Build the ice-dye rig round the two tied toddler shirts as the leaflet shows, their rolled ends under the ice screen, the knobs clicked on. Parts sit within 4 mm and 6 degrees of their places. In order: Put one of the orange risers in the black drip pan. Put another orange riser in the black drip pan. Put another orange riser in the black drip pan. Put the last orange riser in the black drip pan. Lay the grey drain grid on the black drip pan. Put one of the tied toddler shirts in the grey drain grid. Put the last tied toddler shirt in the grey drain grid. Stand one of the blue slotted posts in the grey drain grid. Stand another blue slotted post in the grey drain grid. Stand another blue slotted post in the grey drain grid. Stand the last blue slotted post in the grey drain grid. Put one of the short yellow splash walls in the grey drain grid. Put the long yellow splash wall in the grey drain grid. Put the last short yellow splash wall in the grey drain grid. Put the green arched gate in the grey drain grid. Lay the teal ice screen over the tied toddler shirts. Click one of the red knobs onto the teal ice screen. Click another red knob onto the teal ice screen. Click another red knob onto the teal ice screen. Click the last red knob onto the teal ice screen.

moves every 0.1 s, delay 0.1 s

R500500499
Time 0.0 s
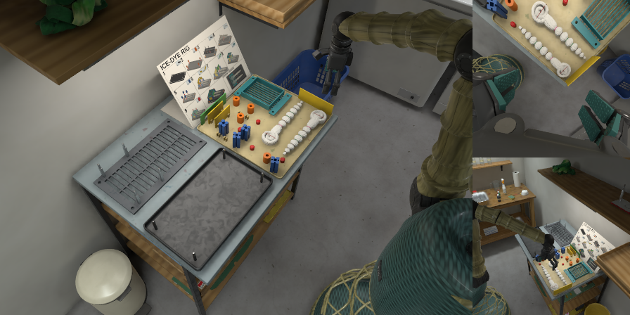C554 R583726495500600500522500598112e622614393

B502500502
B506500509
B512500518
B518500526
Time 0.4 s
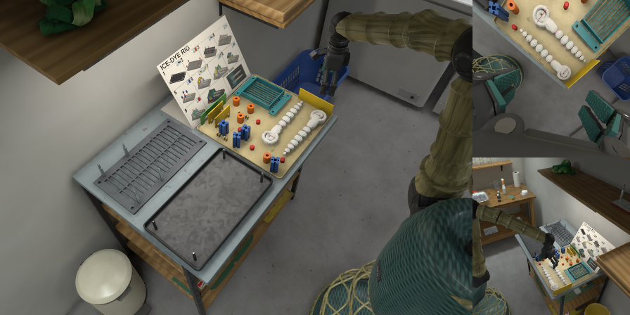C554 R576726494500600500519500598112e618614393

R498500499 B524501535
R498501499 B529501544
B535502551
B540502558
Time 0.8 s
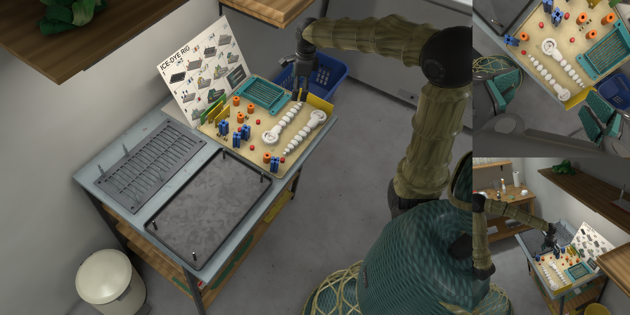C554 R542726483500600500506500600112e597614390

R498501501 B544502563
B548503570
B551504574
R499498495 B553504577
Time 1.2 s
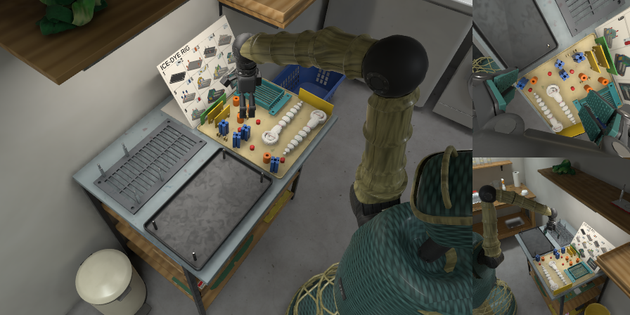C554 R498726465500600499489501599112e573614384

B555504579
B556504581
B556504582
B556505582
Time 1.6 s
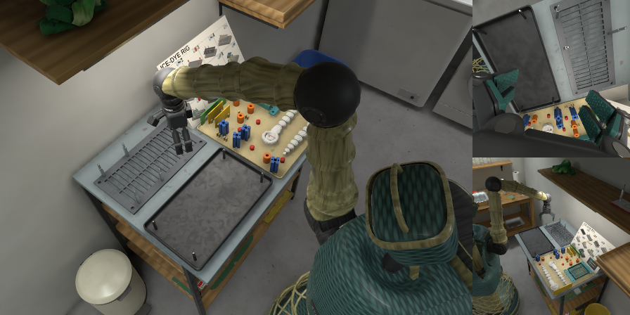C554 R446726425500600500465501594112e540614363

R501500499 B555505580
B553504576
B551504572
B548504569
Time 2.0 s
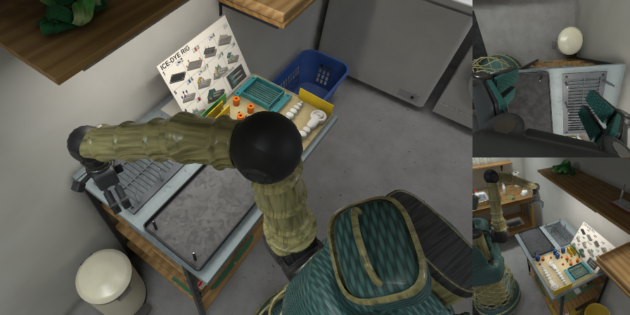C554 R402725367500600500441500581112e504614331

B544503563
B540503557
B535502551
R503498501 B530502543
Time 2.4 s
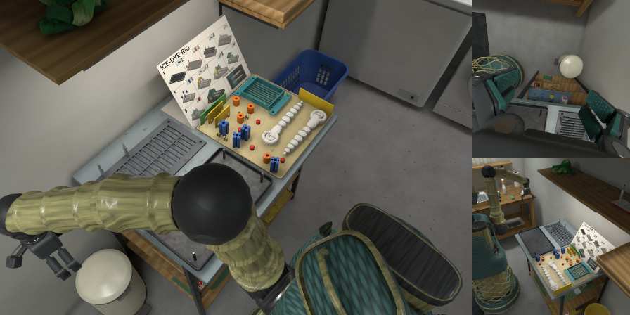C554 R381726324500600500428500569112e487615307

B524502535
R501500502 B518501526
B512501518
R502498502 B506501511
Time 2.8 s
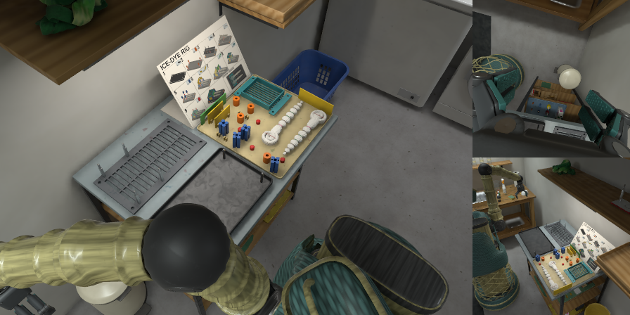C554 R374726304500600500422500563112e481614294

R501500502 B502501503
B500501497
B500501491
B500501485
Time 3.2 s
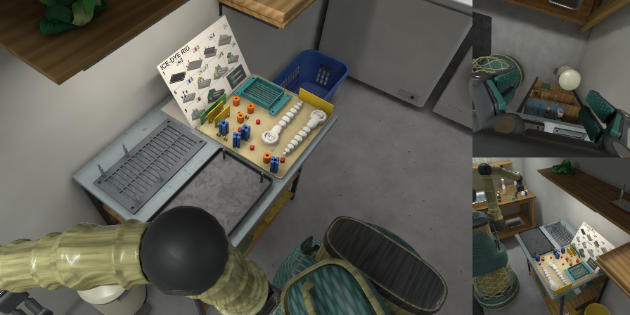C554 R374726306500600500423500564112e481614295

B500501478
R500499501 B500501472
R500499502 B500501467
B500501462
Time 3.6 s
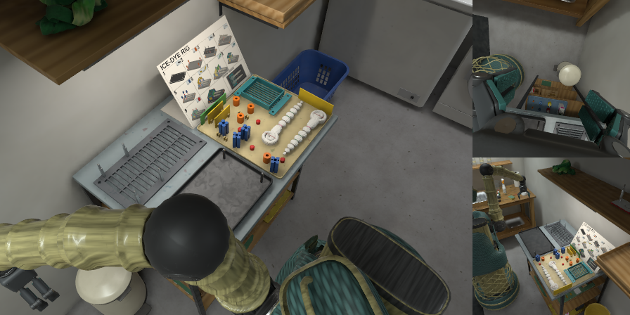C554 R375726320500600500428500570112e481614301

B501501457
B501501452
R501500500 B500501446
B500501443
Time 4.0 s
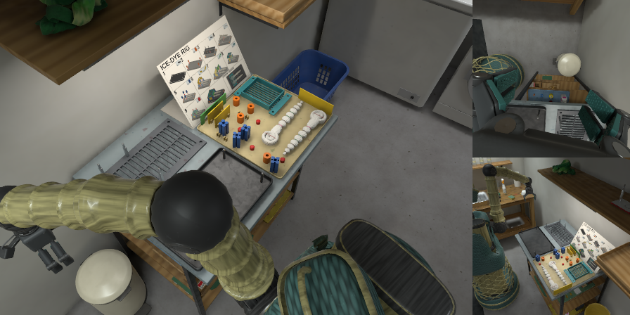C554 R381726346500600500439500579112e483614312

B501501440
B501501435
B501501431
R501499501 B501501428
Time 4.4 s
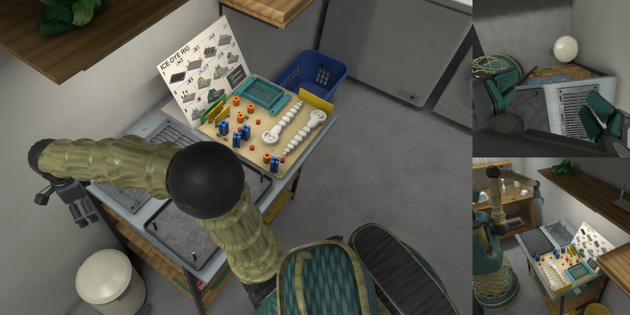C554 R392726375500600500453500588112e487614322

B501501425
B501501423
B502501420
R501500500 B502501417
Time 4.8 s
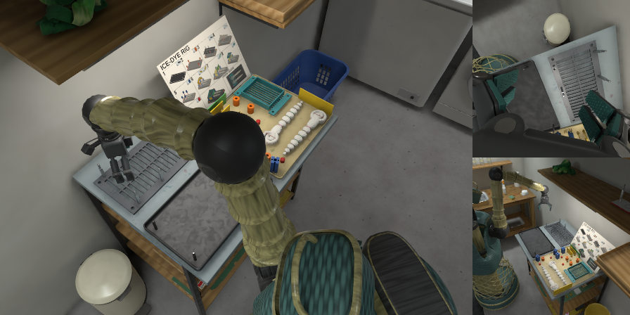C554 R419726414500600500477500597112e498614340

B501501415
B501501415
B502501414
R500499499 B502502414
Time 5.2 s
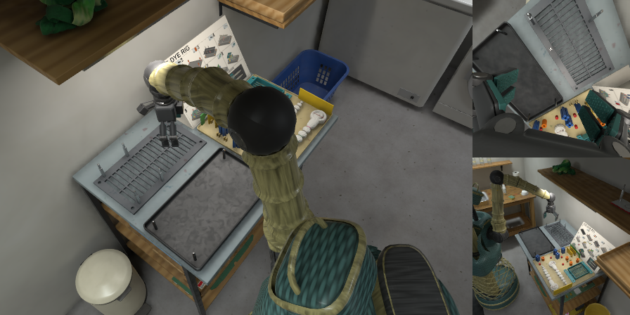C554 R455726445500600499503501600112e512614354

B502502413
B502502413
B502502413
B502502416
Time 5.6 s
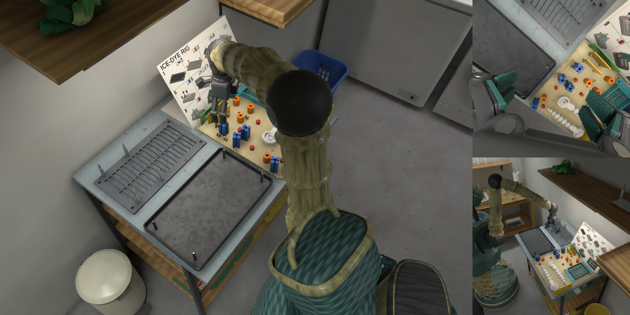C554 R498726466500600499529501596112e530614363

B502502417
B502502418
B503502420
B503502422
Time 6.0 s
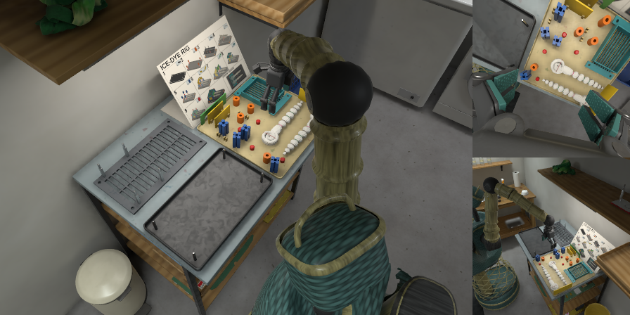C554 R537726475500600500549501587112e544614367

B502503424
B502503427
B502503432
R498500500 B502503435
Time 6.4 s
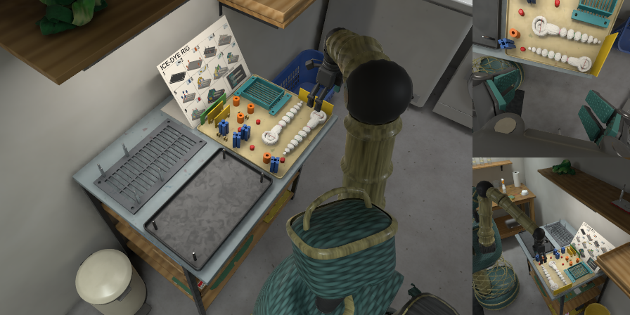C554 R582726474500600500569501572112e564614368

B502503439
B501503443
B501503447
R499499499 B501503453
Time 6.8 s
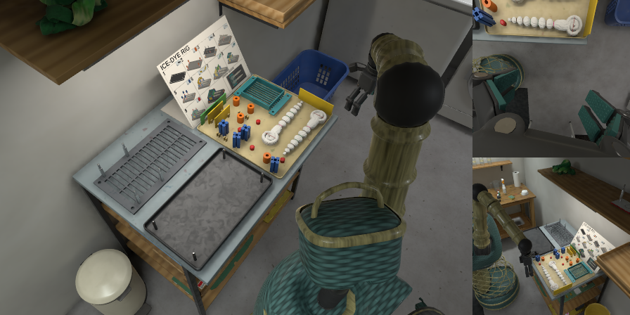C554 R610726468500600500579501561112e574614366

B501503457
B501503462
R499500500 B500503467
B500503472
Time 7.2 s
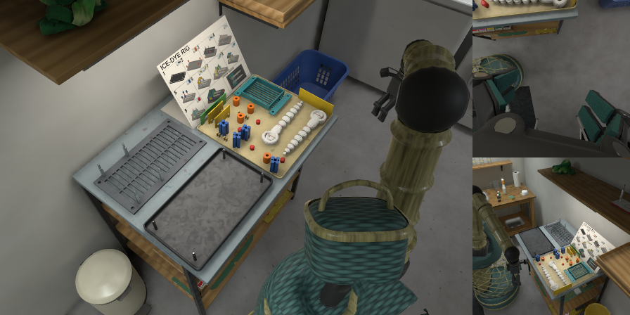C554 R633726459500600500587500549112e585614362

B500503479
B500503484
R498499500 B500503489
B500503494
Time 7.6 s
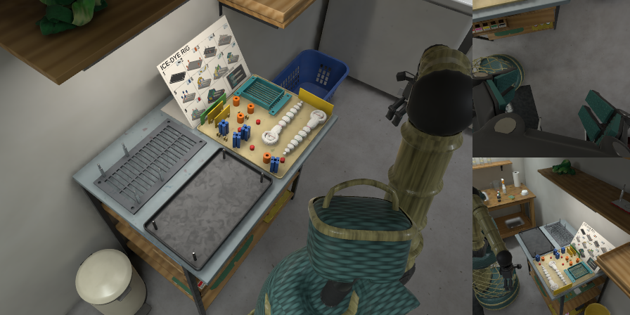C554 R641726455500600500589500545112e589614361

hold
hold
R489502503500500500497e484503507 B500500500
R477506508500500500492e465507515
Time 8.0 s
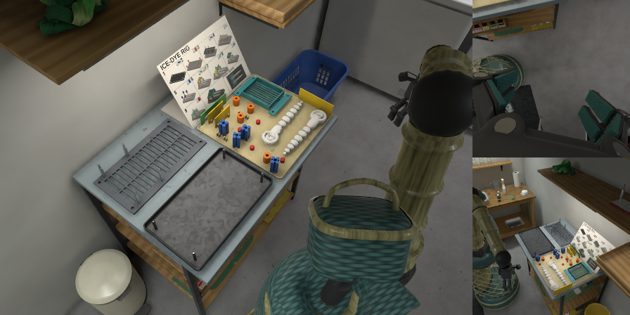C554 R641726455500600500590500545112e589614361

R461510515e440515525
R451512518500500500493e432521526
R444514520e445519517
R441516521500500500494e461515510
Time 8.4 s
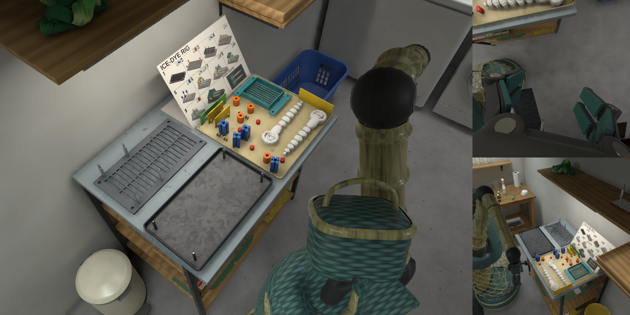C554 R621732463500600499590500544097e561622371

R441516522e468514507
R439516523501499501493e470514507
R438516523e484508504
R439516522501500501494e490506505
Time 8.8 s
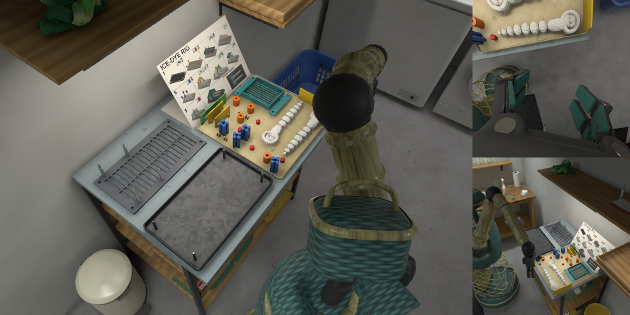C554 R594739473501600500589500545084e548628375

R441516522500500501500e497504507
R439516523500500500493e495506509
R438516523e498505512
R439515522501500501494e495508513
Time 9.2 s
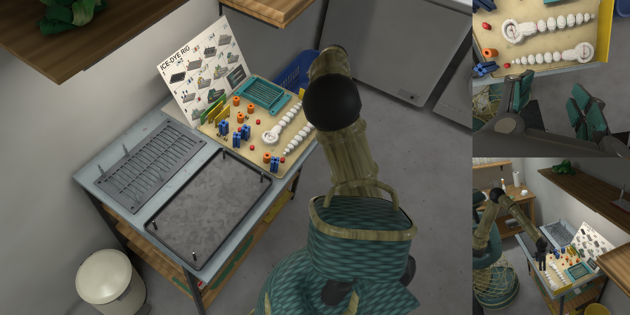C554 R569747482501600499589499545071e545631379

R439515522e498508516
R439516523501499501494e498510519
R439515524e500510522
R439515523501500501493e495514523
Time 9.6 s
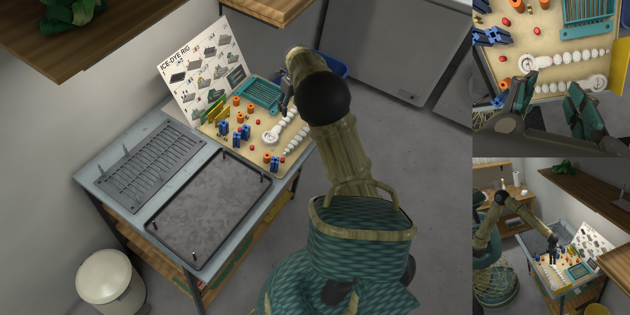C554 R546753491501600499589499546058e543635385

R440515522e495516524
R439515522501500501495e492520525
R441515522e494520527
R446514521501500501497e490522524
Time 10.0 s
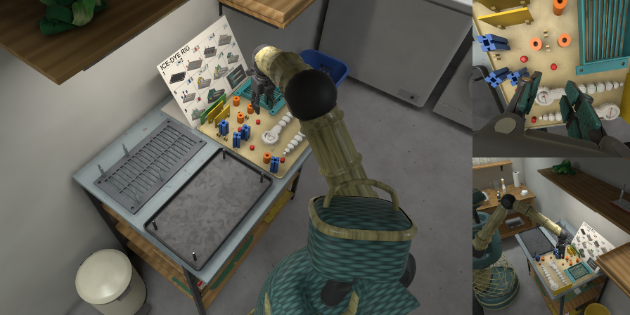C554 R520760500501600499589499546046e539643395

R457510517
R468506512
R482502507
R491501504
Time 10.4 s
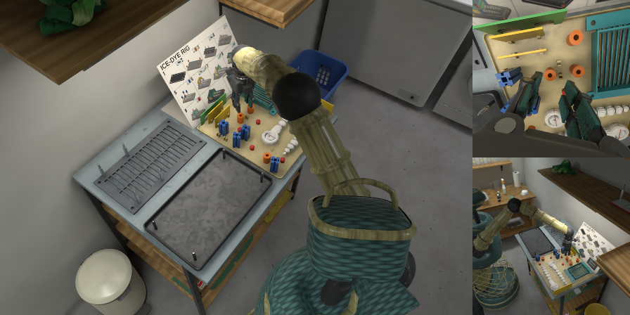C554 R503764506501600500589500545043e533652403

hold
hold
hold
hold
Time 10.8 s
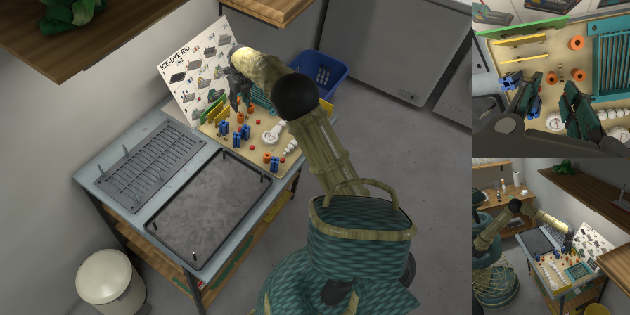C554 R502765507500600500589500545043e533653404

hold
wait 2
R500509500
R500519500
R500526500
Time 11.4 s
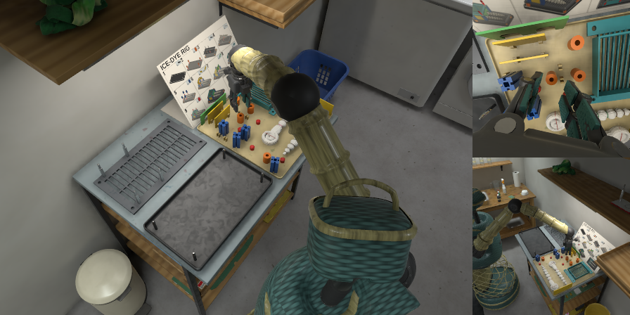C554 R502767507500600500589500545043e532654405

R501527500
R501526500500499500500
R500522500
R500516499
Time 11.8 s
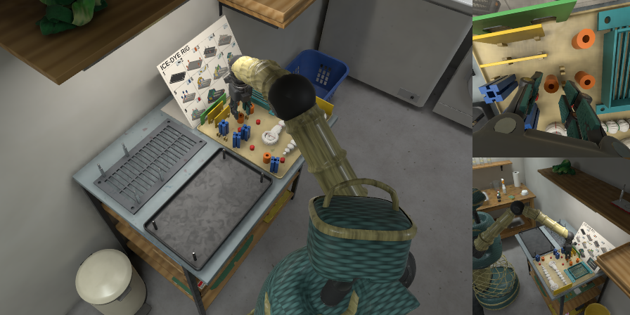C554 R502777507500600500589500546043e532657408

R500508500
hold
hold
R500500499500500500460
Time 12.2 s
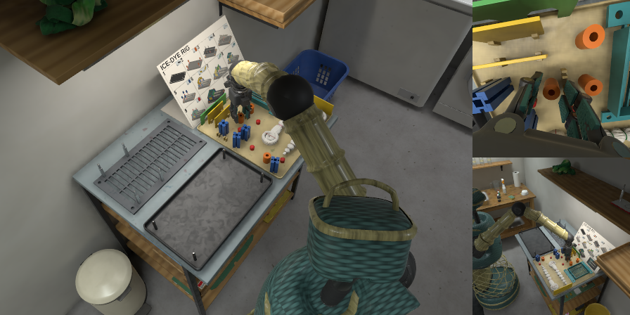C554 R502782507500600500589500546043e531659410

R500500499500500500460
R500499500500500500460
hold
hold
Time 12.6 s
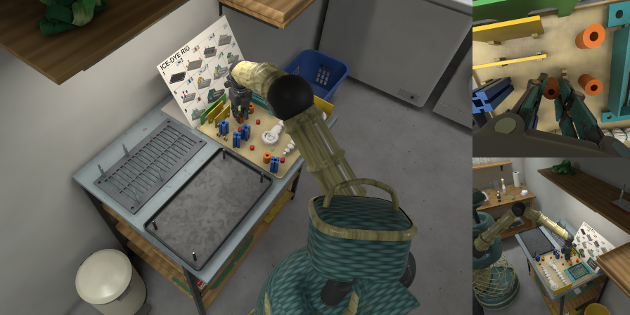C554 R502782507500600500589500546025e531659410

hold
R500489499
R500476499e500491491
R500459499e502486486
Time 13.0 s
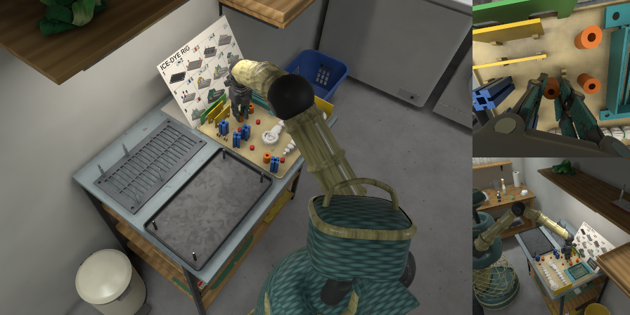C554 R502777507500600500589500546025e531657408

R498451496e507481484
R489456482e512476480
R478469465e513473476
R470485452e511476476
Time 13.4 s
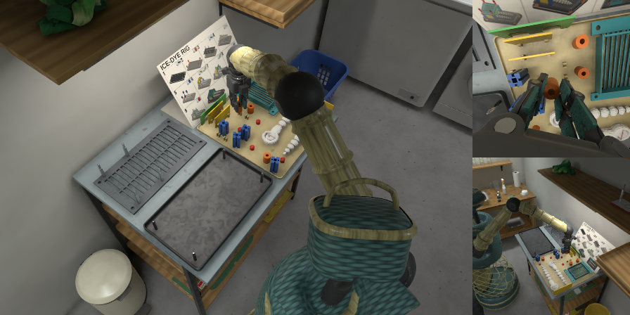C554 R497760500500600501589500546025e536647399

R466496447e510480478
R466502446e509483481
R466502445e508485483
R465502445e507488485
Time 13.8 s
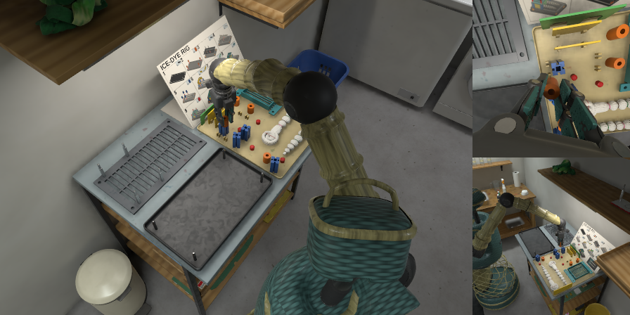C554 R484759479500600501589499546025e538641391

R465502444e507490488
R465503445e507491490
R466502445e504493491
R465502445e503496493
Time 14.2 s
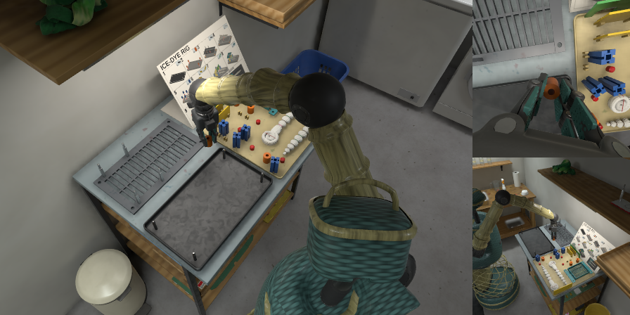C554 R468760452500600501589499546025e540635383

R465502445e502497496
R466502446e501499499
R466502445e499501502
R465503444e497504505
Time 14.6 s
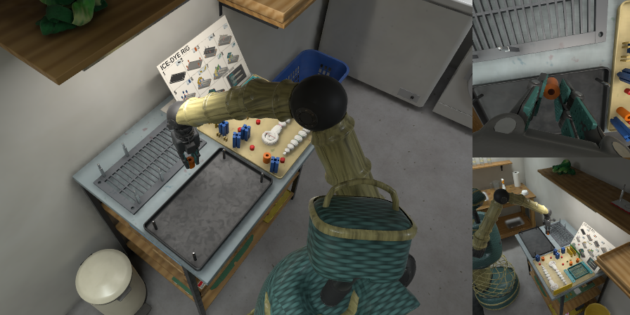C554 R454760432500600501589499546025e540634381

R465502445e492505500
R465502446e488506499
R466502446e488509503
R467503448e487511506
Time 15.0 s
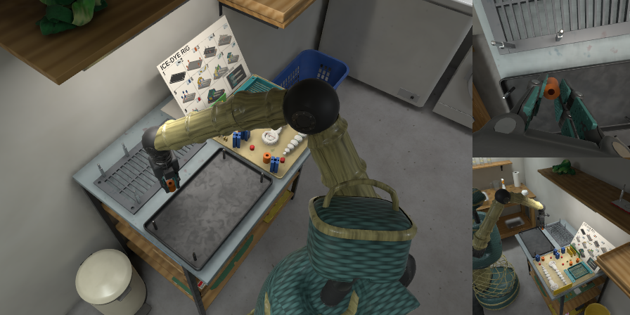C554 R438761405501600500589499546025e535637381

R470503452e487513510
R476501462e489512513
R483502473e492511512
R490501484e496509511
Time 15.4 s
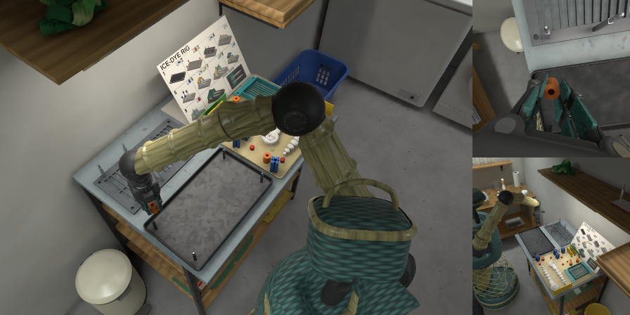C554 R427762388500600500589500546025e530642384

R495500492e499506509
R498500497e500503506
Re500501503
R500500500
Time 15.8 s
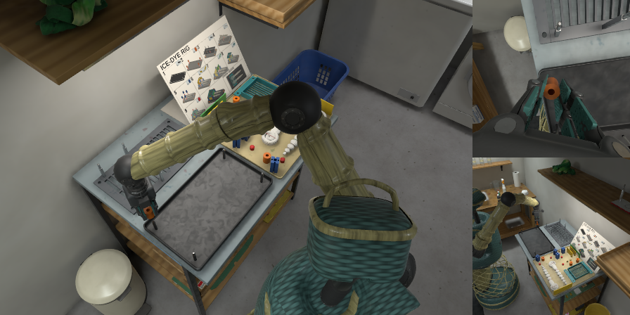C554 R426762386500600500589500546025e530644387

hold
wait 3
R504505493501501500500
R507511488
R506515489e499504505
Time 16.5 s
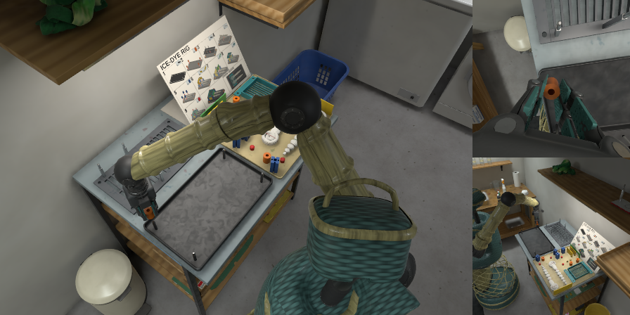C554 R426763385500600500589500546025e530643386

R503517495e498511518
R500523500e493513515
R500527500e490512507
R500528500
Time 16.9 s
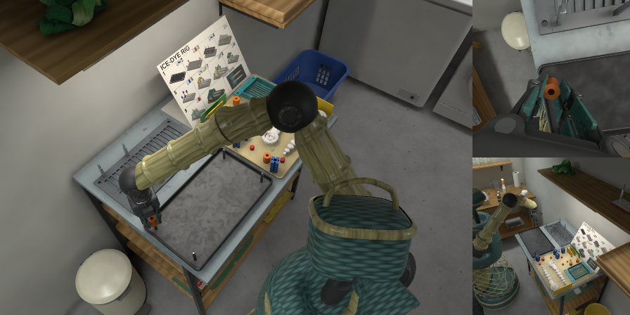C554 R428772382500600500589500546025e527648390

R500523501
R500515501e494508505
R500508500e498507509
R500503500
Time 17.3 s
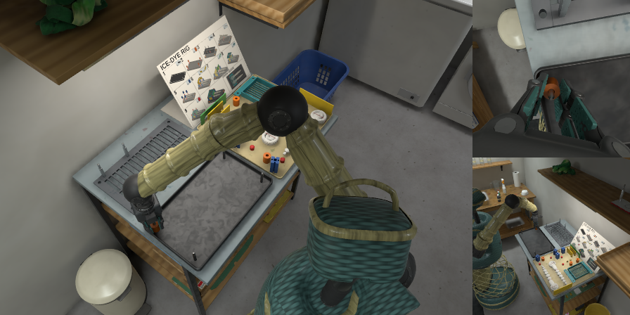C554 R428780382500600500589500546025e524651392

hold
hold
R500500500500500500500
hold
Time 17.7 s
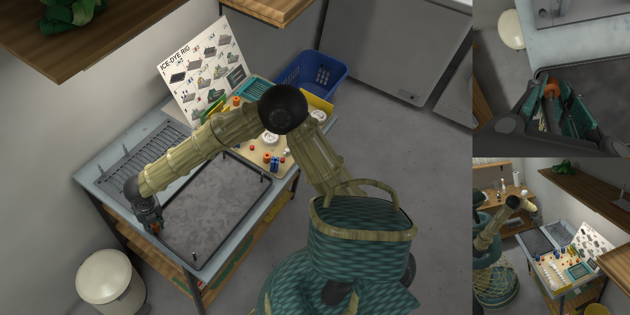C554 R428780382500600500589500545025e524651393

hold
hold
R500500500500500500517
hold
hold
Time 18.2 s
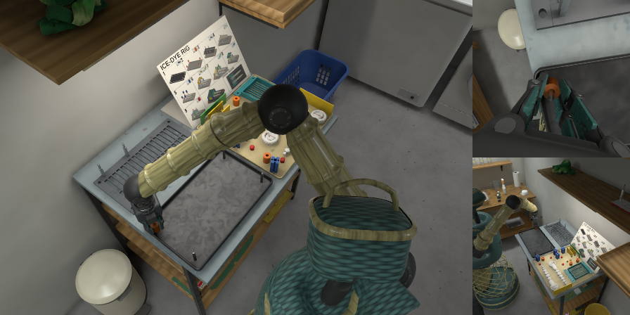C554 R428780382500600500589500545039e524651393

hold
R500496500
R500487500
R501475503
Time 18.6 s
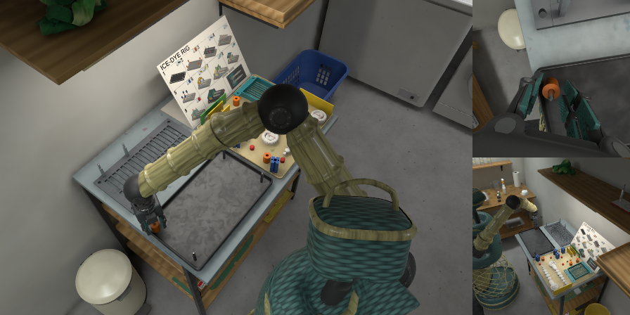C554 R428779382500600500589500545042e525650392

R505462511e521487504
R512461525500499500500e529487513
R521477543500498499500e531494524
R526492556500497499500e531501531
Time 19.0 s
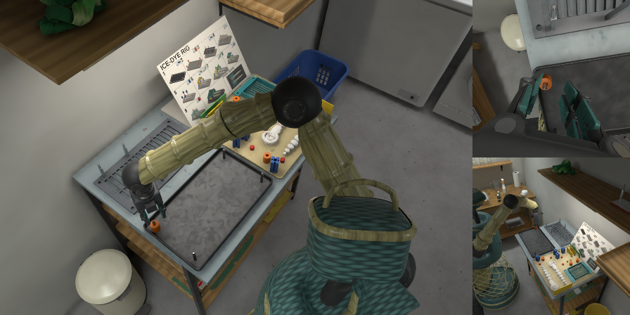C554 R431765390499600500589500546042e537646397

R528499561500497500500e532505533
R529500560500497500500e531507532
R529499560500497499500e531508530
R528499560500497499500e529509528
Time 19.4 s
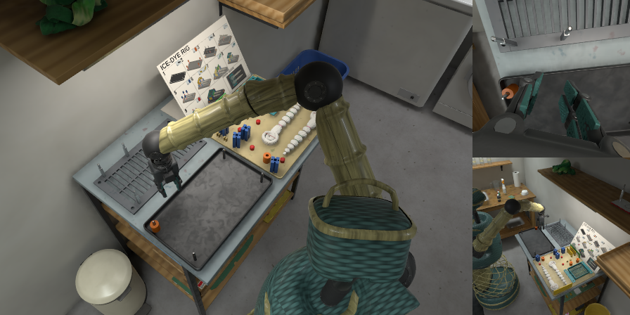C554 R444764415500600500586500551042e551649412

R528500561501497500500e529510527
R528500560501497500500e529511526
R528499560500497500500e527513525
R528499560500497499500e526513523
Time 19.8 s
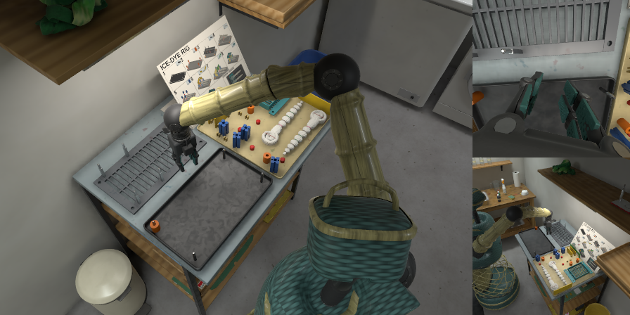C554 R454764438499600500584500554042e561652421

R528499561501497499500e525514522
R528500560501497500500e523515520
R528500560501497500500e522516519
R528499560501497500500e520518519
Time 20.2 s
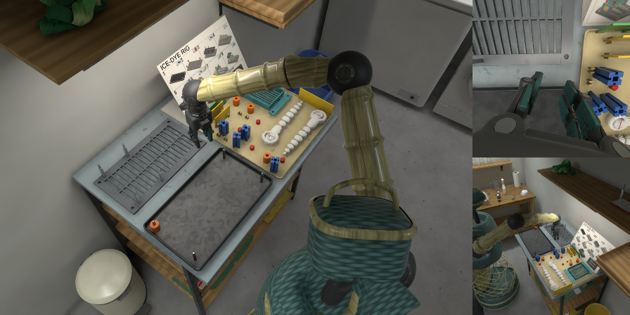C554 R468764468500600500581500558042e575661433

R527499560500497500500e517518517
R527499560500497499500e514520517
R527499559501497499500e513520516
R528500560501497500500e511520515
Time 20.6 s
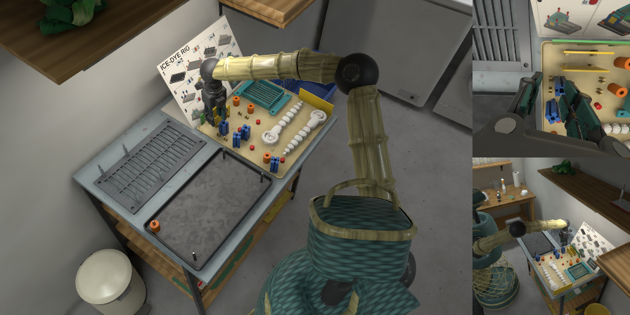C554 R480763494500600499578500562042e582669441

R528499560501497500500e508522515
R527499559501497500500e504523514
R525502556501498500500e500524514
R521506548501498500500e498523512
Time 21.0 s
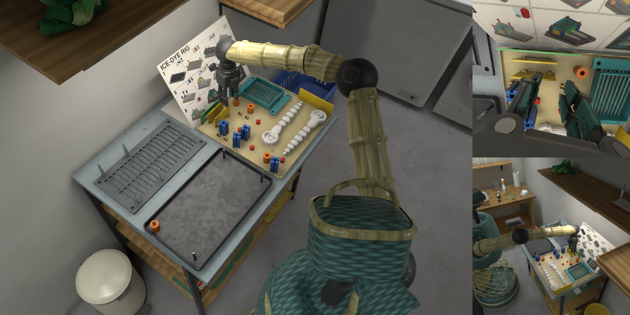C554 R493763520500600499576501566042e584680447

R514514531e497519510
R506519515e497514507
R501514505
R499506500
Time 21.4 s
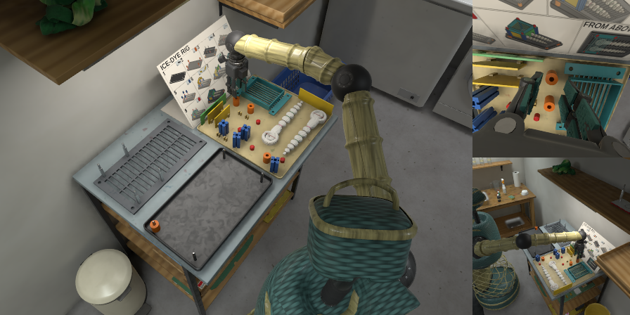C554 R498770532500600499575501567042e583687451

R499502499
hold
hold
hold
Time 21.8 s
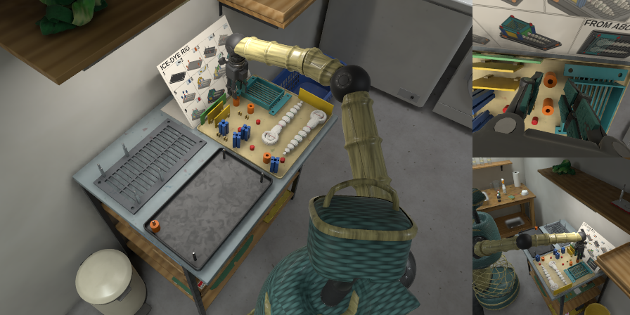C554 R498771532500600500575500567042e583687451

hold
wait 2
R498508499500499499500
R497517499
R497523499
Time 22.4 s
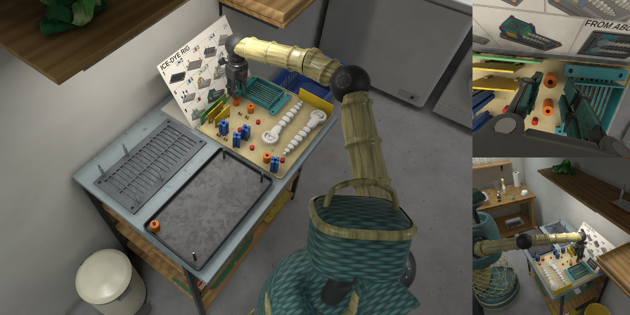C554 R498773532500600500574499567042e582688451

R499521499
R500513499
R500507500
hold
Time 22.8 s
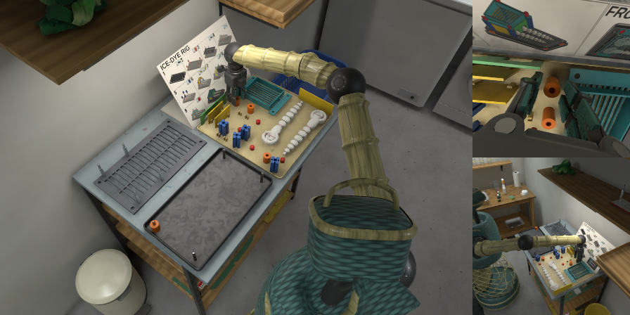C554 R497780532501600500574499567042e581690452

hold
R500499500500500500460
R500499499500500500460
R500500499500500500461
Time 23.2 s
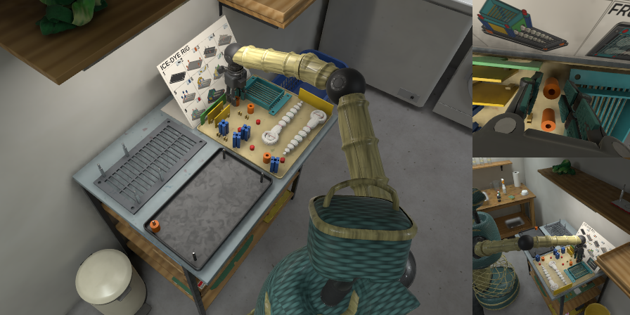C554 R497781532501600500574499567030e581690452

hold
hold
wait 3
R500489500e503498500
R500475500
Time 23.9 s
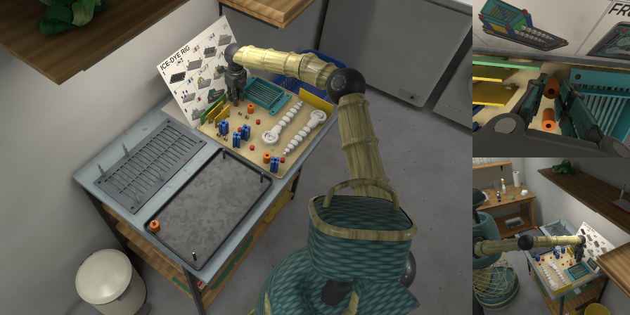C554 R497781532500600500574500567025e581690452

R499457498
R498449492
R493457473e509472487
R490474453e515470485
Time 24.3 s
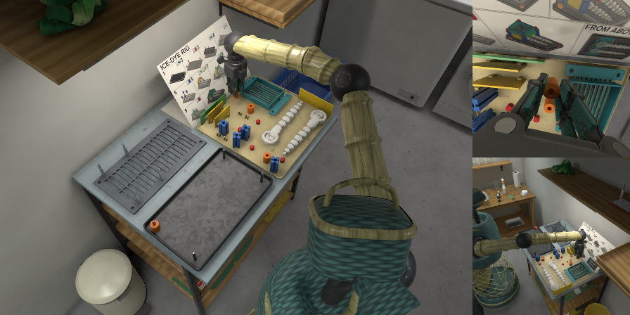C554 R497765531500600500574500567025e582683449

R488489442e515469483
R487497436e513471483
R487501434e510474484
R487502434e507476484
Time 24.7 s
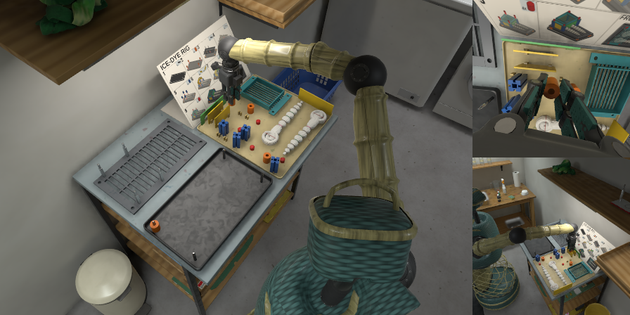C554 R491759504501600501574499567025e589667440

R487501434e503478484
R486501434e500479483
R486502434e497479483
R486502434e494480483
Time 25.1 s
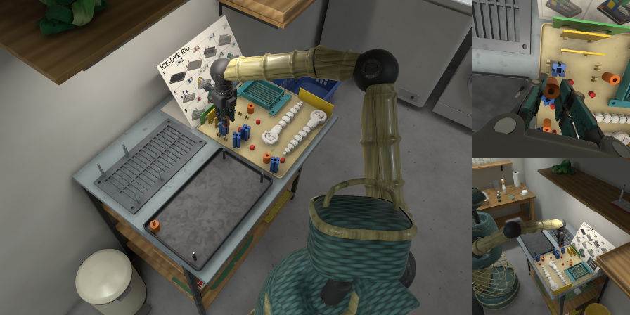C554 R486759476501600501574499567025e589657432

R486502434e492481482
R486502434e490481481
R486502433e487481480
R486501434e485482480
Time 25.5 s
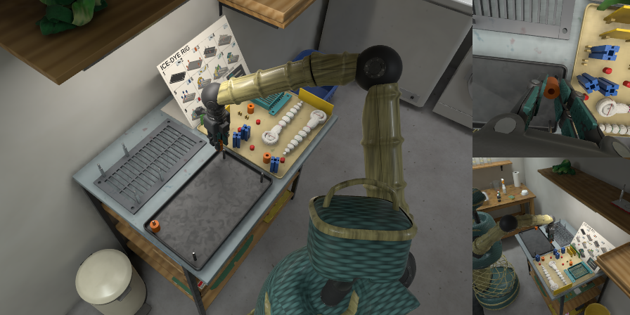C554 R480760448501600501574499567025e585648424

R486502434e483483478
R486502434e481484478
R486501434e480485477
R486501433e478485475
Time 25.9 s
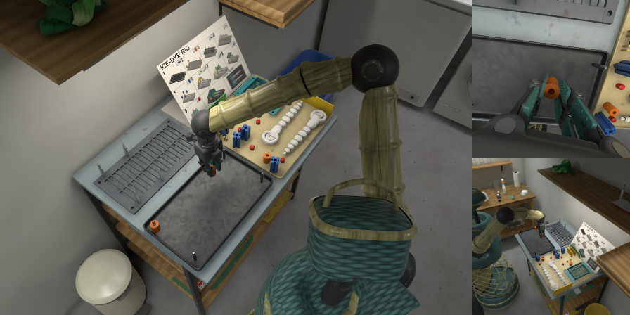C554 R475761423501600501574499567025e578643416

R486502434e476486474
R486502434499500501500e475487473
R485502434e475488472
R486502434e473490470
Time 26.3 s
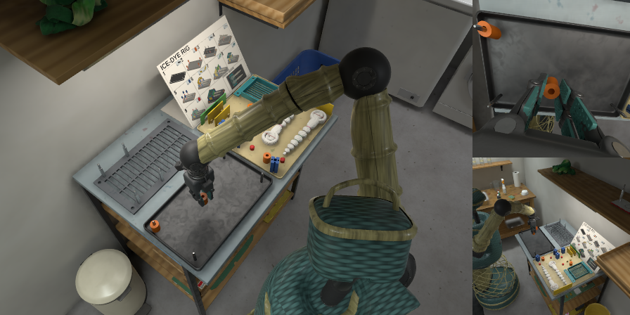C554 R469761395501600501574499567025e568636404

R486501437e474492470
R488501441e476494472
R490501452e480496478
R492501466
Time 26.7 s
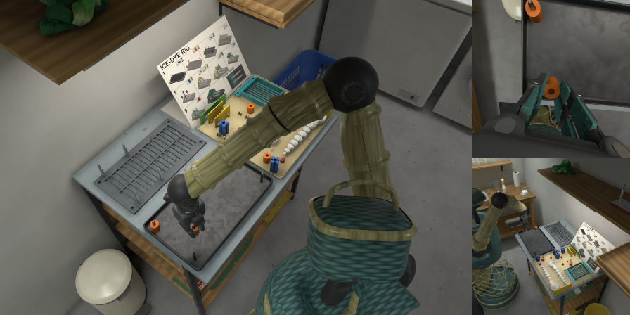C554 R463762365501600501574499567025e554631388

R495501480
R497500490
R499499496
hold
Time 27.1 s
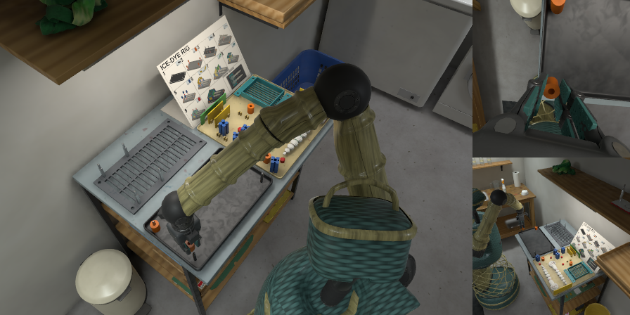C554 R461762357500600500574500567025e552631385

hold
hold
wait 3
R504506495
R508511491
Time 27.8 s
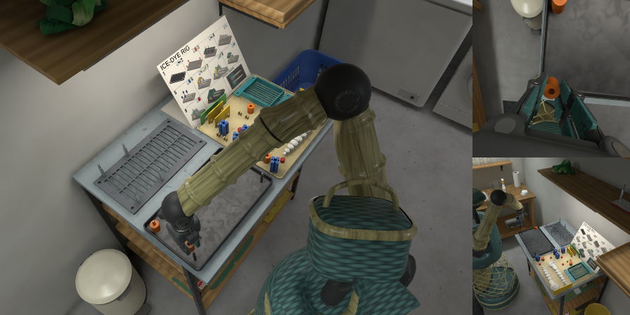C554 R461762357500600500574500567025e552631385

R507515493
R503517497
R501523500e485507499
R500527500e482508499
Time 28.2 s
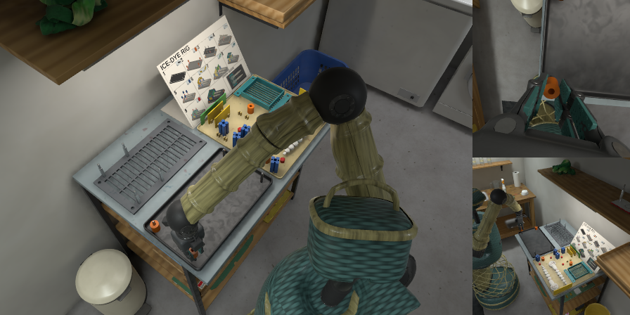C554 R464771354500600500574500567025e547632383

R500525500e483508498
R500521500e485506497
R500514500e490504498
R500507500e494502498
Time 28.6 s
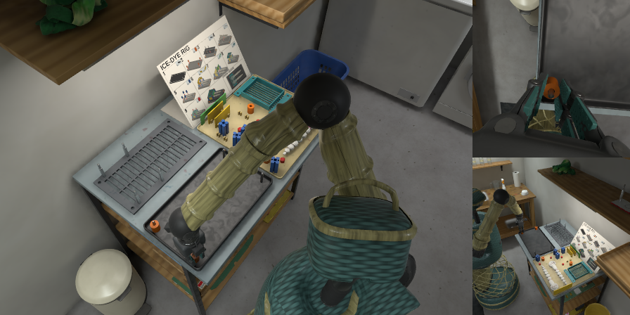C554 R464780354500600500574500567025e541634382

R500503500e498501499
Re498502500
hold
hold
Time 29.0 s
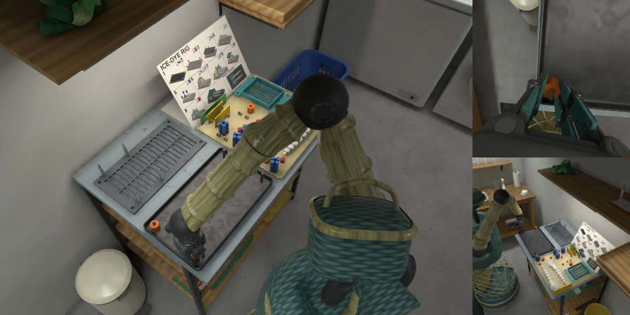C554 R464780354500600500574500567025e541634382

R500500500
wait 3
R500500500500500500517
hold
hold
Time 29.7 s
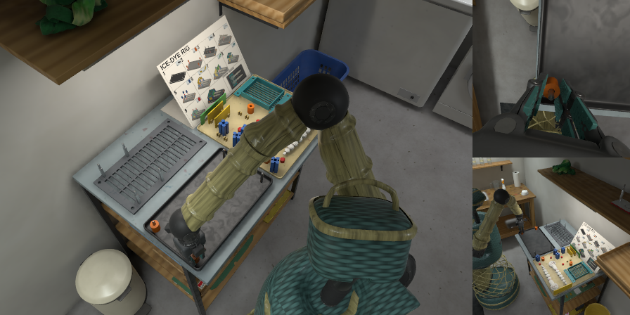C554 R464780355500600500574500567040e541634382

hold
R500496500
R500488500
R501476503
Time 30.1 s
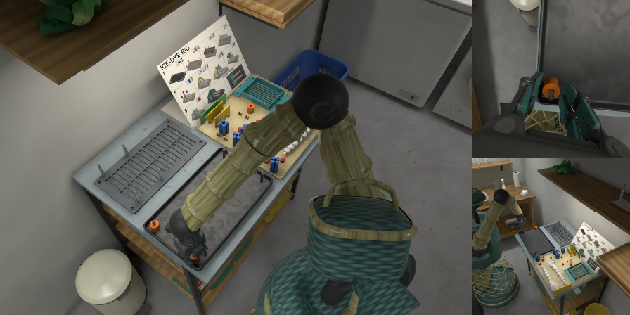C554 R464779355500600500574500567042e543634382

R503464511
R507463525500499500500e536493518
R513477543500498500500e536500530
R517492557e533506535
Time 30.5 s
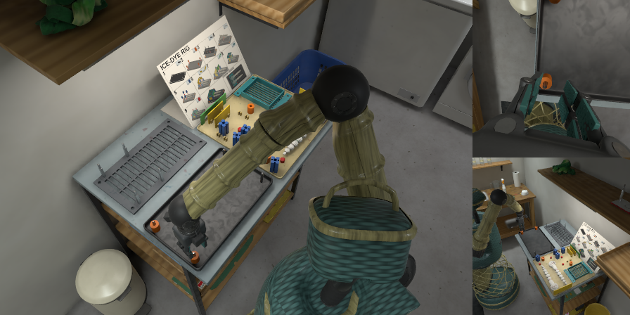C554 R466765362500600500573500568042e557631389

R518499562500498499500e531509535
R519500562e531510533
R519500563501498500500e531511531
R519500563501498500500e531512530
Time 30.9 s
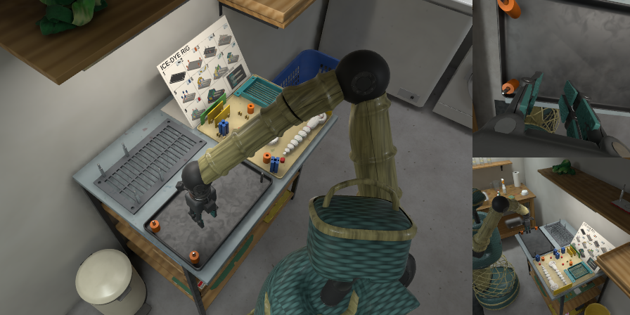C554 R472764385500600499572500570042e568634401

R518500563501498500500e529513528
R518500563501498499500e528514526
R518500562501498499500e527515524
R518500562e526516522
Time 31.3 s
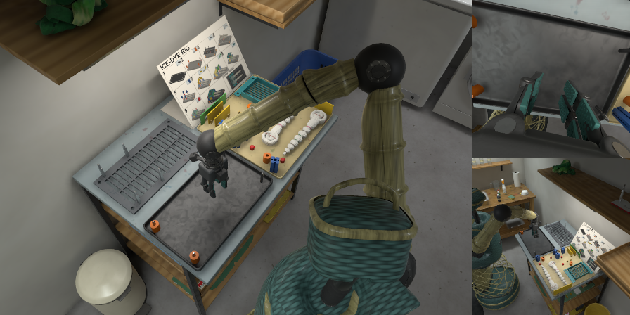C554 R481764415500600499569500572042e585642417

R519500563501498500500e525517521
R519500562e523517520
R518500562501498499500e521517520
R517500562e518518518
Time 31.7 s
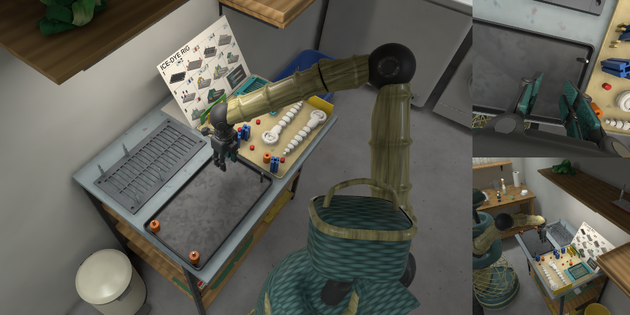C554 R490763442500600499567501574042e595650426

R518500563501498500500e516519517
R519499563501498500500e515519517
R518499563501498500500e512519517
R517500562e508519516
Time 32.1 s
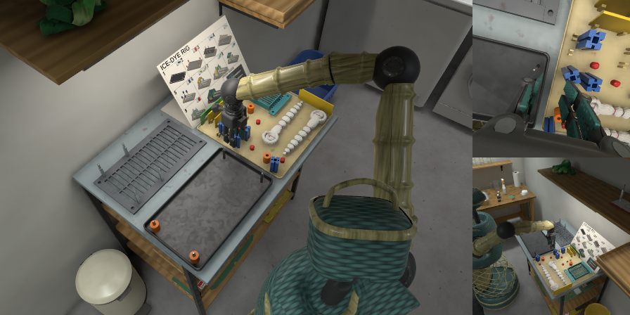C554 R498763469500600499565501576042e603658434

R518500562501498499500e505520515
R518500562e503521515
R517500562501498500500
R517501561501498500500
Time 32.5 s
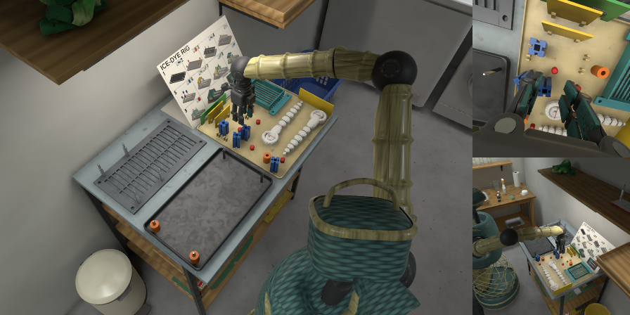C554 R506763496500600499563500577042e605668441

R516502558501498500500
R513507548e494522514
R508515531
R503519516
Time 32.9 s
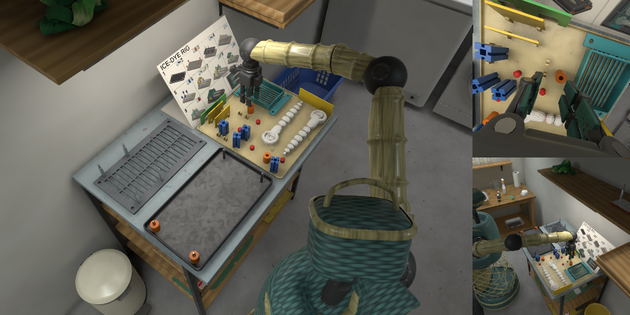C554 R512764517500600499562501579042e603675445

R500513505
R499506500501499500500
hold
hold
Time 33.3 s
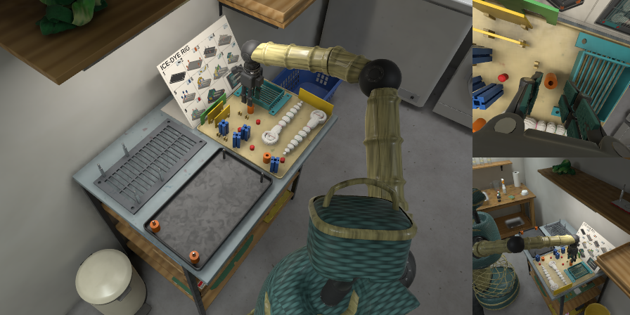C554 R513770521500600500561500579042e602679447

hold
R500500499
hold
hold
hold
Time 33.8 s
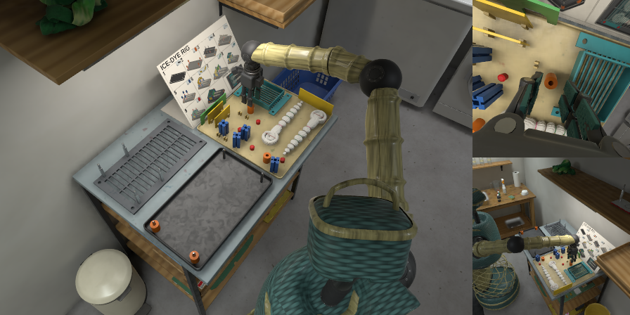C554 R513771521500600500561500579042e602679447

R499509500
R500518499
R500523499500500499500
R500521499e499510505
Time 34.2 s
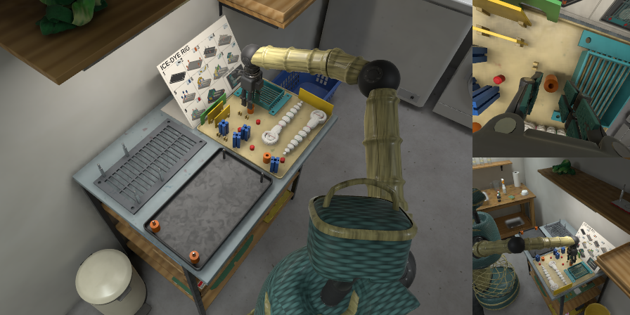C554 R513776521500600500561500579042e602680448

R499515499
R500508500
hold
R500500499
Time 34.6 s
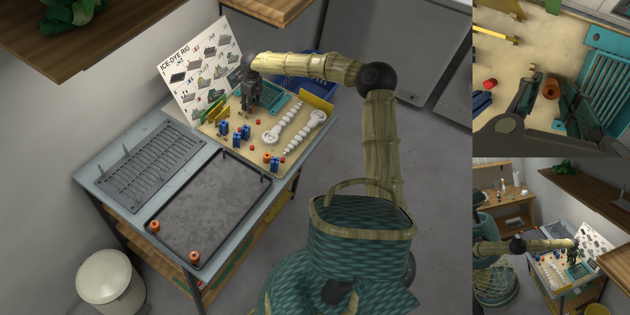C554 R513781521501600500561500579042e601683450

R500500499500500500460
R500500499500501500460
R500500500500501500460
R499499500500500500500
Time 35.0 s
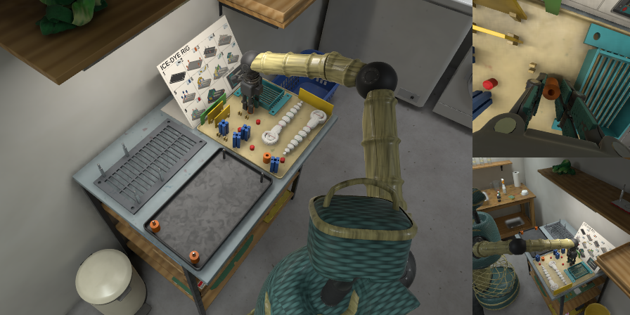C554 R513781521501600500562500579027e601683450

hold
R500499499
hold
hold
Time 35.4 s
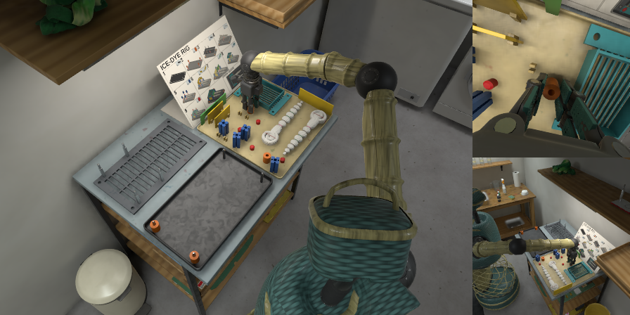C554 R513781521500600500561500579027e601683450

hold
R500489500
R500476499
R499459498
R499451494e506481489
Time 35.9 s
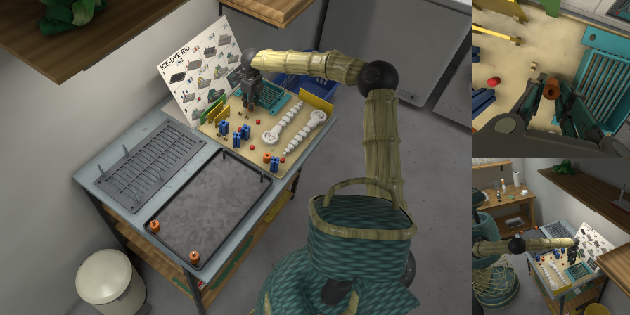C554 R513775521500600500561500579027e602678447

R500458475e515477486
R503474454e522473482
R504489441e525473480
R504498436e523477481
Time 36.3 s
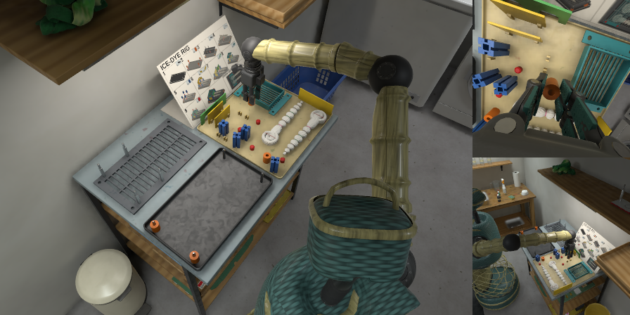C554 R514759507500600501561499579027e610667440

R504503434e521479482
R504503435e519481482
R503503434e516482482
R503503434e514483482
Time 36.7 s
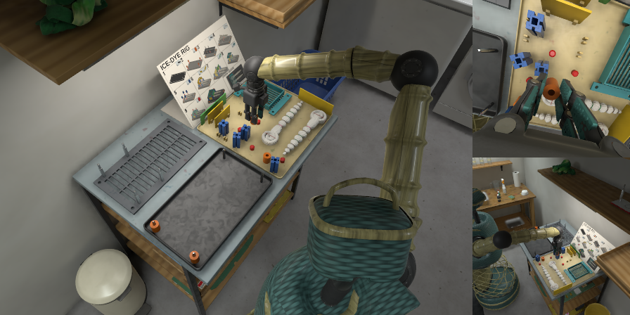C554 R515760479500600501561499579027e618658432

R504503434e511482482
R504503435e509483483
R504503437e506484484
R503504441e504486485
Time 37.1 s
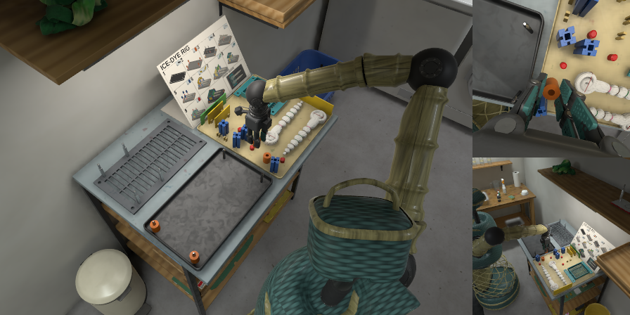C554 R517761455500600501561499579027e621652425

R502503453
R502502466
R501501480
R500501490
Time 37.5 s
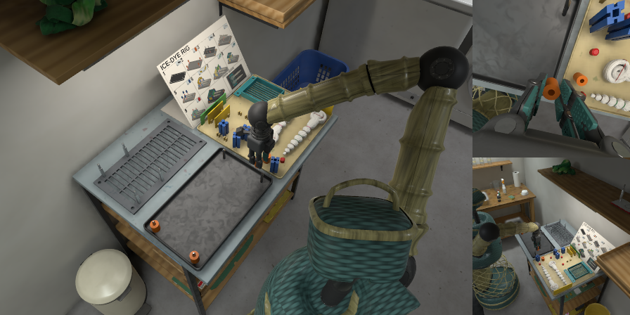C554 R518762434501600501561499579027e622646419

hold
hold
hold
hold
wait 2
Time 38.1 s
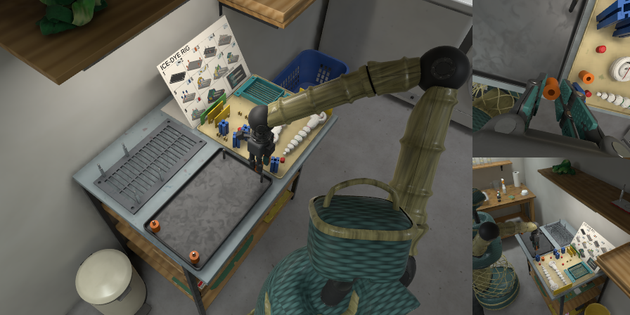C554 R518762432501600500561500579027e622646419

hold
R505505495
R510511492500500501500
R508515494e505504503
R503517497e498506507
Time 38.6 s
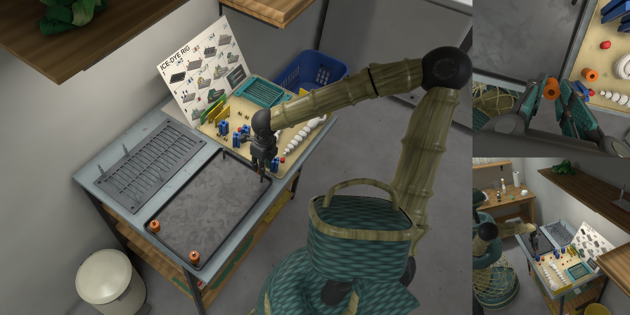C554 R520765430500600500561500579027e623646418

R500523500e491506509
R499527500e487505510
R500526500e487505509
R500522500e489505507
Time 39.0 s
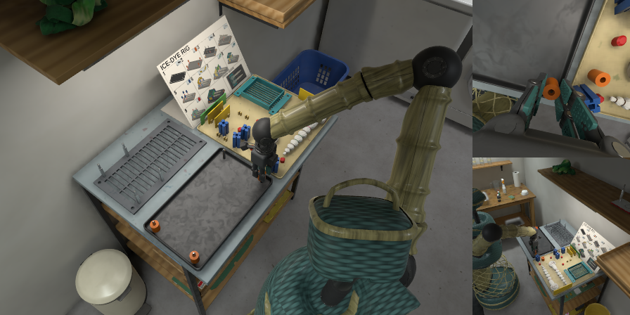C554 R521776430500600500561500579027e620649422

R500514499e493504505
R500507499
hold
R500502500
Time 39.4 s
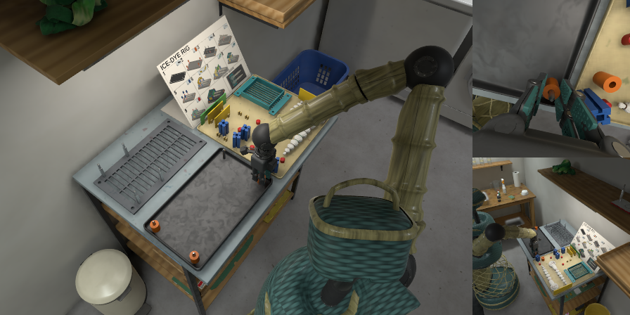C554 R521781430500600500561500579027e616650424

R500502500500500500500
hold
R500500500
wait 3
R500500500500500500515
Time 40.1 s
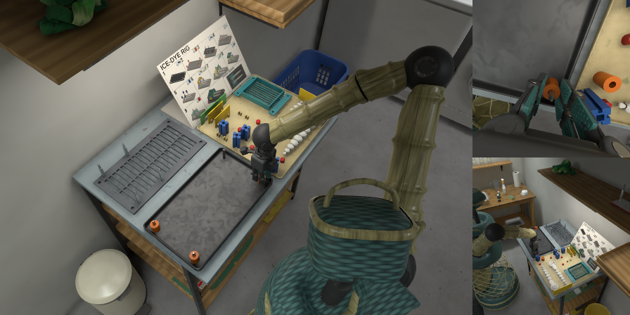C554 R521781430500600500561500579027e617650424

hold
hold
hold
R499499500
R499493500
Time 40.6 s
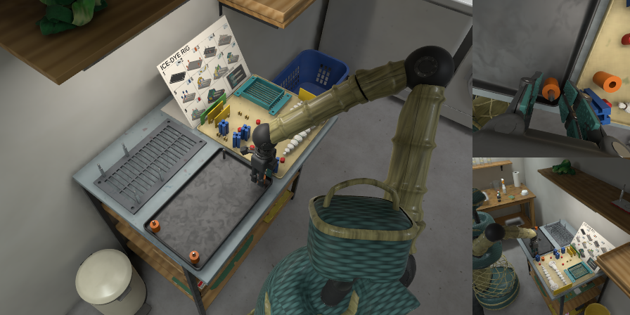C554 R521781430500600500561500579042e617650424

R500484500
R500471501e516494490
R501460505500502500500e521493487
R506466522500507500500e521497491
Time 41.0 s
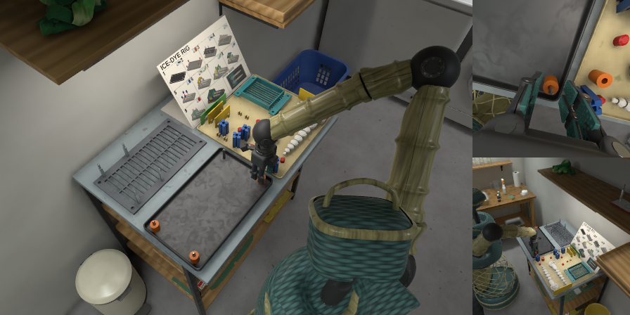C554 R521774430500600500561500579042e620648422

R511479541500512500500e517503498
R512494549500515499500e511507504
R511503547500514499500e504508507
R508510533500510500500
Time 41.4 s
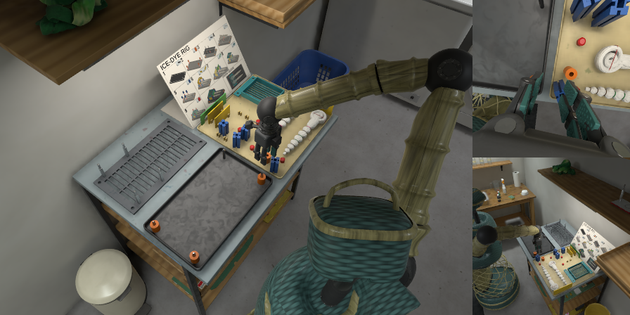C554 R525764445500600500573500569042e628649420

R505515518501506500500
R502514507
R500508502
R499503500
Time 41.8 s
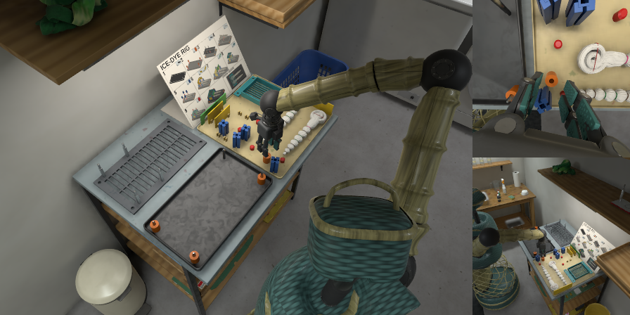C554 R527769455500600500579500561042e627651423

R500501500500500500500
hold
hold
hold
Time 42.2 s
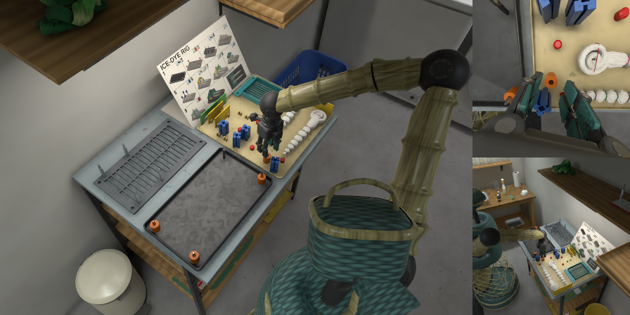C554 R527770455500600500579500561042e627652423

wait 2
R500509500
R500519500
R499524500e492507510
R499523499e492508510
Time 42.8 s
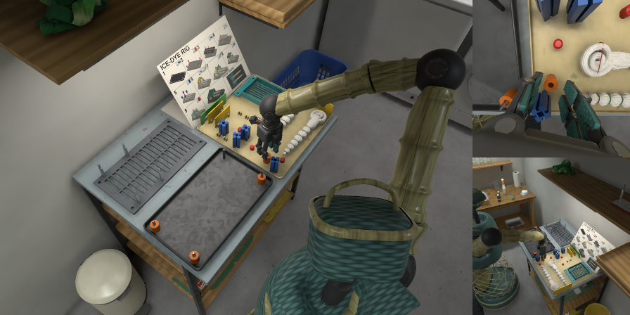C554 R527776455500600500579500561042e624653426

R500516499
R500508499
hold
R500500500
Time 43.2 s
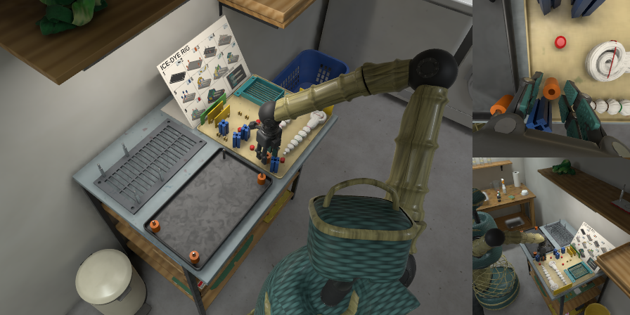C554 R527781455500600500579500561042e622655427

R500500500500501500460
R500500500500501500460
R500500500500500500460
hold
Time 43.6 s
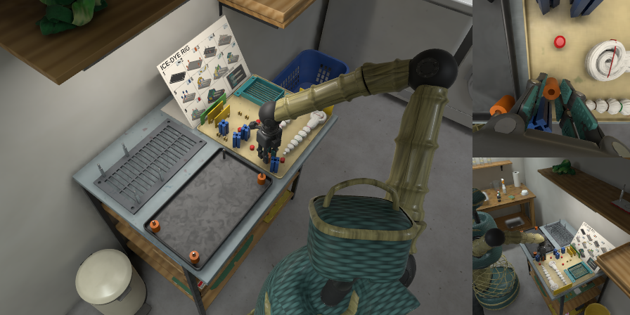C554 R527781455500600500580500560026e622655427

hold
hold
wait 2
R499489499
R499476499
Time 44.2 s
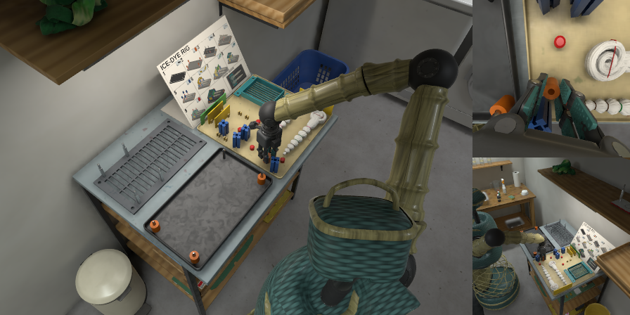C554 R527781455500600500580500560025e622655427

R499461499e514491487
R495453500e513490486
R477460503e491490493
R457474506e465492502
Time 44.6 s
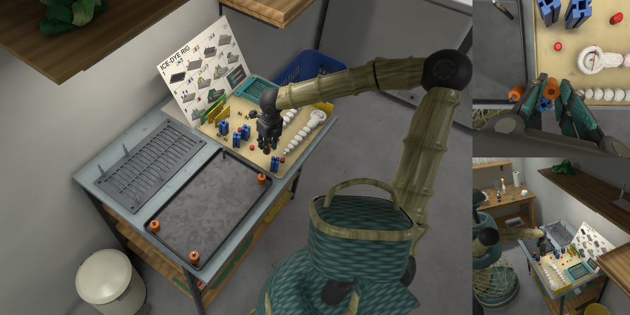C554 R524762455499600500580500560025e625650422

R442491507e447498510
R437501508e442503513
R440505508e443507512
R445506507e450508510
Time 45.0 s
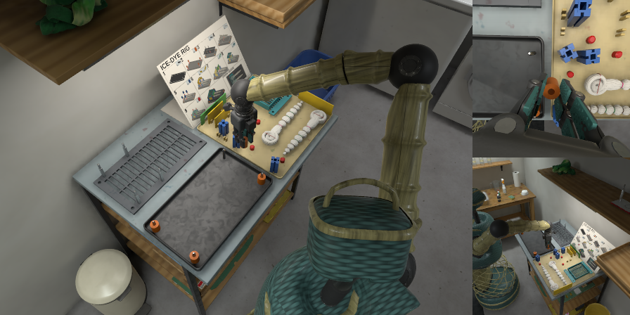C554 R498760459501600499580500560025e601650426

R456505505e461508507
R468503503e472506504
R482502502e484504502
R492501501e493502501
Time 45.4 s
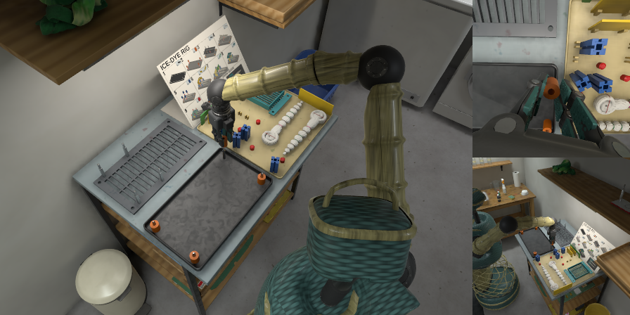C554 R484762460501600500580500560025e589653428

R497500501e498501501
R499500500
hold
hold
hold
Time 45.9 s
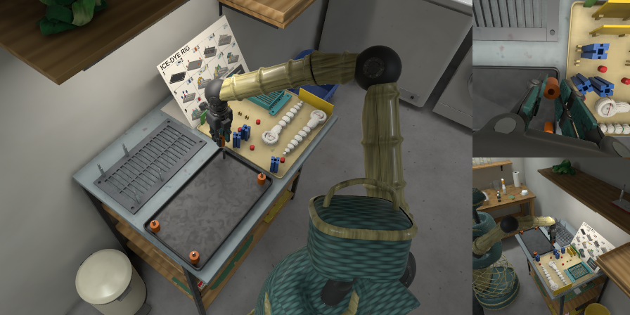C554 R483762461500600500580500560025e587653429

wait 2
R504505494
R507510489
R506514491
R503517496
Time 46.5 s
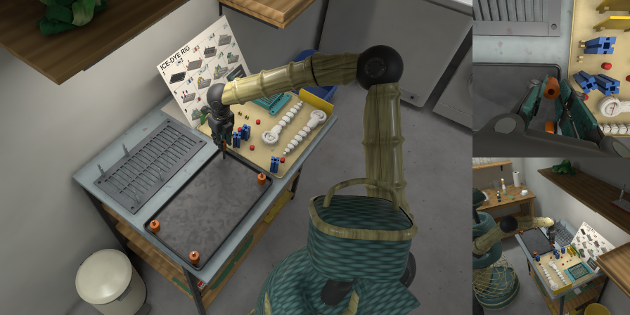C554 R485766457500600500580500560025e588653428

R500523499e494508507
R500527500e493511509
R500526500e492510508
R500522500e493508505
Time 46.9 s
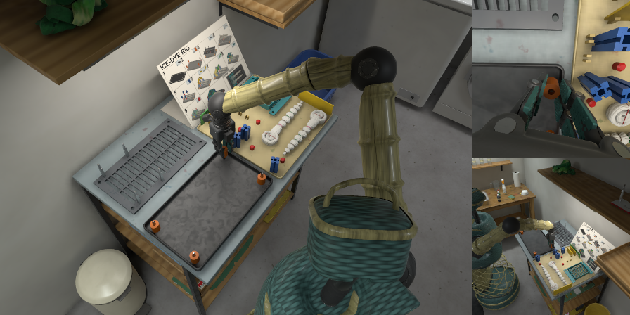C554 R485775457500600500580500560025e586655431

R500514500e495505503
R500507500e498503502
R500502500e499500501
Re499500500
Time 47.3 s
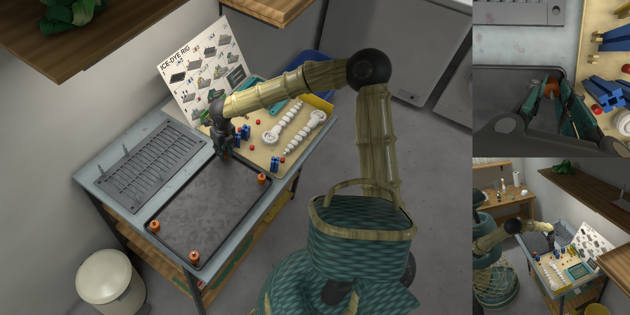C554 R485780457500600500580500560025e584658432

hold
hold
R500500500
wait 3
R500500500500500500517
hold
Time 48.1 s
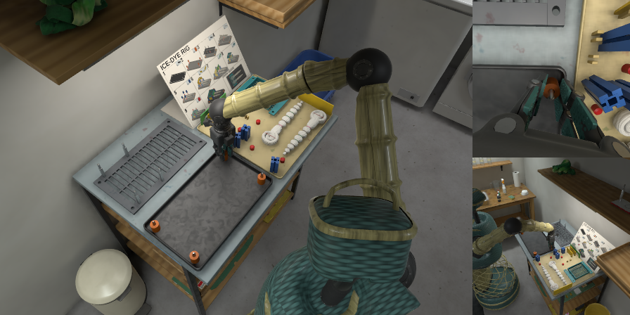C554 R485780457500600500580500560025e584658432

hold
hold
hold
R499491499
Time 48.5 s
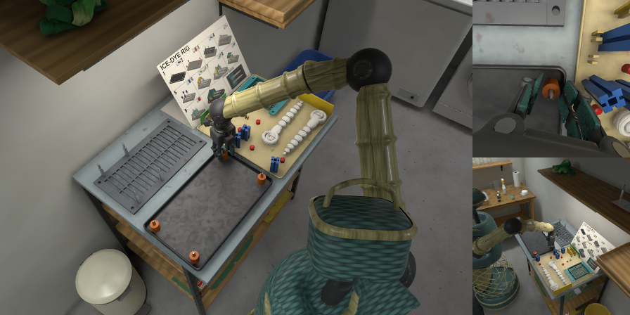C554 R485780458500600500580500560042e584658432

R499480499
R497465499501499500500
R493456499e507487489
R474467498500497499500e488496495
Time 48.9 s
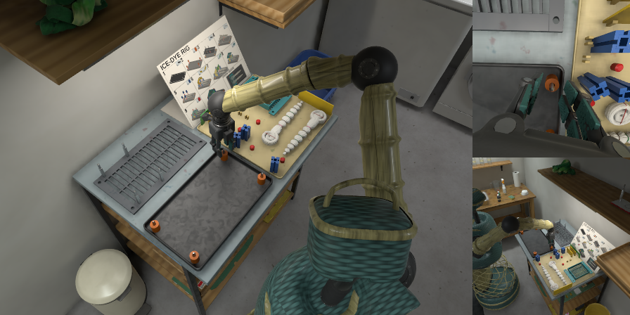C554 R484767457500600501579500561042e587653428

R452490496499495499503e462509502
R438508496499494499500e446517504
R435515495500493500500e442522504
R436517494501493501500e443526503
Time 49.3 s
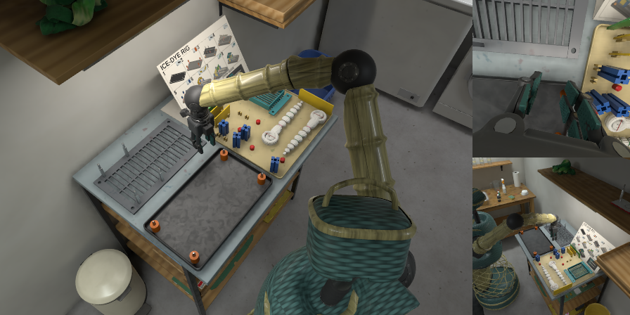C554 R461766456501600500574500568045e567659429

R437518495501493501500
R436519495500493500500
R436518495500493500500e444534496
R438518494500493501503e448536495
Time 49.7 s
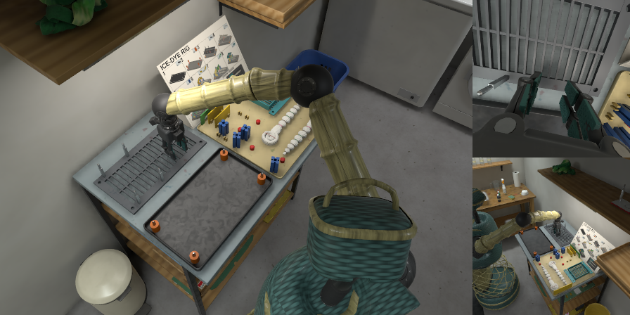C554 R437773454501600500568499574045e548668429

R444518495501494501500e452534492
R456518496501495501500
R471518497
R486515499
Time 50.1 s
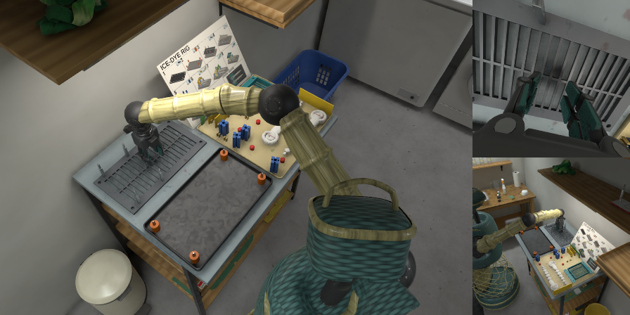C554 R415781453501600500561499579048e525685426

R495511499500499501500
hold
hold
R500500500
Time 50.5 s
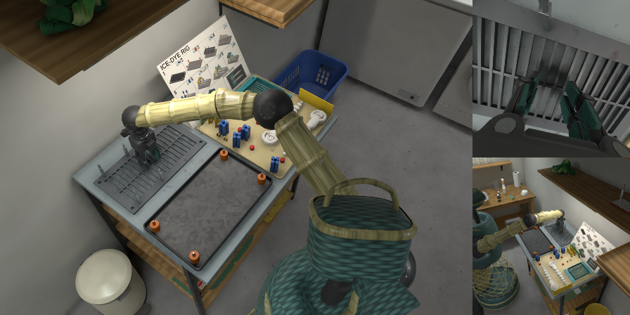C554 R413783452500600500561500580048e524686426

hold
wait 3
R502505502
R504509503
R503509503
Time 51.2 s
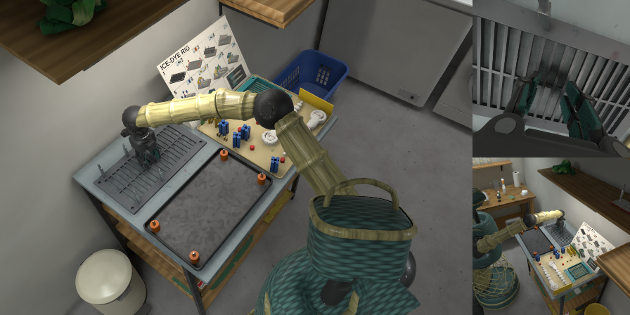C554 R414785453500600500561500580048e524687427

R501506501501500500500
hold
hold
hold
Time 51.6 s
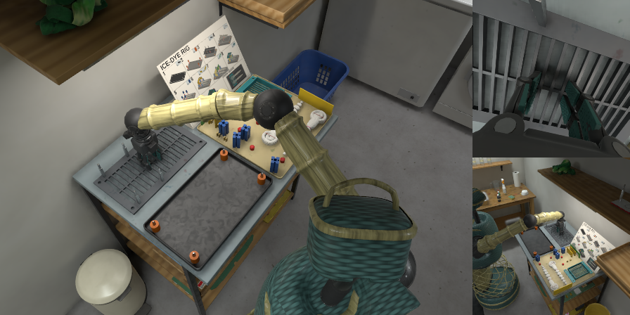C554 R414787453500600501561499580048e524687426

hold
R500500500
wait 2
R500501500
R500503500500500500460
R500502500500500500460
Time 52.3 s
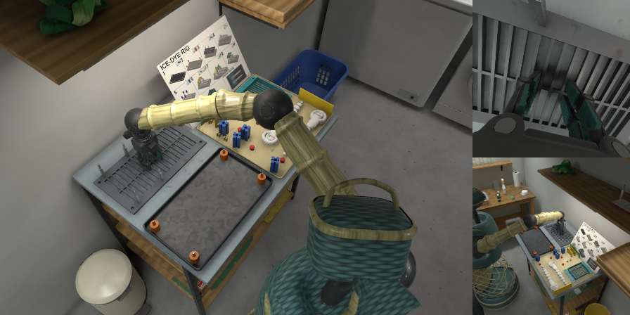C554 R415787454500600501561499580048e524688427

R500501500500500500460
R500501500500500500490
R500501500500500500490
R500501500500500500490
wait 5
R500489500
R500476499e506491499
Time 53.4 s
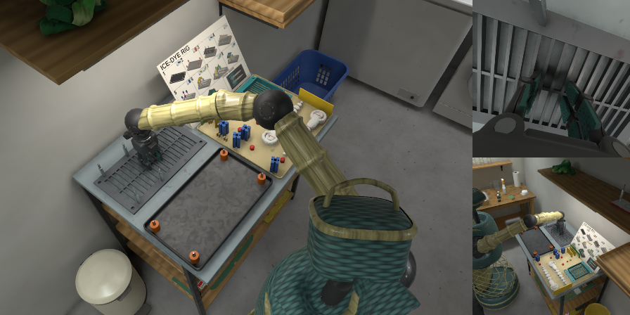C554 R415787454500600500560499580046e524687426

R500456499
R504444497
R519454485
R536474470e537460498
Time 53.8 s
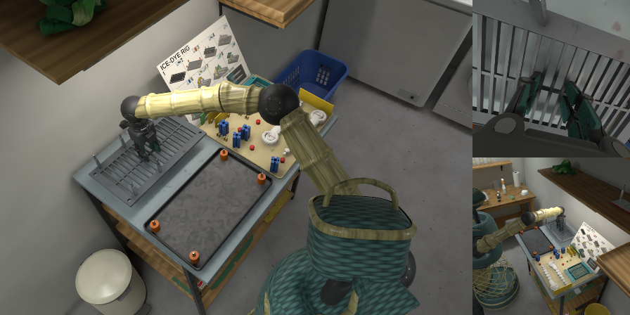C554 R418769451500600501561499580046e530676424

R548488462e544461500
R552495459499500500500e544463498
R552498458e541466495
R552499458e539469493
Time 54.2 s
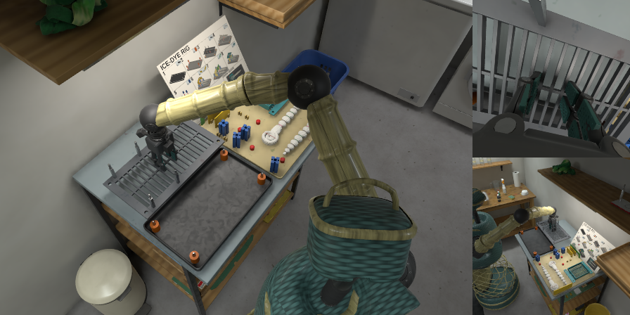C554 R439767434499600501561499579046e549660422

R552499458e538471491
R553499458e537473490
R550499460e534475489
R546499463e531478488
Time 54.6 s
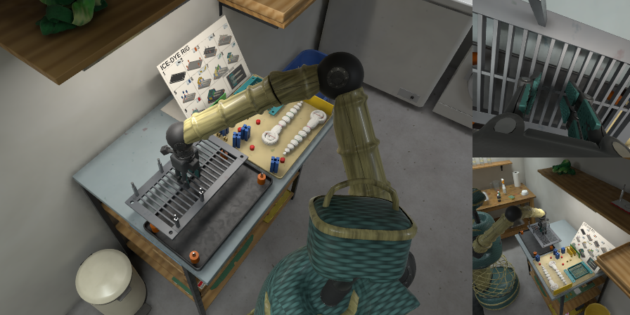C554 R458767418499600501561500579046e561650419

R537499470e524484490
R527498478
R516498487
R508499493
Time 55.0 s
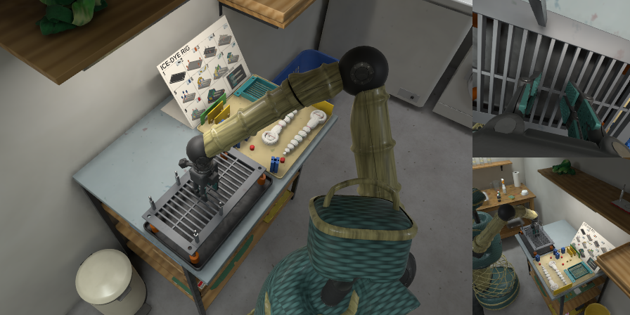C554 R473767406500600501561499579046e573642414

R503499497
hold
hold
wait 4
R500504500
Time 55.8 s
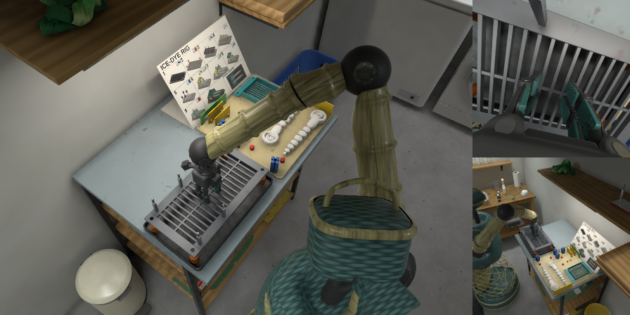C554 R474767406500600501561499579046e573641414

R500509501500501500500
R500510500
R501507500
R501506500
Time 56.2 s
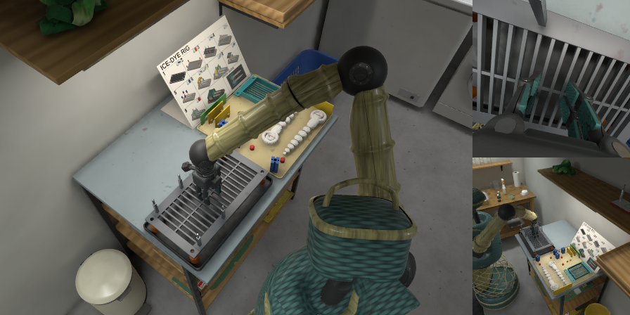C554 R474772406500600500561499579046e570642414

R500506500
R500507500501500499500e494503501
R500507499
R500506499
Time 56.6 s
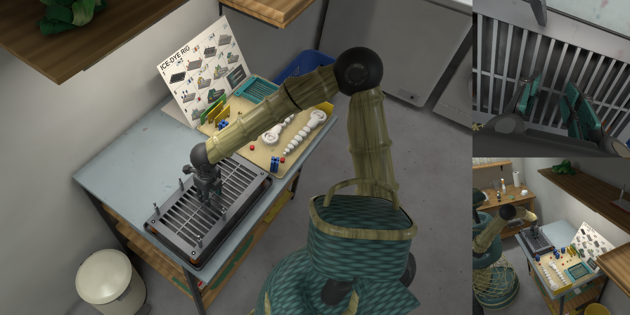C554 R474775406501600501561499579046e568644415

R500503500
hold
R500501500
hold
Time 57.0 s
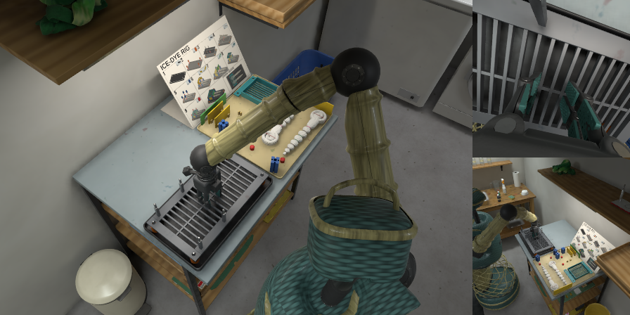C554 R474776406501600501561499579046e568644415

hold
R500498500500500500500
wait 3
R500500500500500500510
hold
hold
R500492500500500500490
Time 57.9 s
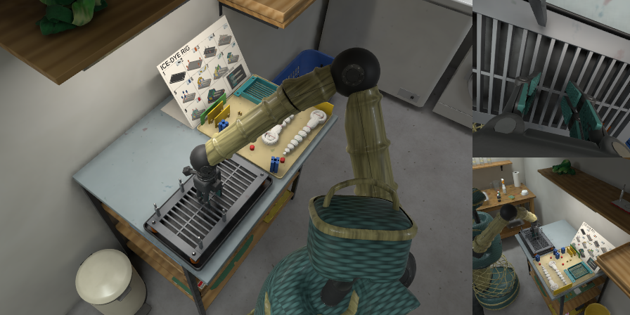C554 R474777406501600501561499579054e568644415

R501482501500500500490
R510476512500494500496
R521477527500486500500e541505517
R532485541500480500500e551515528
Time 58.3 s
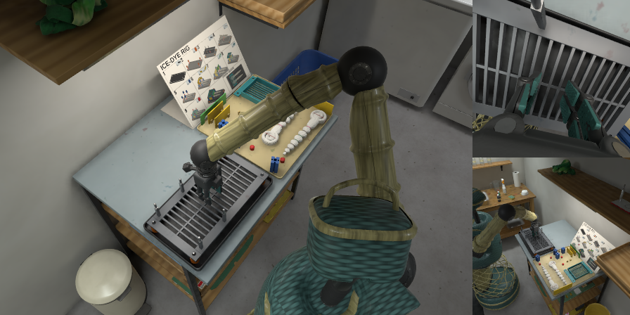C554 R477769410500600501556499583048e579644418

R538495549500476499500e555522532
R540501551500474499500e554526530
R540503552499474499500e553528526
R541502553500474499500e552529522
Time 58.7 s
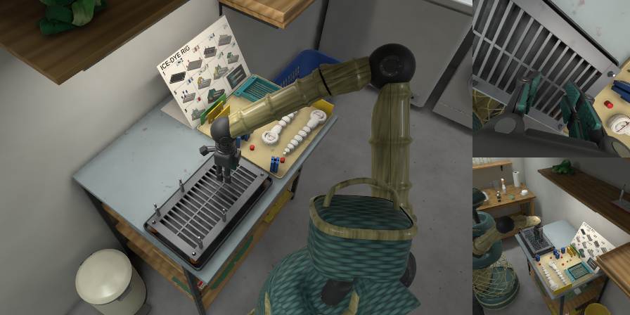C554 R493767431500600501523500597048e603654430

R541502554500473499500e551530519
R541502553500473499500e548529515
R540503552500474499500e544528512
R540502553500474499500e541528509
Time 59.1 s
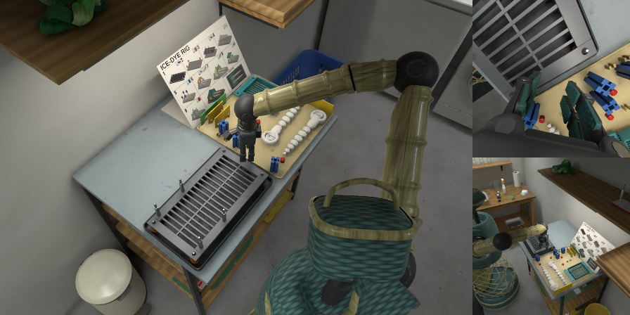C554 R509767451500600500488500599048e620664436

R540502554500473499500e539528507
R540502553501473500500e535527505
R540501553501474500500e533524503
R539502551500474499500e527523503
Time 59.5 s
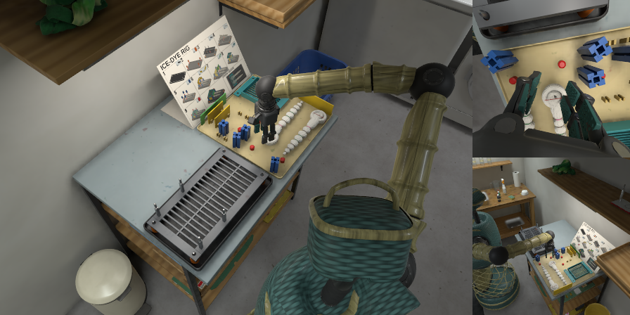C554 R526768474500600500450500587048e637677440

R536504549500475499500e521522503
R527511537501481500500e515518503
R516517522501489500500e507514504
R507517510501495499500
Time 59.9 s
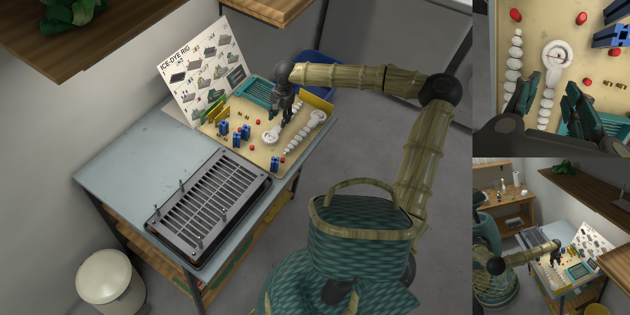C554 R543772495499600499422500563048e648688441

R501511503
R499504500
hold
hold
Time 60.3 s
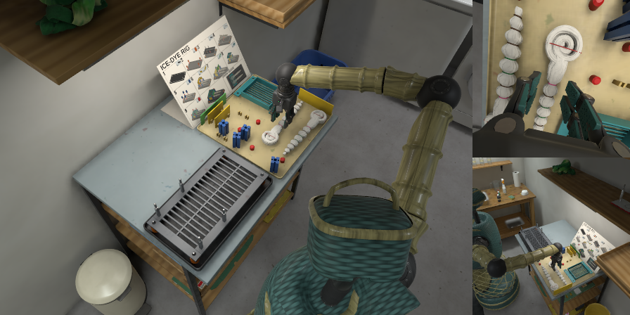C554 R544776496500600500421500561048e647689442

hold
hold
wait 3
R499508501500499500500
R498517501
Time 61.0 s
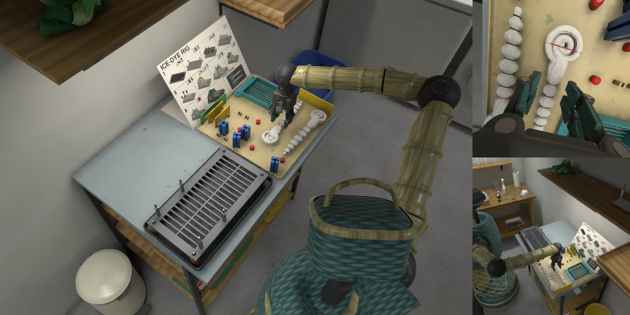C554 R544777497500600500421500561048e647689442

R498522501
R499520500
R500513500e501507503
R500507499
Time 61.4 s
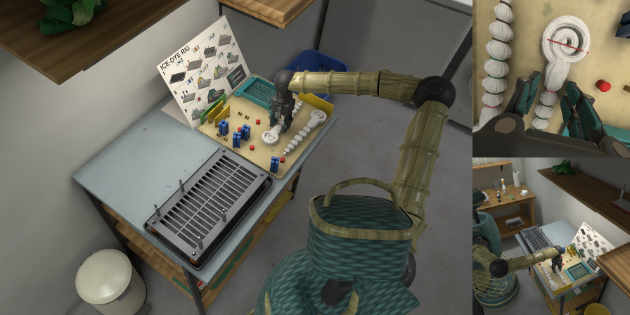C554 R543785497500600500420500561048e645691444

hold
hold
R499499500501500500460
R499499500501500500460
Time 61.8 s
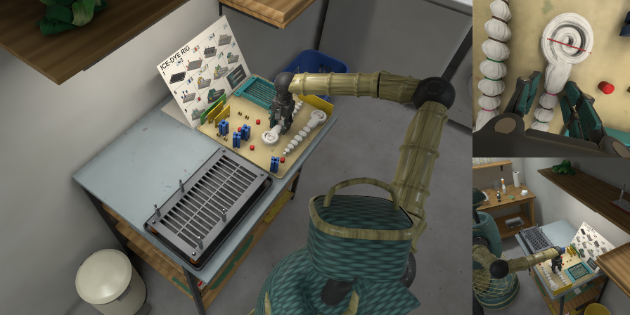C554 R543786497500600500420500561048e646693444

R500500500500500500460
R500500499500500500467
hold
hold
R500488500
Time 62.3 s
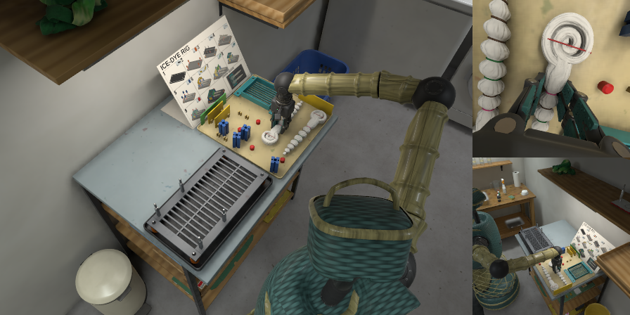C554 R543786497500600501420500561032e646693444

R500475500
R499458499e504487492
R495448495e503484491
R484451482
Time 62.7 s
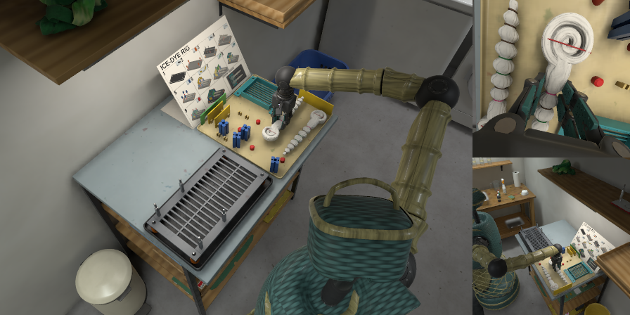C554 R543773497500600501420499561032e647687441

R471461468
R461475457e479479497
R456483453e475481499
R456487452e472481499
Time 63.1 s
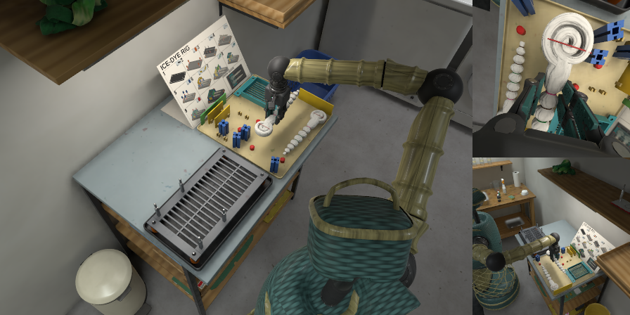C554 R533759485500600501420500561032e642680439

R456487451499500501500e470480498
R456487450e468480498
R456487451e465480497
R456488452e463480496
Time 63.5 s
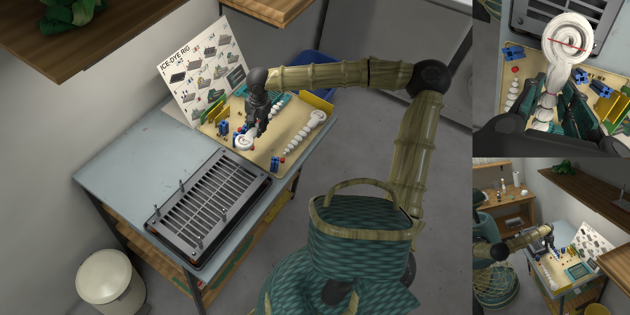C554 R512753461500600501420500561032e625668438

R456488451e461481494
R456487451e460482493
R456487451e458482491
R456487451e456482489
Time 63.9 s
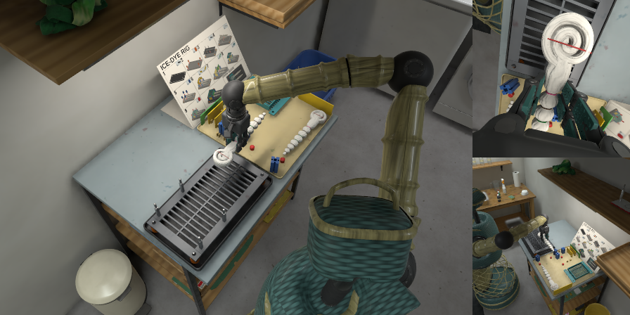C554 R493748440500600501420500561032e607660435

R456488451e456484488
R456488451e454485486
R456490452e454486485
R461504457e456493488
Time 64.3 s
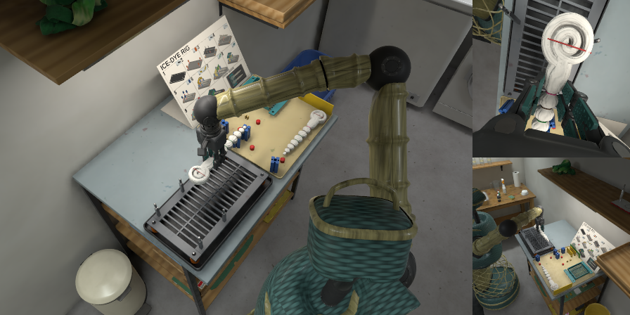C554 R477743422500600500420500561032e592654430

R469522465e460500493
R482541481e470509502
R493551495e479515509
R500547501e486516511
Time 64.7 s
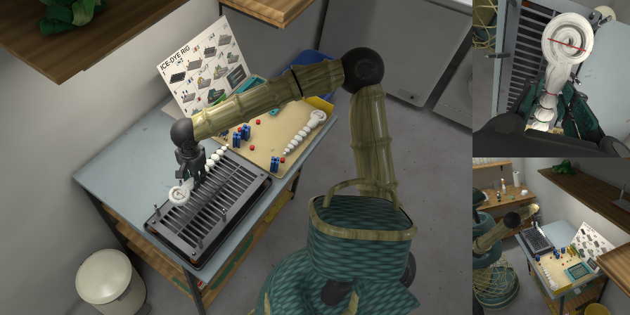C554 R463751407501600500420500561032e575653427

R501534501e491512508
R500520500e494507504
R500510500e497503501
Re499501501
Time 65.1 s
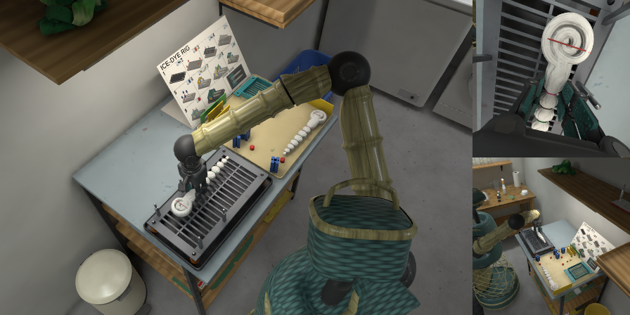C554 R463767407500600500420500561032e570659430

R500501500
hold
R500500500
hold
hold
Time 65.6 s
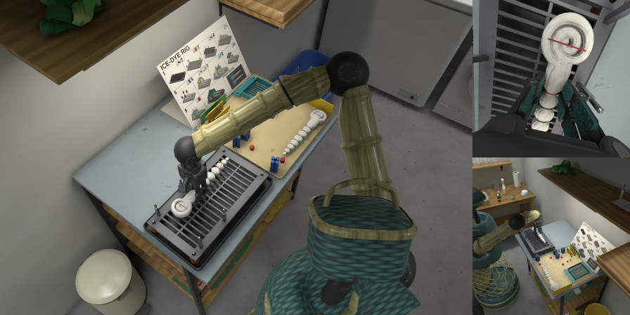C554 R463768407500600500420500561032e569659431

hold
R499505500
R499511500
R499513500
R500510499501500500500
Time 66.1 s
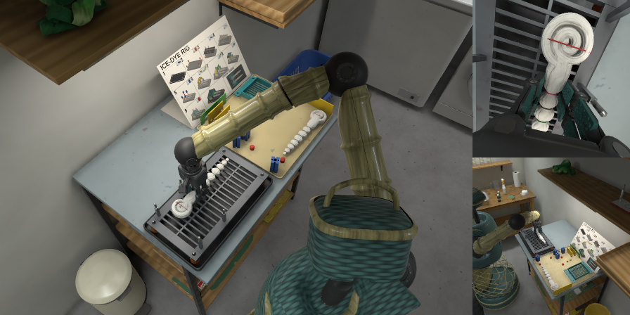C554 R463771408500600500421500561032e568660431

R500506499
R500503499
R500502500
hold
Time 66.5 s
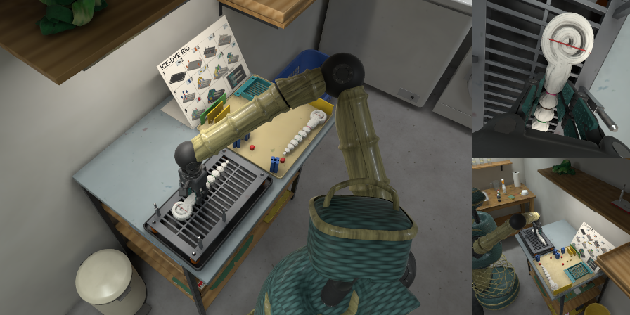C554 R463774407500600501420500561032e567660431

hold
R500501500500500500514
hold
hold
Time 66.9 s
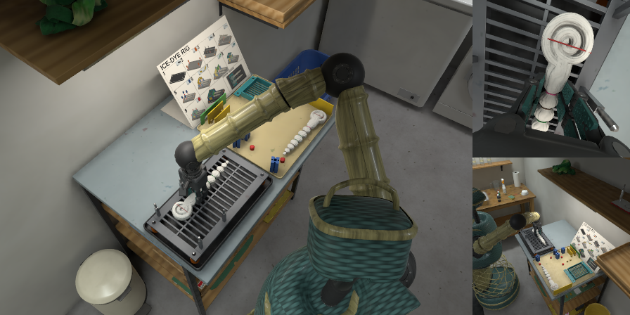C554 R463774407500600500421500561042e567660431

hold
R500498500
R500488500e505498499
R500475499e510494497
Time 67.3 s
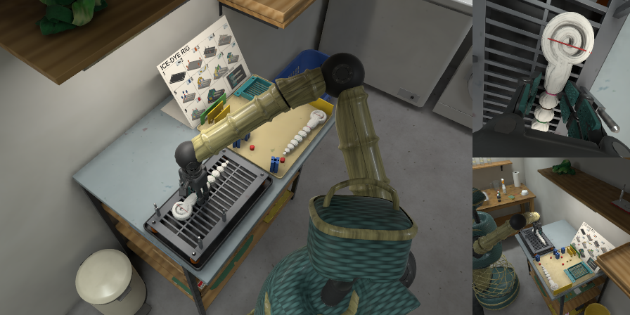C554 R463773407500600500421500561046e568660431

R500459499e514487493
R502449501e519484491
R514452511e530487496
R528465522e541493502
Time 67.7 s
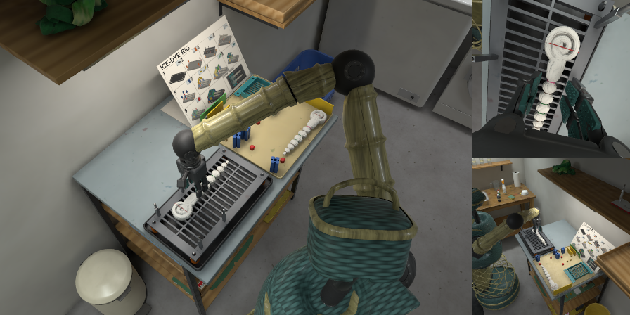C554 R464755408499600501420499561046e577654428

R541485533500501500500e548501509
R549504538e552509513
R551512540500501499500e553513513
R552513541500501499497e553515511
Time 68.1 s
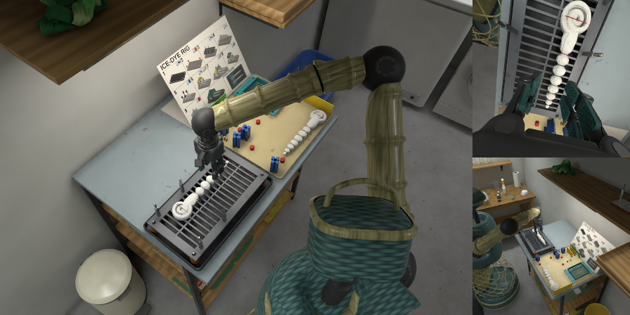C554 R482751422499600501421499561046e600657433

R552512541e553516509
R552512541e553518507
R551512541500501499500e551519505
R551513541e550520502
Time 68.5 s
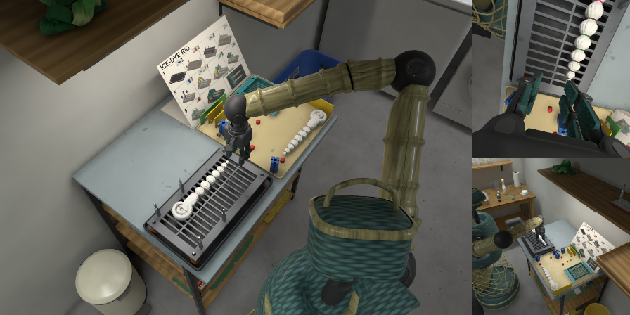C554 R502755438499600500422499562043e617663435

R552513541e549521500
R552512541e548521498
R551511541e545522497
R551512541500501499500e544524496
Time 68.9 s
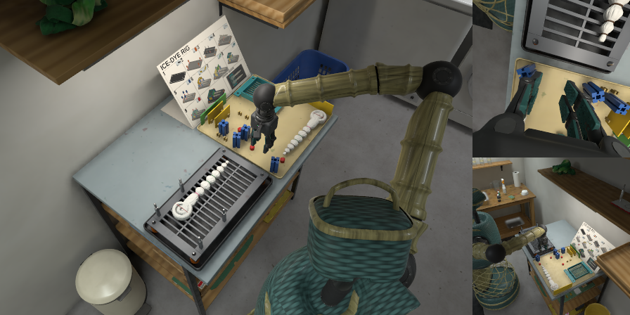C554 R527761458499600500422499563043e644675435

R551513541e541523494
R552513541501501499500e538523493
R551512541e536523492
R551512541501501499497e533523492
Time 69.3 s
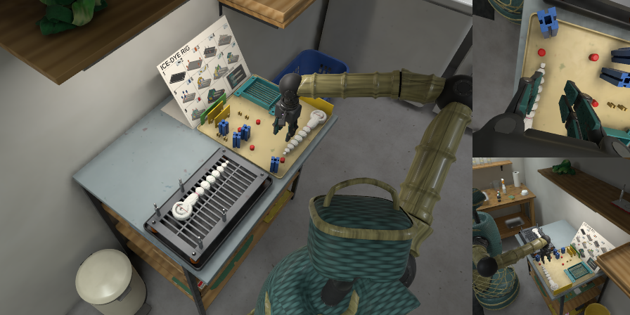C554 R546766473499600500423500564043e657683433

R550512540e528522493
R545513536e523520494
R533516527
R520518516
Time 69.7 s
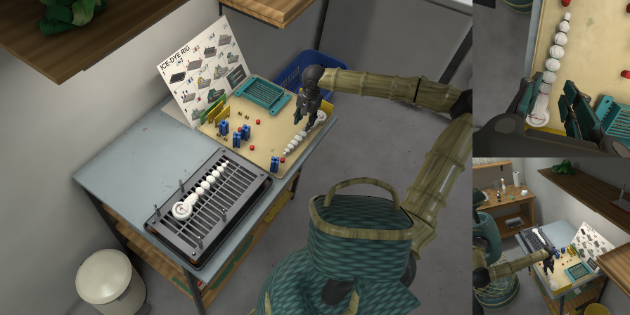C554 R569772491499600500423499564040e672694430

R509514508
R503508502
R500503500500501500500
hold
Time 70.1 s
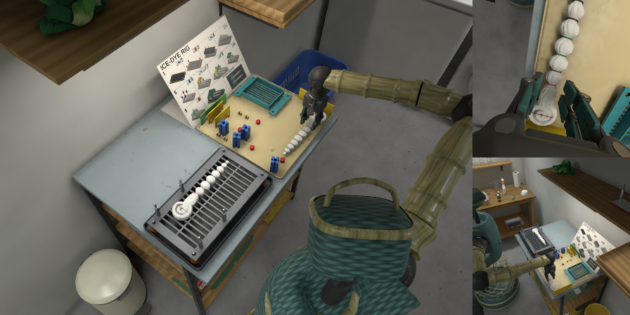C554 R573777494500600500423500564040e672696430

R499499500500500500500
R499499499
hold
hold
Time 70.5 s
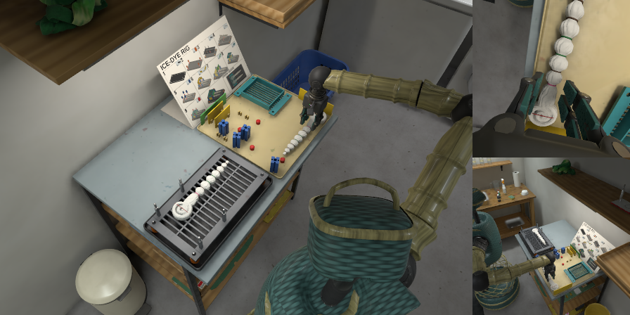C554 R573777494500600500424500565040e672696430

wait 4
R499499499
hold
hold
hold
R498507501
R498515502
R498518502
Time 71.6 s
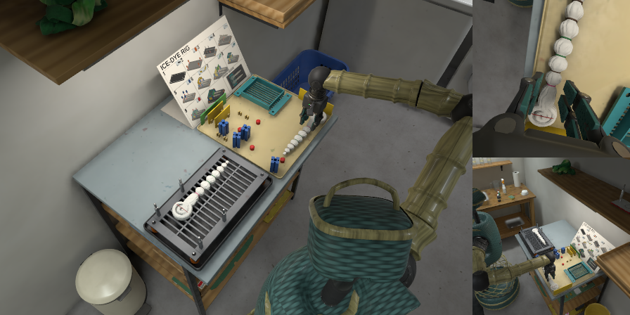C554 R573779495500600500424500565040e671696431

R499516500
R500510499
R500505499
hold
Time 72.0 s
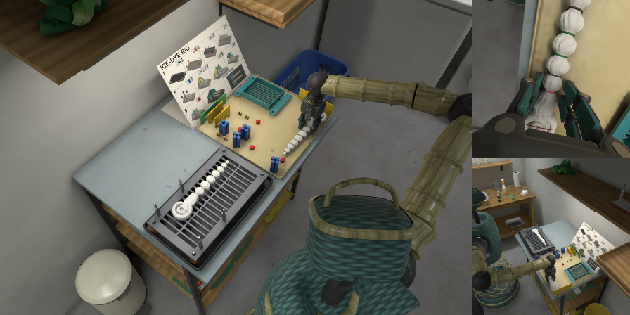C554 R573785495500600500424500565040e671697432

hold
R499500500500499500460
hold
hold
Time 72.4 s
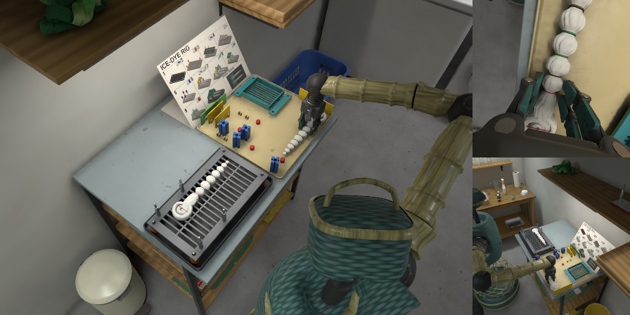C554 R572786495500600500423500564033e670697432

hold
hold
hold
R500489499e502499498
R500476499e503496496
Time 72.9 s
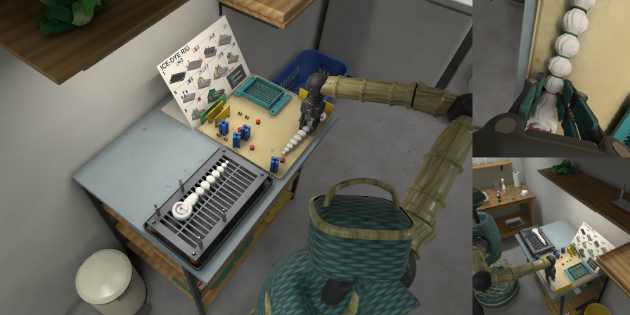C554 R572785495500600500423500564032e671697432

R499460499500501500500e502490494
R496451496500504499500e500485493
R486455485500513499500
R474465473500523500500
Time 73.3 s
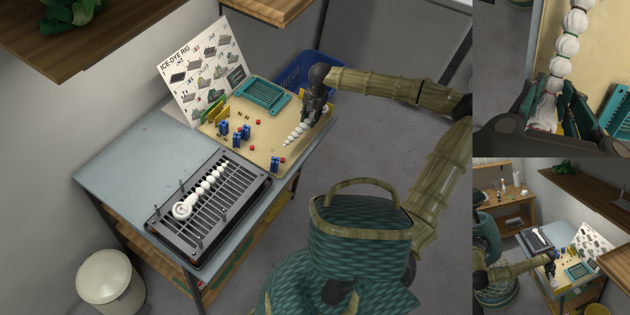C554 R572771494500600500425500566032e672694429

R467476466500529500500
R465485463500532500500e482475499
R465490463500533500500e480476499
R465491463500533501500e478474498
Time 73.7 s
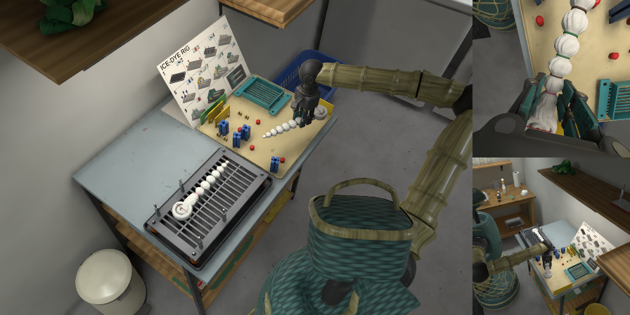C554 R558759479500600501462499593032e663680428

R465491462500533501500e476472497
R465490462500533500500e473471496
R465491463499533500500
R465492464499533501500
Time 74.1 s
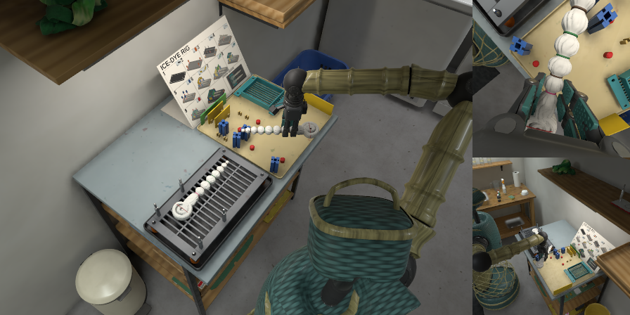C554 R543756463501600501511499599032e652667426

R465491463500533501500e468467490
R466491462500533501500e466467488
R465490463500533501500e464467486
R465491463500533501500e461467483
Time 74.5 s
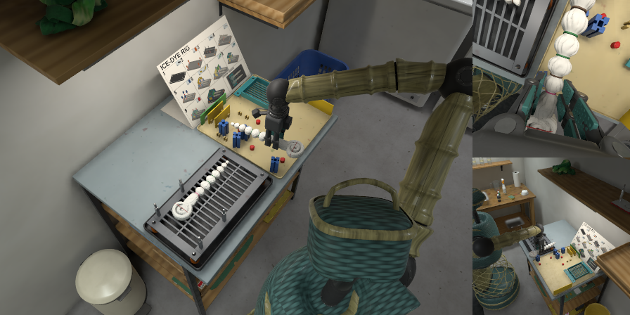C554 R530752449500600501552499585032e640656422

R465491463500532501500e459467479
R465490463500533501500e458467476
R465490463500533501500e457468473
R465491463500533501500e457470470
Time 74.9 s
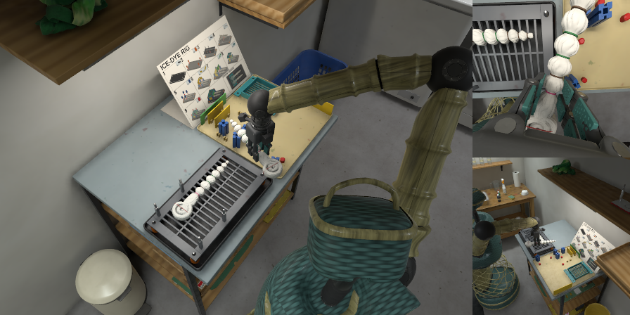C554 R513748431500600501589499545032e618638410

R465491463500533501500
R465490463499533501500
R464490462499533501500e457476461
R464491463500533501500e458479459
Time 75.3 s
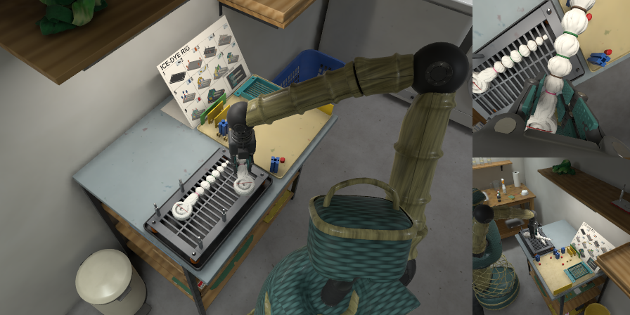C554 R498744415501600501600499497032e598626394

R465491463500532501500e459481456
R465493464500532501500e459484456
R470510469500527501500
R477531477500521501500
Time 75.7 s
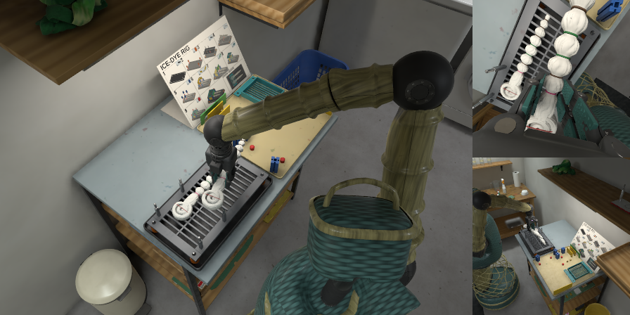C554 R484742400501600501587500451032e580619376

R487546488499512501500
R496550497e467511508
R500543500e475511512
R500531501e482508509
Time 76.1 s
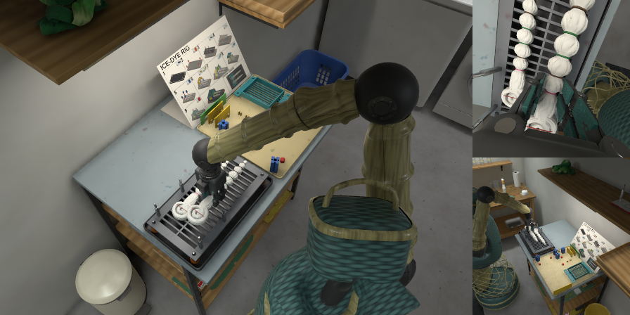C554 R479761395501600500579499439032e564622376

R500518500e488505504
R500509500e494502502
Re498501501
hold
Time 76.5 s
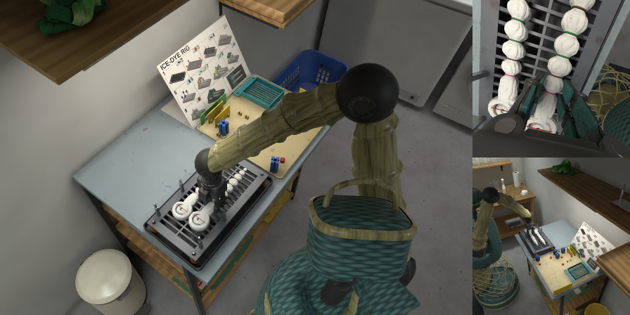C554 R479768395500600500579500439032e561624377

hold
hold
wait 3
R501506499
R501511499
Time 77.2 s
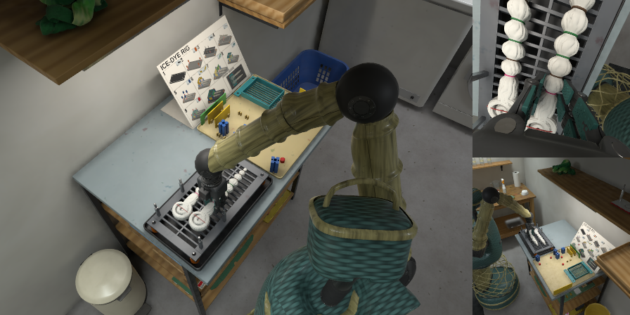C554 R479768395500600500579500439032e561624377

R500513500
R501511500
R501507500
R500504500
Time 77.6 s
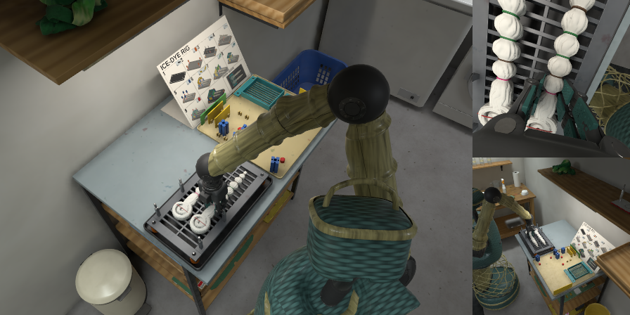C554 R479773395500600500579500439032e557625378

hold
hold
hold
R500500500500500500500
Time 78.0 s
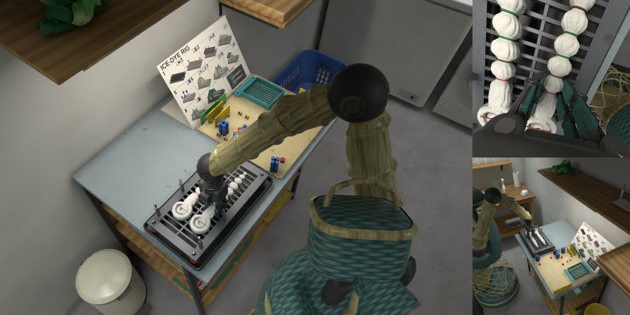C554 R479774395499600499579500439032e558626379

hold
hold
hold
R500500500500500500514
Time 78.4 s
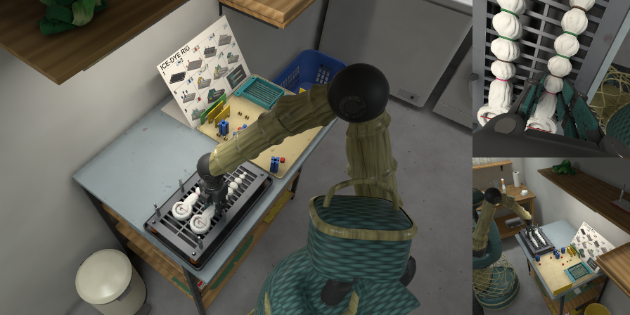C554 R479774395499600499580500439032e558626379

hold
hold
hold
R500496499
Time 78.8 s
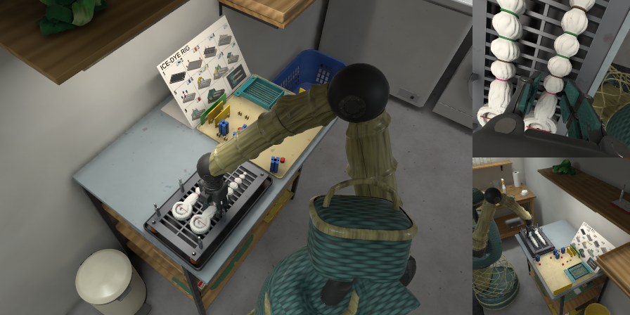C554 R479774395499600499580500439046e558626379

R500486499501500499500
R500473500
R500458500e528488490
R501450506500497500500e535489497
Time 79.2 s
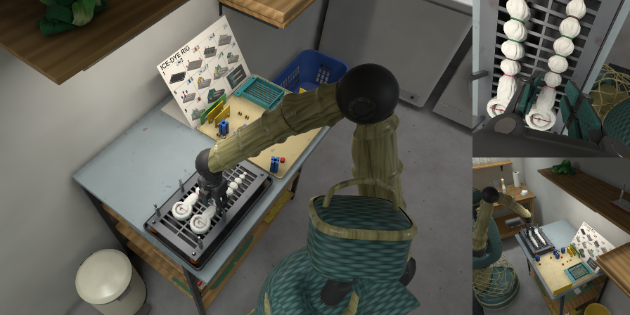C554 R479765395500600500580500439046e561623376

R501454521500490500500e535496513
R502470538500482500500e529506532
R502491555500474499500e521517550
R503507563500470499500e515526560
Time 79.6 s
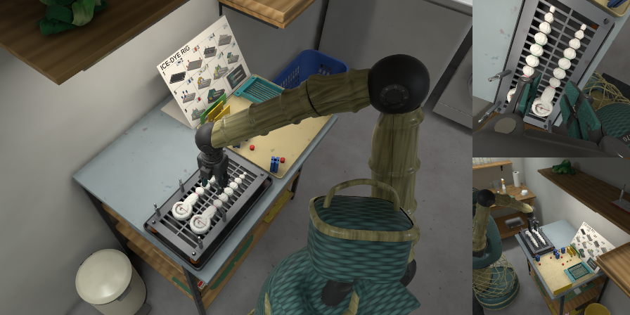C554 R480749407499600501590501456046e576622381

R503513565500469499500e514531561
R503513564500469500500
R503512564500469500500
R503512565501469500500e512536549
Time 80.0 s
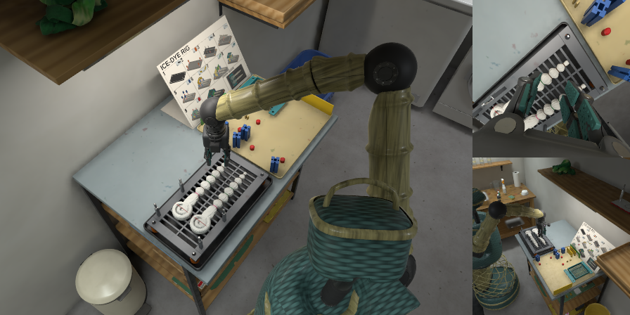C554 R482754438500600499600500506046e584638412

R503513565501469500500e511538546
R503513565501469500497e509539543
R503513565501469499500e507539539
R503512564501469499500e504539535
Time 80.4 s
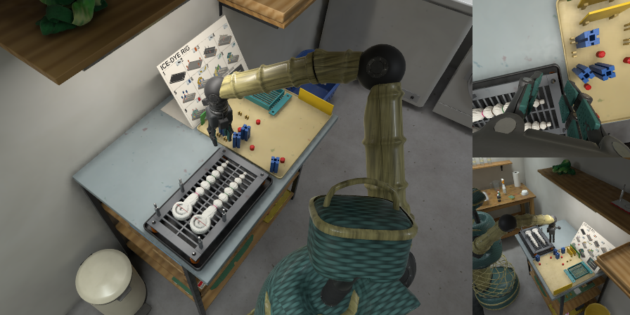C554 R483759466500600500587500550043e589655430

R502512560500470500500
R502513552501475500500
R501516537501482500500
R500516521501489500500
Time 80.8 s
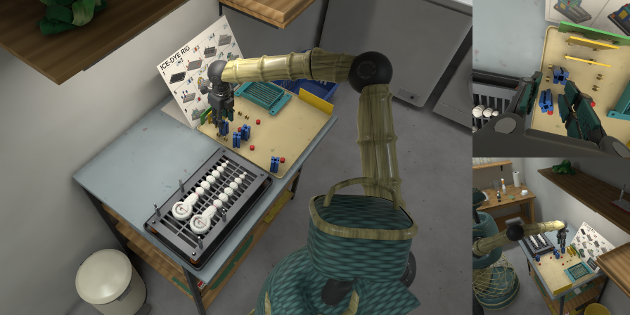C554 R485764486500600500565500576043e589666439

R500512509501495500500
R500506503
hold
hold
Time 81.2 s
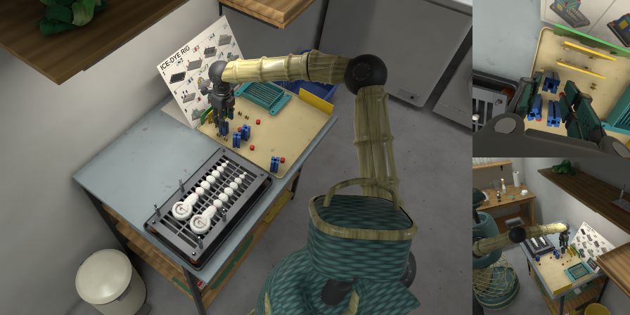C554 R485768490500600500559500580043e588670442

hold
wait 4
R500508499e502506504
R499516499
R499519500
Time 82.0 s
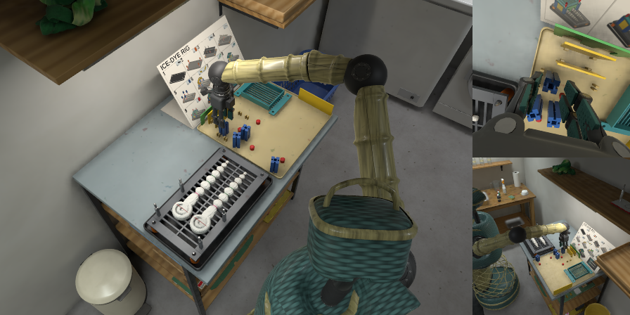C554 R485769490500600500559500580043e588671443

R499516500
R500510500
R500505500
R500502500
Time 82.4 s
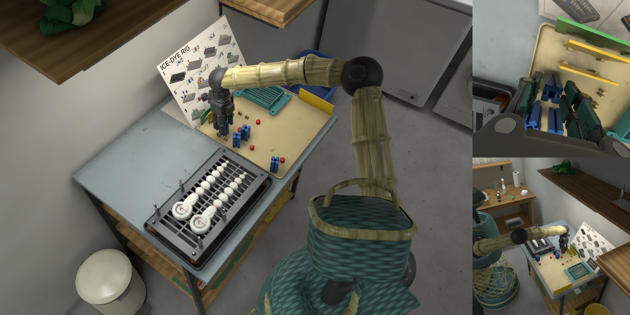C554 R484776490500600500560500580043e587674445

hold
R500500499500500501460
R500499499500500501460
R500499500500500500463
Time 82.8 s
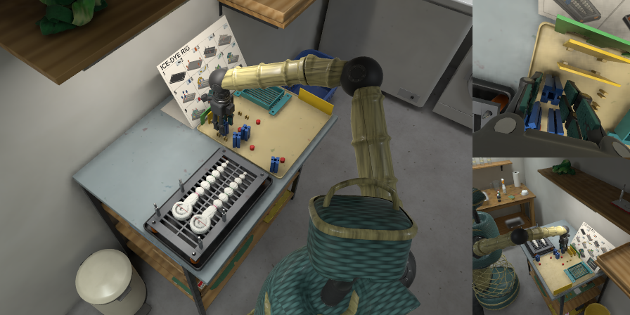C554 R484777490500600500560500580037e587674445

hold
hold
hold
hold
hold
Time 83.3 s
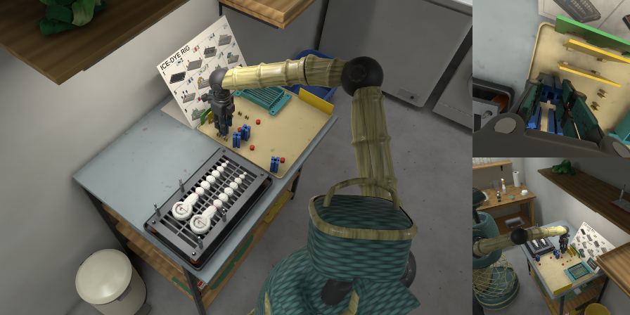C554 R484776490500600500560500580029e587674445

R500489499
R500477499
R499461499e506488493
R497453495e506485491
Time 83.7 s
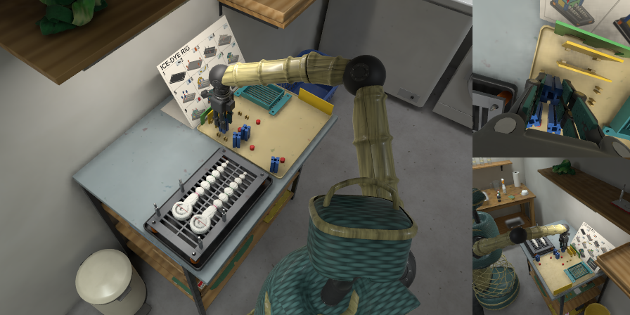C554 R484767490500600500559500580029e588671443

R490455482
R480463465
R473473453
R470482448e483482484
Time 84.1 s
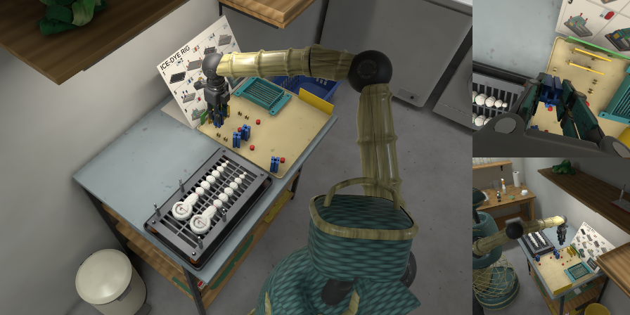C554 R477751477500600501559500580029e585661435

R470486447e482485485
R470487447e480485483
R469486447e478485482
R469486446e477485481
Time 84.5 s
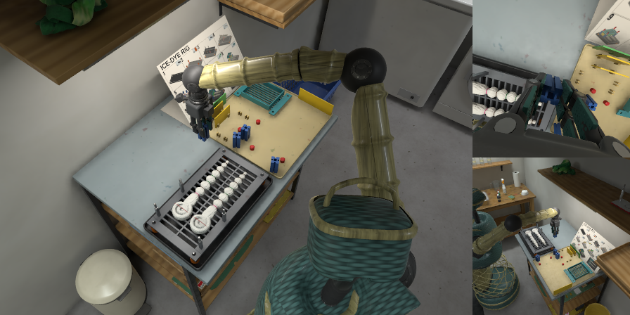C554 R466746457500600501559500580029e579656430

R469486447e476486480
R470486447e476487479
R470485446500501501500e475487478
R470486447e474488477
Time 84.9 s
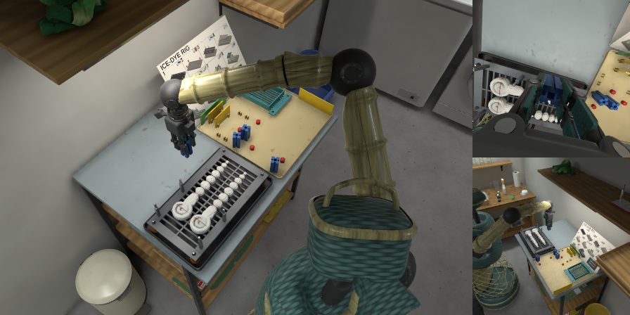C554 R452740434500600501560499580029e568649421

R469486447e473489476
R469486447499500500500e472491476
R470486447e472492475
R471487448e473494474
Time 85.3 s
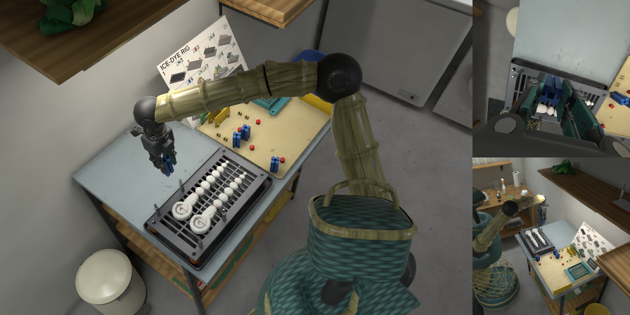C554 R439734411500600500560500580029e557644410

R473496453e473497477
R477507461e476500483
R486516476e483503492
R496521491e491505500
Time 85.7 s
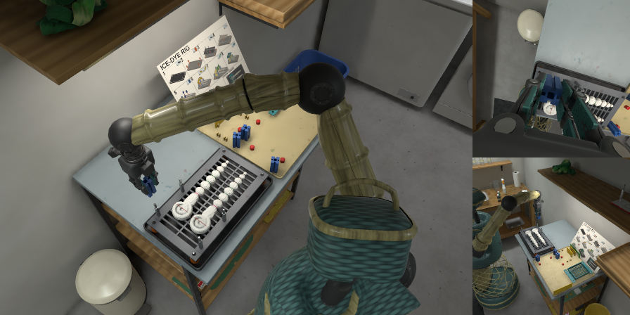C554 R428735391500600500560499580029e543643399

R500516500e497504503
R501509501e499503503
R500503500
hold
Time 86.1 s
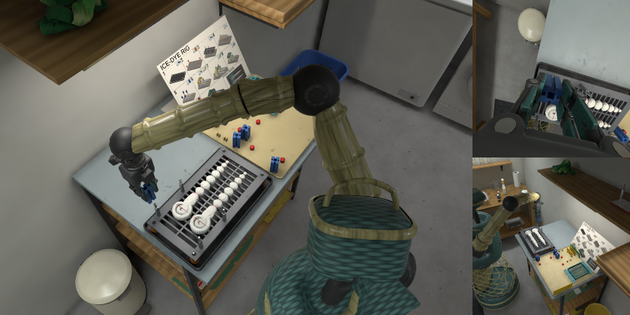C554 R428740391500600500560500580029e542644400

R500500500500501500500
R500500500
hold
hold
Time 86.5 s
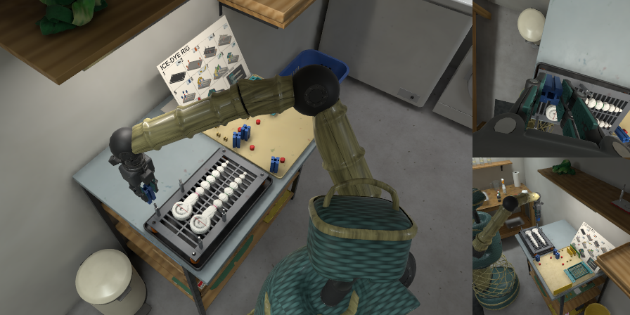C554 R428740391500600500561500579029e542644400

hold
hold
hold
R501500500
hold
R500500500
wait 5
R506504495
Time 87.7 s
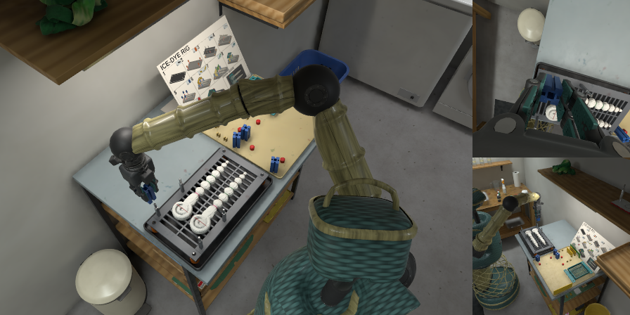C554 R428740391500600500561500579029e542644400

R511509492
R509513493
R504515497500499500500
R501518500
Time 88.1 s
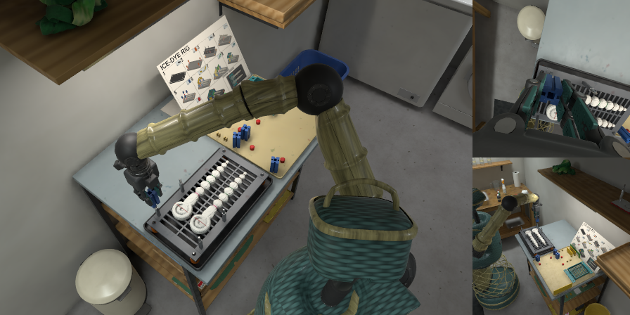C554 R431744389500600500561500579029e543643400

R500517500
R500511500e496504504
R500506500e498503503
R500503500e499501501
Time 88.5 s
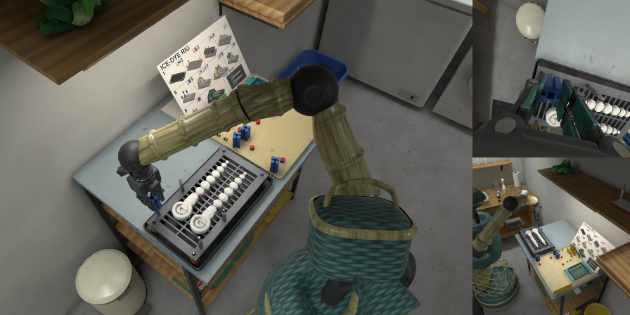C554 R431750389500600500560500580029e541645401

Re500501500
hold
hold
hold
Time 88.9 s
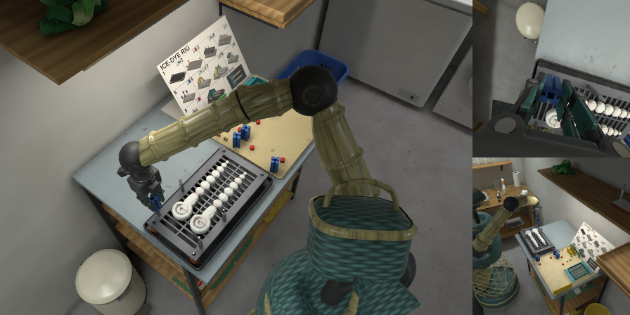C554 R431751389500600500560500580029e541645401

R500507499
R500515499
R500523500
R500525500e491508504
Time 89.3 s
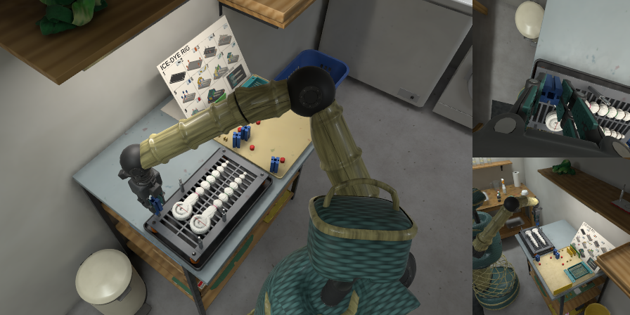C554 R431756389500600500560500580029e539647401

R500522500e492508504
R500516500e494505502
R500509499e496503501
R500504499e498502501
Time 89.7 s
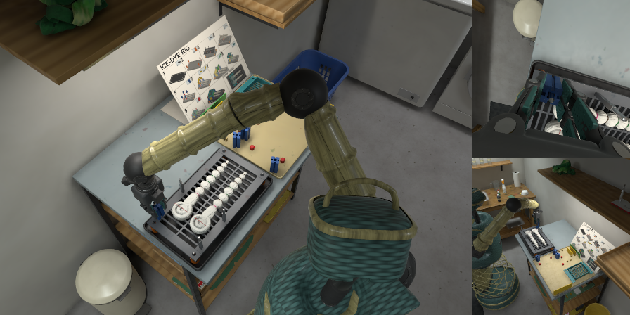C554 R431764389500600500560500580029e536649403

R500502499
hold
hold
R500500500
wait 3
R500500500500500500514
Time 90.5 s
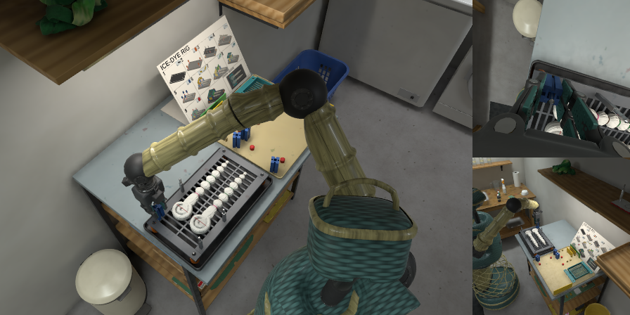C554 R431764389500600500560500580029e536649403

hold
hold
hold
R500496499
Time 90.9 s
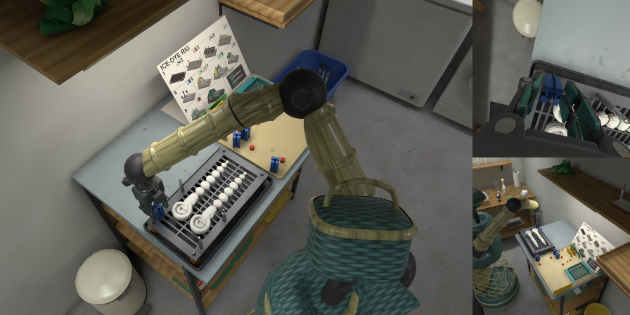C554 R431764389500600500560500580044e536650403

R500487499
R500475499
R500460499e513488495
R506454503e520486498
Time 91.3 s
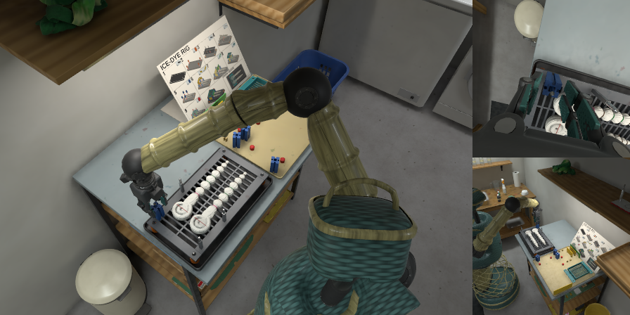C554 R431754388500600500560500580044e540646401

R520460512500498500500e532486505
R536476519500495500500e540489513
R547494526500494500500e546494520
R552507529500493499500e547498524
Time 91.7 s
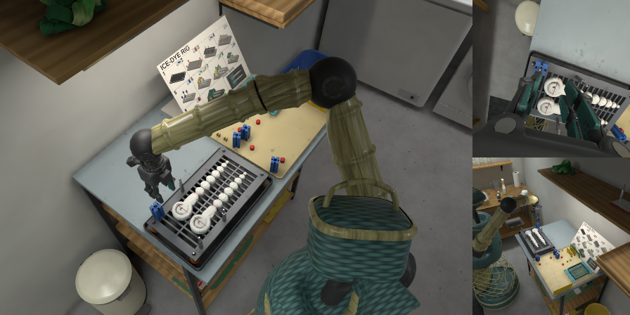C554 R445743396499600500555500583044e557641406

R553513529500493499500e547501524
R553513529500493499500e548503522
R554512529500493499500e550505521
R554512529500493499500e551507520
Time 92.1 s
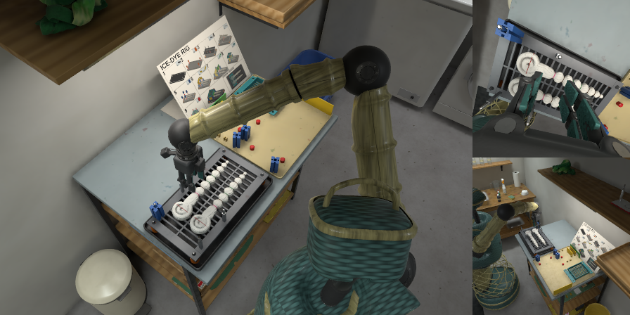C554 R465748407499600500547500588044e573641414

R554512530500493499500e551509518
R553512529500493499500e551511516
R553512529500493499500e552512514
R553513529500493499500e553514513
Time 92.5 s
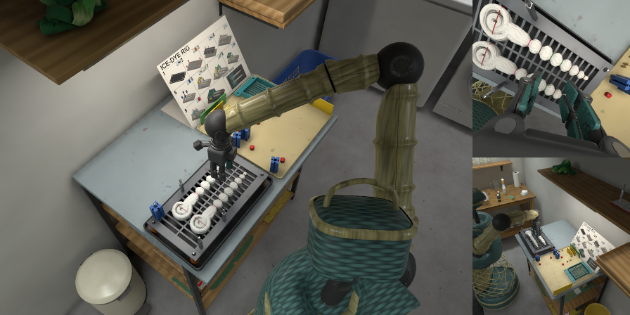C554 R491753421499600500537500593044e602647423

R554513529500493499500e554516511
R554512529500493499500e555518508
R554511530500492499500e555520506
R552512529500493499500e553522504
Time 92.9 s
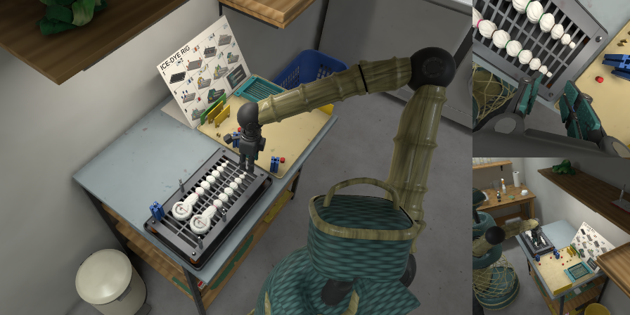C554 R512758432499600500527500596044e620653427

R548512527501494499500e548522501
R541513523501494499500
R528514515500496499500
R515514509500498499500
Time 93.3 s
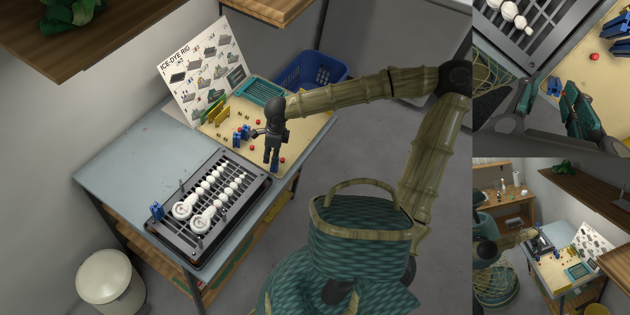C554 R531764443499600500518500598044e641663427

R506511504
R501505501
R500502500
hold
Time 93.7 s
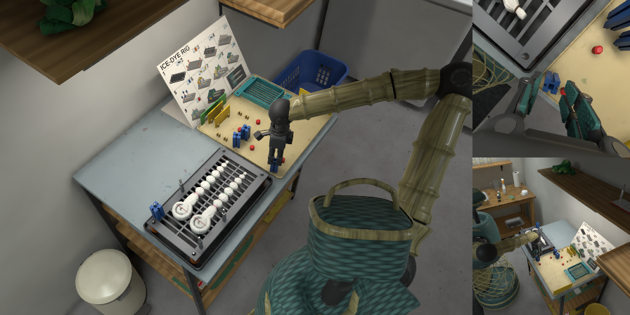C554 R534768444500600500517500598044e644665428

hold
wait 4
R499507499
R499515499e496505506
R500518500e496506507
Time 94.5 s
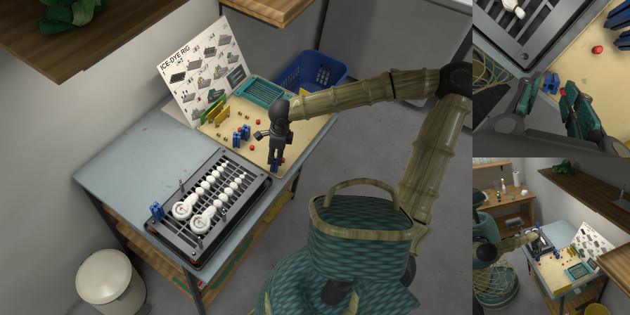C554 R534769444500600500517500598044e644665428

R500515500e496505506
R500510499e497503504
R499505499e498502502
R499502500
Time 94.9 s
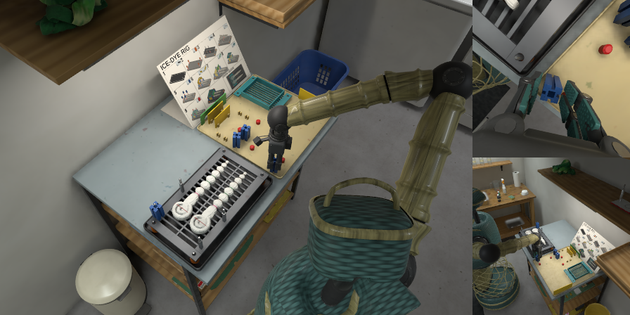C554 R534776444500600500517500598044e642667431

hold
R500500500500500500460
R500499499500500500460
R500499499500500500460
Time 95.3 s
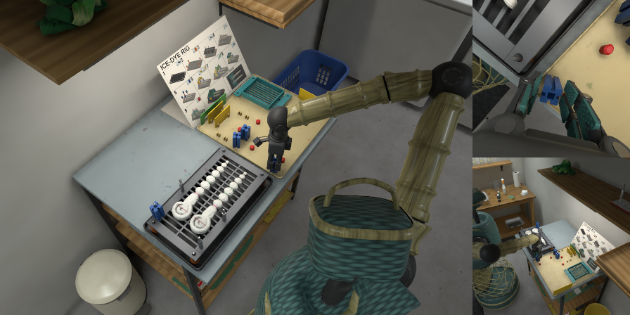C554 R534776444500600500517500598037e642667431

R500500500500500500470
hold
hold
hold
R499488499
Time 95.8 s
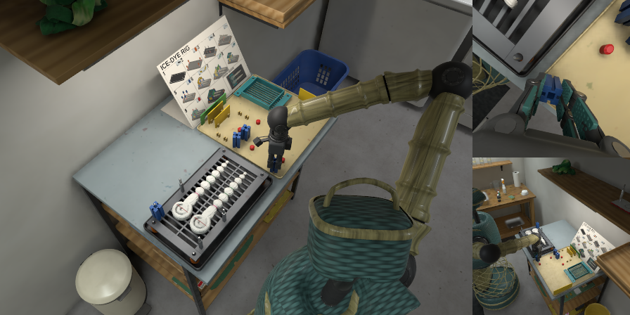C554 R534776444500600500517500598029e642667431

R499475499
R498460497501499500500e508489487
R495452492500498500500e507487486
R483456478500492499500e493483489
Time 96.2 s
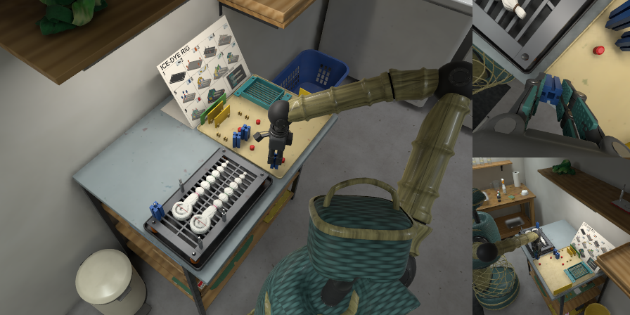C554 R533763443500600501516499599029e645663426

R471466463500487499500e478480493
R463475454500484499500e468480496
R461480450499482500500e464481498
R462483450499482500500e462483498
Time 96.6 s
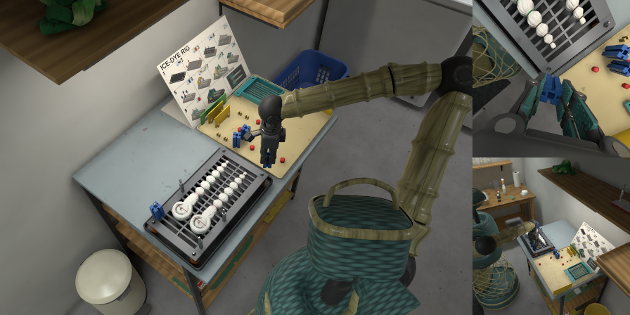C554 R521749427501600501497499600029e633654423

R462483450499482500500e461484497
R461483449499482500500e459485496
R460483449499482500500e458486496
R460483449499482501500e456487495
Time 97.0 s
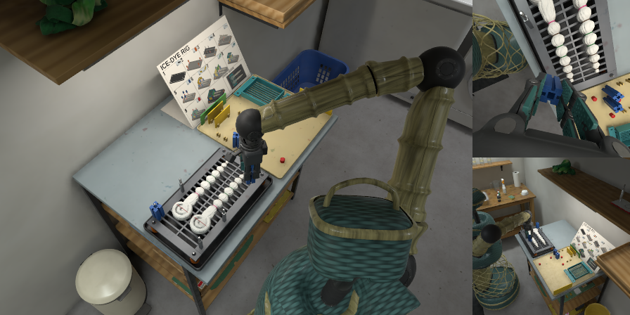C554 R505742406501600501471499596029e615647421

R460482449499482501500e455488493
R461482449499482500500e455490492
R461483449499482500500e453492491
R461484449499482500500
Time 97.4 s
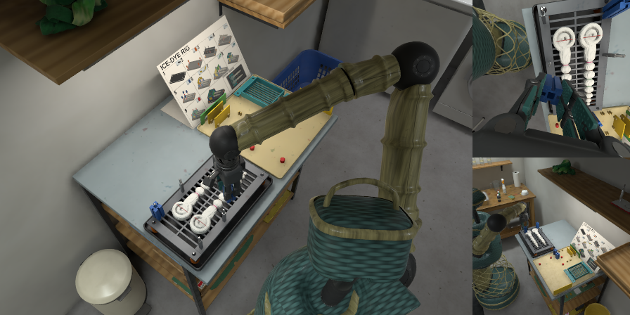C554 R488734384500600501446499584029e595641417

R461484450499482500500
R462485450499482500500e452497488
R464490453499483501500e454500489
R475507467499488501500e463503493
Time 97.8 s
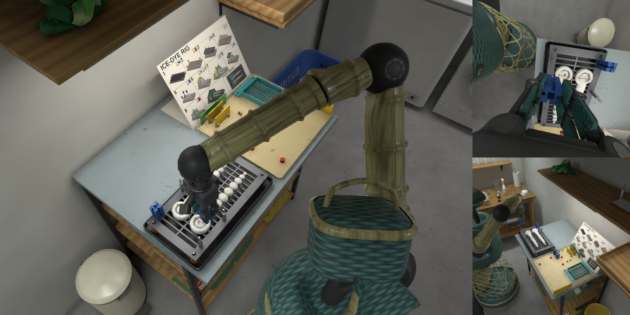C554 R472727363501600501426500567029e574639411

R487524482499494500500e474507499
R495530494e483508503
R498527499
R500518499
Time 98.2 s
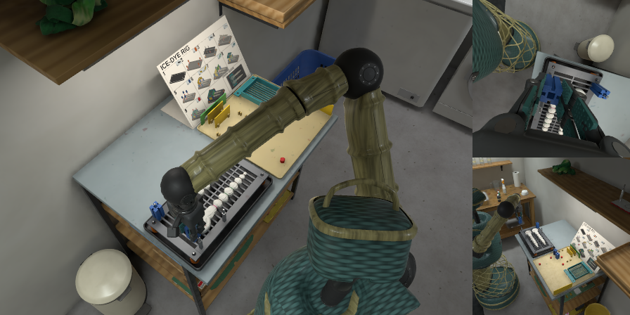C554 R466736356501600500421500561029e566641411

R500509499
R500503500
hold
R500500500500499500500
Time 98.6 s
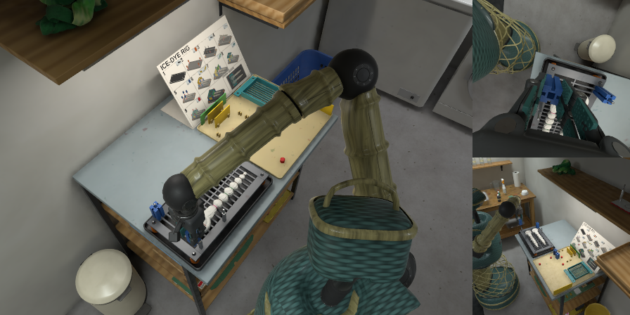C554 R466740356500600500421500561029e565642411

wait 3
R500500500
hold
hold
R505503506
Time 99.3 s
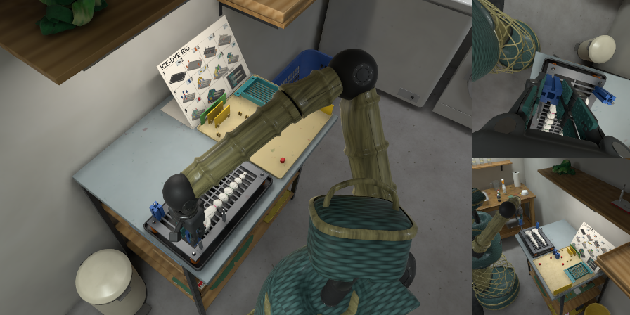C554 R466740356500600500420500560029e565642411

R510508511
R509512509
R504515504
R500517501e494505504
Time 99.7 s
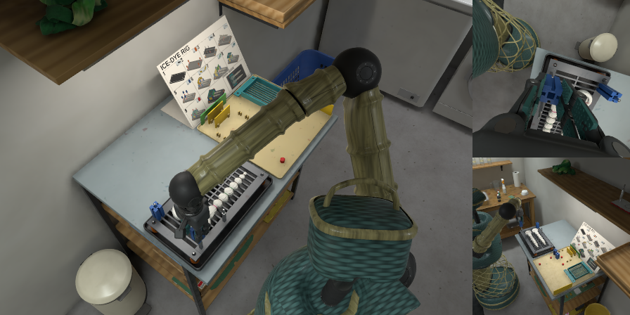C554 R469744360500600500420500560029e567643413

R500517500e493505504
R500512500
R500507499
hold
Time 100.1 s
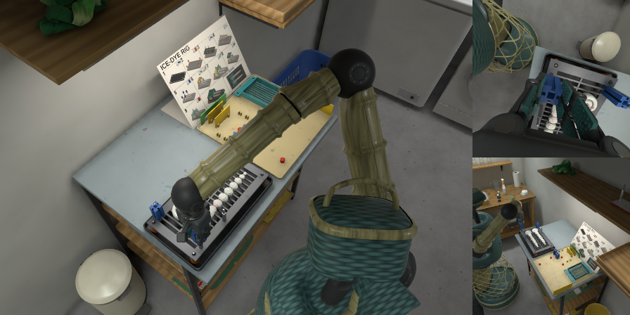C554 R469750360500600500420500560029e565644414

hold
hold
hold
R500500500
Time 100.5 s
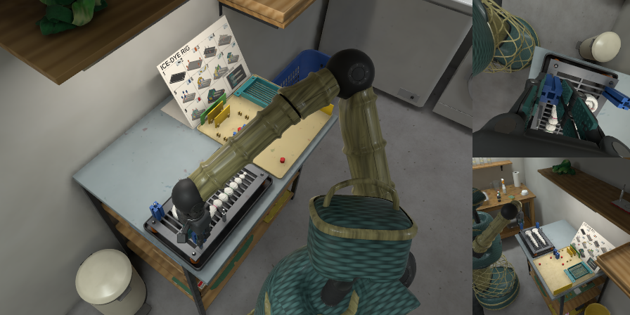C554 R469750360500600500420500560029e565644414

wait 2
R500507500
R500516499
R500523499
R500525499e489507503
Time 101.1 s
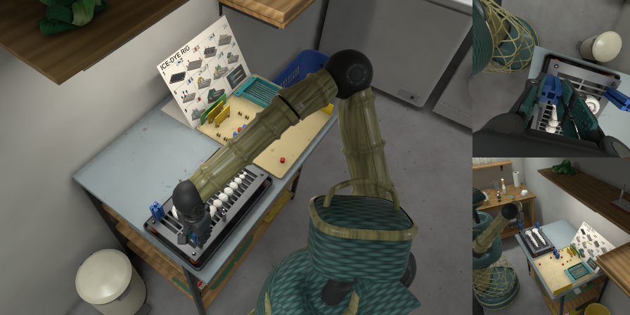C554 R469755360500600500420500560029e562646414

R500521500
R500516500
R500509499
R500505499
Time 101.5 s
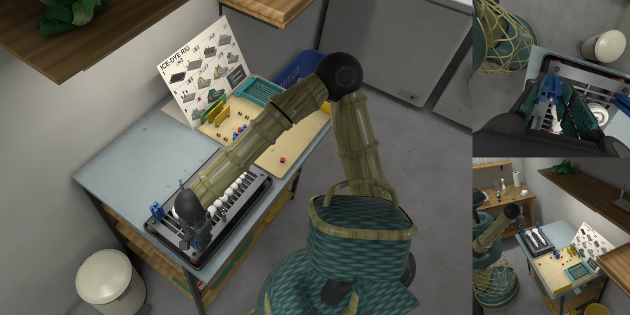C554 R469763359500600500420500560029e558648415

hold
hold
R500500500
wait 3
R500500500500500500514
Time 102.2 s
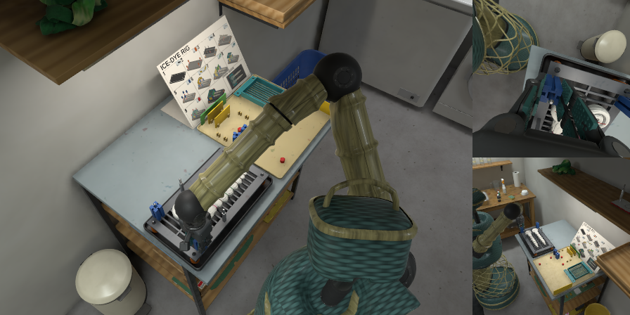C554 R469764359500600500420500560029e558648415

hold
hold
hold
R500496500
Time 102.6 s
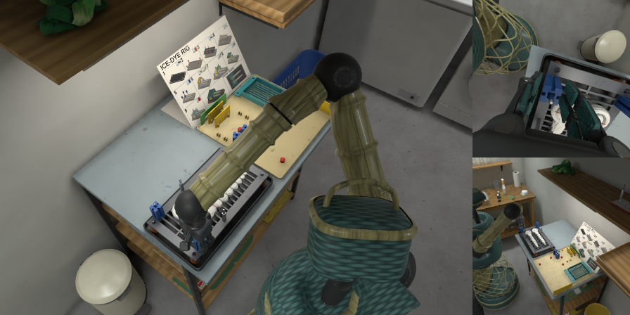C554 R469764360500600500420500560044e558648415

R500486500
R500473500
R500457500e521490498
R503452509e527493503
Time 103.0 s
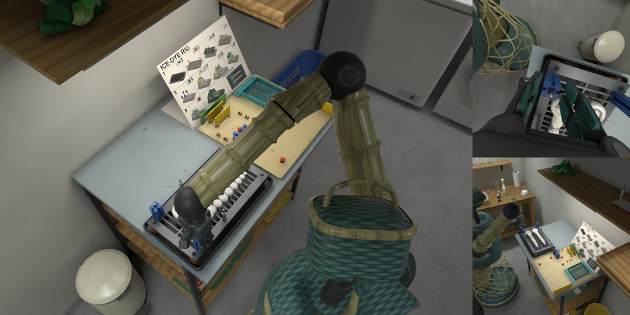C554 R469755360500600500420500560044e564645414

R509464529e535501514
R515483549500498500500
R518500560
R519509563500498499500e536521529
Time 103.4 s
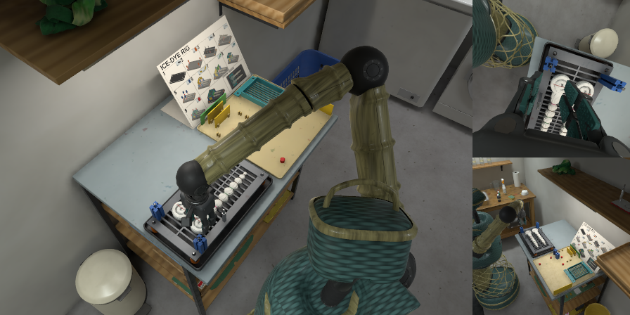C554 R473743371499600500420499559044e576646419

R519512562500497499500e535524529
R519513563e534523525
R519513564501498500500e534523522
R519513563501497500500e533523520
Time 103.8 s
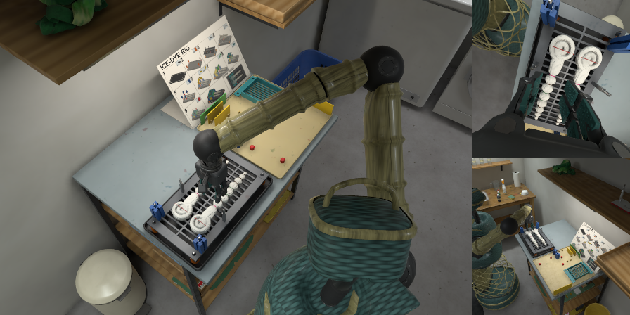C554 R482748401500600499418500557044e595658434

R519513563e531522517
R520513564501498499500e529522515
R519512564501497499500e527522514
R519513563e525522513
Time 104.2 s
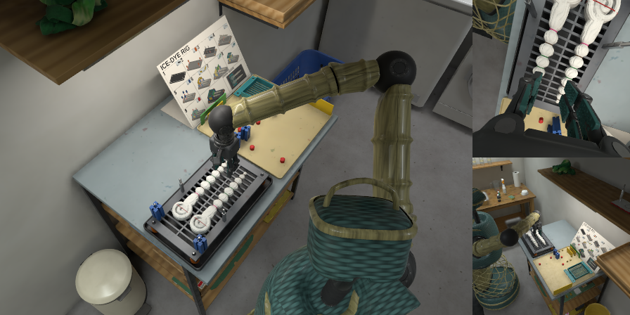C554 R491753429500600499415500553044e608668441

R519513563501498500500e522521511
R519513563501497500500e520521510
R519512564e517520509
R519512563501498500500e514520509
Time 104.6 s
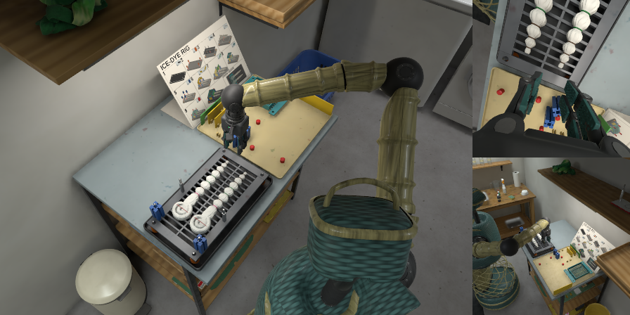C554 R499758456500600499414500550044e617678446

R518512560501497500500e510518508
R516514552e506517507
R511516537501499499500e502514506
R506516522
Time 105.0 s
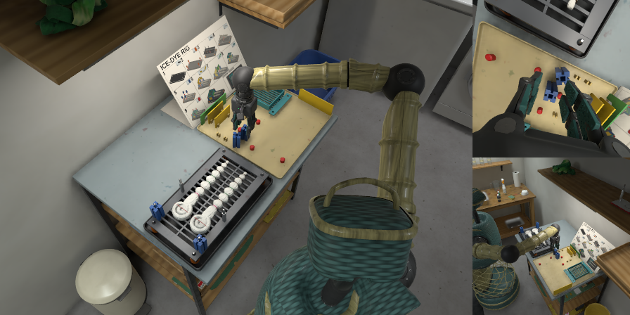C554 R506763478499600499412500548044e620684448

R502511510
R500507503
R500503500
hold
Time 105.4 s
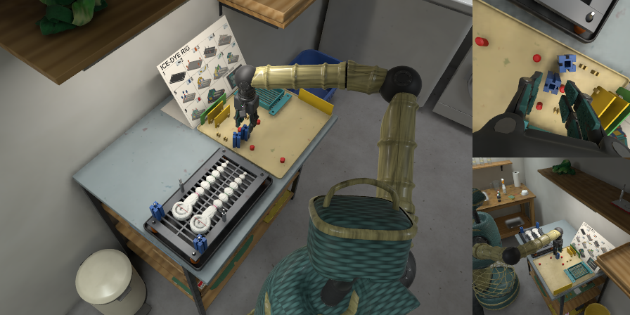C554 R507768484500600500412500547044e620687449

hold
hold
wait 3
R499507500
R499515500500499501500
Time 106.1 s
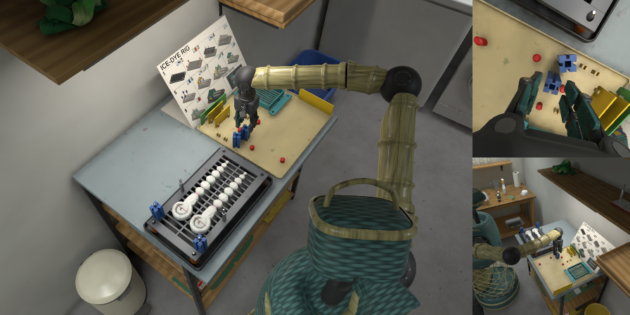C554 R507768484500600500412500547044e620687450

R499518500
R499515500
R499509500
R499505499
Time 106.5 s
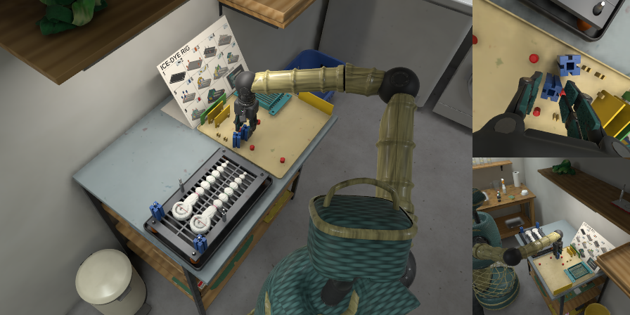C554 R507775484499600500412500547044e619689451

Re500503502
hold
hold
R500500500501500500460
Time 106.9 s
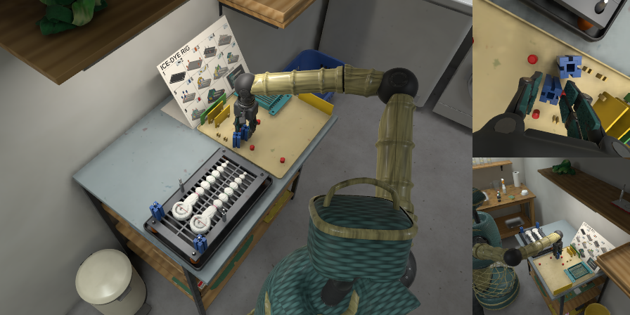C554 R507776484499600500412500547044e619690451

R500500500501500500460
R500500500500500500460
hold
hold
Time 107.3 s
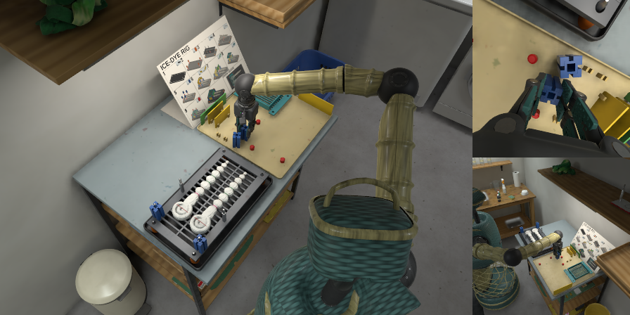C554 R507776484499600501412499547029e620690451

hold
R500489499
R500476499
R499460499e502486493
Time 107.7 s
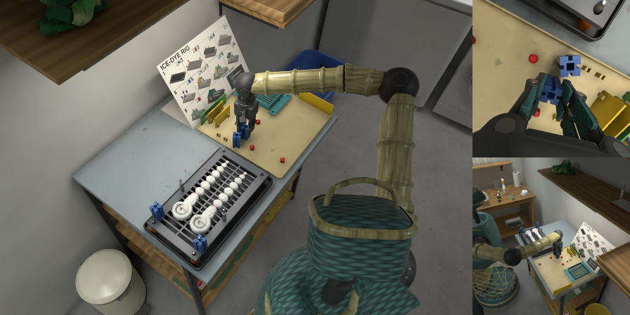C554 R507773484499600500412499547029e620689451

R496450496e500483491
R486453482500501499500e492479491
R474461467500502499500e482477491
R464474456500503499500e474478492
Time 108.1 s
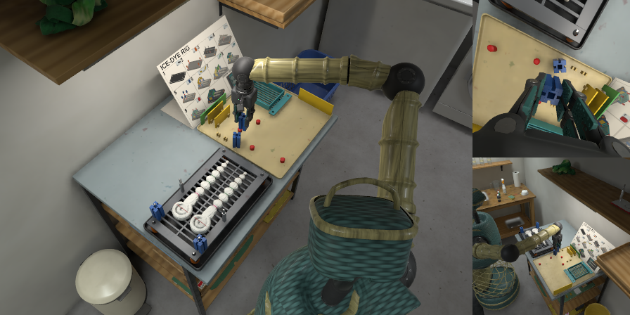C554 R501752477499600501412499548029e617679446

R461483451500503500500e470481493
R461487450500503500500e468482493
R461487451499503501500
R460487450499503501500
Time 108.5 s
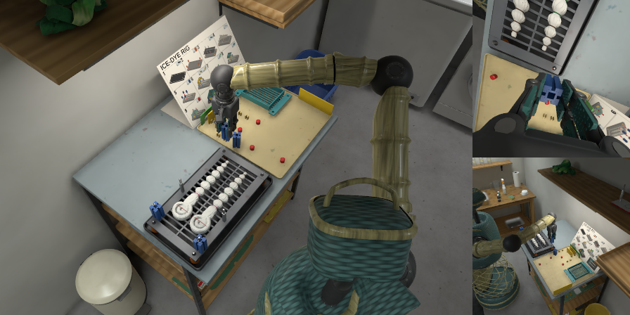C554 R487746458500600501414500552029e607673444

R460487450500503500500e463483488
R460487450500503500500e462484487
R460487450499503501500e461484486
R460486450499503501500e461484484
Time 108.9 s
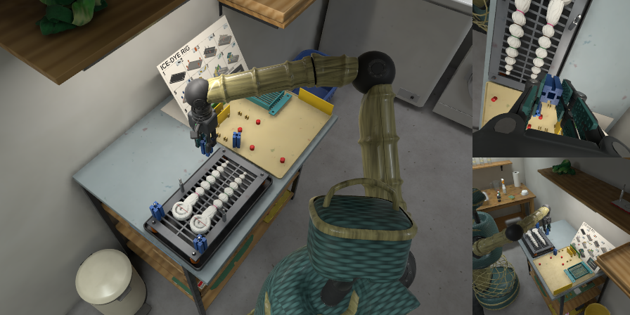C554 R467740434500600500417500556029e586663437

R461487451500503500500e460486482
R463488453500503500500e461488481
R466491456500503501500e464490482
R475501468
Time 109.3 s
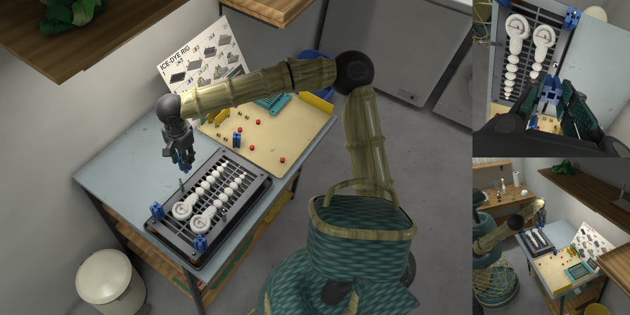C554 R453735416500600501419500559029e573658431

R485511481
R494512492
R499508498
hold
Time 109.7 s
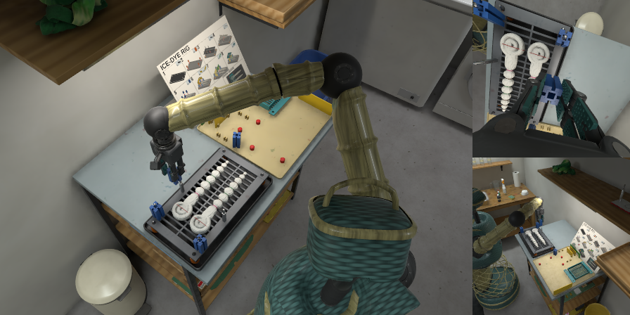C554 R447739408499600501420499560029e564657427

R500501500
hold
hold
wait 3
R504503507
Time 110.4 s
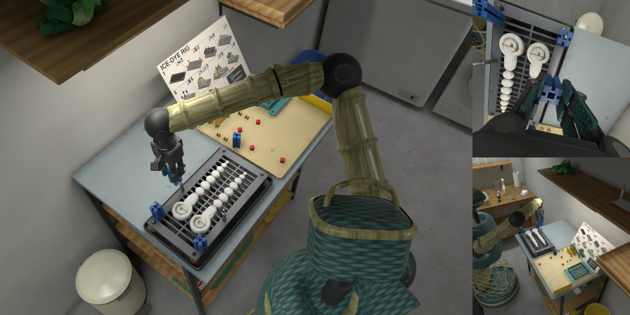C554 R447739408499600500420499560029e564657427

R507508512501501499500
R506513510
R503515505501500500500
R501517501
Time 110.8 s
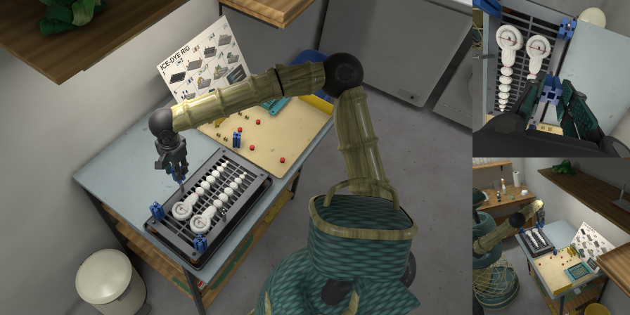C554 R449744412500600501421499561029e565658429

R500516500e498507505
R500512500
R500507500
hold
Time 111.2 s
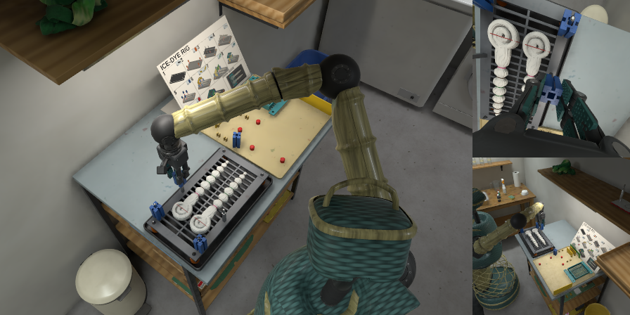C554 R450750413500600502420499561029e564661430

hold
hold
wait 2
R500507500
R500516500
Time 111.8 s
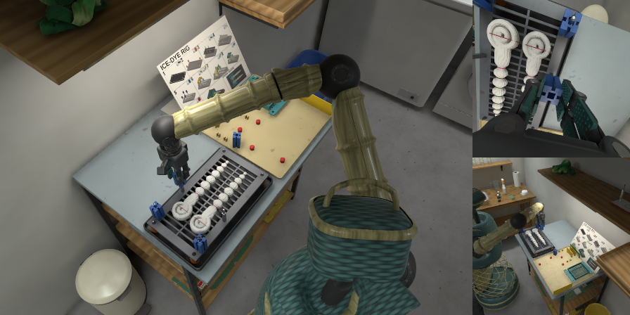C554 R450750412500600502420499561029e564661430

R500523499
R500525499e494510506
R500522499
R500516500
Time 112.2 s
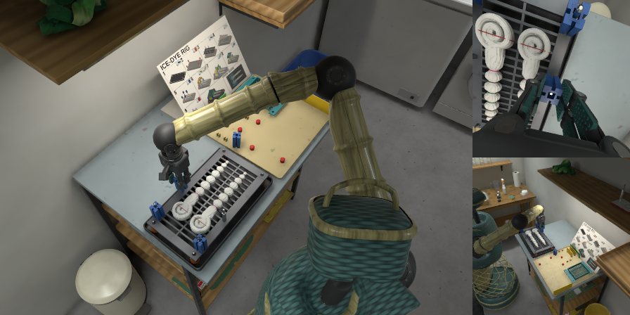C554 R450759412500600502420499561029e562664432

R500509499
R500504499
hold
R500501500
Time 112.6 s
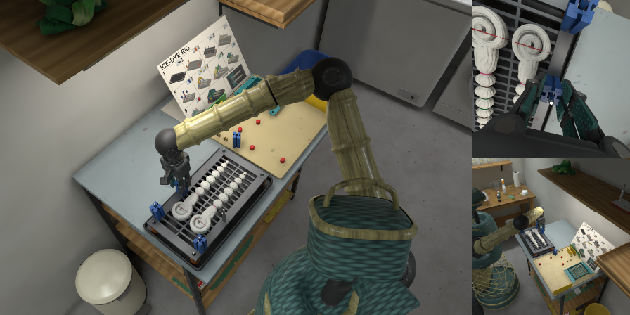C554 R450764412500600502420499561029e561665433

hold
hold
R500500500
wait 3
R500500500500500500514
hold
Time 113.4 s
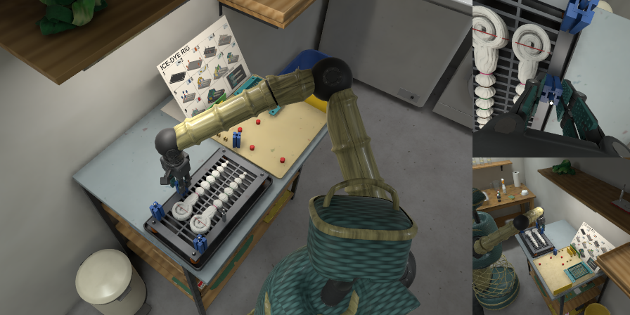C554 R450764412500600502420499561034e561665433

hold
hold
R500496499
R500487499
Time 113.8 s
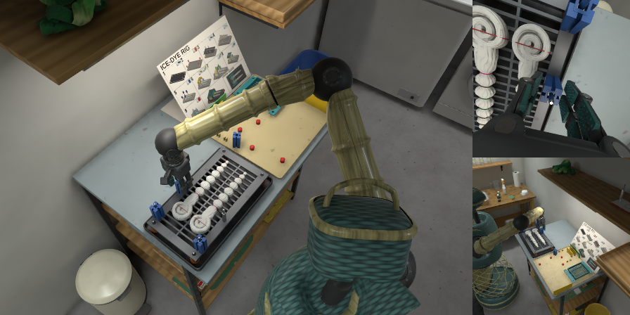C554 R450763412500600502420499561044e561665433

R500475500
R500461500e510488494
R506458507500498500500e516490498
R519471524500494500500e528498507
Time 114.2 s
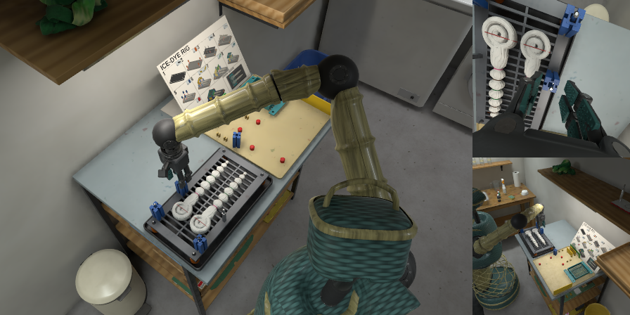C554 R451749413500600502420498560044e566660431

R530489539499491499500e536508516
R536506547499489499500e539516521
R536514547499489499500e539519522
R537516546500488499500e539520520
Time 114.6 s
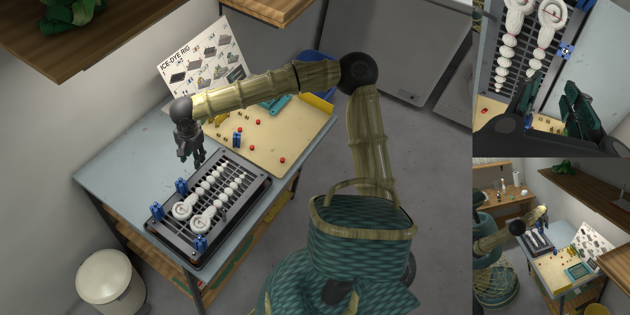C554 R465749432500600501412499547044e582666439

R537516547500488499500e539521518
R537516547500489500500e538521516
R537516547500489500500e537521514
R537516546500488499500e535521512
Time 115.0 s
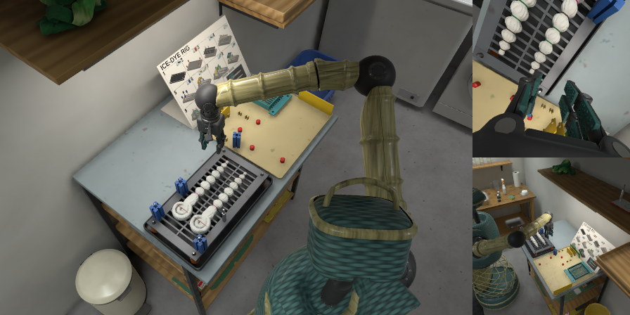C554 R479755450499600500405499533044e595673445

R536516546500489499500e532521510
R533515544500490499500e529520508
R528515536500491500500
R519516524500494500500
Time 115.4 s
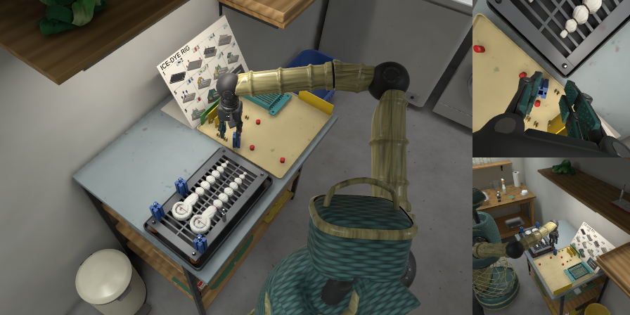C554 R495763471500600500401500515044e612684450

R510515512500497499500
R503511505
R500506501
R500502499501500500500
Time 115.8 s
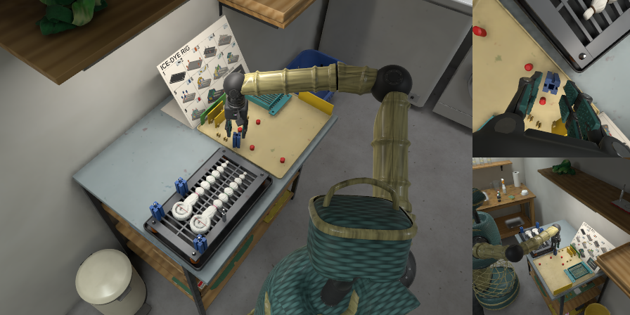C554 R498767474500600499401501512044e614687451

R500500499
hold
hold
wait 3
R499507500
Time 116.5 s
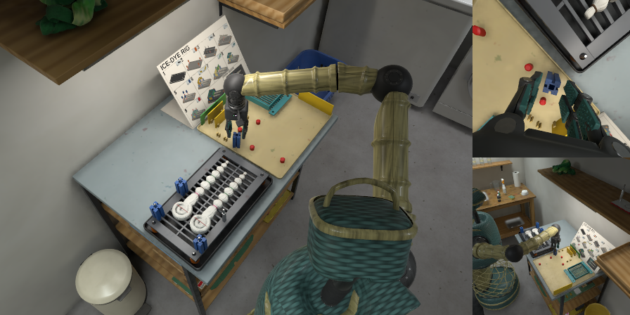C554 R498768474500600500401500512044e614687451

R499515500e500509504
R499518500
R500516501
R500510500
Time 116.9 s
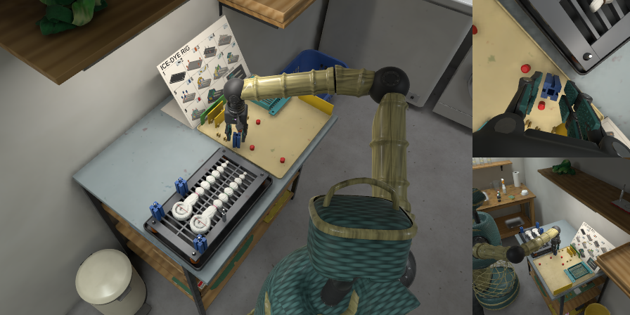C554 R498774474500600500401500512044e613689452

R500506499500499501500
hold
R500500500500500500500
hold
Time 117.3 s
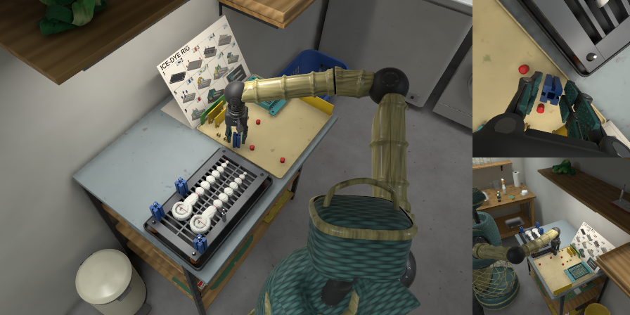C554 R498776474500600500401500512044e613691452

R499500500500500500460
R500500500500500500460
R500500500500500500460
R500500499500500500471
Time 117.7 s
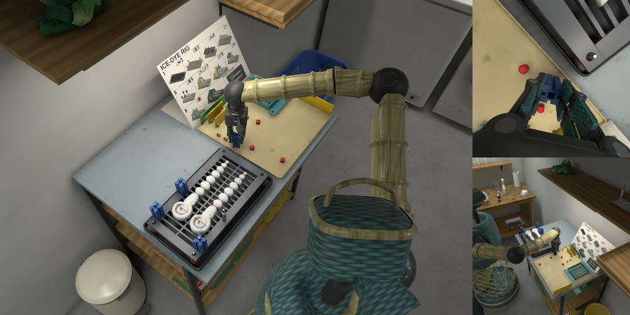C554 R498776474500600500401500512029e613691452

hold
hold
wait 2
R499489500
R499476500
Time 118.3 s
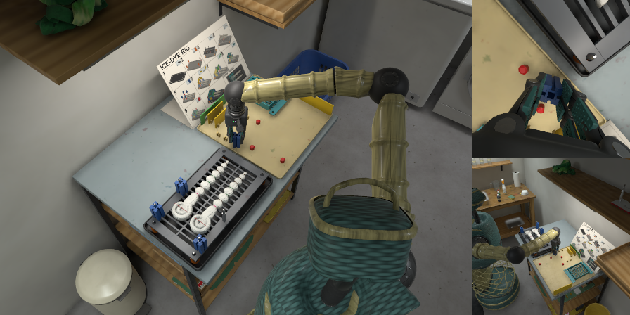C554 R498775474500600500401500512029e613690452

R499461497e504485493
R499453491500502500500e504482491
R497457474500505500500e502478489
R494467455500507500500e499476488
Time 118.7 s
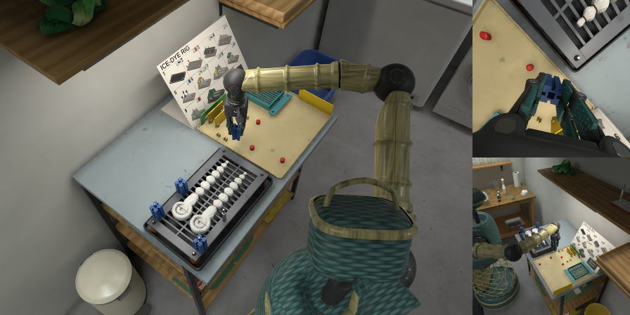C554 R498759472499600500401499514029e614685449

R491477443500509499500e496475487
R491482439500509499500e493477487
R491485439500510500500e492477487
R491485438499510500500e490476486
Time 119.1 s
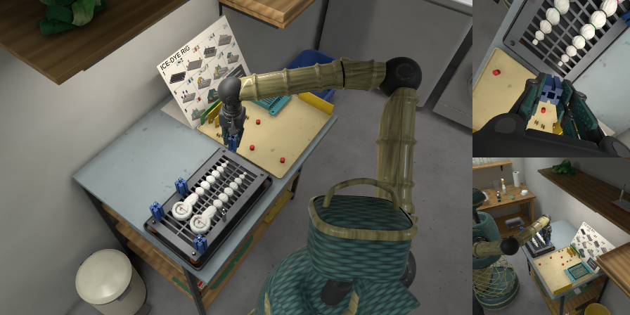C554 R494749447500600501404500527029e613674444

R491485438499510500500e488476485
R491486438499510500500e486475484
R491486438499510500500e484474482
R491485438499510500500e483473480
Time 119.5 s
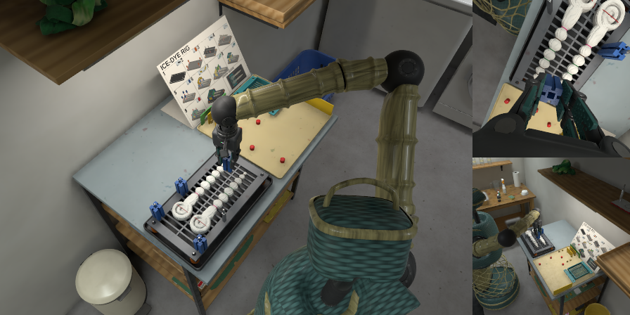C554 R490742418500600501409500542029e606660435

R491485438499510501500e482473478
R491486438499510501500e480473477
R492487441499509500500e480475476
R492491447499509500500e480478477
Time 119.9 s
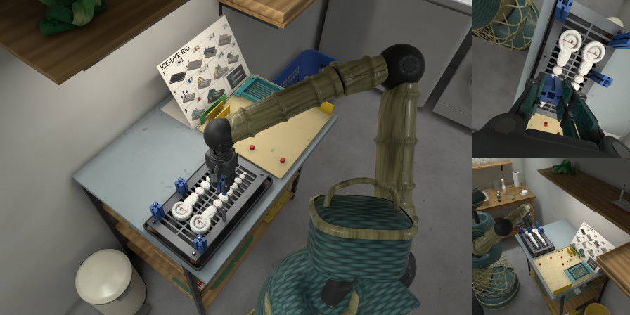C554 R487737394500600501416499554029e600651427

R494501461499507500500e483486484
R497510476e486494493
R498511490499501500500e492500499
R499507498e497501501
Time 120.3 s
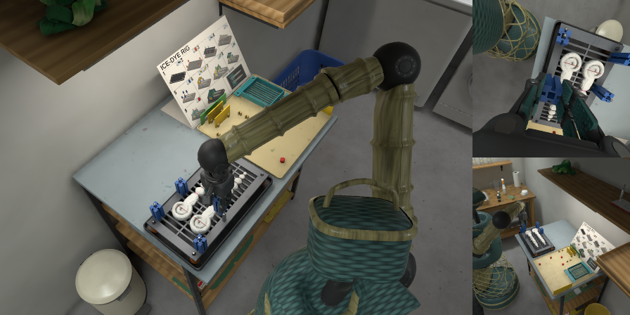C554 R485738380500600500420500560029e593644420

R500503500e500501501
R500501500e500500501
hold
hold
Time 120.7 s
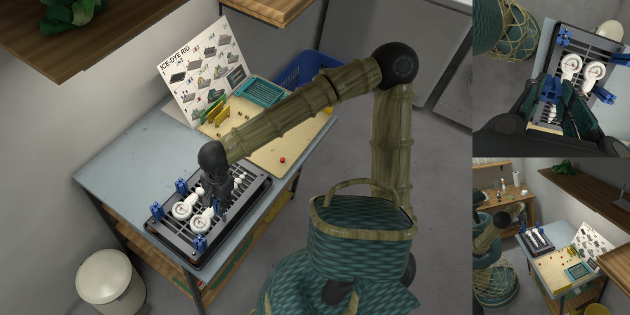C554 R485740380500600500420500560029e592644420

hold
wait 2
R504504506
R508508511
R507513509
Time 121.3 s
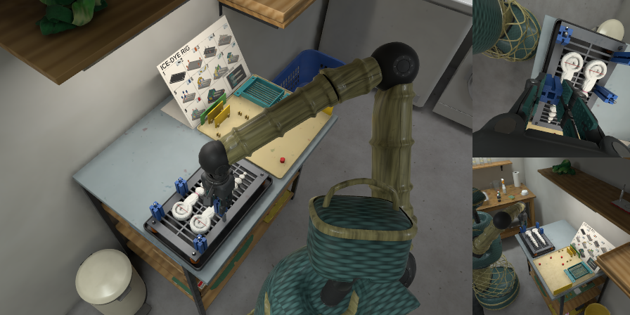C554 R487741382500600500420500560029e593645421

R503515504
R500517501501500500500
R500517500e495505505
R501512500e496505505
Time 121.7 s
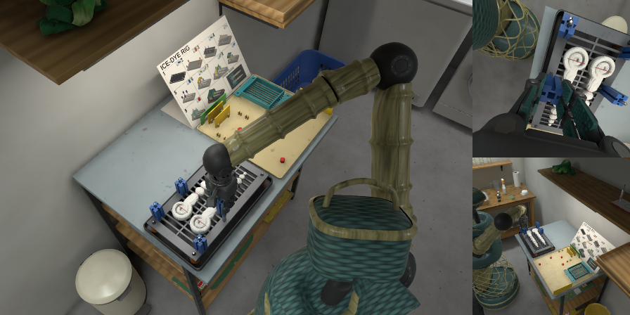C554 R487748383500600500420500560029e593646422

R500506500
hold
hold
R500500500
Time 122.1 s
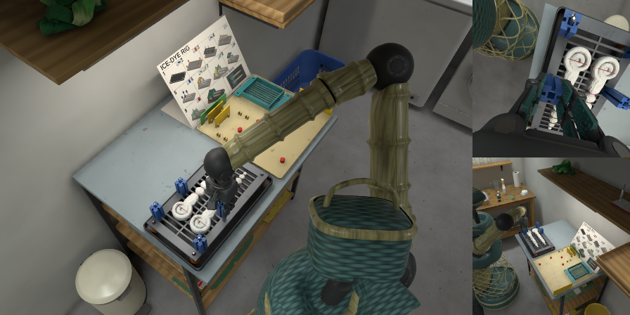C554 R487750383500600501420500560029e591647424

hold
hold
hold
R500507500
R500515500
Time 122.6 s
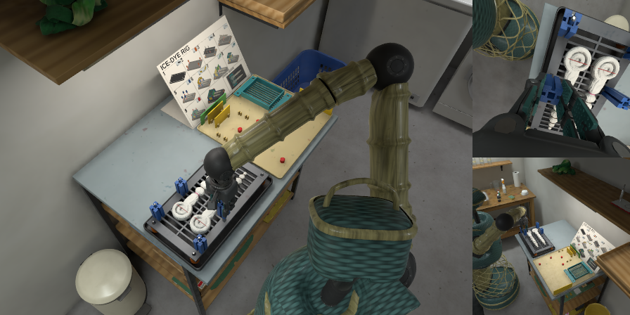C554 R487751383500600500420500560029e591648424

R500523499
R500526499
R500522499
R500515500e494506505
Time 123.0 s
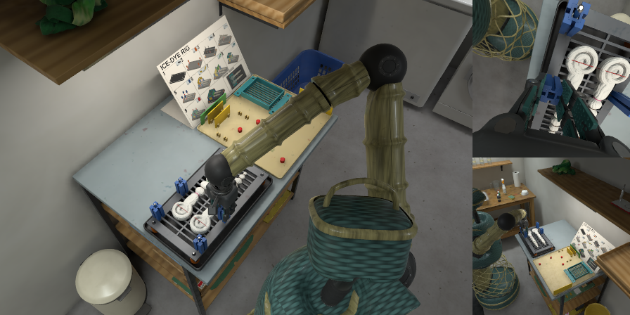C554 R487760383500600501420500560029e586649425

R500509500
R500505500
hold
hold
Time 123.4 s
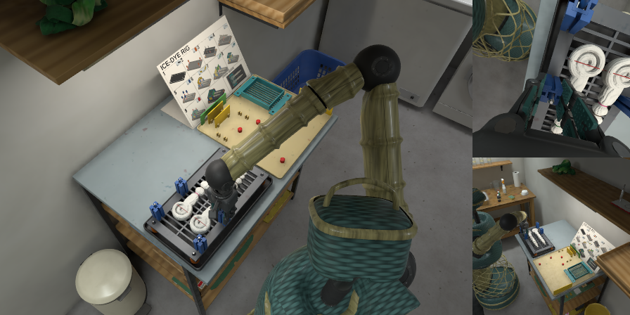C554 R487764383500600500420500560029e585650426

R500500500
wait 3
R500500500500500500514
hold
hold
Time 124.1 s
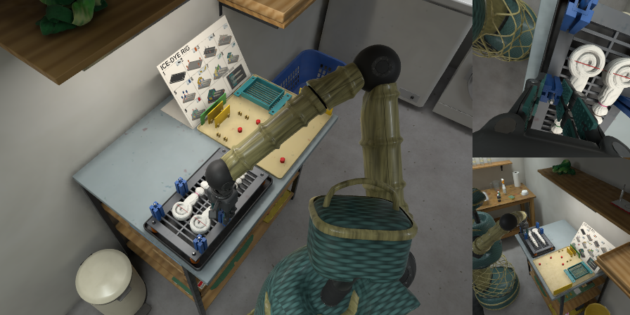C554 R487764383500600500420500560036e585650426

hold
R499496499
R500487499
R500475500
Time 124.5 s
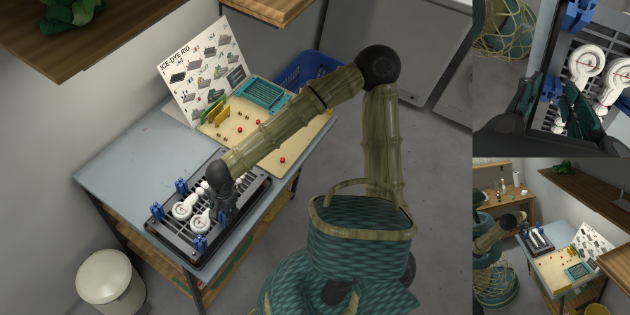C554 R487763383500600500420500560044e586650425

R500460502e519492494
R499458513500500500497e522496498
R499473534e522506507
R498491553500500500497e519515515
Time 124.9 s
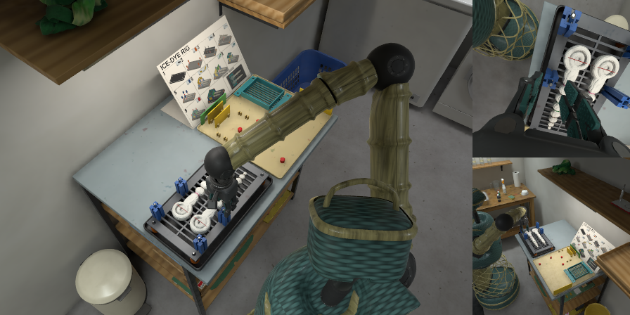C554 R487749386499600501420499560041e593648424

R497503562e515520519
R497509562500500500497e510521519
R498511562e508521518
R498511562501500500497e506521517
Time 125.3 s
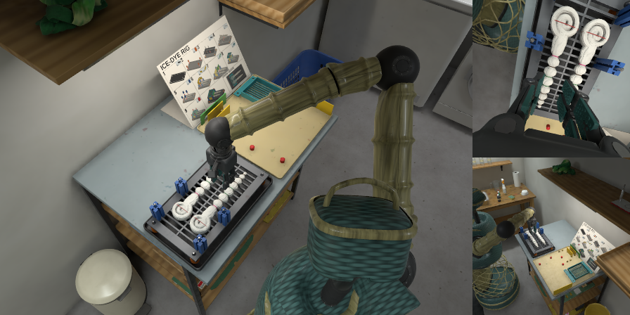C554 R486748413499600500420500560035e601658433

R498511563e504520516
R497511563e501520515
R497511563501500500497e499520514
R498511562501500500495e497519513
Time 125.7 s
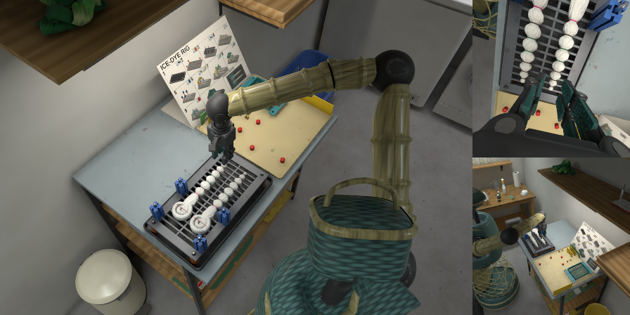C554 R485753440499600500420500560029e602667440

R497511563e495519513
R497511562501500500497e493519512
R497511563e490520512
R497511562501500500497e488520512
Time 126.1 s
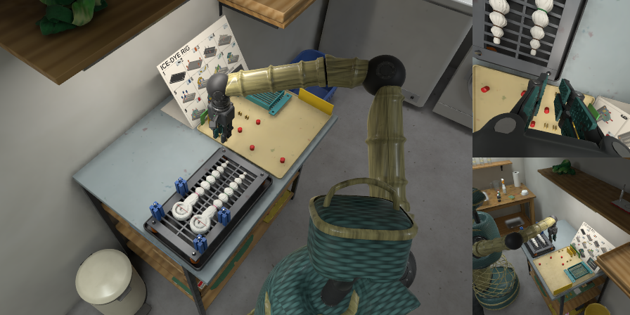C554 R485757464500600499420500560023e601673445

R497511562e486520511
R497511561e484520510
R497511557e482521510
R497512549502500500497e483520509
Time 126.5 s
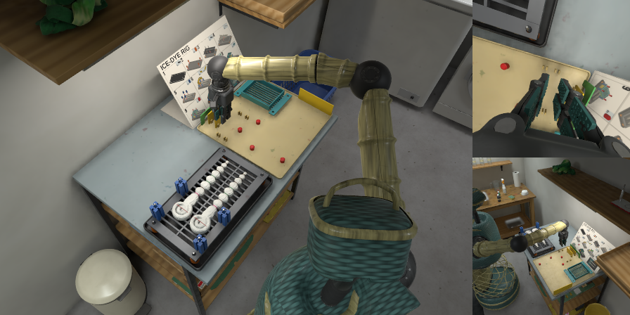C554 R484762494500600499420500560020e593685451

R498516533
R498516518
R499511507
R499506501
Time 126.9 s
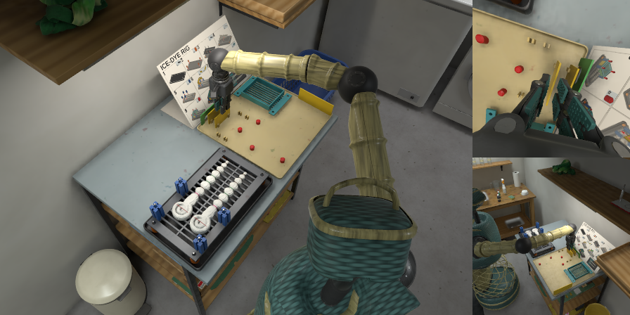C554 R483768506500600500420500560017e589690453

hold
hold
R500500500
hold
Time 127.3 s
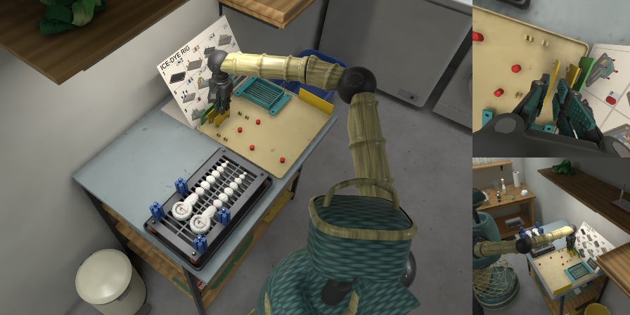C554 R483769507500600501420499560017e589690453

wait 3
R499507500
R499515500
R499518500499500500500
R500514500
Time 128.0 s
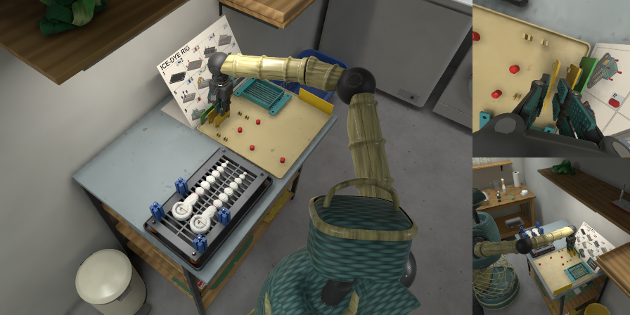C554 R483774507500600500420500560017e588692454

R500509499
R499505499
hold
hold
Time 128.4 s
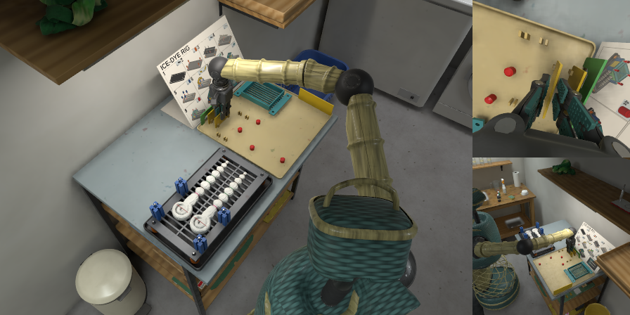C554 R483777507500600500420500560017e588693454

R500500500500500500483
hold
hold
hold
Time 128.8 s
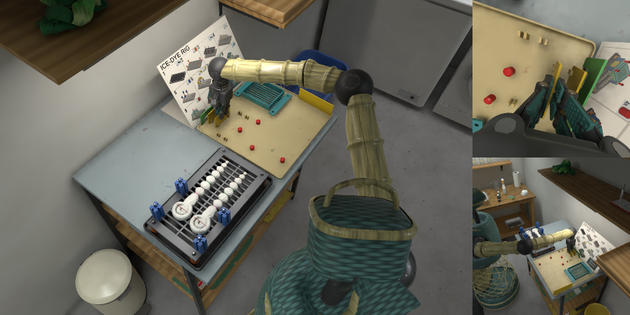C554 R483777507500600500420500560003e588693454

hold
hold
R500489499
R500476499e502492497
R500461499e502487495
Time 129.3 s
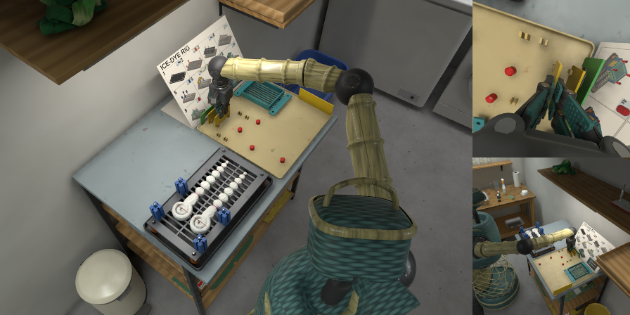C554 R483774507500600500420500560003e588693454

R499452495e501481492
R493454479e500476489
R487464461e500475488
R483475449e498477489
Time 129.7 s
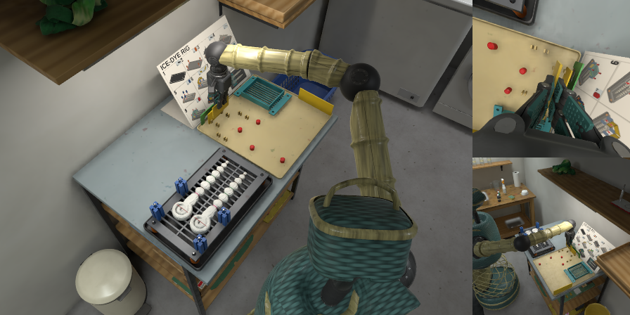C554 R481756501499600500420499560003e589685450

R481483443e497480489
R480488441e494481489
R480488441499501500500e492481488
R480487441e490481488
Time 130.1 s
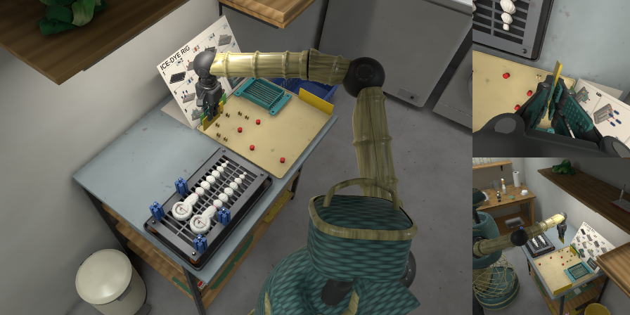C554 R472748473500600500420500561003e587673444

R481488440e488482487
R481489441e487483487
R480488441e484483486
R480488441e482483485
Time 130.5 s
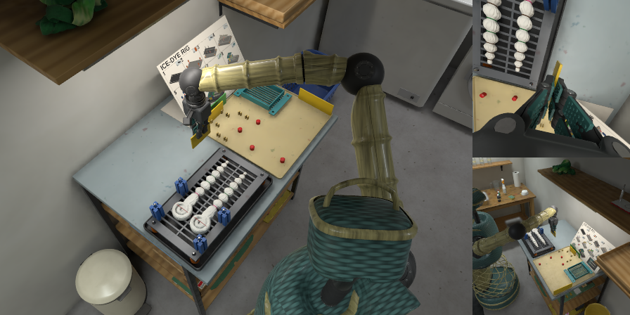C554 R465743451500600500421500561003e584667439

R480488441e481483483
R480488441e480484482
R480488440e478484481
R480487441e477484480
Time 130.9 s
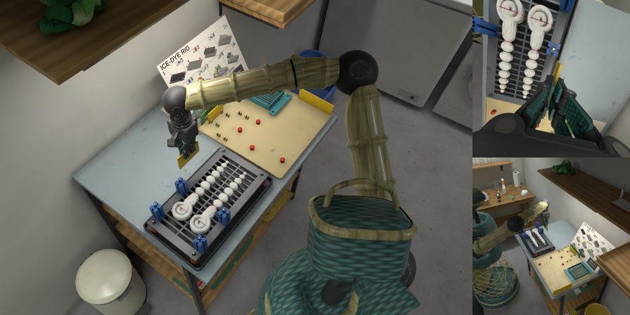C554 R455737422500600500421500561003e573657430

R481489442500501500500e476485479
R482494445e476488481
R484502453
R490512471
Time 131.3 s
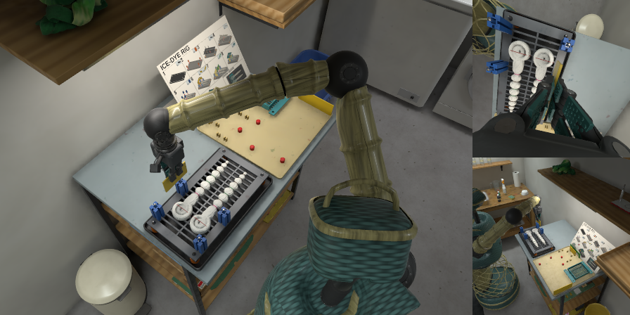C554 R448735401500600501421500561003e565652423

R496520487
R499517497
R500509500
R500503500
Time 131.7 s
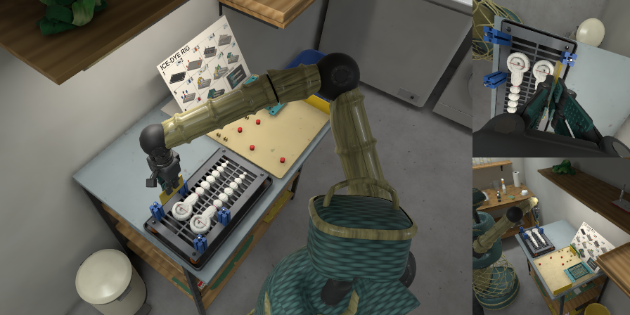C554 R446741395500600500421500562003e559652421

hold
hold
hold
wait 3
R494501505
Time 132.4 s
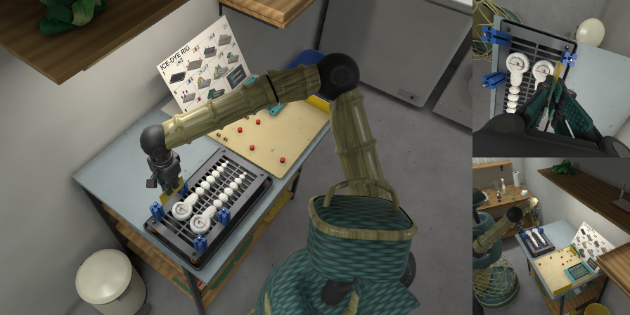C554 R446742396500600500421500562003e559652421

R487502510
R485507511e488510504
R488512509e489511505
R494513506
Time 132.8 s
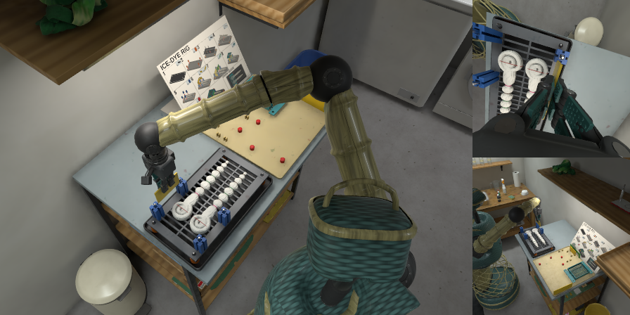C554 R441745400500600500421500562003e555656422

R498512502
R500509499
R500506499
hold
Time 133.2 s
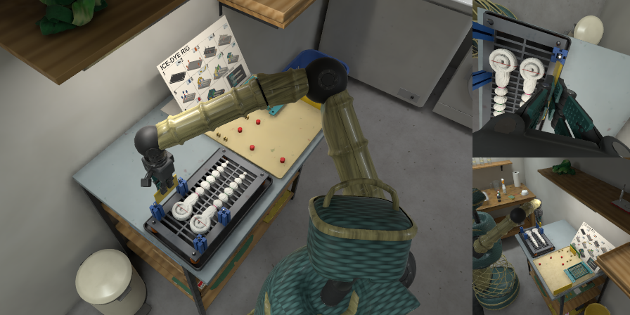C554 R440749400500600500421500562003e554657423

R500501500
hold
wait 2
R500508500
R500517500
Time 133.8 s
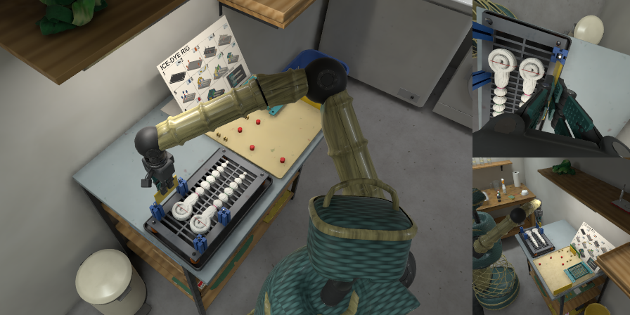C554 R440749400500600500421500562003e553658423

R500525500e494509505
R500527499e493510506
R500524499e493509505
R500519500
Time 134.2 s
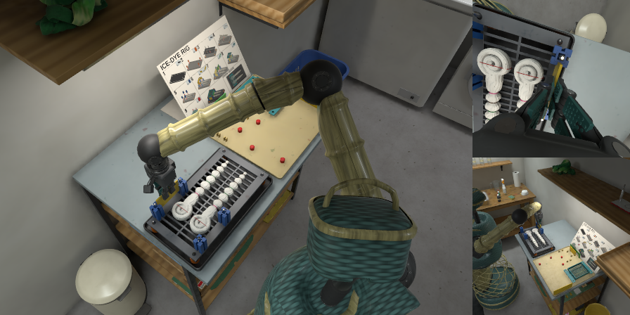C554 R440760400500600500421500562003e550662425

R500512500
R500506499
hold
hold
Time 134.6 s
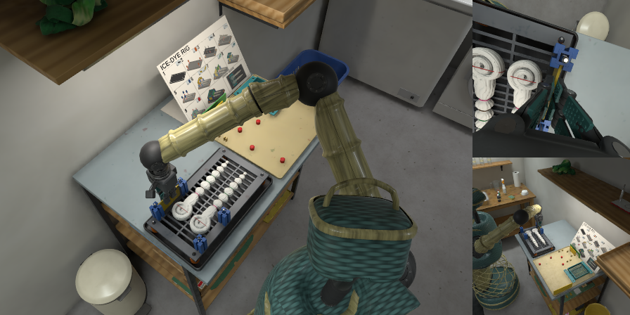C554 R440765400500600500421500562003e549663425

R500500500
hold
R500500500500500500511
hold
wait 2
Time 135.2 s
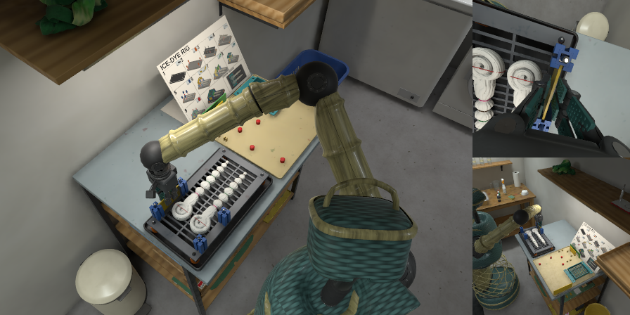C554 R440765400500600500421500562017e549663426

R500498500
R500489500
R500477500
R501462500e511488495
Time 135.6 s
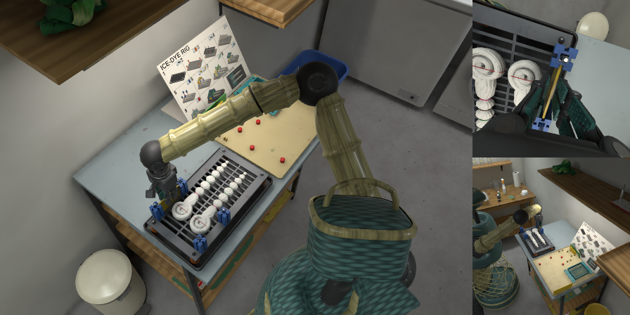C554 R440762400500600500421500562017e551661425

R504454503500501500500e516486495
R519463515500506500500e528485499
R535477528500511500500e541488506
R546493537500514499500e548493511
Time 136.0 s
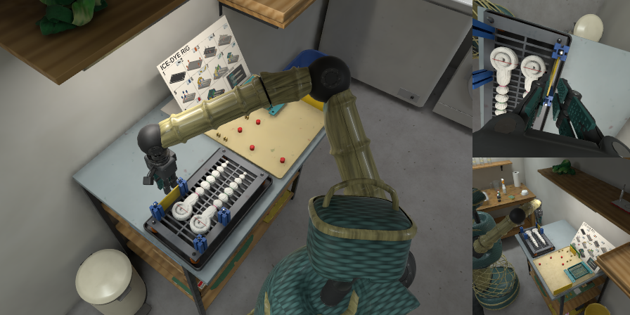C554 R444746403499600500424499564017e558656423

R549503540500515499500e549496511
R549507540500515499500e549498510
R550507540500516500500e549499509
R550507540500516500500e548500507
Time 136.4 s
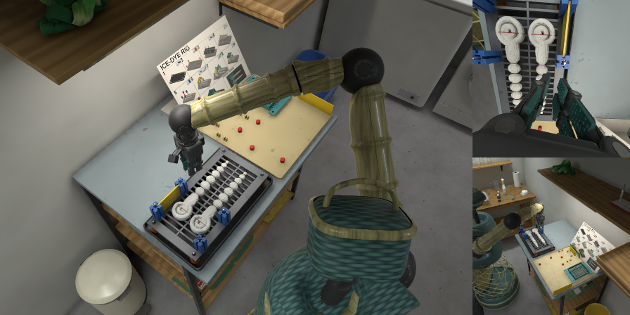C554 R467746422500600500441500581017e585654429

R549507541500515499500e546502506
R548507540500515499500e545504504
R549507540500515499500e545505503
R550507540500515499500e544506501
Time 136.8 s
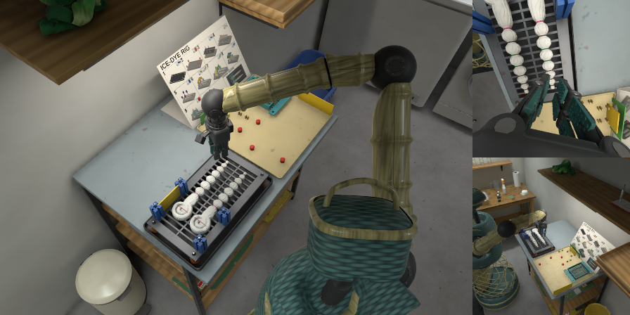C554 R488749439499600500462500592017e605656431

R550507540501515499500e543506500
R549507539501515499500e541508500
R549507540500515499500e540509499
R549507540500515499500e538509497
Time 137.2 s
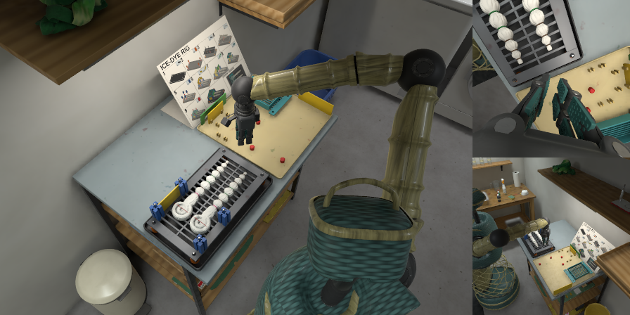C554 R507752454500600500481500598017e620658431

R548507540501515499500e536510497
R548506540501515499500e534511497
R549506541501516500500e533511496
R549507541501516500500e531512496
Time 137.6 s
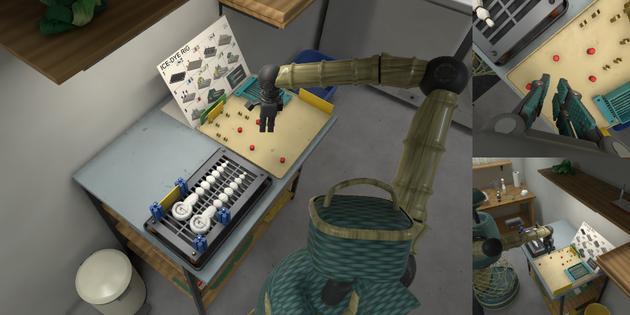C554 R531756474500600500506500600017e640665430

R549507540500515499500e528513497
R549506540500515499500e525513497
R548506540501515499500e523512497
R549506540501515499500e520512497
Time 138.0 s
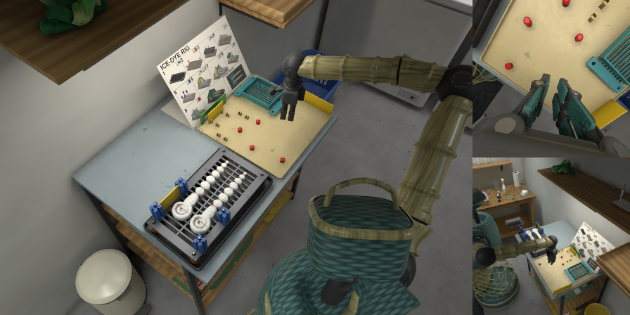C554 R552759491499600499529501596017e652671429

R549507540501515499500e518512498
R549507541501515499500e516513499
R548506540501515499500e513512500
R545506538501514499500e510511501
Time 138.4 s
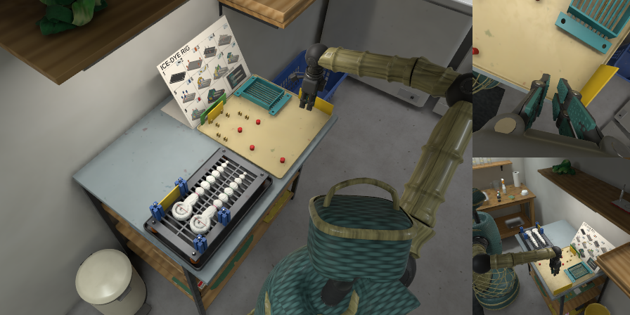C554 R574762508499600500550501587017e660677428

R540507534501513499500e507511503
R529511525501510499500e503509504
R518514515501506499500
R507511507
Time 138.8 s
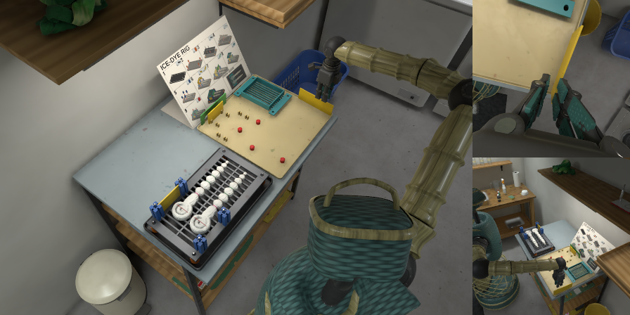C554 R589766520499600500563501578017e662681429

R501506502
R499502500500500500500
hold
hold
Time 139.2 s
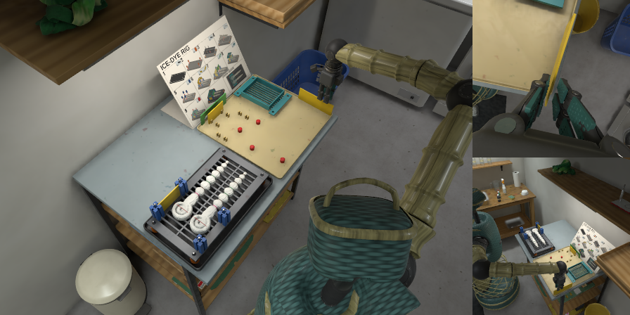C554 R591769522500600500565500576017e662682430

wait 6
R499499499
hold
R499499499
hold
hold
R499506501
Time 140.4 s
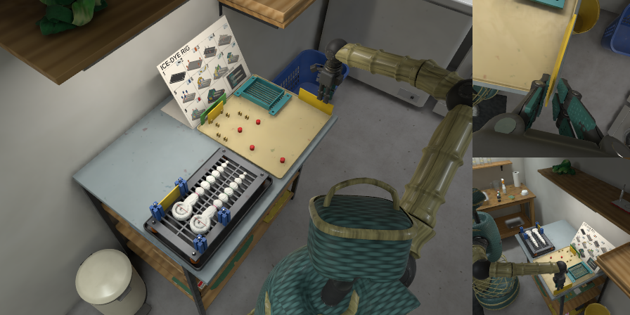C554 R590769522500600500565500576017e662682430

R498513502501499500500
R498517501
R499515500
R500509500
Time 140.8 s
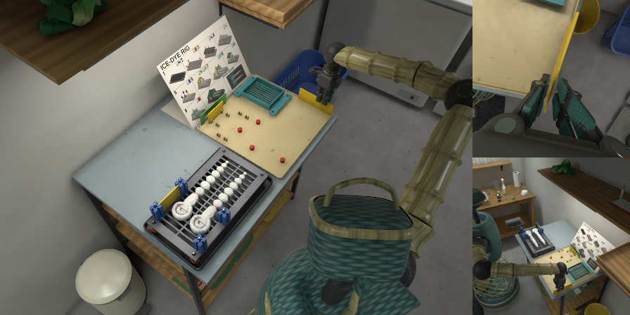C554 R590775523500600500564500577017e661683431

R500504499
hold
R500500500
R500500500500500500483
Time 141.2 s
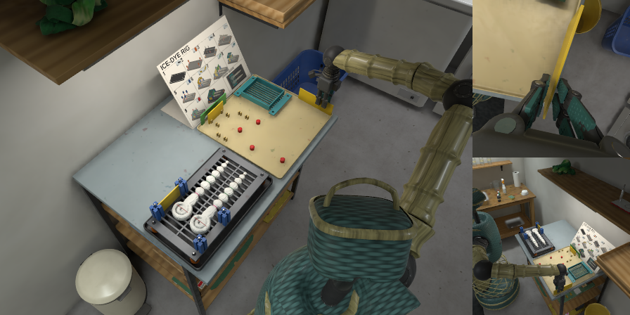C554 R590777523500600500564500577017e661684432

hold
hold
hold
hold
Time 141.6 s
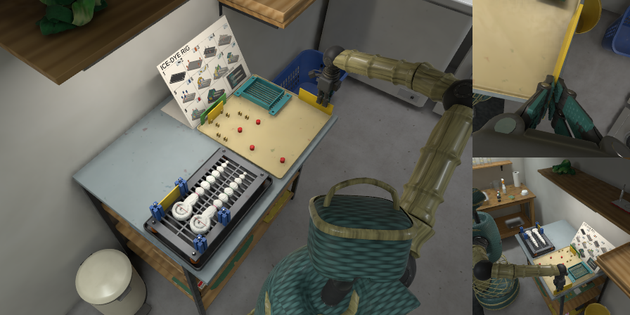C554 R590777523500600500564500577003e661684432

hold
R498488498e502498498
R494477494e502493495
R483472480e501486491
R471474466e499482489
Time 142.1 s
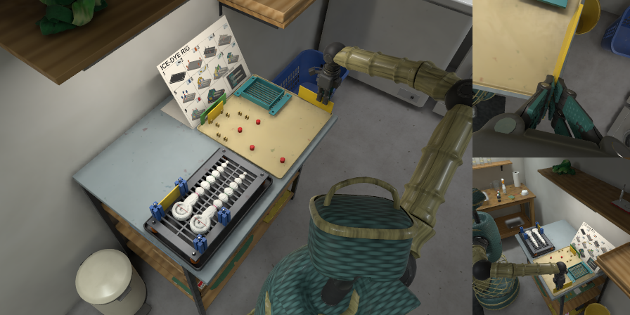C554 R587770519500600500564500577003e662681429

R462479457e496480489
R458483452e494481491
R457486450499499500500e492481492
R457486449e489480492
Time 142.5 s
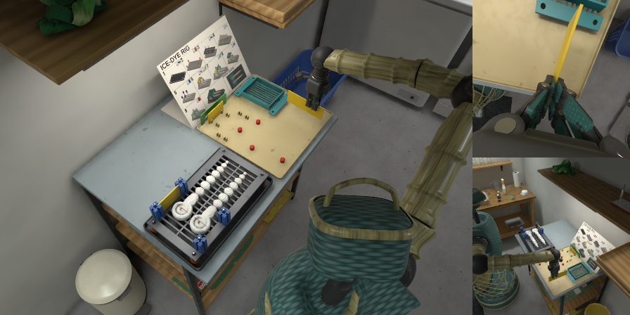C554 R570762500500600501564499577003e659672425

R457487449e486480493
R456486450e483479494
R456486450e480479494
R456486450e478478494
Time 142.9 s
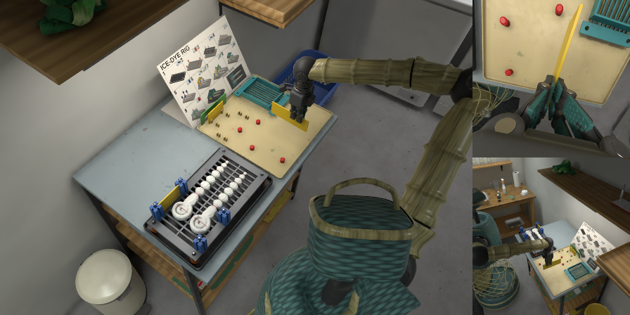C554 R554757481501600501563499577003e654665423

R456487449e475478494
R456487449499499501500e473478493
R457487449e471478492
R457486449e469478492
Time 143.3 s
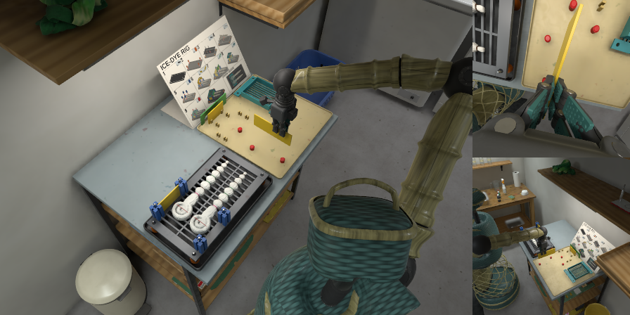C554 R535751459500600501563499578003e643655420

R456486450e467478492
R455486449500499500500e464479491
R456486450
R457487449499499501500
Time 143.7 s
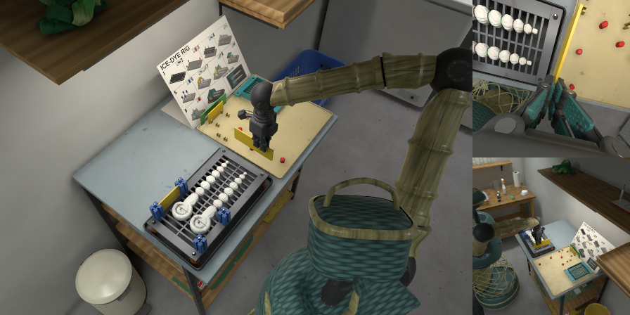C554 R517745438501600501562498578003e628644415

R456487449e461482487
R455486450e460484487
R456486450e459485485
R456486449e459485483
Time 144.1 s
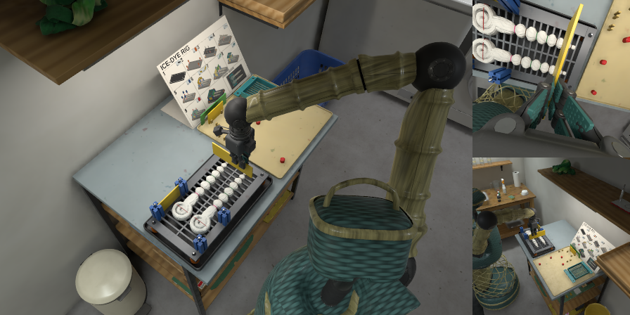C554 R496739414501600501562499579003e606634407

R456487449e458487481
R456487450499499501500e458488480
R456486450e458490479
R456486449e458491478
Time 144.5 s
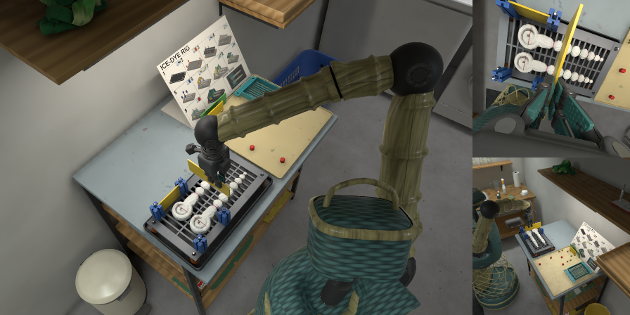C554 R478733392501600501561499579003e588628398

R456487449e457494477
R456487450e458495476
R457490451500499501500e458497476
R461497455e460500477
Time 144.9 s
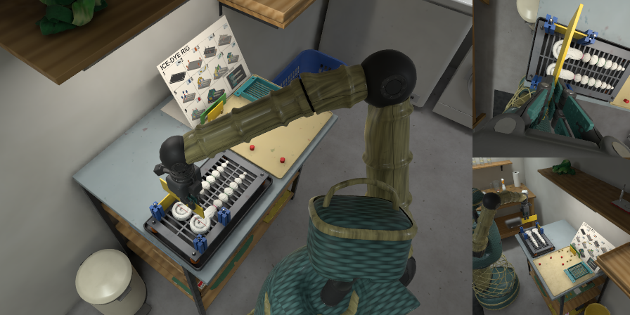C554 R459728371501600501561499579003e569625387

R473513469
R487526485
R496530497
R499527500
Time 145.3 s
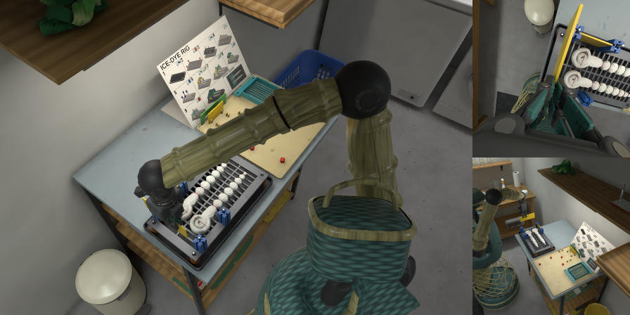C554 R452735362500600501560499580003e560626382

R499518499
R499509500500500500500
R500503501
hold
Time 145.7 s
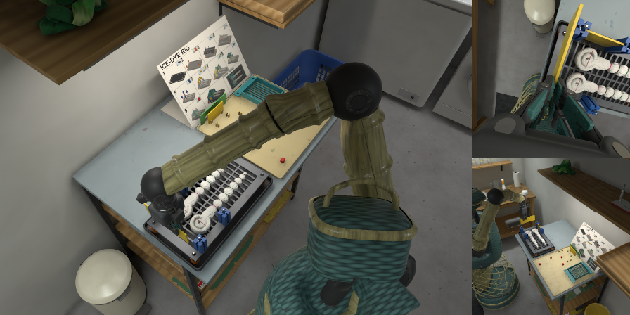C554 R452742362500600500560500580003e556628383

hold
R500500499
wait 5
R501500500
hold
hold
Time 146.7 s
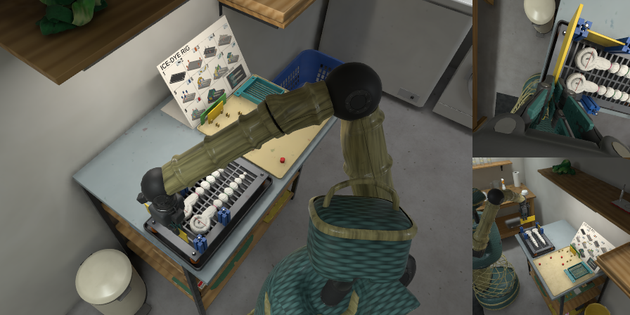C554 R452742362500600500560499580003e556628382

hold
R505500507e506501509
R511501514e511502513
R513505516499500500500e511502512
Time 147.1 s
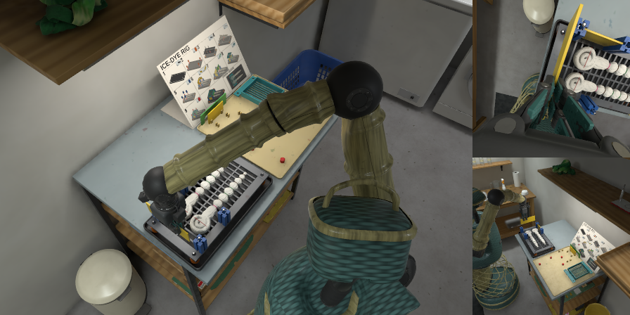C554 R454743365500600500560500580003e558628385

R511509513
R505512508
R501514503
R500510500
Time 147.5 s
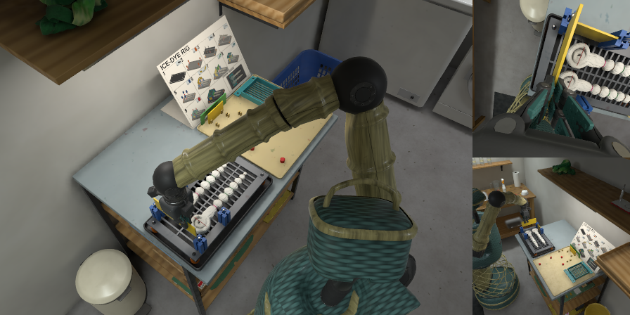C554 R457748369500600500560500580003e559629388

R500505499
R500502500
R500501500
hold
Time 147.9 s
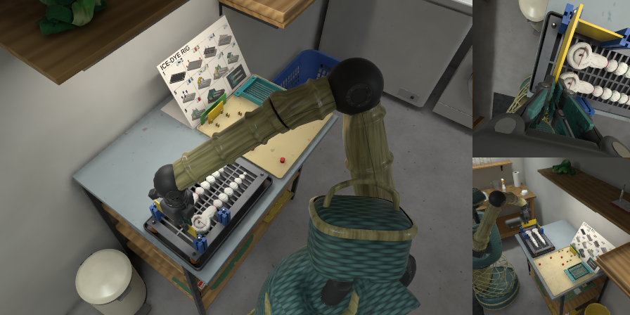C554 R457749369500600500560500580003e558629388

hold
hold
R500508500
R500517500
R500525499
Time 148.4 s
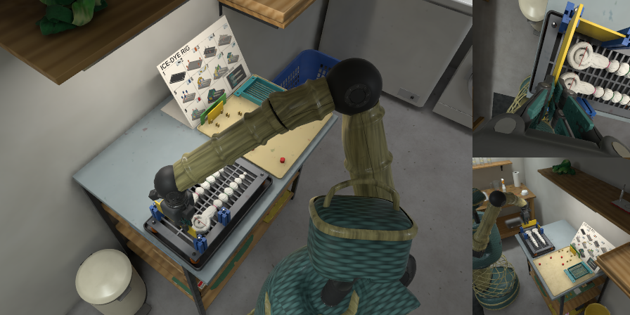C554 R457752369500600500560500580003e558630388

R500528499e486507503
R501524499
R501519500
R500512500
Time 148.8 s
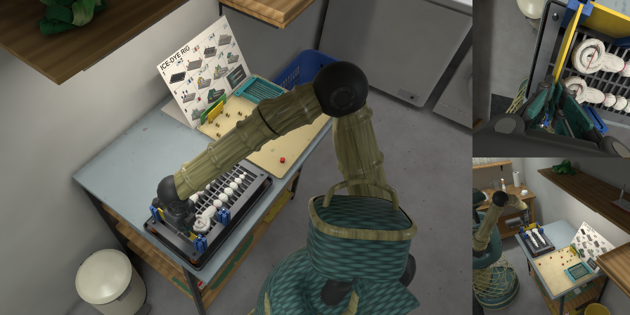C554 R457762369500600500560500580003e552632389

R500506500
R500502500
hold
hold
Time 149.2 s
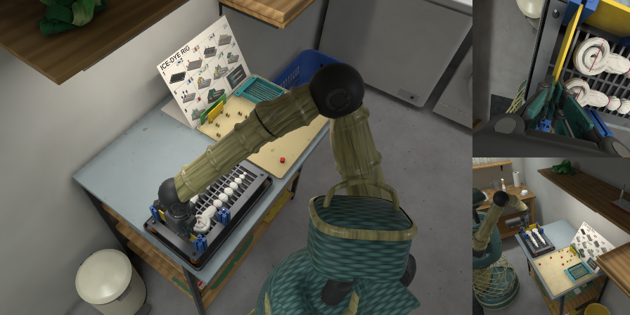C554 R457765369500600500560500580003e550633389

R500500500
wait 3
R500500500500500500511
hold
hold
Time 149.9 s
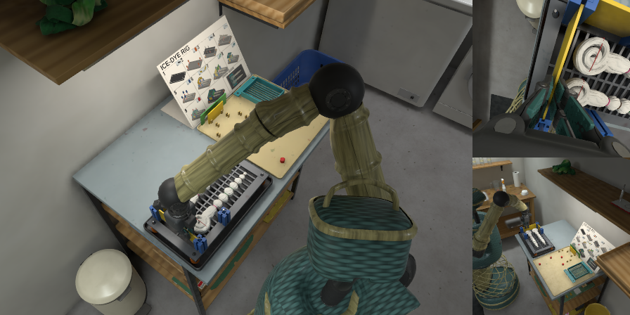C554 R457765369500600500560500580017e550633389

hold
R500496499
R500487499
R500474500
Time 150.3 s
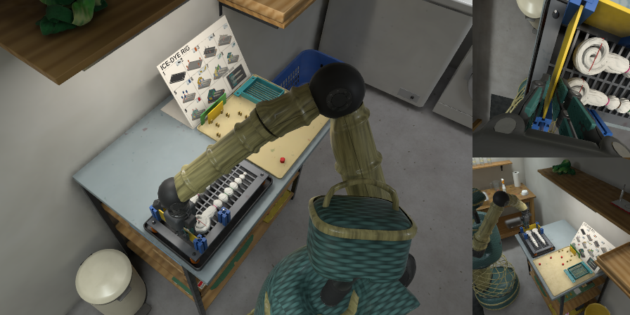C554 R457762369500600500560500580017e551632388

R501459500
R501452505500498500500e527491503
R502454518500494500500e529498515
R504467535500489500500e526506527
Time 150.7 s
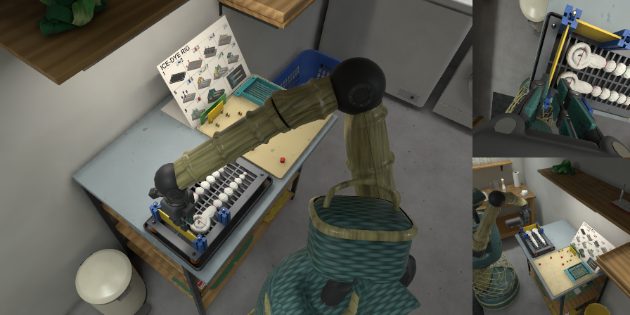C554 R458743372500600500557500582017e563629390

R506489551500485500500e520515538
R507506560500482499500e516522545
R508513563500480499500e514526546
R508513563500480499500e515527543
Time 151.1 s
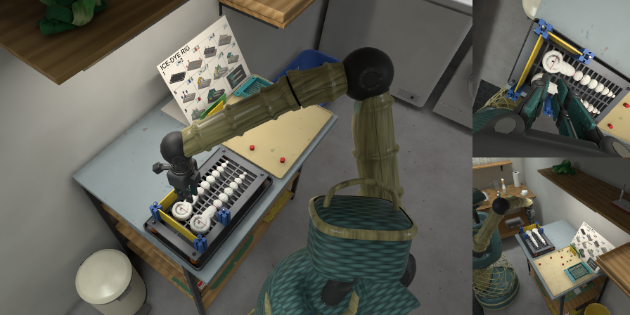C554 R461743396500600500534500594017e571638408

R508512562500480500500e515528539
R508513562501480500500e515529537
R508513563501480500500e515529535
R508512563501481500497e513529532
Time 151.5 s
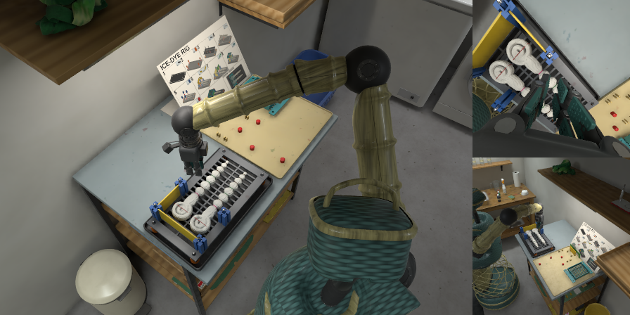C554 R464748423500600499505501600017e578650425

R508512562501481500500e512530529
R507513562501480500500e511530527
R508513562500480499500e509530526
R508513562500480499500e507529523
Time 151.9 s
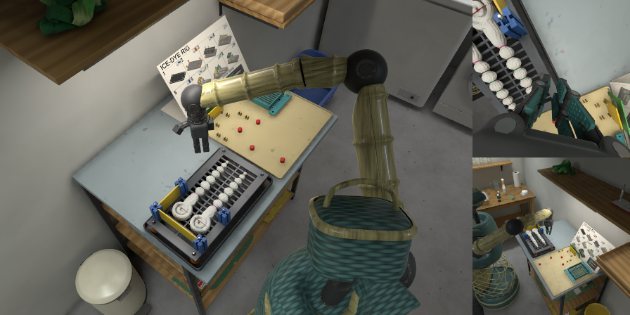C554 R468753449500600499476501597014e583663437

R507513562501480500500e506529521
R508512562501481500500e504529519
R508512562501481500500e502529518
R507513562501480500500e499529516
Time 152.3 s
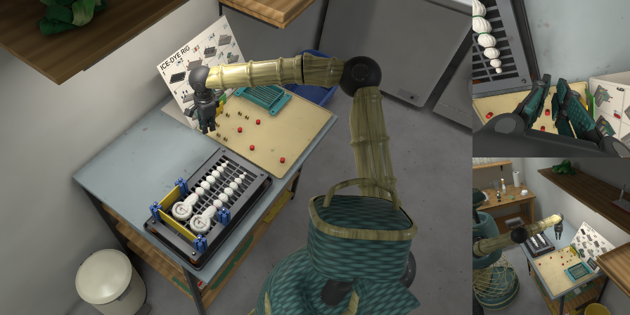C554 R471758476500600499450501586014e585676446

R507512562501480500500e496528515
R507512561501481500500e493528513
R507512556501482500500e490527512
R505514548501484500500
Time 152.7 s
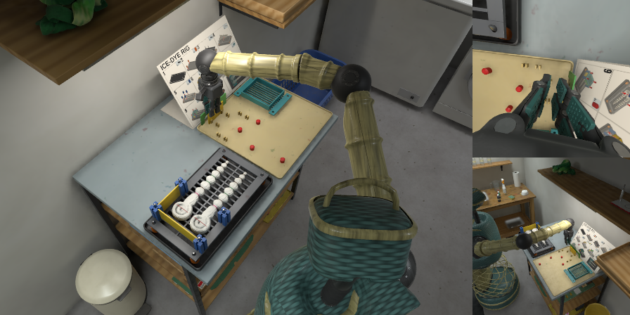C554 R475763502500600499427501569014e582689452

R503516533501489500500
R501516518501494500500
R500511507
R499506501
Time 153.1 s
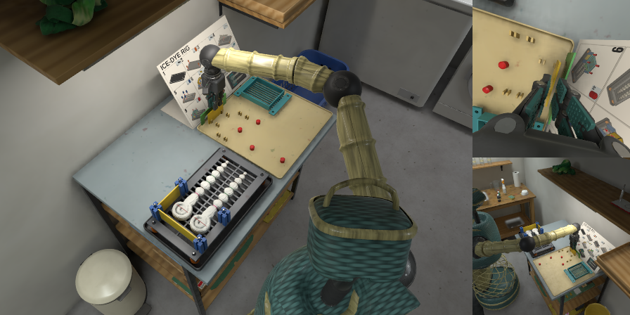C554 R476769512500600499420501560014e579695454

hold
hold
hold
hold
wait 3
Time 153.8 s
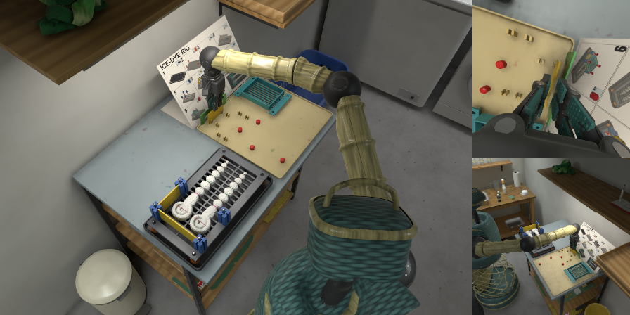C554 R476770512500600500420500560014e579695454

R500501499
R500503498
R500504498501500500500
R500505499
R500505499
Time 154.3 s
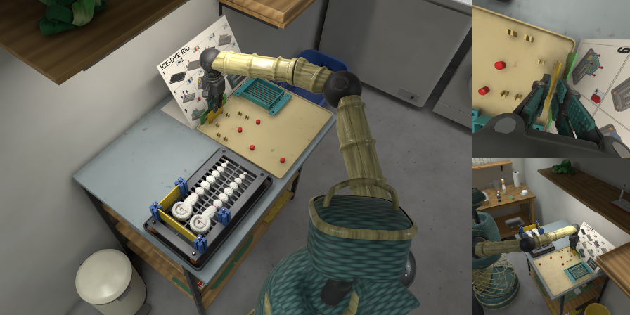C554 R476771512500600500420500560014e580695454

R500506500
R500506500
R500505500
R500505499
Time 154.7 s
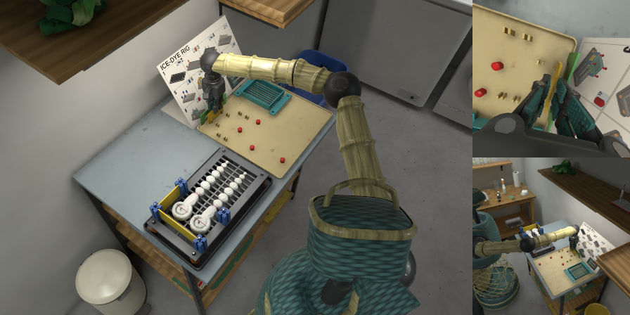C554 R476774512500600500420500560014e580696454

R500505499
R500506500e502506502
R499505500
R500505500
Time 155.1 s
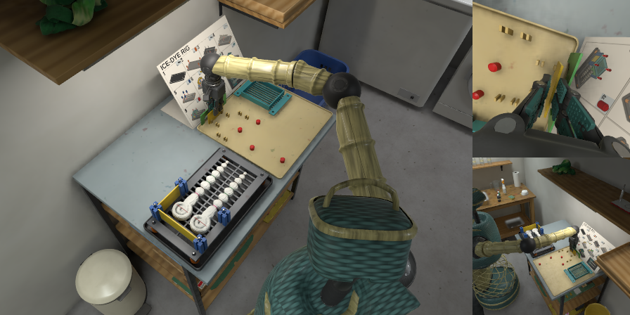C554 R476777512500600500420500560014e580698455

R500502500
hold
hold
R500500500500500501486
hold
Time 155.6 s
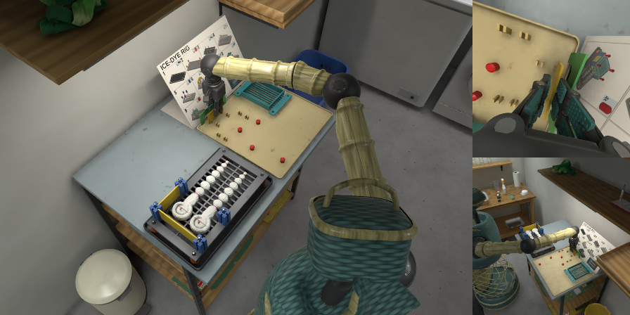C554 R476777512500600500420500560014e580698455

R500500499
hold
hold
hold
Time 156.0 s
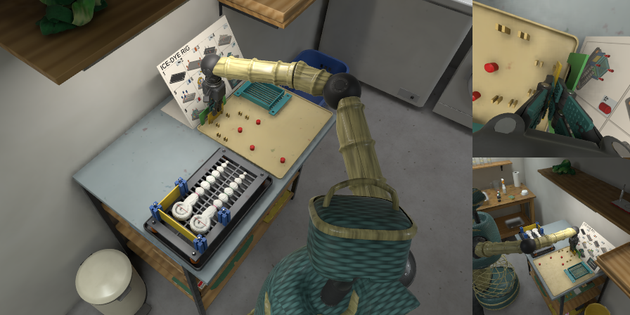C554 R476777512499600501420499560003e580698455

R500489499
R500476499
R500461498
R500453494e502481493
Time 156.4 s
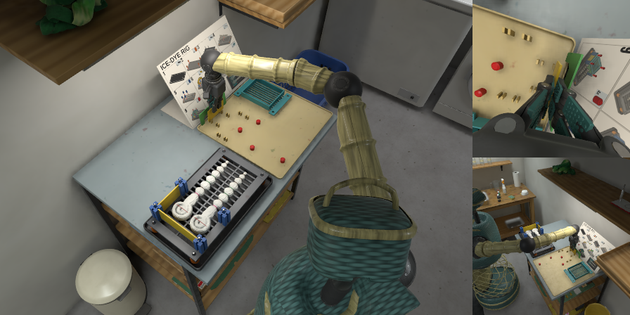C554 R476768511499600500420499560003e580693453

R501456479e510477492
R504466460500500499500e518474491
R504477446e522474490
R503486440e521477490
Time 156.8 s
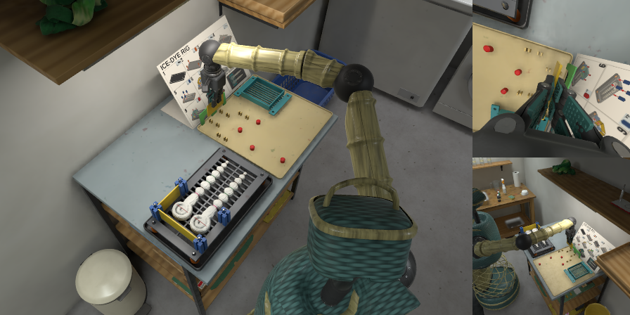C554 R477754500500600501420499560003e585685450

R504491438e519479490
R504492438e517480490
R504491437e515481489
R504491436e512481489
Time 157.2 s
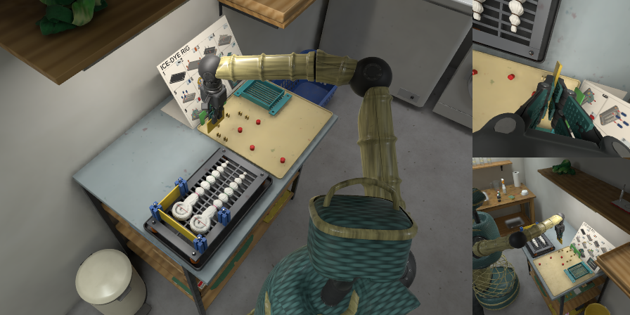C554 R478749470500600502420499560003e595673445

R504491436e510481488
R504491437e507481488
R504492437e505482487
R503492437e503482486
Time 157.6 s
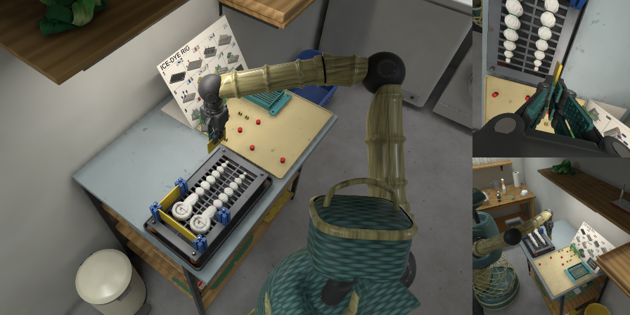C554 R480745443500600501420499560003e599665439

R503492436e500482486
R504491436e499481486
R504491437e497481485
R504491437e495481483
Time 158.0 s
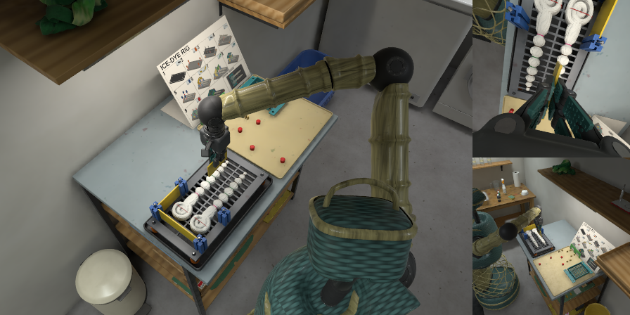C554 R482742419500600501420499560003e598658434

R503491437e493480482
R503491436e491480481
R504491437499501500500e490480480
R504492438e488480479
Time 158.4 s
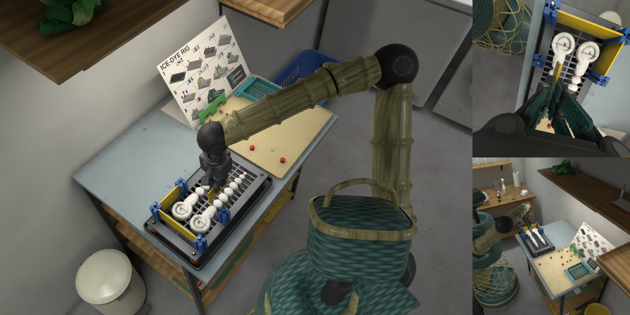C554 R484737389500600501420499561003e594647423

R503495441e486482480
R503502447e484486482
R502511465
R501518483
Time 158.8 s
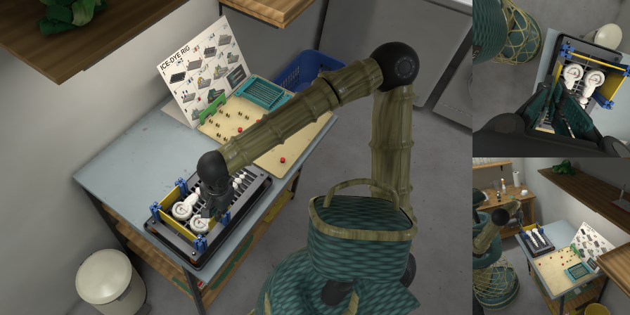C554 R485738368500600502421499561003e588640415

R500516495
R499510499
hold
hold
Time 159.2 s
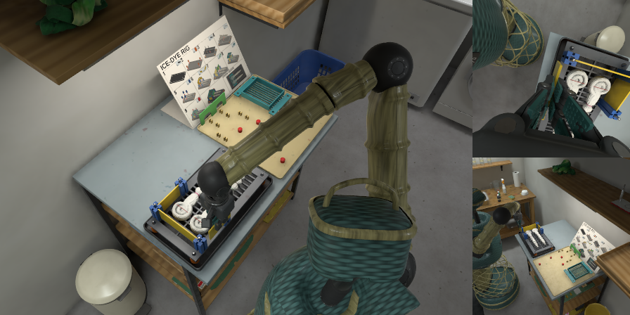C554 R485743366500600500421500561003e586641415

hold
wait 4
R493500504
R485501509
R482505511500500499500
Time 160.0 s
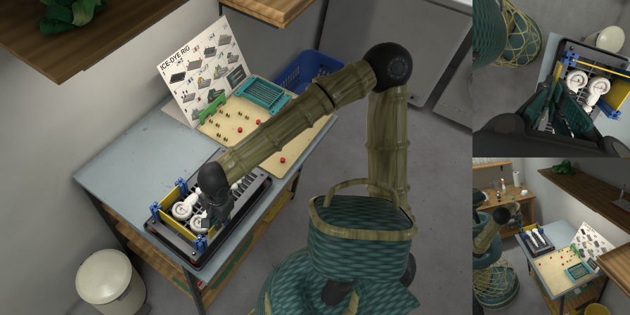C554 R484742367500600500421500561003e585641416

R485510510e484508507
R491512506e488507506
R497513502
R500510499
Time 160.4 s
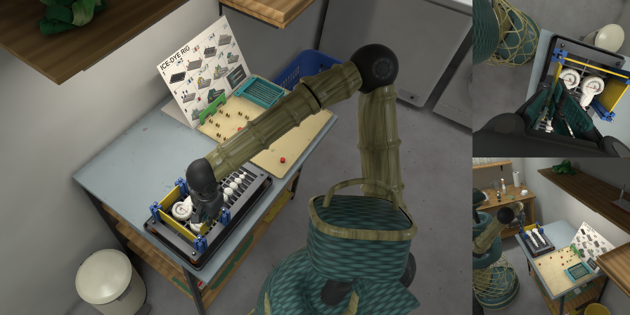C554 R478747371501600500421501561003e578644418

R500506499
hold
hold
hold
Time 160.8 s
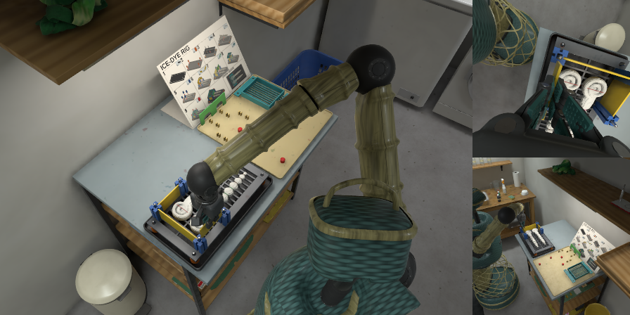C554 R478749371501600500421500561003e577644418

hold
hold
R500508500
R500518500
R500525500
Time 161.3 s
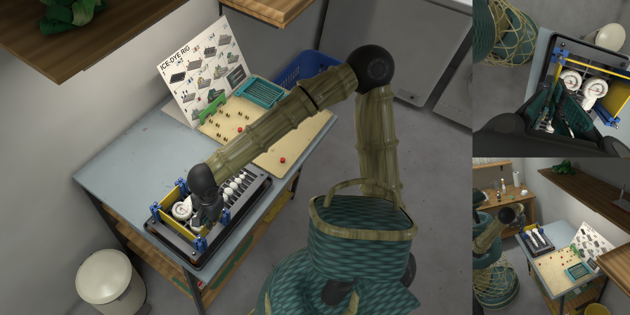C554 R478753371501600500421500561003e576645418

R499527500
R500524499e488508505
R500519499e490507505
R500512500e494504502
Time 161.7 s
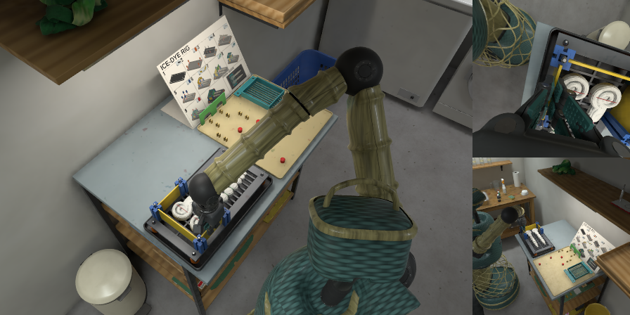C554 R478762371501600500421501561003e572647419

R500506499e497501500
Re499500500
hold
hold
hold
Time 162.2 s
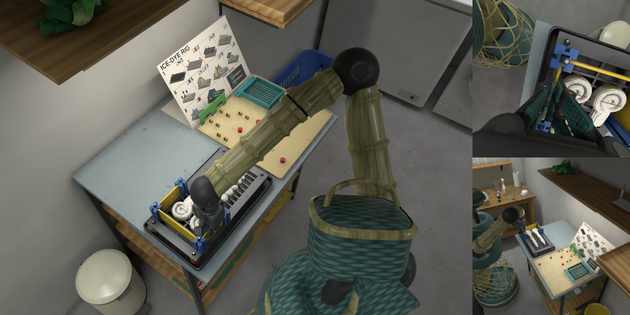C554 R478765371501600500421500561003e570648420

R499501500500500499511
hold
R500500500
hold
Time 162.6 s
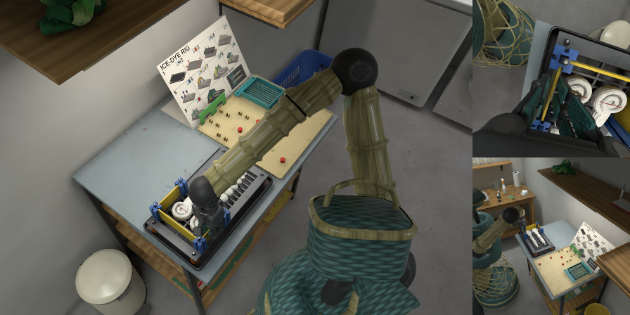C554 R478765371501600500421501561017e569648420

R500493500
R500484500
R500469500
R500455501e523491496
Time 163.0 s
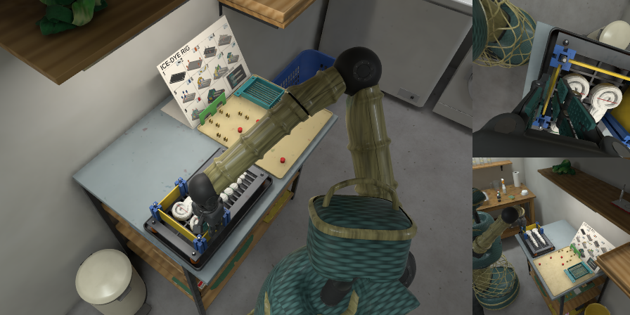C554 R478758371501600500421501561017e573646419

R500456514
R500471537
R500489556e525514521
R500502564e521521525
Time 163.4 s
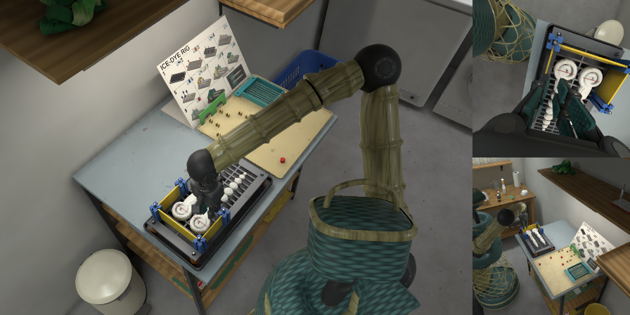C554 R478745385501600500421501561017e584647423

R500508565500500500500e518522524
R500510564e516521521
R500510564e513520519
R500510565e511520518
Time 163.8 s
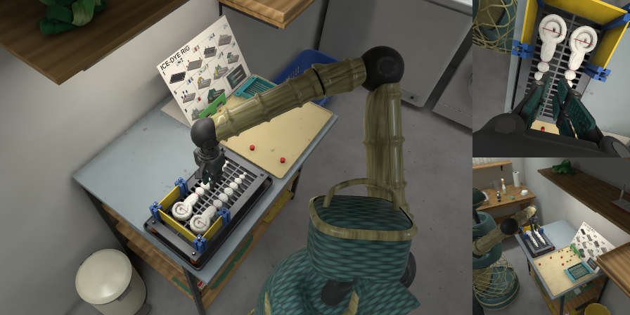C554 R478748409501600499421501561017e590655431

R501510565e510520517
R501510564e507520516
R500510565e505520515
R499510564e502519514
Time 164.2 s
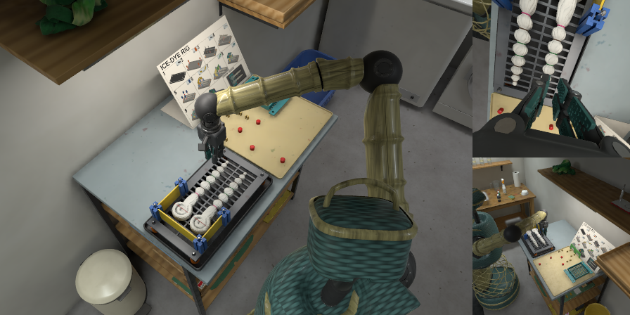C554 R478752441501600499421501561017e595666440

R500510564e500519513
R500510565e499519512
R500510565501500501500e496521512
R500510564e493520511
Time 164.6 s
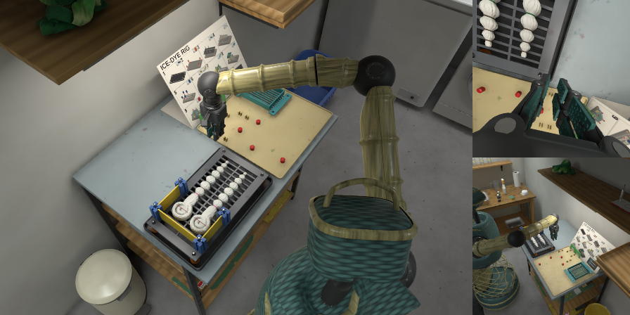C554 R478756468500600499421501561017e594675446

R500510564e490520511
R500510564e486522511
R500510565e483523510
R500510565e480523509
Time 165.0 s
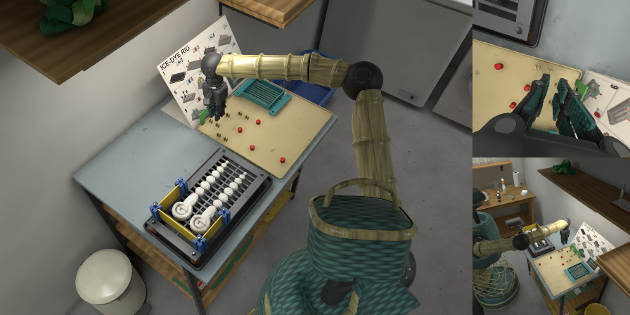C554 R479760496500600499421501561017e588685450

R499509562e477523508
R499510558e475525508
R499513548
R500517533
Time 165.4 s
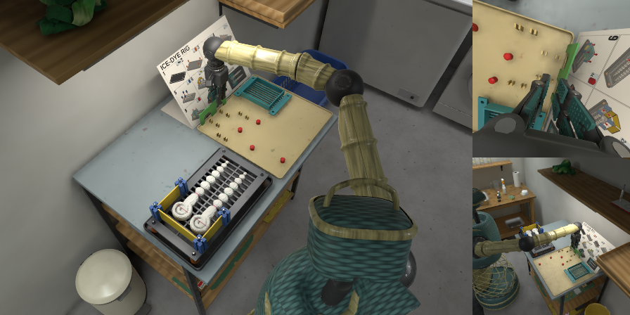C554 R479764521500600499421501561017e578695454

R499516517
R499510507
R499505501
hold
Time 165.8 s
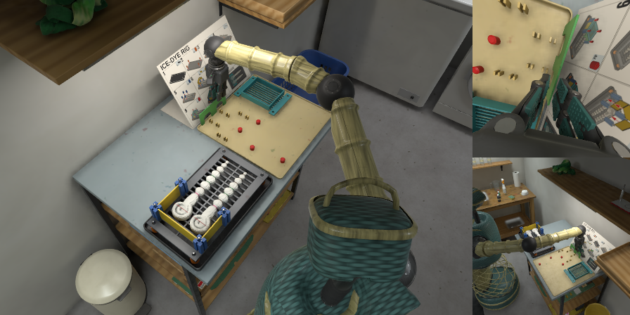C554 R479769526500600500421500561017e575699454

hold
hold
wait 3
R500500500500499500500
hold
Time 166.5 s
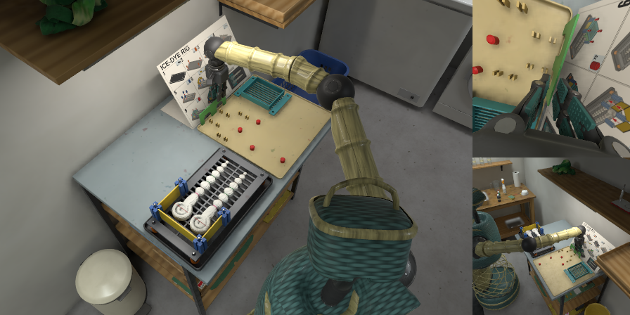C554 R479769526500600500420500560017e575699455

hold
hold
R500491499
R500481499
R500471499
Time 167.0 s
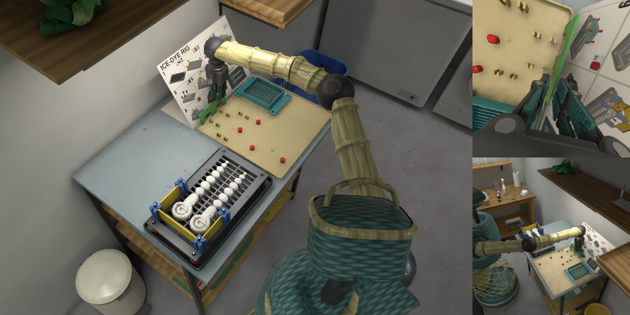C554 R479767526500600500420500560017e575697454

R499467499e498490495
R499470500
R500479500
R500487500
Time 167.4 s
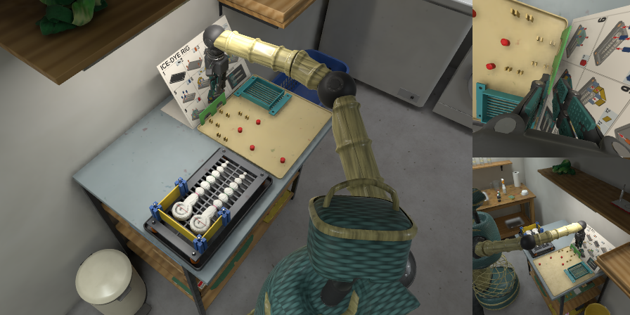C554 R479755526500600500420500560017e574693452

R500493500
R500497500
hold
hold
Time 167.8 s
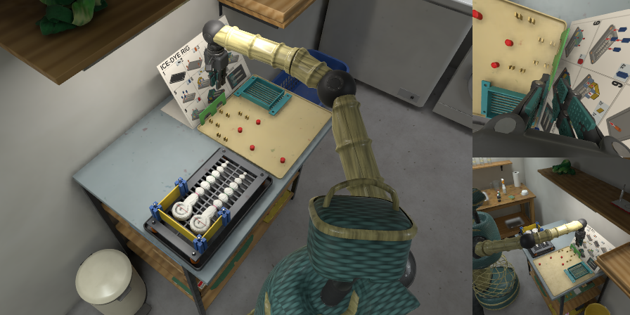C554 R479752526500600500420500560017e574692452

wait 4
R504508505500501500500
R508517512500502500500
R514528520500503500500
R516532524500504500500
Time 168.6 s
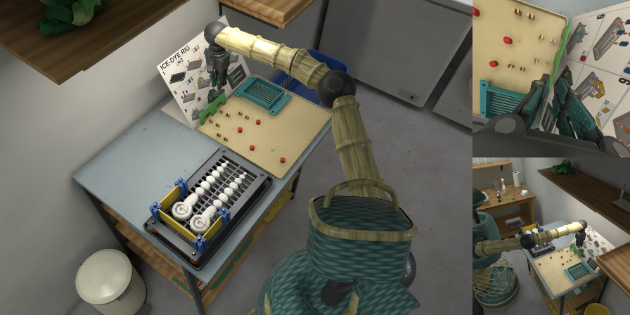C554 R481757529500600500421500562017e575696453

R515529521500504500500e503520508
R511522516e503516506
R507513509501502500500e502510504
R503506504e501504501
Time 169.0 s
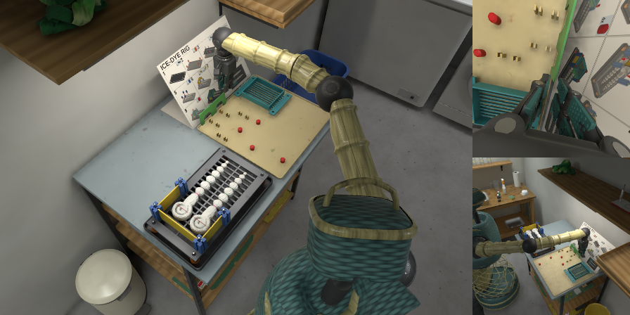C554 R487769538500600500424500565017e575703456

hold
hold
hold
hold
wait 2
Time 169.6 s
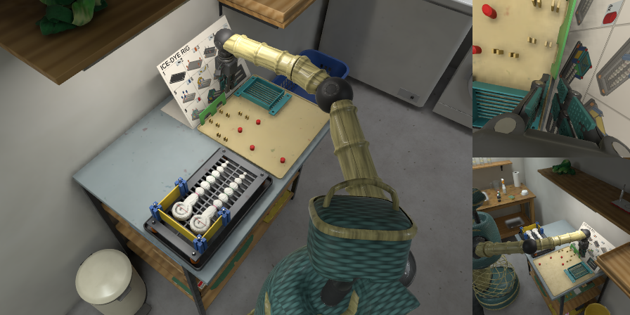C554 R488769538500600500425500566017e575703456

hold
R500491500
R500481500
R500471499
R500467499
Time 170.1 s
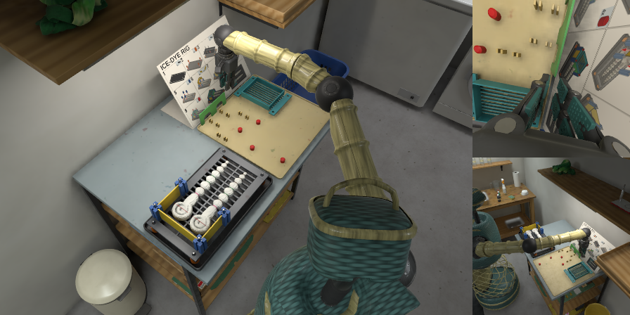C554 R488764538500600500425500566017e575701455

R500470499
R499478500
R499487500
R500494499
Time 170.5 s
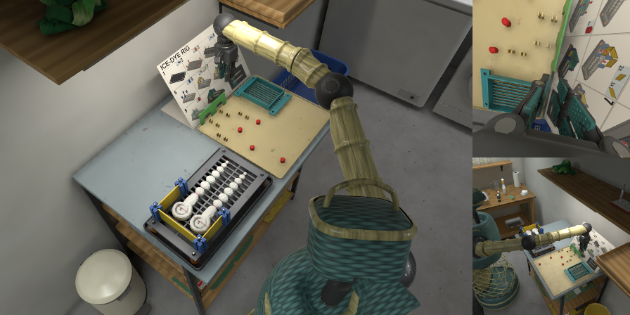C554 R488752538500600500425500566017e573696453

R500497500
hold
hold
hold
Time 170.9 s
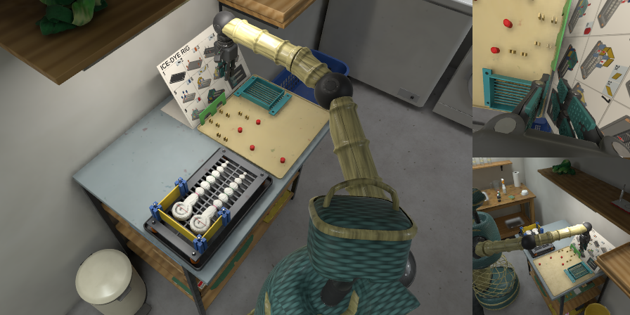C554 R488752538500600500425500566017e573696453

hold
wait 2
R500490499e500500501
R500479499
R500468499
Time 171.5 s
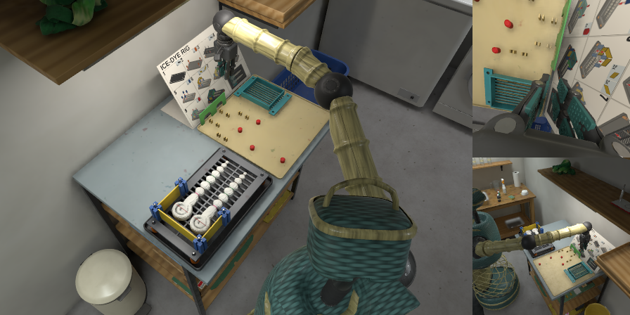C554 R488748538500600500425500566017e573695452

R500463499
R500466499
R499474499
R500485500
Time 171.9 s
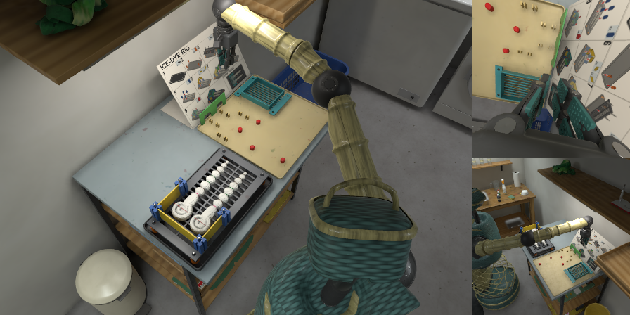C554 R488734538500600500425500566017e569690450

R500492500
hold
hold
R499500500
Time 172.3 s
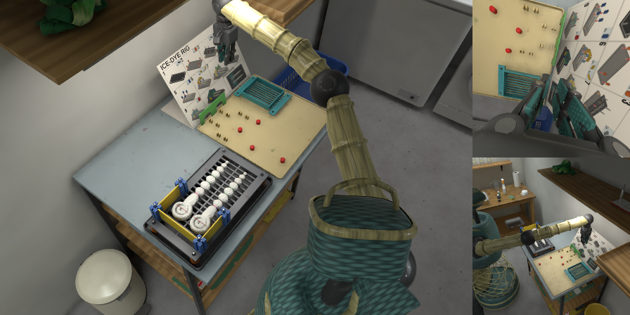C554 R488732538500600500425500566017e568689449

hold
hold
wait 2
R498508496
R496517493500499500505
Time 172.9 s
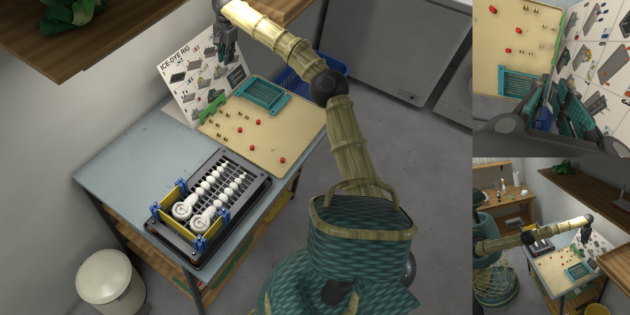C554 R488732538500600500425500566017e568690449

R493528489500498500500e512507507
R491536487500498500506
R489545484499497500500
R488548481499497500503
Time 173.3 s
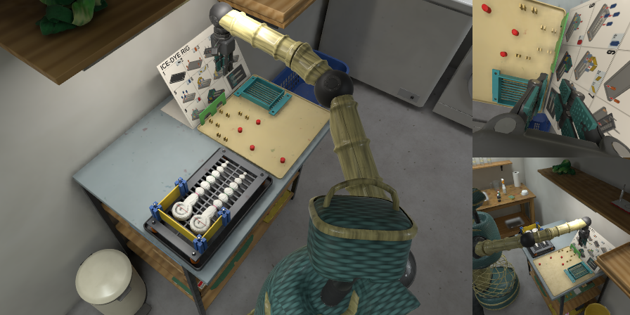C554 R485746533500600500423500564026e573693452

R489546482500497500500
R491539485e507512506
R493529488500498501500
R494521492
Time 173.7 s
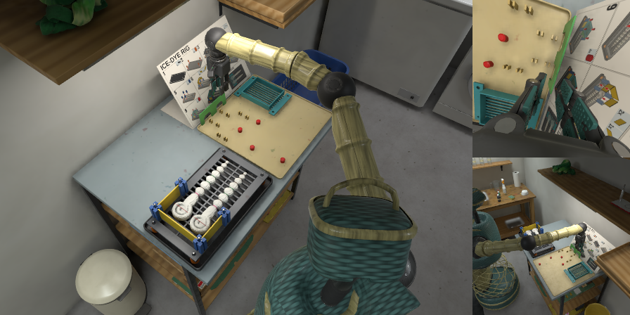C554 R480764526500600500421500561029e576697454

R497511495
R498505497
hold
hold
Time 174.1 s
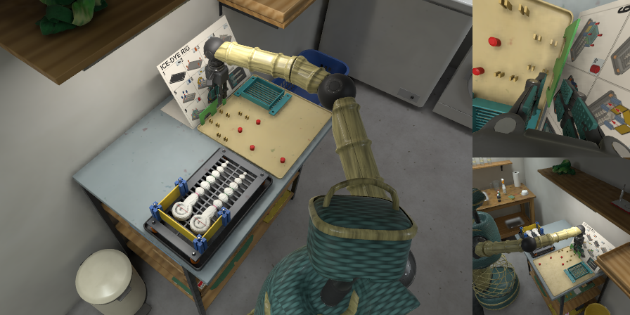C554 R479769524500600500420500560029e576698454

R500500499
hold
hold
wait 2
R500507500
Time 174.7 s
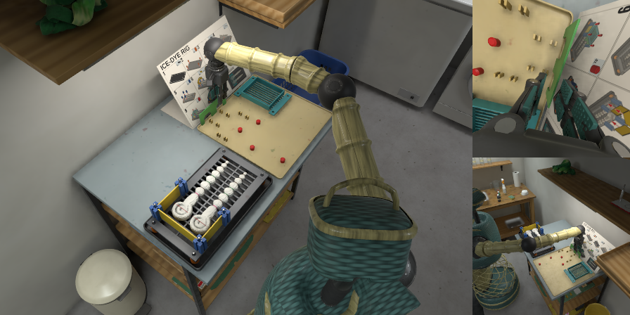C554 R479769524500600500420500560029e576698454

R499514500
R499517500
R500515500
R500510500
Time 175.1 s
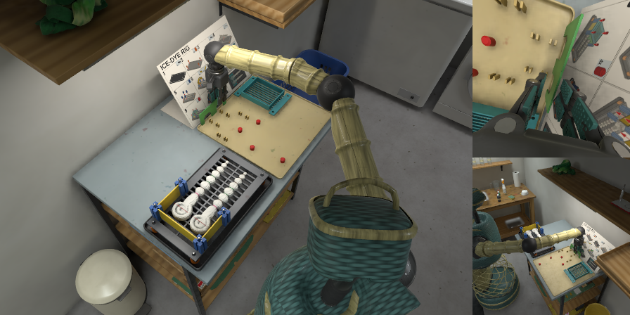C554 R478775524500600500420500560029e576701455

R500506500
hold
hold
R500499499500500500471
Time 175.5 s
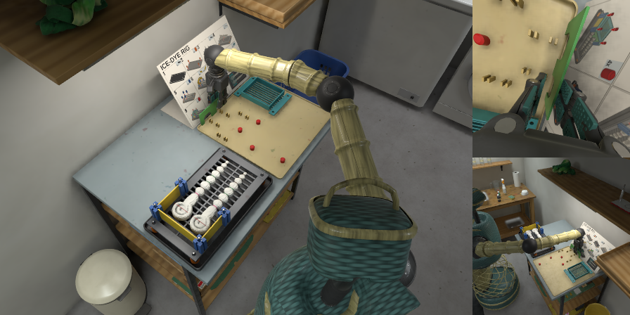C554 R479777524500600500420500560029e576701455

hold
hold
hold
hold
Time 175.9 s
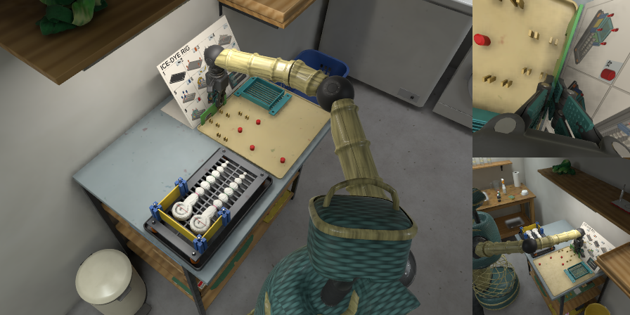C554 R479777524500600500420500560003e576701455

hold
R500488500
R500475500e500493498
R499459499e499486495
R500449499e497481493
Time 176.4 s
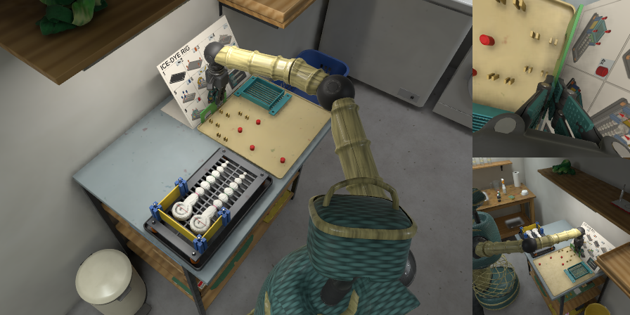C554 R479770524500600500420500560003e576698454

R499439499e494478491
R499438496e493477490
R499446482500505499500
R498458465500512499500
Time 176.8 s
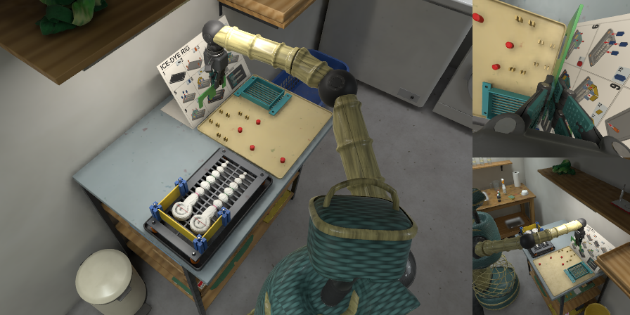C554 R478745523500600500421500561003e575687450

R497476449500517500500
R497491439500520500500e526472489
R497500435499521500500e524476489
R497501434498522501500e519475487
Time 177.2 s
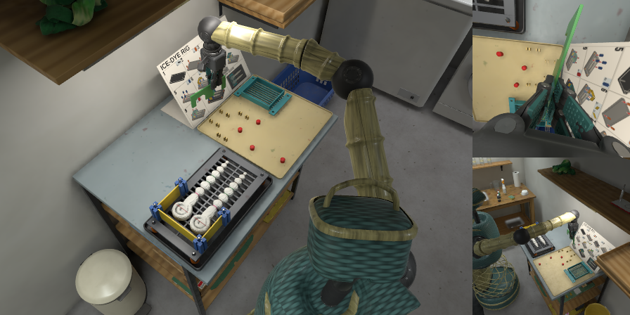C554 R477736500500600502439499579003e585674444

R497500434499522500500e515474485
R496499434499521500500e511474483
R496501434499521500500e507474482
R496501434499522500500e504474480
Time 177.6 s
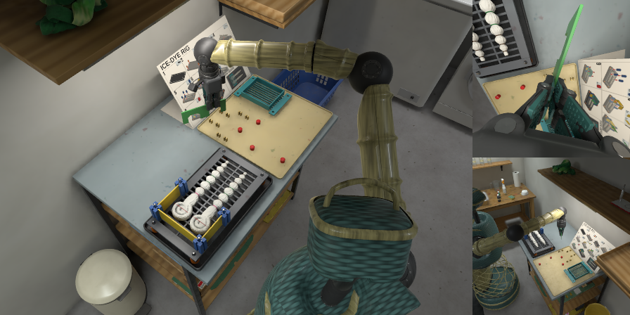C554 R476736472500600501467499594003e590662436

R497500435499522500500e502473478
R497500434499522501500e499473476
R496500434499521501500e497473474
R496500434499521500500e493473472
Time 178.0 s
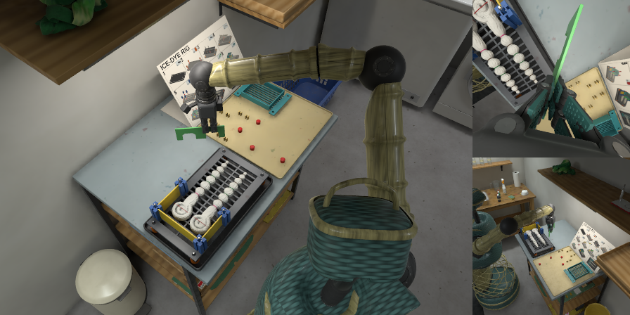C554 R474736444500600501499499600003e590649426

R496500434499522500500e491472469
R496500433499522500500e490472466
R496499433499522500500e489473464
R496500435499521501500
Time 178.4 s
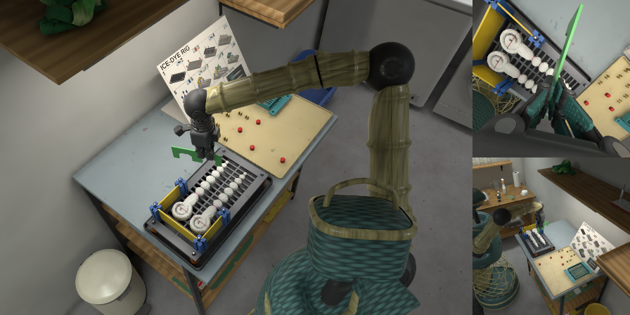C554 R473736416500600501531499595003e585637411

R496501437499520501500
R497503443499519500500
R498509459499514500500e487487475
R499515475499508500500e489496489
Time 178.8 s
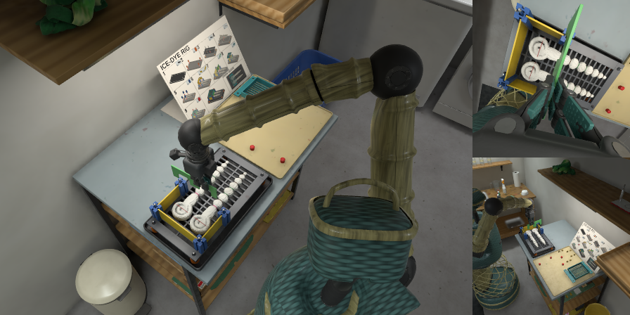C554 R471736393500600501554499584003e581629397

R499515490
R499509497
hold
hold
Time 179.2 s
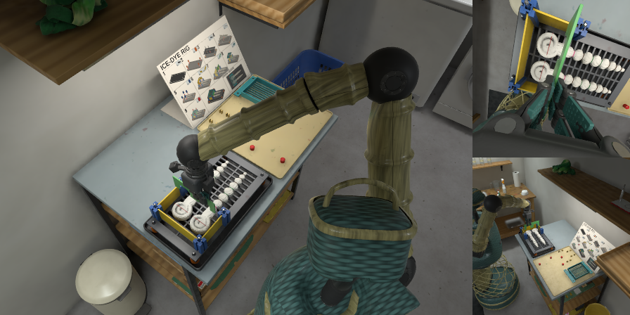C554 R471741386500600500560500580003e577628394

R500501500500501500500
hold
R500500500
hold
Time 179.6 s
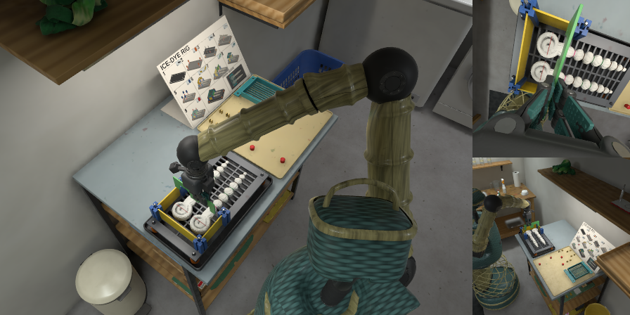C554 R471742386500600500561500580003e577628394

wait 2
R505501506
R509502513
R511506516
R509510514
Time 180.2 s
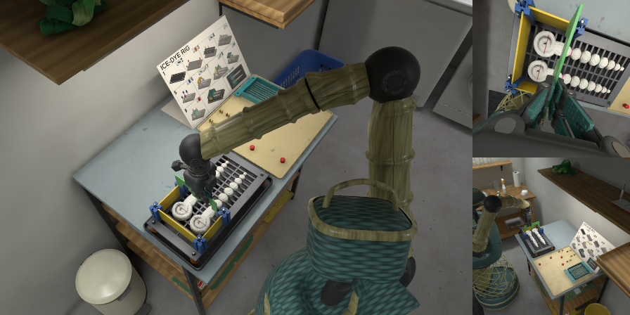C554 R473742389500600500561500580003e579628395

R504513508
R501513502
R500510500e497502504
R500505500
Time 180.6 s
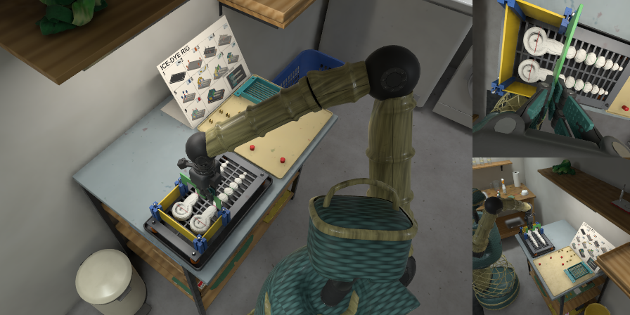C554 R475748393500600500561500580003e579629397

hold
hold
R500500499
hold
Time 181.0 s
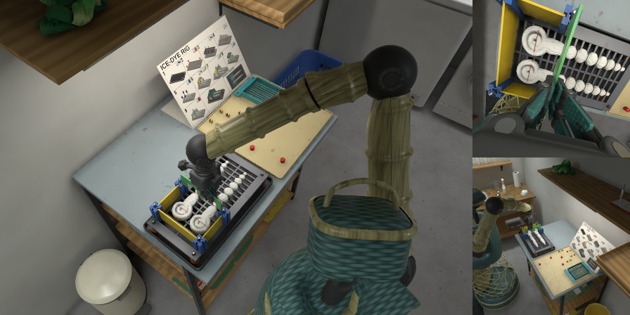C554 R475749393500600500561500580003e579630398

hold
hold
R500508500
R500518500
R499525500
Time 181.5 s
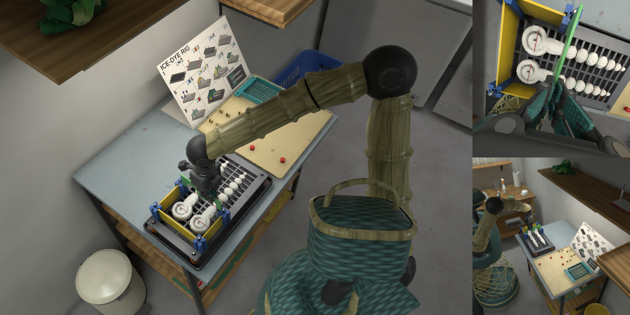C554 R476751393500600500561500580003e577630399

R499527499500499501500
R500524499
R501519500e490504504
R500511500e493503503
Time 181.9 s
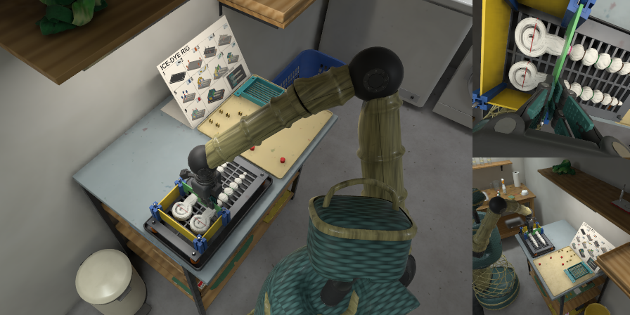C554 R475762393500600500560500580003e571632400

R500506500e496502501
R500502499e498501500
Re499500499
hold
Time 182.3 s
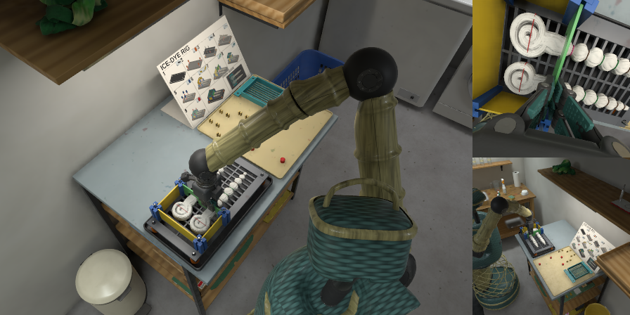C554 R475765392500600500560500580003e570633400

hold
R500500500501500500511
hold
hold
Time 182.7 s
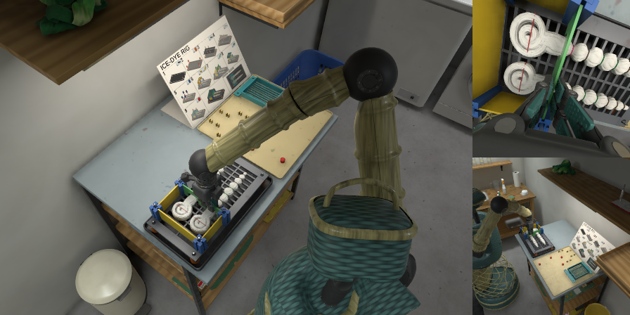C554 R475765393500600500560500580016e570633400

hold
R500494500
R500484500
R502473504500499500500e520497503
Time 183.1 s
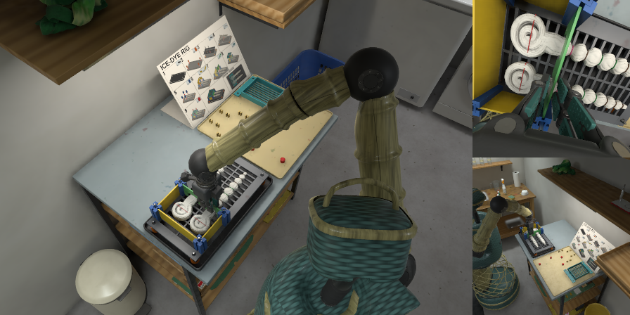C554 R475762393500600500560500580017e572632399

R506464511500497500500
R512469526499492500500
R520487542499486500500
R525503554500483499500e535522537
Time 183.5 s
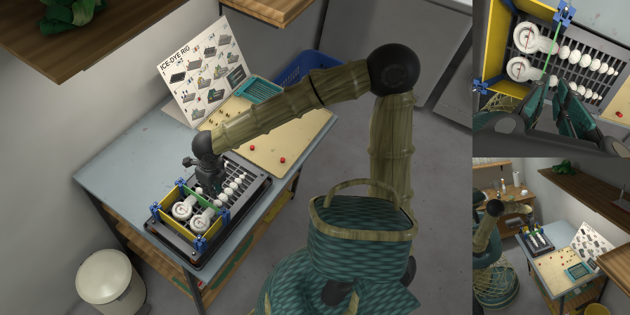C554 R480750403499600500550500587017e586633406

R527509558500482499500e535526538
R526509556500482500500e534526535
R526509556501482500500e533526531
R527510557501481499500e532527528
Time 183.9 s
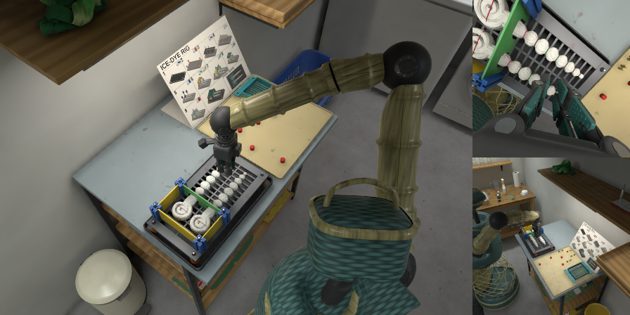C554 R492754428499600500525501597017e601645421

R527510556501481499500e530528525
R526509556501482499500e529527523
R526508555501482499500e527527520
R526509556500482500500e526527519
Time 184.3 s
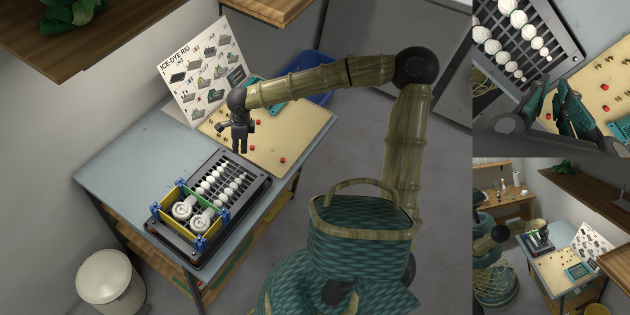C554 R504758452500600500498500600017e614657432

R526509557500482500500e524527517
R526509557501482499500e521526515
R525509555501482499500e518526514
R525509555501481500500
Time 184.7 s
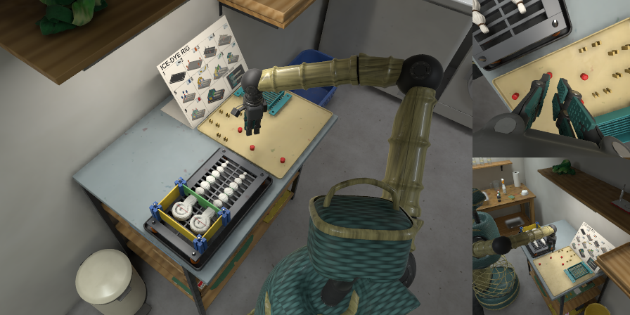C554 R515761477500600499471501596017e624669439

R526509556501481500500
R526509556501482500500
R526508556501482500500e508524512
R525508556501482499500e505525512
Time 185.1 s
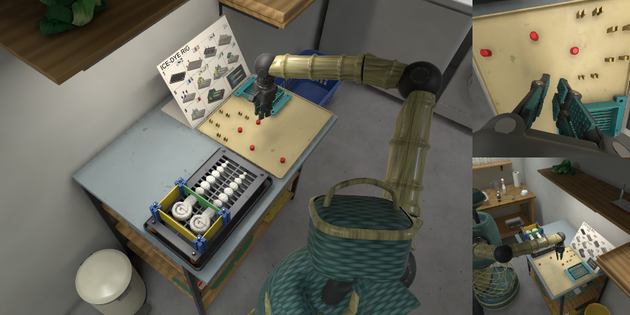C554 R526765501499600499446500584017e629680444

R526509557501482499500e501523512
R524509554501482500500e498521511
R522508550501483500500e496519510
R518510540501487500500e495518509
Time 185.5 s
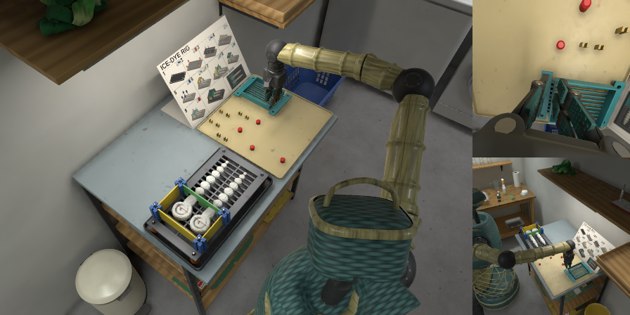C554 R538769524500600499426500567017e629689449

R512514528501491500500
R505515514501495500500
R501509505
R499504500
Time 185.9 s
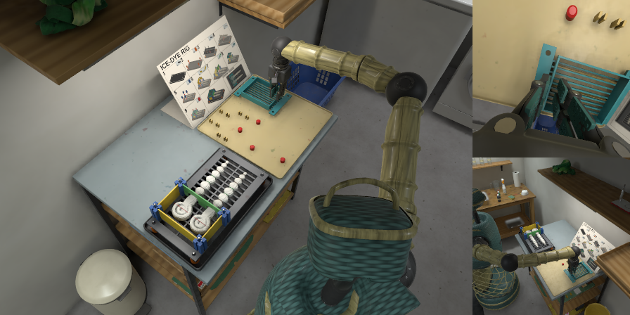C554 R541775532499600499420500560017e627694451

hold
hold
hold
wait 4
R501507500
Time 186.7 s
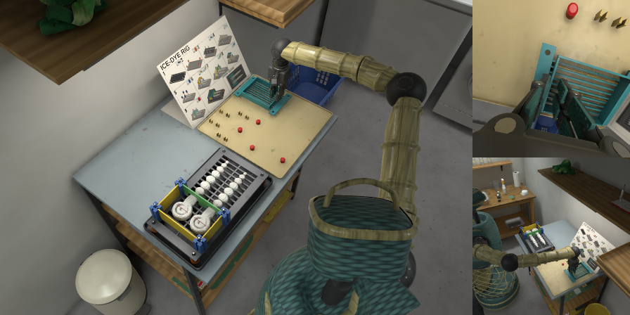C554 R541775532500600500420500560017e627694451

R502513499501499499500
R502515499
R500512500500500500500
R499508500
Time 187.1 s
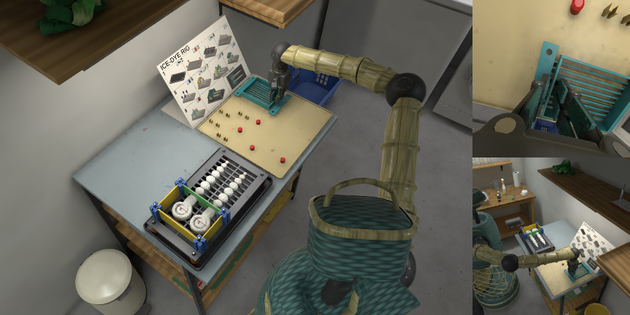C554 R542779532500600501420500560017e628695451

R499504500
R500501499
R500500499500500500483
hold
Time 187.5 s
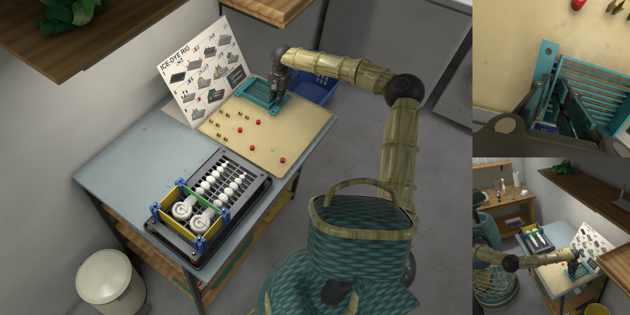C554 R542782532500600500420500560017e627696452

hold
hold
hold
hold
R498489498e502498499
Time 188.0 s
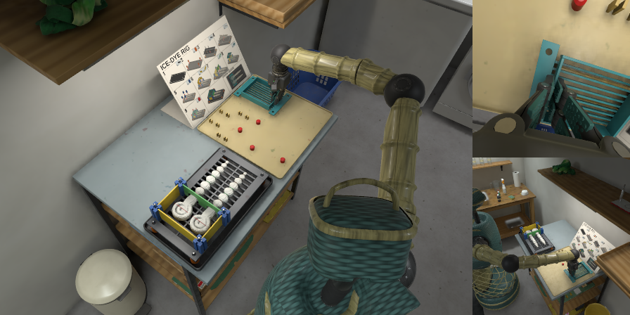C554 R542782532500600500420500560004e627696452

R497479493e504493497
R491473479e506485493
R484473464e508481490
R478477453e507480489
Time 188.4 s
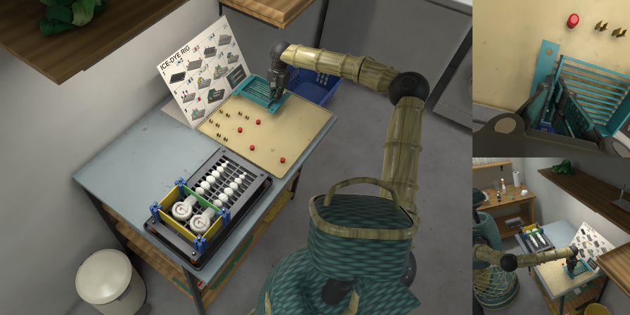C554 R538772524500600501420500560004e630691449

R476482446e506481489
R475484443e504482490
R475484443
R474484443
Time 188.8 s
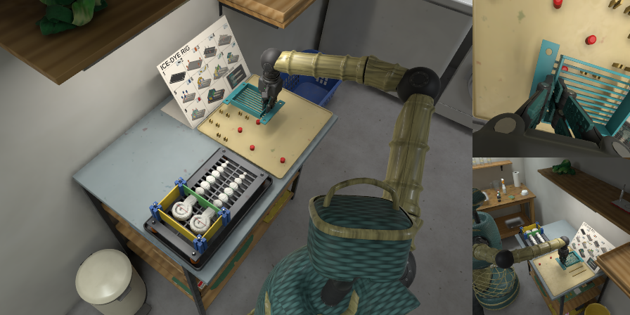C554 R528765500501600501420500560004e631682444

R474484443e496481491
R474484442e494482491
R474485442e491482491
R474485443e489481491
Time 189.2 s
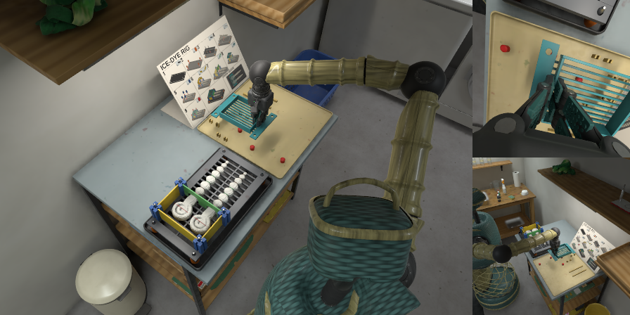C554 R518760479501600501420500560004e630676441

R474484443500501500500e487480491
R475484443
R475485443
R474484443499500501500e480480490
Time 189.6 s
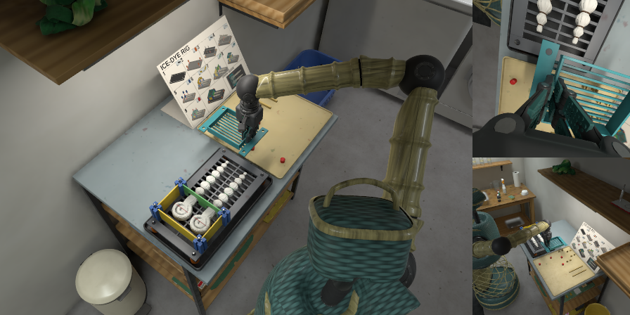C554 R508753454501600501421500561004e623667437

R473484443e478481490
R474484443e476480488
R474485442e474479486
R474484442e472479484
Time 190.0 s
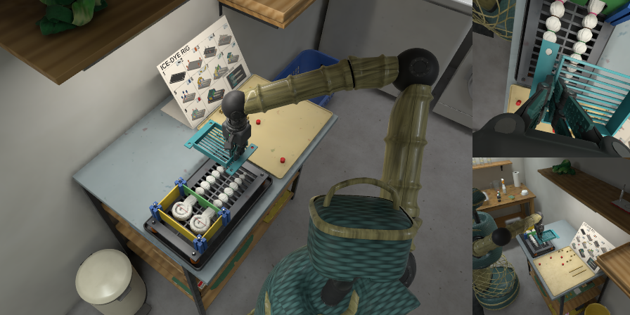C554 R495746427501600501420500561004e611655430

R474485443e471479483
R474485443e469480482
R474485443e469480481
R474484442e468481479
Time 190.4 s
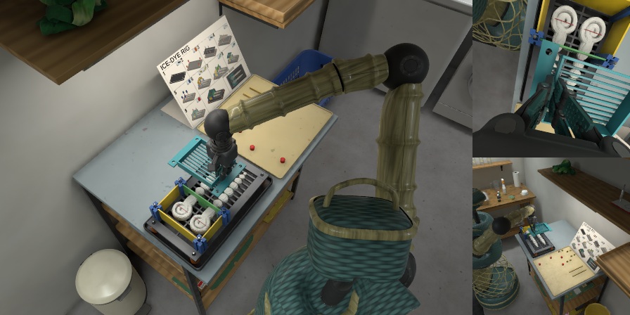C554 R485740403501600501421500561004e597646422

R474485443e468482478
R475490445e467484478
R477497450e468487480
R485512467e474495489
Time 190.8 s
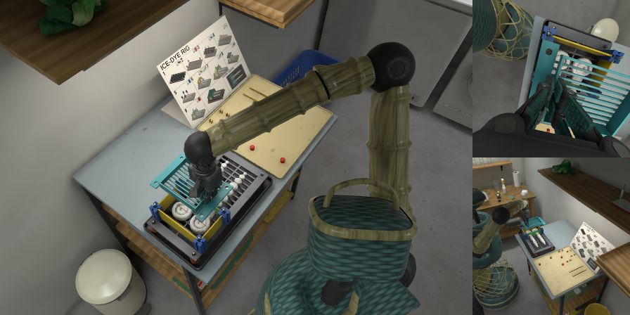C554 R475735380501600501420500561004e583639412

R493525485e481502498
R498529496e487506504
R499525500e490505504
R499516499e494503502
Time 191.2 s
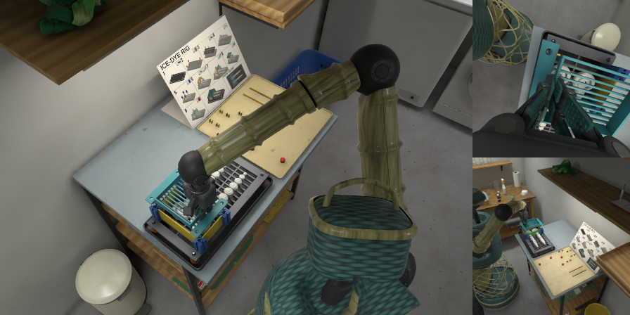C554 R473746376501600500420501561004e576640413

R500508499e497501501
R500503500e499500500
Re500499500
hold
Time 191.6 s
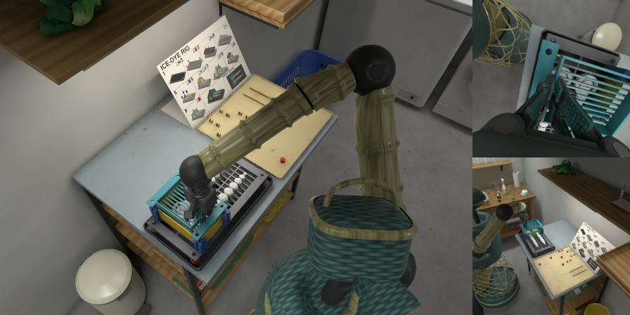C554 R473749376501600500420501561004e575641413

hold
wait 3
R502504499501500501500
R504508498502500502500
R503510498
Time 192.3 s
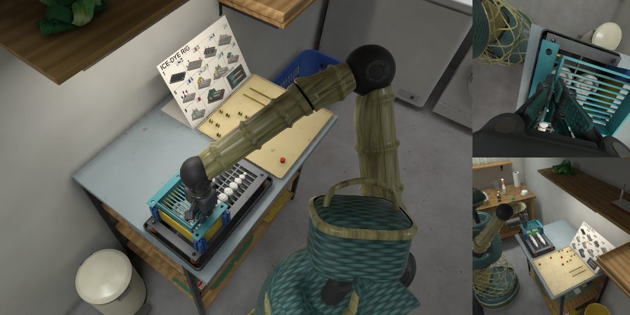C554 R473750375500600501421500561004e575640413

R501509499
R500509500
R500509499
R500507499
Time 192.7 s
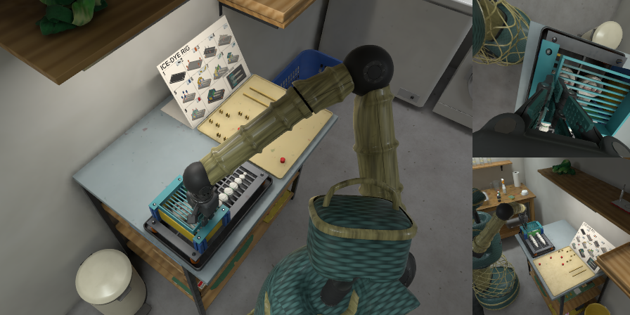C554 R474754375499600501420498561004e574640412

R499504499
hold
R500500500
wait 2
R500501500500500500512
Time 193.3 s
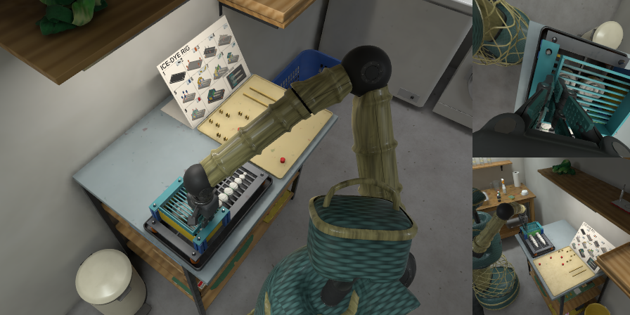C554 R474756375499600501421498561004e573641412

hold
hold
hold
R500493499e503500500
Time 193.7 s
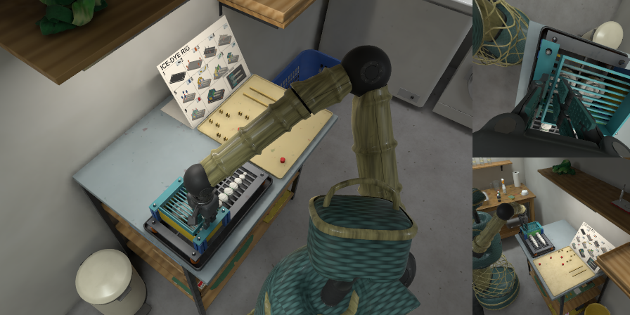C554 R474756375499600501421499561018e573641413

R500483499e508498499
R501469500e514495497
R501456500e520492495
R508459510500503500500e527493497
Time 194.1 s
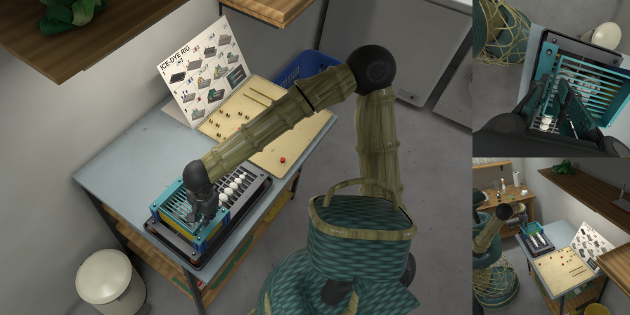C554 R474746375499600501421498561018e579639411

R522476526500507500500e537498504
R533497540500510500503e543504511
R538513545500512500500e542509514
R538521546500512499503
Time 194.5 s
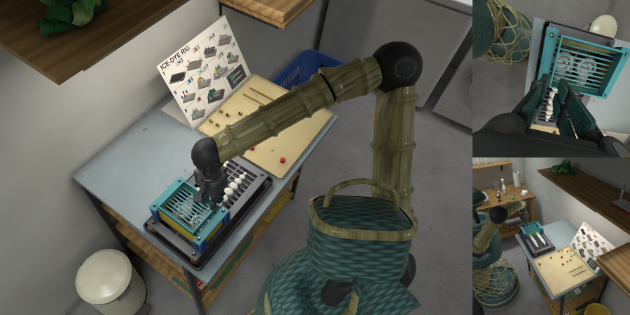C554 R482738385498600502426498568019e592639413

R538522546500512499500
R538522546500512500500e540513512
R539522546500512500500e539515511
R539523547500512499503e538516510
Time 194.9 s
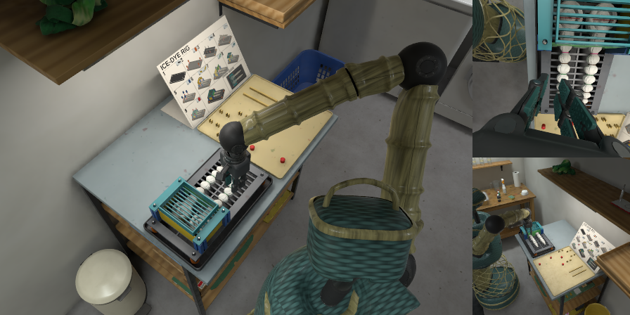C554 R501749407499600501442499581022e614646421

R538523546501512499500e536516508
R538523546501512499500e535517507
R539522546501512499500e535517506
R538522546500512500504e534518506
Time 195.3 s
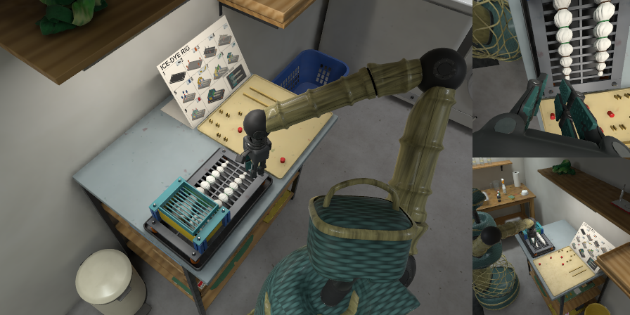C554 R517758427499600500457499590025e630654424

R538523546501512500500e532518505
R536524544501512499500e527518505
R533526540501511499500e522518505
R524527530501508499500e513515506
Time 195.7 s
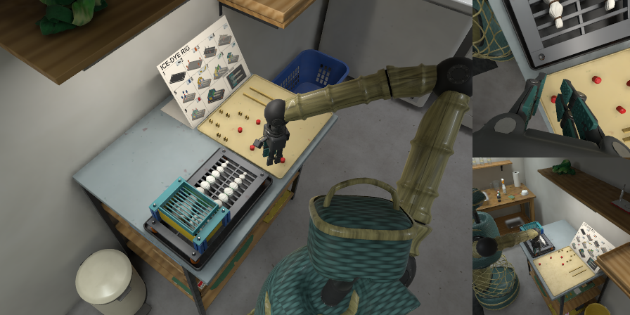C554 R533769446499600500474500596029e643663427

R513526517
R505521507
R501513501
R499505500501501500500
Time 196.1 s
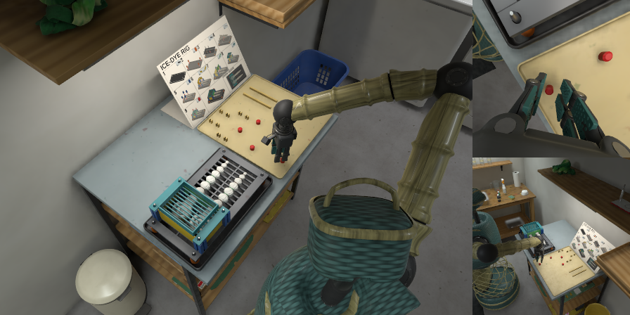C554 R539779453500600500479500598029e643666429

hold
R500500500500500500500
hold
hold
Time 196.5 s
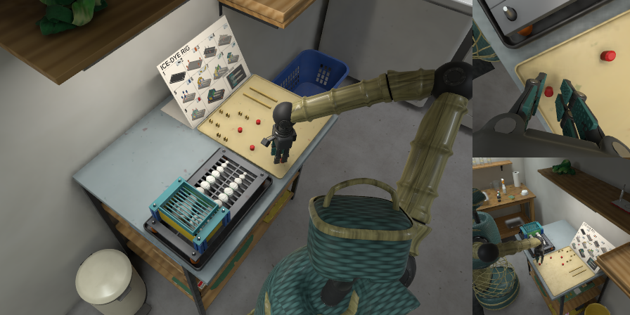C554 R539779453500600501479499598029e643666429

hold
hold
hold
R499507500
R499513500
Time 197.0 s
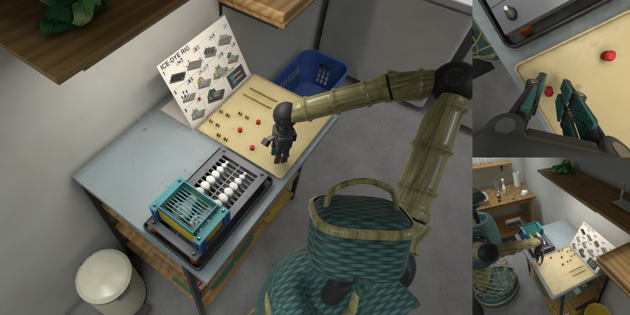C554 R539780453500600501479499598029e643666430

R499514500
R499511499
R500507499
R500504500
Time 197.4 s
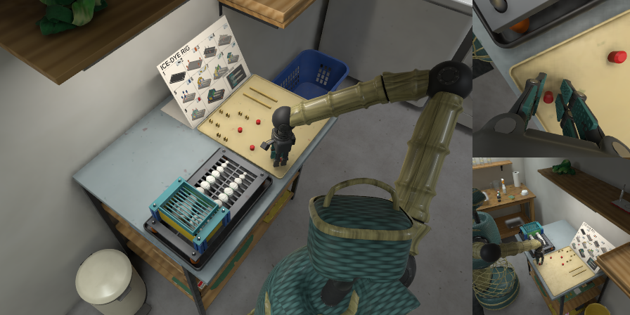C554 R539786453500600501479499598029e641667432

hold
hold
R499499499499500500471
hold
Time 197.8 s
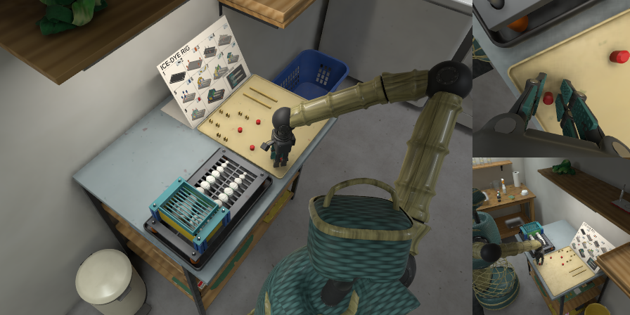C554 R539786453500600500479500598029e640667432

hold
hold
hold
hold
R500489500e504498497
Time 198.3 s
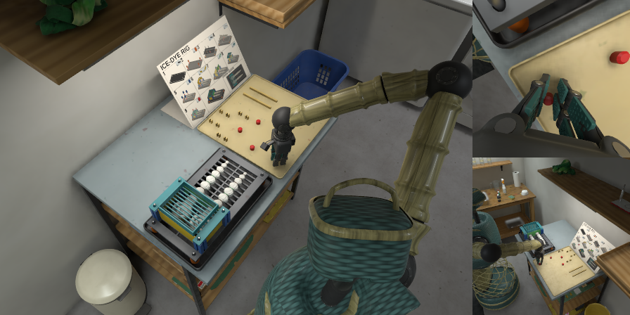C554 R538786453500600500479500598017e641668432

R498475499e507494493
R490462494e501487489
R479457487e490481489
R462463479e472477493
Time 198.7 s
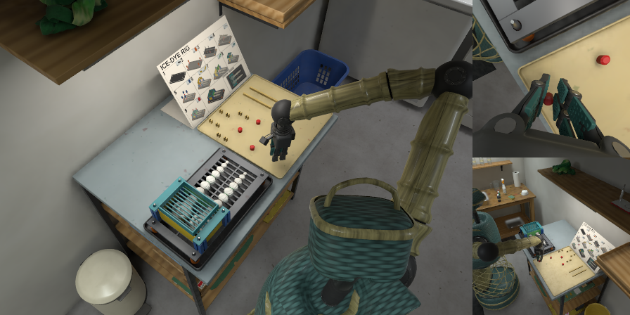C554 R536774451499600500479500598017e642665429

R450473472500501499500e456477497
R444480468e449478498
R444480468e449480496
R444479468e450482494
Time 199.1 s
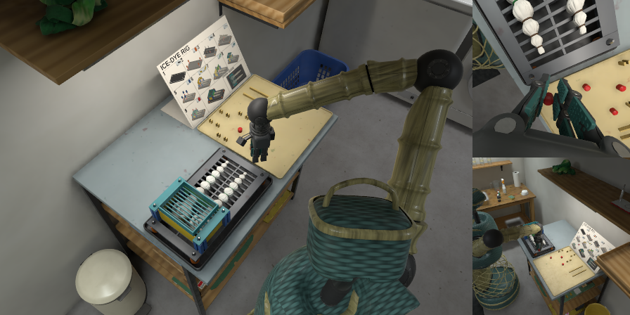C554 R515762439501600500480500598017e625654427

R444480468e450484493
R444480468500501501500e450486491
R444480468e451487489
R444480468e451489488
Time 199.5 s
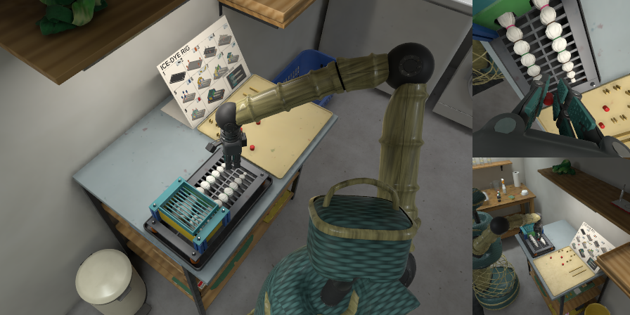C554 R488752424501600501481499598017e598645422

R443479468499501501500e450491487
R443479468e451493485
R444480468e452495483
R444480468e451497482
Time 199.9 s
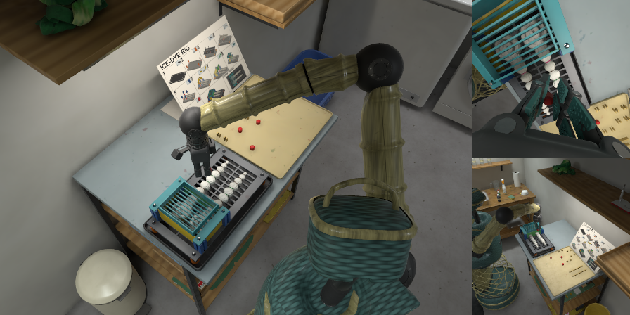C554 R467744412501600500482500598017e581642417

R444480468500501501500e452498481
R445480468e453500479
R445480468e452502477
R444481468e452504476
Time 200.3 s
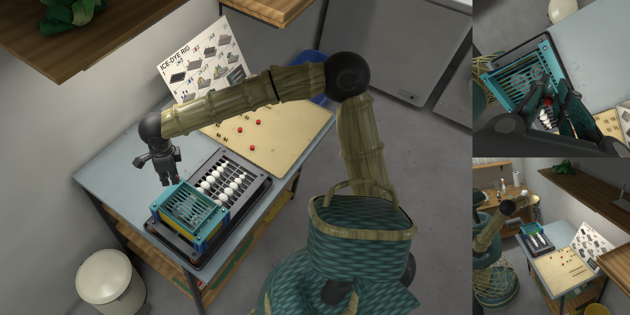C554 R443735398501600500483500598017e560641408

R447487470500501501500e453507477
R462513479e462511487
R480539489e473515498
R493544497500500501500e484513505
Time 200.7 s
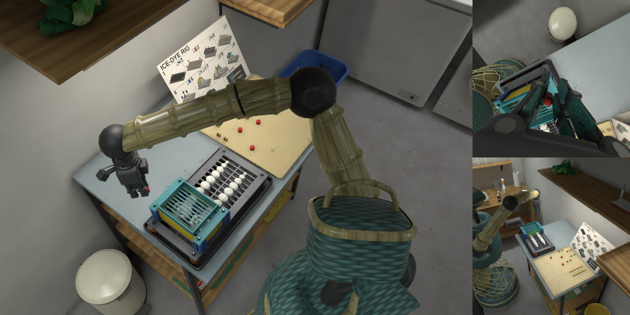C554 R423738387501600500484500599017e537646399

R499534500e491509505
R501521500e496505503
R501511501e498503502
R501504501
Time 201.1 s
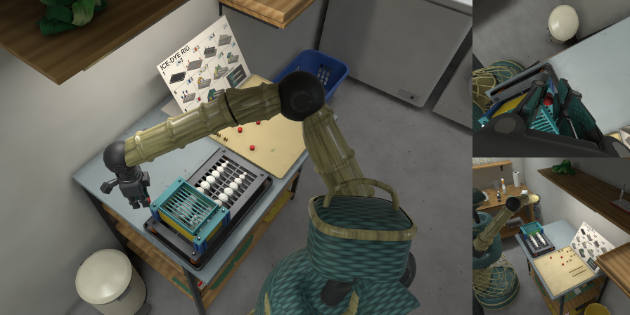C554 R423749387500600500484500599017e535649401

hold
hold
R500499500
hold
hold
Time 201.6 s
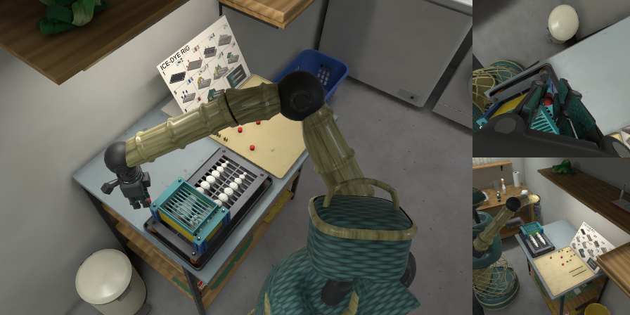C554 R423749387500600500484500599017e535649401

hold
R506504501
R512509502
R511511502
R505511501
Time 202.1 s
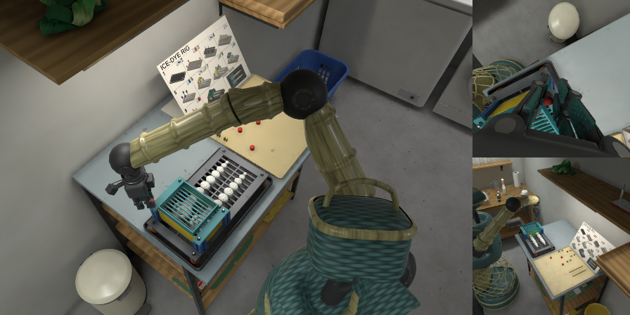C554 R426752388500600500484500599017e537649402

R501509500
R500506500
hold
hold
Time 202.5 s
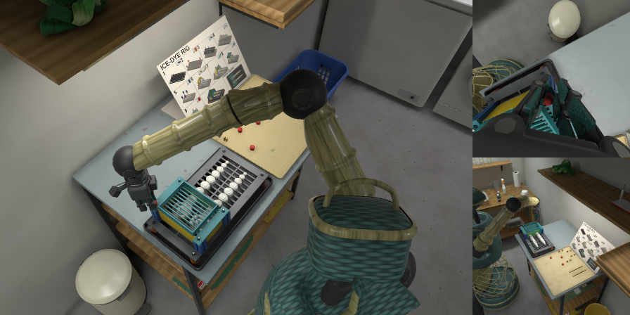C554 R427755388500600500483500599017e536649402

hold
R500503500
R500506500
R500508500
R500509500
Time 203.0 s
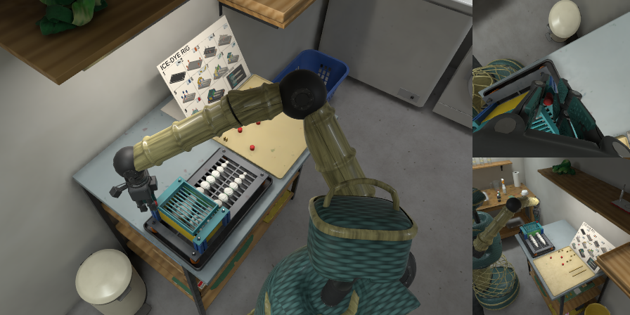C554 R427755388500600500484500599017e536649402

R500509500
hold
R500506500
R500504499
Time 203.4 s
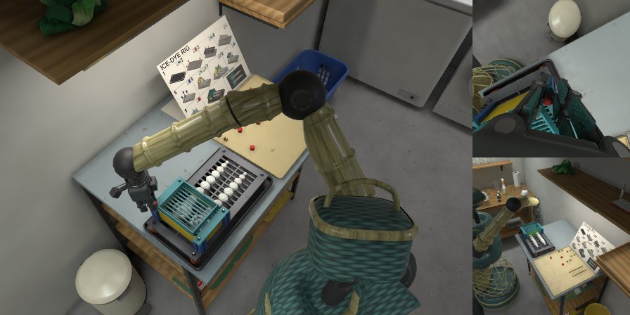C554 R427756388501600500484500599017e535650402

R500501499
R500498499
hold
hold
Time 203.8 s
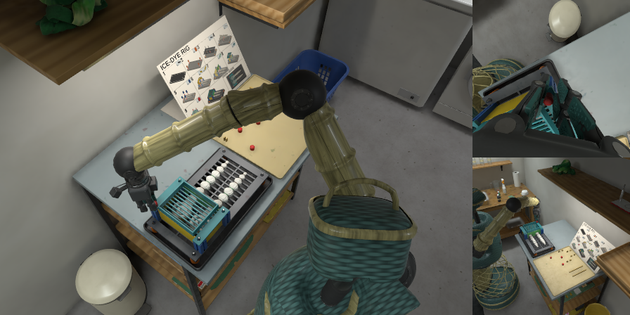C554 R427756388500600500483500599017e536649402

hold
hold
hold
R500500500
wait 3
R500500500500500500510
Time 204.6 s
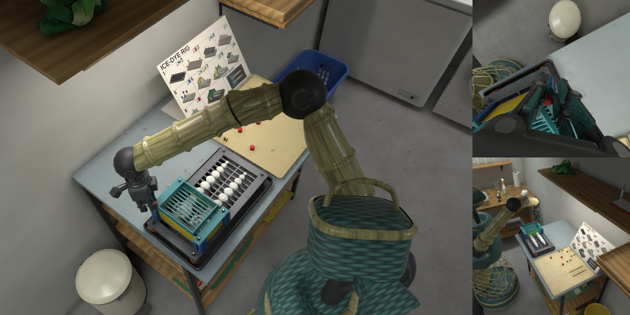C554 R427756388500600500483500599017e536649402

hold
hold
hold
R500495499
R500484499501500500500
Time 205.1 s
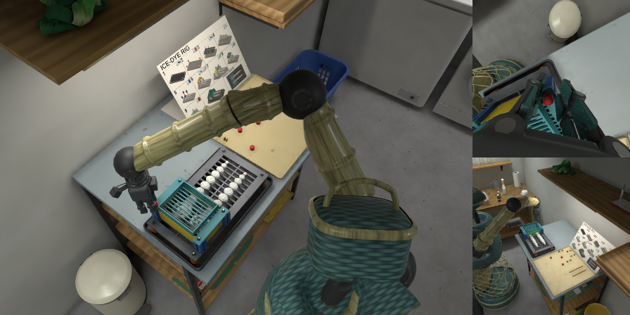C554 R427756388500600500483500599028e536649402

R500471500
R500458500
R504455506e517489499
R514465520500502500500e524492508
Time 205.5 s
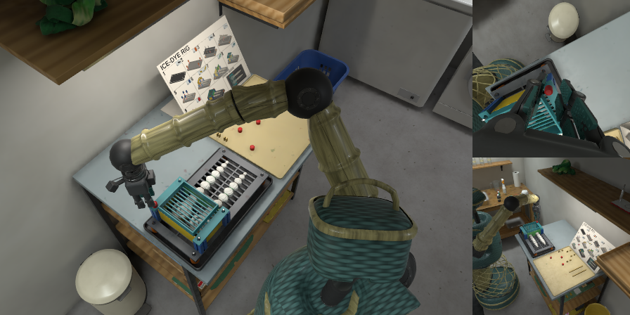C554 R427742388500600501483499599028e541644400

R524483536500503500500
R530503546499504499500
R532515549499504499500
R533521550500504500500e529507526
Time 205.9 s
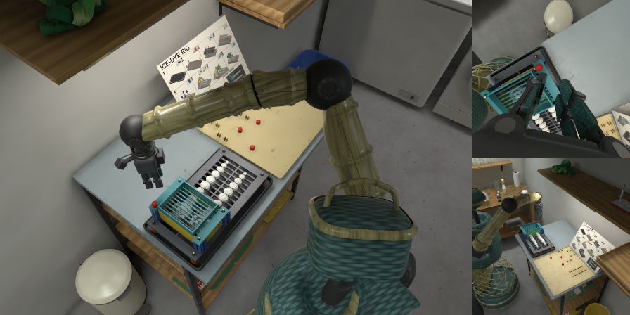C554 R437737404500600500488500599028e554644408

R533520550501504500500e529508526
R533520550500504500500
R533520550500504499500
R533520549500504499500
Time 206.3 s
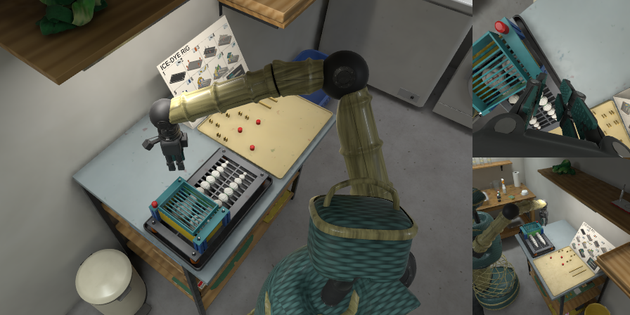C554 R450745423500600500493500600028e563647416

R533519549501504500500e526511520
R533519550501504500500e526513520
R533520550501504500500e524514519
R532520549500504500500e523514518
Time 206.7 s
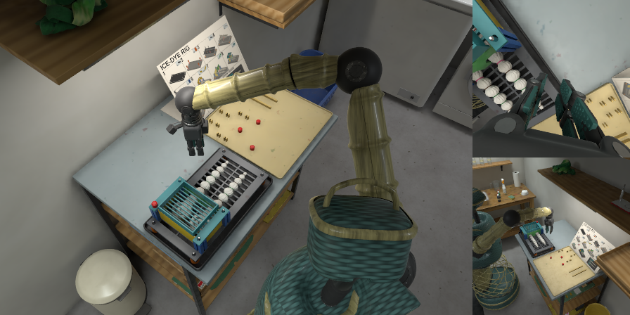C554 R466755447500600500500500600028e577653427

R533519549500504500503e522515517
R533520550501504499500e521516517
R533520549501505499500e520517516
R532519549501504500500e520516515
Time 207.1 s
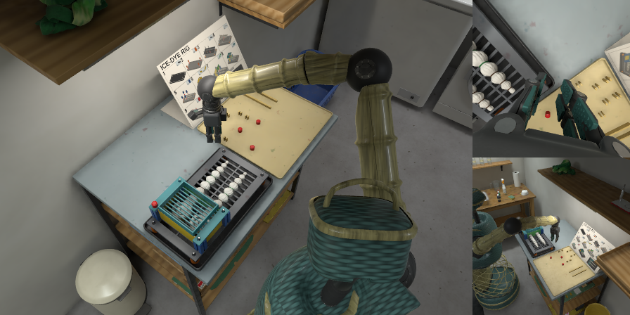C554 R479762466500600500505500600031e585659433

R532520548501504500500e518517515
R530520545501504500500e515518514
R524521537500503500500
R515521523
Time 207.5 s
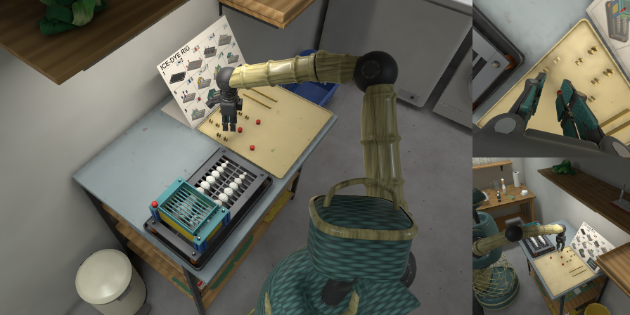C554 R494772489500600500512500599031e594669441

R507519511501501499500
R502513503
R499506500
hold
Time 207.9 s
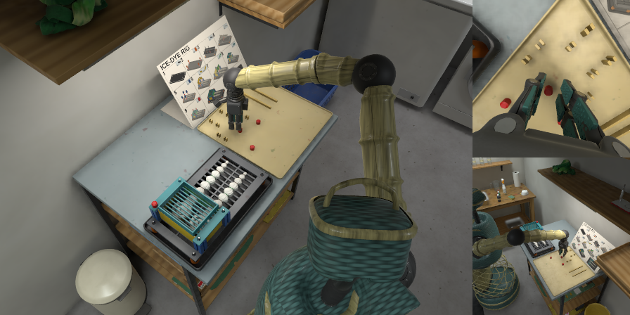C554 R497780494501600500514500599031e593671443

hold
hold
hold
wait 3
R500506500
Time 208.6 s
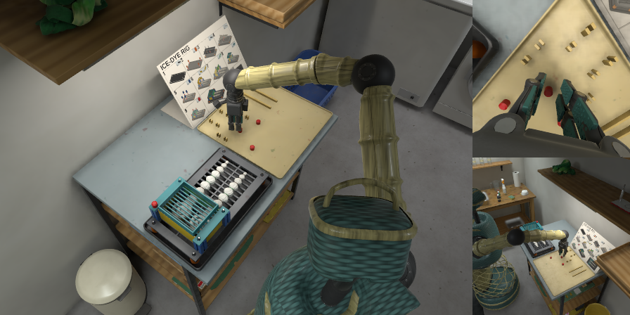C554 R497780494501600500514500599031e593671443

R500512499500500501500
R500514499
R500511500
R499507499
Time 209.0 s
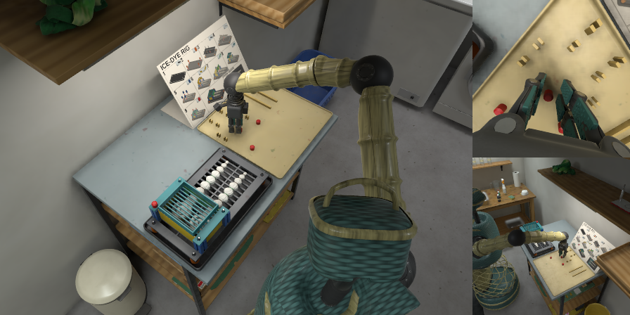C554 R497784494500600500514500599031e593672444

R499504499
hold
hold
R500500500500500500470
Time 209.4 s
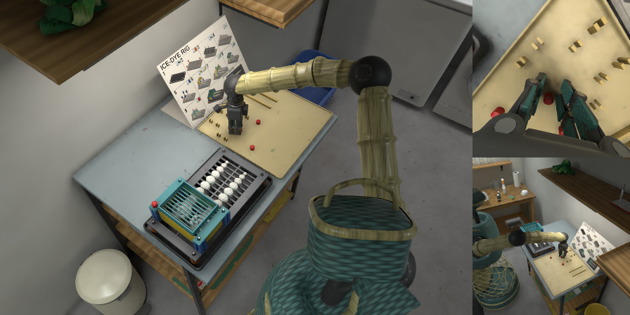C554 R497786494500600500514500599031e592673444

hold
hold
hold
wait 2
R500489499e504498500
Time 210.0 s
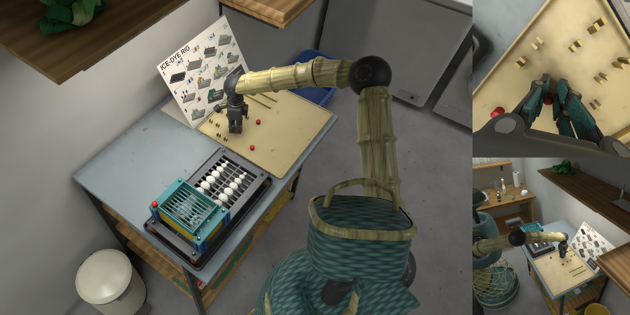C554 R497786494500600500514500599017e592673444

R499478498e506493497
R494467490500501500500e502485491
R485463480e497481487
R476468467500502499500
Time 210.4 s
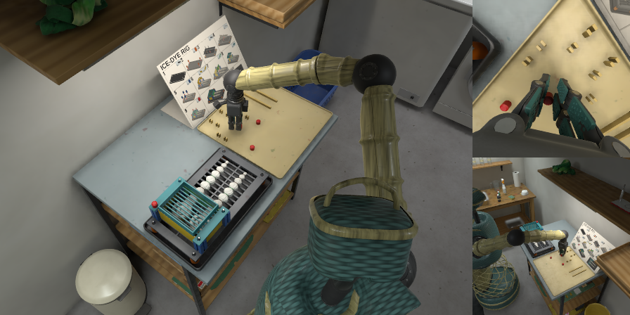C554 R495776491499600500514500599017e594668441

R470476457500503500500
R466480452500503500500
R466481452499503500500e478482483
R466481452499503500500e478485484
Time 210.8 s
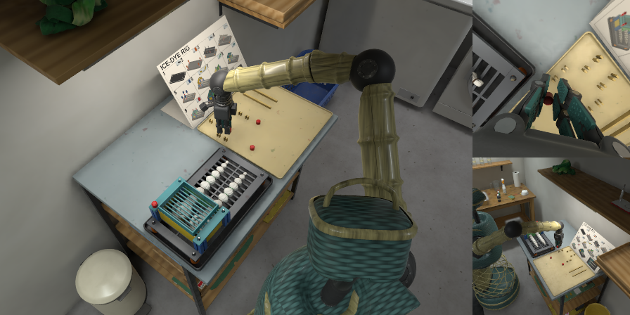C554 R482765472500600501518499598017e584658433

R466482453499503500500e477484482
R466480452500503500500e476484480
R466481451500503500500
R467481452499503500500
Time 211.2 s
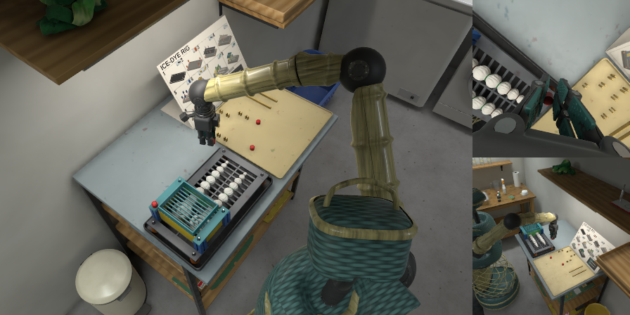C554 R467757452500600501523499597017e573651424

R467481453499503501500
R466481453500503501500e475488478
R467482453500502500500
R469484455499502500500
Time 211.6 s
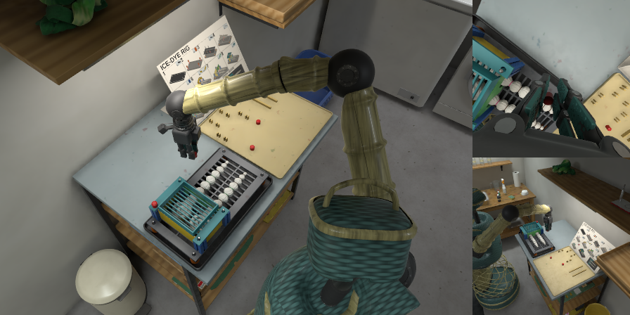C554 R455750434500600501527500596017e565646416

R472488460499503500500
R479498471
R488509483500501501500e487502496
R495511494
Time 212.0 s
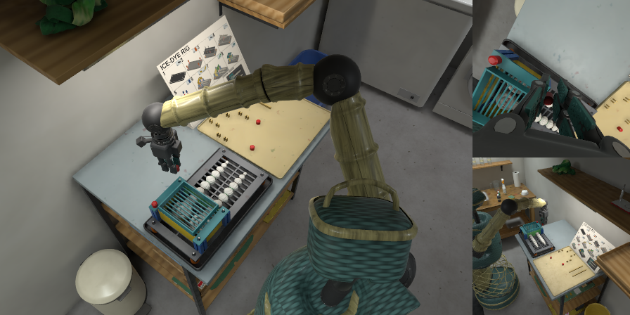C554 R442746416500600500530500595017e553643407

R499507499
hold
R500501499
hold
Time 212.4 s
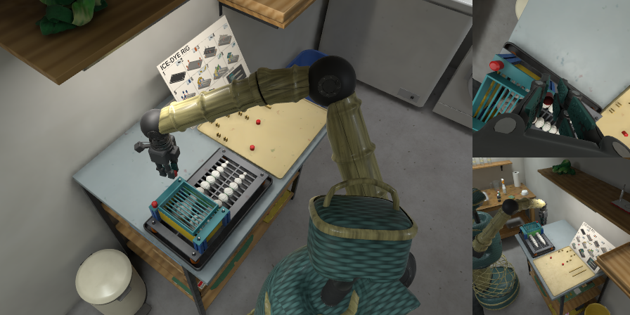C554 R441748415500600500530500595017e552644407

hold
hold
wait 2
R506504498
R511509497500500499500
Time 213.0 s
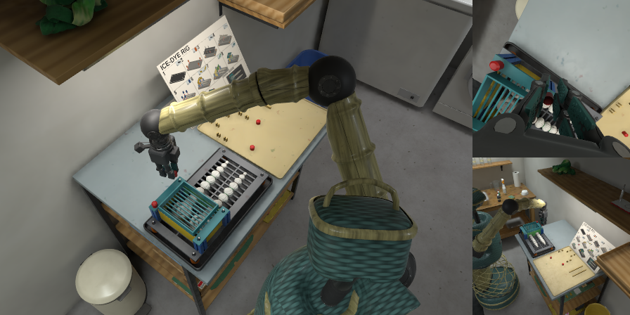C554 R442749415500600500530500595017e553644407

R510511497
R505511499
R501509500
R500506500
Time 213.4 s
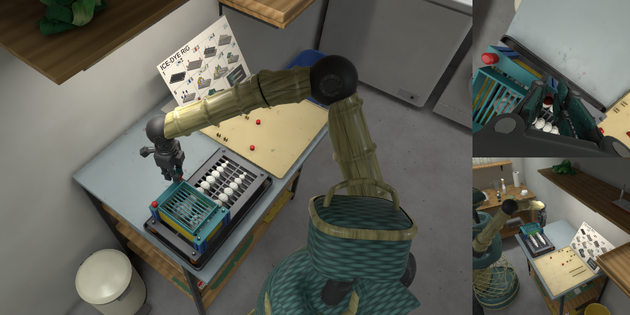C554 R445754414501600500530500595017e553644408

R500504500
hold
R500501500
hold
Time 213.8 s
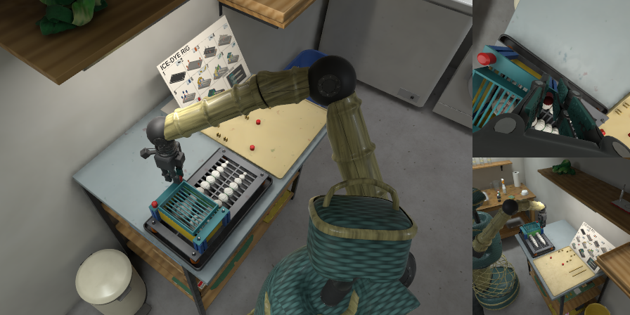C554 R445755414500600500530500595017e553644408

hold
R500503500
R500506500
R500507500
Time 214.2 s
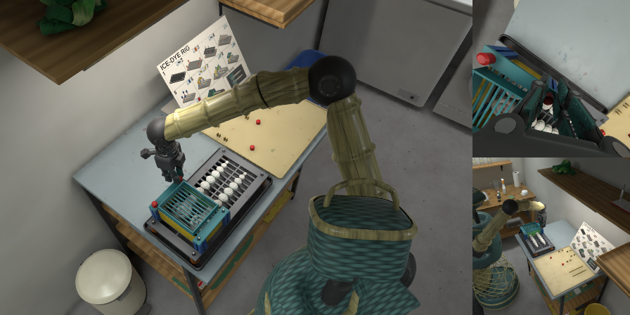C554 R445756414500600500530500595017e552644408

R500508500
hold
hold
R500505500
R500503499
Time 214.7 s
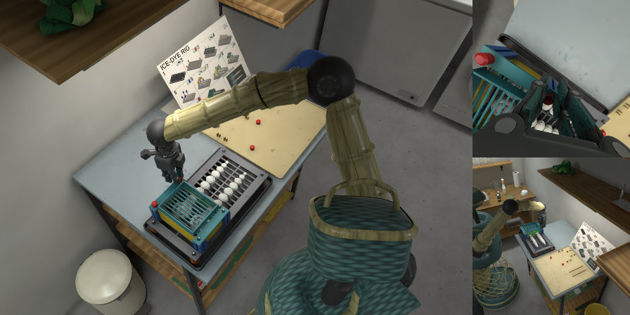C554 R445756414501600500530500595017e552644408

R500500499
R500498499
R500497500
hold
hold
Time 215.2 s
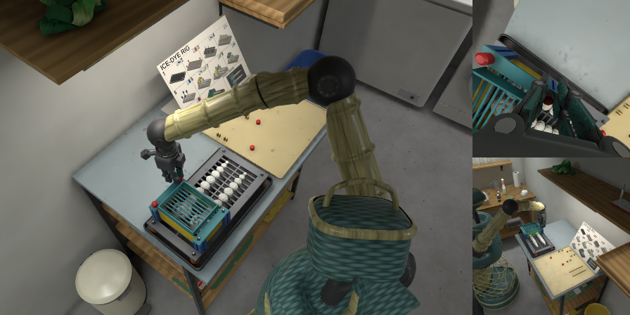C554 R445756414500600500530500595017e553644408

hold
hold
R500500500
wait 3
R500499499500500500510
hold
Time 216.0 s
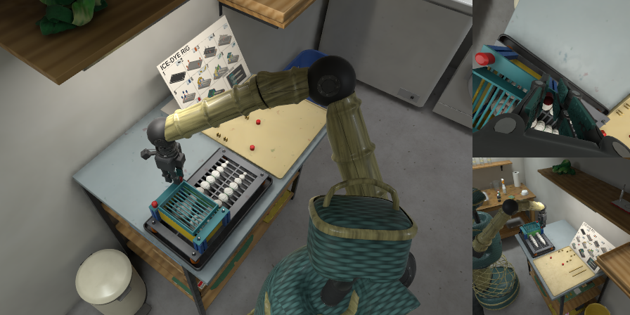C554 R445756414500600500530500595017e553644408

hold
R500500500
R500496500
R500484500
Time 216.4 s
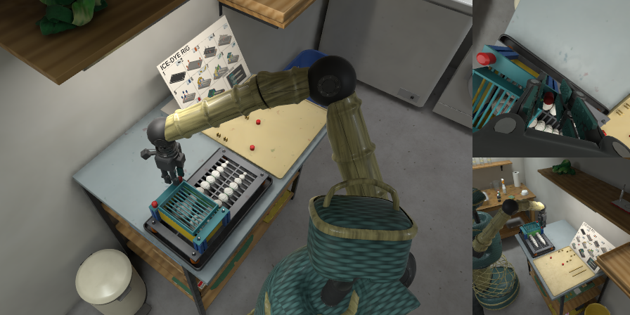C554 R445756414500600500530500595028e553644408

R503471502
R511463509
R521470519500499500500e529492505
R534493531e534500516
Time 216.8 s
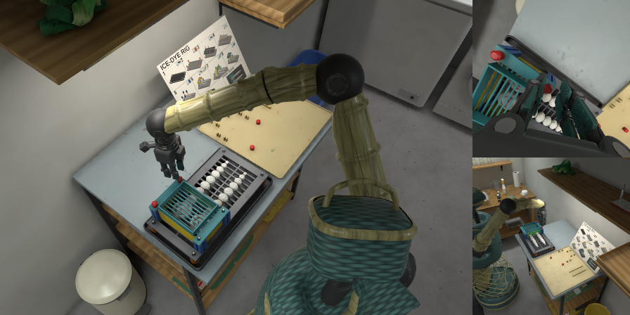C554 R448743416500600500530500595028e561640407

R544515540500498499500e537506522
R547524542e538508524
R547523541500498500500e537509522
R547523541e537510521
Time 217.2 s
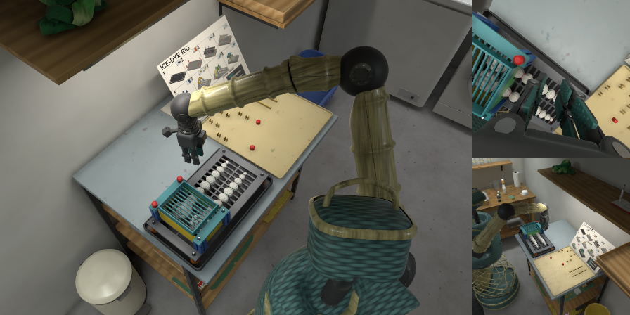C554 R467749433500600500528500596028e578643417

R547523542500498499500e536512520
R546523542500498499500e535513519
R546523541501498500503e535514518
R547523541e535515517
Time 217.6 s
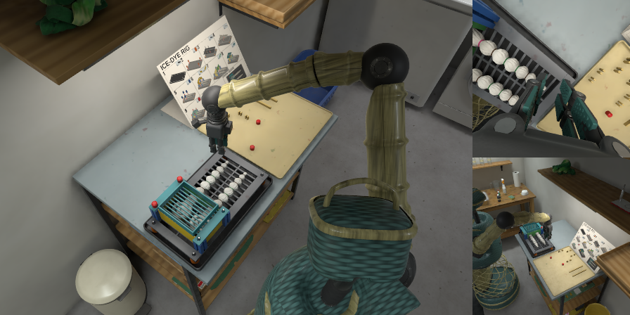C554 R487759451500600500525500597028e594649425

R546524540500499499500e533517516
R541527537500498499500e528518515
R532529530e520517513
R519529517
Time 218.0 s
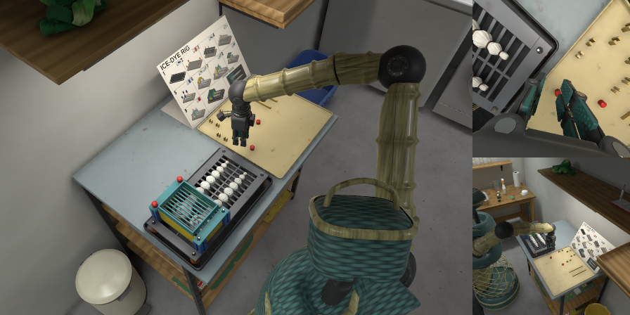C554 R506770468500600499522501597031e606657432

R507525507
R500515501
R499507499
hold
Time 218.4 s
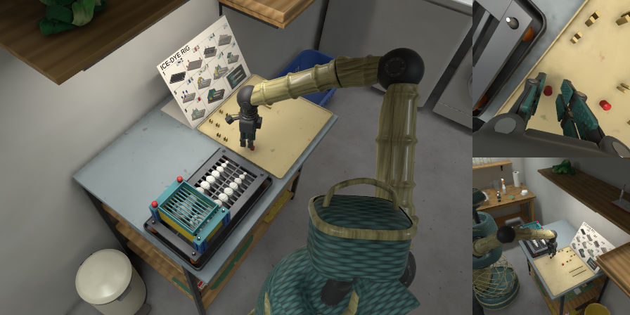C554 R509779471500600500522500597031e605659434

hold
R500500500
hold
hold
hold
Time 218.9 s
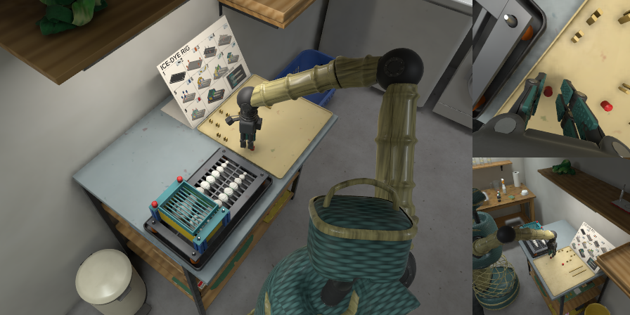C554 R509780471500600500522500597031e605659434

hold
R500506499
R500512499
R499514499
R499512499
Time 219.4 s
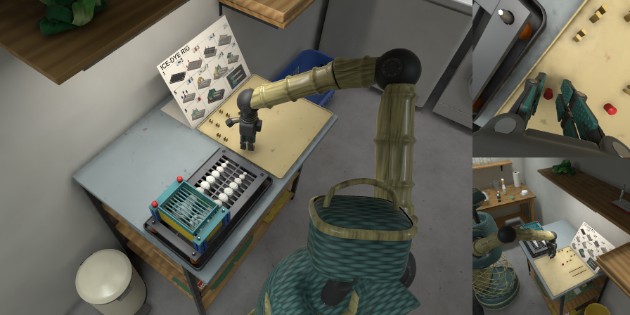C554 R509784471500600500522500597031e604660435

R499507499
R500504499
hold
hold
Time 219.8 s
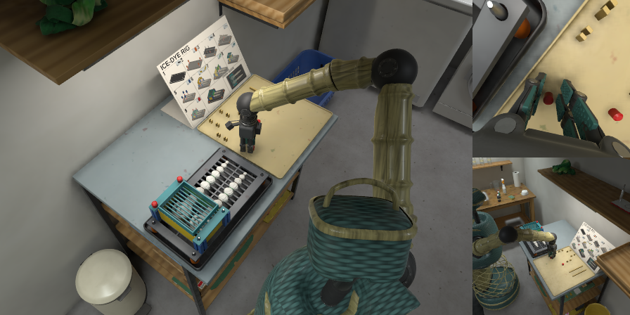C554 R509786470500600500522500597031e603661436

R499499500500499500470
Re503503503
R500500500
hold
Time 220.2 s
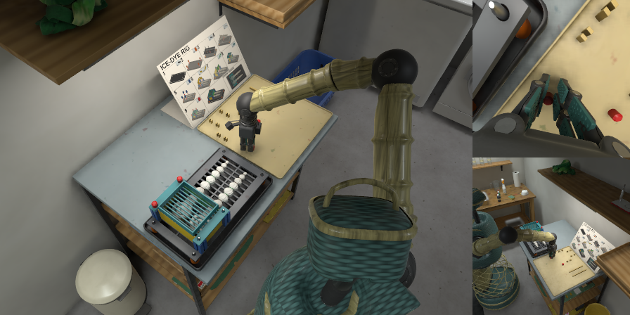C554 R509786470500600500522500598018e603662437

hold
hold
R500489500
R499475498
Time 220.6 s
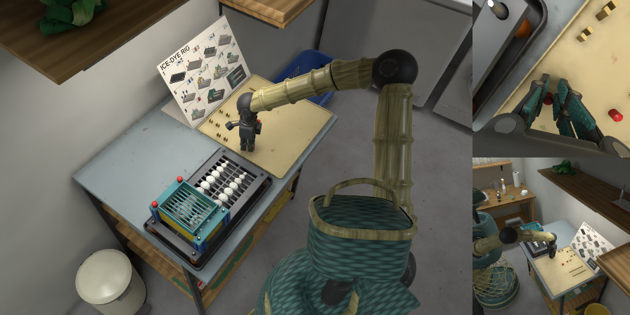C554 R509786470500600500522500598018e603662437

R497461492500497500500
R494454482500492500500e513484485
R489460465500484500500e510486487
R484470450499476500500e504487488
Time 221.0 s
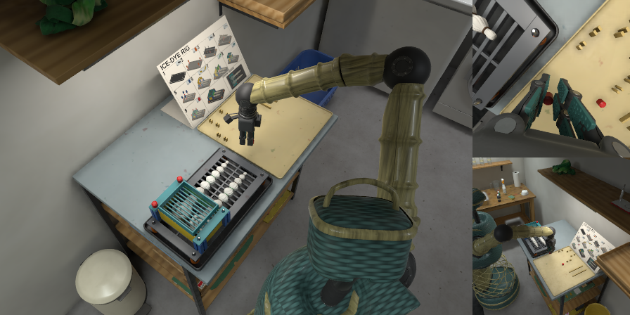C554 R507769465500600501513499599018e608656431

R481476443499473499500e499489490
R480478440499472499500e496491492
R481478440499471500500e495492493
R481478441499472500500e493493493
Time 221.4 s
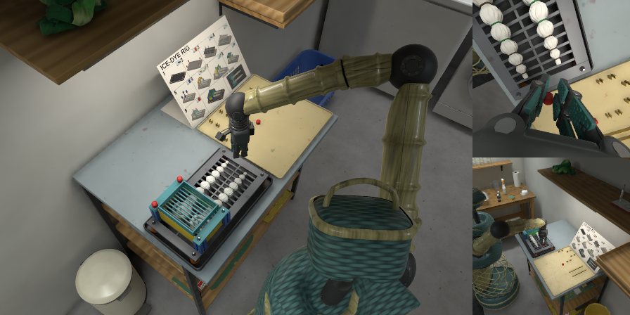C554 R499758440500600501473499596018e608650426

R480479440499472500500e489494494
R480479440499471500500e486494495
R481478440499471500500e484494495
R481478440499472500500e481495495
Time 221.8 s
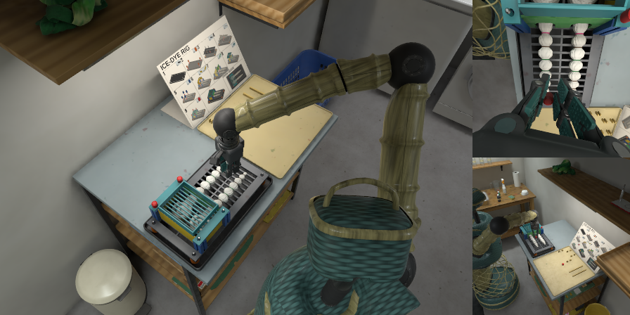C554 R490747412500600501432499573018e602646422

R480479440499472499500
R480479440498472499500
R480478440498471500500
R480478440499471500500e472498495
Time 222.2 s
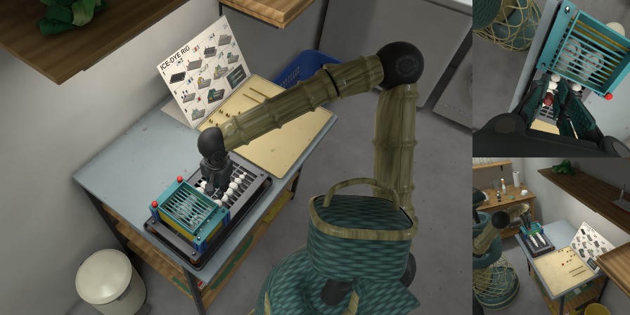C554 R482738386500600501408500539018e591642418

R480478440499472500500
R480480440499472500500
R480485440499472500500
R482496445499474500500e459504494
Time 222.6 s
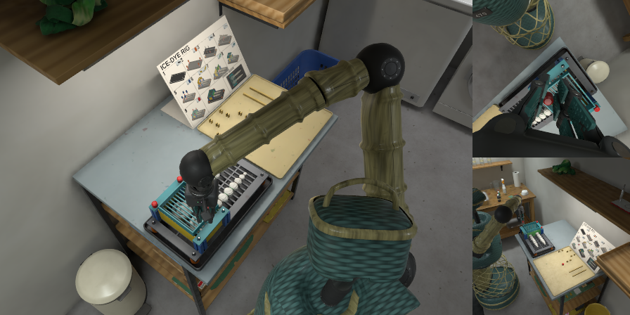C554 R474729361500600501400500497018e577641414

R487521464498483500500
R494544486498492500500
R499546498
R501535499
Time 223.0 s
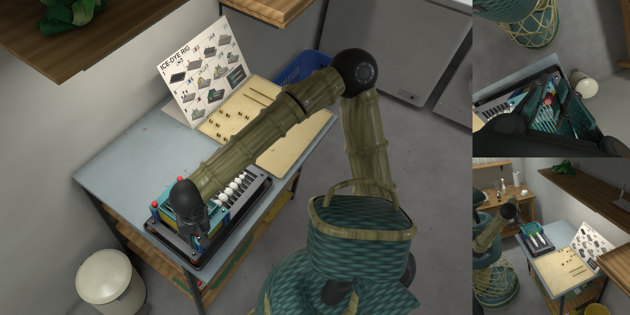C554 R471743352500600500402500481018e565644414

R500520499
R500510500
Re498503502
hold
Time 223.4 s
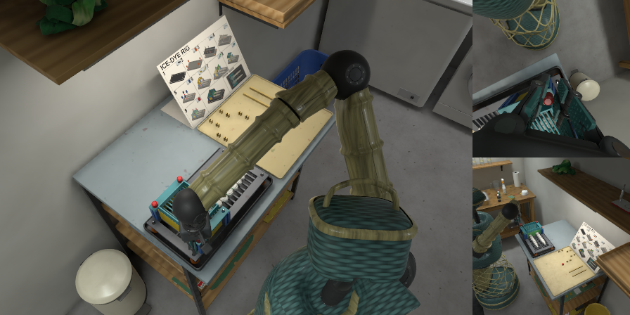C554 R471749351500600500402500481018e562645415

hold
hold
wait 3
R499505506
R498509511
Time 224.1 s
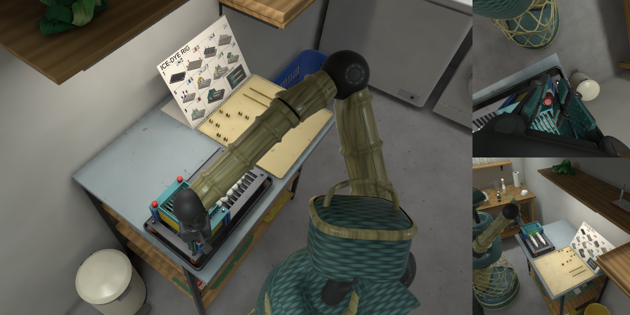C554 R471749352500600500402500481018e562646416

R498511510
R499511505501500500500
R500509501
R500506500
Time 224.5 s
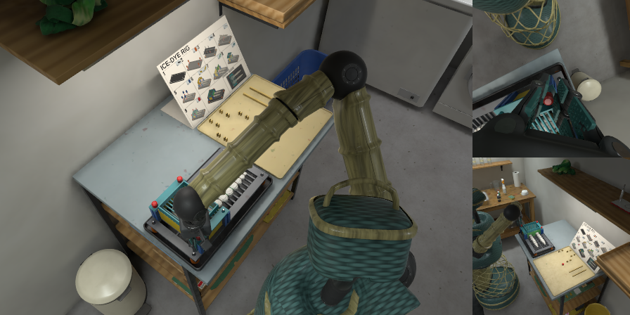C554 R470753355500600500402500481018e561648417

hold
hold
hold
hold
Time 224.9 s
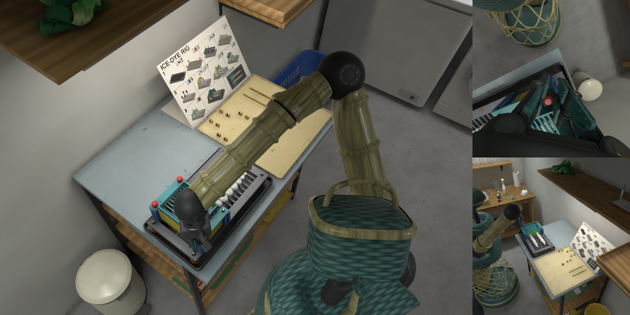C554 R470755355500600500402500482018e561648417

hold
R500503500
R500506500
R500508500
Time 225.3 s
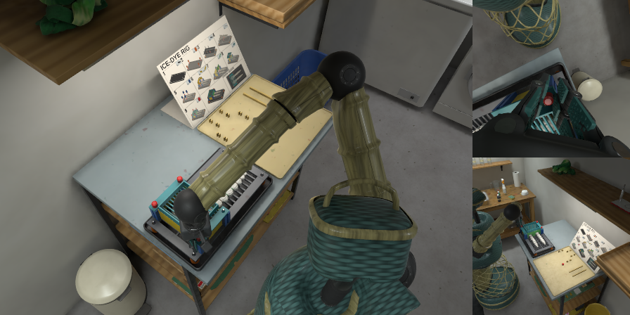C554 R470755355500600501402500481018e560648416

R500510500
hold
hold
R500506500
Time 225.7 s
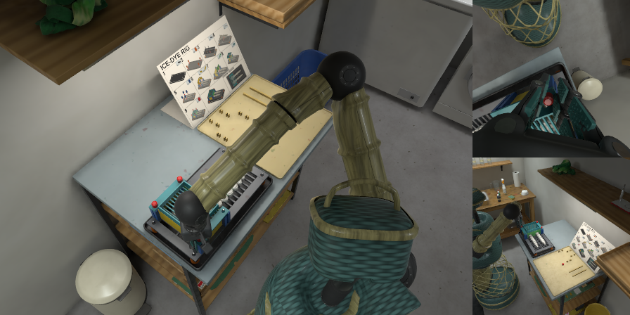C554 R470756355499600502402500481018e560647416

R500504499e498506506
R500501499
R500498499
hold
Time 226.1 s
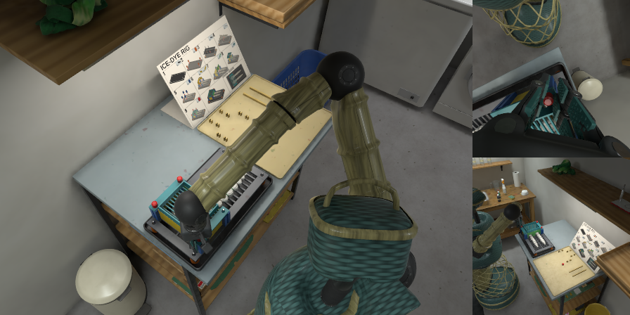C554 R470756355500600501402500481018e560648417

R500498499
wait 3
R500500500
hold
hold
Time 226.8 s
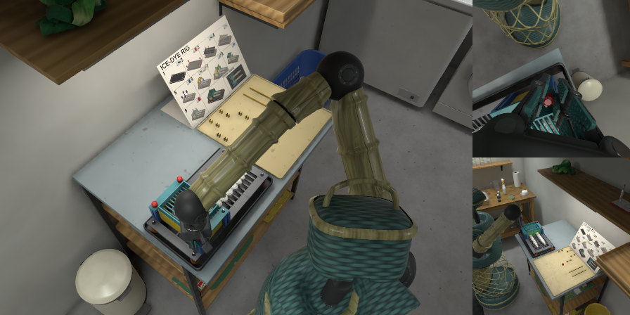C554 R470756355500600501402500481018e560648417

hold
R500500500500500500510
R500500500500500500509
hold
hold
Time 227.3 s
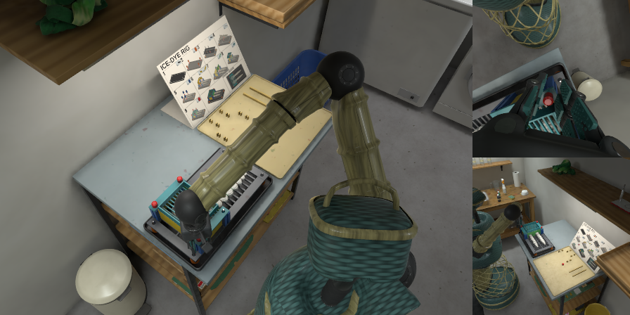C554 R470756355500600500402500481027e560648417

R500496499
R500485499
R500471499
R500458500e516492497
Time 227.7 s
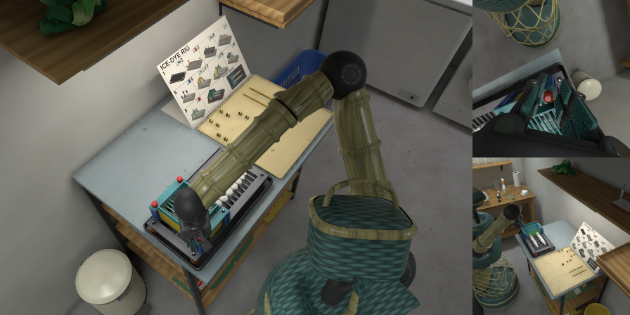C554 R470749355500600501402500481027e563646416

R502454506e521494500
R507461520e528498507
R512475536e533504515
R517497548e534513523
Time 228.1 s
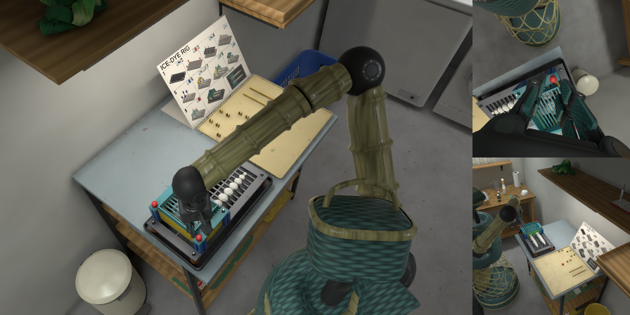C554 R472734361499600501402499481027e572645417

R519513555500500499500e534519527
R521518557e534522527
R521518557
R521518557
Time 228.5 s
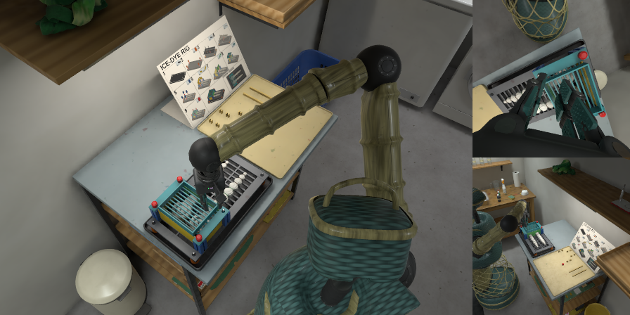C554 R482739387500600500402500481027e591655431

R520519557
R520518556e532524519
R520518556500499500500
R520518557
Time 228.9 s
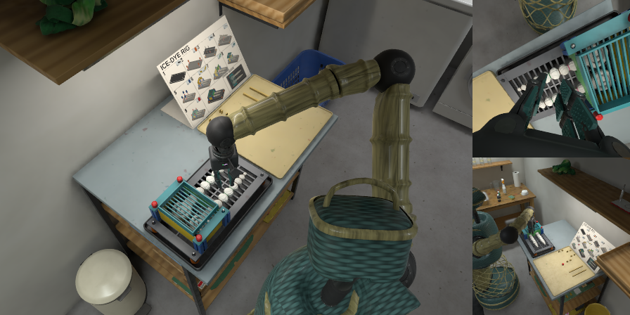C554 R490747412500600499402499481027e605665439

R520519557
R520518557e526523511
R520518557501500499503e524524511
R521518557e523523509
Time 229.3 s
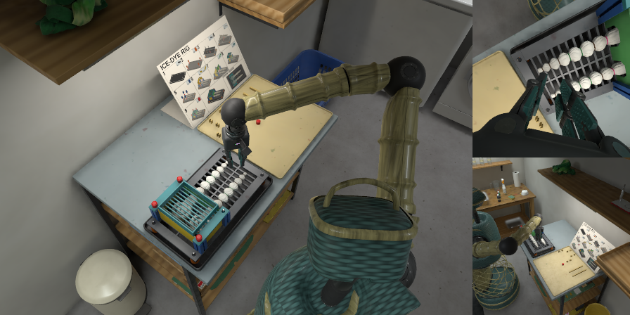C554 R499755436500600499402500480029e617675444

R520519557e521521508
R520518557501499500500e519520507
R520518557e516519506
R520518557e514519506
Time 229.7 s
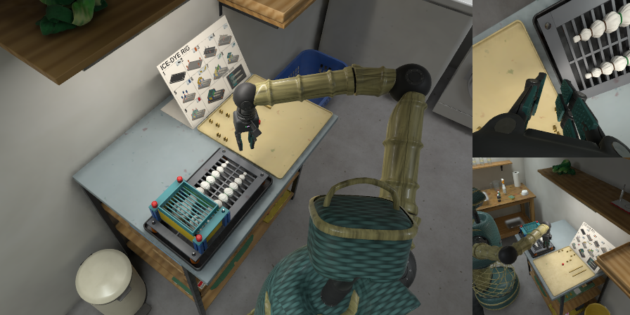C554 R508763461500600499402500480030e626684447

R520518557e511519506
R519518556e509518506
R519518556e506518506
R518517552e503517506
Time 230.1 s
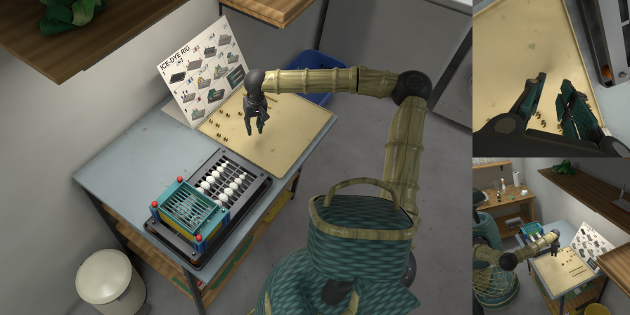C554 R516769482500600499402500480030e630691449

R515518544
R510518530
R505516516
R502511507
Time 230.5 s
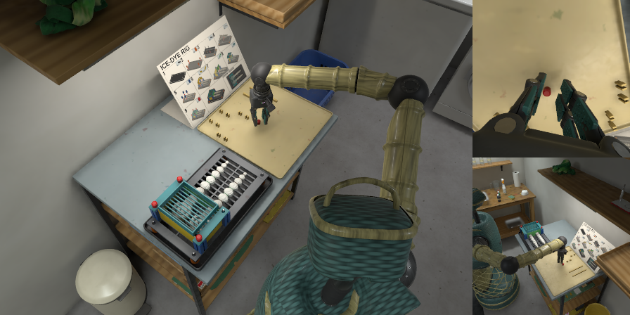C554 R522778499500600499402500480030e630698452

R500506502501499500500
hold
hold
hold
hold
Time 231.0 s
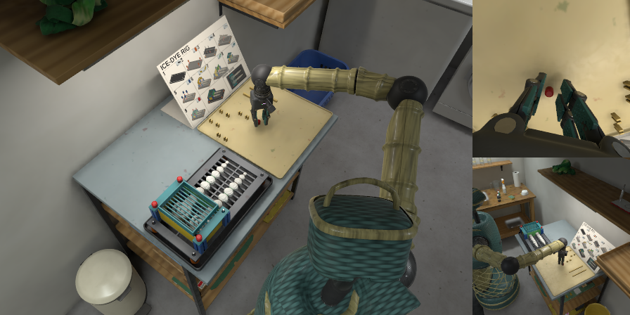C554 R522780500500600500402500479030e630698452

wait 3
R499506499
R499512499
R500514499
R500511500
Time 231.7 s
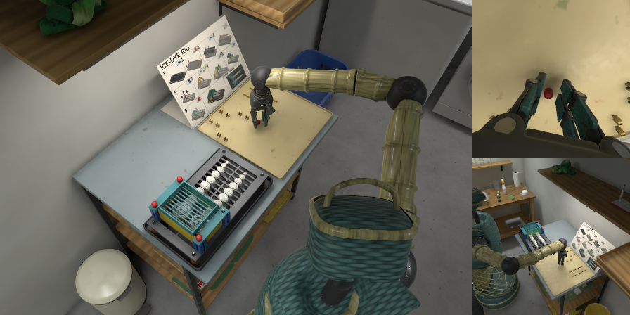C554 R522782499500600500402500479030e630699452

R500507500
R499503500
R500501499
R500500499500500499470
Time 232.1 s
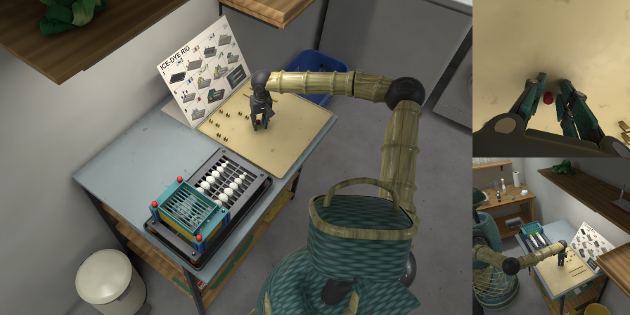C554 R522786500500600500402500479030e630700453

hold
hold
hold
hold
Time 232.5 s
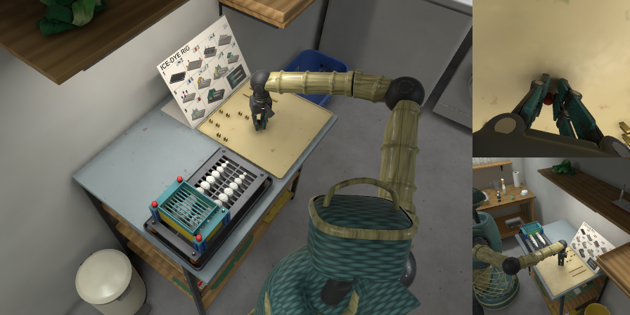C554 R522786499501600500402501479018e629700453

hold
R498490496e503499499
R497481489e505495497
R494478474500498500500
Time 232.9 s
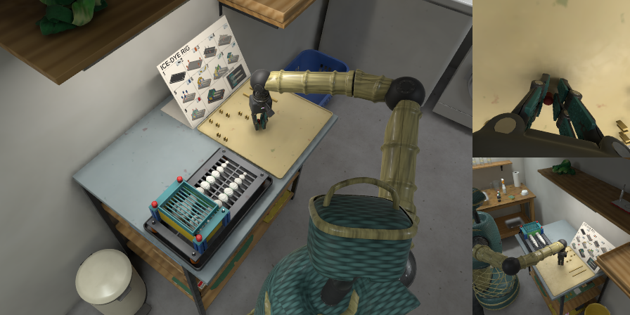C554 R521782497500600500402500479018e630699452

R490479459500496500500
R487480449500495500500
R486480444499494500500e501485494
R486480442499494500500e499487495
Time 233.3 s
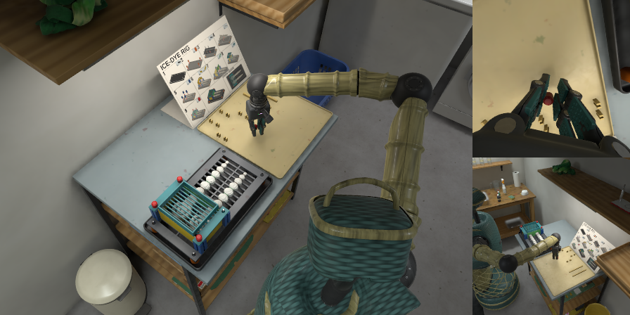C554 R516773477500600501404500472018e631692449

R486480442499495500500e496484494
R486480442499495500500e492483494
R485480441499494500500e489482494
R485481442499494500500e486482494
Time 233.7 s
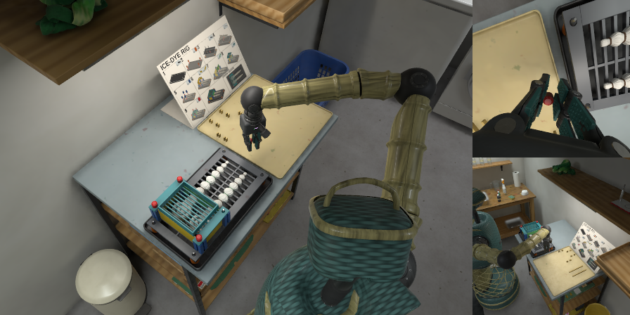C554 R511766455500600501406500465018e630687447

R485481441499494500500e484483495
R485480442499495500500e482481494
R485480442499495500500e479480493
R485481441499494500500e477479492
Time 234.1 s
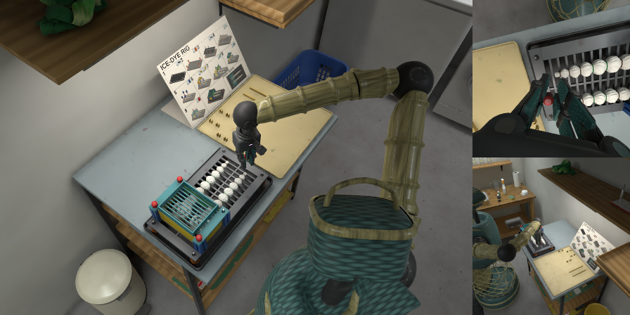C554 R504756427500600501410500457018e621676444

R485481442499494500500e475479491
R485480441499494500500e473478490
R485480442499495500500e471478489
R486481442499495500500e470477487
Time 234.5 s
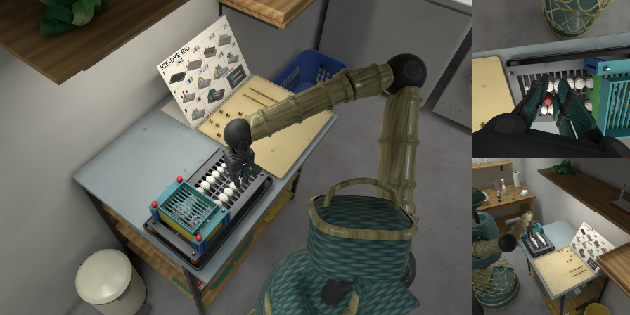C554 R499749405500600501413501450018e613668440

R486482443499494500500e469478486
R486488445499494500500e467481486
R487497453499496500500e469486489
R492510470499497500500
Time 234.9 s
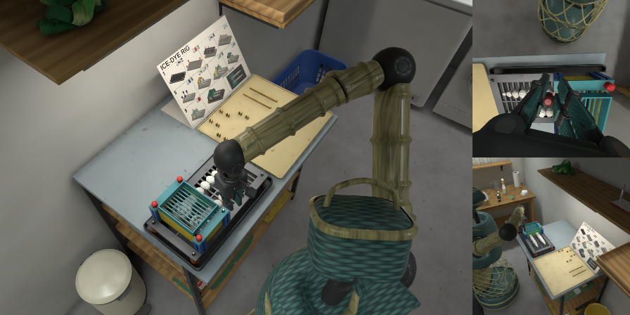C554 R493743380500600502418501443018e596657433

R497519488
R499517497
R500509500
hold
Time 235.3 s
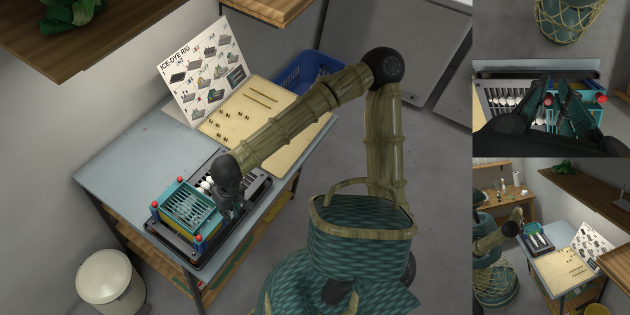C554 R492749376500600501419500442018e592658433

hold
hold
hold
R499500499
hold
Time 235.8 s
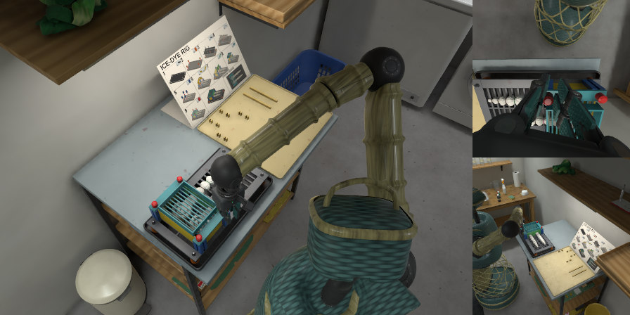C554 R492749376500600501419500442018e592658433

hold
hold
R497504505
R494508510499500500500
R495511508
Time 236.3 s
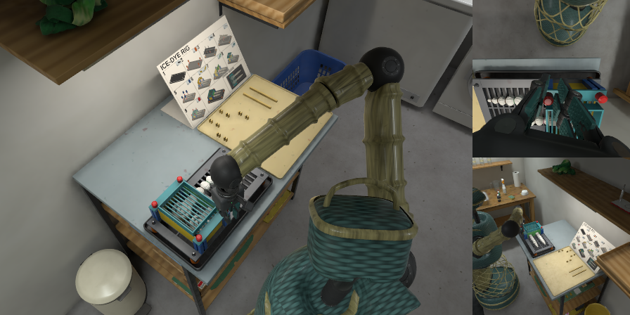C554 R492750377500600501419500442018e592658434

R498511504
R499508500
R499505500
hold
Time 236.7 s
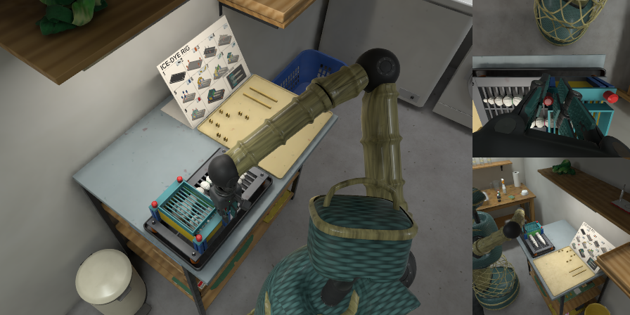C554 R490754380500600500419500442018e590660435

hold
hold
R500503499
R500506500e497505503
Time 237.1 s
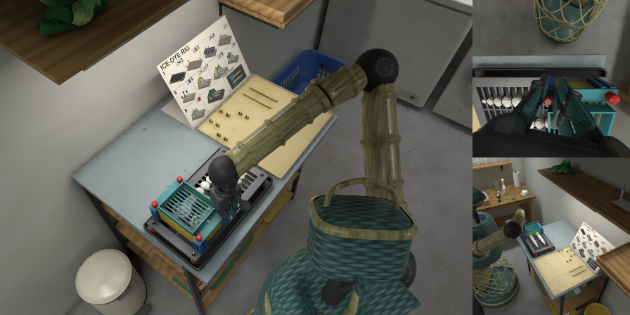C554 R490755380500600500419500442018e590660436

R500508500
R500509500
R499509500
hold
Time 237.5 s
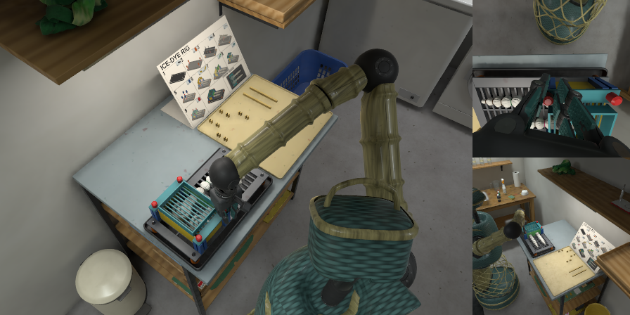C554 R490756380499600501418500442018e590661436

R500506500
R500503499
R500500499
R500497499
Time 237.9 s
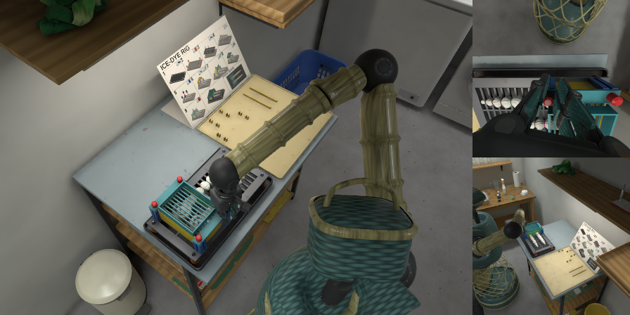C554 R490756380500600500419500442018e590661436

hold
hold
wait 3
R500500499
hold
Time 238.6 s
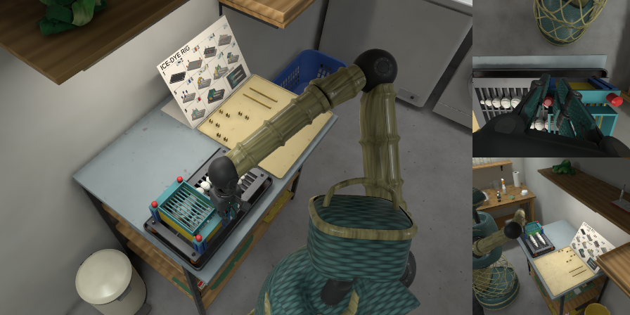C554 R490756379500600500419500442018e590661436

hold
hold
hold
hold
hold
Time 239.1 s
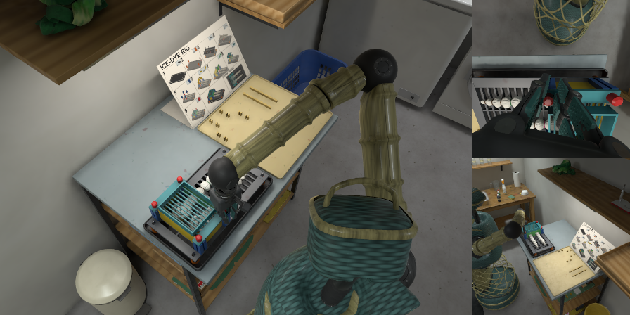C554 R490756379500600500419500442018e589661436

hold
R500500500500500500510
R500500500500500500509
hold
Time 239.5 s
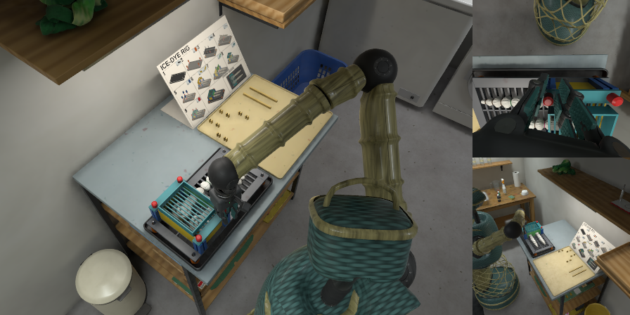C554 R490756379500600500419500442028e589661436

hold
R500497500
R500487499
R500476500
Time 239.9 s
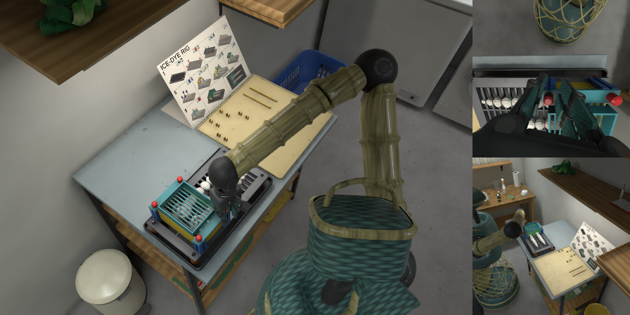C554 R490754379500600500419500442027e590660435

R501463501
R506457503500500500509e521492494
R520460511
R536470520499500499516
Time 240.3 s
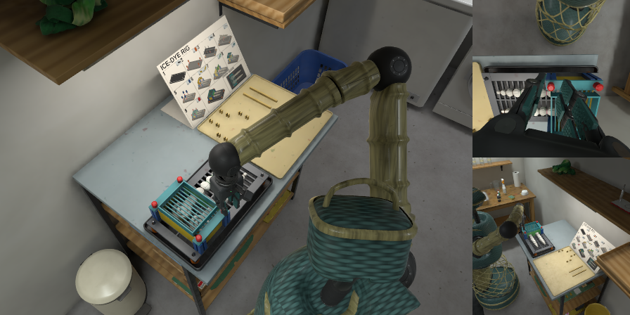C554 R492739381500600500419500442036e596657433

R548484526
R552497528500500500511e563521506
R553502529e564526505
R553502529500500499509e563527501
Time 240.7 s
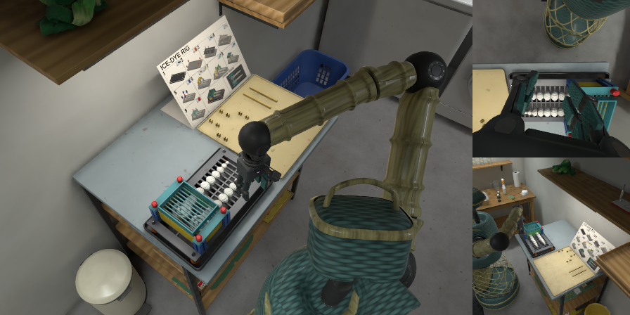C554 R515733393499600500419499442057e628664434

R548502526e557526498
R542502523500500499504e550525496
R533502518e538520495
R524502512e526514495
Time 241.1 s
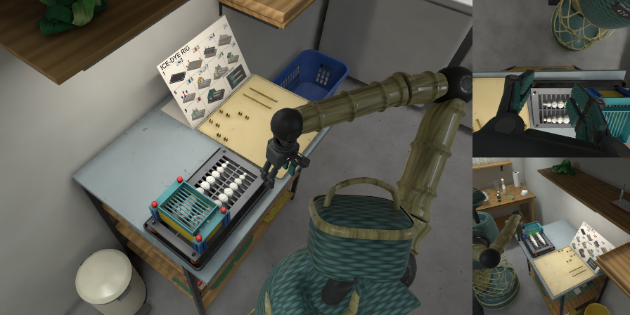C554 R534734403499600499419499442069e651675433

R513501507e513508497
R505500504
hold
R500500500
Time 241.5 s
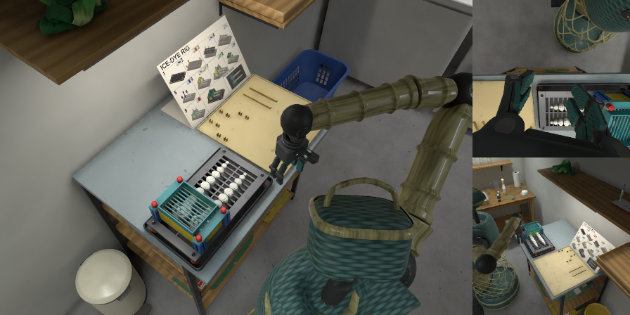C554 R537734405500600499419499442069e655678432

hold
hold
hold
hold
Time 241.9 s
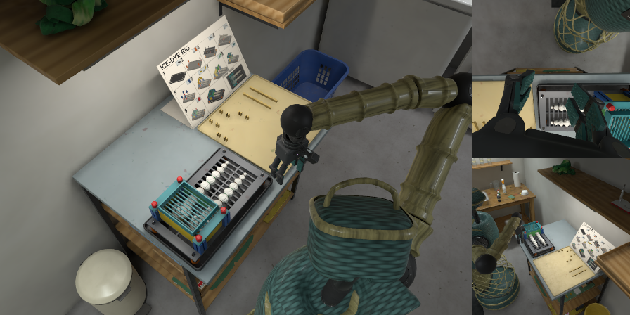C554 R537734405500600500419500442069e655678432

hold
hold
hold
hold
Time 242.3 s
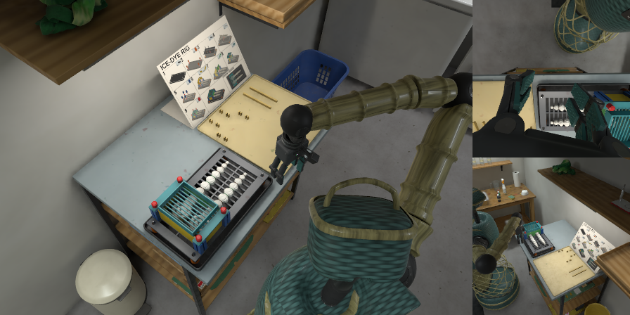C554 R537734405500600500419500442069e655678432

done
